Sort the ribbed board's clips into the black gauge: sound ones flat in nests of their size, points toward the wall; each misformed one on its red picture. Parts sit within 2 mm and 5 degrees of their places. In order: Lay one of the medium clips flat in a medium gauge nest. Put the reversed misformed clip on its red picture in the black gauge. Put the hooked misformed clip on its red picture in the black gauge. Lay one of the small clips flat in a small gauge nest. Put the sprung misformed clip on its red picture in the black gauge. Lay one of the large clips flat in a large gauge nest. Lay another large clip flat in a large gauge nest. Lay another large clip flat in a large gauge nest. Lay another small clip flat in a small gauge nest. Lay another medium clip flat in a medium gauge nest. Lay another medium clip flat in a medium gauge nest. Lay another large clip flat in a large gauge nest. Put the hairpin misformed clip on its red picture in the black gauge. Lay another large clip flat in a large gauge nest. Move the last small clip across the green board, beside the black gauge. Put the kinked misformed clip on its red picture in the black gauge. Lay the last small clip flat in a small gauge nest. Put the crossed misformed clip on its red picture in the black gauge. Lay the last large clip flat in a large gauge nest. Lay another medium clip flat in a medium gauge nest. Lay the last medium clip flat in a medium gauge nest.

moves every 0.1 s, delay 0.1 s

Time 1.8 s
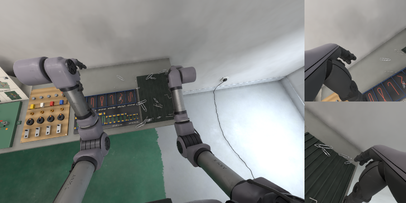C569 R534672357500600500484500599096t515488623i526605624m505606625r484606622l460602603e542641255 L419622328500600500516500401096t515512623i526395624m505394625r484394622l460398603e444632254 E491569

hold
E490500
E465500
E434500
E413500
E412500
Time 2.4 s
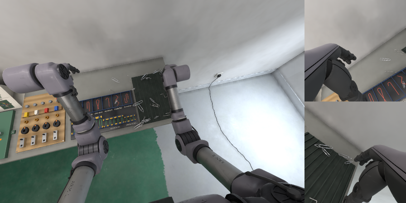C569 R526672359500600500477500597096t515488623i526605624m505606625r484606622l460602603e540641257 L413622322500600500523500403096t515512623i526395624m505394625r484394622l460398603e443632250 E484569

E435500
hold
hold
hold
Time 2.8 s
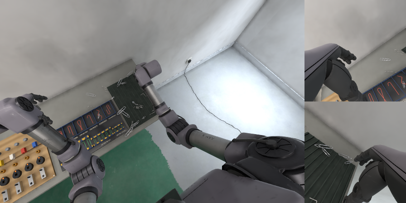C569 R484672360500600500447500585096t515488623i526605624m505606625r484606622l460602603e531641269 L390622288500600500554500416096t515512623i526395624m505394625r484394622l460398603e441632230 E467569

hold
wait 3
Rm500497500
Rm500480498r501487501l501497502
Rm500453483r503461494l505476506
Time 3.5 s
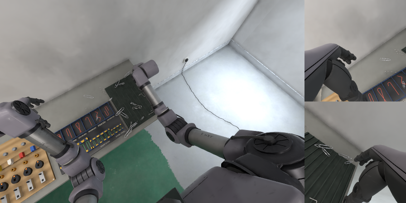C569 R480672359500600500444500583096t515488623i526605624m505606625r484606622l460602603e530641270 L388622285500600500556500417096t515512623i526395624m505394625r484394622l460398603e441632228 E466569

Rm500446459r505440468l511445493
Ri500499500m500464455r503452451l511442464
Rm500487470r501479455l506467452
Rl501493468
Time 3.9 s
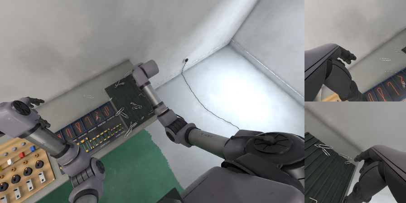C569 R480672359500600500444500583073t515488623i526605625m505546586r489543590l472545593e530641270 L388622285500600500556500417096t515512623i526395624m505394625r484394622l460398603e441632228 E466569

Ri500501500m500499496l500500490
Rt500501500i500498501r500500498l500500497
R511500498500494500500t500504501i499491501 L504507498501501499500
R526501496500486500500t500507501i499488501l500501498 L510516495501503497500
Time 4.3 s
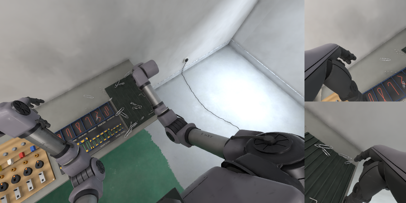C569 R480672359500600500444500583071t515488623i526605625m505543574r489540567l473537562e530641270 L388622285500600500556500417096t515512623i526395624m505394625r484394622l460398603e441632228 E466569

R546502492500477500500t500509501i499489500 L519528490502505495500
R560502490500470500500t500510501i499490495 L526536486503506494500
R568502488500465500500t500510498i499490491 L531540482503507492500
R568503488499464500500t500511492i499491487 L534538480503507492500
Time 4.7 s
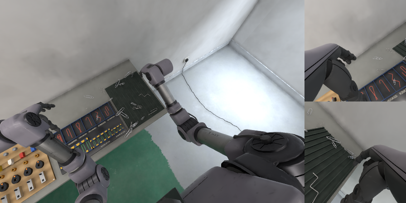C569 R497673356500600501422500563052t515498625i524588625m505543574r489540566l473538560e549646272 L395632281506600503551499414096t515512623i526395624m505394625r484394622l460398603e446639219 E466569

R567502488499463500500t500510488i499491489 L535533479504507492500
R569503488499463500500t500509486i499491493 L538531477504507491500
R569503488499464500500t500509491i499491497 L539528476503507490500
R569504488498464500500t500510496i499490500 L540524475503507490500
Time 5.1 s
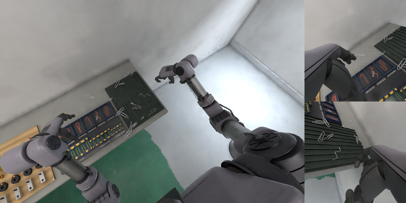C569 R525674351501600501401501515031t515513612i523575610m505543574r489540566l473538560e587640280 L410646272518598507542499409096t515512623i526395624m505394625r484394622l460398603e455648202 E466569

R570505488498463500500t500511499i500495500 L536518477503506491500
R568505488499464501500t500511500i500495500 L528512482502505493500
R567506489499464501500t500502500i500498499 L515506490501503496500
R568507489499464500500t501501498i500493497m500500498r500500498l500500499 L506502496
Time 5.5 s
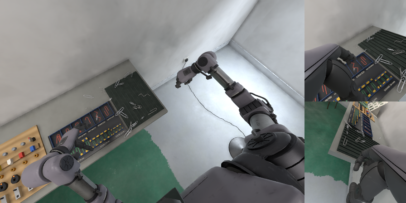C569 R553676346501600501407501464013t515526609i523566610m505543574r489540566l473538560e612623286 L425654263530595508533498406096t515512623i526395624m505394625r484394622l460398603e463652186 E466569

R569508489499464500500t500495500i500498500m500500501r500500499l500499500 L501501500500500499500
R569508487499463499500t500500501m500500501l500500501
R568509487499464499500t500504501r500500501l500500501
R568510488500464499500t500505500
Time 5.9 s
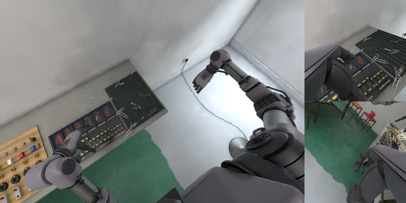C569 R581679341500600501437500422013t516525608i522562609m505543574r489540565l473537560e620614288 L427655262532594508532497405096t515512623i526395624m505394625r484394622l460398603e464652184 E466569

R567510488500465499500t500504498i500496498m500500499l500500499
R568510488500464499500t499500500i500500501m500501500
R559508489499469499500t500501500i500499500
R547506491499475499500i500502501
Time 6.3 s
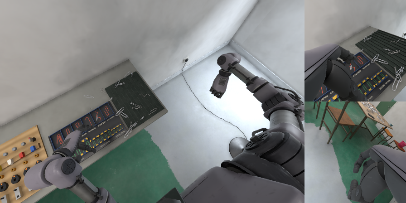C569 R609684336499600501483501401007t516530608i522560609m505544574r489540566l473537559e624610286 L427655262532594508532497405096t515512623i526395624m505394625r484394622l460398603e464652184 E466569

R529504495500484499500
R513502498m500499500
R503500500
R500500500500500499500
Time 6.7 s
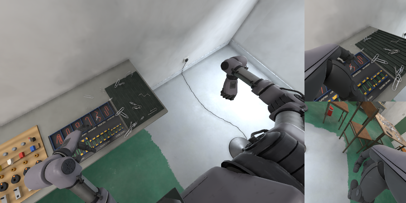C569 R622685333499600500508501400008t516530608i522562609m505544574r489540566l473537559e627607284 L427655262532594508532497405096t515512623i526395624m505394625r484394622l460398603e464652184 E466569

hold
hold
B500500503
B501500510
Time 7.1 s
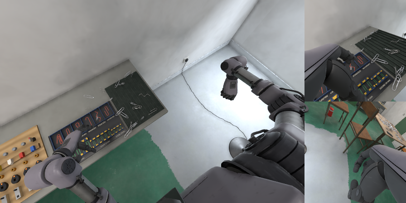C569 R622685333500600500508500400007t516530608i522562610m505543574r489540566l473537559e627608284 L427655262532594508532497405096t515512623i526395624m505394625r484394622l460398603e464652184 E466569

B503499520
B505499530
R500500501 B506499540
B507499548
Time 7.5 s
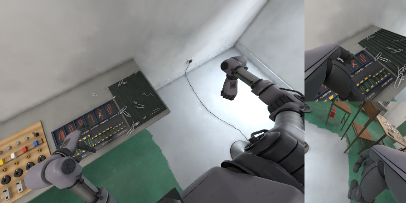C569 R619684336500600500510500401007t516530608i522562610m505543574r489540566l473537559e625607287 L426654260532594509535497406096t515512623i526395624m505394625r484394622l460398603e465651183 E466569

B508499556
B509499564
B510499569
B511499575
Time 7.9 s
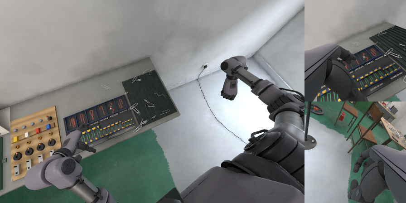C569 R618686335500600500511500401007t516530608i522562610m505543574r489540566l473537559e625608286 L426656257532594510536497407096t515512623i526395624m505394625r484394622l460398603e466653180 E466569

B512499579
B512499581
B512499582
B512499585
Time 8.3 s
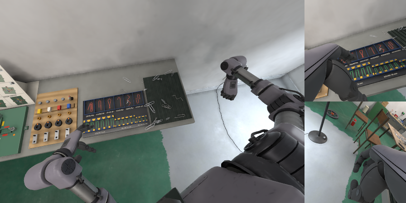C569 R621684336500600500511500401007t516530608i522562610m505543574r489540566l473537559e627607287 L428654259532594510535498407096t515512623i526395624m505394625r484394622l460398603e468651182 E466569

B512499584
B512498583
B511498578
B511499574
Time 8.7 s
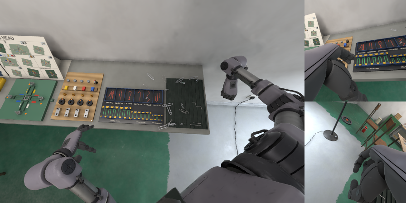C569 R617684335500600500511500401007t516530608i522562610m505543574r489540566l473537559e624607287 L425654258532594510536498407096t515512623i526395624m505394625r484394622l460398603e464651181 E466569

B510499571
B510499565
B508499556
B507499548
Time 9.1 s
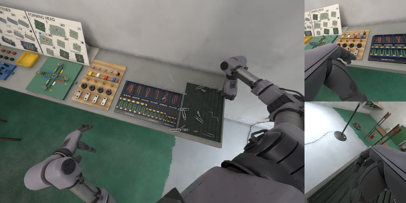C569 R618683338500600500509500400007t516530608i522562610m505543574r489540566l473537559e623605289 L424652265532594509534498406096t515512623i526395624m505394625r484394622l460398603e462650187 E466569

B506499541
B505499533
B503500523
B502500512
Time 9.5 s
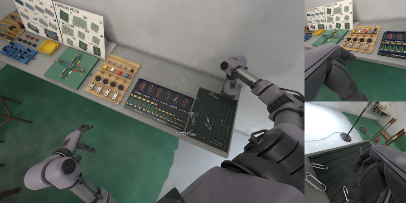C568 R617687338500600500509500400007t516530608i522562610m505543574r489540566l473537559e622609289 L423656265532594509534498406096t515512623i526395624m505394625r484394622l460398603e461654187 E466569

hold
hold
hold
hold
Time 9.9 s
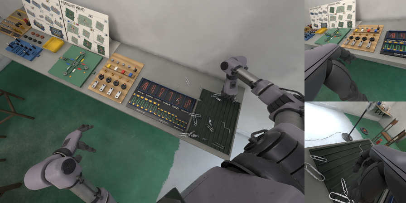C568 R625683329500600500507500400007t516530608i522562610m505543574r489540566l473537559e630605280 L430653259532594508532497405096t515512623i526395624m505394625r484394622l460398603e466650181 E466569

hold
hold
R498502501500509500500
R496504502500520500500
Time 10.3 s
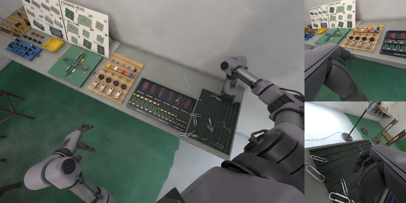C568 R625683329500600500506500400007t516530608i522562610m505543574r489540566l473537559e630605280 L430653259532594508532497405096t515512623i526395624m505394625r484394622l460398603e466650181 E466569

R495508504500531500500
R494511505500538500500
R493514505500542500500
R493515504501540500500
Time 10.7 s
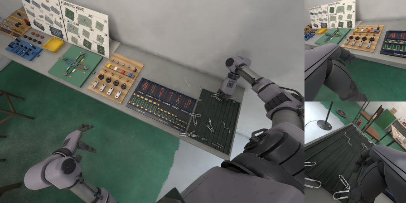C568 R623687330500600500460500409007t516530608i522562610m505543574r489540566l473537559e628606281 L430653259532594508532497405096t515512623i526395624m505394625r484394622l460398603e466650181 E466569

R494515504501534500500
R496512503500526500500
R497507502500515501500
hold
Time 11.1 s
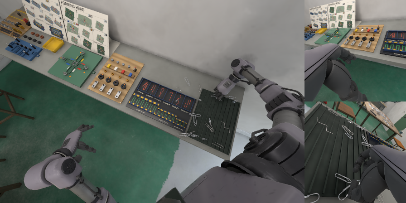C568 R620692332501600500424501435007t516530608i522562610m505543574r489540566l473537559e629606281 L430652259532594508532497405096t515512623i526395624m505394625r484394622l460398603e466650181 E466569

hold
hold
R502509496
R503516493499500501500
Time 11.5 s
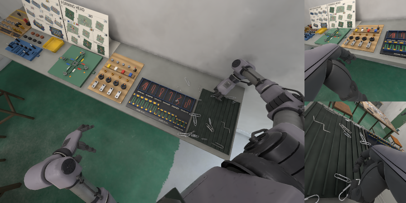C568 R621693332500600500423500436007t516530608i522562610m505543574r489540566l473537559e629606281 L430653259532594508532497405096t515512623i526395624m505394625r484394622l460398603e466650181 E466569

R502516493
R500510498
R500507500
R500505500
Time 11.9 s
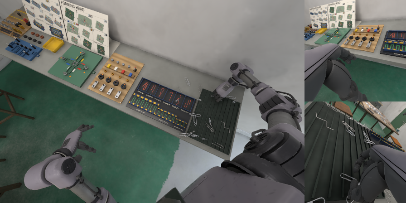C568 R621698330499600499423499437007t516530608i522562610m505543574r489540566l473537559e626610281 L430653259532594508532497405096t515512623i526395624m505394625r484394622l460398603e466650181 E466569

hold
hold
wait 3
R500502500
R500504500
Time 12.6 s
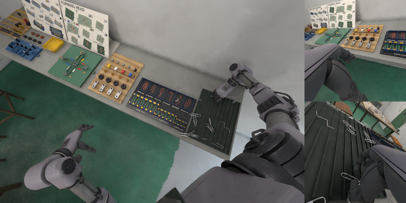C568 R621700330499600499423499437007t516530608i522562610m505543574r489540566l473537559e625611281 L430653259532594508532497405096t515512623i526395624m505394625r484394622l460398603e466650181 E466569

R500505500
R500505500
R500506500
R500506500
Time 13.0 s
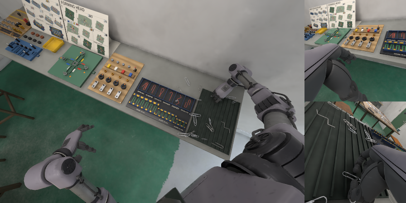C568 R621701330499600499423499437007t516530608i522562609m505543574r489540566l473537559e623613281 L430653259532594508532497405096t515512623i526395624m505394625r484394622l460398603e466650181 E466569

R500499500
Ri500501502
hold
hold
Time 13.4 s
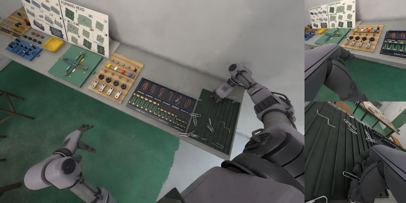C568 R621701330499600499423499436007t516530608i522563610m505543574r489540566l473537559e623613281 L430653259532594508532497405096t515512623i526395624m505394625r484394622l460398603e466650181 E466569

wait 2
Rt500503500i500497500
Rt500505500i500495500
hold
Rt500503500i500495500
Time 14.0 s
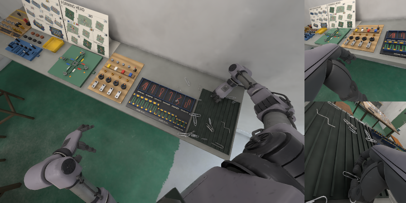C568 R621701330499600499423499437003t516533608i522560609m505543574r489540566l473537559e623613281 L430653259532594508532497405096t515512623i526395624m505394625r484394622l460398603e466650181 E466569

Rt500502500i500495500
Rt500502500i500495500
Rt500500499i500499499
Rm500500498r500500498l500500499
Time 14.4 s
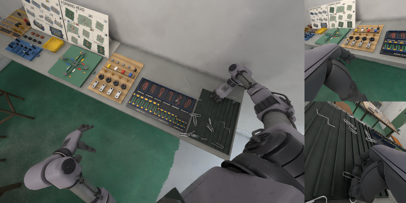C568 R621701330499600499423499437000t515535609i522555610m505543574r489540566l473537559e623613281 L430653259532594508532497405096t515512623i526395624m505394625r484394622l460398603e466650181 E466569

Rt501503499i500498499m500500497r500500497l500500498
Rm500500497r500500497
Rm500500497l500501498
Rr500500499
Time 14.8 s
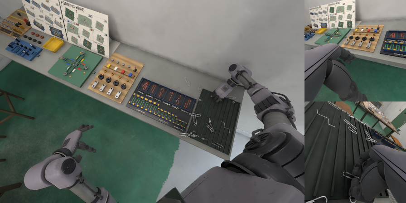C568 R621701330499600499423499437000t516535609i522555610m505543571r489540563l473537557e623613281 L430653259532594508532497405096t515512623i526395624m505394625r484394622l460398603e466650181 E466569

Rt500502499
R500499500
R500497500
R500493500
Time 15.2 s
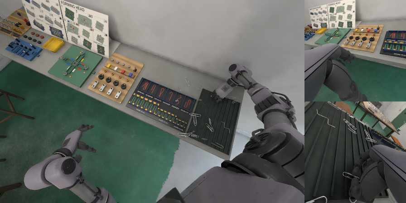C568 R621701330499600499423499437000t515535609i522555610m505543570r489540562l473538556e623613281 L430653259532594508532497405096t515512623i526395624m505394625r484394622l460398603e466650181 E466569

R500488500
R493485499500498500500
R478485496501496499500
R460488489501494499500
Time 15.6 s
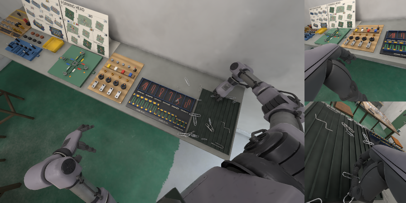C568 R619696330500600500424500435000t515535609i522555610m505543570r489540562l473538556e627609280 L430653259532594508532497405096t515512623i526395624m505394625r484394622l460398603e466650181 E466569

R446492481500493499500
R438494474501494499500
R435496470502498498500
R436497468504503497500
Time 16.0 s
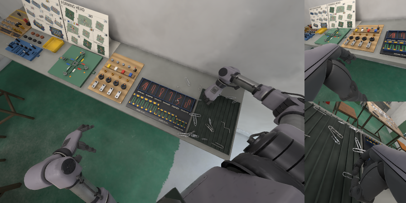C568 R597692322503600502430503429000t515535609i522555610m505543570r489540562l473538556e633604276 L430652259532594508532497405096t515512623i526395624m505394625r484394622l460398603e466650181 E466569

R437499469506509498500
R438501470507517499500
R438503472508525501500
R441503475508532504500
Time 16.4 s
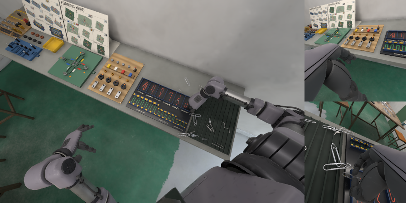C568 R571692309508599509419512443000t515535609i522555610m505543570r489540562l473538556e633611266 L430653259532594508532497405096t515512623i526395624m505394625r484394622l460398603e466650181 E466569

R448503479507538506500
R458503484505540507500
R467502488504540507500
R474501489503540506500
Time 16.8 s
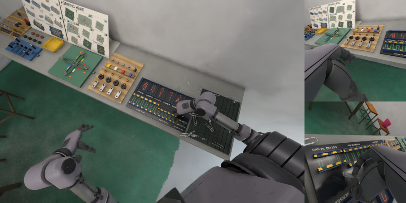C568 R550693302507599513400508494000t515535609i522555610m505543570r489540562l473538556e623629242 L430652259532594508532497405096t515512623i526395624m505394625r484394622l460398603e466650181 E466569

R479501487502540506500
R485504487501536505500
R490508488500530504500
R494509491499519502500
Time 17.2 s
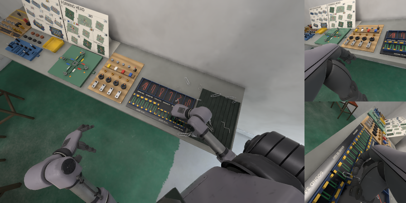C568 R542694297505599512411499546000t515535609i522555610m505543570r489540562l473538556e603638214 L430653259532594508532497405096t515512623i526395624m505394625r484394622l460398603e466650181 E466569

R498506495500509500500
hold
hold
hold
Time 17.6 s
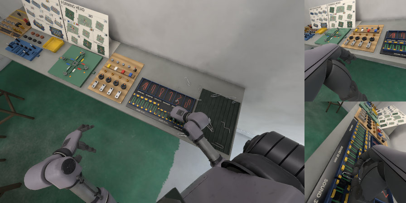C568 R541695295506599511418498557000t515535609i522555610m505543570r489540562l473538556e594639206 L430653259532594508532497405096t515512623i526395624m505394625r484394622l460398603e466650181 E466569

R498503500499504497500
R496506500499507494500
R495506500
R498505500
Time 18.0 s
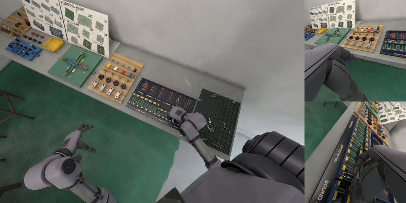C568 R540697295511599510422503562000t515535609i522555610m505543570r489540562l473538556e588640204 L430652259532594508532497405096t515512623i526395624m505394625r484394622l460398603e466650181 E466569

R501504500500500499500
R501504500
hold
R500501500
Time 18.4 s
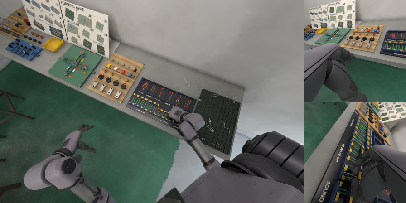C568 R540699295512599510422504562000t515535609i522555610m505543570r489540562l473538556e585641204 L430652259532594508532497405096t515512623i526395624m505394625r484394622l460398603e466650181 E466569

hold
hold
Rt501502499r500500499
Rt500501500i500499500r500500499
Rt500499500i500501500r500500501
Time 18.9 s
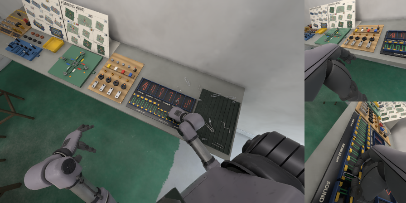C568 R540699295512599510422504562000t515535609i522555610m505543570r489540562l473538556e585641204 L430653259532594508532497405096t515512623i526395624m505394625r484394622l460398603e466650181 E466569

Rr500500501
Rt500499500i500502500
Rt500497500i500505500m500500502r500500501l500500501
Rt500498500m500500503r500500502l500499502
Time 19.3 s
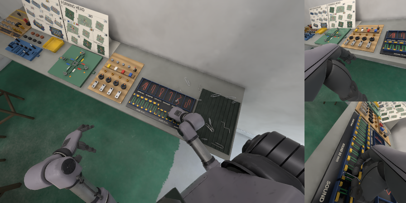C568 R540699295512599510422504562000t515534609i522556610m505543570r489540563l473538556e585641204 L430653259532594508532497405096t515512623i526395624m505394625r484394622l460398603e466650181 E466569

Rt500499500m500500503r500500503l500499503
Rm500500502
hold
hold
R500494500t500499500i500501500
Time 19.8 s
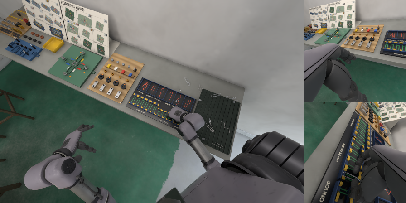C568 R540699295512599510422504562004t515532609i522560610m505543573r489540566l473537559e585641204 L430653259532594508532497405096t515512623i526395624m505394625r484394622l460398603e466650181 E466569

R502487502i500502500m500500501
R509485510499498501500
R518486520499494501500
R529490532499491501500
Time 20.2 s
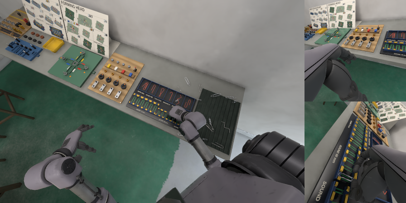C568 R541695296511599509421503561006t515532609i522562610m505543574r489540566l473537559e589641206 L430652259532594508532497405096t515512623i526395624m505394625r484394622l460398603e466650181 E466569

R535495539498489502500
R538498542497488503500
R541499545497487502500
R540501545498488502500
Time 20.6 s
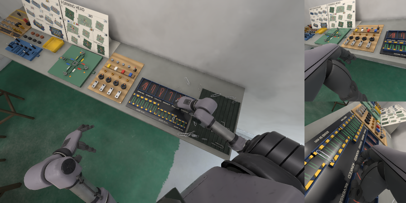C568 R554692311508599508413503548006t515532609i522562610m505543574r489540566l473537559e622630234 L430652259532594508532497405096t515512623i526395624m505394625r484394622l460398603e466650181 E466569

R539502544498488502500
R537503541498489502500
R534503538498490501500
R534505538497490501500
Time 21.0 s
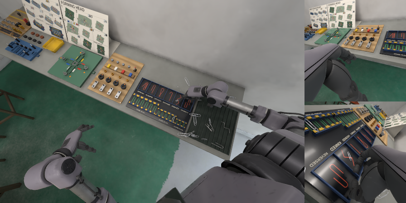C568 R571693329504600506405502532006t515532609i522562610m505543574r489540566l473537559e636609262 L430653259532594508532497405096t515512623i526395624m505394625r484394622l460398603e466650181 E466569

R535505541497489501500
R536503542497488502500
R538502543497487501500
R532504536498489501500
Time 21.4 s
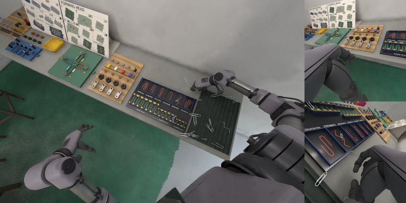C568 R586695346502600503402501517006t515532609i522562610m505543574r489540566l473537559e631609274 L430653259532594508532497405096t515512623i526395624m505394625r484394622l460398603e466650181 E466569

R522510525498493500500
R512512512498496499500
R504507504499498499500
hold
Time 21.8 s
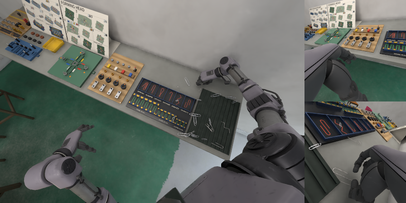C568 R596697357499600500400499506006t515532609i522562610m505543574r489540566l473537559e616616286 L430653259532594508532497405096t515512623i526395624m505394625r484394622l460398603e466650181 E466569

hold
hold
hold
R500505500
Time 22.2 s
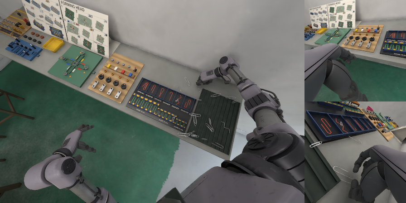C568 R596698357500600500400500505006t515532609i522562610m505543574r489540566l473537559e616616286 L430653259532594508532497405096t515512623i526395624m505394625r484394622l460398603e466650181 E466569

R501510499
R500514499
R500514500
R499510500
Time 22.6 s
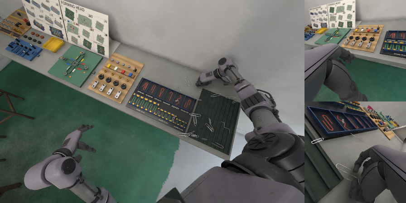C568 R596702357500600500400500505006t515532609i522562610m505543574r489540566l473537559e613618287 L430653259532594508532497405096t515512623i526395624m505394625r484394622l460398603e466650181 E466569

R500506500
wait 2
Rt500499500
hold
Rt501502500i500498500
Rt500505500i499495500
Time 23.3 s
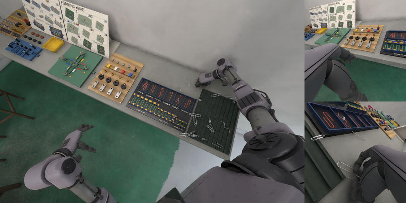C568 R596704357500600500400500505006t515532608i522562609m505543574r489540566l473537559e610619288 L430653259532594508532497405096t515512623i526395624m505394625r484394622l460398603e466650181 E466569

hold
Ri500495500
Rt500499499i500499499
Rt501502498i500497498m500500498r500500498l500500498
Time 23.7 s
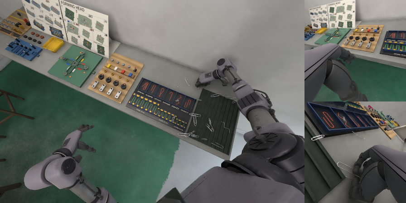C568 R596704357500600500400500505001t515534609i522558610m505543574r489540566l473537559e610619288 L430653259532594508532497405096t515512623i526395624m505394625r484394622l460398603e466650181 E466569

Rm500500497r500500497
Rt501504499i500497499m500500497r500500497l500500497
Rm500500497r500500497
Rm500500497r500500497l500500498
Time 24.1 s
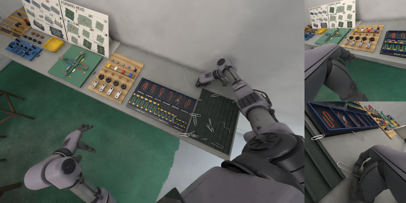C568 R596704357500600500400500505001t515534608i522558609m505543571r489540563l473537556e610619288 L430653259532594508532497405096t515512623i526395624m505394625r484394622l460398603e466650181 E466569

Rm500500497r500500497l500500498
hold
R500499499m500500497r500501498l500501498
R500496499
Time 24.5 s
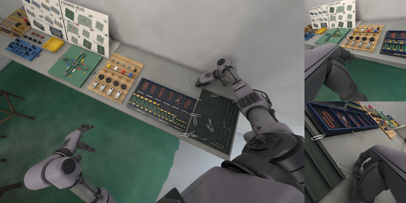C568 R596704357500600500400500505001t515534608i522558609m505543568r489540559l473538554e610619288 L430653259532594508532497405096t515512623i526395624m505394625r484394622l460398603e466650181 E466569

R500490500
R499485500
R496478494502504500500
R489475484503508500500
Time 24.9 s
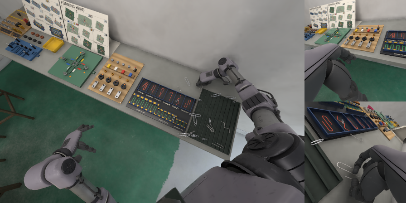C568 R596699357501600500400501506001t516534608i522558609m505543565r488541558l473538553e614618286 L430652259532594508532497405096t515512623i526395624m505394625r484394622l460398603e466650181 E466569

R480480471504513500500
R473489464504516501500
R470496462504517501500
R474500466505515501500i500498500m500501500r500501500l500501500
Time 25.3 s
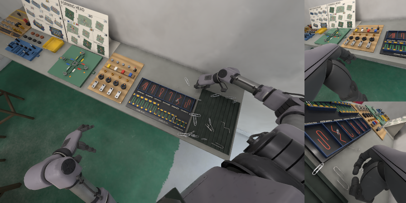C568 R588692345503600506403501525000t516537607i522555608m505543565r488541558l473538553e634603275 L430653259532594508532497405096t515512623i526395624m505394625r484394622l460398603e466650181 E466569

R477500471504512501500t499499501i500501501m500500509r500499508l500499506
R486500483502507502500t499502502i500498502
R494500495501503501500t500503501i500496501l500499505
R500500501t500504500
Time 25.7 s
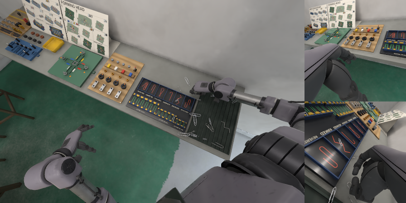C568 R580692336503599510408499539000t516539608i521553610m505543574r489540566l473537559e639600267 L430652259532594508532497405096t515512623i526395624m505394625r484394622l460398603e466650181 E466569

Rt500502500i500499500
R500500500t500502499i500498498m500500499
R502499504499498500500t500500499i500500499
R507497509499496500500t500495500i500504500
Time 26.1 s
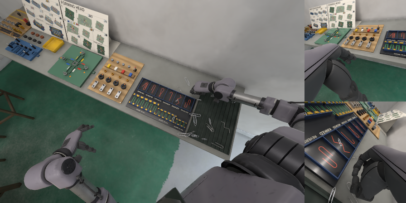C568 R580692336503599510408499539000t515541608i521552609m505543574r489540566l473537560e639600267 L430653259532594508532497405096t515512623i526395624m505394625r484394622l460398603e466650181 E466569

R515497518498492500500t500492500i501509500m500500501
R521497527496488500500t500492500i501509500
R524499534495485501500t500495500
R526504537495483501500
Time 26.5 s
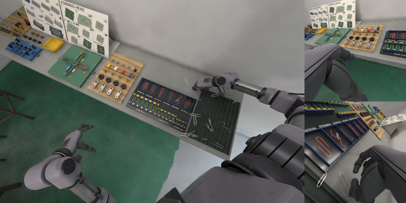C568 R587691344502600506404500526004t515532608i522561609m505543574r489540566l473537560e637598273 L430653259532594508532497405096t515512623i526395624m505394625r484394622l460398603e466650181 E466569

R522509531495484501500
R517511523496487500500
R510509513497492499500
R505505506
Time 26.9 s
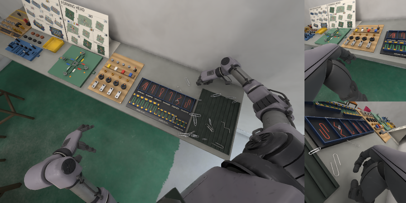C568 R595695356499600501400499506007t515531608i522562609m505543574r489540566l473537560e622613283 L430652259532594508532497405096t515512623i526395624m505394625r484394622l460398603e466650181 E466569

hold
hold
R500500499500502499500
R499499497500509500500
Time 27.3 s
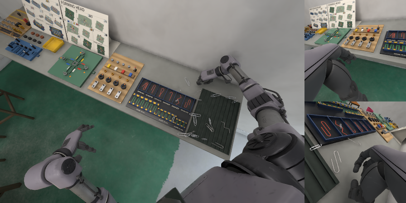C568 R596695357500600500400500505007t515531608i522562609m505543574r489540566l473537560e618615285 L430653259532594508532497405096t515512623i526395624m505394625r484394622l460398603e466650181 E466569

R498497494500517500500
R497497491501525500500
R496498489501530500500
R495500488500530500500
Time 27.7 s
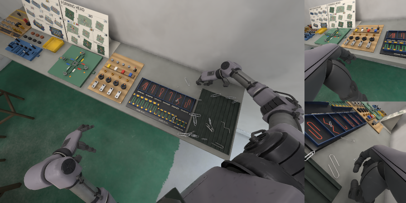C568 R595694354501600500405501532006t515531608i522562609m505543574r489540566l473537560e627610279 L430653259532594508532497405096t515512623i526395624m505394625r484394622l460398603e466650181 E466569

R495501490500527501500
R495501492501523501500
R496500492501520500500
R496500493500518500500
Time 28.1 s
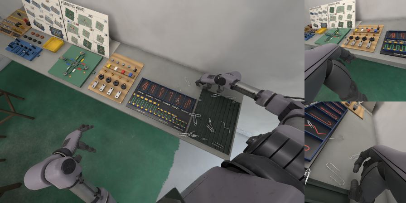C568 R593694350501600500423501564006t515531608i522562609m505543574r489540566l473537560e635604272 L430653259532594508532497405096t515512623i526395624m505394625r484394622l460398603e466650181 E466569

R496501494500518501500
R497502495501516501500
R498503495501512500500
R499503498500506500500
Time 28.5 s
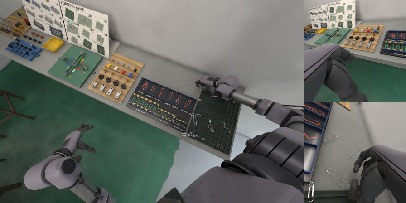C568 R592695348500600500441500580006t515531608i522562609m505543574r489540566l473537560e637606265 L430653259532594508532497405096t515512623i526395624m505394625r484394622l460398603e466650181 E466569

R500501500500502500500
hold
hold
R493504494
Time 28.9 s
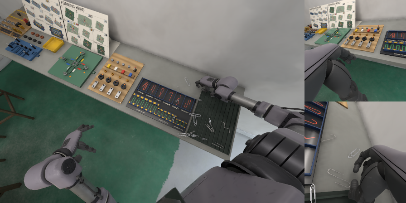C568 R592695347500600500443500582006t515531608i522562609m505543574r489540566l473537560e636608263 L430653259532594508532497405096t515512623i526395624m505394625r484394622l460398603e466650181 E466569

R486507489
R482509486
R484509488
R490509493
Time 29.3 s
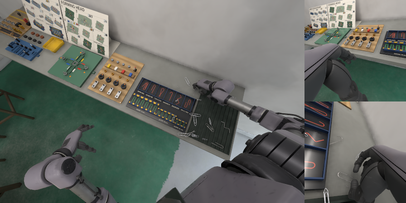C568 R586698343500600500443500582006t515531608i522562609m505543574r489540566l473537560e634613259 L430653259532594508532497405096t515512623i526395624m505394625r484394622l460398603e466650181 E466569

R496510498
R500510500
R500510500
R500508500
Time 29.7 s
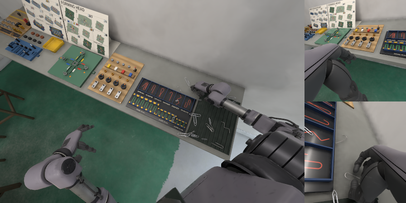C568 R584702342500600500443500582006t515531608i522562609m505543574r489540566l473537560e630619256 L430653259532594508532497405096t515512623i526395624m505394625r484394622l460398603e466650181 E466569

R500505500
R500502500
hold
hold
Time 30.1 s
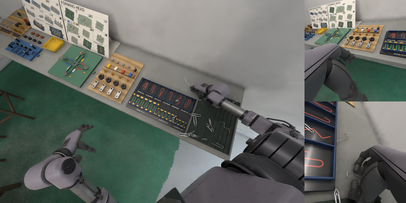C568 R584704342500600500443500582006t515531608i522562609m505543574r489540566l473537560e629621255 L430653259532594508532497405096t515512623i526395624m505394625r484394622l460398603e466650181 E466569

Rt500502501i500499501
Rt500506501i500496501
Ri500495500
Ri500495500
Rt500498500i500499500
Rt501501498i500497498m500500498r500500499l500500499
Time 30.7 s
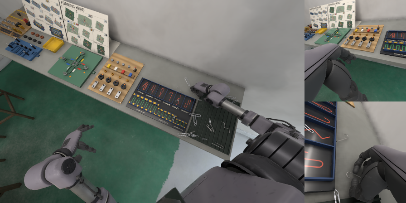C568 R584704342500600500443500582001t515535609i522559610m505543574r489540566l473537560e629621255 L430653259532594508532497405096t515512623i526395624m505394625r484394622l460398603e466650181 E466569

Rt501502498i500497498m500500497r500500497l500500497
Rt501504498i500496498m500500497
Rm500500497r500500497l500500497
Rm500500497r500500497
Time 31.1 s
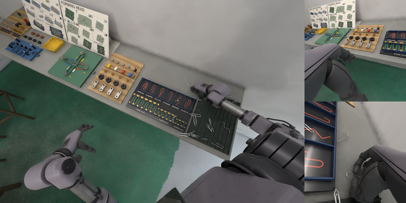C568 R584704342500600500443500582001t516534608i522558609m505543571r489540563l473537557e629621255 L430653259532594508532497405096t515512623i526395624m505394625r484394622l460398603e466650181 E466569

Rm500500497l500500498
Rm500500497r500500497l500501498
R500498500
R500495500m500501498r500501498l500501499
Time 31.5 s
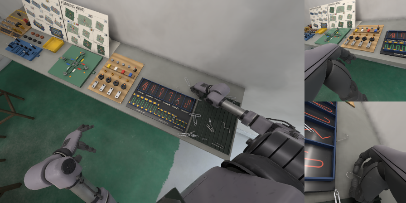C568 R584704342500600500443500582001t516534608i522558609m505543567r489540560l473538554e629621255 L430653259532594508532497405096t515512623i526395624m505394625r484394622l460398603e466650181 E466569

R500490500
R499485498500499500500
R491477489498495502500
R480473477496489504500
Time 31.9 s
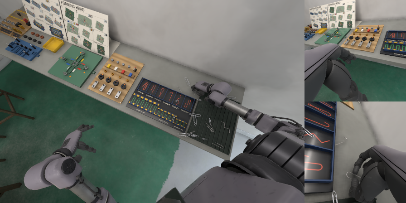C568 R584699341500600500442500582002t516534608i522558609m505544566r488541558l473539553e632617256 L430652259532594508532497405096t515512623i526395624m505394625r484394622l460398603e466650181 E466569

R468482463493483506500
R460495453491479507500
R463506457491481506500
R472509468493485504500
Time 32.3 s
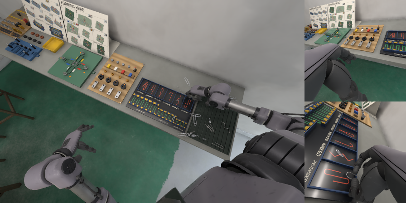C568 R570693325494599489424502565002t516534608i522558609m505544566r488541558l473539553e637608258 L430653259532594508532497405096t515512623i526395624m505394625r484394622l460398603e466650181 E466569

R484506482495491502500
hold
R499500499
R500500500500500501500
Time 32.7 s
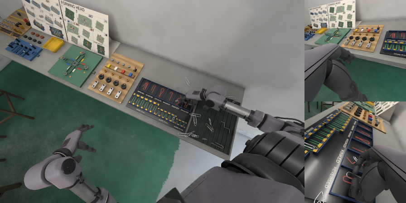C568 R564695319493598483418504557002t516534608i522558609m505544566r488541558l473539553e634614255 L430652259532594508532497405096t515512623i526395624m505394625r484394622l460398603e466650181 E466569

R499500500
hold
hold
R500502500500501499500
R500505500
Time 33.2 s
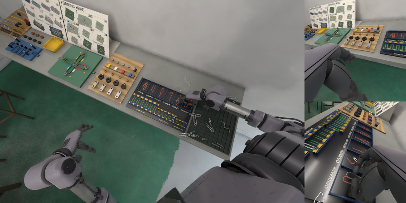C568 R564695319492598483418503557002t516534608i522558609m505544566r488541558l473539553e634614256 L430653259532594508532497405096t515512623i526395624m505394625r484394622l460398603e466650181 E466569

R500508500501501500500
R500508501
R500507500
R500505500
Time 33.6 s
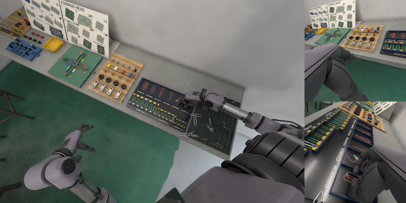C568 R564698319492598484418503558002t516534608i522558609m505544566r488541558l473539553e632617253 L430653259532594508532497405096t515512623i526395624m505394625r484394622l460398603e466650181 E466569

hold
hold
hold
Rt500502499i500498499
Rt500501500i500499500
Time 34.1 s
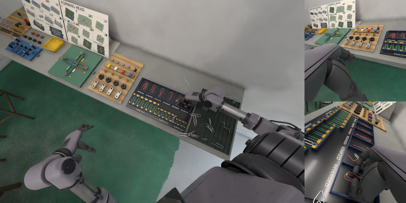C568 R564699319492598484418503558002t516534608i522558609m505544566r488541558l473539553e631619253 L430653259532594508532497405096t515512623i526395624m505394625r484394622l460398603e466650181 E466569

Rt500499500i500501500
hold
Rt500498500i500502500
Rt500498500i500503500m500499504r500499503l500499503
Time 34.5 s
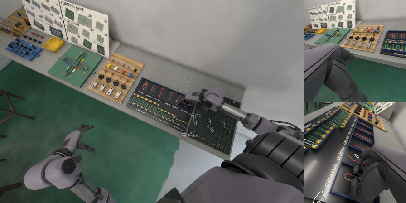C568 R564699319492598484418503558003t515534608i522559609m505544566r488541558l473539553e631619253 L430653259532594508532497405096t515512623i526395624m505394625r484394622l460398603e466650181 E466569

Rm500499505r500499505l500499504
Rm500500506r500499506l500499504
Rm500500504l500500503
Rm500500503r500500503
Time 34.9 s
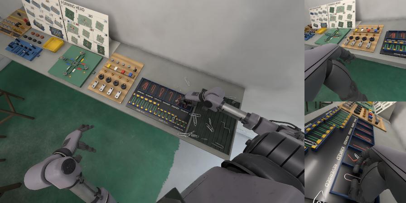C568 R564699319492598484418503558005t515532608i522561610m505544572r489540564l473537558e631619253 L430653259532594508532497405096t515512623i526395624m505394625r484394622l460398603e466650181 E466569

hold
hold
R500494500t500497500i500503500
R500488501
R497484509500495500500
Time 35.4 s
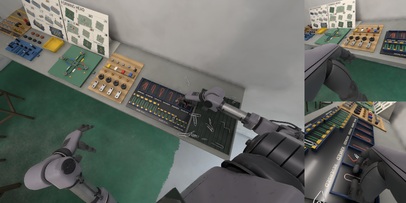C568 R564699319492598484419503558007t515531608i522562609m505543574r489540566l473538559e632618253 L430653259532594508532497405096t515512623i526395624m505394625r484394622l460398603e466650181 E466569

R494484519500490500500
R489487532501484501500
R487492541501479501500
R484497546501476502500
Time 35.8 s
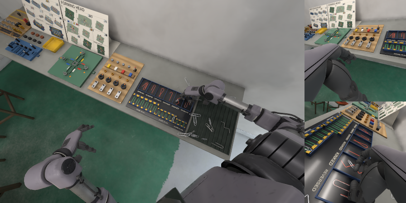C568 R562693326494599484412502547010t515529608i522564610m505543574r489540566l473538559e631616262 L430653259532594508532497405096t515512623i526395624m505394625r484394622l460398603e466650181 E466569

R482501549501474503500
R482505548501475503500
R484507544501477502500
R487507533500482501500
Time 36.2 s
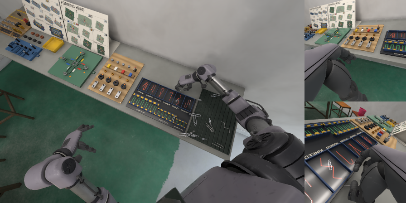C568 R556693346496599484401498513010t515529608i522564610m505543574r489540566l473538559e607629279 L430653259532594508532497405096t515512623i526395624m505394625r484394622l460398603e466650181 E466569

R491505522500488500500
R497504511501493499500
hold
hold
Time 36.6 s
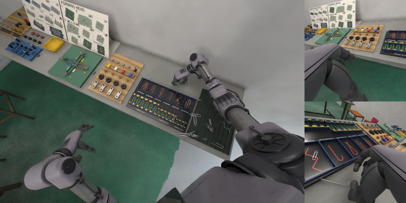C568 R552695356497599483400496493010t515529608i522564610m505543574r489540566l473538559e588628292 L430652259532594508532497405096t515512623i526395624m505394625r484394622l460398603e466650181 E466569

R500500500
R500500499
R501504494500500499500
R502510489500500498500
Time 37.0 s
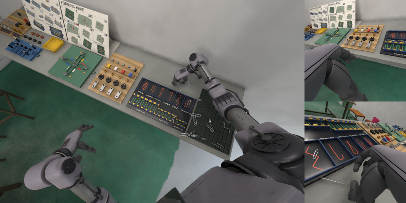C568 R552695356498599484400497493010t515529608i522564610m505543574r489540566l473538559e588628292 L430653259532594508532497405096t515512623i526395624m505394625r484394622l460398603e466650181 E466569

R501513491
R500513496
R500512500
R500511501
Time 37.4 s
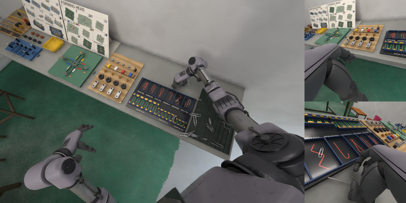C568 R552700353500599484400498493010t515529608i522564610m505543574r489540566l473538559e588630290 L430653259532594508532497405096t515512623i526395624m505394625r484394622l460398603e466650181 E466569

R500509500
R500505500
R500503500
hold
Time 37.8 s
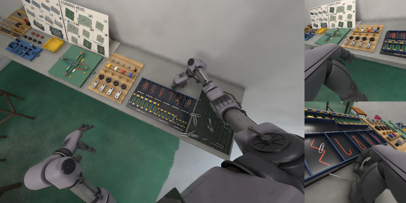C568 R552704353499599484400498493010t515529608i522564610m505543574r489540566l473538559e585630291 L430653259532594508532497405096t515512623i526395624m505394625r484394622l460398603e466650181 E466569

hold
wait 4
Rt500505500i500497500
Rt500507500i499495500
Rt500505500
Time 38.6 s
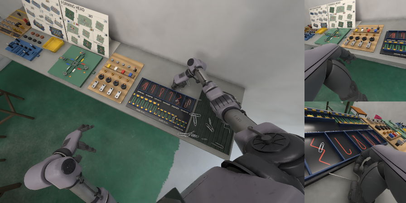C568 R552704353500599484400498493009t515530608i522564610m505543574r489540566l473538559e585630291 L430653259532594508532497405096t515512623i526395624m505394625r484394622l460398603e466650181 E466569

Rt500498500
R500501500t501499499i500498498m500500499r500500499
Rt501501499i500497498m500500497r500500497l500500498
Rt501503499i500497499
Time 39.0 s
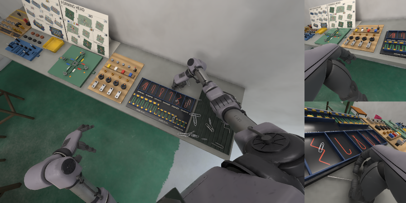C568 R552704353500599484400498493004t515532608i522560609m505543574r489540566l473538559e585630291 L430653259532594508532497405096t515512623i526395624m505394625r484394622l460398603e466650181 E466569

Rm500500497r500500497l500500497
Rt500503499m500500497r500500497
Rm500500497r500500497l500500498
Rm500500497r500501498l500501498
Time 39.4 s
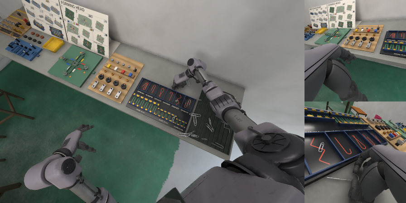C568 R552704353500599484400498493004t516532608i522559609m505544570r489540562l473538556e585630291 L430653259532594508532497405096t515512623i526395624m505394625r484394622l460398603e466650181 E466569

R500499500r500501498
R500497500
R500493500
R500488500
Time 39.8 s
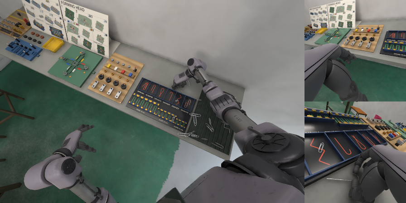C568 R552703353500599484400498493004t515533608i522559609m505544567r488541559l473539554e585630291 L430653259532594508532497405096t515512623i526395624m505394625r484394622l460398603e466650181 E466569

R499483498501504500500
R496476495504510500500
R492478489507518499500
R488488483509525499500
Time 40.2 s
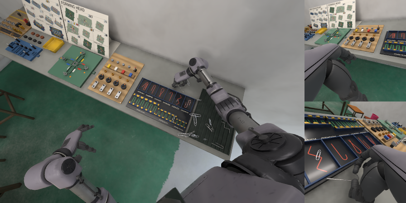C568 R552696353499599487400499499004t515533608i522559609m505544567r488541559l473539554e594631286 L430652259532594508532497405096t515512623i526395624m505394625r484394622l460398603e466650181 E466569

R484496481510529499500
R483500481511529499500
R483501484511528498500
R485501485510526497500
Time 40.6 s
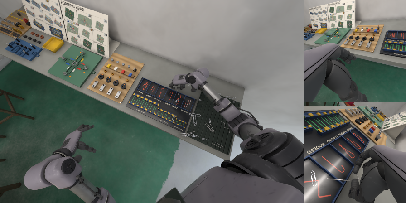C568 R546693346500600501407500537004t515533608i522559609m505544567r488541559l473539554e605636267 L430653259532594508532497405096t515512623i526395624m505394625r484394622l460398603e466650181 E466569

R487502488508522496500
R490507491506517496500
R493508495504512497500
R497505497
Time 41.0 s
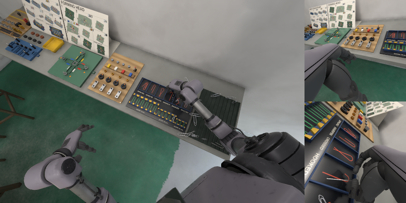C568 R541694341506599511423498564004t515533608i522559609m505544567r488541559l473539554e595645250 L430652259532594508532497405096t515512623i526395624m505394625r484394622l460398603e466650181 E466569

hold
hold
R500501500
R500501500499502500500
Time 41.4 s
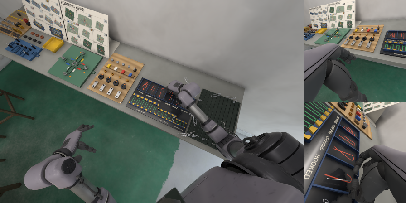C568 R540695341508599512427498568004t515533608i522559609m505544567r488541559l473539554e592646248 L430653259532594508532497405096t515512623i526395624m505394625r484394622l460398603e466650181 E466569

R500501501498506501500
R500501502497509502500
R501501501497510502500
R501504501497508501500
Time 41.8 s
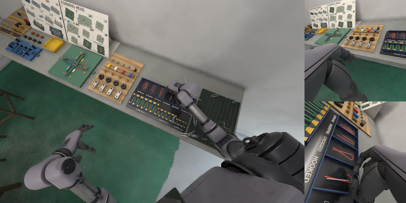C568 R540696341508599509432499573004t515533608i522559609m505544567r488541559l473539554e590646248 L430653259532594508532497405096t515512623i526395624m505394625r484394622l460398603e466650181 E466569

R501509500
R500511500
R500508500
R500504500
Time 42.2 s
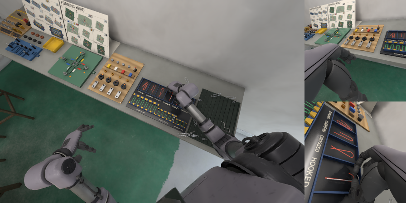C568 R540698341507600506437500578004t515533608i522559609m505544567r488541559l473539554e588647248 L430653259532594508532497405096t515512623i526395624m505394625r484394622l460398603e466650181 E466569

hold
Ri500496498
hold
hold
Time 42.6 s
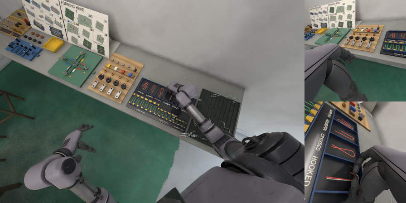C568 R540699341507600506437500578004t515533608i522559609m505544567r488541559l473539554e588647248 L430653259532594508532497405096t515512623i526395624m505394625r484394622l460398603e466650181 E466569

Rt501502500i500498499
Rt500501500i500501500
Rt500499500
Ri500501500
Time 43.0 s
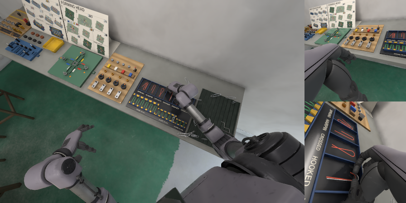C568 R540699341507600506437500578004t515533608i522559609m505544567r488541559l473539554e588647247 L430653259532594508532497405096t515512623i526395624m505394625r484394622l460398603e466650181 E466569

Rt500498500i500501500
Rt500497500i500504500m500500503r500499503l500499502
Rm500500505r500499505l500499504
Rm500500505r500499505l500499504
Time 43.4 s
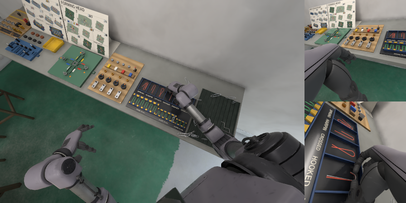C568 R540699341507600506437500578008t515530608i522562609m505543569r489540561l473538555e588647247 L430653259532594508532497405096t515512623i526395624m505394625r484394622l460398603e466650181 E466569

Rm500500504r500500504l500500503
hold
Rl500500501
Rm500500501
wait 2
R500494500t501504500i500497500
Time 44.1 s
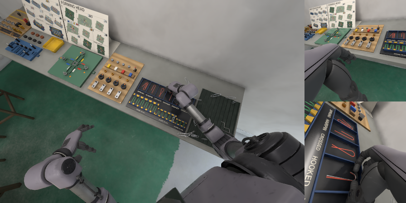C568 R540699341507600506437500578010t515529608i522564609m505543574r489540566l473538559e588647248 L430653259532594508532497405096t515512623i526395624m505394625r484394622l460398603e466650181 E466569

R501488500500499500500t501505500i500495500
R507484498501491500500t500504500
R515484495501481500500t500498500i500499500
R525489493501471499500t500501499i500498499m500500499r500500499l500500499
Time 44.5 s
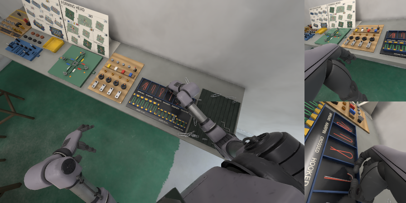C568 R541695341507600507434499575003t516533608i522559609m505543574r489540566l473538559e592646248 L430652259532594508532497405096t515512623i526395624m505394625r484394622l460398603e466650181 E466569

R530493492502463499500t500499500i500499500m500501500r500500501l500500501
R532495491502460499500i500500501m500500501r500500501
R532496491502459500500t500502500i500498500m500500499r500500499l500500499
R531498491501461500500t500501500i500500501m500499500r500499500l500500499
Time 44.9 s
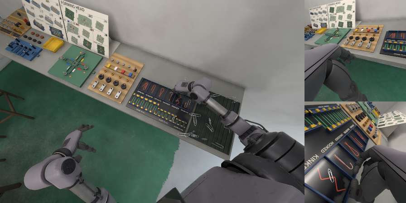C568 R552692337505599513406500535004t516532608i522558609m505544574r489540566l473538560e616632257 L430653259532594508532497405096t515512623i526395624m505394625r484394622l460398603e466650181 E466569

R530499492501463500500t500502500i500499499m500500499r500499500
R531501492501463501500i500501500m500500501r500500501l500500501
R531501492501462501500
R532502492502460501500
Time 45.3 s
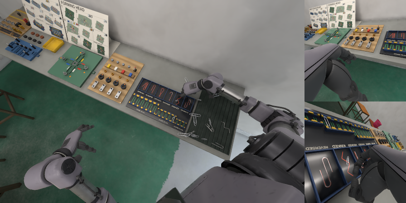C568 R565692334497599516402500481001t516534608i522558609m505543574r489539566l473538559e629615269 L430653259532594508532497405096t515512623i526395624m505394625r484394622l460398603e466650181 E466569

R533504492502459502500
R533506492501458502500
R532506492500460502500
R527505493500466501500
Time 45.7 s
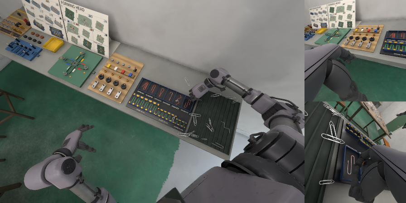C568 R578693330485598515429500430001t516534608i522558609m505543574r489540566l473538560e627613274 L430653259532594508532497405096t515512623i526395624m505394625r484394622l460398603e466650181 E466569

R521505495500474501500
R511503497500486500500
hold
R501500500500499499500
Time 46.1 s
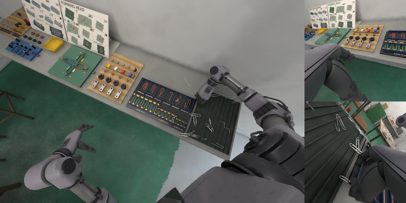C568 R586695327479597509460499409001t516534608i522558609m505543574r489540566l473538560e623617276 L430653259532594508532497405096t515512623i526395624m505394625r484394622l460398603e466650181 E466569

hold
R500501501499500500500
R501506501498500500500
R500510502497500500500
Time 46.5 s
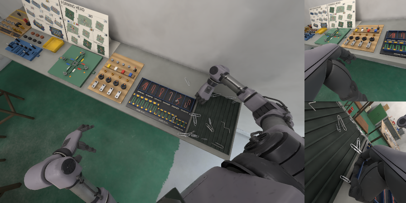C568 R586695327479597508460499408001t516534608i522558609m505543574r489540566l473538560e622617276 L430653259532594508532497405096t515512623i526395624m505394625r484394622l460398603e466650181 E466569

R500513501497500500500
R499513500
R500510500
R500506500
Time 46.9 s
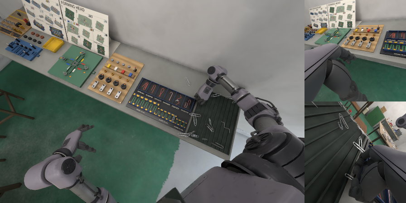C568 R586700328479598504460495408001t516534608i522558609m505543574r489540566l473538560e617622277 L430653259532594508532497405096t515512623i526395624m505394625r484394622l460398603e466650181 E466569

hold
hold
hold
Rt500501500i500498500
Rt500504500i500495500
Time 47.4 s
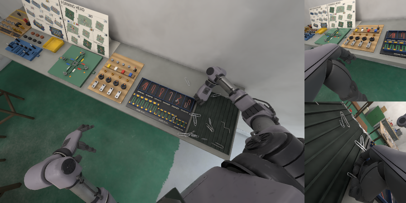C568 R586701328479598505460496408001t516534608i522558609m505543574r489540566l473538560e615624277 L430653259532594508532497405096t515512623i526395624m505394625r484394622l460398603e466650181 E466569

hold
Rt500504500i500495500
Rt500499500i500499500
Ri500499499m500500499r500500499l500500499
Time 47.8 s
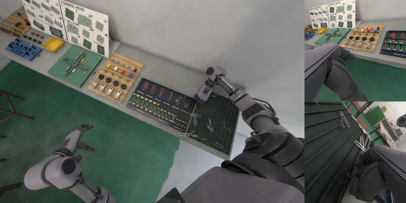C568 R586701328479598505460496408000t515537609i521554610m505543574r489540566l473538560e615623277 L430653259532594508532497405096t515512623i526395624m505394625r484394622l460398603e466650181 E466569

Rt500500499m500500498r500500498
R500500500t500502499i500499499l500500499
Rt500502500l500500499
Rm500500499
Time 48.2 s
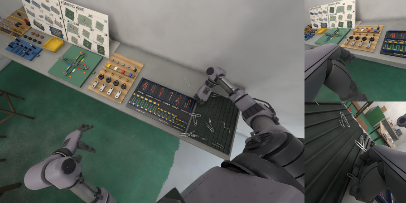C568 R586701328479598505460496408000t515536608i521554609m505543573r489540565l473538559e615623277 L430653259532594508532497405096t515512623i526395624m505394625r484394622l460398603e466650181 E466569

Rt500501500
hold
R500498500
R500495500
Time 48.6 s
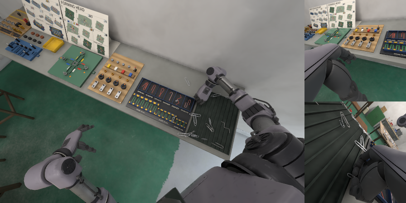C568 R586701328479598505460496408000t515537609i521554609m505543572r489540564l473538558e615623277 L430653259532594508532497405096t515512623i526395624m505394625r484394622l460398603e466650181 E466569

R500490500
R499486498500501500500
R492484491503502498500
R481485480506503496500
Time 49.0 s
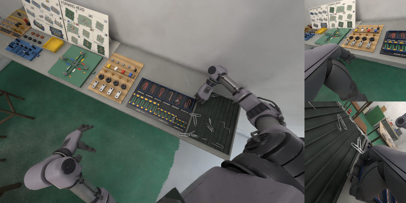C568 R586696327480598505459497409000t515537609i521554609m505543572r489540564l473538558e619621277 L430652259532594508532497405096t515512623i526395624m505394625r484394622l460398603e466650181 E466569

R469489462508508493500
R461494450509515492500
R458497446509524494500
R460499451508532498500
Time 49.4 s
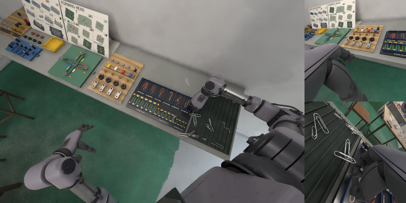C568 R573693312493598519447513416000t515537609i521554609m505543572r489540564l473538558e631613268 L430653259532594508532497405096t515512623i526395624m505394625r484394622l460398603e466650181 E466569

R466501462506538503500
R472502470505541506500
R480503478504541507500
R486504482503540508500i500499500
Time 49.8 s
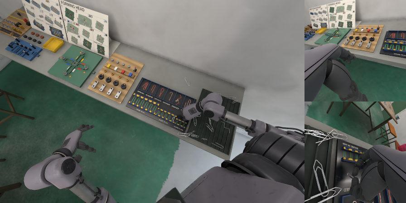C568 R560693297503596528411516457000t515537609i521554609m505543572r489540564l473538558e635616247 L430652259532594508532497405096t515512623i526395624m505394625r484394622l460398603e466650181 E466569

R490503485502541509500
R494502486502541509500
R497502485502541508500
R499503484501540507500
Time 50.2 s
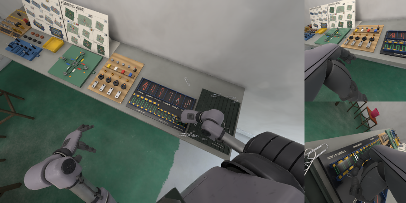C568 R556694291508596527401504514000t515537609i521553610m505543572r489540564l473538558e626623219 L430653259532594508532497405096t515512623i526395624m505394625r484394622l460398603e466650181 E466569

R500505484501534506500
R501508487501525504500
R501507492501514502500
hold
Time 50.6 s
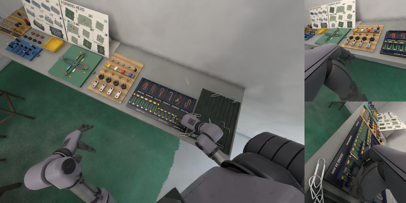C568 R557696285511597523417496555000t515537609i521553610m505543572r489540564l473538558e609625195 L430653259532594508532497405096t515512623i526395624m505394625r484394622l460398603e466650181 E466569

hold
hold
R499502501498500498500
R499504501496501497500
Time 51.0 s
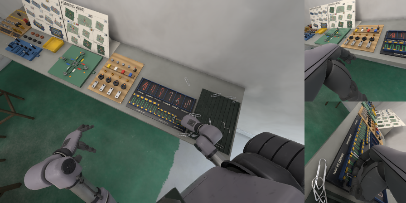C568 R557696285512597522418497557000t515537609i521553610m505543572r489540564l473538558e606626193 L430653259532594508532497405096t515512623i526395624m505394625r484394622l460398603e466650181 E466569

R499506501
R500507500
R500505500
hold
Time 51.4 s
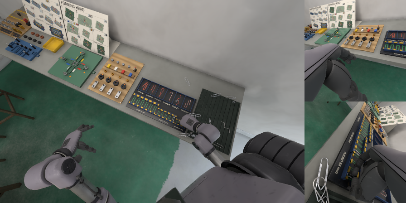C568 R556699285514597520418500557000t515537609i521554610m505543572r489540564l473538558e604627194 L430653259532594508532497405096t515512623i526395624m505394625r484394622l460398603e466650181 E466569

hold
hold
hold
Rt501500500i500499500
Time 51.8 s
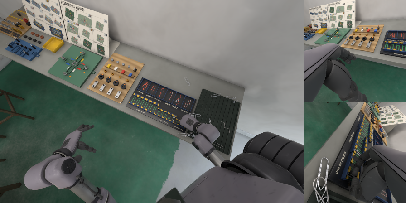C568 R556699285514597520418500557000t515537609i521554610m505543572r489540564l473538558e604627194 L430653259532594508532497405096t515512623i526395624m505394625r484394622l460398603e466650181 E466569

Rt500499500i500501500
hold
Rt499498500i500503500
Rt500496500i501506500m500500501r500500501l500500501
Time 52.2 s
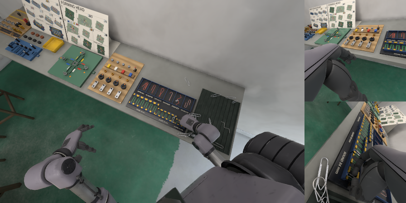C568 R556699285514597520418500557000t515536609i522554610m505543572r489540564l473538558e604627194 L430653259532594508532497405096t515512623i526395624m505394625r484394622l460398603e466650181 E466569

Rt500497500m500500502
Rt500499500r500500501l500500501
Rr500500501
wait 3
R500494500t500497500i500503500
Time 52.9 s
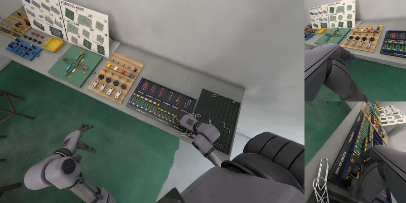C568 R556699285514597520418500557004t515533609i522560610m505543574r489540566l473538559e604627194 L430653259532594508532497405096t515512623i526395624m505394625r484394622l460398603e466650181 E466569

R501487500499501500500t500495500i500505500
R507483500498507500500
R514484499497515500500
R522488497496524501500
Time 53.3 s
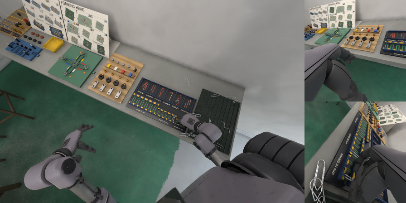C568 R557694285515597518420501560010t515529609i522564610m505543574r489540566l473538559e606626194 L430652259532594508532497405096t515512623i526395624m505394625r484394622l460398603e466650181 E466569

R527492497495530502500
R529495497496534502500
R529496496497536502500
R529498495498538503500
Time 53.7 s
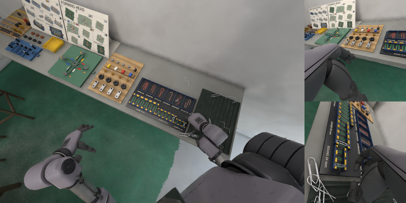C568 R568690283517598505450504587011t515528609i523565610m505543574r489540566l473538559e611621192 L430653259532594508532497405096t515512623i526395624m505394625r484394622l460398603e466650181 E466569

R530499495498539503500
R530500496499539503500
R529501496501540503500
R528502495502540502500
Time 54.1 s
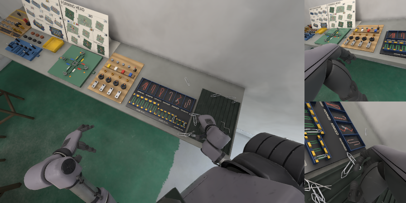C568 R580689281511599494502506600011t515528609i523565610m505543574r489540566l473538559e614618191 L430653259532594508532497405096t515512623i526395624m505394625r484394622l460398603e466650181 E466569

R527503495502540502500
R526504495503539502500
R525504494503539501500
R524505492504539500500
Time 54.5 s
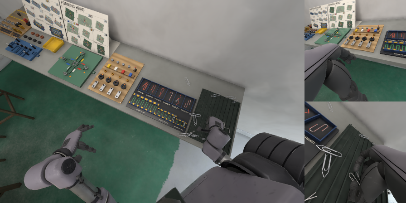C568 R591690278502600494556504582011t515528609i523565610m505543574r489540566l473538559e616618193 L430653259532594508532497405096t515512623i526395624m505394625r484394622l460398603e466650181 E466569

R522505491504538500500
R519505492504532499500
R515504494503525498500
R508502496502514499500
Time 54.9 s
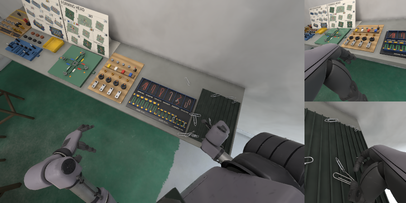C568 R600692275500600500590500543011t515528609i523565610m505543574r489540566l473538559e616620196 L430653259532594508532497405096t515512623i526395624m505394625r484394622l460398603e466650181 E466569

hold
hold
hold
R499511500499500500500
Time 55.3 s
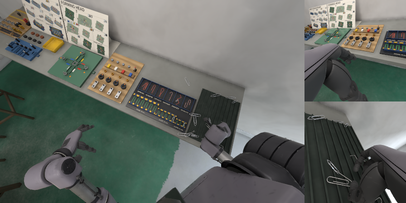C568 R602693274501600502595499532011t515528609i523565610m505543574r489540566l473538559e616621197 L430653259532594508532497405096t515512623i526395624m505394625r484394622l460398603e466650181 E466569

R498520500498500500500
R498520500
R499514500
R501509499
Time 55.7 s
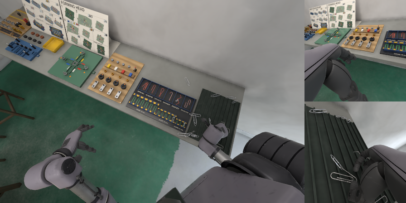C568 R601699274501600500595500532011t515528609i523565610m505543574r489540566l473538559e613624198 L430652259532594508532497405096t515512623i526395624m505394625r484394622l460398603e466650181 E466569

R500506500
hold
hold
hold
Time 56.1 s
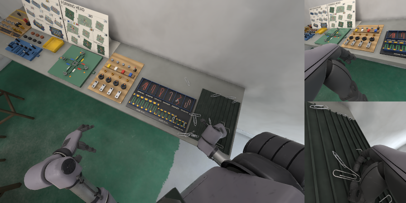C568 R601701274501600500595500532011t515528609i523565610m505543574r489540566l473538559e612625198 L430653259532594508532497405096t515512623i526395624m505394625r484394622l460398603e466650181 E466569

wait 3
R501501500t501506500i500496500
Rt500507500i499495500
R500500500i499495500
Rt500499499i500499499
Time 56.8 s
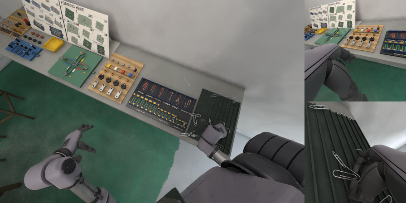C568 R601702274501600500595499532006t515532609i522562610m505543574r489540566l473538559e612625198 L430653259532594508532497405096t515512623i526395624m505394625r484394622l460398603e466650181 E466569

Rt501502497i500496497m500500498r500500498l500500499
Rm500500497r500500497l500500497
Rt500503499m500500497r500500497
Rm500500497r500500497l500500498
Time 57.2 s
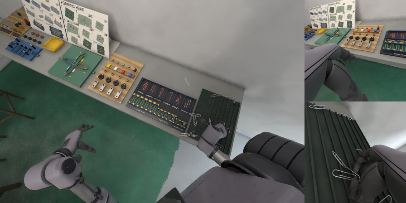C568 R601702274501600500595499532005t516533607i522562609m505543571r489540563l473538557e612625198 L430653259532594508532497405096t515512623i526395624m505394625r484394622l460398603e466650181 E466569

Rt500501500m500500497r500500497l500501498
Rm500500497
Rr500501498l500501498
R499499500t500501500m500501498
R499497500r500501499
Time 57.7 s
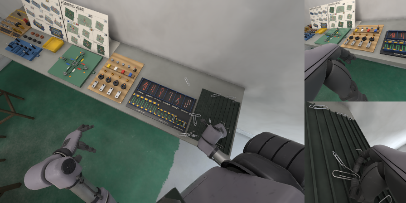C568 R601701274501600500595499532005t516533608i522562609m505544567r489540560l473539554e612625198 L430653259532594508532497405096t515512623i526395624m505394625r484394622l460398603e466650181 E466569

R499492500r500501499
R500488500
R494486505500497500500i500498500m500499501r500500501
R483485513499491500500l500500501
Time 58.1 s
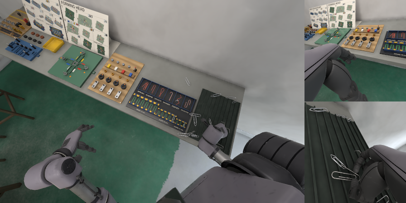C568 R601698274501600500595500532005t515533608i522560609m505545566r488542559l473539554e613624197 L430653259532594508532497405096t515512623i526395624m505394625r484394622l460398603e466650181 E466569

R469488524499484499500
R458493534498478499500t501503499m500500501
R450495539498474499500
R448496540499473498500
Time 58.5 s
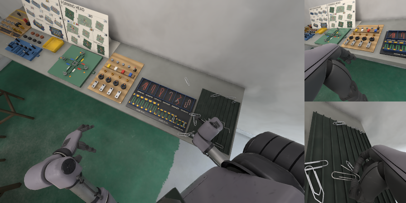C568 R590694283502600498586500551004t515533608i522560609m505544567r488541560l473539555e604631200 L430653259532594508532497405096t515512623i526395624m505394625r484394622l460398603e466650181 E466569

R448497540499472498500
R448498540499472498500
R449498541499472498500
R448499541500473498500i500497499
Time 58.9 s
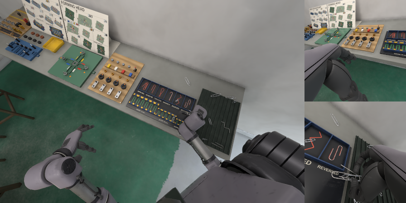C568 R569692300506600497559499580004t516533608i522560610m505544568r488541560l473539555e586642207 L430653259532594508532497405096t515512623i526395624m505394625r484394622l460398603e466650181 E466569

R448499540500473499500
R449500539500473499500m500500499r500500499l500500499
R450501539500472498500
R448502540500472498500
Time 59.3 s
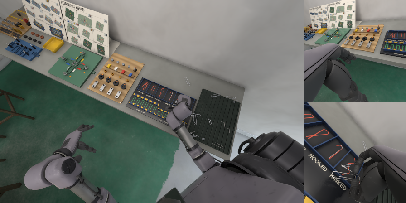C568 R547692318510600499524499597004t516533608i522560610m505544568r488541560l473539554e570648220 L430653259532594508532497405096t515512623i526395624m505394625r484394622l460398603e466650181 E466569

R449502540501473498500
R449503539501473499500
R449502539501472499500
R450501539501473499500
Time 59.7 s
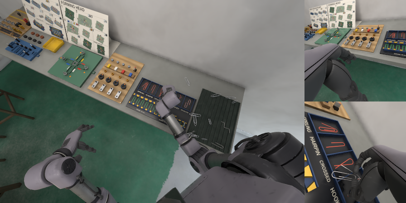C568 R526692335513599504484498599004t516533608i522560610m505544567r488541559l473539554e558650236 L430653259532594508532497405096t515512623i526395624m505394625r484394622l460398603e466650181 E466569

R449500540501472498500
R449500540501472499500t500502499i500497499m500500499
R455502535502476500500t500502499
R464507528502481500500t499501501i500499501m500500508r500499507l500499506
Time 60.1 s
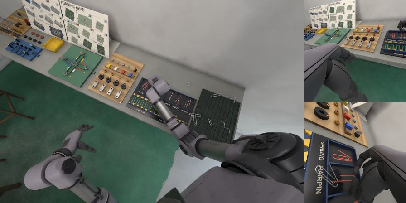C568 R505692352514599510447498585000t516535607i522557609m505544567r488541559l473539554e547647254 L430652259532594508532497405096t515512623i526395624m505394625r484394622l460398603e466650181 E466569

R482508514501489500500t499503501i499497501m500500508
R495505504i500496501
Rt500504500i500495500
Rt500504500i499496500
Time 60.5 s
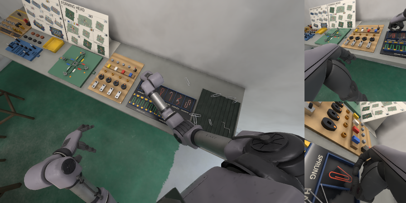C568 R495694360512598515432497573000t515538608i521554610m505544574r489540566l473538559e542643264 L430653259532594508532497405096t515512623i526395624m505394625r484394622l460398603e466650181 E466569

hold
R501499498498502501500t500497500i500504500
R506495492493508503500t501493500i501508499
R511492484488515507500t500490500i501511499
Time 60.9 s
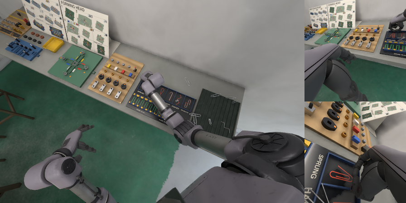C568 R495694359511598514433497574000t515540608i521552610m505544574r489540566l473538560e542643264 L430653259532594508532497405096t515512623i526395624m505394625r484394622l460398603e466650181 E466569

R518493475482522513500i501508500
R520496471480525516500t500496500
R519501474483522514500
R513503481488517511500
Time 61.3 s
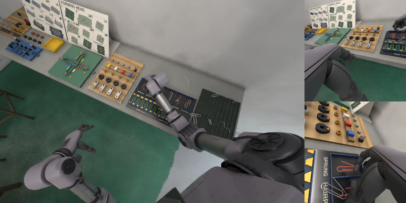C568 R501691349495599491456506589008t515530608i522563609m505544574r489540566l473538560e549646259 L430653259532594508532497405096t515512623i526395624m505394625r484394622l460398603e466650181 E466569

R507503491493509506500
hold
R500500500
hold
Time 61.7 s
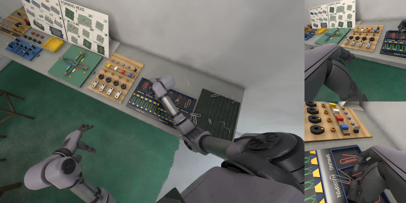C568 R504692344483597481469513594008t516530608i522563609m505544574r489540566l473538560e554648257 L430653259532594508532497405096t515512623i526395624m505394625r484394622l460398603e466650181 E466569

R500502499
R500507500
R500511500
R500513500
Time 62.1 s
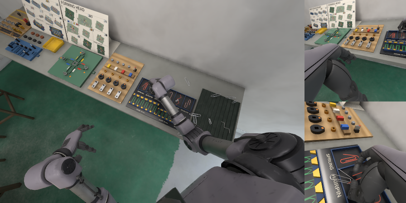C568 R504693344483597481469513594008t516530608i522563609m505544574r489540566l473538560e554648256 L430653259532594508532497405096t515512623i526395624m505394625r484394622l460398603e466650181 E466569

R500513500
R500512500
R500511500
R500508500
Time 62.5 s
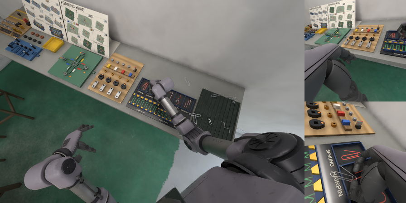C568 R504699344483597481469513594008t516530608i522563609m505544574r489540566l473538560e554648256 L430653259532594508532497405096t515512623i526395624m505394625r484394622l460398603e466650181 E466569

R500504500500500501500
hold
hold
hold
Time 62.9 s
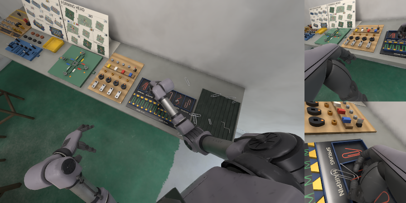C568 R504701344482597481469513594008t516530608i522563609m505544574r489540566l473538560e554648256 L430653259532594508532497405096t515512623i526395624m505394625r484394622l460398603e466650181 E466569

Rt500503500i500498500
Rt500506500i500495500
hold
Rt500501500
Rt501500499i500498499m500500499r500500499l500500499
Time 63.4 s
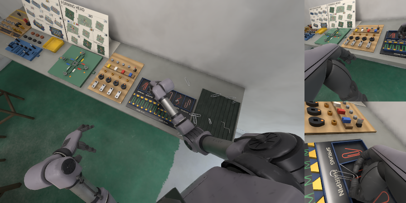C568 R504701344482597481469513594003t515534609i522560610m505544574r489540566l473538560e554648256 L430653259532594508532497405096t515512623i526395624m505394625r484394622l460398603e466650181 E466569

Rt501501498i500497498m500500497r500500497l500500497
Rt501503498i500496498
Rt500504499m500500497r500500497l500500498
Ri500497499m500500497r500500497l500500498
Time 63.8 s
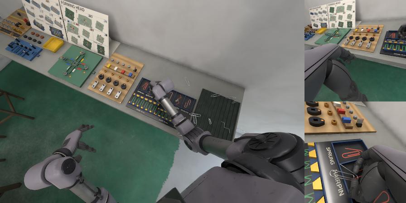C568 R504701344482597481469513594004t516533608i522559609m505544571r489540563l473538557e554648256 L430653259532594508532497405096t515512623i526395624m505394625r484394622l460398603e466650181 E466569

hold
Rt501503499m500500497r500501498l500501498
hold
R500498500
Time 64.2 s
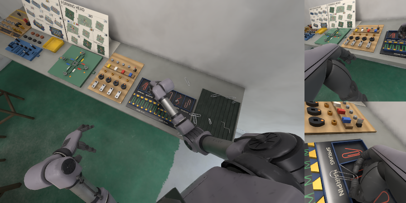C568 R504701344482597481469513594003t515533608i522559610m505544568r488541560l473539555e554648256 L430653259532594508532497405096t515512623i526395624m505394625r484394622l460398603e466650181 E466569

R500494500
R500489500
R498485503501498498500
R493483510505492495500
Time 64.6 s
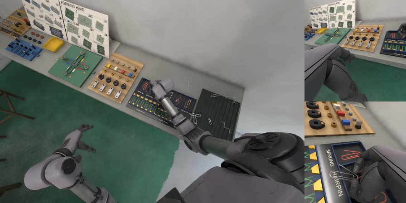C568 R504698344483597481468513594003t515533608i522559610m505544567r488541560l473539554e554648256 L430653259532594508532497405096t515512623i526395624m505394625r484394622l460398603e466650181 E466569

R487483520510484491500
R481491530516476487500
R479500534518473486500
R482506529517475489500
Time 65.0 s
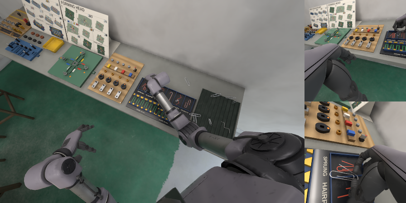C568 R499693354500600495446504584003t515533608i522559610m505544567r488541560l473539554e548645262 L430653259532594508532497405096t515512623i526395624m505394625r484394622l460398603e466650181 E466569

R487508521514482493500
R494506510508491497500
hold
hold
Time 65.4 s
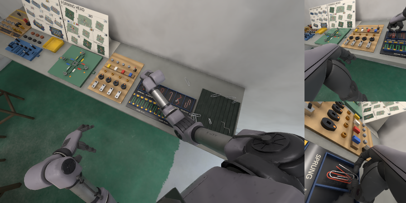C568 R495695362509599512429498571003t515533608i522559610m505544567r488541560l473539554e543642268 L430653259532594508532497405096t515512623i526395624m505394625r484394622l460398603e466650181 E466569

hold
R501502500503505499500
R501504500505509499500
R500507498504507499500
R500508499
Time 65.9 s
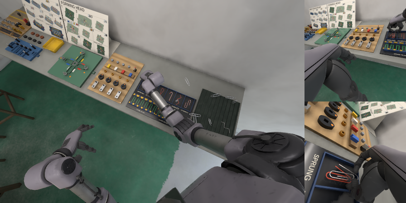C568 R495696362510598515434496575003t515533608i522559610m505544567r488541560l473539554e542642266 L430653259532594508532497405096t515512623i526395624m505394625r484394622l460398603e466650181 E466569

R500507501
R500505501
hold
hold
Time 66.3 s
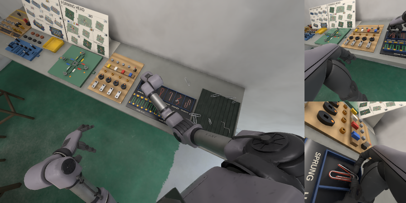C568 R495699362511598516436495576003t515533608i522559610m505544567r488541560l473539554e541642265 L430653259532594508532497405096t515512623i526395624m505394625r484394622l460398603e466650181 E466569

hold
Rt500501499i500498499
Rt499500500i500499500
Rt500499500i500501500
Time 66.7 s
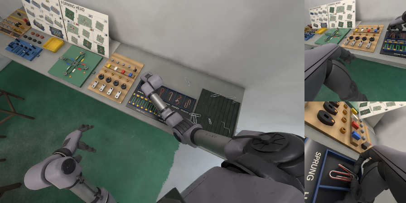C568 R495699362511598516436495576004t515533608i522559610m505544567r488541560l473539554e541642265 L430653259532594508532497405096t515512623i526395624m505394625r484394622l460398603e466650181 E466569

hold
Rt500498500i500502500
Rt500497500i500504500m500500503r500499503l500499502
Rm500500505r500499504l500499504
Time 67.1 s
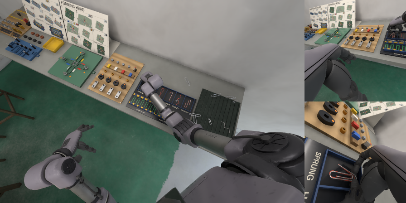C568 R495699362511598516436495576006t515531608i522561610m505544567r488541560l473539554e541642265 L430653259532594508532497405096t515512623i526395624m505394625r484394622l460398603e466650181 E466569

Rm500500505r500499504l500499504
Rm500500504r500500503
Rr500500502l500500502
Rl500500501
Rr500500501
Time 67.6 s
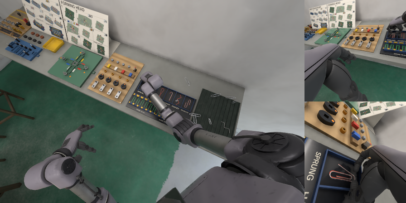C568 R495699362511598516436495576009t515529608i522564610m505544574r489540566l473538559e541642265 L430653259532594508532497405096t515512623i526395624m505394625r484394622l460398603e466650181 E466569

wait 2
R500494500t500497500i500503500
R502487498t501493501i501507500
R512477491498502500500t501490501i501509500
R526473482496505500500t500490500i501510500
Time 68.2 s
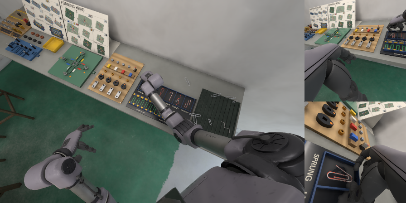C568 R496695361511598516436495576017t515524609i523569610m505544574r489540566l473538559e542643264 L430652259532594508532497405096t515512623i526395624m505394625r484394622l460398603e466650181 E466569

R543477471494508500500t500489504i501510504
R553487464492509500500t500489509i501511509
R558494460491510500500t500489512i501511512
R559496459491510500500t499489510i500507510
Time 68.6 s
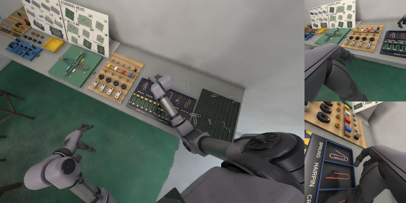C568 R514687348512599506445501583038t515510616i524584618m505544574r489540566l473538559e553648255 L430653259532594508532497405096t515512623i526395624m505394625r484394622l460398603e466650181 E466569

R559498460491511501500t500491506i501506506
R560501460490511501500t500491502i501510502
R559504461491510501500t500490501i501511501
R556505462491510502500t500490499i501511499
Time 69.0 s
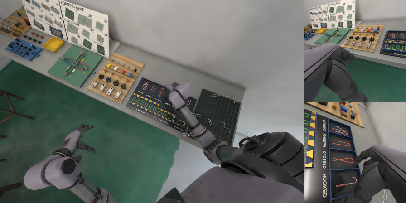C568 R538687331510599493458511590058t515497624i525596626m505544574r489540566l473538559e577650243 L430653259533594508532497405096t515512623i526395624m505394625r484394622l460398603e466650181 E466569

R548505466492508502500t500493499
R536504475494506501500
R520502487
hold
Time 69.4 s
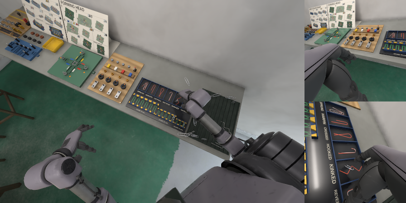C568 R555688318507598483467518593070t515488623i526604625m505544574r489540566l473538559e604641236 L430653259533594508532497405096t515512623i526395624m505394625r484394622l460398603e466650181 E466569

hold
R499500500
hold
hold
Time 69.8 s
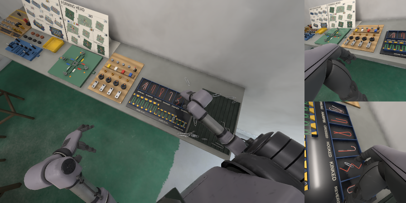C568 R556688317507598482467519593070t515488623i526604625m505544574r489540566l473538559e607640236 L430653259532594508532497405096t515512623i526395624m505394625r484394622l460398603e466650181 E466569

R500504500
R499511500500501500500
R499514500
R499513500
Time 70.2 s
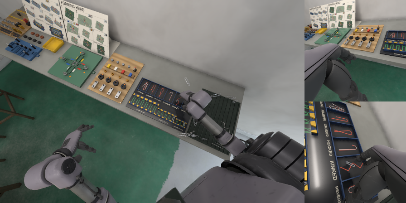C568 R556691317506598482468519593070t515488623i526604625m505544574r489540566l473538559e606641235 L430653259532594508532497405096t515512623i526395624m505394625r484394622l460398603e466650181 E466569

R500509500
R500506500
hold
R500501500
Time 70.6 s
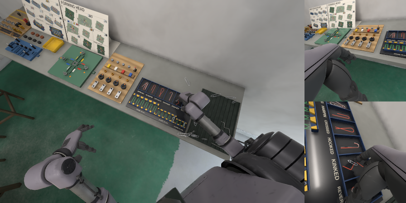C568 R556695317507598482468519593070t515488623i526604625m505544574r489540566l473538559e604642234 L430653259532594508532497405096t515512623i526395624m505394625r484394622l460398603e466650181 E466569

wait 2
R501500499
R502500497
R502500497
R502500497
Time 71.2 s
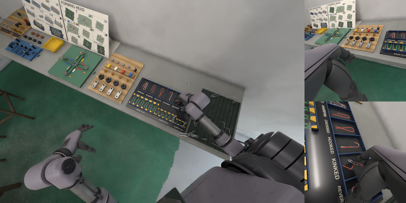C568 R556695317507598482468519593070t515488623i526604625m505544574r489540566l473538559e604641234 L430653259532594508532497405096t515512623i526395624m505394625r484394622l460398603e466650181 E466569

hold
hold
R499496501
R499492501
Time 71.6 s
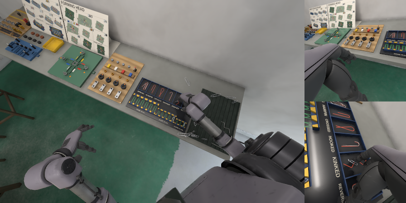C568 R557695316507598482468519593070t515488623i526604625m505544574r489540566l473538559e605641233 L430653259532594508532497405096t515512623i526395624m505394625r484394622l460398603e466650181 E466569

R499486501
R500483501
R500483501
R500486500
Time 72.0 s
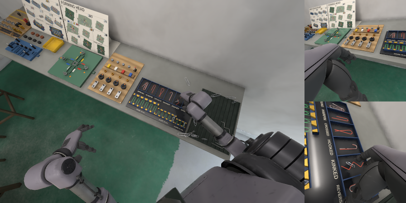C568 R556690316506598482468519593070t515488623i526604625m505544574r489540566l473538559e607640235 L430653259532594508532497405096t515512623i526395624m505394625r484394622l460398603e466650181 E466569

R500491499
hold
R500500500
hold
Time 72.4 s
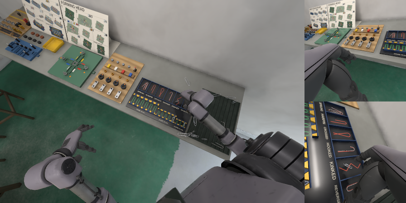C568 R556686316507598482468519593070t515488623i526604625m505544574r489540566l473538559e609639236 L430653259532594508532497405096t515512623i526395624m505394625r484394622l460398603e466650181 E466569

hold
R498501500500507501500
R497501499500516501500
R495503498500525500500
R494505497500530499500
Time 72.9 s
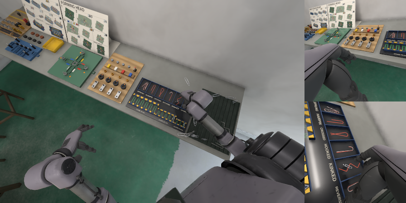C568 R556686316504598482478519596070t515488623i526604625m505544574r489540566l473538559e605641234 L430653259532594508532497405096t515512623i526395624m505394625r484394622l460398603e466650181 E466569

R494506497500527499500
R495505498500521500500
R498503500500512500500
hold
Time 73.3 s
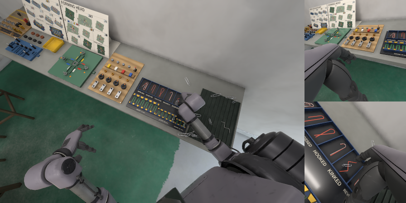C568 R553688315497598481515519597070t515488623i526604625m505544574r489540566l473538559e590647229 L430653259532594508532497405096t515512623i526395624m505394625r484394622l460398603e466650181 E466569

hold
hold
R499507500
R499513500
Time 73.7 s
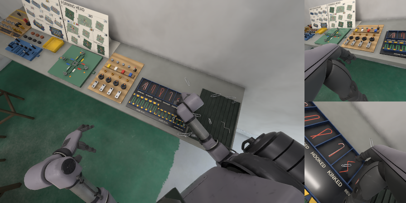C568 R553688315496598482518519596070t515488623i526604625m505544574r489540566l473538559e588647229 L430653259532594508532497405096t515512623i526395624m505394625r484394622l460398603e466650181 E466569

R499514500
R500511500
R500508500
R501505500
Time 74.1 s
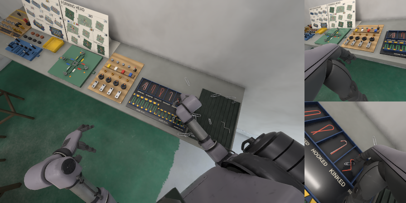C568 R553694316496598481518519596070t515488623i526604625m505544574r489540566l473538559e587647228 L430653259532594508532497405096t515512623i526395624m505394625r484394622l460398603e466650181 E466569

hold
hold
hold
R499500499
R499500497
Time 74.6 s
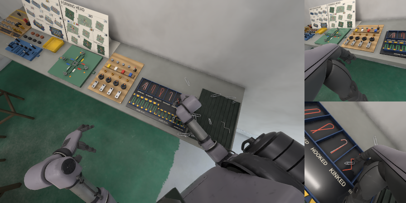C568 R553695315496598482518519596070t515488623i526604625m505544574r489540566l473538559e587647228 L430653259532594508532497405096t515512623i526395624m505394625r484394622l460398603e466650181 E466569

hold
R500500498
R500500499
hold
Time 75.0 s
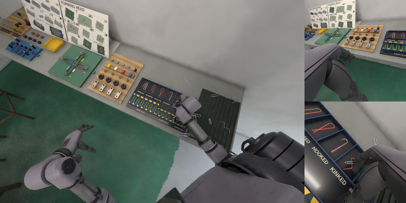C568 R553695315496598482518519597070t515488623i526604625m505544574r489540566l473538559e587647227 L430653259532594508532497405096t515512623i526395624m505394625r484394622l460398603e466650181 E466569

R500497501
R500492502
R500486502
R500483500
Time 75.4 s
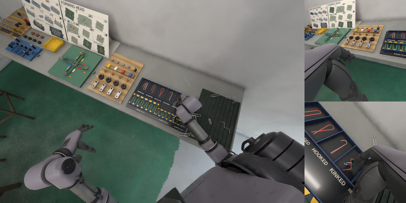C568 R552692315496598482518519597070t515488623i526604625m505544574r489540566l473538559e587647227 L430653259532594508532497405096t515512623i526395624m505394625r484394622l460398603e466650181 E466569

R500483500
R500486500
R500492500
hold
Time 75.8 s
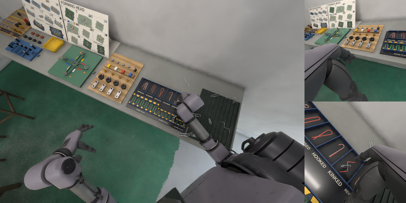C568 R552686315496598482518519597070t515488623i526604625m505544574r489540566l473538559e588647228 L430653259532594508532497405096t515512623i526395624m505394625r484394622l460398603e466650181 E466569

hold
hold
R502500501500493500500
R503501501500484500500
R506503501500475500500
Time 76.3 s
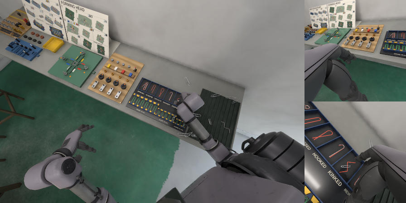C568 R553686315497598482515519597070t515488623i526604625m505544574r489540566l473538559e589647229 L430652259532594508532497405096t515512623i526395624m505394625r484394622l460398603e466650181 E466569

R506505501500470500500
R505505500500473500500
R504505500500479500500
R502503500500488501500
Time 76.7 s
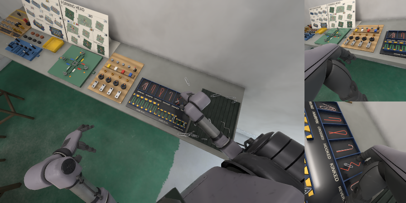C568 R555688315505598482478519596070t515488623i526604625m505544574r489540566l473538559e603642232 L430653259532594508532497405096t515512623i526395624m505394625r484394622l460398603e466650181 E466569

hold
hold
hold
R500501500
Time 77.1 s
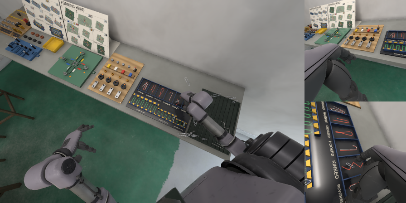C568 R556688315506598482468519593070t515488623i526604625m505544574r489540566l473538559e607640234 L430653259532594508532497405096t515512623i526395624m505394625r484394622l460398603e466650181 E466569

R499507500
R498513500
R498514500
R500511500
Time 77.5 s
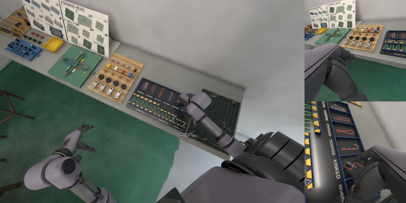C568 R555692315506598482468519593070t515488623i526604625m505544574r489540566l473538559e606641233 L430653259532594508532497405096t515512623i526395624m505394625r484394622l460398603e466650181 E466569

R500508500
R500505500
hold
hold
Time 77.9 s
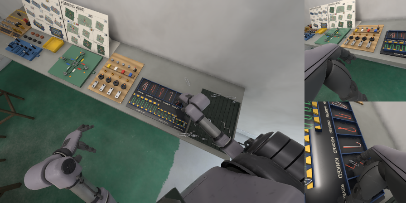C568 R555695315506598482468519593070t515488623i526604625m505544574r489540566l473538559e604641232 L430653259532594508532497405096t515512623i526395624m505394625r484394622l460398603e466650181 E466569

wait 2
R501500498
R501500497
R501500497
R501500498
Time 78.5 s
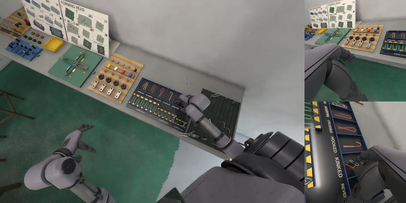C568 R556695315506598482468519593070t515488623i526604625m505544574r489540566l473538559e604641232 L430653259532594508532497405096t515512623i526395624m505394625r484394622l460398603e466650181 E466569

hold
hold
R500496501
R499492502
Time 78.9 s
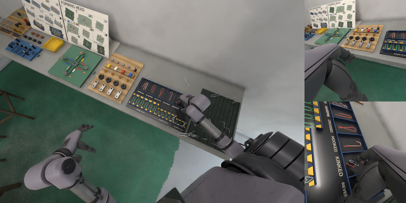C568 R556695314506598482468519593070t515488623i526604625m505544574r489540566l473538559e604641231 L430653259532594508532497405096t515512623i526395624m505394625r484394622l460398603e466650181 E466569

R499487502
R499483500
R500483499
R500486500
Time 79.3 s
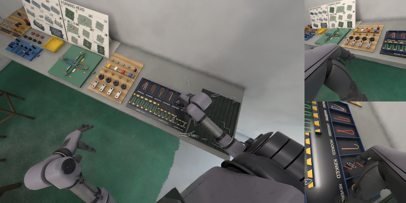C568 R555690315506598482468518593070t515488623i526604625m505544574r489540566l473538559e606640233 L430653259532594508532497405096t515512623i526395624m505394625r484394622l460398603e466650181 E466569

R500492500
R500497500
hold
hold
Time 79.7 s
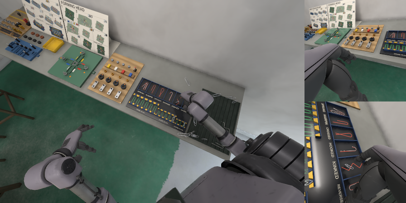C568 R555686315506598482468519593070t515488623i526604625m505544574r489540566l473538559e608639234 L430653259532594508532497405096t515512623i526395624m505394625r484394622l460398603e466650181 E466569

hold
R501505500
R502509500
R502508499
hold
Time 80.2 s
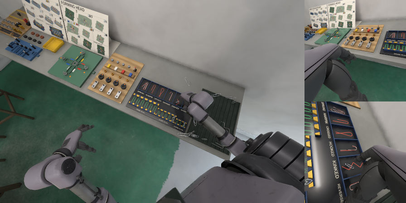C568 R556688315506598482468519593070t515488623i526604625m505544574r489540566l473538559e608639234 L430653259532594508532497405096t515512623i526395624m505394625r484394622l460398603e466650181 E466569

hold
hold
R503502502
R507505503
R509506504
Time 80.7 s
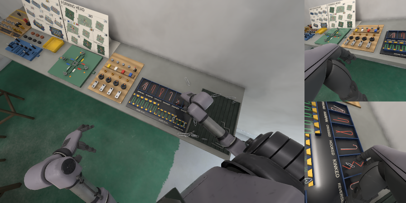C568 R556689315506598482468519593070t515488623i526604625m505544574r489540566l473538559e609639234 L430652259532594508532497405096t515512623i526395624m505394625r484394622l460398603e466650181 E466569

R508506503
R505509502
R502512501
R500510500
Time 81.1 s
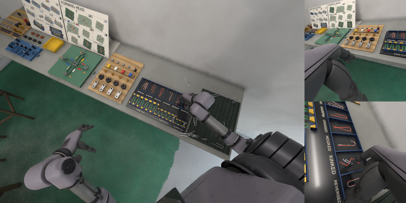C568 R560692316506598482468519593070t515488623i526604625m505544574r489540566l473538559e612637235 L430653259532594508532497405096t515512623i526395624m505394625r484394622l460398603e466650181 E466569

R500506500
hold
hold
hold
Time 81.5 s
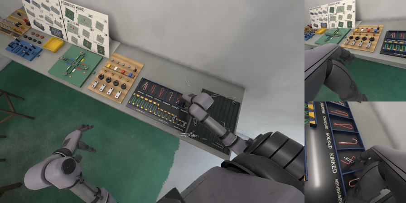C568 R560695316506598482468519593070t515488623i526604625m505544574r489540566l473538559e611638234 L430653259532594508532497405096t515512623i526395624m505394625r484394622l460398603e466650181 E466569

R500500498
R500500497
R499500497
R499500498
hold
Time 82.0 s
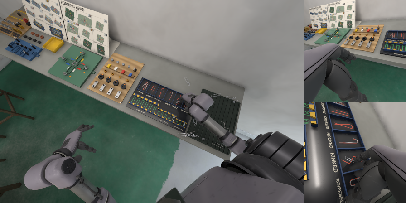C568 R560695315506598482468519593070t515488623i526604625m505544574r489540566l473538559e610638233 L430653259532594508532497405096t515512623i526395624m505394625r484394622l460398603e466650181 E466569

hold
R500496501
R500492501
R500487501
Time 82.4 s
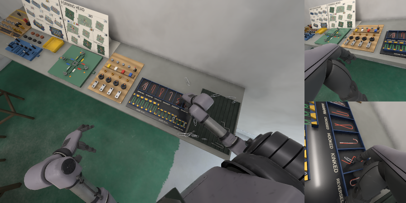C568 R560694315506598482468519593070t515488623i526604625m505544574r489540566l473538559e610638233 L430653259532594508532497405096t515512623i526395624m505394625r484394622l460398603e466650181 E466569

R501483501
R501483500
R500485500
R499492500
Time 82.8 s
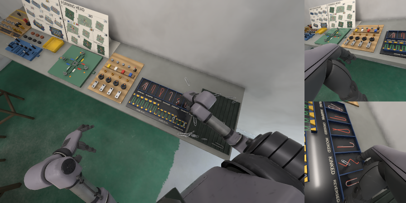C568 R560687315506598482468519593070t515488623i526604625m505544574r489540566l473538559e614636236 L430653259532594508532497405096t515512623i526395624m505394625r484394622l460398603e466650181 E466569

R499497500
hold
hold
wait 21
R503500509501509500500t500507502i499497501
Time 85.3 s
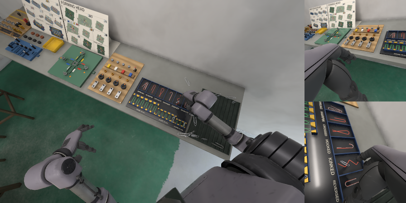C568 R560686315506598482468519593070t515488623i526604625m505544574r489540566l473538559e615635237 L430653259532594508532497405096t515512623i526395624m505394625r484394622l460398603e466650181 E466569

R506501519502519500500t500511501i499493500
R508502530503529500500t500513501i499491501
R510503536504535500500t500511497i499491500
R510504539504539499500t500510492i499491496
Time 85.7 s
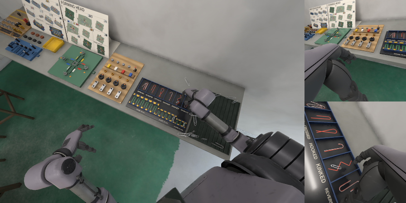C568 R562686322501599483491517598055t515499625i525596626m505544574r489540566l473538559e611638239 L430653259532594508532497405096t515512623i526395624m505394625r484394622l460398603e466650181 E466569

R510505540505540498500t500509488i499490492
R509506540505540498500t500509487i499491488
R510507538504539497500t500509492i499492488
R510505539504539496500t500510496i499491492
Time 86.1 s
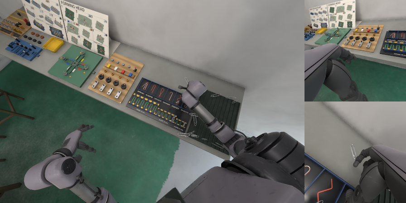C568 R566688339495599491546511588035t515513612i524582618m505544574r489540566l473538559e597644250 L430653259532594508532497405096t515512623i526395624m505394625r484394622l460398603e466650181 E466569

R509503540504540496500t500510499i499491497
R509502540503540496500t500510499i499490499
R509504539502539495500t500503500
R508514533502532496500t500504500i499495500
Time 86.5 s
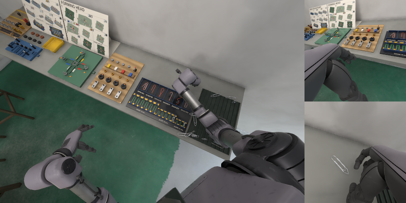C568 R570690356496600498587505549016t515525609i523570610m505544574r489540566l473538559e580644267 L430653259532594508532497405096t515512623i526395624m505394625r484394622l460398603e466650181 E466569

R505524524501524497500t500499500i500499500
R503520511500513498500t501498499i500497499m500500499r500500499l500500499
Rt500497500i500498500m500500501r500499500l500500501
Rt500501500i500498500m500500501l500500501
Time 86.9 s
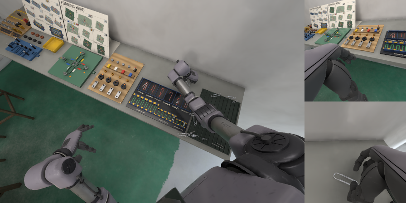C568 R573697366499600499599501516013t515527608i523565609m505544574r489540566l473538559e567638283 L430652259532594508532497405096t515512623i526395624m505394625r484394622l460398603e466650181 E466569

Rt500501500
R500502500i500499500
R499508499500500499500t500503500r500501500
R499514498t500503499i500497499m500500499r500501499l500500499
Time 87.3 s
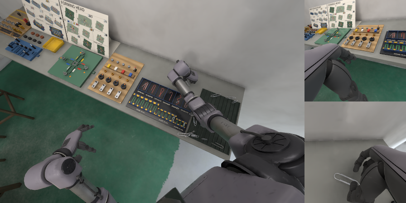C568 R573698366500600500599500516012t516527608i522563609m505544574r489539566l473538560e567638283 L430653259532594508532497405096t515512623i526395624m505394625r484394622l460398603e466650181 E466569

R499514499501500499500t500501500i500500501m500500499r500501500
R499510500t500501500i500499500
R500506500i500501500m500500501r500500501
R500504500
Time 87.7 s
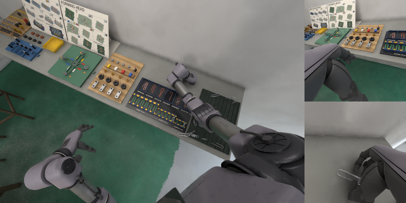C568 R573703366501600500599499516009t516529608i522562610m505544574r489541566l473538559e565638283 L430653259532594508532497405096t515512623i526395624m505394625r484394622l460398603e466650181 E466569

R500502500
R500501500
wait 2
Rt500503500i500497500
Rt500505500i500495500
hold
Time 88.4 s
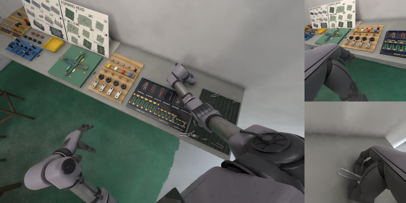C568 R573704366501600501599499516007t516530608i522562609m505544575r489540566l473538559e564638283 L430653259532594508532497405096t515512623i526395624m505394625r484394622l460398603e466650181 E466569

Ri500495500
Rt500500499i500499499m500500499r500500499
Rt501502499i500497498m500500497r500500497l500500498
hold
Rt501503499i500496499m500500497r500500497l500500497
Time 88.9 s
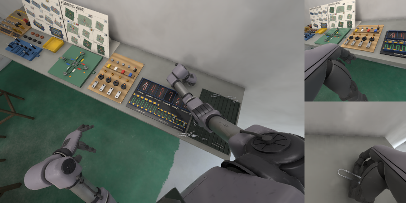C568 R573704366501600501599499516004t516532608i522559609m505544573r489540565l473538559e564638283 L430653259532594508532497405096t515512623i526395624m505394625r484394622l460398603e466650181 E466569

Rm500500497r500500497
hold
Rm500500497r500501497l500501498
R499500500
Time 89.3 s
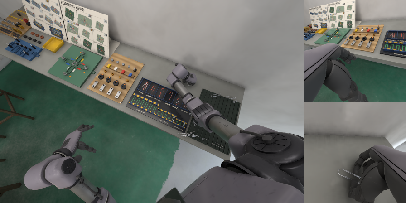C568 R573704366501600501599499516004t516532608i522558610m505544569r489540561l473538556e564638283 L430653259532594508532497405096t515512623i526395624m505394625r484394622l460398603e466650181 E466569

R499497499
R499493500
R501488500
R501480501
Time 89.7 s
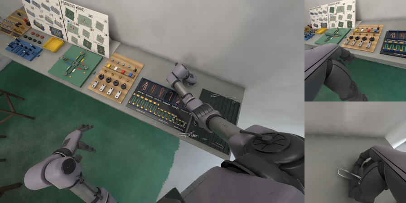C568 R573703366501600501599499516004t516532608i522558610m505544567r488541559l473539554e565638283 L430653259532594508532497405096t515512623i526395624m505394625r484394622l460398603e466650181 E466569

R500470500
R500468500
R500476500
R500487500
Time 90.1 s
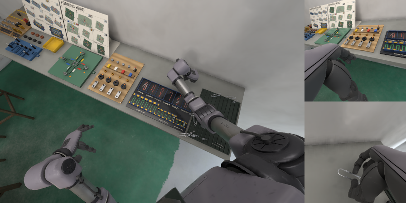C568 R573692366501600501599499516004t516532608i522558610m505544567r488541559l473539554e568639282 L430652259532594508532497405096t515512623i526395624m505394625r484394622l460398603e466650181 E466569

R500494500
hold
hold
hold
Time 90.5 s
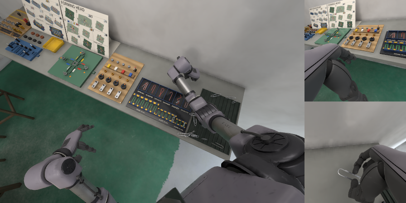C568 R573688366501600501599499516004t516532608i522558610m505544567r488541559l473539554e569639282 L430653259532594508532497405096t515512623i526395624m505394625r484394622l460398603e466650181 E466569

B497499504
B488496516
B476491534
B464485551
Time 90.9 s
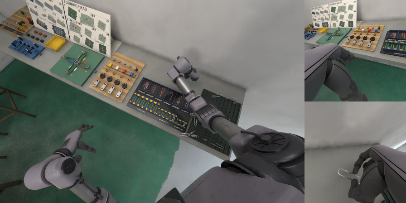C568 R572688366501600501599499517004t516532608i522558610m505544567r488541559l473539554e569639282 L430652258532594509533498406096t515512623i526395624m505394625r484394622l460398603e466650181 E466569

B456482562
B452480568
B452480567
B455481564
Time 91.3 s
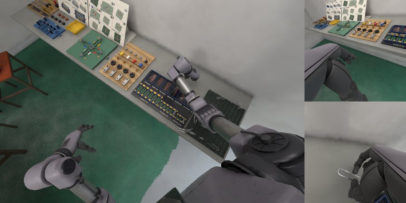C569 R564691369501600500598499520004t516532608i522558610m505544567r488541559l473539554e564641286 L427655256532594510536497407096t515512623i526395624m505394625r484394622l460398603e464652183 E466569

B463485552
R499499502500500501500 B473489539
B487494520
hold
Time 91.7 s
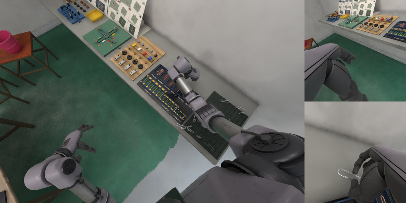C568 R564693371501600500598499518004t516532608i522558610m505544567r488541559l473539554e561643288 L423657261532594509534497406096t515512623i526395624m505394625r484394622l460398603e460654185 E466569

hold
hold
R500501499
hold
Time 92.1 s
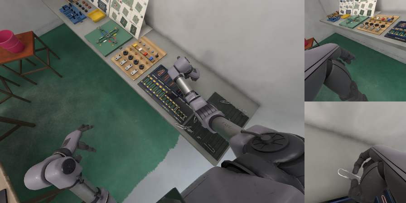C568 R564693372501600500598499517004t516532608i522558610m505544567r488541559l473539554e562643288 L423657263532594509533497406096t515512623i526395624m505394625r484394622l460398603e461655185 E466569

hold
R498500500500499500500
R491500498500491500500
R481500495500482500500
R470500491500472500500
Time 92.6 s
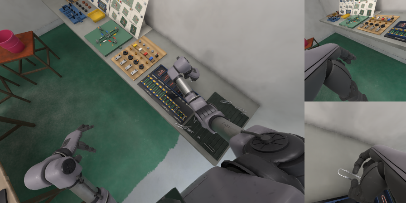C568 R563693371501600500598499522004t516532608i522558610m505544567r488541559l473539554e561644287 L423657263532594509533497406096t515512623i526395624m505394625r484394622l460398603e460655185 E466569

R463500490500465500500
R460501490500462500500
R458502489500460501500
R459503489500460501500
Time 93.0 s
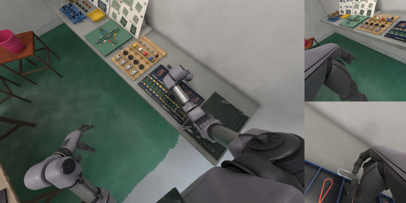C568 R548693368501600500577499563004t516532608i522558610m505544567r488541559l473539554e560649276 L423657263532594509533497406096t515512623i526395624m505394625r484394622l460398603e460655185 E466569

R460504490500461501500
R459505490500461501500
R458507489500461501500
R459508489500461501500
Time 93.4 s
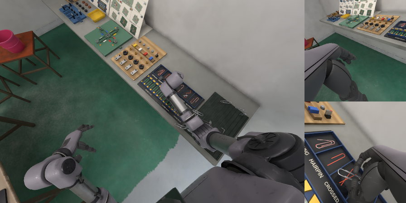C568 R531694363500600500530500595004t516532608i522558610m505544567r488541559l473539554e558652265 L423657263532594509533497406096t515512623i526395624m505394625r484394622l460398603e460655185 E466569

R458509490500460501500
R458509490500460501500
R459509490500461501500
R466508492500468501500
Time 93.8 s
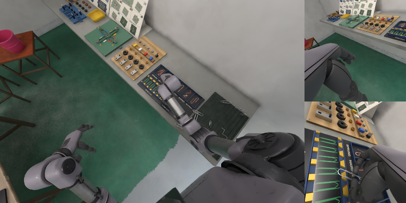C568 R514698358501600500475500597004t516532608i522558610m505544567r488541559l473539554e555653262 L423657263532594509533497406096t515512623i526395624m505394625r484394622l460398603e460655185 E466569

R475508494500476501500
R486506497499486501500t500503499i500496497m500500499
R495503499
hold
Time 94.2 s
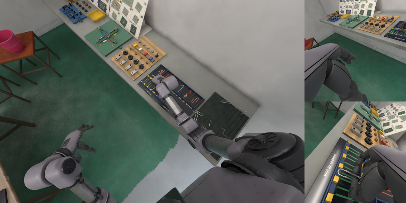C568 R503701356500600500442500581004t516532608i522558610m505544567r488541559l473539554e552652263 L423657263532594509533497406096t515512623i526395624m505394625r484394622l460398603e461655185 E466569

hold
R500502501499502498500
R500504502498503495500
R499505502
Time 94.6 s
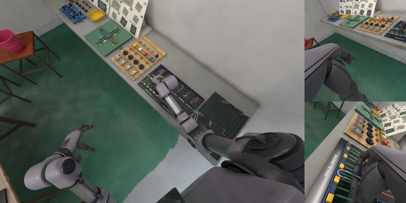C568 R503701356501600499442501582004t515532609i522558609m505544566r488541559l473539554e551652264 L423657263532594509533497406096t515512623i526395624m505394625r484394622l460398603e460655185 E466569

R499506501
hold
R500502500
hold
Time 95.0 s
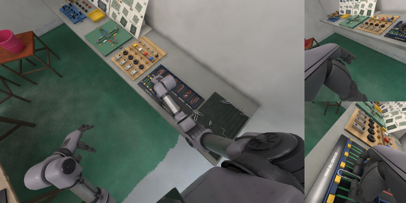C568 R503703356504600498444504582004t515532609i522558609m505544566r488541559l473539554e549652265 L423657263532594509533497406096t515512623i526395624m505394625r484394622l460398603e460655185 E466569

hold
Rt500503499i500498499
Rt500501500i500499500
Rt500499500i500501500
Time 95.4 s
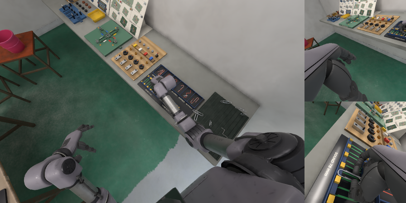C568 R503703356504600498444504583004t515532609i522558609m505544566r488541559l473539554e549652265 L423657263532594509533497406096t515512623i526395624m505394625r484394622l460398603e460655185 E466569

hold
Rt500498500i500502500
Ri500504500m500500504r500499503l500499502
Rm500500505r500499505l500499504
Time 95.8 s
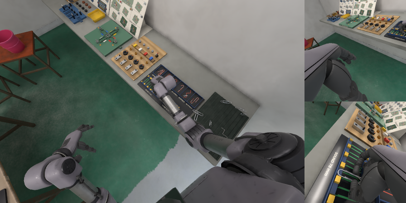C568 R503703356504600498444504583006t515530609i522559609m505544567r488541559l473539554e549652265 L423657263532594509533497406096t515512623i526395624m505394625r484394622l460398603e460655185 E466569

Rm500500506r500499505l500499504
Rr500500503l500500503
Rt500501500r500500502
Rm500500501
hold
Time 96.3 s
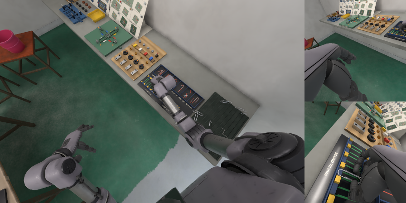C568 R503703356504600498444504583007t515530609i522562609m505543574r489540566l473538559e549652265 L423657263532594509533497406096t515512623i526395624m505394625r484394622l460398603e460655185 E466569

hold
R500493500t500499500
R502487499500499499500
R512484493500491500500
R525484485500481500500
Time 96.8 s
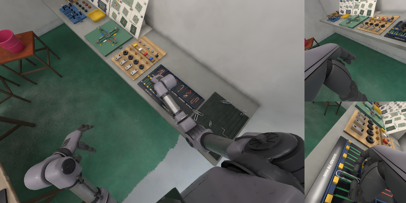C568 R503700356505600498442504582008t515530609i522562609m505543574r489540566l473538559e549652265 L423657263532594509533497406096t515512623i526395624m505394625r484394622l460398603e460655185 E466569

R540488475500470501500
R548492469499463501500
R553495466499459501500
R553496466499458501500
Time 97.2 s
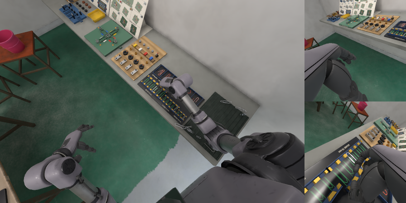C568 R520695345505600501413504549008t515530609i522562609m505543574r489540566l473538559e573652264 L423657263532594509533497406096t515512623i526395624m505394625r484394622l460398603e460654185 E466569

R553497466498457502500
R552499466497458502500
R553501466497458501500
R553503466498458501500
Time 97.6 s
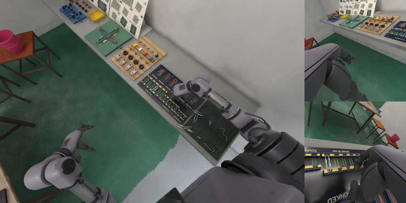C568 R542695331503600502401503490008t515530609i522562609m505543574r489540566l473538559e607636269 L423657263532594509533497406096t515512623i526395624m505394625r484394622l460398603e460654185 E466569

R553504466498459501500
R552505467497460501500
R544505472497465500500
R533504479498473500500
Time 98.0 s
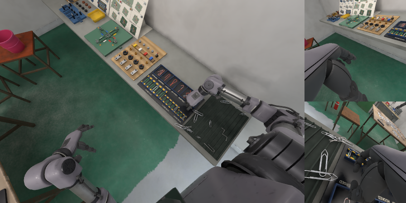C568 R563696318501600502422502437008t515530609i522562609m505543574r489540566l473538559e623619274 L423657263532594509533497406096t515512623i526395624m505394625r484394622l460398603e460654185 E466569

R518502488499485500500
R507501496
hold
hold
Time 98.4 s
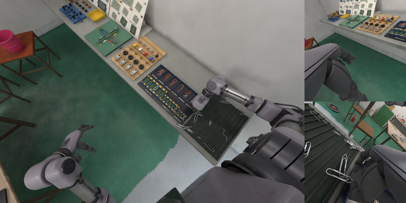C568 R570697314500600501436501424008t515530609i522562609m505543574r489540566l473538559e625615275 L423657263532594509533497406096t515512623i526395624m505394625r484394622l460398603e460655185 E466569

R507505494499500500500
R513510489
R517512486499500500500
R515511487499500501500
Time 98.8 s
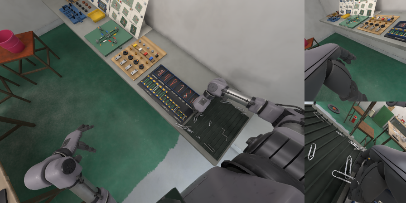C568 R573700311500600500436500424008t515530609i522562609m505543574r489540566l473538559e626615274 L423657263532594509533497406096t515512623i526395624m505394625r484394622l460398603e460655185 E466569

R510511492
R504511497
R500509500
R499505500
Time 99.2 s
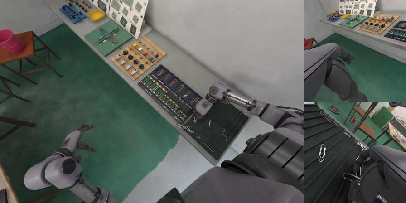C568 R577704308499600499436499424008t515530609i522562609m505543574r489540566l473538559e627615271 L423657263532594509533497406096t515512623i526395624m505394625r484394622l460398603e460654185 E466569

R500502500
hold
hold
hold
Rt501504500i500497501
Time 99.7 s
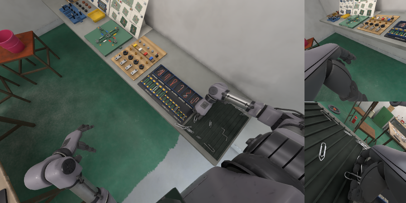C568 R577705308499600499436499424008t515530609i522562609m505543574r489540566l473538559e626617270 L423657263532594509533497406096t515512623i526395624m505394625r484394622l460398603e460655185 E466569

Rt501506500i500496501
Rt500505500i499495500
Rt500503500i500494500
Rt500500498i500498498
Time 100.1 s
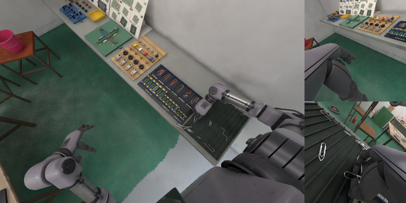C568 R577705308499600499436499424003t515533609i522559610m505543574r489540566l473538559e626617270 L423657263532594509533497406096t515512623i526395624m505394625r484394622l460398603e460655185 E466569

Rt501502497i500497497m500500497r500500497l500500498
hold
Rt501504499i500496499m500500497r500500497l500500497
Rm500500497r500500497
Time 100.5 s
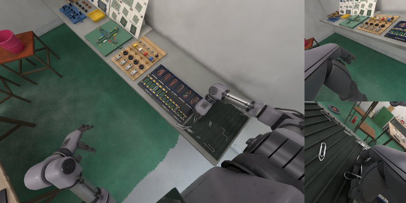C568 R577705308499600499436499424003t515532608i522558609m505544571r489540563l473538557e626617270 L423657263532594509533497406096t515512623i526395624m505394625r484394622l460398603e460654185 E466569

hold
Rm500500497r500501498l500501498
R500499500
R500497500
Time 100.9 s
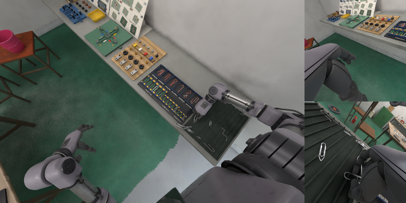C568 R577705308499600499436499424003t515532609i522558610m505544568r488541560l473538555e626617270 L423657263532594509533497406096t515512623i526395624m505394625r484394622l460398603e460655185 E466569

R500493500
R500488500
R494486505500504500500
R482486512500512500500
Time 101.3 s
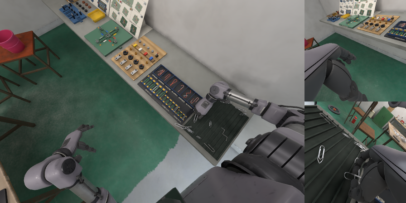C568 R576702308500600499435499424003t515532609i522558610m505544567r488541560l473539554e628613272 L423657263532594509533497406096t515512623i526395624m505394625r484394622l460398603e460655185 E466569

R467490521500521500500
R454493529500529500500
R446496533500533500500
R444497534500534500500
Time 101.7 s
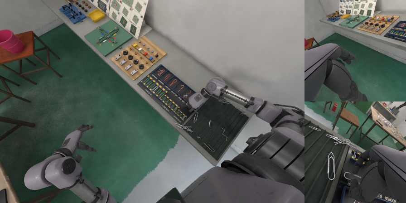C568 R561698317500600499414500449003t515532609i522558610m505544567r488541560l473539554e625616274 L423657263532594509533497406096t515512623i526395624m505394625r484394622l460398603e460654185 E466569

R444498534501535500500
R444499535501536500500
R444500535501536500500
R443502535501536500500
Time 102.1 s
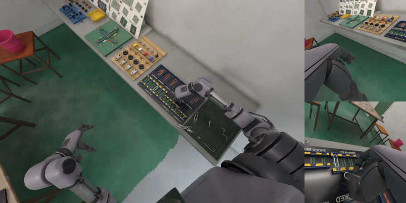C568 R538697332500600499400500497003t515532609i522558610m505544567r488541560l473539554e609634270 L423657263532594509533497406096t515512623i526395624m505394625r484394622l460398603e461655185 E466569

R444504534501535500500
R445505534501536499500
R445504535501536499500
R444503535502536499500
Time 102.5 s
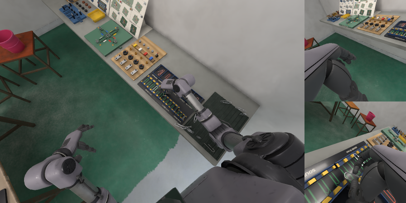C568 R515698346499600498412500547003t515532609i522558610m505544567r488541560l473539554e578650266 L423657263532594509533497406096t515512623i526395624m505394625r484394622l460398603e461654185 E466569

R450504530502531498500
R458507524501526498500
R473507516501517499500
R488504507
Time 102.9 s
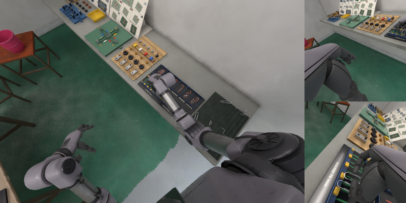C568 R496700358499600498439501579003t515532609i522558610m505544567r488541560l473539554e548651267 L423657263532594509533497406096t515512623i526395624m505394625r484394622l460398603e461655185 E466569

hold
hold
hold
R500502500498502499500
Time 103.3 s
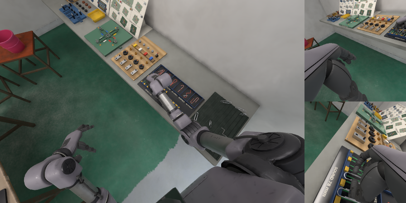C568 R494701359500600500441500581003t515532609i522558610m505544567r488541560l473539554e544650268 L423657263532594509533497406096t515512623i526395624m505394625r484394622l460398603e460655185 E466569

R500504501496504498500
R499506501497504499500
R500506500
R501505499
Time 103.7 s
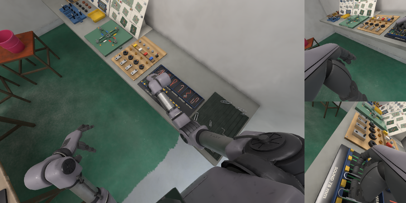C568 R494703359501600496445504583003t515532609i522558610m505544567r488541560l473539554e543650269 L423657263532594509533497406096t515512623i526395624m505394625r484394622l460398603e461655185 E466569

hold
hold
R500500500
Ri500497499r500500499
Rt500501500i500499500
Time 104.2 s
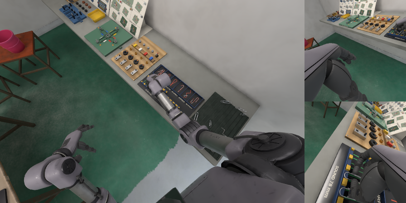C568 R494704359501600496445504583003t515532609i522558610m505544567r488541560l473539554e543650269 L423657263532594509533497406096t515512623i526395624m505394625r484394622l460398603e460655185 E466569

Rt500499500i500501500r500500501
Rr500500501
Rt500498500i500501500
Rt500497500i500504500m500500502r500500501l500500501
Rt500498500m500500504r500499503l500499503
Rt500500499m500500505r500499504l500499504
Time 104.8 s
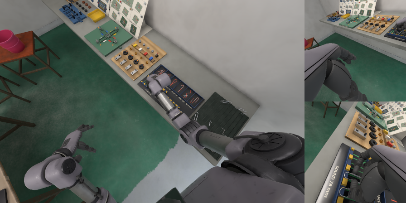C568 R494704359501600496445504583006t515530609i522560610m505544567r488541560l473539554e543650269 L423657263532594509533497406096t515512623i526395624m505394625r484394622l460398603e460655185 E466569

Rm500500504r500499504
Rt500501500m500500503l500500502
hold
Rm500500501r500500501l500500501
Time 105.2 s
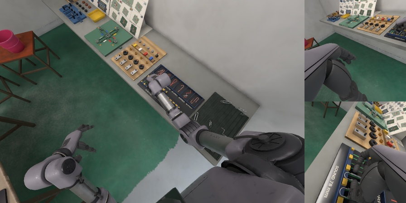C568 R494704359501600496445504583007t515531609i522563610m505543574r489540565l473538559e543650269 L423657263532594509533497406096t515512623i526395624m505394625r484394622l460398603e460655185 E466569

hold
R500499500t500499500
R500494500
R502488500500499500500
R514485497500493500500
R529486493500486500500
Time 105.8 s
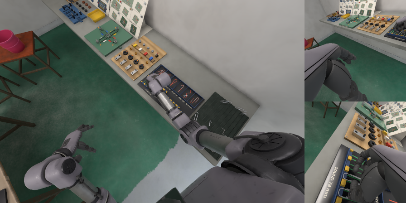C568 R494701359501600496444504583008t515530609i522563610m505543574r489540566l473538559e543650269 L423657263532594509533497406096t515512623i526395624m505394625r484394622l460398603e460655185 E466569

R547491490500478500500
R557495487500472500500
R562496486500470500500
R565497485500468500500
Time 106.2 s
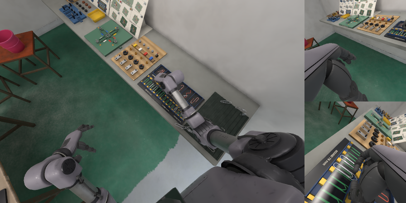C568 R511697356502600497424503564008t515530609i522563610m505543574r489540566l473538559e563651270 L423657263532594509533497406096t515512623i526395624m505394625r484394622l460398603e460654185 E466569

R565498485499468501500
R563498485499469501500
R565498485499469501500
R565499486499468501500
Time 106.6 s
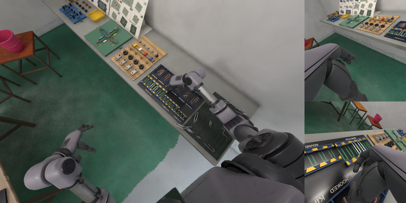C568 R537696349503600499403503525008t515530609i522563610m505543574r489540566l473538559e597640275 L423657263532594509533497406096t515512623i526395624m505394625r484394622l460398603e460654185 E466569

R565500486499468501500
R564500486499469501500
R563501486499470501500
R564502486499469501500
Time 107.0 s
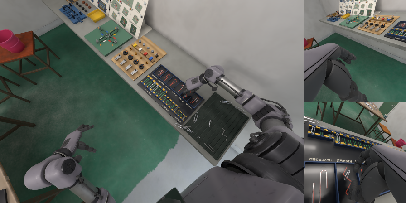C568 R564696343503600501402503480008t515530609i522563610m505543574r489540566l473538559e617621281 L423657263532594509533497406096t515512623i526395624m505394625r484394622l460398603e460655185 E466569

R564502486499469501500
R564503485499469500500
R563504486499469500500
R563504486499469500500
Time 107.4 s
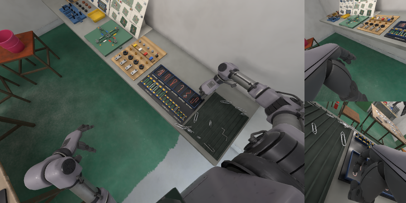C568 R590697338501600501420501440008t515530609i522563610m505543574r489540566l473538559e622612285 L423657263532594509533497406096t515512623i526395624m505394625r484394622l460398603e460655185 E466569

R563504486499469500500
R562504486499470499500
R553504487499475499500
R539503490499481499500
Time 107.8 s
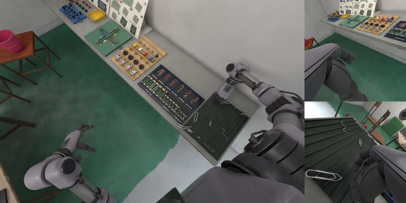C568 R616698332499600501454500411008t515530609i522563610m505543574r489540566l473538559e622612285 L423657263532594509533497406096t515512623i526395624m505394625r484394622l460398603e460655185 E466569

R522502495500489499500
hold
R502500500
hold
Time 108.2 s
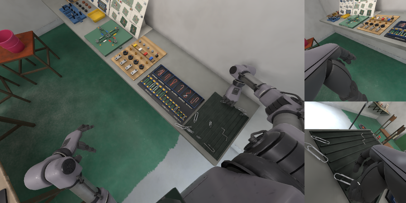C568 R626699329499600500470500404008t515530609i522563610m505543574r489540566l473538559e622612285 L423657263532594509533497406096t515512623i526395624m505394625r484394622l460398603e460655185 E466569

R500501500
R500508500499500500500
R499515501
R498515500
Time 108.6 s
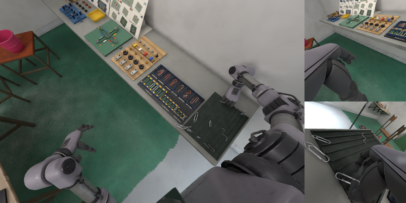C568 R626701329499600500470499405008t515530609i522563610m505543574r489540566l473538559e620614285 L423657263532594509533497406096t515512623i526395624m505394625r484394622l460398603e460654185 E466569

R499510500500500500500
R501506500
R500504500
hold
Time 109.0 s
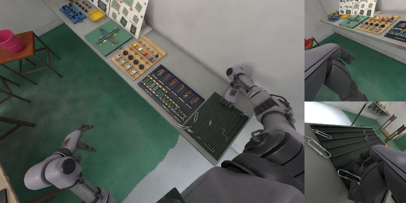C568 R626706329499600499470499405008t515530609i522562610m505543574r489540566l473538559e615619286 L423657263532594509533497406096t515512623i526395624m505394625r484394622l460398603e460655185 E466569

R500501500
Ri500501500
hold
Rt500502500i500498500
Rt500505500i499495500
hold
Rt500504500i499495500
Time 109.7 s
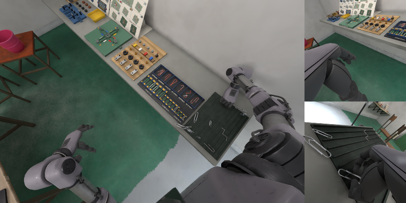C568 R626706329499600499470499405003t515533608i522559609m505543574r489540566l473538559e615619286 L423657263532594509533497406096t515512623i526395624m505394625r484394622l460398603e460655185 E466569

Rt500499499i500499499
Rt501502498i500497498m500500498r500500498l500500499
Rm500500497r500500497l500500497
Rt501504499i500497499m500500497r500500497
Rm500500497r500500497l500500498
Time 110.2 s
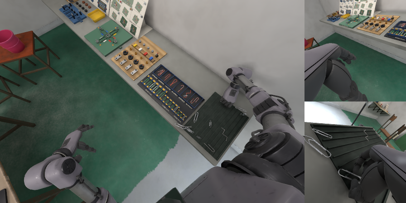C568 R626706329499600499470499405004t515532608i522558609m505543572r489540564l473538558e615619286 L423657263532594509533497406096t515512623i526395624m505394625r484394622l460398603e460654185 E466569

Rm500500497r500500497l500500498
Rm500500497
Rm500500497r500501498l500501498
R500498500
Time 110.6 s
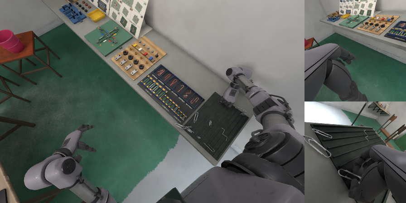C568 R626706329499600499470499405003t515532608i522559609m505544568r489540561l473538555e615619286 L423657263532594509533497406096t515512623i526395624m505394625r484394622l460398603e460655185 E466569

R500495500
R500490500
R498486501500501500500
R487486504499507500500
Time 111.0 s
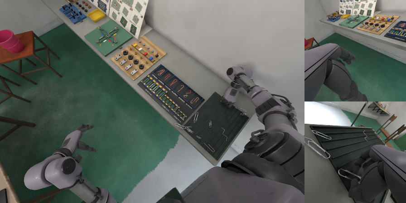C568 R626704329499600499470499405003t515533608i522559610m505543566r488541559l473539554e617617286 L423657263532594509533497406096t515512623i526395624m505394625r484394622l460398603e460654185 E466569

R472487508500514500500
R454491513500521501500
R442494516500527501500
R435497518500530501500
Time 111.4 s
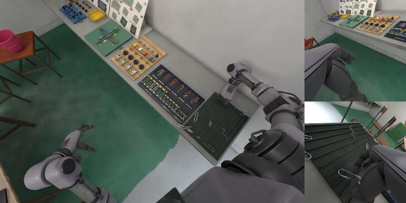C568 R615698332500600500454500411003t515533608i522559610m505543566r488541559l473539554e621613286 L423657263532594509533497406096t515512623i526395624m505394625r484394622l460398603e460654185 E466569

R435498518500530500500
R436498519500530501500
R436498519501531501500
R434499519501532501500
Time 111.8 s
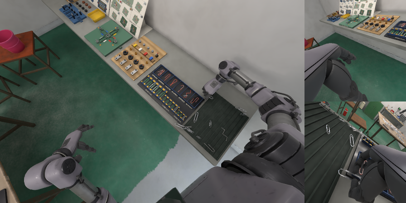C568 R589697340500600499421500438003t515533608i522559610m505543566r488541559l473539554e618616286 L423657263532594509533497406096t515512623i526395624m505394625r484394622l460398603e461655185 E466569

R436500518500530501500
R435501518500530501500
R435501519501531500500
R435502519501531500500
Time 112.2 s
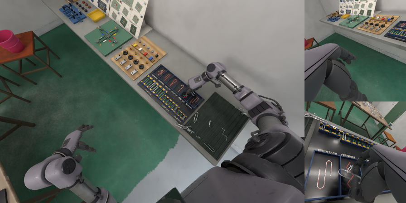C568 R562697347500600499402500478003t515533608i522559610m505543566r488541559l473539554e611625284 L423657263532594509533497406096t515512623i526395624m505394625r484394622l460398603e461654185 E466569

R434502519501531500500
R434502519502530500500
R435503519502530500500
R435504519501531500500
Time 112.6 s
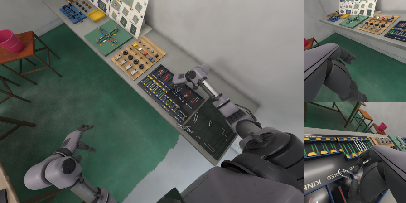C568 R535698355500600499402500522003t515533608i522559610m505543566r488541559l473539554e592640279 L423657263532594509533497406096t515512623i526395624m505394625r484394622l460398603e461655185 E466569

R434503518501531499500
R434502519501531499500
R437501518501529499500
R447503515501525499500
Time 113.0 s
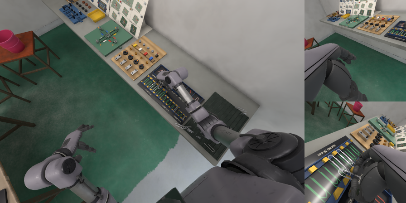C568 R508699363499600499421500562003t515533608i522559610m505543566r488541559l473539554e561649276 L423657263532594509533497406096t515512623i526395624m505394625r484394622l460398603e461655185 E466569

R458506511501519499500
R477506505501510499500
hold
hold
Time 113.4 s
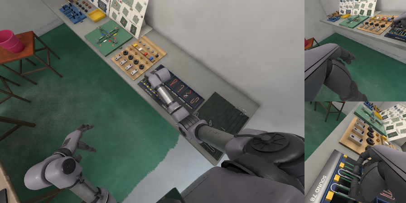C568 R491701367499600499441501581003t515533608i522559610m505543566r488541559l473539554e541647276 L423657263532594509533497406096t515512623i526395624m505394625r484394622l460398603e461655185 E466569

hold
R499502501501501500500
R500504501502501500500
R501506501
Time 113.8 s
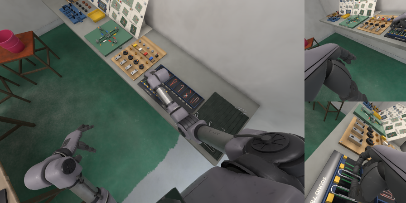C568 R491701367500600500442500581003t515533608i522559610m505543566r488541559l473539554e540647276 L423657263532594509533497406096t515512623i526395624m505394625r484394622l460398603e460655185 E466569

R501506500
R500504500
hold
hold
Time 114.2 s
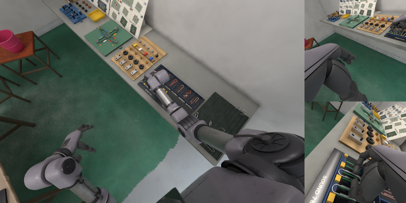C568 R491703368500600501442499581003t515533608i522559610m505543566r488541559l473539554e540647275 L423657263532594509533497406096t515512623i526395624m505394625r484394622l460398603e460655185 E466569

hold
Rt500501499i500498499
Rt499500500i500499500
Rt500499500i500501500
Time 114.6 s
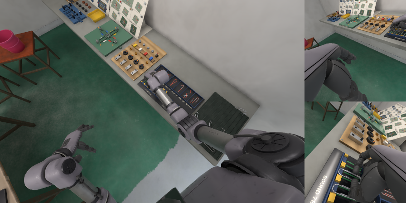C568 R491703368500600501442499581003t515533608i522559610m505543566r488541559l473539554e540647275 L423657263532594509533497406096t515512623i526395624m505394625r484394622l460398603e460655185 E466569

hold
Rt500498500i500502500
Rt500498500i500503500m500500504r500499503l500499503
Rm500500506r500499505l500499504
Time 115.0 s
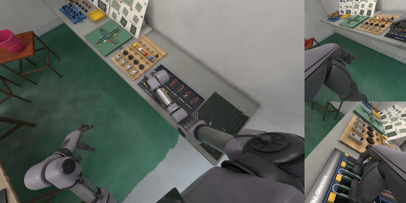C568 R491703368500600501442499581006t515531608i522560610m505543566r488541559l473539554e540647275 L423657263532594509533497406096t515512623i526395624m505394625r484394622l460398603e460655185 E466569

Rm500500506r500499505l500499504
Rr500500503l500500503
Rm500500502r500500502
hold
hold
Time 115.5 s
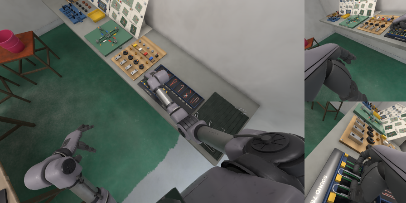C568 R491703368500600501442499581008t515530608i522562610m505543574r489540566l473538559e540647275 L423657263532594509533497406096t515512623i526395624m505394625r484394622l460398603e460655185 E466569

R500493500t500497500i500503500
R502486499499502500500t500494500i500507500
R512478493499508500500t500491500i501510500
R525475484498517499500t500490500i501511500
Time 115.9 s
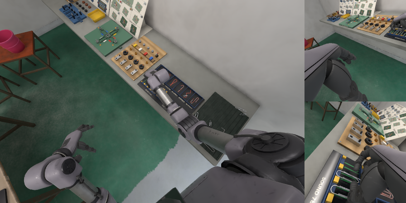C568 R492699367500600500444499583015t515526608i523567610m505543574r489540566l473538559e540647275 L423657263532594509533497406096t515512623i526395624m505394625r484394622l460398603e460655185 E466569

R539480474496527498500t500489503i501510503
R548487468495534498500t500490507i500509507
R554493465494537499500t500489511i500509510
R555495465494538499500t500491512i500510512
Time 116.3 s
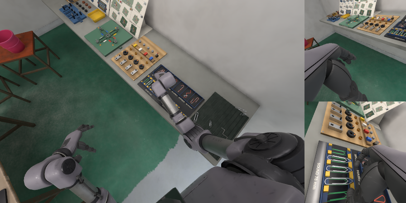C568 R509692356500600495481505598035t515512614i524581616m505543574r489540566l473538559e547652264 L423657263532594509533497406096t515512623i526395624m505394625r484394622l460398603e460655185 E466569

R556498465494539499500t500490508i501510508
R556500464494539500500t500490504i501509504
R556503464494538501500t500490501i501510500
R554504466494537501500t500489499i501509499
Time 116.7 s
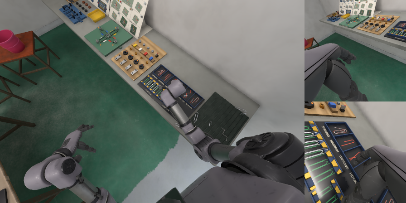C568 R532691341494599488535513593056t515498624i525595626m505543574r489540566l473538559e559655252 L423657263532594509533497406096t515512623i526395624m505394625r484394622l460398603e460655185 E466569

R546504471495532501500t501491499i501508499
R534504478497523501500t500494499
R519503488498513501500
hold
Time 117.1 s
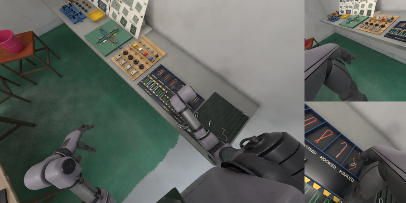C568 R549693330487598487568519571071t515488623i526605625m505543574r489540566l473538559e574654246 L423657263532594509533497406096t515512623i526395624m505394625r484394622l460398603e460655185 E466569

R501500500
hold
hold
hold
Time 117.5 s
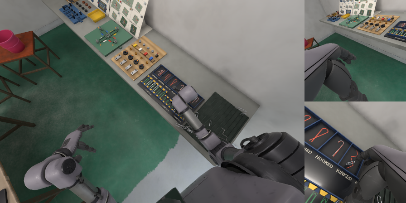C568 R549693329486598486569519569072t515488623i526605625m505543574r489540566l473538559e576653246 L423657263532594509533497406096t515512623i526395624m505394625r484394622l460398603e460655185 E466569

R499505500
R499510500
R499513500
R500514500
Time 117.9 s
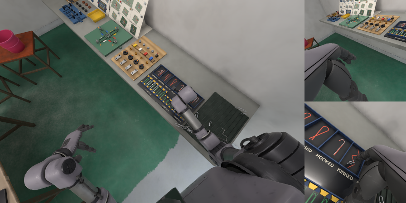C568 R549695329486598486569519570072t515488623i526605625m505543574r489540566l473538559e575653246 L423657263532594509533497406096t515512623i526395624m505394625r484394622l460398603e460655185 E466569

R500511500
R500506500
hold
hold
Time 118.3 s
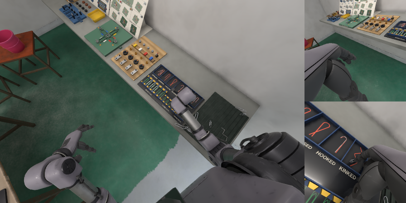C568 R549699330486598486569519570072t515488623i526605625m505543574r489540566l473538559e575654245 L423657263532594509533497406096t515512623i526395624m505394625r484394622l460398603e460655185 E466569

hold
R502500500500499500500
R503500501500497500500
R504500501500495500500
R504500501500495500500
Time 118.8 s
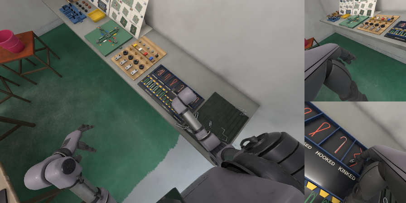C568 R550699330487598486566519572071t515488623i526605625m505543574r489540566l473538559e577653245 L423657263532594509533497406096t515512623i526395624m505394625r484394622l460398603e460655185 E466569

R505500501500496500500
R505500502500496500500
R505500501500495500500
R504500501500495500500
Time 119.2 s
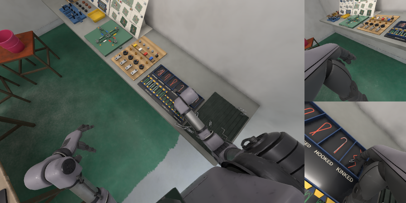C568 R552699330488598485562519576071t515488623i526605625m505543574r489540566l473538559e579653245 L423657263532594509533497406096t515512623i526395624m505394625r484394622l460398603e460655185 E466569

R504500501500496500500
R504500501500496500500
R504500501500496500500
R505500501500495500500
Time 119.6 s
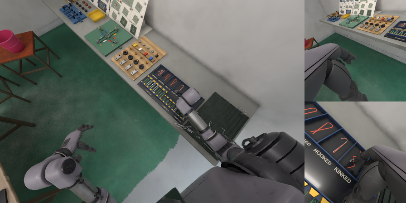C568 R554699331489598485557519580071t515488623i526605625m505543574r489540566l473538559e583652245 L423657263532594509533497406096t515512623i526395624m505394625r484394622l460398603e460655185 E466569

R505500501500495500500
R504501501500496500500
hold
R501500500
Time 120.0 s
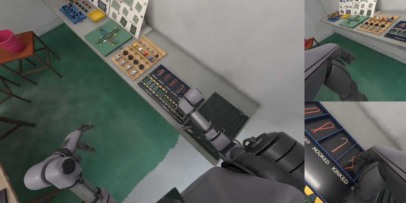C568 R555699331490598484552519583071t515488623i526605625m505543574r489540566l473538559e587651246 L423657263532594509533497406096t515512623i526395624m505394625r484394622l460398603e460655185 E466569

R500498500
R500495500
R500489500
R500484500
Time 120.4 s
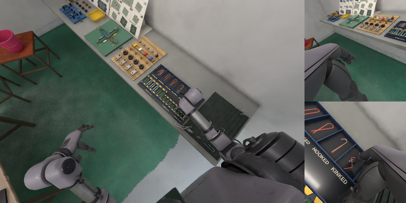C568 R556698331490598484552519583071t515488623i526605625m505543574r489540566l473538559e587650246 L423657263532594509533497406096t515512623i526395624m505394625r484394622l460398603e460654185 E466569

R500482500
R500484500
R500490500
hold
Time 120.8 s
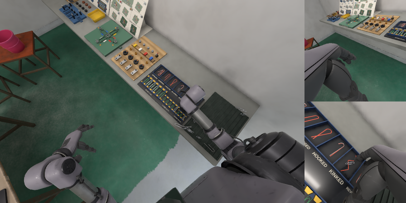C568 R556691331490598484552519583071t515488623i526605625m505543574r489540566l473538559e589650247 L423657263532594509533497406096t515512623i526395624m505394625r484394622l460398603e460655185 E466569

hold
hold
R502501504501508499500t500506501i500497501
R504503508503518498500t500509501i499493501
R505505513505528496500t500511501i499490501
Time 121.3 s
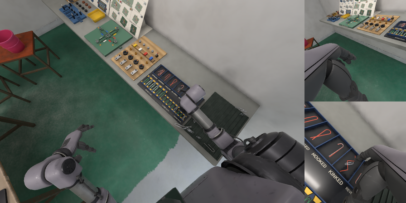C568 R556691331490598485556518581069t515489623i526604625m505543574r489540566l473538559e588650248 L423657263532594509533497406096t515512623i526395624m505394625r484394622l460398603e460655185 E466569

R506508516505535494500t500510500i499490500
R506508517505538493500t500510495i499491497
R506508517504538492500t500511490i499491492
R505513515503532492500t500510487i499491489
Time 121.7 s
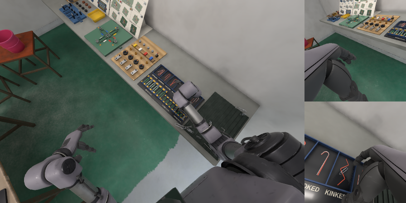C568 R558694338492600496587509548048t515504623i524590625m505543574r489540566l473538559e576653254 L423657263532594509533497406096t515512623i526395624m505394625r484394622l460398603e461654185 E466569

R504518512501524494500t500510489i499491487
R502513506500513497500t500509494i499491492
R501505502t500503497i500496496
Rt500503499i499496499
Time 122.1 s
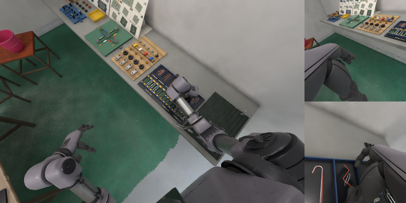C568 R560699343499600500599501515027t515518609i524577610m505543574r489540566l473538559e567652264 L423657263532594509533497406096t515512623i526395624m505394625r484394622l460398603e461655185 E466569

Ri500499500
R500500500t501504499i500497499m500500499r500500499l500500499
R500505500t500502500i500498500m500500501r500500501l500499500
R500511499500500499500i500497500m500501500r500501500
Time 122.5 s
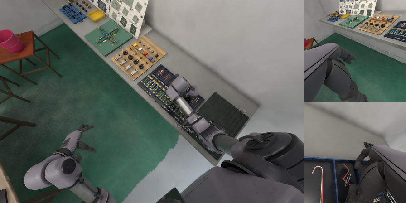C568 R560700343500600500599500514021t516522608i523573609m505543573r489540565l473538559e567652264 L423657263532594509533497406096t515512623i526395624m505394625r484394622l460398603e460655185 E466569

R499513499t500499501i500499501m500500501r500500501l500500501
R499513500t500501500i500498500r500500499
R500510501t500499500i500501500r500499500
R500506500i500501500
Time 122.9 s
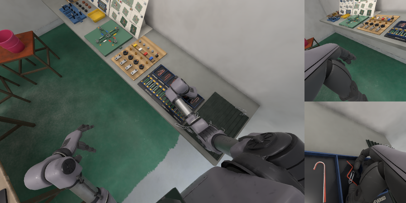C568 R560705343501600500599499514020t516522608i523571610m505543575r489540566l473538560e565653263 L423657263532594509533497406096t515512623i526395624m505394625r484394622l460398603e460655185 E466569

Rt500499500i500501500
Rr500501500
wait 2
Rt500503500i500497500
Rt500505500i500495500
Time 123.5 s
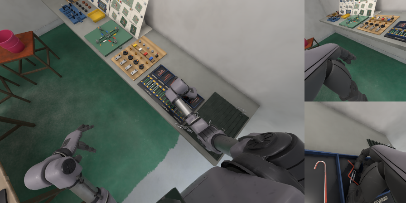C568 R560706343500600500599500514020t516522608i523571609m505543575r489540566l473538560e565653263 L423657263532594509533497406096t515512623i526395624m505394625r484394622l460398603e460655185 E466569

hold
Ri500495500
Rt500498500i500499500m500500499l500500499
R500501500m500500498r500500498l500500498
Rt500501499i500498499m500500497
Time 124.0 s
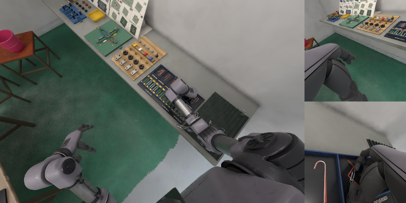C568 R560706343501600500599499514016t516524608i523567610m505543574r489540566l473538559e565653263 L423657263532594509533497406096t515512623i526395624m505394625r484394622l460398603e460655185 E466569

Rt500501500m500500497r500500498l500500498
Rr500500498
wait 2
R500498500
R500495500
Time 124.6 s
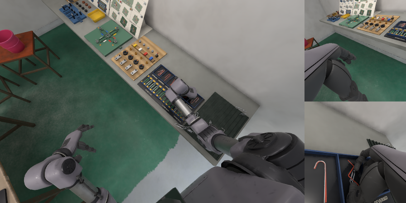C568 R560706343500600500599500514016t516524608i523567609m505543571r489540563l473538557e565653263 L423657263532594509533497406096t515512623i526395624m505394625r484394622l460398603e460655185 E466569

R500490500
R500487500500499500500
R499485497500492500500
R497486493500482500500
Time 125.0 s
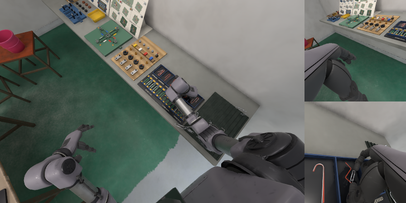C568 R560701343500600500599500516016t516524608i523567609m505543571r489540563l473538557e566653263 L423657263532594509533497406096t515512623i526395624m505394625r484394622l460398603e460655185 E466569

R495491489500472500500
R495496487500465500500
R495497486500461500500
R495497486500460500500
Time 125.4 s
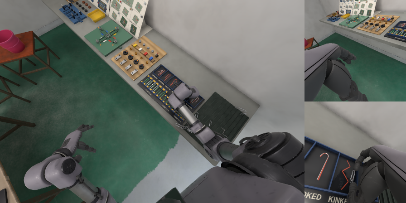C568 R558698338501600500583500555016t516524608i523567609m505543571r489540563l473538557e571654253 L423657263532594509533497406096t515512623i526395624m505394625r484394622l460398603e460655185 E466569

R494497486500460501500
R494498486500460501500
R494498486500461501500
R494499486500461501500
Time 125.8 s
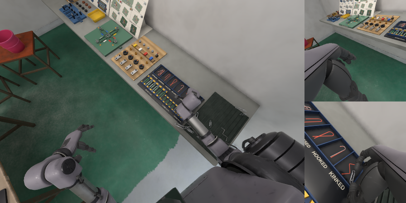C568 R556697332501600500540500592016t516524608i523567609m505543571r489540563l473538557e584651239 L423657263532594509533497406096t515512623i526395624m505394625r484394622l460398603e460654185 E466569

R494499487500460501500
R495499487500460501500
R495500487500461501500
R494500486500461501500
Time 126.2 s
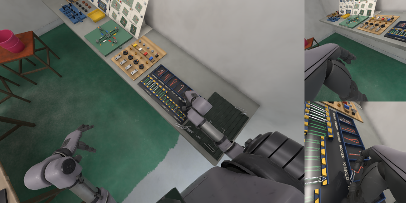C568 R553696327501600500483500599016t516524608i523567609m505543571r489540563l473538557e600644234 L423657263532594509533497406096t515512623i526395624m505394625r484394622l460398603e460655185 E466569

R494500486500460501500
R494501487499461501500
R495502487499461501500
R494502487499461501500
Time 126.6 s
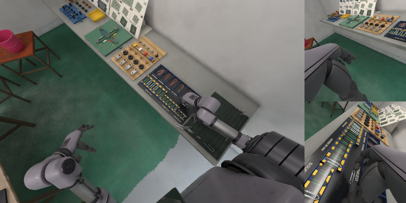C568 R551697321501600501433500574016t516524608i523567609m505543571r489540563l473538557e616634240 L423657263532594509533497406096t515512623i526395624m505394625r484394622l460398603e460654185 E466569

R494502486499460501500
R495502487499461501500
R495502487498461501500
R494502487498461500500
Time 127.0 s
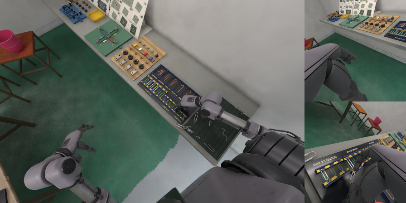C568 R548698315500600502404500526016t516524608i523567609m505543571r489540563l473538557e624625252 L423657263532594509533497406096t515512623i526395624m505394625r484394622l460398603e460655185 E466569

R493503487499460500500
R494503487499461500500
R494502487498461500500
R494501487498461500500
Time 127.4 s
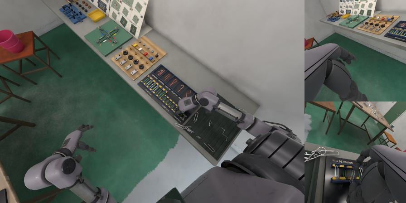C568 R546699309500600502405501470016t516524608i523567609m505543571r489540563l473538557e620628259 L423657263532594509533497406096t515512623i526395624m505394625r484394622l460398603e461655185 E466569

R495502489499467500500
R497504492499475499500
R498503496499486499500
R499501499
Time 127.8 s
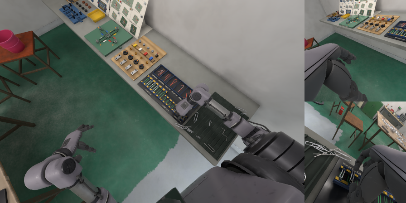C568 R544700305499600501426500433016t516524608i523567609m505543571r489540563l473538557e609637261 L423657263532594509533497406096t515512623i526395624m505394625r484394622l460398603e461655185 E466569

hold
hold
R499503502498503498500
R499505503497506496500
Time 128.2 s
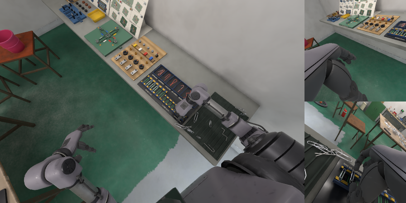C568 R544700305501600500426500433016t516524608i523567609m505543571r489540563l473538557e606639261 L423657263532594509533497406096t515512623i526395624m505394625r484394622l460398603e460655185 E466569

R499506502498505497500
R500504501
R500503500
hold
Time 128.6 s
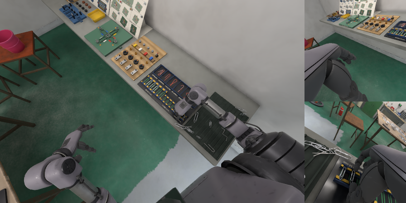C568 R544702306503600498423501436016t515524608i523567609m505543571r489540563l473538557e604641260 L423657263532594509533497406096t515512623i526395624m505394625r484394622l460398603e460655185 E466569

hold
hold
Ri500499500
hold
Rt500499500i500501500
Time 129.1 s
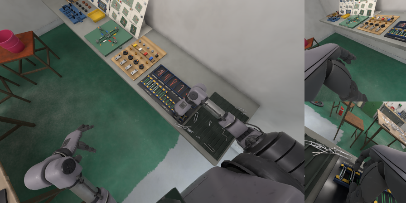C568 R544702306503600498423501436016t516524608i523567609m505543571r489540563l473538557e604641260 L423657263532594509533497406096t515512623i526395624m505394625r484394622l460398603e460655185 E466569

hold
Rt500498500i500502500
Rt500498500i500503500m500500502r500500502l500500501
Rt500499500m500500503r500500503l500500502
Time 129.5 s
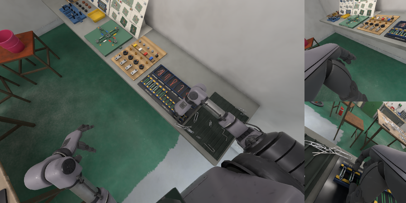C568 R544702306503600498423501436018t515523608i523568609m505543571r489540563l473538557e604641260 L423657263532594509533497406096t515512623i526395624m505394625r484394622l460398603e460655185 E466569

Ri500502500
hold
Rm500500501l500500501
hold
Rr500500501
hold
R500499500t500502500i500498500
R500493500t500505500i499495500
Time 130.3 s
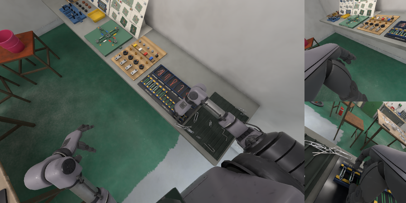C568 R544702306503600498423501436020t515522608i523571610m505543574r489540566l473538559e604641260 L423657263532594509533497406096t515512623i526395624m505394625r484394622l460398603e460655185 E466569

R500488500t500508500i499492500
R501484500t500509500i499495500
R500483500i499495500
R500484500t500495499i500499499m500500499r500500499
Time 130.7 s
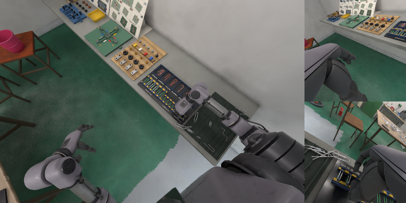C568 R544697306503600498423501436007t515531609i522563610m505543574r489540566l473538559e607639262 L423657263532594509533497406096t515512623i526395624m505394625r484394622l460398603e460655185 E466569

R500488500t500495499i500498499m500500498r500500498l500500498
R500493500t500498500i500498500m500500501r500499500l500500501
Rt500503501m500500501r500500501l500500501
Rt500505501r500500501l500500501
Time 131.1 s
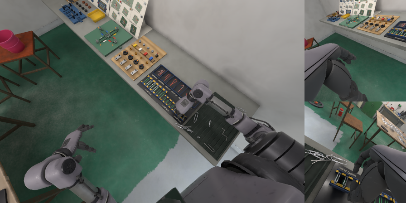C568 R544693306503600498423501436009t515528608i522561609m505543574r489540566l473537559e610635264 L423657263532594509533497406096t515512623i526395624m505394625r484394622l460398603e460655185 E466569

Rt500502500i500499500
Rt500501499i500498499m500500498r500500498l500500498
Rt500502499i500500501m500501500r500499500l500500499
Rt500501500i500499500m500500499r500500499 B499503496
Rt500501500i500501500m500500501r500500501l500500501 B496511483
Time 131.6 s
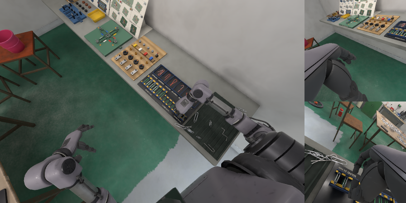C568 R544693306503600498423501436004t515532608i522559610m505544573r489540565l473538559e610635263 L423657263532594509533497406096t515512623i526395624m505394625r484394622l460398603e460655185 E466569

Ri500501500 B493523466
B489534450
B486542438
B485546431
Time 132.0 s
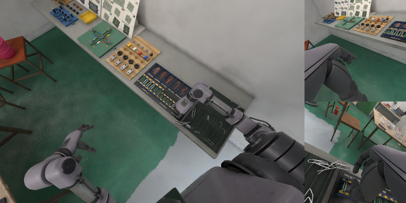C569 R544694302503600498422501438004t516533608i522560609m505544574r489540566l473538559e609637258 L422658261532594508531497405096t515512623i526395624m505394625r484394622l460398603e458656183 E466569

B486546433
B487542439
B489534449
R501500501 B491525462
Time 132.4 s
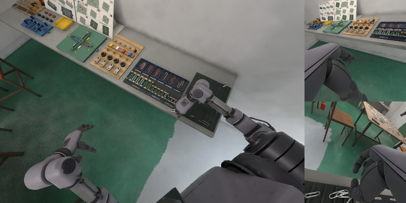C569 R550691303503600498421501438004t516533608i522560610m505544574r489540566l473538559e616633260 L428655264532594507530497405096t515512623i526395624m505394625r484394622l460398603e464653186 E466569

B496512482
hold
hold
hold
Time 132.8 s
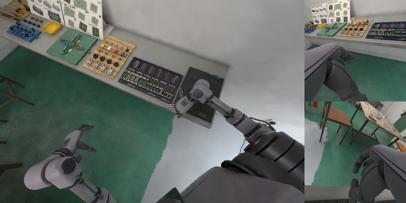C569 R548691306503600498424501435004t516533608i522560610m505544574r489540566l473538560e616633266 L428655261532594509535497406096t515512623i526395624m505394625r484394622l460398603e467652184 E466569

hold
hold
hold
R507499509500504503500
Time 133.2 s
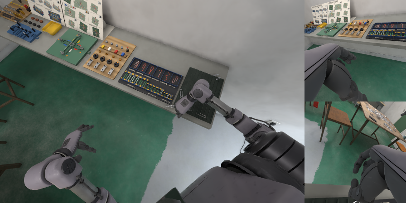C569 R548691306503600498424501435004t516533608i522560610m505544574r489540566l473538559e616633266 L428655261532594509535497406096t515512623i526395624m505394625r484394622l460398603e467653184 E466569

R515498519501509505500
R527496533502514508500
R533496541503518511500
R537499546504520512500
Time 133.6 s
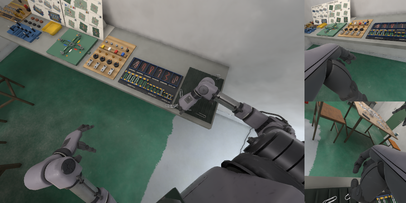C569 R553690313497600499417496444004t516533608i522560610m505544574r489540566l473538560e625622273 L428655261532594509535497406096t515512623i526395624m505394625r484394622l460398603e467653184 E466569

R538503549505522513500
R537507549507522512500
R536510547508521511500
R530510538507518509500
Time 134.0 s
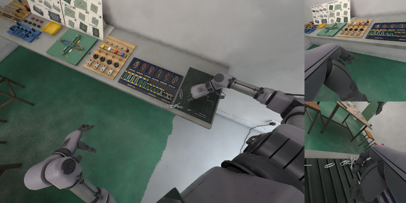C569 R567691333480598508406484469004t516533608i522560610m505544574r489540566l473538560e634602283 L428655261532594509535497406096t515512623i526395624m505394625r484394622l460398603e467653184 E466569

R522509528505513506500
R512505515503507503500
hold
hold
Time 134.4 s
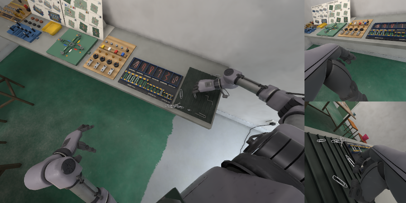C569 R576694346473594520404476487004t516533608i522560610m505544574r489540566l473538560e633604283 L428655261532594509535497406096t515512623i526395624m505394625r484394622l460398603e467653184 E466569

hold
R499503500497501497500
R499506501494503493500
R498510501490504489500
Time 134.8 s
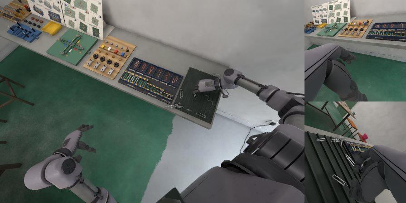C569 R577695346475595519403477488004t516533608i522560610m505544574r489540566l473538560e632605283 L428655261532594509535497406096t515512623i526395624m505394625r484394622l460398603e467653184 E466569

R499512501488505486500
R499511502489506486500
R499509502491505489500
R499510501494503494500
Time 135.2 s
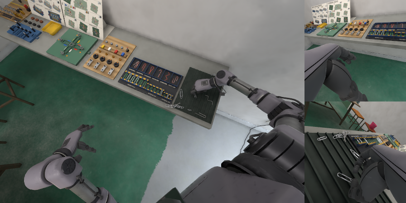C569 R577699346493600505400493497004t516533608i522560610m505544574r489540566l473538560e628613282 L428655261532594509535497406096t515512623i526395624m505394625r484394622l460398603e467653184 E466569

R500511500
R500509499500500499500
R500505500
hold
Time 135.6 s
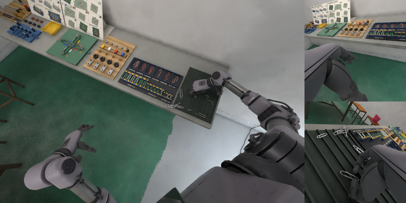C569 R577703346499600500400499499004t516533608i522560610m505544574r489540566l473538560e624619281 L428655261532594509535497406096t515512623i526395624m505394625r484394622l460398603e467653184 E466569

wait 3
R500501500
hold
hold
Rt500500501
hold
Rt500501501i500498500
Rt500504500i500495500
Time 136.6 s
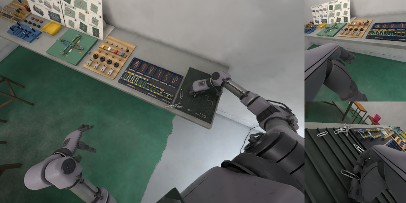C569 R577704347499600500400499499004t516533608i522560610m505544574r489540566l473538560e623619281 L428655261532594509535497406096t515512623i526395624m505394625r484394622l460398603e467653184 E466569

Rt500504500
Rt500504500i500495500
Rt500498500i500499500
Rt500500499i500498498m500500499r500500499l500500499
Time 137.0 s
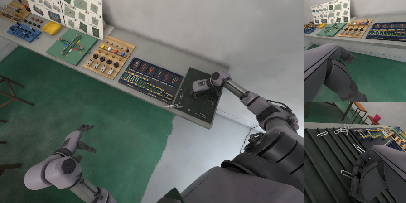C569 R577704347499600500400499499000t516535608i522556610m505544574r489540566l473538560e623619281 L428655261532594509535497406096t515512623i526395624m505394625r484394622l460398603e467653184 E466569

Rm500500497r500500497l500500498
Rt500502500i500498499l500500498
Rm500500497r500501498l500500498
Rr500501498l500501498
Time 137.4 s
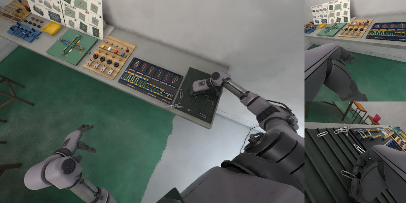C569 R577704347499600500400499499000t516535608i522555609m505544571r489540563l473538558e623619281 L428655261532594509535497406096t515512623i526395624m505394625r484394622l460398603e467653184 E466569

hold
hold
R500498500
R500495499
R500490500
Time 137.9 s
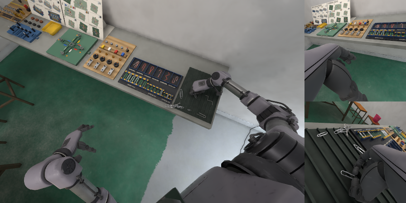C569 R577704346499600500400499499000t515535608i522555610m505544570r489541562l473538556e624619281 L428655261532594509535497406096t515512623i526395624m505394625r484394622l460398603e467653184 E466569

R498487500
R486485502500503500500
R471485503500507500500
R455489504500511500500
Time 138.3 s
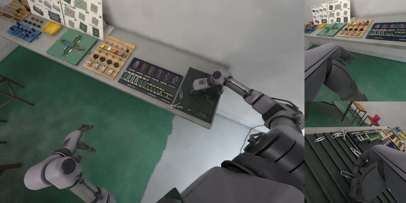C569 R575699347499600501400499501000t515535608i522555610m505544570r489541562l473538556e626615282 L428655261532594509535497406096t515512623i526395624m505394625r484394622l460398603e467653184 E466569

R444493506500514500500
R438496507500516500500
R437499507500516500500
R437501507500516500500
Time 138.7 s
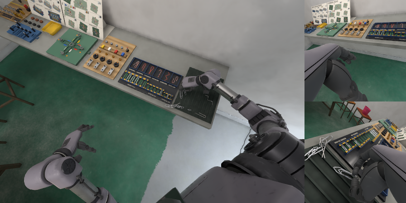C569 R554695349500600500402500520000t515535608i522555610m505544570r489541562l473538556e616628277 L428655261532594509535497406096t515512623i526395624m505394625r484394622l460398603e467653184 E466569

R437504507500516500500
R438505507501516499500
R440506506501515499500
R450507505500512499500
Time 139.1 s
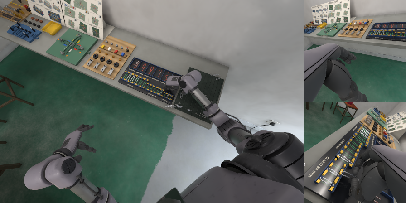C569 R527696351499600500409500542000t515535608i522555610m505544570r489541562l473538556e588646271 L428655261532594509535497406096t515512623i526395624m505394625r484394622l460398603e467653184 E466569

R463508504500509500500
R480506502501505500500
R493503500
hold
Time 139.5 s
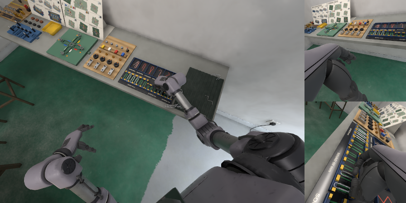C569 R511699352499600500416500554000t515535608i522555610m505544570r489541562l473538556e568650269 L428655261532594509535497406096t515512623i526395624m505394625r484394622l460398603e467653184 E466569

R500500500500500500500
R499500500500501499500
R499502500504503498500
R499504500507504497500
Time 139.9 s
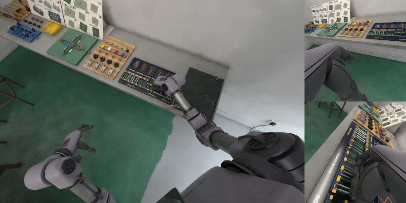C569 R511699352500600500416500555000t515535608i522555610m505544570r489541562l473538556e567650268 L428655261532594509535497406096t515512623i526395624m505394625r484394622l460398603e467653184 E466569

R500506499505503497500t501503499
R500506499
R500504501
hold
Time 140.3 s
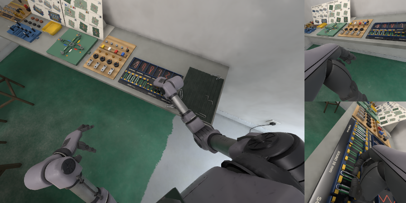C569 R511701353503600506418499558000t515535608i522555610m505544570r489541562l473538556e565651265 L428655261532594509535497406096t515512623i526395624m505394625r484394622l460398603e467653184 E466569

R500500500
hold
Rt501502499
Rt500501500i500499500
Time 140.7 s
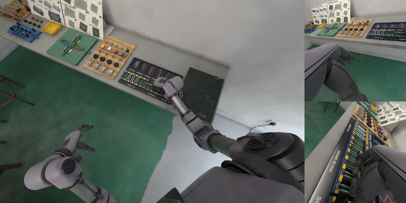C569 R511701353504600506418499558000t515535608i522555610m505544570r489541562l473538556e565651265 L428655261532594509535497406096t515512623i526395624m505394625r484394622l460398603e467653184 E466569

Rt500499500i500501500
hold
Rt500498500i500502500
Rt500497500i500504500m500500502r500500502l500500502
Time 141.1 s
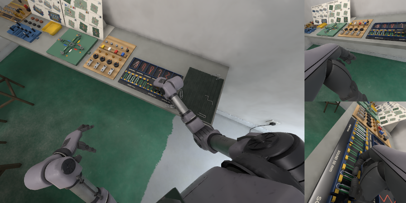C569 R511701353504600506418499558000t515534609i522556610m505544570r489541562l473538556e565651265 L428655261532594509535497406096t515512623i526395624m505394625r484394622l460398603e467653184 E466569

Rt500499500m500500503r500499503l500499503
Rm500500503r500499503
Rm500500502r500500502
Rl500500501
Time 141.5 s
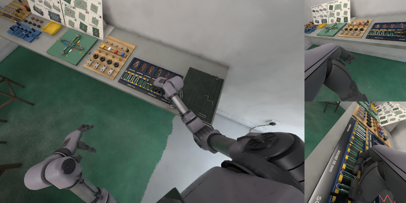C569 R511701353504600506418499558004t515533609i522560610m505544573r489540565l473538559e565651265 L428655261532594509535497406096t515512623i526395624m505394625r484394622l460398603e467653184 E466569

Rm500500501r500500501
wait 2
R500494500
R502488501
R513485505501500500500
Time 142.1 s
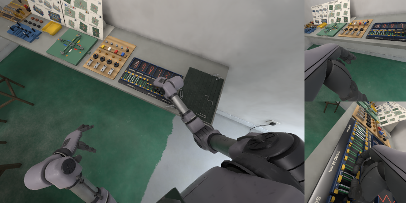C569 R511700353503600507418499558004t515533609i522560610m505544574r489540566l473538559e565651265 L428655261532594509535497406096t515512623i526395624m505394625r484394622l460398603e467653184 E466569

R528485509501501501500
R545490512
R557494515500501501500
R561497515499501501500
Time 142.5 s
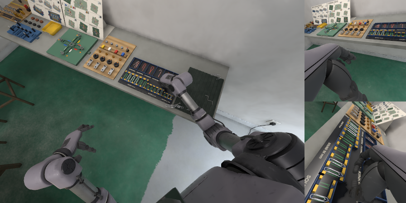C569 R525695357503600508419498559004t515533609i522560610m505544574r489540566l473538559e577649268 L428655261532594509535497406096t515512623i526395624m505394625r484394622l460398603e467653184 E466569

R562497514498502500500
R562497513497503499500
R561498513497504499500
R562500515498505500500
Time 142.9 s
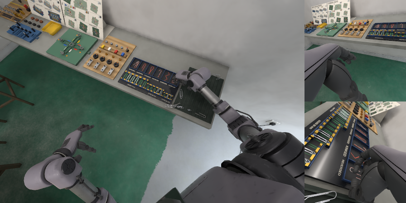C569 R550693363503600504421500561004t515533609i522560610m505544574r489540566l473538559e602639275 L428655261532594509535497406096t515512623i526395624m505394625r484394622l460398603e467653184 E466569

R562500516498507500500
R562501517498510500500
R560502517498511500500
R561503516498513500500
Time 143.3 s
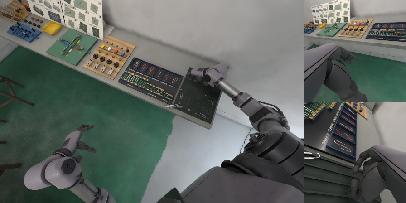C569 R576694371504600501429502570004t515533609i522560610m505544574r489540566l473538559e619624281 L428655261532594509535497406096t515512623i526395624m505394625r484394622l460398603e467653184 E466569

R561503515499515500500
R563504514500517501500
R562505513501517501500
R562505510501518501500
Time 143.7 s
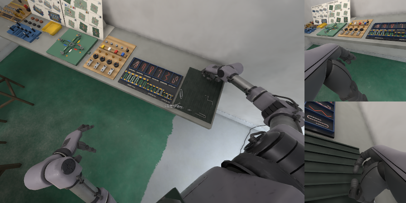C569 R602695377502600499446502584004t515533609i522560610m505544574r489540566l473538559e625614284 L428655261532594509535497406096t515512623i526395624m505394625r484394622l460398603e467653184 E466569

R560505507501519501500
R551505504501517501500
R538504502502513501500
R521502501501507500500
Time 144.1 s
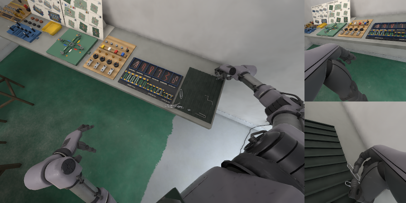C569 R625697380499600500469500595004t515533609i522560610m505544574r489540566l473538559e627611286 L428655261532594509535497406096t515512623i526395624m505394625r484394622l460398603e467653184 E466569

hold
hold
hold
hold
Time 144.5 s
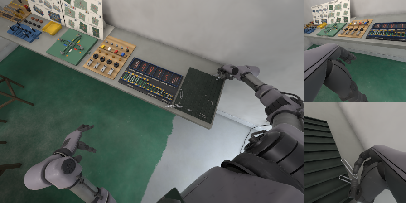C569 R628697381500600500472499596004t515533609i522560610m505544574r489540566l473538559e627610287 L428655261532594509535497406096t515512623i526395624m505394625r484394622l460398603e467653184 E466569

hold
R498508498
R496515497
R496516497
R498510499501500500500
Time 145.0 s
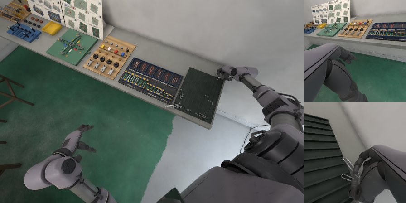C569 R627700380500600500472500596004t515533609i522560610m505544574r489540566l473538559e625613286 L428655261532594509535497406096t515512623i526395624m505394625r484394622l460398603e467653184 E466569

R501506500
R501504500
R500503500
hold
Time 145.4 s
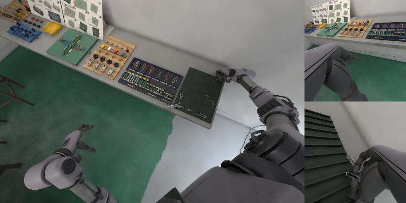C569 R627704380500600501472499596004t515533609i522560610m505544574r489540566l473538559e622616287 L428655261532594509535497406096t515512623i526395624m505394625r484394622l460398603e467653184 E466569

hold
Rt500503500i500496500
Rt500504500i500495500
Rt500504500i500495500
Rt500503501i500495500
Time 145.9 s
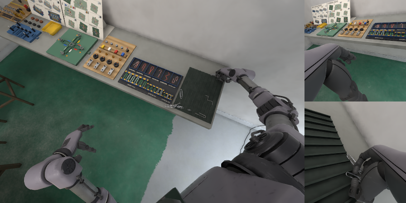C569 R627704380500600501472499596000t516536608i522556610m505544574r489540566l473538559e622616287 L428655261532594509535497406096t515512623i526395624m505394625r484394622l460398603e467653184 E466569

Rt500500499i500498498m500500499
Rm500500498r500500498l500500498
Rm500500497r500500497
Rt500501500m500500497l500500498
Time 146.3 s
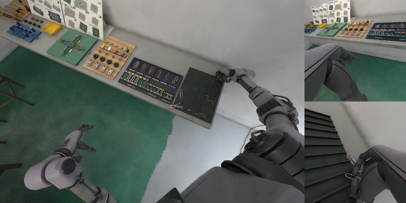C569 R627704380500600501472499596000t515535608i522555610m505544573r489540565l473538559e622616287 L428655261532594509535497406096t515512623i526395624m505394625r484394622l460398603e467653184 E466569

Rr500501498l500501498
hold
hold
R500498500
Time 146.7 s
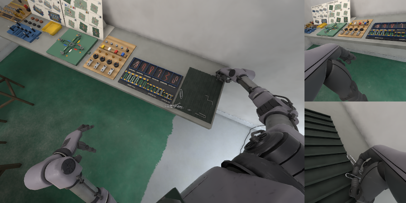C569 R627704380500600501472499596000t515535608i522555609m505544570r489541562l473539556e622616287 L428655261532594509535497406096t515512623i526395624m505394625r484394622l460398603e467653184 E466569

R500495500
R500490500
R498486500
R486485500499496500500
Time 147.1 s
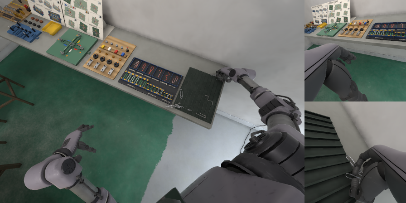C569 R627702380500600501472499596000t515535608i522555609m505544570r489541562l473539556e624614286 L428655261532594509535497406096t515512623i526395624m505394625r484394622l460398603e467653184 E466569

R469487499499490500500
R451490498499485499500
R440495494498482499500
R433497490498481500500
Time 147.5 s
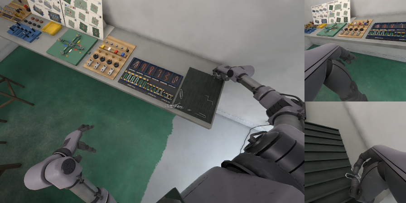C569 R616696379501600500461500592000t515535608i522555609m505544570r489541562l473539556e627611285 L428655261532594509535497406096t515512623i526395624m505394625r484394622l460398603e467653184 E466569

R433497488499482500500t501502499i500499500m500500499
R435498486499483500500
R435499485500484501500
R436499484500487501500
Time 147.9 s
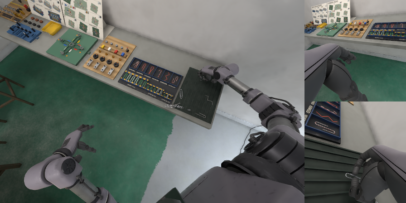C569 R588695374502600498438503578000t516535608i522555610m505544569r489541562l473539556e623618283 L428655261532594509535497406096t515512623i526395624m505394625r484394622l460398603e467653184 E466569

R436500484501488501500
R434501484501489502500
R436502485501491502500
R434502486501493502500
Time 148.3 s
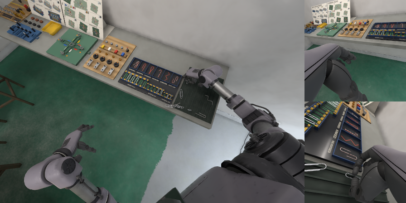C569 R561695366501600500425501566000t516535608i522556610m505544569r489541562l473539556e612631279 L428655261532594509535497406096t515512623i526395624m505394625r484394622l460398603e467653184 E466569

R433503486501495502500
R434504487501496501500
R436504488500496500500
R435502487499496500500
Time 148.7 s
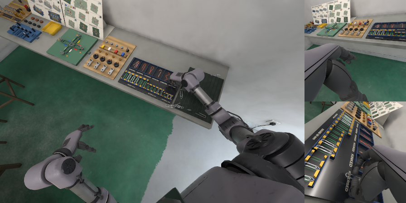C569 R534696360499600502420498560000t516535608i522556610m505544569r489541562l473539556e590644274 L428655261532594509535497406096t515512623i526395624m505394625r484394622l460398603e467653184 E466569

R438501486499497500500
R447504485499497499500
R461507487
R480505493500499499500
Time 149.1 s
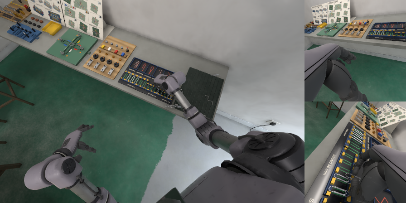C569 R508698354499600500417499555000t516535608i522556610m505544569r489541562l473539556e565649269 L428655261532594509535497406096t515512623i526395624m505394625r484394622l460398603e467653184 E466569

R494502498
hold
hold
R500503501499500502500
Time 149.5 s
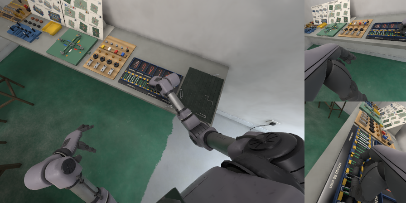C569 R503699352500600500416500555000t516535608i522556610m505544569r489541562l473539556e560650268 L428655261532594509535497406096t515512623i526395624m505394625r484394622l460398603e467653184 E466569

R501505502498501503500
R502506503
R501506501
hold
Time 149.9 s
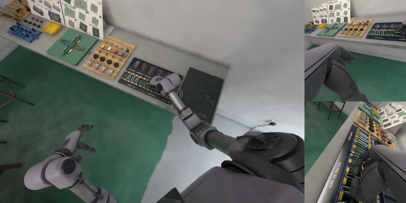C569 R504700352498600498417499555000t516535608i522556610m505544569r489541562l473539556e561649269 L428655261532594509535497406096t515512623i526395624m505394625r484394622l460398603e467653184 E466569

hold
hold
hold
Rt500501500i500499500
Rt500499500i500501500
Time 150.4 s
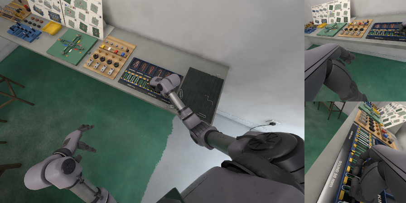C569 R503701352497600498417499555000t516535608i522556610m505544569r489541562l473539556e561649269 L428655261532594509535497406096t515512623i526395624m505394625r484394622l460398603e467653184 E466569

hold
Rt500498500i500502500
Rt500498500i500504500m500500502r500499502l500499502
Rt500499500m500500504r500499503
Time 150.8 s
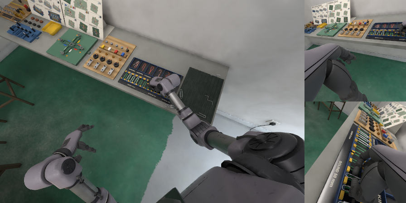C569 R503701352497600498417499555001t516534608i522557610m505544569r489541562l473539556e561649269 L428655261532594509535497406096t515512623i526395624m505394625r484394622l460398603e467653184 E466569

Rl500499502
Rr500500502l500500502
Rm500500501
Rm500500501
hold
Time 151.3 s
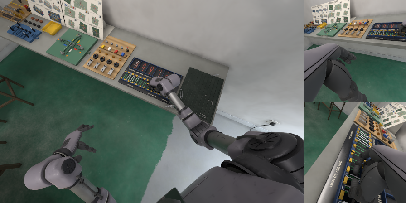C569 R503701352497600498417499555004t516533608i522560610m505543574r489540566l473538559e561649269 L428655261532594509535497406096t515512623i526395624m505394625r484394622l460398603e467653184 E466569

hold
R500494500t500497501i500503500
R502488501
R514485505500503500500
R530486510500506500500t500499500
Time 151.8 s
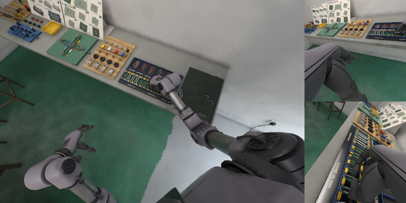C569 R504698353497600498417499556007t516531609i522563610m505544574r489540566l473538559e561649269 L428655261532594509535497406096t515512623i526395624m505394625r484394622l460398603e467653184 E466569

R549490516500508500500
R561494519499510500500
R566496519498512499500
R566497518498512498500
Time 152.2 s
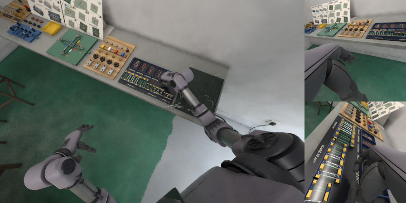C569 R525694360498600498425499566008t516530609i522563610m505544574r489540566l473538559e578647273 L428655261532594509535497406096t515512623i526395624m505394625r484394622l460398603e467653184 E466569

R566498518497513498500
R566499519497513498500
R567499520497515497500
R566500521497516497500
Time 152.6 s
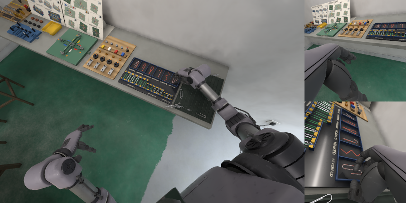C569 R553694368500600494439505579008t516530609i522563610m505544574r489540566l473538559e600638278 L428655261532594509535497406096t515512623i526395624m505394625r484394622l460398603e467653184 E466569

R565502522497517497500
R565502523497518498500
R566502522498520498500
R566503521499521498500
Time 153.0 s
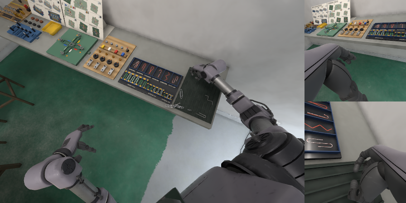C569 R580694378501599489461510591008t516530609i522563610m505544574r489540566l473538559e612628284 L428655261532594509535497406096t515512623i526395624m505394625r484394622l460398603e467653184 E466569

R568504519499523499500
R568505517499524499500
R569504514499525499500
R565505509500524499500
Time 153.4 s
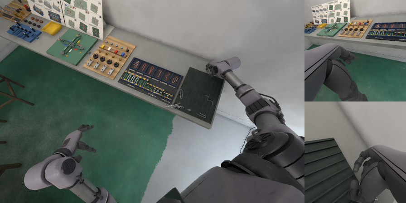C569 R608696386498599487493513599008t516530609i522563610m505544574r489540566l473538559e615621289 L428655261532594509535497406096t515512623i526395624m505394625r484394622l460398603e467653184 E466569

R556505504500521499500
R543505500500516499500
R522504499500509499500
R507503499
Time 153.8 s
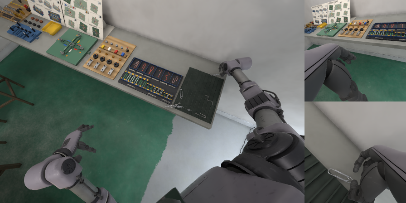C569 R630697388494599488521513597008t516530609i522563610m505544574r489540566l473538559e613619295 L428655261532594509535497406096t515512623i526395624m505394625r484394622l460398603e467653184 E466569

R499502500
R499501500501500500500
R499500500
R500500500500500500500
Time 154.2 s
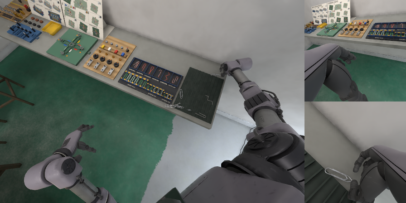C569 R630698388494599489522512597008t516530609i522563610m505544574r489540566l473538559e613619294 L428655261532594509535497406096t515512623i526395624m505394625r484394622l460398603e467653184 E466569

hold
hold
hold
hold
R494509501
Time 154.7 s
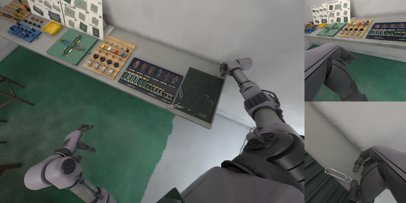C569 R630698388495599488522513597008t516530609i522563610m505544574r489540566l473538559e613619294 L428655261532594509535497406096t515512623i526395624m505394625r484394622l460398603e467653184 E466569

R488518502
R489520501
R496515500
R501510500
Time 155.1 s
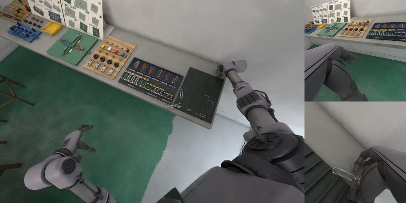C569 R627704388494599488522513597008t516530609i522563610m505544574r489540566l473538559e607622297 L428655261532594509535497406096t515512623i526395624m505394625r484394622l460398603e467653184 E466569

R501506500
hold
hold
hold
Rt500504500i500497500
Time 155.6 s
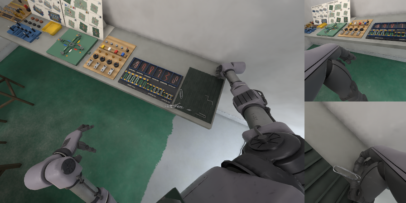C569 R627706389494599488522513597008t516530609i522563609m505544574r489540566l473538559e603622299 L428655261532594509535497406096t515512623i526395624m505394625r484394622l460398603e467653184 E466569

Rt500505500i500495500
Rt500505500
Ri500495500
Rt500500499i500498499
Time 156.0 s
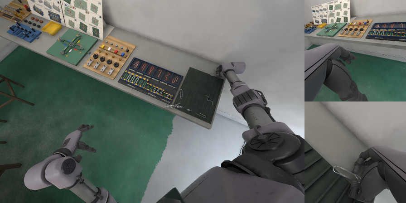C569 R627706389494599488522513597003t515533609i522559610m505544574r489540566l473538559e603622299 L428655261532594509535497406096t515512623i526395624m505394625r484394622l460398603e467653184 E466569

Rt501502498i500497498m500500497r500500497l500500497
Ri500498498
Rt501504498i500496498m500500497r500500497
Rm500500497r500500497l500500498
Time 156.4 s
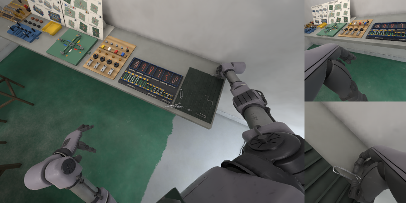C569 R627706388495599488522513597003t515533608i522559609m505544571r489540563l473538557e603622299 L428655261532594509535497406096t515512623i526395624m505394625r484394622l460398603e467653184 E466569

hold
Rm500500497r500501498l500501498
R499499500
R499497500
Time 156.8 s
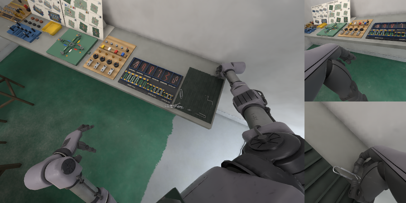C569 R627706388494599488522513597003t515533608i522559609m505544568r488541560l473538555e603622299 L428655261532594509535497406096t515512623i526395624m505394625r484394622l460398603e467653184 E466569

R500493500
R501488500
R493483501499497499500
R478478502499492499500
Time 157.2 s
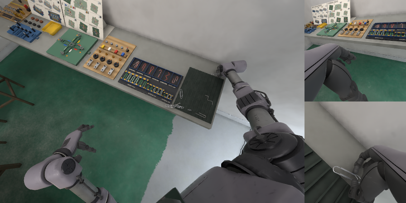C569 R627702388495599488521513597003t515533608i522559610m505544567r488541560l473539554e607622297 L428655261532594509535497406096t515512623i526395624m505394625r484394622l460398603e467653184 E466569

R459480502500486499500
R444488501500481499500
R435495498500478500500
R430497496500477500500
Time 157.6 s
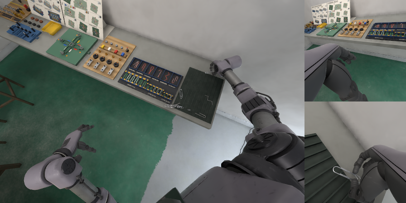C569 R608696389500599487500513599003t515533608i522559610m505544567r488541560l473539554e611622292 L428655261532594509535497406096t515512623i526395624m505394625r484394622l460398603e467653184 E466569

R433498493501479499500
R432498491501479500500
R433498489502480501500
R433498489502482501500
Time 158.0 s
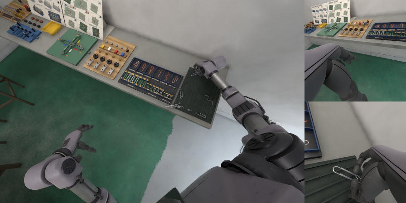C569 R580695385505599490470511595003t515533608i522559610m505544567r488541560l473539554e605629289 L428655261532594509535497406096t515512623i526395624m505394625r484394622l460398603e467653184 E466569

R433499489503483501500
R432500489503483501500
R434501489503485501500
R433502490503486502500
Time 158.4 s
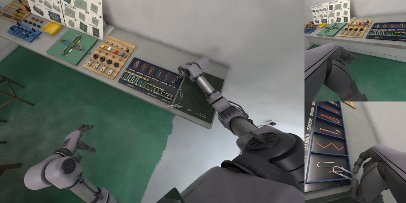C569 R552694380506600495447507585003t515533608i522559610m505544567r488541560l473539554e592638286 L428655261532594509535497406096t515512623i526395624m505394625r484394622l460398603e467653184 E466569

R433502491503487502500
R434503492503487502500
R433504492503488501500
R434504492503488501500
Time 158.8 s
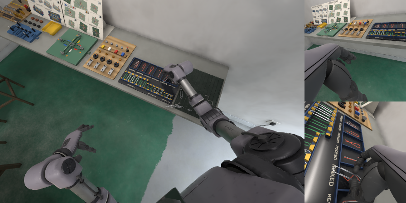C569 R521696375504600502430501572003t515533608i522559610m505544567r488541560l473539554e567644283 L428655261532594509535497406096t515512623i526395624m505394625r484394622l460398603e467653184 E466569

R433502490502488501500
R434501489502488500500
R440501488502489499500
R452505488502491499500
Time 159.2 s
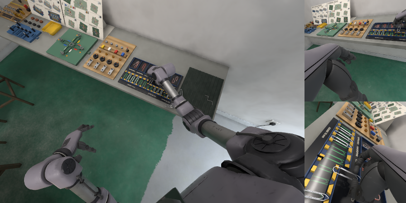C569 R497696371503600505420499560003t515533608i522559610m505544567r488541560l473539554e551643283 L428655261532594509535497406096t515512623i526395624m505394625r484394622l460398603e467653184 E466569

R471506492502494500500
R487504496
hold
hold
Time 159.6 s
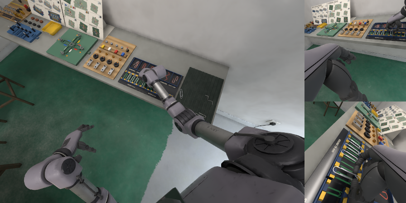C569 R486698368503600507416499554003t515533608i522559610m505544567r488541560l473539554e541641281 L428655261532594509535497406096t515512623i526395624m505394625r484394622l460398603e467653184 E466569

hold
hold
R501502501
R501504502
R501505501499500500500
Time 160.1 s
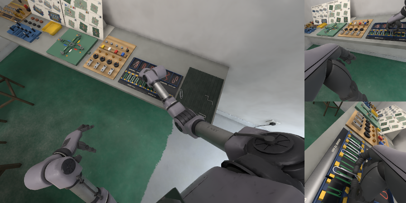C569 R486699368503600507416498554003t515533608i522559610m505544567r488541560l473539554e541641282 L428655261532594509535497406096t515512623i526395624m505394625r484394622l460398603e467653184 E466569

R500504500
R500504500
R500504500
hold
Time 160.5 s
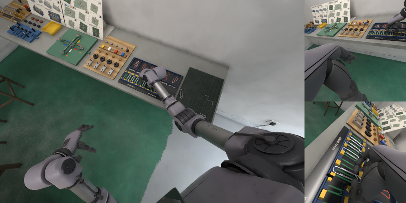C569 R486700368503600506416499554003t515533608i522559610m505544567r488541560l473539554e541641282 L428655261532594509535497406096t515512623i526395624m505394625r484394622l460398603e467653184 E466569

hold
hold
Rt501502499i500498499r500500499
Rt501500500i500499500r500500501
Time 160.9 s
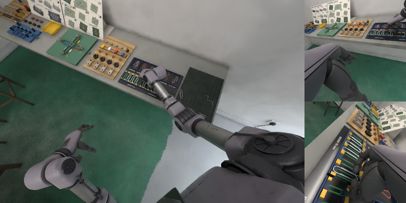C569 R486701368503600506416499554003t515533608i522559610m505544567r488541560l473539554e541641282 L428655261532594509535497406096t515512623i526395624m505394625r484394622l460398603e467653184 E466569

Rt500499500i500501500r500500501
hold
Rt499498500i500502500
Ri500503500m500500503r500499502l500499503
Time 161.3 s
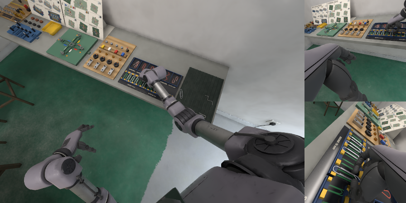C569 R486701368503600506416499554005t516532608i522560610m505544567r488541561l473539554e541641282 L428655261532594509535497406096t515512623i526395624m505394625r484394622l460398603e467653184 E466569

Rt500499500m500500505r500499504l500499504
Rm500500505r500499504l500499504
Rm500500504r500500503
hold
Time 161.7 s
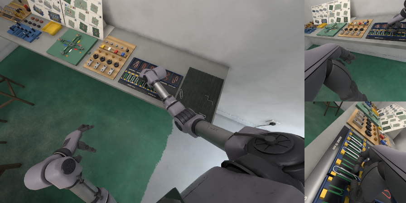C569 R486701368503600506416499554007t515530608i522562610m505543572r489540565l473538558e541641282 L428655261532594509535497406096t515512623i526395624m505394625r484394622l460398603e467653184 E466569

hold
R500494500
R502487499500501500500
R512484492500506500500l500500501
R526486483500512500500
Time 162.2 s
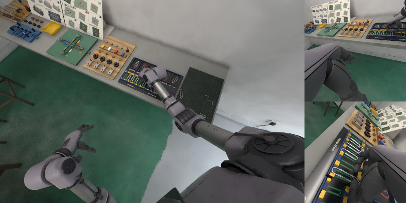C569 R486698368502600506416499555007t515530608i522562610m505543574r489540566l473537559e541641282 L428655261532594509535497406096t515512623i526395624m505394625r484394622l460398603e467653184 E466569

R542491471499520500500
R553495465499525500500
R558498462499527501500
R559499462499528501500
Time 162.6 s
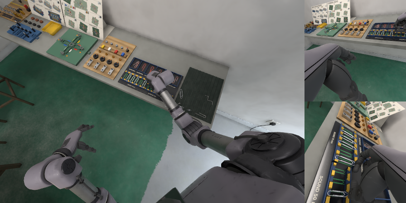C569 R502693358504600505433499574007t515531608i522562610m505543574r489540566l473537560e553649267 L428655261532594509535497406096t515512623i526395624m505394625r484394622l460398603e467653184 E466569

R559499462499528500500
R558500462499528500500
R559501461499528501500
R559502462499528501500
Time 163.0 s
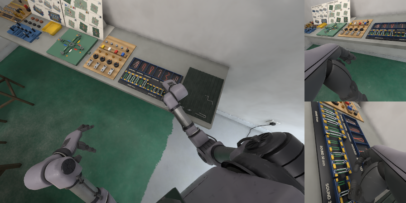C569 R527693343503600502468499595007t515530608i522562610m505543574r489540566l473537560e571653247 L428655261532594509535497406096t515512623i526395624m505394625r484394622l460398603e467653184 E466569

R559503462499528500500
R559504462499528500500
R559505461499528501500
R559506462500528501500
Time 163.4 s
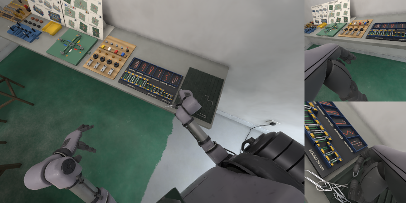C569 R551694327502600500507500600007t515530608i522562610m505543574r489540566l473537560e590648232 L428655261532594509535497406096t515512623i526395624m505394625r484394622l460398603e467653184 E466569

R558507462500527500500
R557507462500527500500
R548506469500523500500
R536504477500517500500
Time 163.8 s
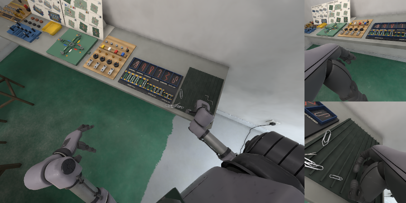C569 R576696312500600500545500589007t515530608i522562610m505543574r489540566l473537560e609637222 L428655261532594509535497406096t515512623i526395624m505394625r484394622l460398603e467653184 E466569

R519503488500509500500
hold
hold
R500500500
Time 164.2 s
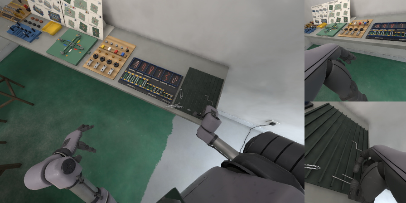C569 R586697306500600500559500581007t515530608i522562610m505543574r489540566l473537560e617631219 L428655261532594509535497406096t515512623i526395624m505394625r484394622l460398603e467653184 E466569

hold
R500501500
R499507500
R500513500
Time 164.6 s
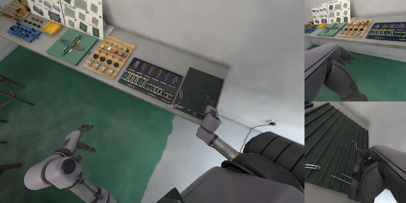C569 R586698306500600500558500581007t515530608i522562610m505543574r489540566l473537560e617631219 L428655261532594509535497406096t515512623i526395624m505394625r484394622l460398603e467653184 E466569

R500514499
R500510500
R500506500
R500504500
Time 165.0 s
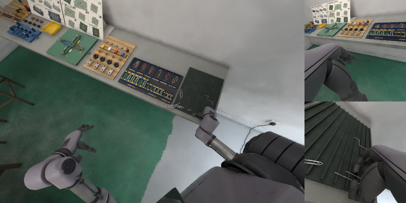C569 R586703306500600500558500581007t515530608i522562610m505543574r489540566l473537560e614633219 L428655261532594509535497406096t515512623i526395624m505394625r484394622l460398603e467653184 E466569

hold
R500501500
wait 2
Rt500503500i500496500
Rt500505500i499495500
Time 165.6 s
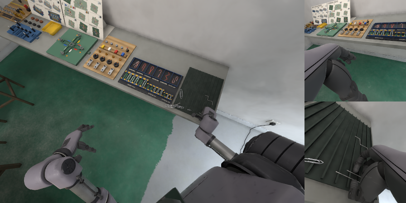C569 R586704306500600500558500581007t515530608i522562610m505543574r489540566l473537560e614633219 L428655261532594509535497406096t515512623i526395624m505394625r484394622l460398603e467653184 E466569

Ri500495500
Rt500503500i500495500
Rt500499499i500499499
Rt501502498i500497498m500500499r500500499l500500498
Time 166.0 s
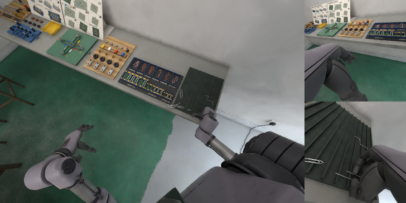C569 R586704306500600500558500581001t515534609i522557610m505543574r489540566l473537560e614633219 L428655261532594509535497406096t515512623i526395624m505394625r484394622l460398603e467653184 E466569

Rt501503498m500500497r500500497
Rt501504498i500496498l500500497
Rm500500497r500500497
Rm500500497r500500497l500500498
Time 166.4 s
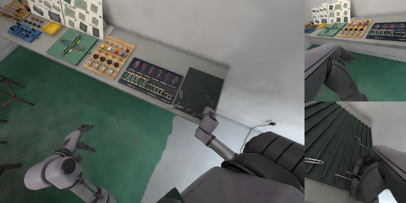C569 R586704306500600500558500581001t515534608i522557609m505543571r489540563l473537558e614633219 L428655261532594509535497406096t515512623i526395624m505394625r484394622l460398603e467653184 E466569

Rm500500497l500500498
Rt501504499m500500497r500500497l500500498
hold
R500499500m500500497r500501498l500501498
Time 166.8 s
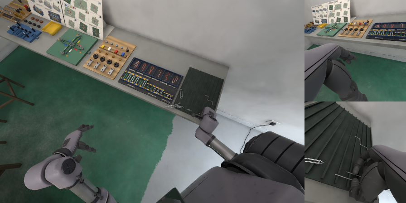C569 R586704306500600500558500581001t515534608i522557609m505544567r489540559l473537555e614633219 L428655261532594509535497406096t515512623i526395624m505394625r484394622l460398603e467653184 E466569

R500496500
R500492500
R500488500
R500484500i500496498m500501500r500501499l500501499
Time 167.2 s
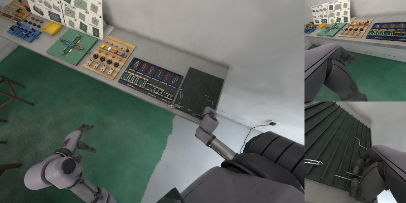C569 R585702306500600500558500581001t515534608i522557609m505544565r488541558l473538553e614632219 L428655261532594509535497406096t515512623i526395624m505394625r484394622l460398603e467653184 E466569

R500479500
R500478500
R500481500
R500488500
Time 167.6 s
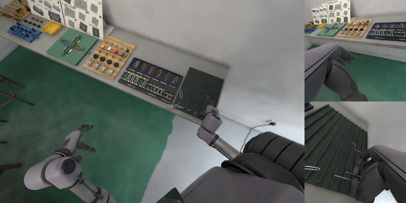C569 R585694306500600500558500581002t515534608i522557609m505544565r488542557l472539552e618630220 L428655261532594509535497406096t515512623i526395624m505394625r484394622l460398603e467653184 E466569

R500495500
hold
R500500500
hold
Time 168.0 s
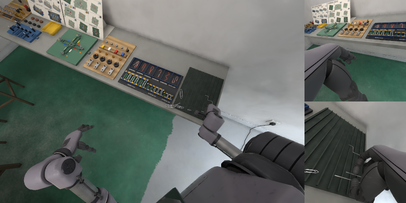C569 R585691306500600500558500581002t515534608i522557609m505544565r488542557l472539552e620629221 L428655261532594509535497406096t515512623i526395624m505394625r484394622l460398603e467653184 E466569

R500499500 L500498500
R500494500e500494500 L500494500e500493500
R500486500e499486500 L500487500e500486500
R500479500e500480501 L500480500e500480500
R500474500e502477502 L500474500e498478502
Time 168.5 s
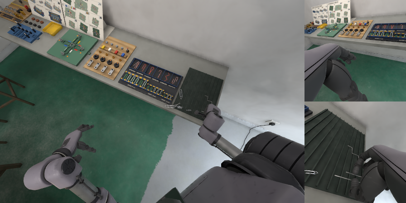C569 R584688302500600500560500580002t515534608i522557609m505544565r488542557l472539552e616626217 L425652261532594508533497405096t515512623i526395624m505394625r484394622l460398603e462650184 E466569

R500475500e502477502 L500474500e498478502
R500477500e501478501 L500477500e499478501
R500480500e500480500 L500480500e500479500
R500479500e500480500 L500479500e500479500
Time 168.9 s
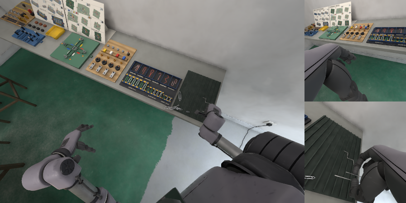C569 R590690300500600500561500580002t515534608i522557609m505544565r488542557l472539552e623629215 L432654260532594508533497405096t515512623i526395624m505394625r484394622l460398603e468653183 E466569

R500479500e499480500 L500479500e500479500
R500480500e499480500 L500480500e500479500
R500479500e500479500 L500479500e500479500
R500479500e500479501 L500479500e500479500
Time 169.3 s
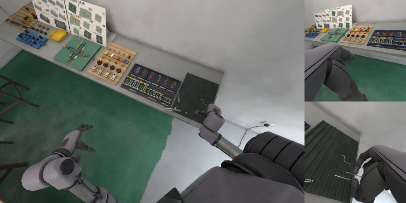C569 R583688306500600500561500579002t515534608i522557609m505544565r488542557l472539552e616627220 L425653266532594508532497405096t515512623i526395624m505394625r484394622l460398603e460652189 E466569

R500479500e500479500 L500479500e500479500
R500480500e499480500 L500480500e501479499
R500484500e497481499 L500484500e502479498
R500489500e496486499 L500489500e503483497
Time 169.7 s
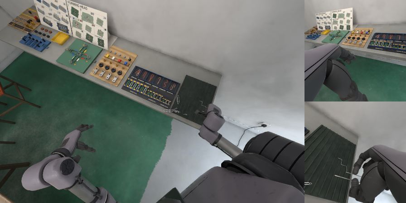C569 R589685301500600500560500580002t515534608i522557609m505544565r488542557l472539552e623624216 L431649259532594509533497406096t515512623i526395624m505394625r484394622l460398603e468648182 E466569

hold
hold
hold
hold
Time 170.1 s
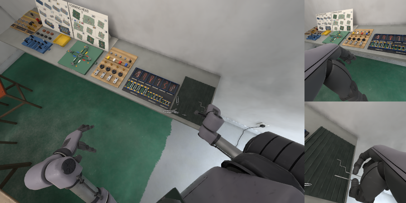C569 R586691302500600500560500580002t515534608i522557609m505544565r488542557l472539552e619629217 L428656259532594509534497406096t515512623i526395624m505394625r484394622l460398603e466653182 E466569

hold
B502500501
B509504504
B520510510
B533516516
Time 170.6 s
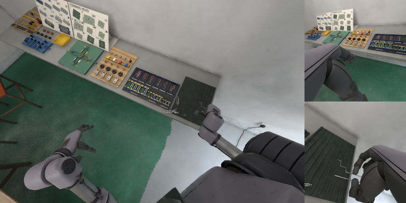C569 R583687304500600500560500580002t515534608i522557609m505544565r488542557l472539552e615625219 L424652262532594509533497406096t515512623i526395624m505394625r484394622l460398603e462649185 E465569

B543521520
B551526524
B555528526
B558529527
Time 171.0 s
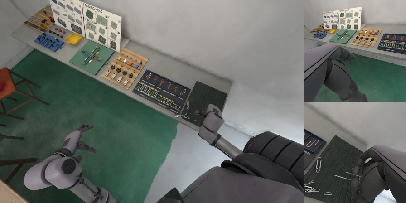C569 R582692304500600500560500580002t515534608i522557609m505544565r488542557l472539552e615630218 L424656261532594509534498406096t515512623i526395624m505394625r484394622l460398603e462654183 E466569

B558529527
B553527525
Rt502505498i500496499 B547523522
B539519518
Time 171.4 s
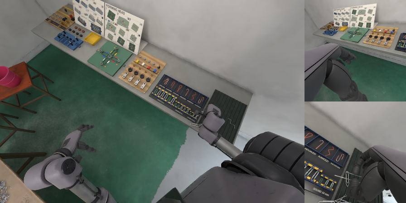C569 R581691305500600500559500580002t515534608i522557609m505544565r488542557l472539552e614629219 L423655262532594509534498406096t515512623i526395624m505394625r484394622l460398603e461653184 E466569

B528514513
B515508508
hold
hold
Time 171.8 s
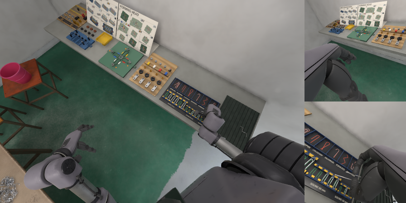C569 R583691303500600500560500580001t516534608i522557610m505544565r488542557l472539552e616629217 L425655261532594509533497406096t515512623i526395624m505394625r484394622l460398603e463653183 E466569

hold
hold
hold
hold
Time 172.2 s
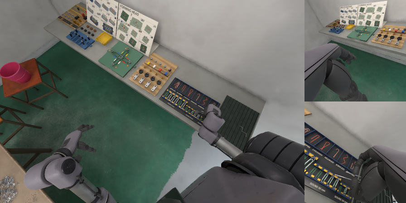C569 R584691302500600500561500580001t516534608i522557610m505544565r488542557l472539552e617629216 L426655261532594508533497405096t515512623i526395624m505394625r484394622l460398603e463653184 E466569

R496503509499492499500
R492508519498482499500
R488512530497472498500
R486515537497466497500
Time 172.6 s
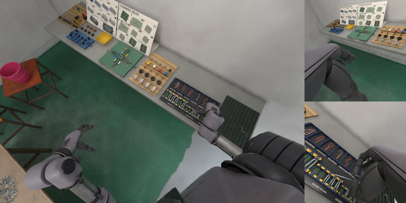C569 R583693306501600499551501586001t516534608i522557610m505544565r488542557l472539552e618629220 L426655261532594508533497405096t515512623i526395624m505394625r484394622l460398603e463653184 E466569

R486517540497464497500
R487519542497462497500
R489521544498464497500
R490523547500465497500
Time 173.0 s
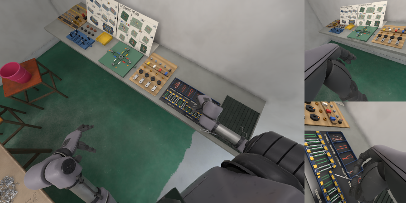C569 R578700321508600495503504600001t516534608i522557610m505544565r488542557l472539552e620631234 L426655261532594508533497405096t515512623i526395624m505394625r484394622l460398603e463653184 E466569

R492524548501469498500
R494525548502473499500
R495525547503478500500
R495526547504481500500
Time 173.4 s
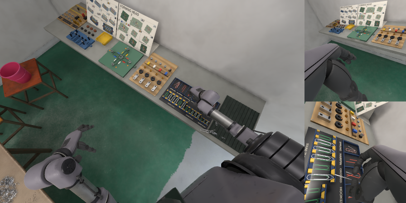C569 R575710341512599500459505591001t516534608i522557610m505544565r488542557l472539552e614636250 L426655261532594508533497405096t515512623i526395624m505394625r484394622l460398603e463653184 E466569

R494526545504484500500
R494527543504486500500
R493527539505488500500
R492526535505490499500
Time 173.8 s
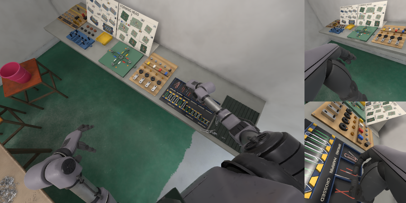C569 R572721361511599508438501578001t516534608i522557610m505544565r488542557l472539552e600641267 L426655261532594508533497406096t515512623i526395624m505394625r484394622l460398603e463653184 E466569

R492522526504493499500
R492516516503495499500
R496510507
hold
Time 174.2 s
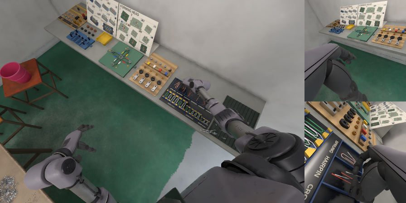C569 R569730372511598515429497571001t516534608i522557611m505544565r488542557l472539552e586640281 L426655261532594508533497405096t515512623i526395624m505394625r484394622l460398603e463653184 E466569

R501500500500500500500
hold
Rt500504498i499495497
hold
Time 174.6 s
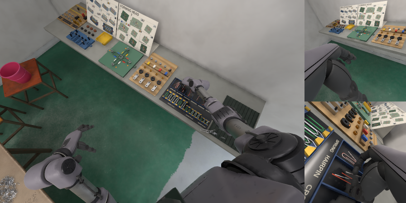C569 R569731373511598515429497570001t516534608i522557611m505544565r488542557l472539552e584640282 L426655261532594508533497405096t515512623i526395624m505394625r484394622l460398603e463653184 E466569

R500502501496504503500
R500505502493507505500
R500507503495505504500
R500509501
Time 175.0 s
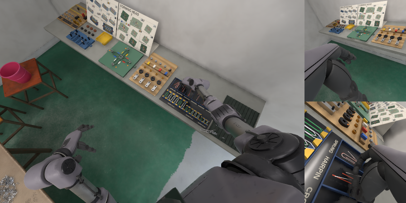C569 R569732373508599510433498574001t515534608i522557610m505544565r488542557l472539552e582639285 L426655261532594508533497405096t515512623i526395624m505394625r484394622l460398603e463653184 E466569

R500508499
R500505500
hold
hold
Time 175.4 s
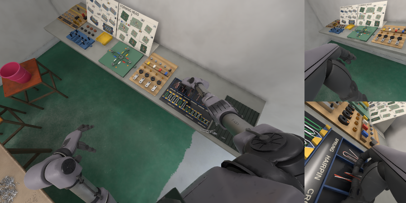C569 R569736373506599508434498575001t515534608i522557610m505544565r488542557l472539552e579637290 L426655261532594508533497405096t515512623i526395624m505394625r484394622l460398603e463653184 E466569

hold
hold
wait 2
R501500499
hold
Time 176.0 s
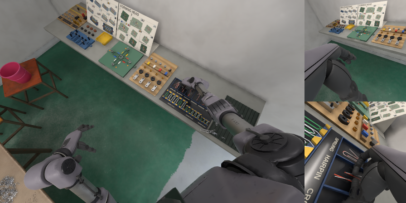C569 R569736373506599508434498575001t515534608i522557610m505544565r488542557l472539552e579637290 L426655261532594508533497405096t515512623i526395624m505394625r484394622l460398603e463653184 E466569

hold
hold
R499500501
hold
R499500501
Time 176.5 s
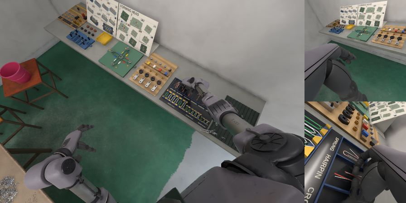C569 R569736373506599508434498575001t515534608i522557610m505544565r488542557l472539552e579637290 L426655261532594508533497405096t515512623i526395624m505394625r484394622l460398603e463653184 E466569

hold
hold
Rt501502499i500497498
Rt499500500i500499500
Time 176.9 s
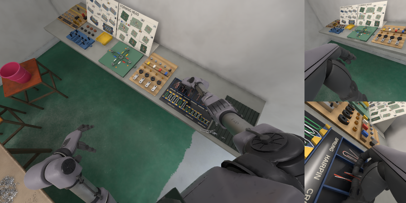C569 R569736373506599508434498575001t515534608i522557610m505544565r488542557l472539552e578637290 L426655261532594508533497405096t515512623i526395624m505394625r484394622l460398603e463653184 E466569

Rt500499500i500501500
hold
Rt500498500i500502500
Rt500497500i500504500m500499502r500499502l500499502
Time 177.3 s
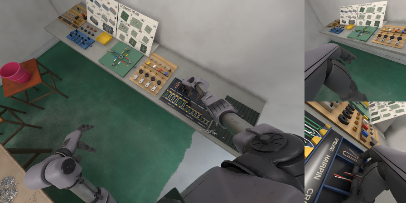C569 R569736373506599508434498575002t514533608i522557610m505544565r488542557l472539552e578637290 L426655261532594508533497405096t515512623i526395624m505394625r484394622l460398603e463653184 E466569

Rt501497500i501505500m500499505r500499505l500499504
Rt501499500i500503500m500500506r500498506l500499505
Rm500500505r500499505l500499504
hold
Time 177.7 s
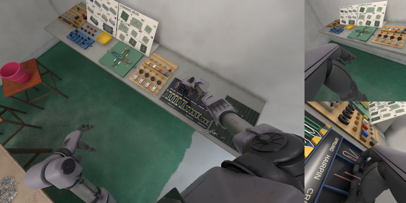C569 R569736373506599508434498575007t515531608i522562610m505544570r489541562l473538556e578637290 L426655261532594508533497405096t515512623i526395624m505394625r484394622l460398603e463653184 E466569

hold
hold
R500494500t500499500i500501500
R501488500500501500500
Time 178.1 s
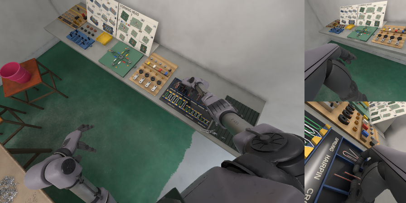C569 R569735373506599508434498575007t515531608i522562610m505543572r489540564l473537558e578637290 L426655261532594508533497405096t515512623i526395624m505394625r484394622l460398603e463653184 E466569

R504485496500504500500m500500501r500500501
R507486491500509500500l500500501
R510491485500515500500m500500502r500500501
R513496482499519501500l500500501
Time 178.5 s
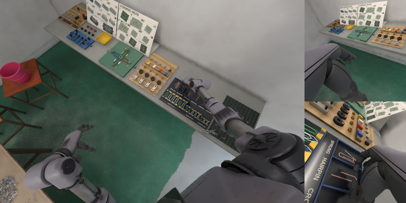C569 R571730371507599507441499580008t515530608i522563610m505543573r489540565l473537559e586640281 L426655261532594508533497405096t515512623i526395624m505394625r484394622l460398603e463653183 E466569

R514498480500520501500r500500501
R515498480500521501500
R515499479500522501500
R517499478500523501500
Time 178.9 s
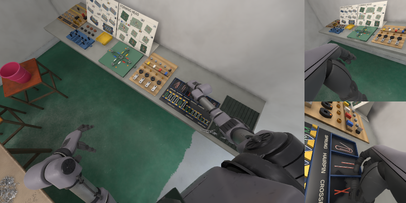C569 R577728362508600504467499594008t515530608i522563610m505543574r489540566l473537559e593643268 L426655261532594508533497405096t515512623i526395624m505394625r484394622l460398603e463653184 E466569

R518499476500525501500
R521499473500528501500
R524499469500533501500
R527499466500536501500
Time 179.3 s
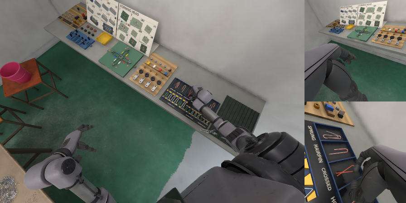C569 R585728352507600501504499600008t515530608i522563610m505543574r489540566l473537559e598644257 L426655261532594508533497405096t515512623i526395624m505394625r484394622l460398603e463653184 E466569

R530500462500540501500
R531501461500541501500
R531501461500542501500
R531502460501542501500
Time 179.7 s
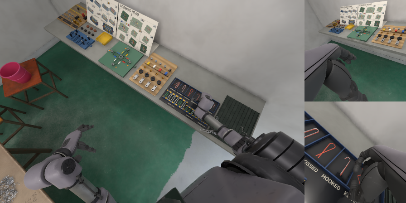C569 R597727336504600498557499582008t515530608i522563610m505543574r489540566l473537559e603643247 L426655261532594508533497405096t515512623i526395624m505394625r484394622l460398603e463653184 E466569

R531503459501542501500
R531504459500541501500
R532504460500542501500
R532505460500542500500
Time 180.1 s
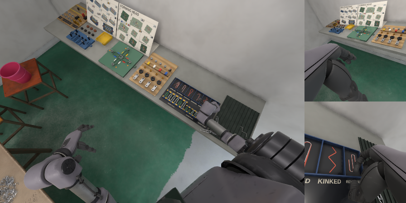C569 R610728320501600499593499536008t515530608i522563610m505543574r489540566l473537559e606641242 L426655261532594508533497405096t515512623i526395624m505394625r484394622l460398603e463653184 E466569

R530506460500541500500
R529506461500540500500
R525505468500534500500
R519504475499525500500
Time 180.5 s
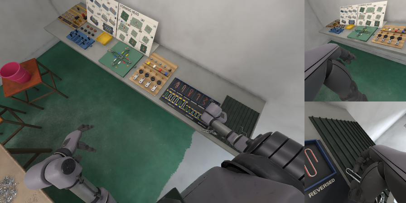C569 R622730304501600501598500479008t515530608i522563610m505543574r489540566l473537559e611638241 L426655261532594508533497405096t515512623i526395624m505394625r484394622l460398603e463653184 E466569

R510502486499515501500
R503501494
hold
hold
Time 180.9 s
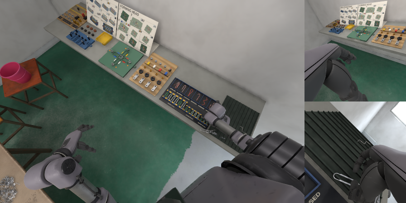C569 R626731299500600500592500461008t515530608i522563610m505543574r489540566l473537559e614636242 L426655261532594508533497405096t515512623i526395624m505394625r484394622l460398603e463653184 E466569

R500500500
R500501500
R500508501500500499500
R499514501
R498514500
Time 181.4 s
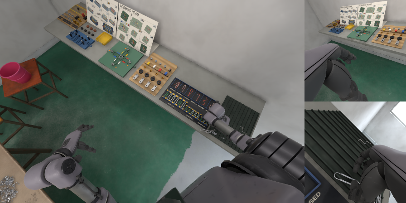C569 R626733299501600500592499462008t515530608i522563610m505543574r489540566l473537559e613637242 L426655261532594508533497405096t515512623i526395624m505394625r484394622l460398603e463653184 E466569

R499510500
R501507500
R500504500
R500502500
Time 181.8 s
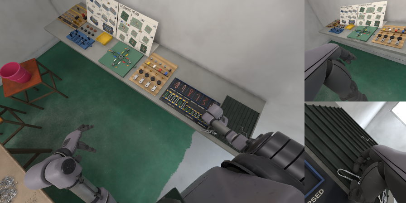C569 R626737299501600500592499462008t515530608i522563610m505543574r489540566l473537559e609640243 L426655261532594508533497405096t515512623i526395624m505394625r484394622l460398603e463653184 E466569

R500501500
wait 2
Rt501503500i500496500
Rt500505500i499495500
Ri499495500
Rt500503500i500495500
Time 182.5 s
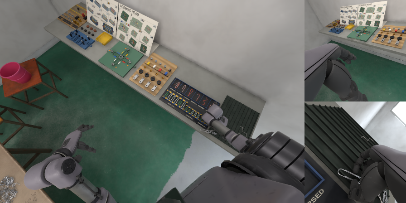C569 R626737299501600500592499462004t515532608i522559610m505543574r489540566l473537559e608640243 L426655261532594508533497405096t515512623i526395624m505394625r484394622l460398603e463653184 E466569

Rt501500499i500498498
Rt501502498i500497497m500500497r500500497l500500498
hold
Rt501504499i500496499m500500497r500500497l500500497
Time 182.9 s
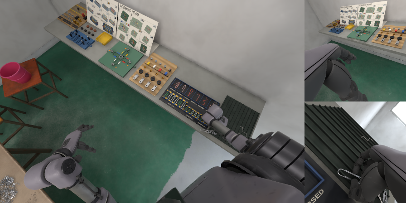C569 R626737299501600500592499462004t516532608i522558609m505544574r489540565l473537559e608640243 L426655261532594508533497405096t515512623i526395624m505394625r484394622l460398603e463653184 E466569

Rt500504499m500500497r500500497
hold
Rm500500497r500501497l500501498
R500499500
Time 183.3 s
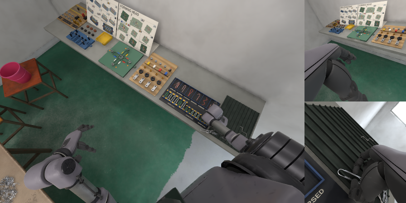C569 R626737299501600500592499462004t515532608i522558610m505544569r489540561l473537556e608640243 L426655261532594508533497405096t515512623i526395624m505394625r484394622l460398603e463653184 E466569

R500497500
R500493500
R500488500
R496485502500495500500
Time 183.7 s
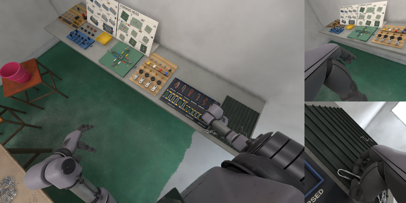C569 R626735299501600500592499462004t515532608i522558610m505544567r488541559l473538554e611639243 L426655261532594508533497405096t515512623i526395624m505394625r484394622l460398603e463653184 E466569

R489485507500487500500
R480489511500477500500
R471493516500468500500
R466497518500462500500
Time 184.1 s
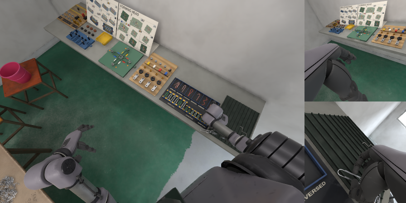C569 R622730301501600500598499478004t515532608i522558610m505544567r488541559l473538554e612638239 L426655261532594508533497405096t515512623i526395624m505394625r484394622l460398603e463653184 E466569

R465498519500460500500
R466498519500460500500
R466498519501460501500
R465499520501460501500
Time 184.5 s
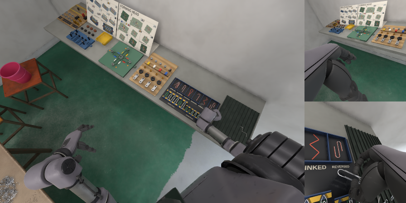C569 R607729309501600499594499534003t515532608i522558610m505544567r488541559l473538554e607641233 L426655261532594508533497405096t515512623i526395624m505394625r484394622l460398603e463653184 E466569

R465500520501460501500
R466500520501461501500
R466501519500460501500
R465502519500460501500
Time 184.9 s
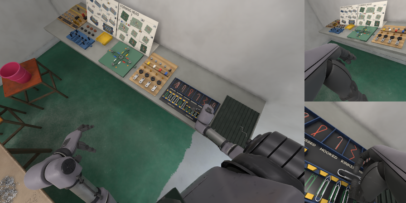C569 R593728317501600500561500579003t515532608i522558610m505544567r488541559l473538554e605641231 L426655261532594508533497405096t515512623i526395624m505394625r484394622l460398603e463653184 E466569

R465503520500460501500
R467503519500462501500
R471502517501466501500
R473502516501468501500
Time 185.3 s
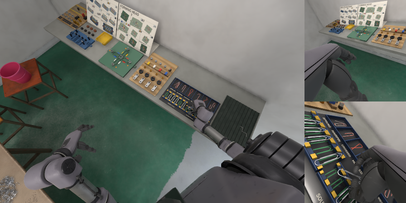C569 R579730325501600500509500600003t515532608i522558610m505544567r488541559l473538554e603643234 L426655261532594508533497405096t515512623i526395624m505394625r484394622l460398603e463653184 E466569

R476503514500472501500
R478502514500474501500
R479501513500475500500
R480500512500476500500
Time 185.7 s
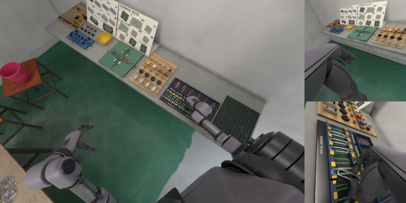C569 R568731331500600500467500594003t515532608i522558610m505544567r488541559l473538554e601644241 L426655261532594508533497405096t515512623i526395624m505394625r484394622l460398603e463653184 E466569

R479499512499476500500
R481501511499478500500
R484505509500481500500
R489507506500486500500
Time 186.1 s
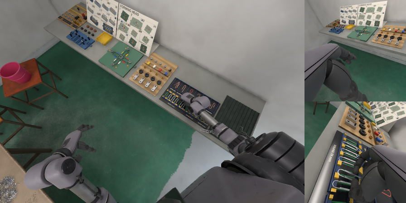C569 R560731336500600500438500578003t515532608i522558610m505544567r488541559l473538554e599645250 L426655261532594508533497405096t515512623i526395624m505394625r484394622l460398603e463653184 E466569

hold
hold
R500500499
hold
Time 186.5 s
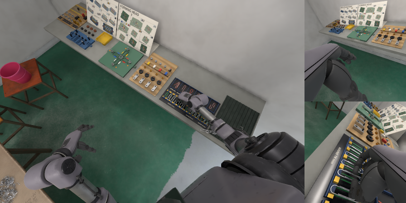C569 R557733338500600500429500570003t515532608i522558610m505544567r488541559l473538554e596645254 L426655261532594508533497405096t515512623i526395624m505394625r484394622l460398603e463653184 E466569

R500501501500501501500
R501503502
R501505502500501501500
R500506501t502503499i500495497m500501499l500501499
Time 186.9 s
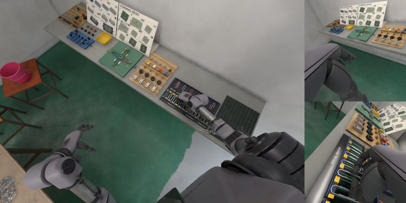C569 R557733338499600500429500571003t515532608i522558610m505544567r488541559l473538554e596645255 L426655261532594508533497405096t515512623i526395624m505394625r484394622l460398603e463653184 E466569

R500505500
hold
hold
hold
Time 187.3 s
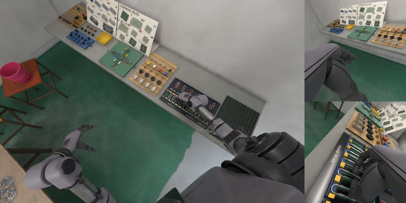C569 R557735339499600500430499571004t516532609i522558610m505545567r488541559l472539553e595646255 L426655261532594508533497405096t515512623i526395624m505394625r484394622l460398603e463653184 E466569

Rt500502499i500498499
Rt499500500i500499500
Rt500499500i500501500
hold
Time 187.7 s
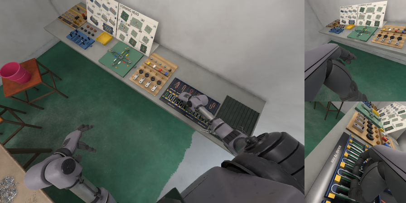C569 R557735339499600500430499571005t515531609i522558610m505545566r488541559l472539553e595646255 L426655261532594508533497405096t515512623i526395624m505394625r484394622l460398603e463653184 E466569

Rt500498500i500502500
Rt500498500i500504500m500499503r500499503l500499503
Rt500499500m500499505r500499505l500499504
Rm500500505r500499505l500499504
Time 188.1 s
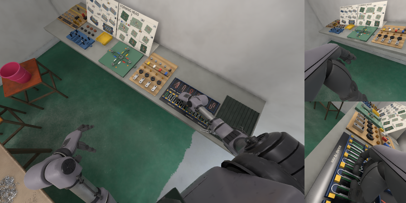C569 R557735338499600500430499571008t515530609i522561610m505544568r489541561l473539555e595646255 L426655261532594508533497405096t515512623i526395624m505394625r484394622l460398603e463653184 E466569

Rt500501500m500500504r500500503l500499503
Rm500500503r500500502
hold
Rl500500501
hold
R500497500t500497500i500504500
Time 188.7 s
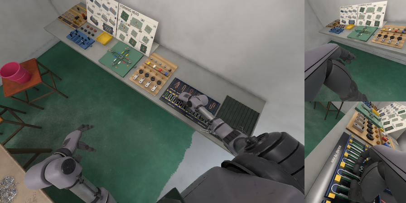C569 R557735338499600500430499571007t515530609i522562610m505544574r489540566l473538559e595646255 L426655261532594508533497405096t515512623i526395624m505394625r484394622l460398603e463653184 E466569

R500491500t500493500i501507500
R503486497500504500500t500492500i501508500
R508485493500509500500
R515489486500516500500
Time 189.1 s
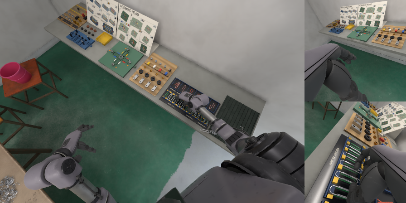C569 R558731338499600500432499574018t515523609i523570610m505544574r489540566l473538560e597645254 L426655261532594508533497405096t515512623i526395624m505394625r484394622l460398603e463653183 E466569

R519494481500521500500
R521497478500524500500
R521498478501524500500
R522498478501525500500
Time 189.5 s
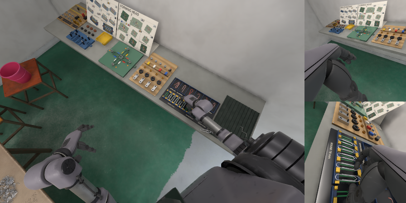C569 R566728330499600500457499590020t515522609i523571610m505544574r489540566l473538560e603643243 L426655261532594508533497405096t515512623i526395624m505394625r484394622l460398603e463653184 E466569

R523499477500526500500
R524499476500528500500
R527500474500530500500
R531500470500534500500
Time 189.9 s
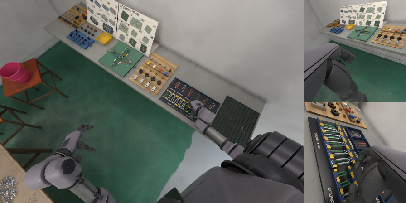C569 R577727319499600501500499600020t515522609i523571610m505544574r489540566l473538560e607640229 L426655261532594508533497405096t515512623i526395624m505394625r484394622l460398603e463653184 E466569

R535500466500538500500
R537500464500541500500
R536500465500541499500
R537501464500542499500
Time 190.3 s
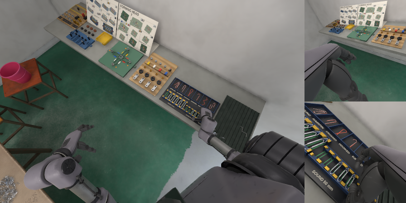C569 R590727307499600501547499588020t515522609i523571610m505544574r489540566l473538560e609637222 L426655261532594508533497405096t515512623i526395624m505394625r484394622l460398603e463653184 E466569

R537503463499542499500
R537504464499541500500
R537504464499541500500
R538504463499542500500
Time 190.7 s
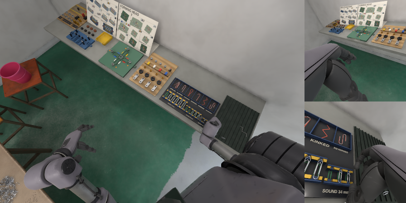C569 R606728291499600502589500546020t515522609i523571610m505544574r489540566l473538560e609635216 L426655261532594508533497405096t515512623i526395624m505394625r484394622l460398603e463653184 E466569

R537505464499542499500
R538505464499542499500
R538506463498542500500
R534505467498538500500
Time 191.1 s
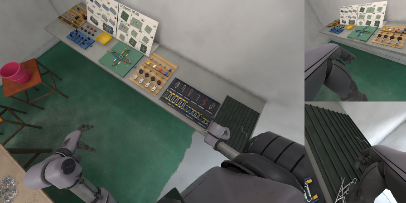C569 R621729277500600502599500488020t515522609i523571610m505544574r489540566l473538560e615631217 L426655261532594508533497405096t515512623i526395624m505394625r484394622l460398603e463653184 E466569

R528504473499531500500
R518503482499521500500
R508502492
R501501498499503501500
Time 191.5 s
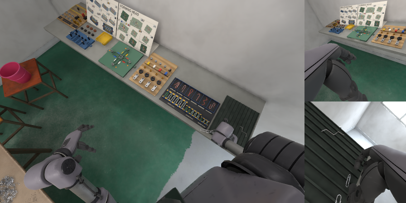C569 R631731267501600501587500451020t515522609i523571610m505544574r489540566l473538560e622626221 L426655261532594508533497405096t515512623i526395624m505394625r484394622l460398603e463653184 E466569

hold
hold
hold
R500508500499499499500
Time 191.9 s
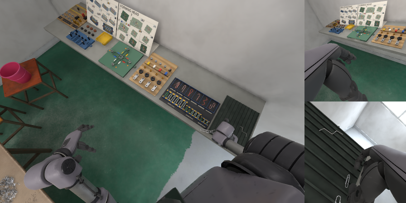C569 R631731267500600501587500451020t515522609i523571610m505544574r489540566l473538560e622626222 L426655261532594508533497405096t515512623i526395624m505394625r484394622l460398603e463653184 E466569

R500514500498499499500
R498515500
R499510500
R500506500
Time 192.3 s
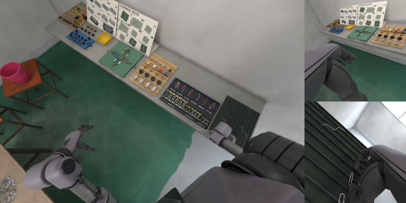C569 R631736267501600499587499451020t515522609i523571610m505544574r489540566l473538560e618630223 L426655261532594508533497405096t515512623i526395624m505394625r484394622l460398603e463653184 E466569

R500504501
R500502500
hold
Rt500499500
Rt500499500
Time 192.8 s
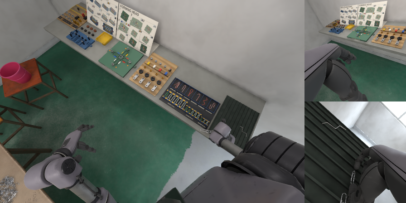C569 R631737267501600499587499451021t515522608i523571610m505544574r489540566l473538560e617631223 L426655261532594508533497405096t515512623i526395624m505394625r484394622l460398603e463653184 E466569

Rt500502500i500498500
Rt500505500i499495500
hold
Ri499495500
Rt500498500i500499499
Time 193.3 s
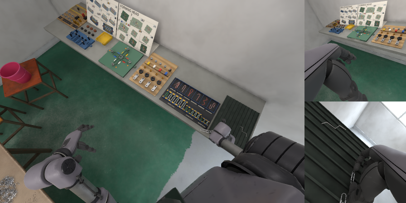C569 R631737267501600499587499451016t515525608i523567610m505544574r489540566l473538560e617631223 L426655261532594508533497405096t515512623i526395624m505394625r484394622l460398603e463653184 E466569

Rt500499500i500499499m500500499r500500499l500500499
Rm500500498r500500498l500500498
Rm500500497r500500497l500500498
Rl500500498
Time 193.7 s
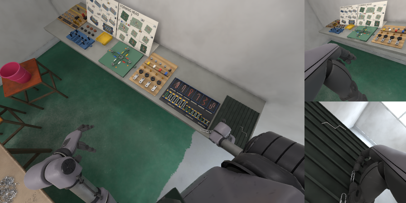C569 R631737267501600499587499451016t515524608i523566609m505544573r489540564l473538558e617631223 L426655261532594508533497405096t515512623i526395624m505394625r484394622l460398603e463653184 E466569

hold
Rm500500499
hold
R500498500
R500495500
R500490500t501501500i500498500
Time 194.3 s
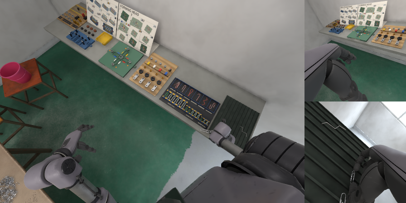C569 R631737267501600499587499451016t515524608i523566609m505544570r489540563l473538557e617631223 L426655261532594508533497405096t515512623i526395624m505394625r484394622l460398603e463653184 E466569

R499487502500499500500
R493485508500492500500t500502499
R486485515500484500500i500498499
R476488523500475500500
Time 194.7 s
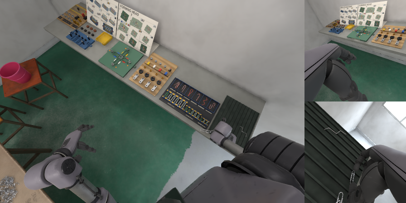C569 R629731269501600499591499458016t516524609i523566610m505544570r489540563l473538557e620628222 L426655261532594508533497405096t515512623i526395624m505394625r484394622l460398603e463653184 E466569

R470492530500469501500
R467496533501466501500
R468499533501465500500
R467501533501464500500
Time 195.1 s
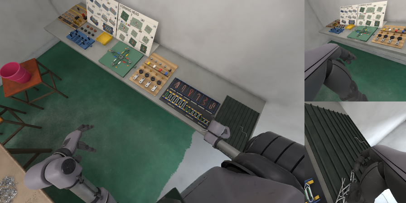C569 R617728281501600499600499502014t515525608i523565609m505544570r489540563l473538557e615631219 L426655261532594508533497405096t515512623i526395624m505394625r484394622l460398603e463653184 E466569

R467503533501465501500i500499500
R468506532500466501500t500501501i500500501m500500504r500500503l500500503
R479505521500477500500t500504501i500496501
R492502508501491500500t500505500
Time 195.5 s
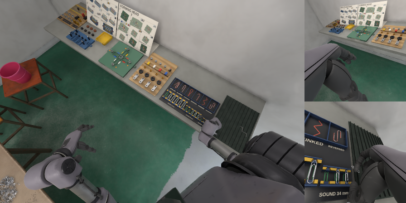C569 R604729294501600499588500548012t515526608i522564609m505543573r489540564l473537558e608636218 L426655261532594508533497405096t515512623i526395624m505394625r484394622l460398603e463653184 E466569

R500501500t500505500i500495500r500500501
Ri500495500
Rt500503500i500495500
Rt500503500i500495500
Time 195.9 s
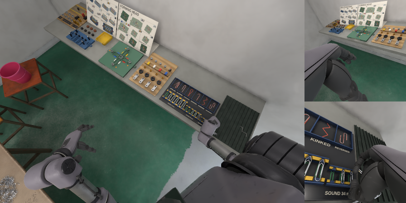C569 R603730295501600500586499551004t516532609i522557610m505544574r489540566l473538560e607637219 L426655261532594508533497405096t515512623i526395624m505394625r484394622l460398603e463653184 E466569

Rt500504500i500495500
Rt500504500i500495500
Rt500504500
R504499500502503501500t500499500i501507500
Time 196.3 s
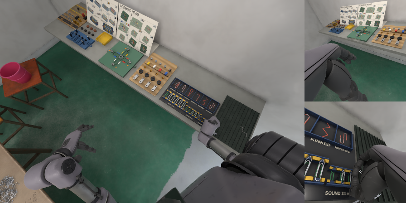C569 R603730295501600500586499551000t516536609i521551610m505544574r489540566l473538560e607637218 L426655261532594508533497405096t515512623i526395624m505394625r484394622l460398603e463653184 E466569

R512497499505508503500
R522497497508513506500
R529500496512518508500
R530504495513520508500
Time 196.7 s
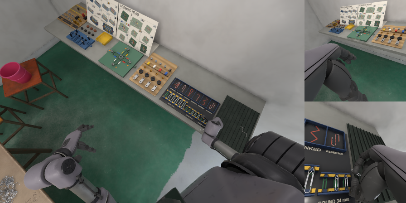C569 R609729295495599509592501538001t515535609i522558610m505544574r489540566l473538560e611634218 L426655261532594508533497405096t515512623i526395624m505394625r484394622l460398603e463653184 E466569

R524507496511517506500
R516506498507511503500
R508503499503505501500
hold
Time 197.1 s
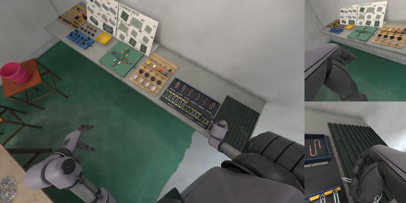C569 R618731294491597524598504519001t515535609i522559610m505544574r489540566l473538560e616631219 L426655261532594508533497405096t515512623i526395624m505394625r484394622l460398603e463653184 E466569

hold
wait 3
R499500501
hold
R499500500
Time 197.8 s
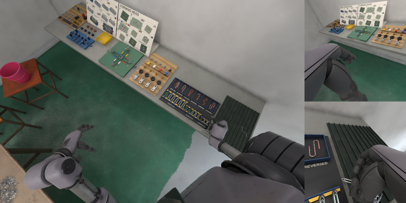C569 R618731294491597524598504518001t515535609i522559610m505544574r489540566l473538560e616631219 L426655261532594508533497405096t515512623i526395624m505394625r484394622l460398603e463653184 E466569

hold
hold
R513498497498499499500
R529495493496498498500
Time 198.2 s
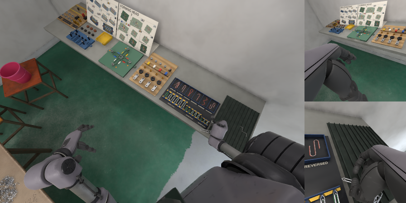C569 R618731294491597524598504518001t515535609i522559610m505544574r489540566l473538560e616631219 L426655261532594508533497405096t515512623i526395624m505394625r484394622l460398603e463653184 E466569

R547492488494496498500
R557492485493495498500
R562495483492495497500
R560498484492495496500
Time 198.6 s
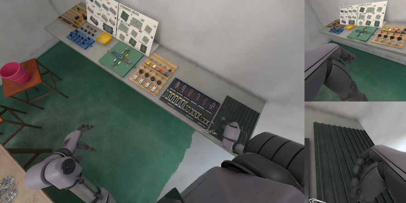C569 R638729288493599515597503524001t515535609i522559610m505544574r489540566l473538560e627621222 L426655261532594508533497405096t515512623i526395624m505394625r484394622l460398603e463653184 E466569

R561502483492495496500
R559505484492495496500
R551506486493496497500
R537505491495497497500
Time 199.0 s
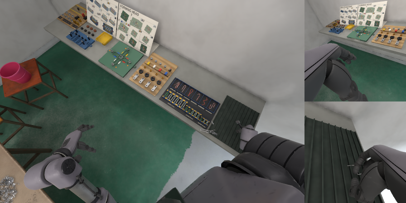C569 R663730281498600503595501531001t515535609i522559610m505544574r489540566l473538560e633614226 L426655261532594508533497405096t515512623i526395624m505394625r484394622l460398603e463653184 E466569

R521503494
hold
hold
hold
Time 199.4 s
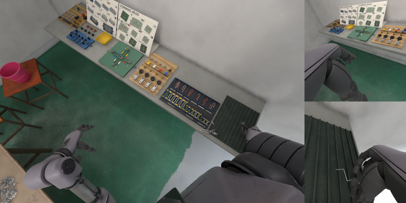C569 R671731279500600500595500532001t515535609i522559610m505544574r489540566l473538560e633615228 L426655261532594508533497405096t515512623i526395624m505394625r484394622l460398603e463653184 E466569

R499503500500505500500
R499507500500510500500
R498508500500512500500
R499508500500512500500
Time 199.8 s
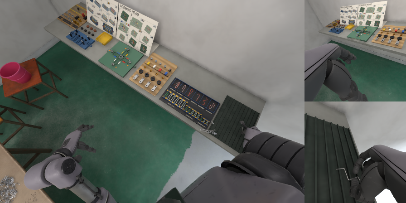C569 R671733279500600500597500524001t515535609i522559610m505544574r489540566l473538560e631617229 L426655261532594508533497405096t515512623i526395624m505394625r484394622l460398603e463653184 E466569

R500509500
R499510501
R500508499
R500505500
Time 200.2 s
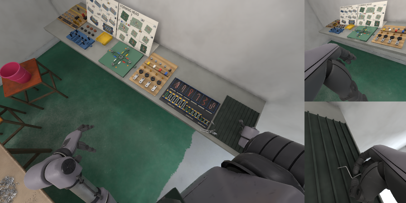C569 R670737279500600500599500515001t515535609i522559610m505544574r489540566l473538560e628622230 L426655261532594508533497405096t515512623i526395624m505394625r484394622l460398603e463653184 E466569

hold
R500501500
hold
R500501500500501500500i500499500
hold
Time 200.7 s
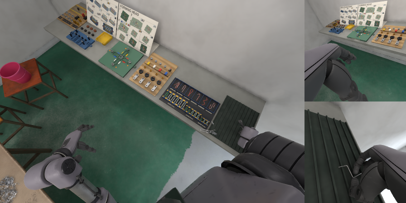C569 R671737279500600500599500515001t515535609i522558609m505544574r489540566l473538560e627623230 L426655261532594508533497405096t515512623i526395624m505394625r484394622l460398603e463653184 E466569

hold
R499500500t500502500i500499501
Rt500505500i500495501
Rt500505500i500495500
Rt500504500i500495500
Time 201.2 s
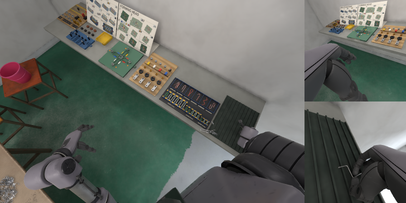C569 R670737279500600500599500515000t515538609i521554610m505544574r489540566l473538560e627623231 L426655261532594508533497405096t515512623i526395624m505394625r484394622l460398603e463653184 E466569

Rt500504500i500496500
Rt500500499i500499499
Rt501503498i500497498m500500498r500500498l500500499
Ri500497498m500500497r500500497l500500497
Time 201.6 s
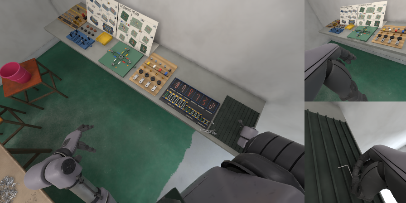C569 R670737279500600500599500515000t515540608i521551609m505544574r489540566l473538560e627623231 L426655261532594508533497405096t515512623i526395624m505394625r484394622l460398603e463653184 E466569

Rm500500497r500500497
Rm500500497r500500497l500500498
R500498500m500500497r500501498l500501498
R500495500
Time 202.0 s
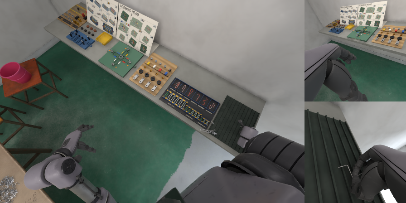C569 R670737279500600500599500515000t515541608i521550609m505544570r489540562l473538556e627623231 L426655261532594508533497405096t515512623i526395624m505394625r484394622l460398603e463653184 E466569

R500490500
R499486502
R491485512500503500500
R480487525500507500500
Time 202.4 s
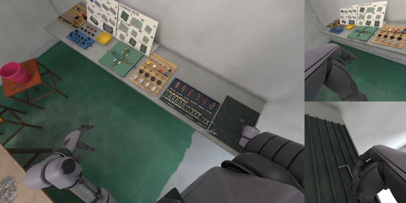C569 R670733279500600500599500514000t515541608i521550609m505544569r489541561l473539555e630619230 L426655261532594508533497405096t515512623i526395624m505394625r484394622l460398603e463653184 E466569

R465491539500512501500
R454494547500515502500
R449497549499517503500
R448498549499518504500
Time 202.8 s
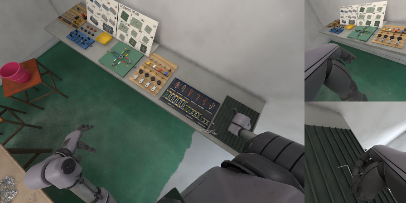C569 R655729296498600501600502496000t516541608i521550609m505544569r489541561l473539555e630620237 L426655261532594508533497405096t515512623i526395624m505394625r484394622l460398603e463653184 E466569

R449499551499520504500
R451501552500521504500
R452504553501522504500
R453505552501524504500
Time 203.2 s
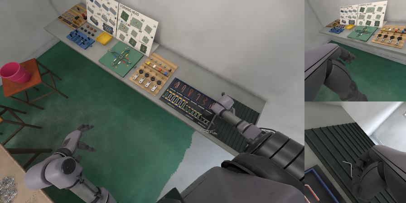C569 R634729317493600502594508468000t516541608i521550609m505544568r489541561l473539555e618632253 L426655261532594508533497406096t515512623i526395624m505394625r484394622l460398603e463653184 E466569

R450503552502525504500t500502499r500500499
R450501549502525504500
R456505536501520503500
R465509523500514502500
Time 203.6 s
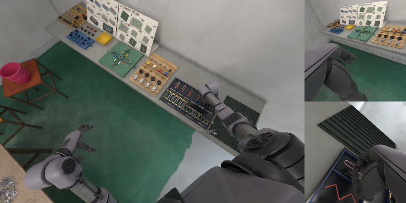C569 R614730337488599508577514437000t515541608i521550609m505544568r488541560l473539555e595640275 L426655261532594508533497406096t515512623i526395624m505394625r484394622l460398603e463653184 E466569

R480508511500507501500
R492503504
hold
R501500499500500500500
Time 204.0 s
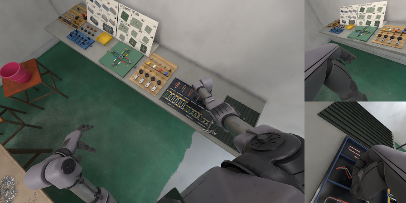C569 R606733342488599509570515431000t515541608i521550609m505544568r488541560l473539555e582639286 L426655261532594508533497405096t515512623i526395624m505394625r484394622l460398603e463653184 E466569

hold
R500499501501498497500
R500499500501494493500
R499500498502490488500
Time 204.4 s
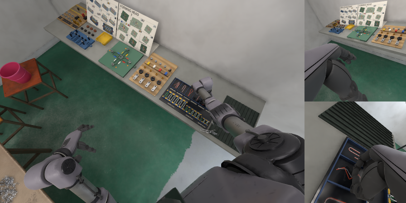C569 R606733342490599509572514432000t515541608i521550609m505544568r488541560l473539555e582639285 L426655261532594508533497405096t515512623i526395624m505394625r484394622l460398603e463653184 E466569

R499499498503487483500
R498499498504487483500
R498500499504489486500
R500503499503493491500
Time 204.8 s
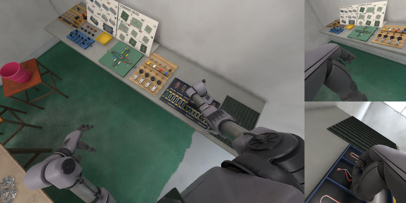C569 R607732341510599513584499446000t515541608i521550609m505544568r488541560l473539555e578643279 L426655261532594508533497405096t515512623i526395624m505394625r484394622l460398603e463653184 E466569

R500507500501497495500
R500508501
R499506500
R500503499
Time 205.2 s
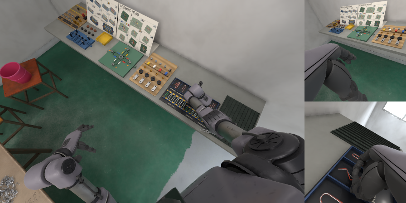C569 R607735341515598515586494450000t515541608i521550609m505544568r488541560l473539555e574644279 L426655261532594508533497405096t515512623i526395624m505394625r484394622l460398603e463653184 E466569

hold
hold
hold
hold
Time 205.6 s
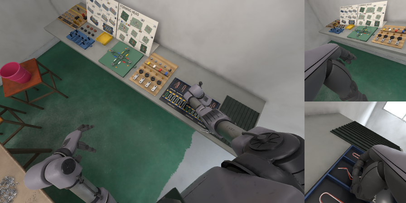C569 R607735341515598515586494450000t515541608i521550609m505544568r488541560l473539555e573644280 L426655261532594508533497405096t515512623i526395624m505394625r484394622l460398603e463653184 E466569

R501500500
R502500500
hold
hold
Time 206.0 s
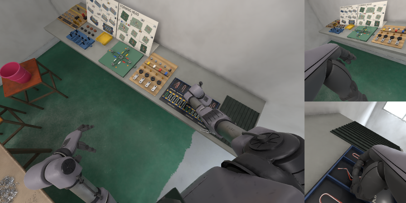C569 R607735341515598515586494450000t515541608i521550609m505544568r488541560l473539555e573644280 L426655261532594508533497405096t515512623i526395624m505394625r484394622l460398603e463653184 E466569

hold
Rt501501499i500499499r500500501
Rt500497500i500503500m500500502r500499503l500499502
Rt500494500i501508500m500500505r500499505l500499504
Rt500493501i501509501m500500505r500499505
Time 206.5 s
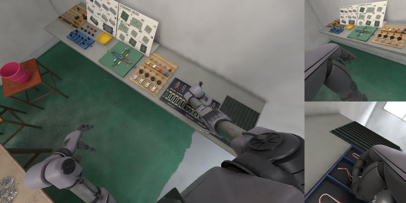C569 R607735341515598515586494450000t516540608i521551609m505544569r489541562l473538556e573644280 L426655261532594508533497405096t515512623i526395624m505394625r484394622l460398603e463653184 E466569

Rr500500503
Rl500500501
hold
Rt500499500
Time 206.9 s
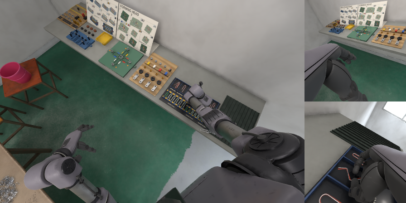C569 R607735341515598515586494450003t516534608i522560610m505544574r489540566l473538559e573644280 L426655261532594508533497405096t515512623i526395624m505394625r484394622l460398603e463653184 E466569

hold
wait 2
R500494500t500497500i500503500
R501488501500498501500t500496500i500504500
R507485504500491503500
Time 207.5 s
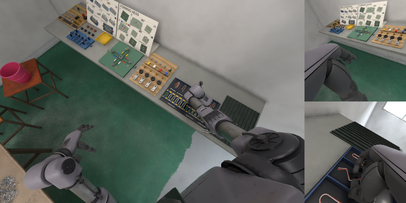C569 R607734341515598515586494450006t515531608i522561610m505544574r489540566l473538559e574644279 L426655261532594508533497405096t515512623i526395624m505394625r484394622l460398603e463653184 E466569

R513487508500483504500
R518491511499473506500
R519495513498465507500
R515497510497461507500
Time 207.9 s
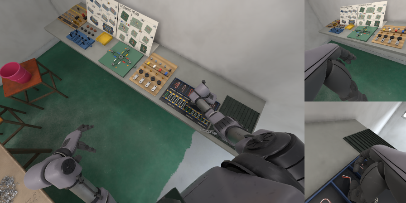C569 R612729345504598517597500477009t515529608i522564610m505544574r489540566l473538559e587645271 L426655261532594508533497405096t515512623i526395624m505394625r484394622l460398603e463653183 E466569

R509497505496460506500
R502498499496460506500
R498498495496460505500
R494498489497460504500
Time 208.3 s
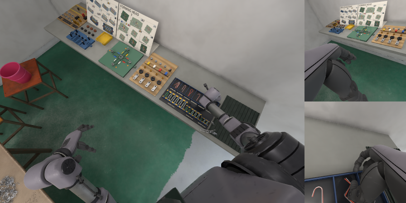C569 R615728346488599508594509534010t515529608i522564610m505544574r489540566l473538560e603641262 L426655261532594508533497405096t515512623i526395624m505394625r484394622l460398603e463653183 E466569

R490498485497460504500
R488499481497461504500
R487498478497461504500
R485498473498460504500
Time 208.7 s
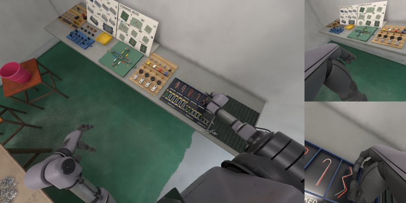C569 R610727339483598494560515578010t515529608i522564610m505544574r489540566l473538560e615635253 L426655261532594508533497405096t515512623i526395624m505394625r484394622l460398603e463653183 E466569

R484498470499460504500
R484497468501459503500
R485496467502460503500
R486497468502463501500
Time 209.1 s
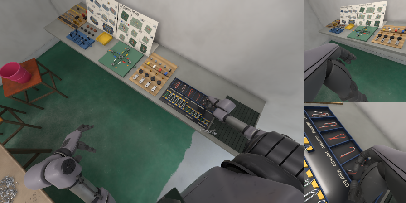C569 R603726326486598484506517598010t515529608i522564610m505544574r489540566l473538560e624627247 L426655261532594508533497405096t515512623i526395624m505394625r484394622l460398603e463653183 E466569

R486498470502464500500
R486499472502465498500
R487500473501465497500
R487501473500464496500
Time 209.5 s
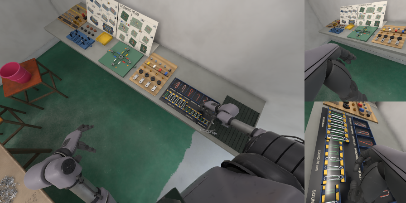C569 R597725312499598483451515586010t515529608i522564610m505544574r489540566l473538560e631620243 L426655261532594508533497405096t515512623i526395624m505394625r484394622l460398603e463653184 E466569

R487502474500464495500
R488502474499461494500
R490502475498461495500
R492502477497460495500
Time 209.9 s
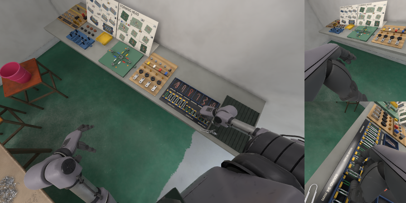C569 R594726303514598486419520555010t515529608i522564610m505544574r489540566l473538560e632618244 L426655261532594508533497405096t515512623i526395624m505394625r484394622l460398603e463653184 E466569

R495502479497461496500
R497502481497461497500
R501501483497460498500
R504501484496460499500
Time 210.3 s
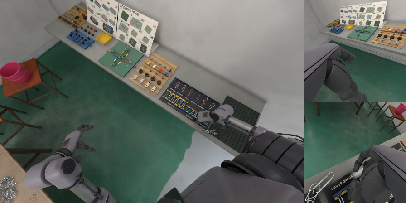C569 R592727294525597494403525502010t515529608i522564610m505544574r489540566l473538560e630620245 L426655261532594508533497405096t515512623i526395624m505394625r484394622l460398603e463653184 E466569

R507502486496460499500
R509502488495460500500
R510502489494460501500
R512502490493460502500
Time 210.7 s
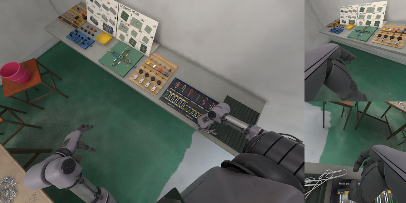C569 R595727289526597505419524447010t515529608i522564610m505544574r489540566l473538560e628624246 L426655261532594508533497405096t515512623i526395624m505394625r484394622l460398603e463653184 E466569

R514503490492461503500
R513503490491462504500
R513503490489462505500
R511502488486463506500
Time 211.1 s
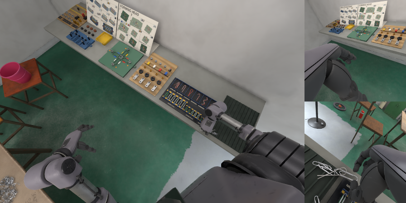C569 R600728285516598506460513409010t515529608i522564610m505544574r489540566l473538560e623629246 L426655261532594508533497405096t515512623i526395624m505394625r484394622l460398603e463653184 E466569

R509501487485465507500
R506501488486471507500
R504501490488479505500
R502501494493489502500
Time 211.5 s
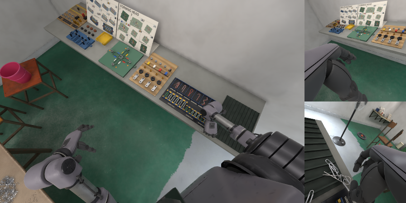C569 R603728279506600493504492400010t515529608i522564610m505544574r489540566l473538560e615635246 L426655261532594508533497405096t515512623i526395624m505394625r484394622l460398603e463653184 E466569

R501500498497496500500
R500500500
hold
R500502500
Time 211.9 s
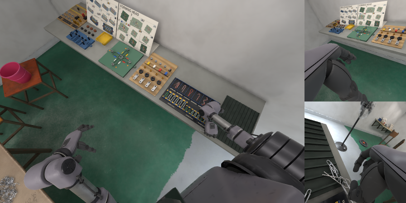C569 R603729278505599488511488401010t515529608i522564610m505544574r489540566l473538560e612637246 L426655261532594508533497405096t515512623i526395624m505394625r484394622l460398603e463653184 E466569

R500508500499500501500
R500515501499501502500
R500518501
R500517501
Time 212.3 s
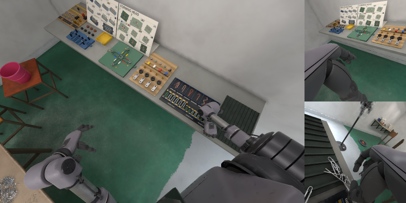C569 R603733278504599487510487401010t515529608i522564610m505544574r489540566l473538560e609639247 L426655261532594508533497405096t515512623i526395624m505394625r484394622l460398603e463653184 E466569

R500512500
R500506500
R500502500
R500501500
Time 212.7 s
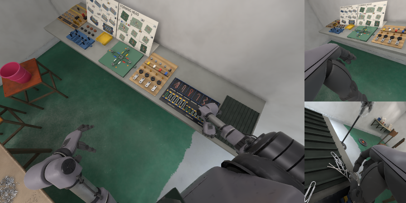C569 R603737279504599487510487401009t515529608i522564610m505544574r489540566l473538560e605642248 L426655261532594508533497405096t515512623i526395624m505394625r484394622l460398603e463653184 E466569

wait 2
Rt500505501i500496500
Rt500506501i500494500
R500501499499500500500
R500501499t500500499i500498498
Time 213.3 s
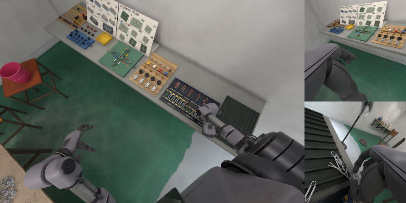C569 R603737279504599488510487401006t515532609i522562611m505544574r489540566l473538560e605642248 L426655261532594508533497405096t515512623i526395624m505394625r484394622l460398603e463653184 E466569

Rt501502498i500496496m500500498r500500497l500500498
Rm500500497
Rm500500497r500500497l500500497
Ri500497499m500500497r500500497
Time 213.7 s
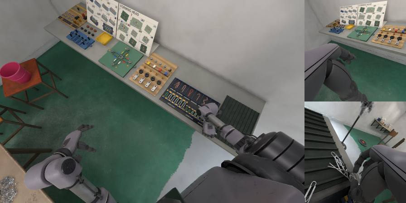C569 R603737279504599487510487401006t515531608i522561609m505544572r489540564l473538558e605642249 L426655261532594508533497405096t515512623i526395624m505394625r484394622l460398603e463653184 E466569

hold
Rm500500497r500501497l500501498
hold
R500499500
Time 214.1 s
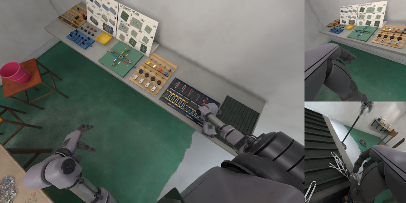C569 R603737279504599487510487401006t515531608i522561609m505544569r489540561l473538556e605642249 L426655261532594508533497405096t515512623i526395624m505394625r484394622l460398603e463653184 E466569

R500497500
R500493500
R500488500t500503499i500497499m500500499r500501499l500501499
R499485505500504500500
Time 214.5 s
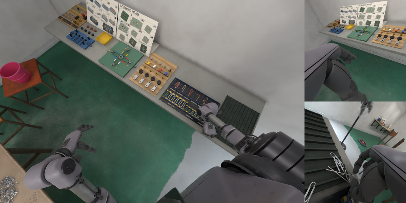C569 R603736278504599487510487401003t516533607i522558608m505544567r488541559l473539554e606641248 L426655261532594508533497405096t515512623i526395624m505394625r484394622l460398603e463653184 E466569

R498486515501511501500t500499501i500500501m500500507r500499507l500499505
R498491514501511501500t500502501i500498501
R499496507t500503501i500497501
Rt500504501i500496501
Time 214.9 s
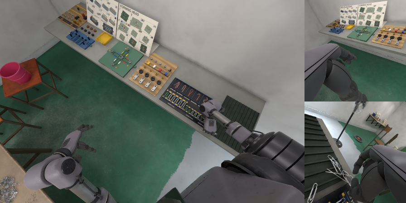C569 R603730283502599488499488401001t516534608i522557609m505543573r489540565l473538558e611638251 L426655261532594509533497405096t515512623i526395624m505394625r484394622l460398603e463653184 E466569

Rt500504500i500496500
Rt500504500i500495500
R500499499500499500500t500497500i501504500
R501496495500496500500t500493500i501509500
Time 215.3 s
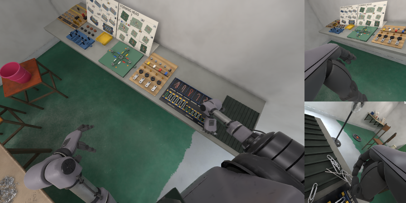C569 R603730283502599488498488401000t516539608i521552610m505544574r489540566l473538559e611637251 L426655261532594508533497405096t515512623i526395624m505394625r484394622l460398603e463653184 E466569

R502495491499493500500t500490500i501512500
R503496489499492500500
R502498491499493500500
R501499495500496499500
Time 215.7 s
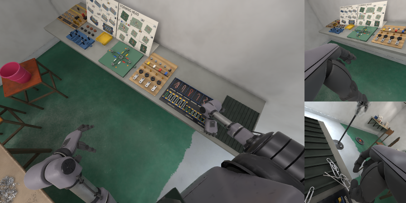C569 R603729280503599487507487401008t516530609i522563610m505544574r489540566l473538559e613637248 L426655261532594508533497405096t515512623i526395624m505394625r484394622l460398603e463653184 E466569

hold
hold
R503499503501508499500t500503500i500499500
R506497508503518498500t500505500i500496500
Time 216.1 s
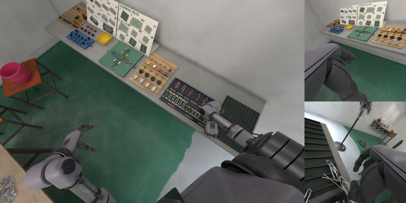C569 R604728278504599487510487401010t516529609i522564610m505544574r489540566l473538559e612637247 L426655261532594508533497405096t515512623i526395624m505394625r484394622l460398603e463653184 E466569

R511494513505528497500t500505500i500495500
R512494516507535496500t500501499i500499499
R512495518507539494500t500502498i500498498m500500498r500500498l500500499
R512497519506539494500t500499500i500498500m500500501r500499500l500500501
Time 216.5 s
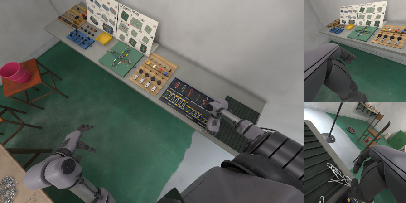C569 R607727283505600492474494404003t516534608i522560610m505544574r489540566l473538559e622629252 L426655261532594508533497405096t515512623i526395624m505394625r484394622l460398603e463653184 E466569

R511499519504538494500i500499500m500500501
R512502519503539493500t500501500i500497500m500500498r500500499l500500499
R511504519503539492500t500499500i500500501m500499500r500501500l500499500
R511506518502538492500t500502499i500498499m500500499r500501499l500500499
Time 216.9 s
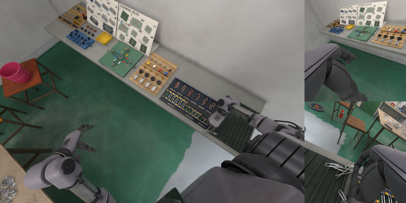C569 R612726291512599494427505432003t516534608i522558609m505544574r489540565l473538559e629620258 L426655261532594508533497405096t515512623i526395624m505394625r484394622l460398603e463653183 E466569

R510506515500532493500t500501501i500501501m500500502r500500501l500500501
R507505512500524495500
R504503507500513497500i500501501m500500501
R502501503
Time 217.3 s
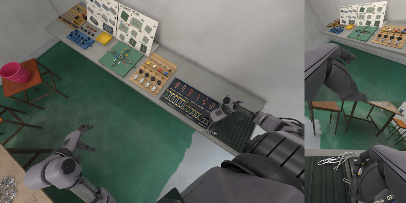C569 R616729297518598488405514472001t516535608i522558610m505543574r489540566l473538560e629618260 L426655261532594508533497405096t515512623i526395624m505394625r484394622l460398603e463653184 E466569

hold
hold
R502508494503503504500
R504515490505505507500
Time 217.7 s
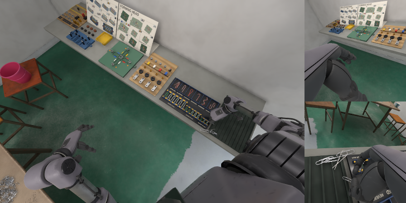C569 R617729298518598487404515476001t516535609i522559610m505543574r489540566l473538560e629618260 L426655261532594508533497405096t515512623i526395624m505394625r484394622l460398603e463653184 E466569

R504519490504504506500
R500518497
R498512500
R499506500
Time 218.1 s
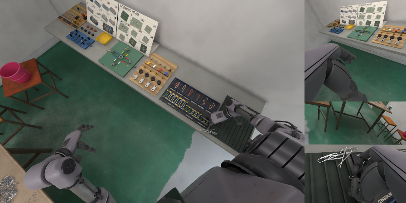C569 R617737295510599491402509481001t516535609i522558610m505543574r489540566l473538560e626623259 L426655261532594508533497405096t515512623i526395624m505394625r484394622l460398603e463653184 E466569

R501502500
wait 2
Rt500502500i500498500
Rt500505500i500495500
Ri500495500
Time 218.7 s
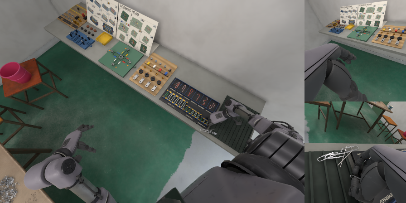C569 R617737295511599491402509481000t516536609i522557610m505543574r489540566l473538560e624625259 L426655261532594508533497405096t515512623i526395624m505394625r484394622l460398603e463653184 E466569

Rt500504500i500499499
Rt500499499i500498498
Rm500500499r500500499l500500499
Rm500500498
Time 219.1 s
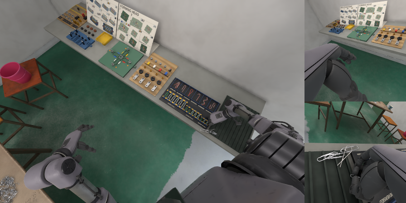C569 R617738295511599491402509481000t516539608i522556610m505543574r489540566l473538560e624625259 L426655261532594508533497405096t515512623i526395624m505394625r484394622l460398603e463653184 E466569

Rl500500498
Rr500500499
Rm500500499
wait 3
R500497500
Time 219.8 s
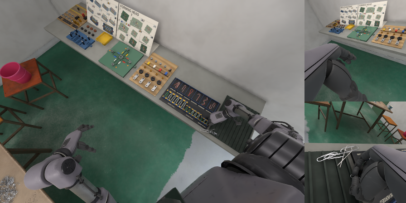C569 R617738295511599491402509481000t516538608i522555610m505544572r489540564l473538558e624625259 L426655261532594508533497405096t515512623i526395624m505394625r484394622l460398603e463653184 E466569

R500494500
R500490500i500499500
R500486502500501499500
R497481505501505496500t500500501i500500501m500500502r500500502l500500502
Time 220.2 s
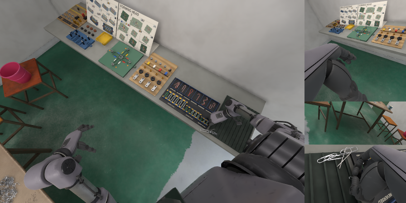C569 R617735295511599491402509481000t516538608i521554609m505544572r489540564l473538558e627622259 L426655261532594508533497405096t515512623i526395624m505394625r484394622l460398603e463653184 E466569

R491479508502510493500t500504501i500496501
R483486510504517492500m500500502
R477494512507523492500t500505500
R476498509508528494500t500501499i500498499m500500499r500500499
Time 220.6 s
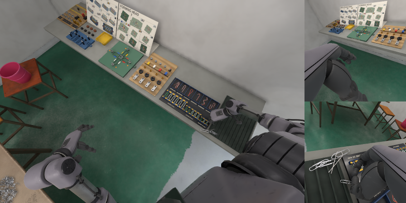C569 R614728298519598492402519495000t516540609i521551610m505544574r489540566l473538559e634613257 L426655261532594508533497405096t515512623i526395624m505394625r484394622l460398603e463653183 E466569

R478498506509529497500t500501499l500500499
R483498503509529500500t500501499r500500498
R486499501509529502500m500500499l500500499
R490499499508527503500l500500499
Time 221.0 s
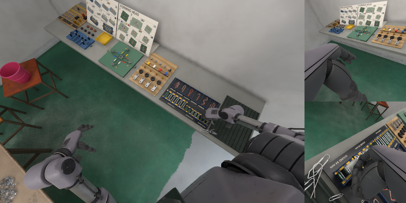C569 R605727301522597494410522536000t515540609i521551610m505544573r489540565l473538559e636613248 L426655261532594508533497405096t515512623i526395624m505394625r484394622l460398603e463653183 E466569

R492499498508525502500m500500499
R494500499507522501500
R495501499506520500500
R496501500506518499500
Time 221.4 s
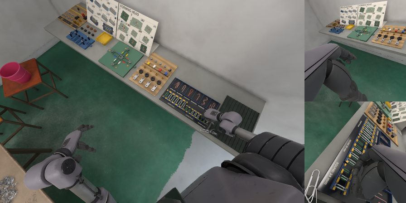C569 R601726301517599497428514568000t515540609i521551610m505544572r489540564l473538558e633617235 L426655261532594508533497405096t515512623i526395624m505394625r484394622l460398603e463653184 E466569

R496502500507516498500
R496502501508515497500
R495502501508513496500
R495502502509509496500
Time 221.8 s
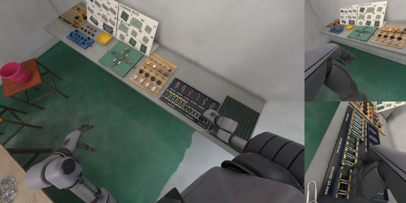C569 R600726302519598502447509584000t515540609i521551610m505544572r489540564l473538558e627622226 L426655261532594508533497405096t515512623i526395624m505394625r484394622l460398603e463653184 E466569

R495503503510505496500
R494503502510501497500
R492504502509497498500
R492506501507493498500
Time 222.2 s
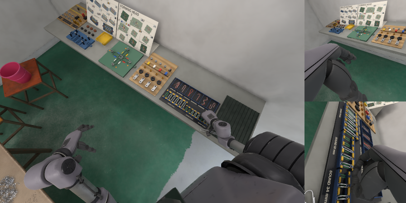C569 R598727303525596513455500589000t515540609i521551610m505544572r489540564l473538558e624625224 L426655261532594508533497405096t515512623i526395624m505394625r484394622l460398603e463653184 E466569

R493507499505490498500
R496508498503491499500
R500508497501492499500
hold
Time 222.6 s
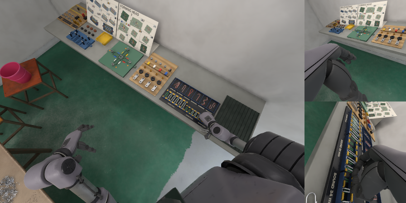C569 R595730303526593524445494583000t515540609i521551610m505544572r489540564l473538558e625625228 L426655261532594508533497405096t515512623i526395624m505394625r484394622l460398603e463653184 E466569

R500501500
hold
hold
R500496502500502501500
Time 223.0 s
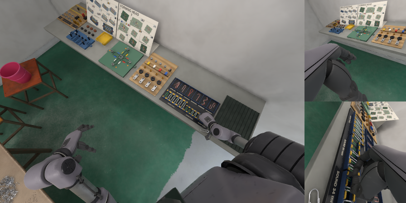C569 R595731302526593525442495581000t515540609i521551610m505544572r489540564l473538558e625625230 L426655261532594508533497405096t515512623i526395624m505394625r484394622l460398603e463653184 E466569

R500493503499506502500t500500499i500500499
R502492503498509502500t500497499i500504499m500500502r500500501l500500501
R505492503496510502500t500495500i500507500r500500502l500500502
R507493502494508502500m500500502
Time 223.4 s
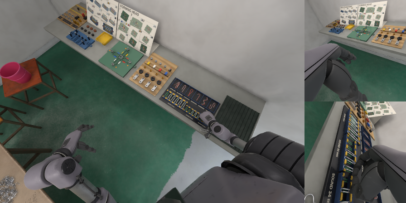C569 R596729303525595520450495586000t515538608i521553609m505543573r489540565l473538558e625625228 L426655261532594508533497405096t515512623i526395624m505394625r484394622l460398603e463653184 E466569

R507495500492506502500i500503500
R506497499491502503500
R505499498491498503500
R505499499492493503500
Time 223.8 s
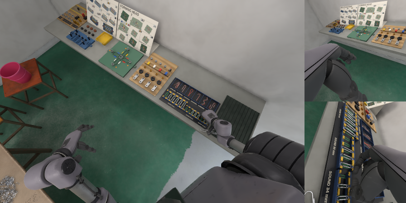C569 R599727303522597507455503589000t515535609i522558610m505543574r489540566l473538560e624625224 L426655261532594508533497405096t515512623i526395624m505394625r484394622l460398603e463653184 E466569

R504500499492490503500
R504500500493488503500
R504500501494486502500
R505500502494483501500
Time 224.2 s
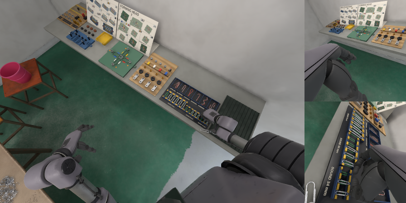C569 R600727302517599500442510581000t515535609i522558610m505544574r489540566l473538560e628622228 L426655261532594508533497405096t515512623i526395624m505394625r484394622l460398603e463653184 E466569

R505501502494481500500
R505501503494479499500
R506502503493477498500
R508501503492474497500
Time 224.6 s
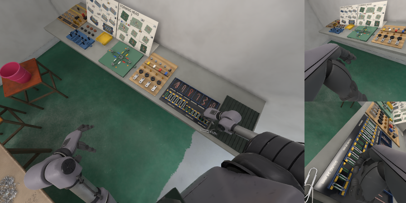C569 R602728303518598497422516560000t515535609i522558610m505544574r489540566l473538560e632617238 L426655261532594508533497405096t515512623i526395624m505394625r484394622l460398603e463653184 E466569

R512501502492472497500
R516501500491471499500
R519502497490470501500
R522502494491470505500
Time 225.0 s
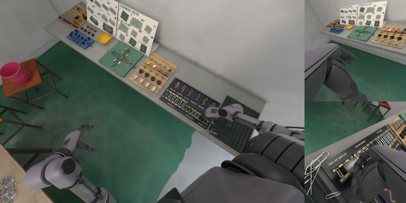C569 R608728303523597494405523522000t515535609i522558610m505544574r489540566l473538560e634614251 L426655261532594508533497405096t515512623i526395624m505394625r484394622l460398603e463653184 E466569

R523502490492473508500
R520501488493478509500
R514500489495484509500
R507500493497492506500
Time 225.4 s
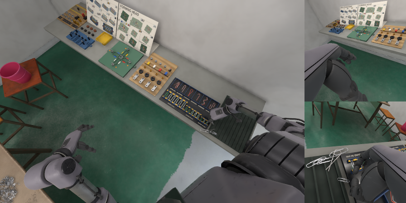C569 R615729299514599491402513485000t515535609i522558610m505544574r489540566l473538560e632615259 L426655261532594508533497405096t515512623i526395624m505394625r484394622l460398603e463653184 E466569

hold
hold
hold
R500496500t500497500i500503500
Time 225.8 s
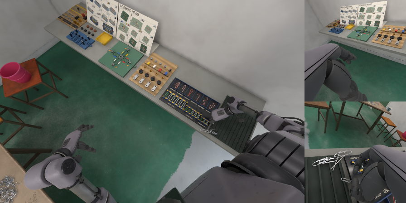C569 R616729298511599490402509481000t515535609i522558610m505544574r489540566l473538560e631617260 L426655261532594508533497405096t515512623i526395624m505394625r484394622l460398603e463653184 E466569

R500491500t500494500i500507500
R501488501t500490501i501509500
R501489500t500489500i501510500
R500494500
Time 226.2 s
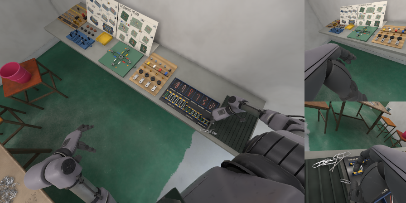C569 R617725298511599490402509481012t515527609i523566609m505544574r489540566l473538560e633613261 L426655261532594508533497405096t515512623i526395624m505394625r484394622l460398603e463653184 E466569

hold
hold
Ri500501500
B499500501
B495498508
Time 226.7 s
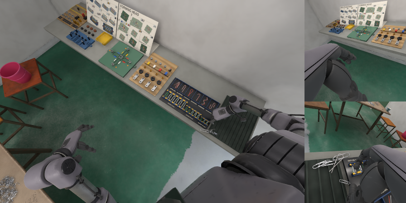C569 R616724298511599490402509481021t515522608i523571610m505544574r489540566l473538560e634611262 L426655261532594508533497405096t515512623i526395624m505394625r484394622l460398603e463653184 E466569

B486493521
B475488536
B466483549
B459479560
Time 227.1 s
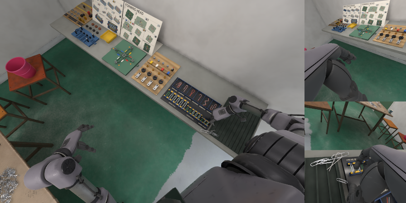C569 R617726301511599490403509479021t515522608i523572610m505544574r489540566l473538560e636613265 L428657261532594509534497406096t515512623i526395624m505394625r484394622l460398603e466654184 E466569

R501499500 B454476569
B451475573
B450474576
B452475572
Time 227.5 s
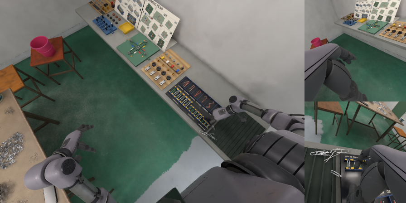C569 R615725300511599491403509477021t515522608i523572610m505544574r489540566l473538560e634611264 L425655256532594510536497407096t515512623i526395624m505394625r484394622l460398603e465653180 E466569

R499500502501500500500 B455477567
R500500500 B461480558
B470485545
B479489532
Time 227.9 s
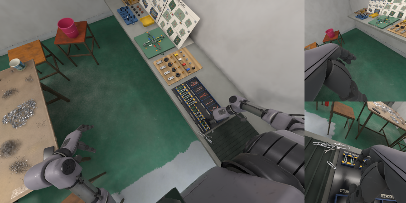C569 R618724300512599491403509478021t515522608i523572610m505544574r489540566l473538560e637610265 L429655258532594509535497406096t515512623i526395624m505394625r484394622l460398603e467652182 E466569

B489494518
hold
hold
hold
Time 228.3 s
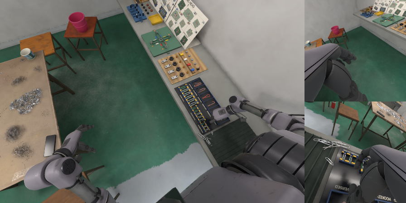C568 R617720301511599491402509481021t515522608i523572610m505544574r489540566l473538560e635606265 L427651264532594509533497406096t515512623i526395624m505394625r484394622l460398603e463648187 E466569

hold
hold
R500500499500499500500
R499500494500492501500
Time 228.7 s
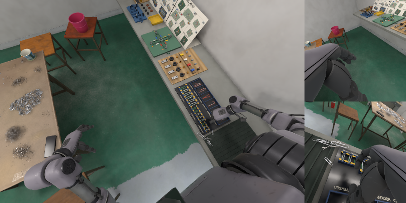C569 R614723299511599491402509480021t515522608i523572610m505544574r489540566l473538560e632609263 L424654262532594509533497406096t515512623i526395624m505394625r484394622l460398603e461652184 E466569

R498499488501483502500
R496500482501473504500
R496501477500466505500
R495504475499462505500
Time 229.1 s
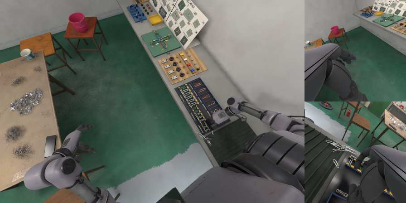C569 R613723294509599495412506453021t515522608i523572610m505544574r489540566l473538560e632610262 L424654262532594509533497406096t515512623i526395624m505394625r484394622l460398603e461651184 E466569

R496507475499462504500
R496511475498462504500
R495513476498464504500
R496513481498470503500
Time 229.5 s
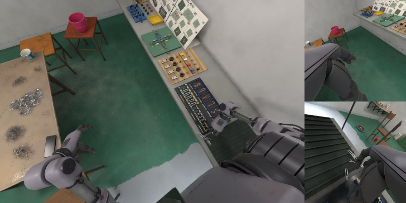C569 R611726283504600497449500414021t515522608i523572610m505544574r489540566l473538560e628617256 L424654262532594508533497406096t515512623i526395624m505394625r484394622l460398603e461652184 E466569

R497511485498476502500
R498506491498487501500
hold
hold
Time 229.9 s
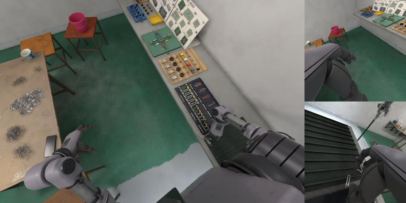C569 R610730278502600496475496403021t515522608i523572610m505544574r489540566l473538560e622625250 L424654262532594508533497406096t515512623i526395624m505394625r484394622l460398603e461651184 E466569

R500500501500500500500
R500501500
hold
hold
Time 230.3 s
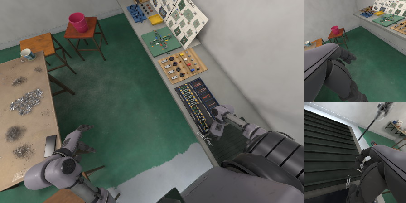C569 R610730278502600496475496403021t515522608i523572610m505544574r489540566l473538560e622626250 L424654262532594509533497406096t515512623i526395624m505394625r484394622l460398603e461652184 E466569

R499503501500500501500
R499507501
R499512501500500501500
R500515501
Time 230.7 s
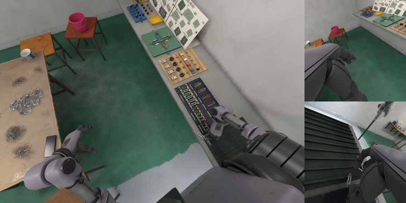C569 R610732278501600496475496403021t515522608i523572610m505544574r489540566l473538560e621627250 L424654262532594508533497406096t515512623i526395624m505394625r484394622l460398603e461652184 E466569

R500512500
R500507500
hold
hold
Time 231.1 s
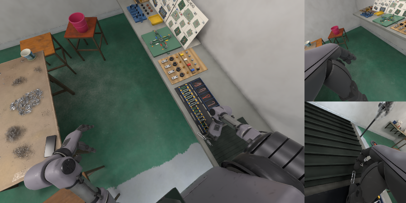C569 R610736278500600496475496403021t515522608i523572610m505544574r489540566l473538560e616631250 L424654262532594509533497406096t515512623i526395624m505394625r484394622l460398603e461651184 E466569

hold
Rt501503500i500497500
Rt500505500i499495500
hold
Ri500495500
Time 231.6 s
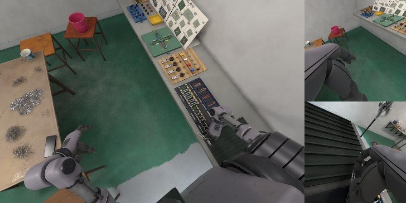C569 R610736278500600496475496403016t515525608i523568610m505544574r489540566l473538560e616631250 L424654262532594509533497406096t515512623i526395624m505394625r484394622l460398603e461652184 E466569

Rt500498500i500498499l500500499
Rm500500498r500500498l500500498
Rm500500497l500500498
Rt501500500r500500498l500500498
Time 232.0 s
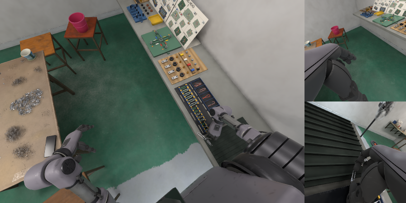C569 R610736278500600496475496403016t515524608i523566609m505544573r489540565l473538558e616631250 L424654262532594508533497406096t515512623i526395624m505394625r484394622l460398603e461652184 E466569

Rm500500498r500500498
hold
hold
R500498500
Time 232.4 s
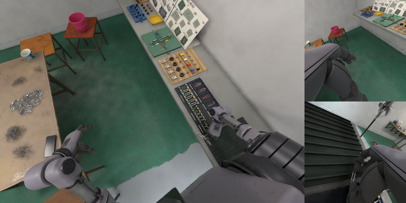C569 R610736278500600496475496403016t516524608i523566609m505544571r489540563l473538557e616631250 L424654262532594509533497406096t515512623i526395624m505394625r484394622l460398603e461652184 E466569

R500495500
R500490500t500501500i500498500
R500486500500501500500t499501500
R497484504501507500500
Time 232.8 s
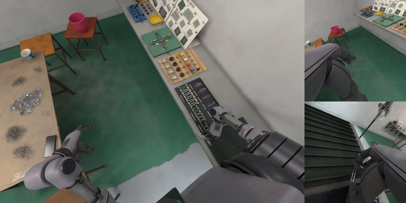C569 R610732278501600496475496403016t516524608i523566609m505544571r489540562l473538557e620628250 L424654262532594509533497406096t515512623i526395624m505394625r484394622l460398603e461652184 E466569

R493484510501516500500t500501500
R488488515501525501500
R485493518501531501500
R483497520501535500500
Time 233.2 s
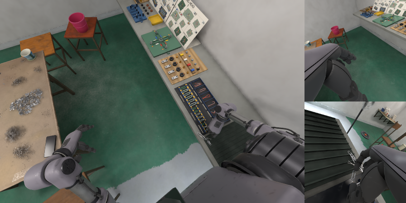C569 R606728283500600498451498413016t515524609i523566609m505544571r489540562l473538557e625622253 L424654262532594509533497406096t515512623i526395624m505394625r484394622l460398603e461652184 E466569

R483501520501535500500t501502499i500498499
R483505519501535500500
R483507519502535500500
R485507517502529500500
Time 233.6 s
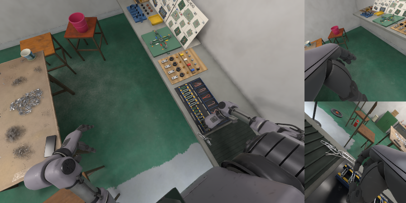C569 R599728291500600499415499447015t516524608i523566609m505544571r489540562l473538557e627619256 L424654262532594509533497406096t515512623i526395624m505394625r484394622l460398603e461652184 E466569

R490507512501522500500
R494504507500513500500
hold
R499500501
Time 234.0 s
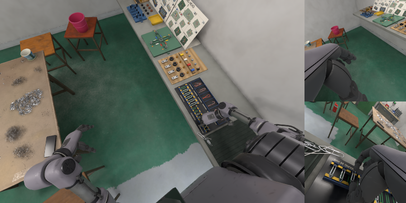C569 R595730295500600499404500472015t516525608i523566609m505544571r489540562l473538557e626620255 L424654262532594508533497406096t515512623i526395624m505394625r484394622l460398603e461652184 E466569

hold
R500501500501499500500
R500503500501497500500
R499505500500496500500
R498505501500497500500
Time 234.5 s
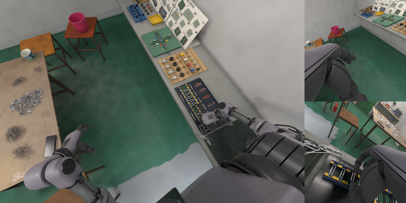C569 R595731296500600500405500470015t516525608i523566609m505544571r489540562l473538557e626621255 L424654262532594509533497406096t515512623i526395624m505394625r484394622l460398603e461652184 E466569

R500504501
R501503500
hold
hold
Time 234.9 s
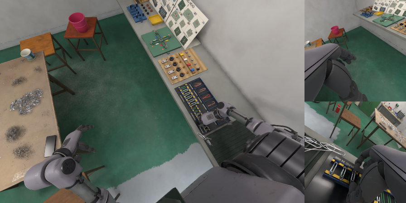C569 R595733296500600500405500468015t516525608i523566609m505544571r489540562l473538557e624623255 L424654262532594509533497406096t515512623i526395624m505394625r484394622l460398603e461652184 E466569

hold
Rt500501500
Rt499500500i500501500m500500501r500500502l500500501
Rt499498500i500504500m500500503r500500503l500500502
Rt500497500i501505500m500500504r500500503l500500502
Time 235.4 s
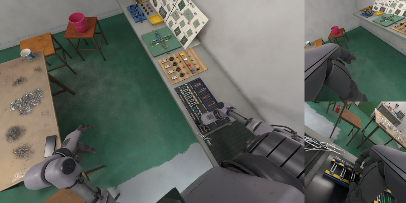C569 R595733296500600500405500468015t516524609i523566609m505544571r489540563l473538557e624623255 L424654262532594509533497406096t515512623i526395624m505394625r484394622l460398603e461652184 E466569

Rt500498500i500505500
Rm500500501l500500501
hold
hold
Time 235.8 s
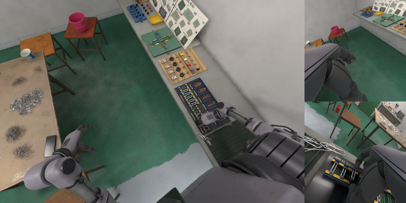C569 R595733296500600500405500468021t515522609i523572609m505543574r489540566l473538559e624623255 L424654262532594509533497406096t515512623i526395624m505394625r484394622l460398603e461652184 E466569

Rt500502500i500499501
Rt500505500i500496500
Ri499495500
Ri500499500
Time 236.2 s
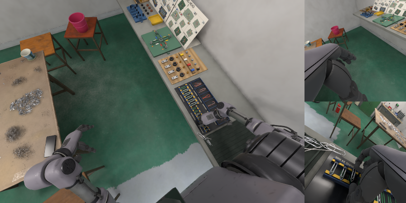C569 R595733296500600500405500468018t515524609i523571610m505543574r489540566l473538560e624623255 L424654262532594509533497406096t515512623i526395624m505394625r484394622l460398603e461652184 E466569

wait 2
Rt500501500
hold
Rt500501500
Rt500501500
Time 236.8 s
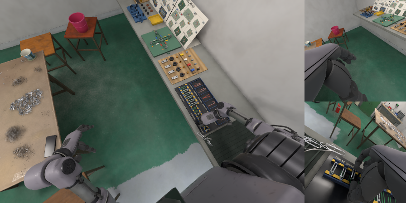C569 R595733296500600500405500468013t516529609i523571610m505543574r489540566l473538560e624623255 L424654262532594508533497406096t515512623i526395624m505394625r484394622l460398603e461652184 E466569

Rt500502500
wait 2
Rt500501500
hold
Rt500501500
hold
Rt500501500
hold
Rt500497499i500498499m500500499
Rm500500498r500500499l500500499
Rm500500498r500500498l500500498
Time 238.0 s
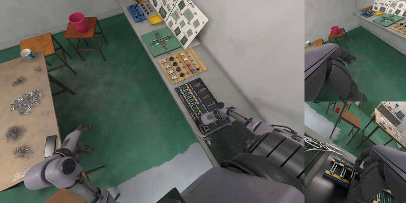C569 R595733296500600500405500468012t516530608i523571610m505544574r489540566l473538560e624623255 L424654262532594509533497406096t515512623i526395624m505394625r484394622l460398603e461652184 E466569

Rt500499500m500500498
hold
Rr500500499
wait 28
Rt500497501i500500499m500500501r500500501l500500501
Rt500494501i500501500m500500502r500500502
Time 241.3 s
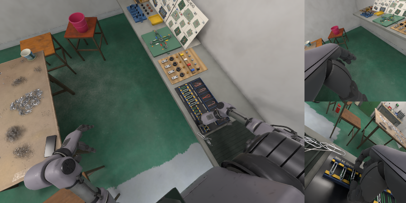C569 R595733296500600500405500468014t516528608i523570610m505544572r489540563l473538558e624623255 L424654262532594508533497406096t515512623i526395624m505394625r484394622l460398603e461652184 E466569

Rt500494500i500501500m500500503r500500503l500500502
Ri500501500m500500502r500500502
hold
hold
hold
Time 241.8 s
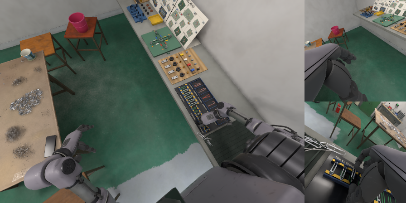C569 R595733296500600500405500468021t516521608i523572609m505543574r489540566l473538560e624623255 L424654262532594509533497406096t515512623i526395624m505394625r484394622l460398603e461652184 E466569

Rt500504500i500497500
Rt500505500i500495500
hold
Ri500495500
Ri500495500
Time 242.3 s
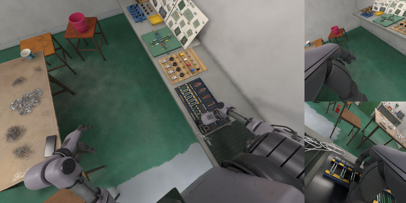C569 R595733296500600500405500468014t516526608i523567609m505543574r489540566l473538560e624623255 L424654262532594509533497406096t515512623i526395624m505394625r484394622l460398603e461652184 E466569

Rt500501500i500495500
Rt500502500i500495500
Rt500503500i500501500
Rt500504500i500501499
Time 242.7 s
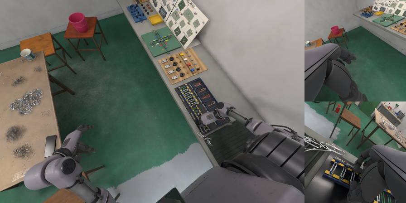C569 R595733296500600500405500468010t516528608i522562610m505543574r489540566l473538560e624623255 L424654262532594508533497406096t515512623i526395624m505394625r484394622l460398603e461652184 E466569

Rt500504500
Rt500503500
Rt500503500
Rt500503500
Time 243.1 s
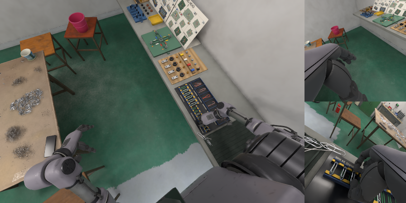C569 R595733296500600500405500468006t516532608i522564609m505543574r489540566l473538560e624623255 L424654262532594509533497406096t515512623i526395624m505394625r484394622l460398603e461652184 E466569

hold
Rt500502500
Rt500502500
hold
Rt500502500
hold
Rt500502500
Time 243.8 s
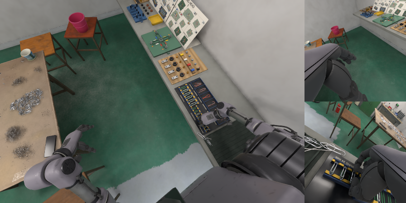C569 R595733296500600500405500468002t516537608i522564609m505543574r489540566l473538560e624623255 L424654262532594509533497406096t515512623i526395624m505394625r484394622l460398603e461652184 E466569

hold
Rt500502500
hold
Rt500502500
hold
Rt499502500
hold
Rt500502500
Rt500502500
Rt500498500
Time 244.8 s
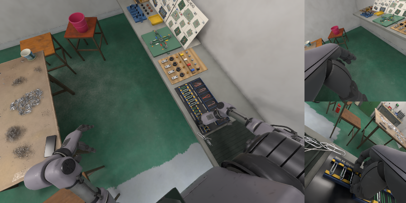C569 R595733296500600500405500468000t515542608i522564609m505543574r489540566l473538560e624623255 L424654262532594509533497406096t515512623i526395624m505394625r484394622l460398603e461652184 E466569

Rm500500499r500500499l500500499
Rt500498500i500499500m500500498r500500498l500500498
hold
Rm500500498
Rr500500499
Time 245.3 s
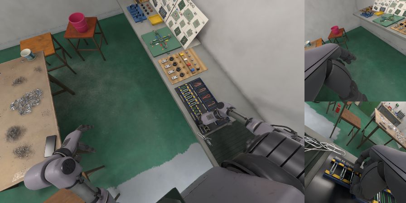C569 R595733296500600500405500468000t515540608i522564610m505544573r489540564l473538558e624623255 L424654262532594509533497406096t515512623i526395624m505394625r484394622l460398603e461652184 E466569

hold
Rl500500499
Rt500498501
Rt500491502i500503500m500500501r500500501l500500501
Rt500484501i501507500m500500502r500500502l500500502
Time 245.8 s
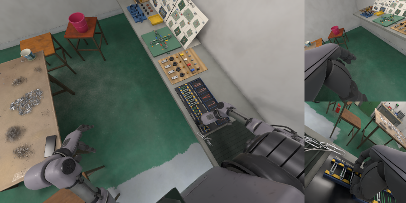C569 R595733296500600500405500468000t515539608i522564610m505544572r489540564l473538557e624623255 L424654262532594509533497406096t515512623i526395624m505394625r484394622l460398603e461652184 E466569

Rt500484500i501507500m500500503r500500502l500500502
Ri500505500m500500502
Rr500500501
hold
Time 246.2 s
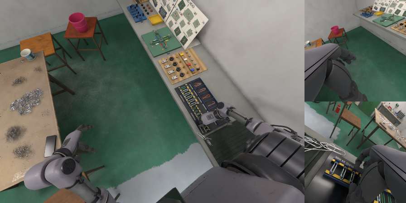C569 R595733296500600500405500468020t515522608i523572610m505543574r489540566l473538559e624623255 L424654262532594509533497406096t515512623i526395624m505394625r484394622l460398603e461652184 E466569

Rt500499500
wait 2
R500493500t500504500i500496500
R500487499500498500500t500505500i499495500
R499482492500490501500i499495500
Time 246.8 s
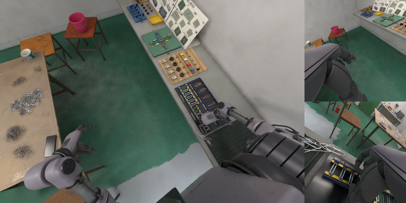C569 R595731296500600500405500467019t515523608i523570610m505543574r489540566l473538559e625622255 L424654262532594508533497406096t515512623i526395624m505394625r484394622l460398603e461651184 E466569

R497482482499481502500i499495500
R496486472498470503500t500501500
R495492466497461504500t500501500
R494500463496458505500t500503500
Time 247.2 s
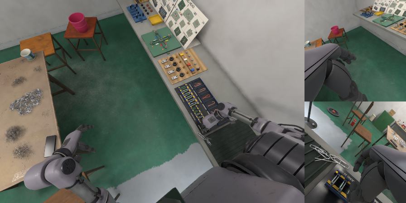C569 R594724287497600499421497438012t515526609i522564610m505543574r489540566l473538559e629617255 L424654262532594509533497406096t515512623i526395624m505394625r484394622l460398603e461651184 E466569

R494506463495459504500t500500499i500499499m500500499r500500499
R494508468496464502500t500500499i500501500m500500499r500500499
R495508478497474501500t500501500i500501500m500500501r500500501
R498505488498485500500m500500501r500500501
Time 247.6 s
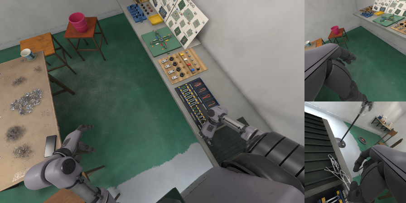C569 R591726273495599492465490407011t515527608i522564609m505543574r489540565l473538559e622626247 L424654262532594508533497406096t515512623i526395624m505394625r484394622l460398603e461651184 E466569

hold
hold
hold
R502502499499505499500t500501500i500499500
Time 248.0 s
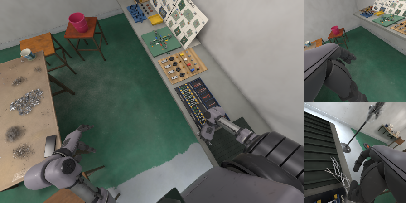C569 R591727271495599490473489404010t516529608i522564609m505543575r489540566l473538559e618630244 L424654262532594509533497406096t515512623i526395624m505394625r484394622l460398603e461651184 E466569

R504504499499511499500m500500499r500500499
R508506499499516499500m500500498r500500498l500500499
R509507498499520498500t500502500i500498500m500500499r500500499l500500501
R509506499499518498500t500501500i500499500l500500499
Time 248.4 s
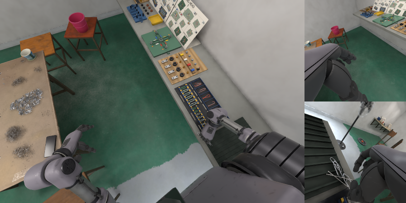C569 R593729270495599489457488410009t516529608i522563609m505543573r489540565l473538559e619628245 L424654262532594509533497406096t515512623i526395624m505394625r484394622l460398603e461652184 E466569

R506505499499514499500i500499500m500500501r500500501l500500501
R504507499500508500500i500499500l500500499
R501510499m500500499r500500499
R499512500t500501500m500500501r500500501l500500501
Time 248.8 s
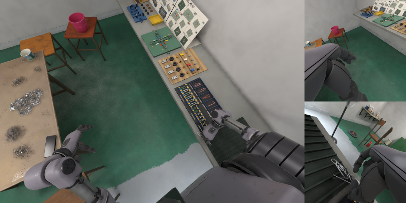C569 R596732270495599489442488420007t516530608i522562609m505543574r489540566l473538559e622626246 L424654262532594509533497406096t515512623i526395624m505394625r484394622l460398603e461652184 E466569

R499511501m500500501r500500501l500500501
R500508500m500500501r500500501
R500505500
hold
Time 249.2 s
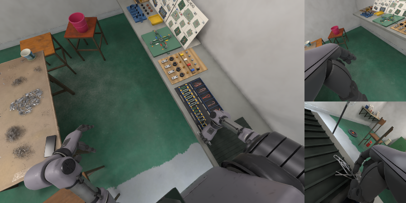C569 R595736270495599489442488420006t516531608i522561609m505543575r489540566l473538560e618630246 L424654262532594508533497406096t515512623i526395624m505394625r484394622l460398603e461652184 E466569

Ri500501501
hold
R500501500
Rt500501500i500500501
Rt500504500i500496501
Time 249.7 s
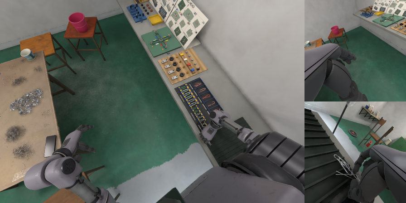C569 R595736270495599489442488420006t516531608i522562609m505543575r489540566l473538560e617630246 L424654262532594509533497406096t515512623i526395624m505394625r484394622l460398603e461651184 E466569

Rt500505500
Ri500496501
Rt500498500i500501501
Rt500500499i500498500m500500499r500500499l500500499
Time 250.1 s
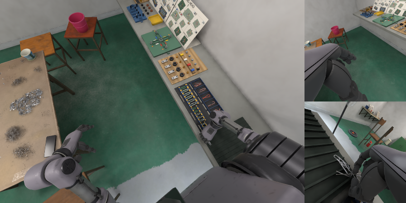C569 R595736270495599489442488420001t516535609i522559609m505543575r489540566l473538560e618630246 L424654262532594509533497406096t515512623i526395624m505394625r484394622l460398603e461651184 E466569

Rt500502498i500498499m500500497r500500497l500500497
Ri500497500
Rm500500497r500500497l500500497
Ri500498500m500500497r500500497
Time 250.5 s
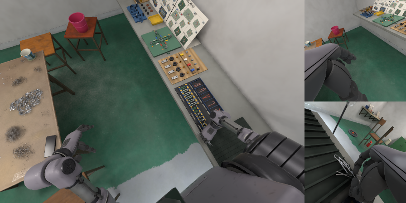C569 R595736270495599489442488420001t515535607i522558608m505543572r489540564l473538557e618630246 L424654262532594508533497406096t515512623i526395624m505394625r484394622l460398603e461651184 E466569

Rm500500497r500500497l500501498
Rm500500497r500501498
R500499500m500500497r500501498l500501499
R500496500
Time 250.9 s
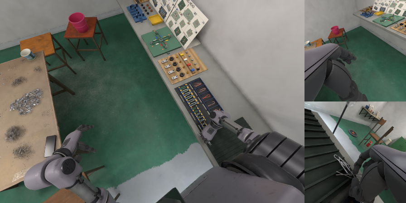C569 R595736270495599489442488420000t515535607i522558608m505544568r489540560l473538555e618630246 L424654262532594509533497406096t515512623i526395624m505394625r484394622l460398603e461652184 E466569

R500491500
R500487501t501502500i500497499l500500499
R499485507501507498500
R496485514503516496500
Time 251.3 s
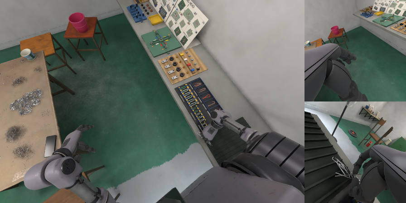C569 R595733270495599489442488419000t515535607i522557609m505544566r488541559l473539554e621627246 L424654262532594509533497406096t515512623i526395624m505394625r484394622l460398603e461651184 E466569

R495489522504525494500t500503500
R495493529505532493500t500503499
R495496533505536493500
R496497535505538494500
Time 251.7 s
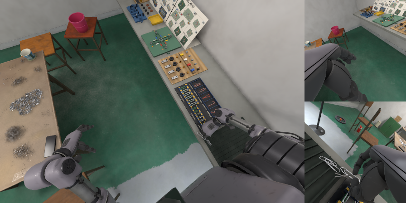C569 R594728279501600495419498442000t515535608i522557609m505544566r488541559l473539553e628619249 L424654262532594509533497406096t515512623i526395624m505394625r484394622l460398603e461651184 E466569

R499498536505538495500
R501498538505538496500
R504498541505538498500
R507499542505538499500
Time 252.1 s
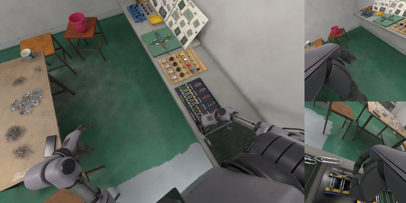C569 R593727294508600499401508493000t515536608i522557609m505544566r488541559l473539553e631614251 L424654262532594509533497406096t515512623i526395624m505394625r484394622l460398603e461652184 E466569

R511500545506538499500
R514500548506538500500
R517501549506537500500
R519501548506534500500
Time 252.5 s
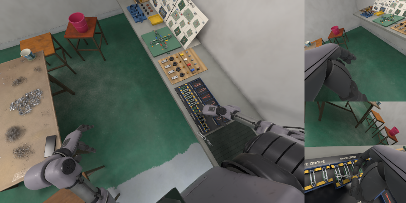C569 R597727312509600500411508546000t515536608i522557609m505544566r488541559l473539553e630615253 L424654262532594509533497406096t515512623i526395624m505394625r484394622l460398603e461652184 E466569

R519503546505531500500
R519504545504528499500
R519504544504527498500
R518503542504527497500
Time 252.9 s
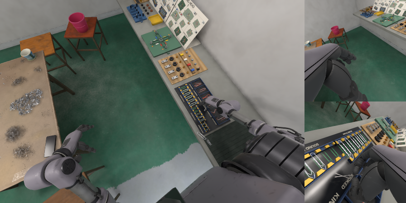C569 R605727332509600502440504580000t515536608i522557609m505544566r488541559l473539553e624623254 L424654262532594509533497406096t515512623i526395624m505394625r484394622l460398603e461652184 E466569

R517501539505526496500
R514501536506524496500
R509505529505520496500
R505510521504515497500
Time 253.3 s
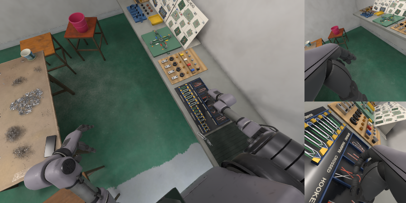C569 R612727348513599503473500596000t515536608i522557609m505544566r488541559l473539553e614631258 L424654262532594509533497406096t515512623i526395624m505394625r484394622l460398603e461652184 E466569

R502509512503509498500
hold
hold
hold
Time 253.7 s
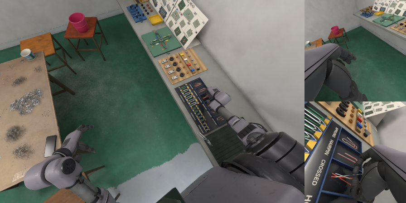C569 R613730354516599505487497599000t515536608i522557609m505544566r488541559l473539553e607636262 L424654262532594509533497406096t515512623i526395624m505394625r484394622l460398603e461652184 E466569

R500503500499505505500
R501506499498509509500
R501508500498507507500t501503499i500497498
R500509500
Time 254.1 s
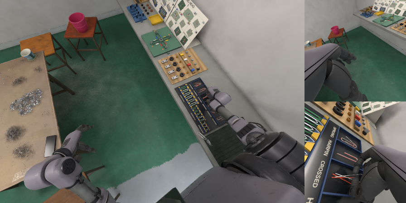C569 R613732354509600502495498600000t515536608i522557609m505544566r488541559l473539553e605636264 L424654262532594509533497406096t515512623i526395624m505394625r484394622l460398603e461652184 E466569

R499507500
R500505499
hold
R500501500
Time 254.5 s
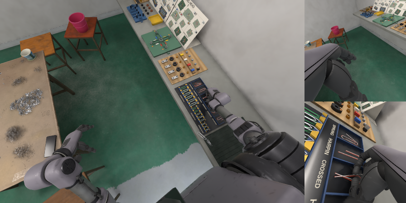C569 R613734353508600502496499600000t515535608i522556609m505544566r488541559l473539553e603637265 L424654262532594508533497406096t515512623i526395624m505394625r484394622l460398603e461652184 E466569

hold
hold
Rt501502499i500498499
Rt500501500i500499500
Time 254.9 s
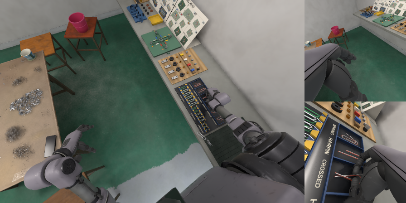C569 R613735354508600502496499600000t515535608i522556609m505544566r488541559l473539553e603637265 L424654262532594509533497406096t515512623i526395624m505394625r484394622l460398603e461652184 E466569

Rt500499500i500501500
hold
Rt500498500i500501500
Ri500502500
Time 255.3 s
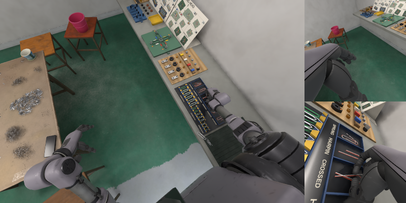C569 R613735353508600502496499600001t515535608i522557609m505544566r488541559l473539553e603637265 L424654262532594509533497406096t515512623i526395624m505394625r484394622l460398603e461652184 E466569

Rt500497500i500503500m500500503r500499503l500499503
Ri500503500m500500505r500499505l500499504
Rm500500506r500499505l500499504
Ri500502501
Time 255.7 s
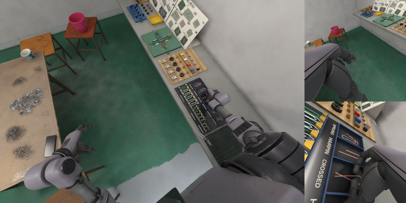C569 R613735353508600502496499600004t515532608i522560609m505543569r489540562l473538556e603637265 L424654262532594509533497406096t515512623i526395624m505394625r484394622l460398603e461652184 E466569

Rr500500501
hold
hold
R500494501t500497500i500505501
R500487500500501500500t500494500i501510501m500500501r500500501l500500501
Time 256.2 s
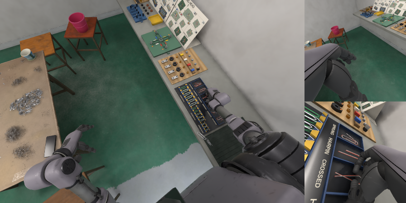C569 R613734353508600502496499600006t515531608i522561609m505543573r489540565l473537558e603637265 L424654262532594509533497406096t515512623i526395624m505394625r484394622l460398603e461652184 E466569

R500478498499506500500t500491500i501510500
R498475495498512501500t500490500i501509499l500500501
R497480492498522501500t501490501i501509501
R495488488498532502500t500489506i501510506
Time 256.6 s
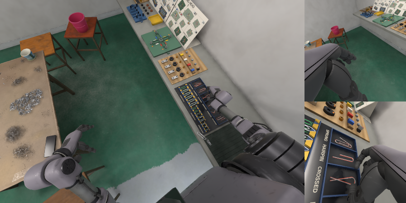C569 R613725352507600499508500600023t515520608i523574610m505543574r489540566l473537559e610634261 L424654262532594509533497406096t515512623i526395624m505394625r484394622l460398603e461651184 E466569

R494494485497537503500t500489510i501510510
R495495484497539503500t499489513i500510513
R496496485497539503500t500491509i501508509
R495497485498539503500t500490505i501507504
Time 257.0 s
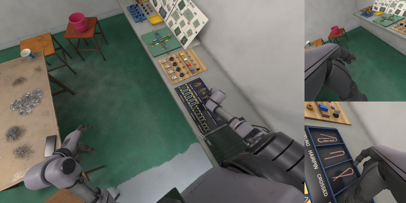C569 R611722346501600493558505582045t515506622i524589624m505543574r489540566l473537559e611634257 L424654262532594509533497406096t515512623i526395624m505394625r484394622l460398603e461652184 E466569

R495498484498539503500t500490502i501509501
R495499484498538504500t500490500i501510500
R495500484499539504500t501492499i501509499
R495501484499539504500t500493498
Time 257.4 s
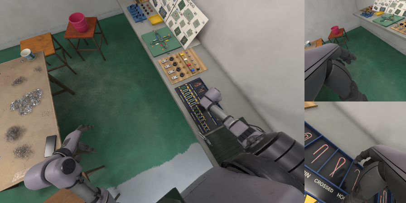C569 R609721339492599494592510538064t515493624i525601625m505543574r489540566l473537559e606637258 L424654262532594508533497406096t515512623i526395624m505394625r484394622l460398603e461652184 E466569

R494503483500539504500t500496499
R494504483500539504500i500501500
R494505482501539504500
R495504483501538504500
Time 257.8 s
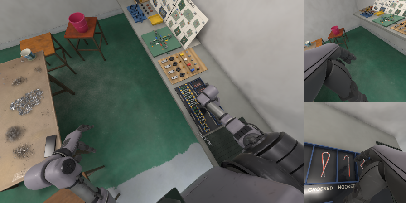C569 R607722333485599502598515484071t515488623i526605625m505543574r489540566l473537559e603638261 L424654262532594509533497406096t515512623i526395624m505394625r484394622l460398603e461652184 E466569

R495504485501533503500
R495503489501525502500
R497502494500513502500
R499501498
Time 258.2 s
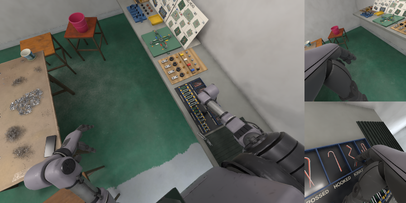C569 R605723327485598511582519446071t515488623i526605625m505543574r489540566l473537559e604638262 L424654262532594509533497406096t515512623i526395624m505394625r484394622l460398603e461652184 E466569

hold
R499501501500500500500
hold
R500500500
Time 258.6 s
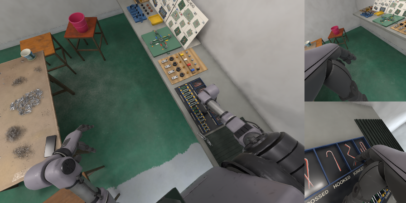C569 R605724328484598511581519444071t515488623i526605625m505543574r489540566l473537559e604638262 L424654262532594508533497406096t515512623i526395624m505394625r484394622l460398603e461652184 E466569

hold
R500505500
R500510500
R500513500
R500513500
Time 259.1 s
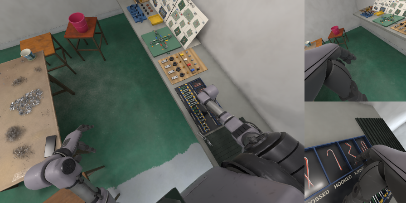C569 R605726327484598511581519444071t515488623i526605625m505543574r489540566l473537559e602639263 L424654262532594509533497406096t515512623i526395624m505394625r484394622l460398603e461652184 E466569

R500510501
R500506500
hold
hold
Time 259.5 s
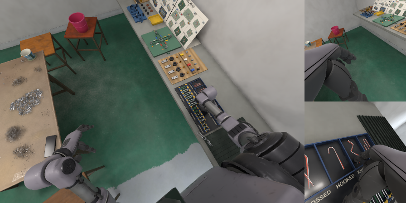C569 R605730328484598511581519444071t515488623i526605625m505543574r489540566l473537559e599640264 L424654262532594509533497406096t515512623i526395624m505394625r484394622l460398603e461652184 E466569

hold
R500500499
R499500498
R499501497
R499501497
R499500498
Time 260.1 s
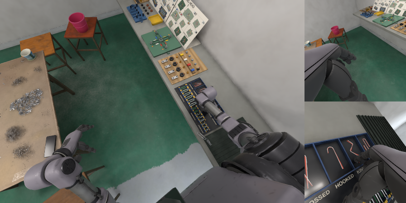C569 R605730327484598511581519444071t515488623i526605625m505543574r489540566l473537559e599640263 L424654262532594509533497406096t515512623i526395624m505394625r484394622l460398603e461652184 E466569

R499500498
hold
R500500499
hold
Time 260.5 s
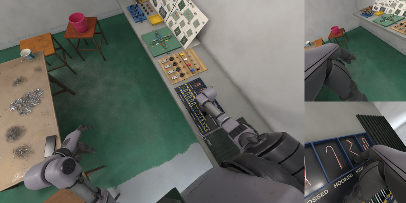C569 R604730326484598511581519444071t515488623i526605625m505543574r489540566l473537559e599640262 L424654262532594509533497406096t515512623i526395624m505394625r484394622l460398603e461652184 E466569

hold
hold
R500500499
hold
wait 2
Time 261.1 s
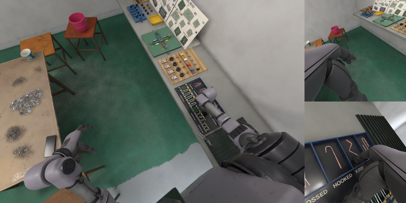C569 R604730326484598511581519444071t515488623i526605625m505543574r489540566l473537559e599640262 L424654262532594509533497406096t515512623i526395624m505394625r484394622l460398603e461652184 E466569

R500499501
R501496502
R501489502
R500484500
R500482500
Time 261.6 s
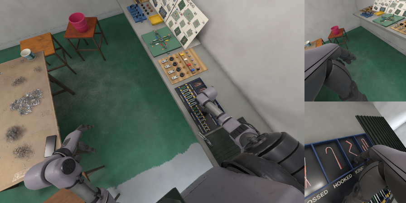C569 R604728326484598511581519444071t515488623i526605625m505543574r489540566l473537559e601639262 L424654262532594509533497406096t515512623i526395624m505394625r484394622l460398603e461652184 E466569

R500484500
R500490500
hold
R500500500
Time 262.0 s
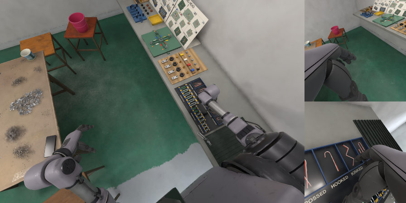C569 R604721326484598511581519444071t515488623i526605625m505543574r489540566l473537559e606637261 L424654262532594509533497406096t515512623i526395624m505394625r484394622l460398603e461651184 E466569

hold
hold
hold
R504499496500492500500
R508497492500483500500
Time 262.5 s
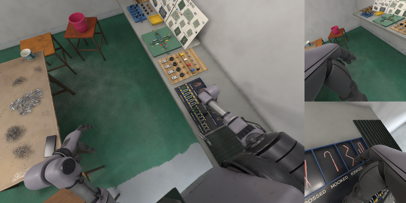C569 R604721326484598511581519444071t515488623i526605625m505543574r489540566l473537559e606637261 L424654262532594509533497406096t515512623i526395624m505394625r484394622l460398603e461652184 E466569

R513496487500475500500
R515497485500469500500
R517499483500466500500
R517501483500466500500
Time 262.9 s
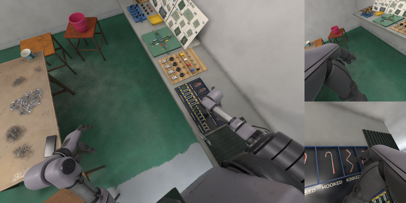C569 R609720321482598505595519475071t515488623i526605625m505543574r489540566l473537559e614633254 L424654262532594509533497406096t515512623i526395624m505394625r484394622l460398603e461651184 E466569

R516504483500465500500
R515507484500466501500
R513508486500471501500
R511506489501478500500
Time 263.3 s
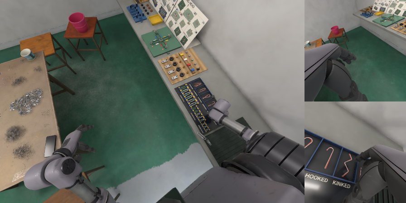C569 R616722314482598495595519523071t515488623i526605625m505543574r489540566l473537559e623625244 L424654262532594509533497406096t515512623i526395624m505394625r484394622l460398603e461652184 E466569

R506504494501489500500
hold
hold
R499500500500500500500
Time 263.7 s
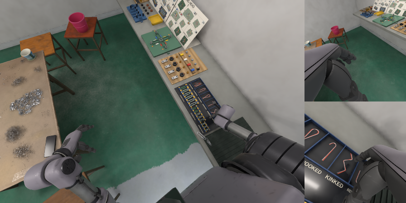C569 R619724311483598492589519542071t515488623i526605625m505543574r489540566l473537559e625622241 L424654262532594509533497406096t515512623i526395624m505394625r484394622l460398603e461651184 E466569

hold
hold
R500504502
R500509502
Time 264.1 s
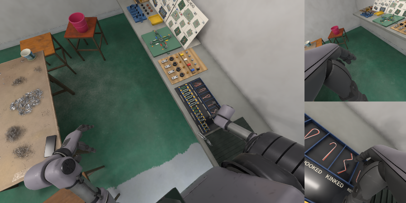C569 R618724311483598491589519542071t515488623i526605625m505543574r489540566l473537559e625623241 L424654262532594509533497406096t515512623i526395624m505394625r484394622l460398603e461652184 E466569

R499513501
R500514500
R500511500
R500506500
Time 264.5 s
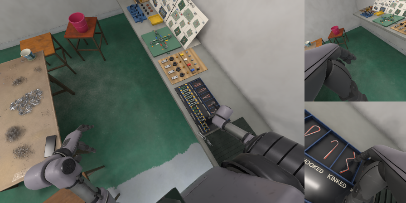C569 R618728311483598491589519542071t515488623i526605625m505543574r489540566l473537559e621627241 L424654262532594508533497406096t515512623i526395624m505394625r484394622l460398603e461652184 E466569

hold
hold
hold
R501500501
R501500502
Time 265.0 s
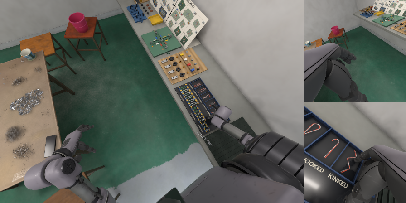C569 R618730311483598492589519542071t515488623i526605625m505543574r489540566l473537559e620628240 L424654262532594509533497406096t515512623i526395624m505394625r484394622l460398603e461652184 E466569

R501500502
hold
hold
R500498500
R500495499
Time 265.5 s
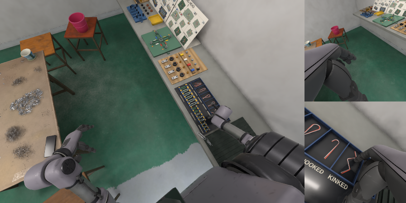C569 R619730312483598492589519542071t515488623i526605625m505543574r489540566l473537559e620628241 L424654262532594509533497406096t515512623i526395624m505394625r484394622l460398603e461652184 E466569

R500490499
R499485499
R500482500
R500483500
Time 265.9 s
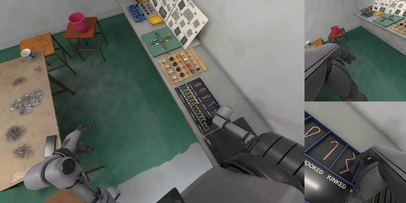C569 R618726312483598492589519542071t515488623i526605625m505543574r489540566l473537559e623625241 L424654262532594509533497406096t515512623i526395624m505394625r484394622l460398603e461652184 E466569

R500490500
hold
hold
hold
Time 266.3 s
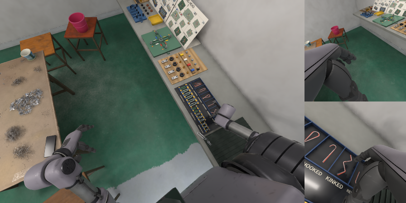C569 R618721312483598492589519542071t515488623i526605625m505543574r489540566l473537559e627621242 L424654262532594509533497406096t515512623i526395624m505394625r484394622l460398603e461652184 E466569

R496499487500501500500t500501500i500498500
R491498471499502499500t500505501i499495501
R487499453499502498500t500508501i499493501
R484500444499503498500t500509501i499491501
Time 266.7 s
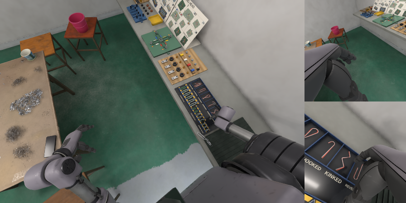C569 R617721306483598491589519541067t515490624i526602625m505543574r489540566l473537559e627620238 L424654262532594509533497406096t515512623i526395624m505394625r484394622l460398603e461652184 E466569

R482503438498503498500t500510500i499490500
R481506438498503498500t500510496i499490495
R480507439499503497500t500511491i499490491
R482507441499503497500t500510487i499491487
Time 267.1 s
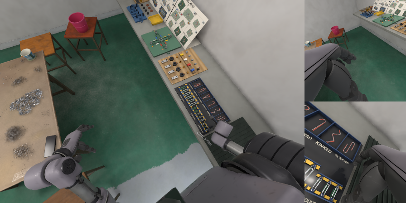C569 R610722282486599490591516537047t515504624i524588625m505543574r489540566l473537559e621621217 L424654262532594509533497406096t515512623i526395624m505394625r484394622l460398603e461651184 E466569

R484511450498503498500t500509488i499492489
R489515463t500509493i499491493
R494511482t500510497i499491497
R498504492t500510499i499490499
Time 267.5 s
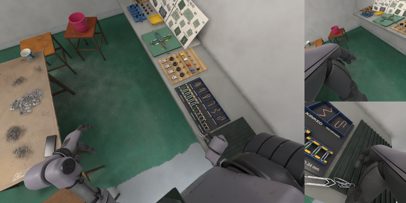C568 R606723263489599489593514533028t515517609i523575610m505543574r489540566l473537559e611619202 L426651264532594508533497406096t515512623i526395624m505394625r484394622l460398603e464648187 E466569

Rt500510500i499490500
R500500501500501500500t500508500i500495500
Ri500495500
R500500500i500499500
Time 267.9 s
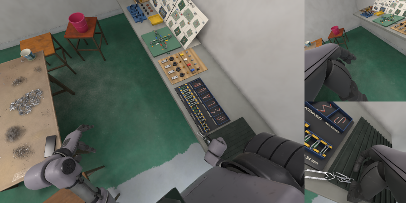C569 R603727259489599489593514533009t515529609i522564610m505543574r489540566l473537559e607623198 L424654262532594509533497406096t515512623i526395624m505394625r484394622l460398603e461652184 E466569

Rt500495499i500496499
Rt500496500i500499500
Rt500501500i500499500
Rt500504500
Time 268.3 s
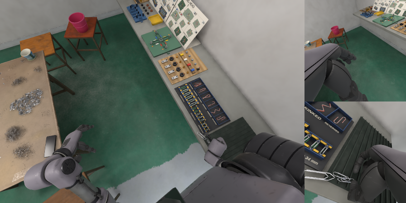C569 R603727259489599489594514533009t515528608i522560609m505543574r489540566l473537559e607623198 L424654262532594509533497406096t515512623i526395624m505394625r484394622l460398603e461652184 E466569

R499505501t500501500i500499500
R498516503500500499500t501504498i500495498m500500499r500500499l500500499
R497521503t500502500i500500501m500500501r500500501l500500501
R499517502t500503500i500499500m500500501r500501500l500501500
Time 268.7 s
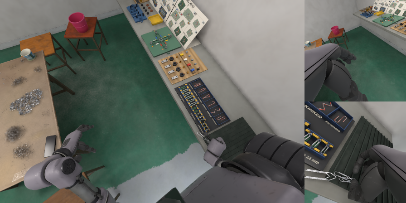C569 R603730260490599489594513533005t516531608i522559609m505543574r489540565l473537559e606625199 L424654262532594508533497406096t515512623i526395624m505394625r484394622l460398603e461652184 E466569

R501509500t499500501i500502501r500500501l500500501
R501505500
R500503500
R500502500
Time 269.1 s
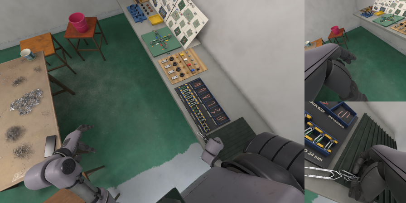C569 R602735260490599489594513532004t515533608i522559609m505543575r489540566l473537560e603628201 L424654262532594509533497406096t515512623i526395624m505394625r484394622l460398603e461652184 E466569

hold
hold
hold
Rt501504500i500497500
Rt500506500i499495500
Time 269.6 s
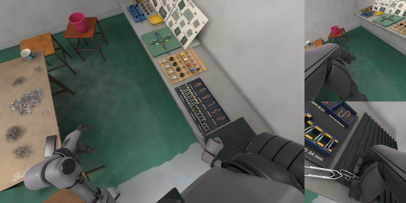C569 R602736260490599489594513533004t515533609i522559610m505543575r489540566l473537560e603628201 L424654262532594509533497406096t515512623i526395624m505394625r484394622l460398603e461652184 E466569

Rt500505500
Rt500503500i500495500
Rt501500499i500498499m500500499r500500499l500500499
Rm500500497r500500498l500500498
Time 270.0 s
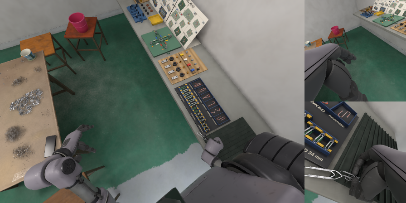C569 R602735260490599489594513533000t515536609i522556611m505543574r489540566l473537560e603628201 L424654262532594509533497406096t515512623i526395624m505394625r484394622l460398603e461652184 E466569

Ri500499498r500500497l500500498
Rt501502499m500500497l500500498
Rt500503499r500501498l500501498
hold
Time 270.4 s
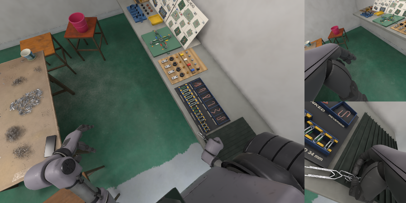C569 R602736260490599489594513533000t516535608i522555609m505544571r489540563l473538557e603628201 L424654262532594508533497406096t515512623i526395624m505394625r484394622l460398603e461652184 E466569

hold
R500497500
R500494500
R500490500
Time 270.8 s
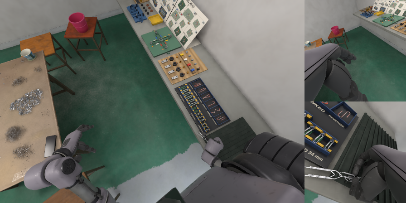C569 R602735260490599489594513532000t515537608i522555609m505544570r489541562l473538556e603628201 L424654262532594509533497406096t515512623i526395624m505394625r484394622l460398603e461652184 E466569

R500487502501498500500i500498500m500500499r500500499
R498486511501491500500
R498489515501488501500t500501501i500499501m500500504r500499504l500499503
R498494511500492501500t500503501i500496501
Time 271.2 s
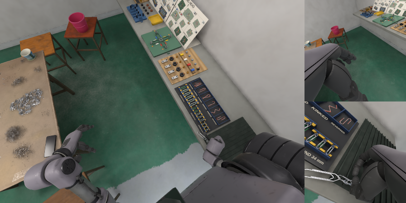C569 R602730263491599489591513540000t515538608i521553609m505544570r489541562l473538556e605625200 L424654262532594508533497406096t515512623i526395624m505394625r484394622l460398603e461651184 E466569

Rt500504501
Rt500500499i500499500l500500501
Rt501503498i500497498m500500499r500500499l500500499
Rm500500498r500501498l500500498
R501498497500502500500t500502500i500499499l500500499
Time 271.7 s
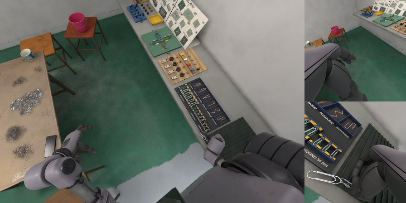C569 R602729264491599488589514544000t515540608i521551610m505544574r489540566l473537559e607625201 L424654262532594509533497406096t515512623i526395624m505394625r484394622l460398603e461652184 E466569

R501495493500506500500t500497500i500504500m500500501r500500501
R502495490500508499500t500493500i501508500l500500502
R502497490500508499500i501508500m500500502
R502499493500506499500
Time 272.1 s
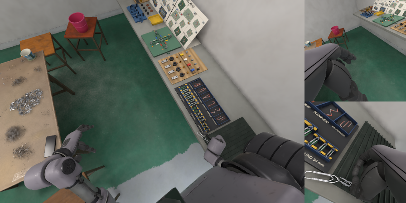C569 R602727262490599489592513538000t515537608i522555609m505543573r489540565l473537558e607624199 L424654262532594509533497406096t515512623i526395624m505394625r484394622l460398603e461652184 E466569

Rt500498500
hold
hold
R494498504501496495500
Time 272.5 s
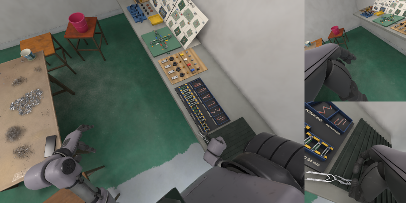C569 R603727260491599490594512533003t515533608i522560609m505543574r489540566l473537560e606624199 L424654262532594509533497406096t515512623i526395624m505394625r484394622l460398603e461652184 E466569

R488497510503491489500t500497500i500503500
R482499515506487483500
R479501518508485479500
R480504516508486481500
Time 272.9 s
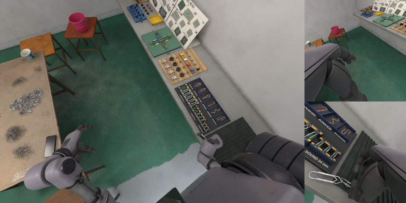C569 R598726265509599495589494545007t515531608i522562610m505543574r489540566l473537560e598628197 L424654262532594509533497406096t515512623i526395624m505394625r484394622l460398603e461652184 E466569

R484506512507488486500
R493504506505493493500
R498502502
hold
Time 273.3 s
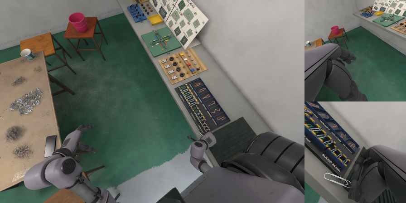C569 R594728270527596506579475556008t515530608i522563610m505543574r489540566l473537560e588634198 L424654262532594509533497406096t515512623i526395624m505394625r484394622l460398603e461652184 E466569

hold
R501505500497501500500
R501510499495501500500
R500512500
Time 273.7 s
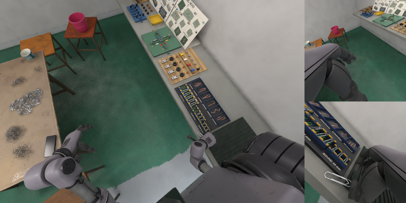C569 R594729270526596504579476556008t515530608i522563610m505543574r489540566l473537560e588635199 L424654262532594508533497406096t515512623i526395624m505394625r484394622l460398603e461651184 E466569

R500511499
R500511500
R500510501
R500508500
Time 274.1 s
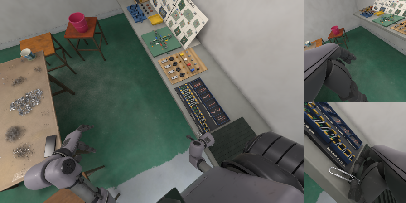C569 R594734269526596502579477556008t515530608i522563610m505543574r489540566l473537560e586637202 L424654262532594508533497406096t515512623i526395624m505394625r484394622l460398603e461652184 E466569

R500505499
hold
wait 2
Rt500505500i500497500
Rt500506500i499495500
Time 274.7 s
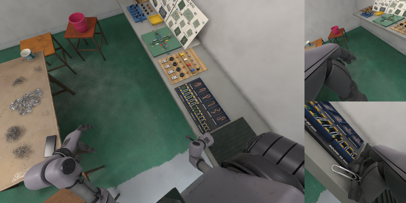C569 R594736269526596502579477556008t515530608i522563610m505543574r489540566l473537560e586638203 L424654262532594509533497406096t515512623i526395624m505394625r484394622l460398603e461652184 E466569

hold
Rt500498500i500499500
Rt501501499i500497498m500500499r500500499l500500499
Rm500500497r500500497l500500497
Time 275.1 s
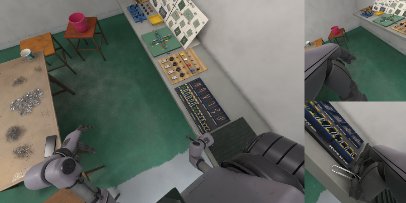C569 R594736269526596502579477556003t515534609i522560610m505543574r489540566l473537560e586638203 L424654262532594509533497406096t515512623i526395624m505394625r484394622l460398603e461652184 E466569

Rt501503499i500497499
Ri500497499m500500497r500500497l500500497
Rt501504499m500500497r500500497
Rm500500497l500501498
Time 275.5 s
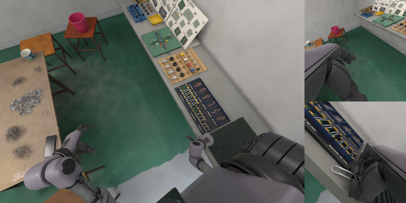C569 R594736269526596502579477556003t515533608i522559610m505544571r489540562l473538556e586638203 L424654262532594509533497406096t515512623i526395624m505394625r484394622l460398603e461652184 E466569

Rm500500497r500501498
R500499501
R500497501
R500493500
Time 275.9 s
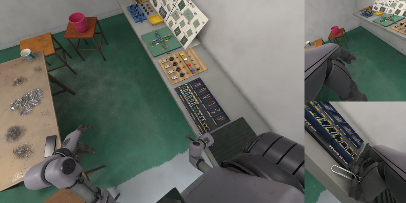C569 R594736269526596502580477556003t515533609i522559610m505544567r488541560l473538555e586638203 L424654262532594509533497406096t515512623i526395624m505394625r484394622l460398603e461652184 E466569

R500488499
R499484507499497501500
R498479522498490502500
R495480540496480503500
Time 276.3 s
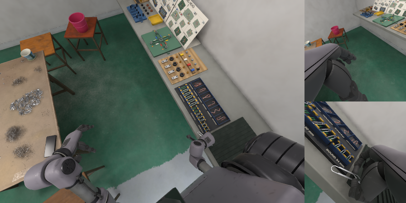C569 R593731270526597502579478557003t515533609i522559610m505544567r488541560l473538555e587636201 L424654262532594508533497406096t515512623i526395624m505394625r484394622l460398603e461652184 E466569

R491488554494472504500
R487495562494467505500
R484497564494466505500
R482498563495466504500
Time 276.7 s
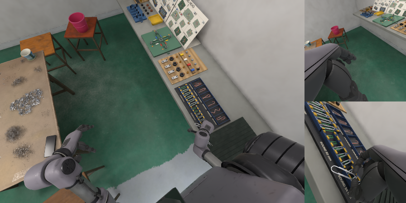C569 R590726291519598503553487584003t515533609i522559610m505544567r488541560l473538555e597636209 L424654262532594509533497406096t515512623i526395624m505394625r484394622l460398603e461651184 E466569

R480499563496468504500
R481500562496471503500
R483502564497475503500
R485503564499479503500
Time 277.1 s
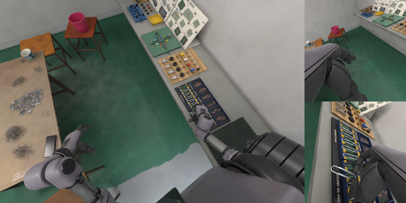C569 R581726318513599503510496599003t515533609i522559610m505544567r488541560l473538554e603639228 L424654262532594509533497406096t515512623i526395624m505394625r484394622l460398603e461651184 E466569

R486503564499483504500
R487503564499486503500
R488504566500489503500
R489504563499492503500
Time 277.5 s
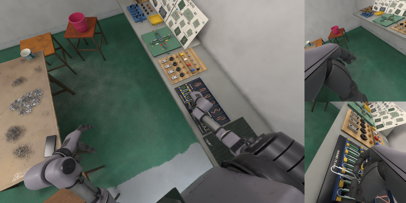C569 R575727345507600503484498599003t515533609i522559610m505544567r488541560l473538554e597643250 L424654262532594509533497406096t515512623i526395624m505394625r484394622l460398603e461651184 E466569

R489503563498493503500
R489503554498494503500
R490507538497496503500
R493508520
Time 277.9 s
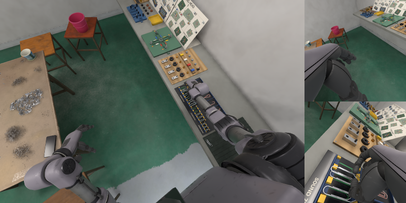C569 R570729370502600502473499596003t515533609i522559610m505544567r488541560l473538554e583642275 L424654262532594509533497406096t515512623i526395624m505394625r484394622l460398603e461652184 E466569

R496504508
R499502501500500500500
hold
hold
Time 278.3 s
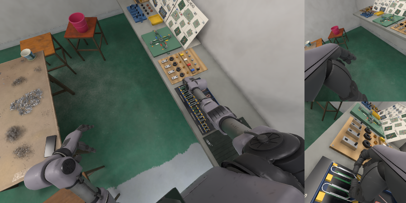C569 R568731376500600500472500596003t515533609i522559610m505544567r488541560l473538554e576640285 L424654262532594508533497406096t515512623i526395624m505394625r484394622l460398603e461652184 E466569

hold
R501502499500500501500
R502504500501500503500
R502506501
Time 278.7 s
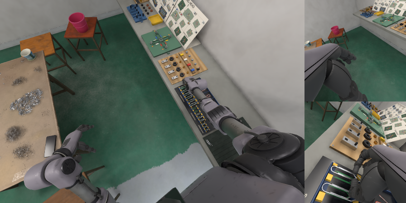C569 R568732376499600500472500596003t515533609i522559610m505544567r488541560l473538554e576639285 L424654262532594509533497406096t515512623i526395624m505394625r484394622l460398603e461652184 E466569

R501506501
hold
hold
hold
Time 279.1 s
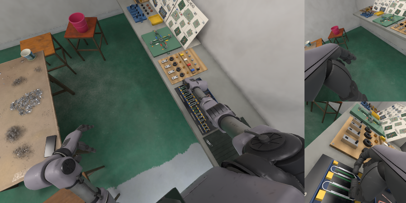C569 R569734376497600501472498596003t515533609i522559610m505544567r488541560l473538554e575638287 L424654262532594509533497406096t515512623i526395624m505394625r484394622l460398603e461652184 E466569

R500500500t500502499i500498499
Rt499500500i500499500
Rt500499500i500501500
hold
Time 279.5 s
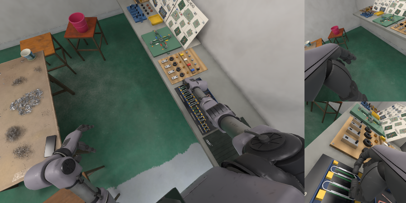C569 R569734376497600501472499596003t515533609i522559610m505544567r488541560l473538554e575638287 L424654262532594509533497406096t515512623i526395624m505394625r484394622l460398603e461652184 E466569

Rt500498500i500502500
Rt500498500i500503500m500500503r500499503l500499502
Rm500500505r500499505l500499504
Rm500500505r500499505
Rm500500504l500500503
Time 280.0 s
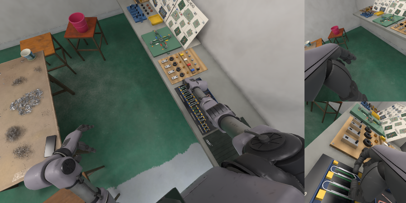C569 R569734376497600501472499596007t515531609i522562610m505543570r489540562l473538557e575638287 L424654262532594509533497406096t515512623i526395624m505394625r484394622l460398603e461652184 E466569

hold
Rr500500501
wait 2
R500494500t501501499i500498499
R501488498t501504498i500496498m500500498r500500498l500500498
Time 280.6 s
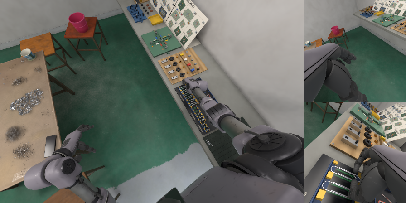C569 R569734376497600501472499596007t515531609i522563610m505543574r489540566l473538560e575638287 L424654262532594509533497406096t515512623i526395624m505394625r484394622l460398603e461652184 E466569

R505485489499502500500t500501500i500499500m500500501r500500501l500500499
R508485477499504499500t500502499i500498499m500500499r500500499
R511489460499507498500t500502499i500498499m500500497r500500497l500501498
R513494446499510499500t500499500i500500501m500500501r500500501l500500501
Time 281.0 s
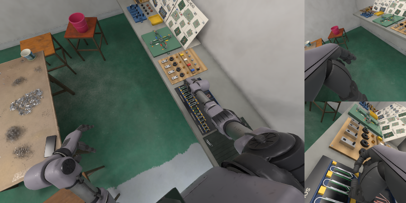C569 R570728372498600500475500597004t516533608i522560609m505543574r489540566l473538558e584641277 L424654262532594509533497406096t515512623i526395624m505394625r484394622l460398603e461652184 E466569

R513497437499512499500t500499501m500500502r500500502
R513497435499513499500
R513497435498515500500i500501500
R514498436498518500500
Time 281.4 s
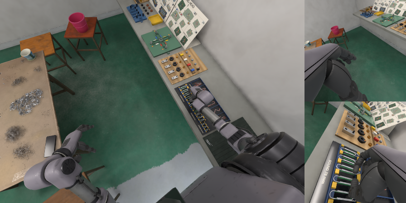C569 R576725348501600499491501600004t516533608i522560610m505543574r489540566l473538559e599642253 L424654262532594509533497406096t515512623i526395624m505394625r484394622l460398603e461651184 E466569

R516499436498521500500
R517501436498523501500
R519501437498527501500
R521501436499530500500
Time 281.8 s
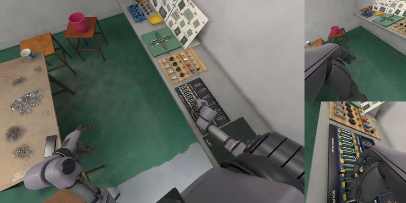C569 R582724321500600497519503598004t516533608i522561610m505543574r489540566l473538559e607637233 L424654262532594508533497406096t515512623i526395624m505394625r484394622l460398603e461651184 E466569

R520502438499533500500
R521504437500536500500
R520505436500538500500
R519505436500538500500
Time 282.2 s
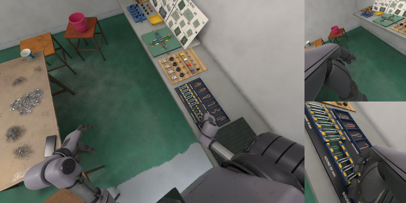C569 R591725295497600497561504579004t516533608i522561610m505543574r489540566l473538559e607633214 L424654262532594509533497406096t515512623i526395624m505394625r484394622l460398603e461651184 E466569

R516505438500538499500
R513506438500538498500
R508505448500532497500
R506504460500524497500
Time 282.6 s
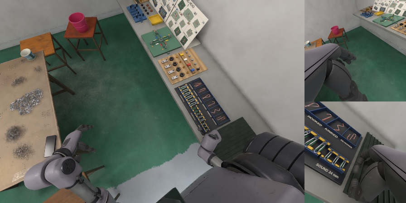C569 R598726269497600500594503535004t516533608i522561610m505543574r489540566l473538559e600629200 L424654262532594509533497406096t515512623i526395624m505394625r484394622l460398603e461652184 E466569

R503502478500513498500
R501501491499505499500
hold
hold
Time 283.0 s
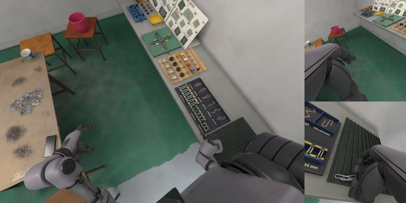C569 R599727259500600500599500513004t516533608i522561610m505543574r489540566l473538559e597628196 L424654262532594508533497406096t515512623i526395624m505394625r484394622l460398603e461651184 E466569

R499505506
R498509512
R497510516
R497510514499500500500
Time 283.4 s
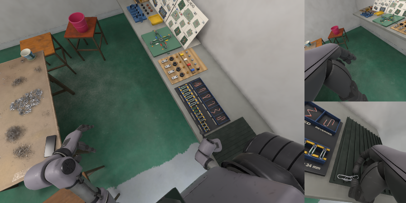C569 R599729261500600500599500513004t516533608i522561610m505543574r489540566l473538559e596630198 L424654262532594508533497406096t515512623i526395624m505394625r484394622l460398603e461651184 E466569

R498512508
R499514503
R500512500
R500506500
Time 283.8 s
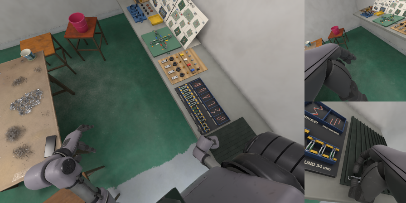C569 R598734265500600499599500513004t516533608i522561610m505543574r489540566l473538559e594634203 L424654262532594509533497406096t515512623i526395624m505394625r484394622l460398603e461652184 E466569

R500502500
hold
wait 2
Rt500503500i500496500
Rt500505500i500495500
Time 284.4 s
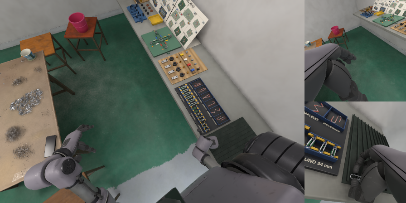C569 R598736265500600499599500513004t516533608i522561610m505543574r489540566l473538559e594635204 L424654262532594509533497406096t515512623i526395624m505394625r484394622l460398603e461652184 E466569

Ri500495500
Rt500503500i500495500
Rt500498500i500499499
Rt500500499i500498498m500500498r500500498l500500499
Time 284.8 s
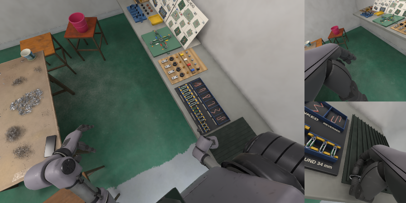C569 R598736265500600499599500513000t515537609i522556610m505543574r489540566l473538559e594635204 L424654262532594509533497406096t515512623i526395624m505394625r484394622l460398603e461652184 E466569

Rm500500497r500500497l500500498
Rt501503499i500498500m500500497l500500498
Rm500500498r500501498l500501498
hold
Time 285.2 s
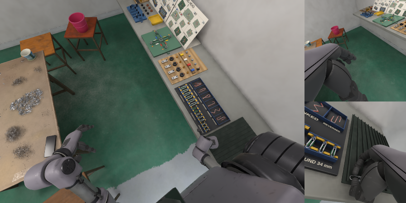C569 R598736265500600499599500513000t515536608i522555609m505544571r489540563l473538558e594635204 L424654262532594509533497406096t515512623i526395624m505394625r484394622l460398603e461652184 E466569

hold
R500498500
R500495500
R500490500
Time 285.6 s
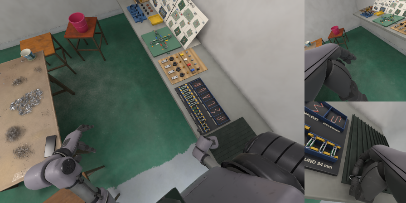C569 R598736265500600499599500513000t516536608i522555610m505544570r489541562l473539556e594635204 L424654262532594509533497406096t515512623i526395624m505394625r484394622l460398603e461652184 E466569

R500486502500499500500
R498485511501492501500
R497486521501483502500
R494490533501473502500
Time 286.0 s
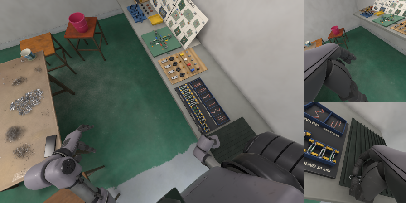C569 R598731266500600499598501517000t516536608i522555610m505544570r489541562l473539556e596633202 L424654262532594509533497406096t515512623i526395624m505394625r484394622l460398603e461652184 E466569

R491492542502465502500
R487495546501462503500
R485496545501462503500
R483498547501461503500
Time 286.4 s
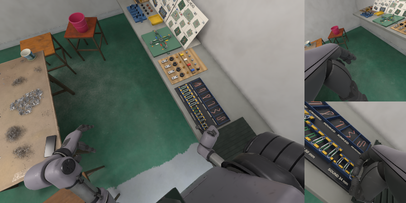C569 R594727282497600500581503559000t516536608i522555610m505544570r489541562l473539556e603631206 L424654262532594508533497406096t515512623i526395624m505394625r484394622l460398603e461652184 E466569

R483500547500462503500
R482501551500461503500
R482502553500462504500
R483504553501465505500
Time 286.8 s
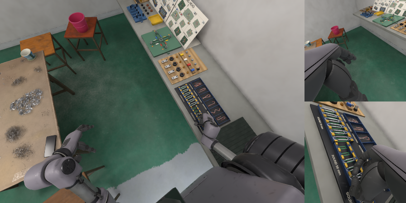C569 R587727302494600497538506592000t516536608i522555610m505544570r489541562l473539556e609633219 L424654262532594509533497406096t515512623i526395624m505394625r484394622l460398603e461651184 E466569

R486503551502470506500
R491505540503478505500
R495506528503486503500
R498505514502493501500
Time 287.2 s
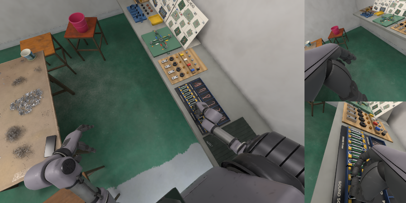C569 R581729322489599495495504600000t516536608i522555610m505544570r489541562l473539556e610635236 L424654262532594509533497406096t515512623i526395624m505394625r484394622l460398603e461652184 E466569

hold
R500500501501500500500
hold
hold
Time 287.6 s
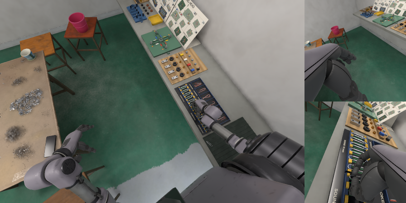C569 R580730326488599496488502599000t516536608i522555610m505544570r489541562l473539556e609637239 L424654262532594509533497406096t515512623i526395624m505394625r484394622l460398603e461652184 E466569

R501503499500501505500
R502505499500501510500
R502505500500501508500
R501504501
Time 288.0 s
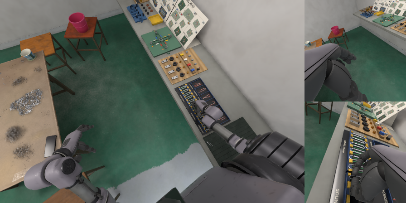C569 R580731325481598497489501599000t516536608i522555610m505544570r489541562l473539556e610636239 L424654262532594508533497406096t515512623i526395624m505394625r484394622l460398603e461652184 E466569

R499504500
R500504499t500501500i500498498m500500499r500500499l500500499
hold
R500501500
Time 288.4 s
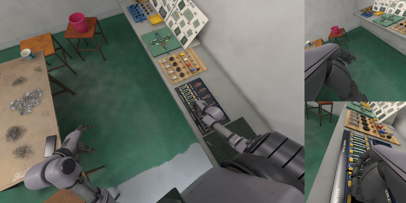C569 R580733326478598497490501599000t516536608i522555610m505544570r489541562l473539556e609637240 L424654262532594508533497406096t515512623i526395624m505394625r484394622l460398603e461652184 E466569

hold
hold
hold
Rt500501500i500499500
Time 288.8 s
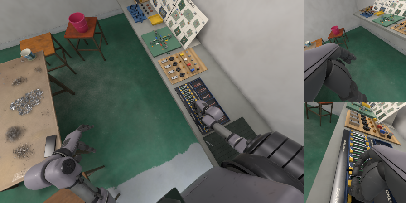C569 R580733326478598497490501599000t516536609i522554609m505544569r489541561l473539555e609637240 L424654262532594509533497406096t515512623i526395624m505394625r484394622l460398603e461652184 E466569

Rt500499500i500501500
hold
Rt500498500i500502500
hold
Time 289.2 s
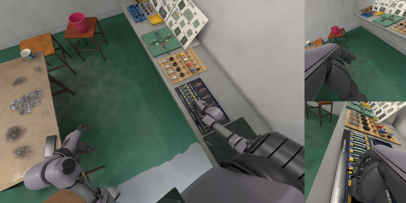C569 R580733326478598497490501599000t515535609i522555609m505544569r489541561l473539555e609637240 L424654262532594509533497406096t515512623i526395624m505394625r484394622l460398603e461652184 E466569

Rt500497500i500503500
Ri500503500m500500501r500500501l500500501
Rt500499500i500503500m500500502r500499502l500499502
Rm500500503r500499503l500499502
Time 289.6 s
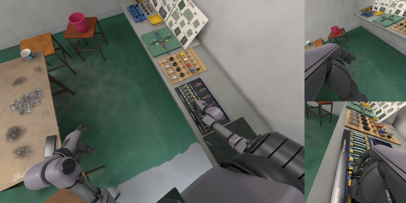C569 R580733326478598497490501599003t515533609i522558609m505544570r489541562l473539556e609637240 L424654262532594509533497406096t515512623i526395624m505394625r484394622l460398603e461652184 E466569

Rm500500503l500500502
hold
Rl500500501
Rr500500501
hold
R500499500m500500501r500500501l500500501
R500494500
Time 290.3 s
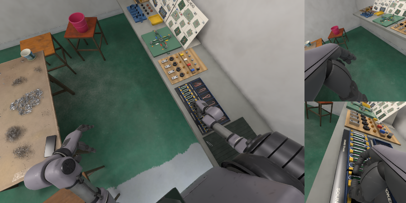C569 R580733326478598497490501599004t515532609i522560609m505543573r489540565l473538559e609637240 L424654262532594509533497406096t515512623i526395624m505394625r484394622l460398603e461652184 E466569

R500488499500499500500
R502485495500495499500
R504486489500489499500
R506491483501484499500
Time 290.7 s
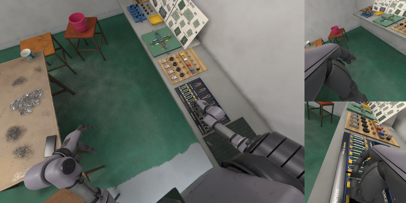C569 R580729325479598496487501599004t515533609i522560609m505543574r489540566l473538560e613634239 L424654262532594509533497406096t515512623i526395624m505394625r484394622l460398603e461652184 E466569

R506494479501480498500
R506497477500478498500
R506498477500478498500
R507498477501478498500
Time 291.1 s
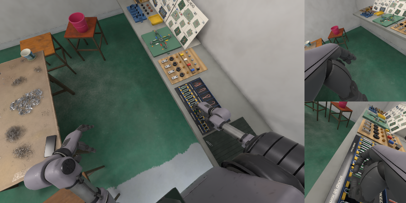C569 R583726316483598492461501592004t515533609i522560609m505543574r489540566l473538560e621626239 L424654262532594508533497406096t515512623i526395624m505394625r484394622l460398603e461651184 E466569

R507498477501478498500
R507498477501478499500
R507498477500478499500
R507499475500477498500
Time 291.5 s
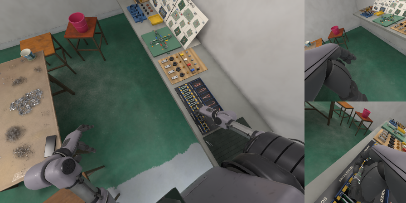C569 R586726307489599490435500576004t515533609i522560609m505543574r489540566l473538560e629618243 L424654262532594508533497406096t515512623i526395624m505394625r484394622l460398603e461652184 E466569

R508499473501475498500
R509500469502471499500
R510501466502467499500
R511502462503464499500
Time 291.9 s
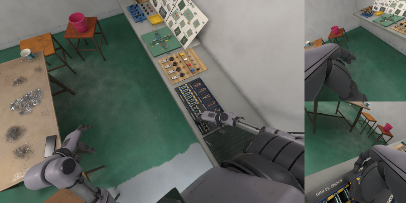C569 R590725295496599490412501547004t515533609i522560609m505543574r489540566l473538560e633611248 L424654262532594508533497406096t515512623i526395624m505394625r484394622l460398603e461652184 E466569

R512503459503462499500
R513504458503462500500
R513505458503462500500
R514507458503461501500
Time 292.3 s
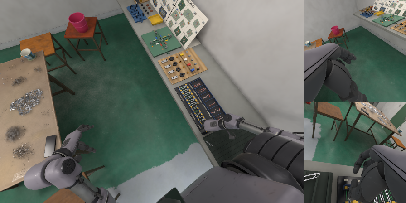C569 R594726279501600495400501497004t515533609i522560609m505543574r489540566l473538560e635609247 L424654262532594508533497406096t515512623i526395624m505394625r484394622l460398603e461652184 E466569

R514507459502462501500
R511506467502469501500
R509505474501476500500
R505503486500487500500
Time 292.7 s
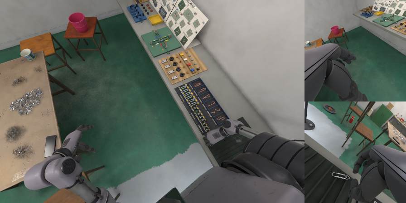C569 R599729263500600500415500448004t515533609i522560609m505543574r489540566l473538560e633611240 L424654262532594508533497406096t515512623i526395624m505394625r484394622l460398603e461652184 E466569

hold
R501500500
hold
hold
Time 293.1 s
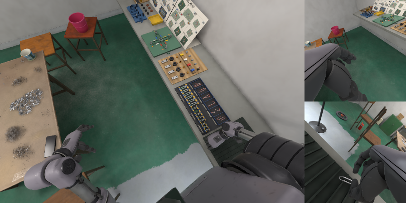C569 R601730260500600500421500438004t515533609i522560609m505543574r489540566l473538560e633612238 L424654262532594509533497406096t515512623i526395624m505394625r484394622l460398603e461652184 E466569

hold
R502508499
R503515498
R501515498
R500510499
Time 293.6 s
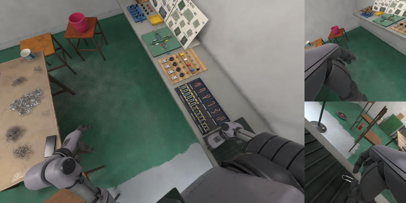C569 R602733259500600500421500439004t515533609i522560609m505543574r489540566l473538560e631615237 L424654262532594508533497406096t515512623i526395624m505394625r484394622l460398603e461652184 E466569

R501506500
R500505500
hold
hold
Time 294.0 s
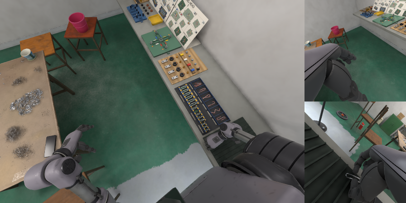C569 R602736259500600500421500438004t515533609i522560609m505543574r489540566l473538560e628619236 L424654262532594509533497406096t515512623i526395624m505394625r484394622l460398603e461652184 E466569

Ri500501501
hold
Rt500502500i500499501
Rt500505500i500496501
Ri500495500
Rt500504499i500495500
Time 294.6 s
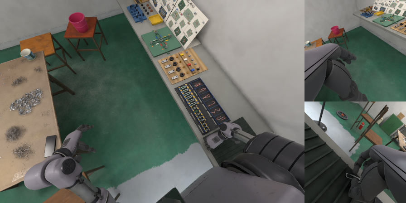C569 R601736259500600500421500439001t515535609i522558610m505543574r489540566l473538560e628619236 L424654262532594509533497406096t515512623i526395624m505394625r484394622l460398603e461651184 E466569

Rt500499499i500499500
Rt501501498i500498499m500500498r500500499l500500499
Rm500500497r500500498l500500498
Rt501503499m500500497r500500497l500500497
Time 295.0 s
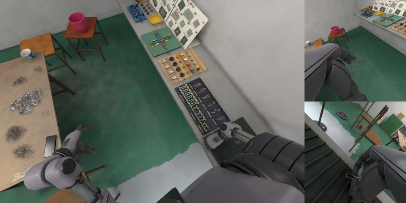C569 R602736259500600500421500439000t515535608i522556609m505544573r489540565l473538559e628619236 L424654262532594508533497406096t515512623i526395624m505394625r484394622l460398603e461652184 E466569

Rt500503499m500500498
Rm500500498r500501498
Rt500502499
hold
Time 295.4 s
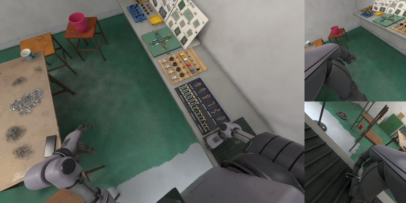C569 R602736259500600500421500439000t515536608i522556609m505544570r489540562l473538556e628619236 L424654262532594509533497406096t515512623i526395624m505394625r484394622l460398603e461652184 E466569

R500498500
R500495500
R500490500
R500487501500502500500
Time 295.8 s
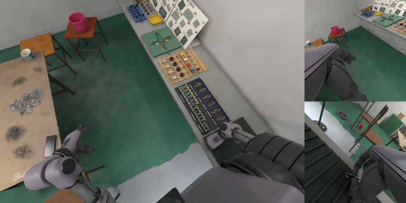C569 R602735259500600500421500438000t515536608i522556610m505544570r489541562l473538556e629618236 L424654262532594509533497406096t515512623i526395624m505394625r484394622l460398603e461651184 E466569

R498485510500509500500
R495486521500519501500
R491490534500529501500
R489494542500537500500
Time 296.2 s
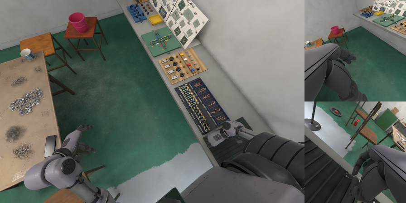C569 R601729263500600500414500449000t515536608i522556610m505544570r489541562l473538556e634611240 L424654262532594509533497406096t515512623i526395624m505394625r484394622l460398603e461651184 E466569

R487496546500541500500
R487497546500542500500
R488499545501542500500
R489501542501539500500
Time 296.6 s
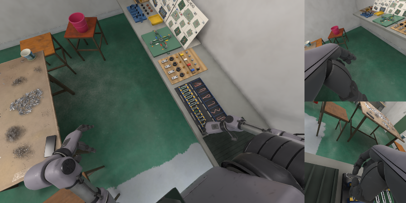C569 R596727281501600499400501503000t515536608i522556610m505544570r489541562l473538556e635609246 L424654262532594509533497406096t515512623i526395624m505394625r484394622l460398603e461652184 E466569

R490502537501534501500
R490502531501528501500
R493502526501524500500
R493503524501522499500
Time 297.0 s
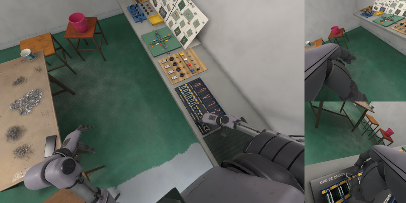C569 R592728296500600499413501549000t515536608i522556610m505544570r489541562l473538556e632613244 L424654262532594509533497406096t515512623i526395624m505394625r484394622l460398603e461652184 E466569

R493503522501520499500
R493503522501521500500
R494503523501521500500
R494503523501521499500
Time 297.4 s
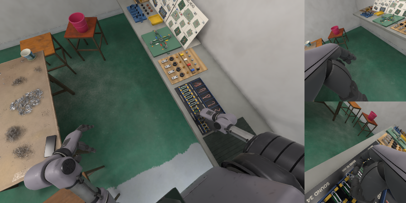C569 R589728306500600499432501574000t515536608i522556610m505544570r489541562l473538556e626622237 L424654262532594509533497406096t515512623i526395624m505394625r484394622l460398603e461652184 E466569

R493502524501522499500
R493502524501522499500
R494505521501520499500
R495508517501516499500
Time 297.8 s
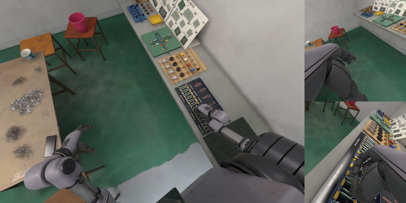C569 R586729316500600499458501591000t515536608i522556610m505544570r489541562l473538556e617630235 L424654262532594509533497406096t515512623i526395624m505394625r484394622l460398603e461652184 E466569

R496507509501509500500
hold
hold
hold
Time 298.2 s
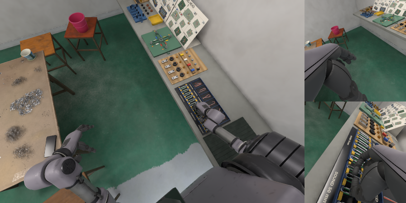C569 R585731321499600500472500596000t515536608i522556610m505544570r489541562l473538556e612635236 L424654262532594509533497406096t515512623i526395624m505394625r484394622l460398603e461652184 E466569

R501502501504503498500
R502504501506505497500
R500507498504504498500
R499506499
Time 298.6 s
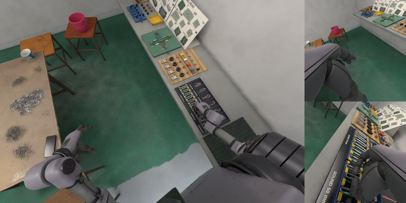C569 R586732321502600504475497597000t515536608i522556610m505544570r489541562l473538556e610636235 L424654262532594508533497406096t515512623i526395624m505394625r484394622l460398603e461652184 E466569

R499504500
hold
hold
hold
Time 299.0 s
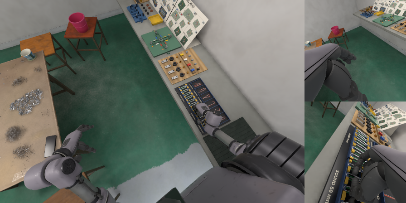C569 R585734321503600505476495597000t515536608i522556610m505544570r489541562l473538556e609637235 L424654262532594509533497406096t515512623i526395624m505394625r484394622l460398603e461652184 E466569

Rt501501500
Rt500501500i500499500
Rt500499500i500501500
hold
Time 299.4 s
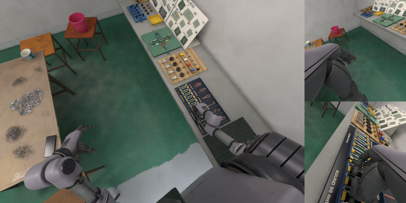C569 R585734321503600505476495597000t515536608i522556610m505544570r489541562l473538556e609637235 L424654262532594509533497406096t515512623i526395624m505394625r484394622l460398603e461652184 E466569

Rt500498500i500502500
Rt500498500i500503500m500500502r500499502l500500501
Ri500503500m500500503r500499503l500500502
Rm500500504r500499503l500500502
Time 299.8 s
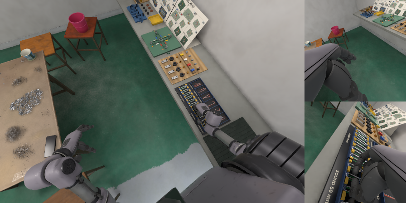C569 R585734321503600505476495597002t515534608i522559610m505543571r489540563l473538557e609637235 L424654262532594509533497406096t515512623i526395624m505394625r484394622l460398603e461652184 E466569

Rr500500502l500500502
hold
Rr500500501
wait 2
R500494500
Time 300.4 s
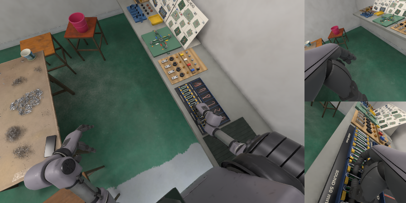C569 R585734321503600505476495597004t515533608i522560610m505543574r489540566l473538559e609637235 L424654262532594509533497406096t515512623i526395624m505394625r484394622l460398603e461652184 E466569

R501486502
R508479512
R516476523
R525476537
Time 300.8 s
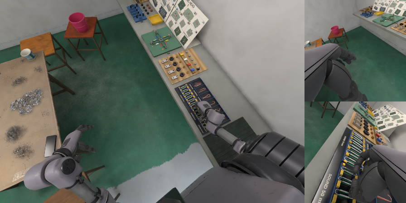C569 R587727324502600505477495597004t515533608i522560610m505543574r489540566l473538559e613634235 L424654262532594508533497406096t515512623i526395624m505394625r484394622l460398603e461651184 E466569

R532478546
R535481552
R536485552
R534490549
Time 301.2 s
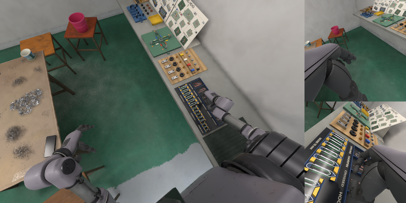C569 R600719343502600505476495597004t515533608i522560610m505543574r489540566l473538559e621627249 L424654262532594509533497406096t515512623i526395624m505394625r484394622l460398603e461652184 E466569

R532493546
R524496536
R517498525
R509500512
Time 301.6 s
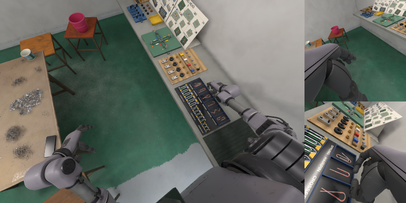C569 R612716360502600505476495597004t515533608i522560610m505543574r489540566l473538559e619625265 L424654262532594509533497406096t515512623i526395624m505394625r484394622l460398603e461652184 E466569

hold
R501501500
hold
hold
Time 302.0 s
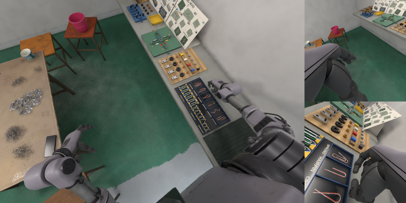C569 R614716362502600505476495597004t515533608i522560610m505543574r489540566l473538559e618625268 L424654262532594508533497406096t515512623i526395624m505394625r484394622l460398603e461652184 E466569

R492499493498501500500t500498500i500502500
R484499486495503500500t500495500i500505500
R475499477493508499500t500491501i501508500
R469498471492513499500t500490500i501510500
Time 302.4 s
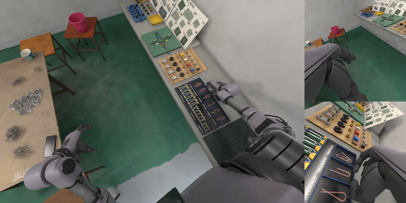C569 R610716358503600501480500598009t515530608i522563610m505543574r489540566l473538559e619625266 L424654262532594508533497406096t515512623i526395624m505394625r484394622l460398603e461651184 E466569

R468499465493520500500t500490500i501511500
R470500464494527502500t500489502i501511502
R474501466496533503500t500489507i501510507
R477502468498537503500t500489511i500507509
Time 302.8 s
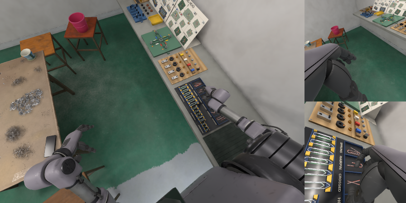C569 R597715344501600491511509599030t515516610i524578611m505543574r489540566l473538559e619628256 L424654262532594508533497406096t515512623i526395624m505394625r484394622l460398603e461652184 E466569

R480503469498539504500t500490512i501510512
R483505471498539504500t500489508
R485505475498537504500t501491504i501511504
R485506476498538504500t500490501i501510501
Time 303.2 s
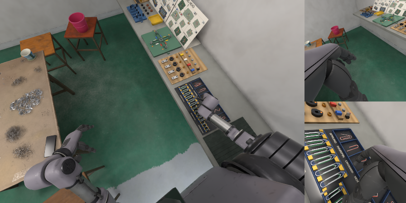C569 R589716331490599491561513578050t515501624i524590625m505543574r489540566l473538559e611635246 L424654262532594508533497406096t515512623i526395624m505394625r484394622l460398603e461652184 E466569

R483506476498538503500t500490500i501508501
R482507476498538503500t500491499i501508499
R480507475498538502500
R479507474497538502500
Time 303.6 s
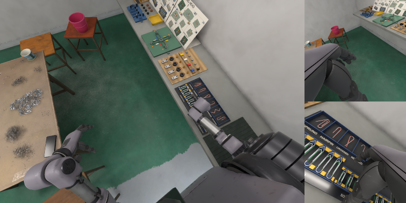C569 R581719321482598498592518534068t515489624i526603625m505543574r489540566l473538559e600642241 L424654262532594508533497406096t515512623i526395624m505394625r484394622l460398603e461652184 E466569

R481507478496530501500
R485505483496523500500
R491503491497513500500
R496501497
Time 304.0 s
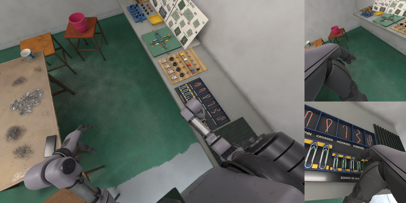C569 R574721313481598502598519493071t515488623i526605624m505543574r489540566l473538559e588647240 L424654262532594508533497406096t515512623i526395624m505394625r484394622l460398603e461652184 E466569

R500501500
hold
hold
R500503500
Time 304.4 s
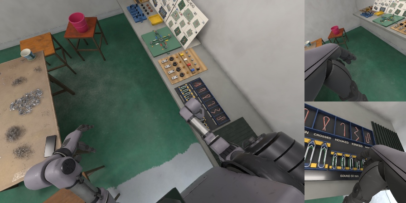C569 R574721312481598501598519492071t515488623i526605624m505543574r489540566l473538559e587648240 L424654262532594509533497406096t515512623i526395624m505394625r484394622l460398603e461652184 E466569

R500508500
R500512500
R500514501
R500512501
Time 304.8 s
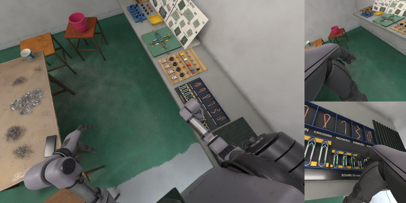C569 R574725313481598501598519492071t515488623i526605624m505543574r489540566l473538559e586648240 L424654262532594508533497406096t515512623i526395624m505394625r484394622l460398603e461652184 E466569

R500508500
hold
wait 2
R499501500
hold
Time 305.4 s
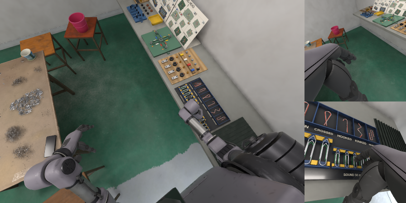C569 R574727313481598501598519492071t515488623i526604624m505543574r489540566l473538559e584648241 L424654262532594509533497406096t515512623i526395624m505394625r484394622l460398603e461652184 E466569

R499500501
hold
R500499500
R500497500
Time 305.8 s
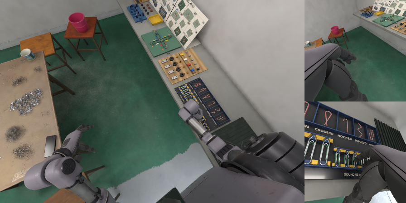C569 R574727313481598501598519492071t515488623i526605624m505543574r489540566l473538559e584649241 L424654262532594509533497406096t515512623i526395624m505394625r484394622l460398603e461652184 E466569

R500492500i500499500
R500486500
R500482500i500501500
R501481500
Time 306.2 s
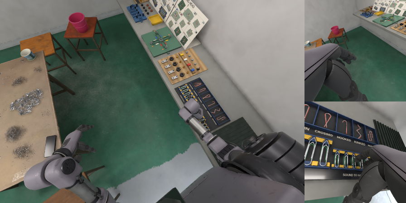C569 R574724313481598501598519492070t515488623i526604624m505543574r489540566l473538559e585648241 L424654262532594509533497406096t515512623i526395624m505394625r484394622l460398603e461652184 E466569

R500488501
hold
hold
R500500499
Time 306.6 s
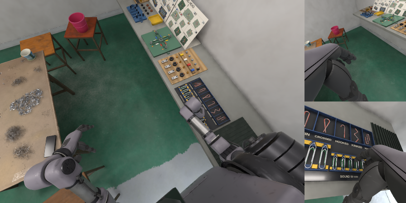C569 R574719313481598501598519492071t515488623i526605624m505543574r489540566l473538559e588647240 L424654262532594509533497406096t515512623i526395624m505394625r484394622l460398603e461652184 E466569

hold
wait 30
R511494506
R524486512
R539478519
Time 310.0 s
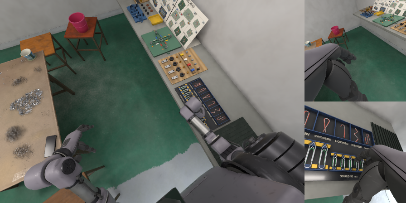C569 R575718313481598501598519492071t515488623i526605624m505543574r489540566l473538559e589647241 L424654262532594508533497406096t515512623i526395624m505394625r484394622l460398603e461652184 E466569

R546476522
R551476524
R552478525
R554481525
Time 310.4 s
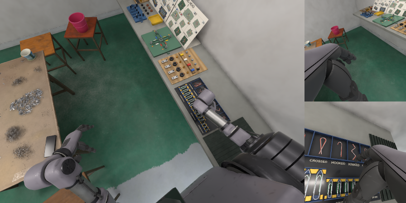C569 R593709322481598501598519492071t515488623i526605624m505543574r489540566l473538559e610635251 L424654262532594509533497406096t515512623i526395624m505394625r484394622l460398603e461652184 E466569

R552484525
R544489521
R534492516
R517496508
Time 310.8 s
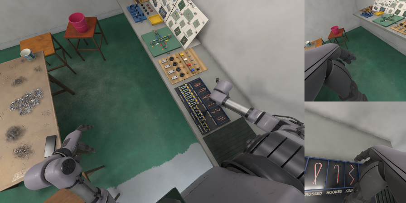C569 R614702332481598501598519492071t515488623i526605624m505543574r489540566l473538559e627616264 L424654262532594509533497406096t515512623i526395624m505394625r484394622l460398603e461651184 E466569

R506498503
hold
hold
hold
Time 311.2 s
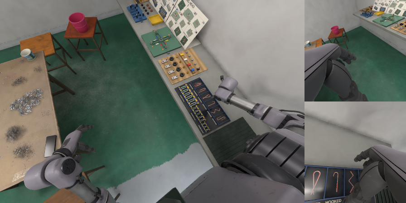C569 R619701334481598501598519492071t515488623i526605624m505543574r489540566l473538559e630611267 L424654262532594508533497406096t515512623i526395624m505394625r484394622l460398603e461652184 E466569

hold
hold
hold
hold
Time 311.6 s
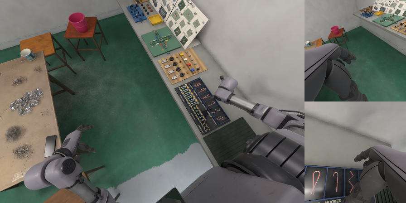C569 R619701334481598501598519492071t515488623i526605624m505543574r489540566l473538559e629612267 L424654262532594509533497406096t515512623i526395624m505394625r484394622l460398603e461652184 E466569

hold
hold
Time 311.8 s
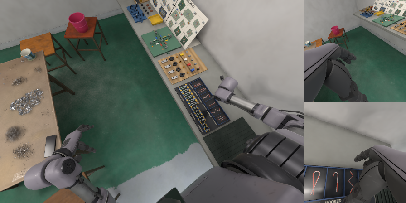C569 R619701334481598501598519492071t515488623i526605624m505543574r489540566l473538559e629612267 L424654262532594509533497406096t515512623i526395624m505394625r484394622l460398603e461652184 E466569

hold
hold
hold
hold
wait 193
done
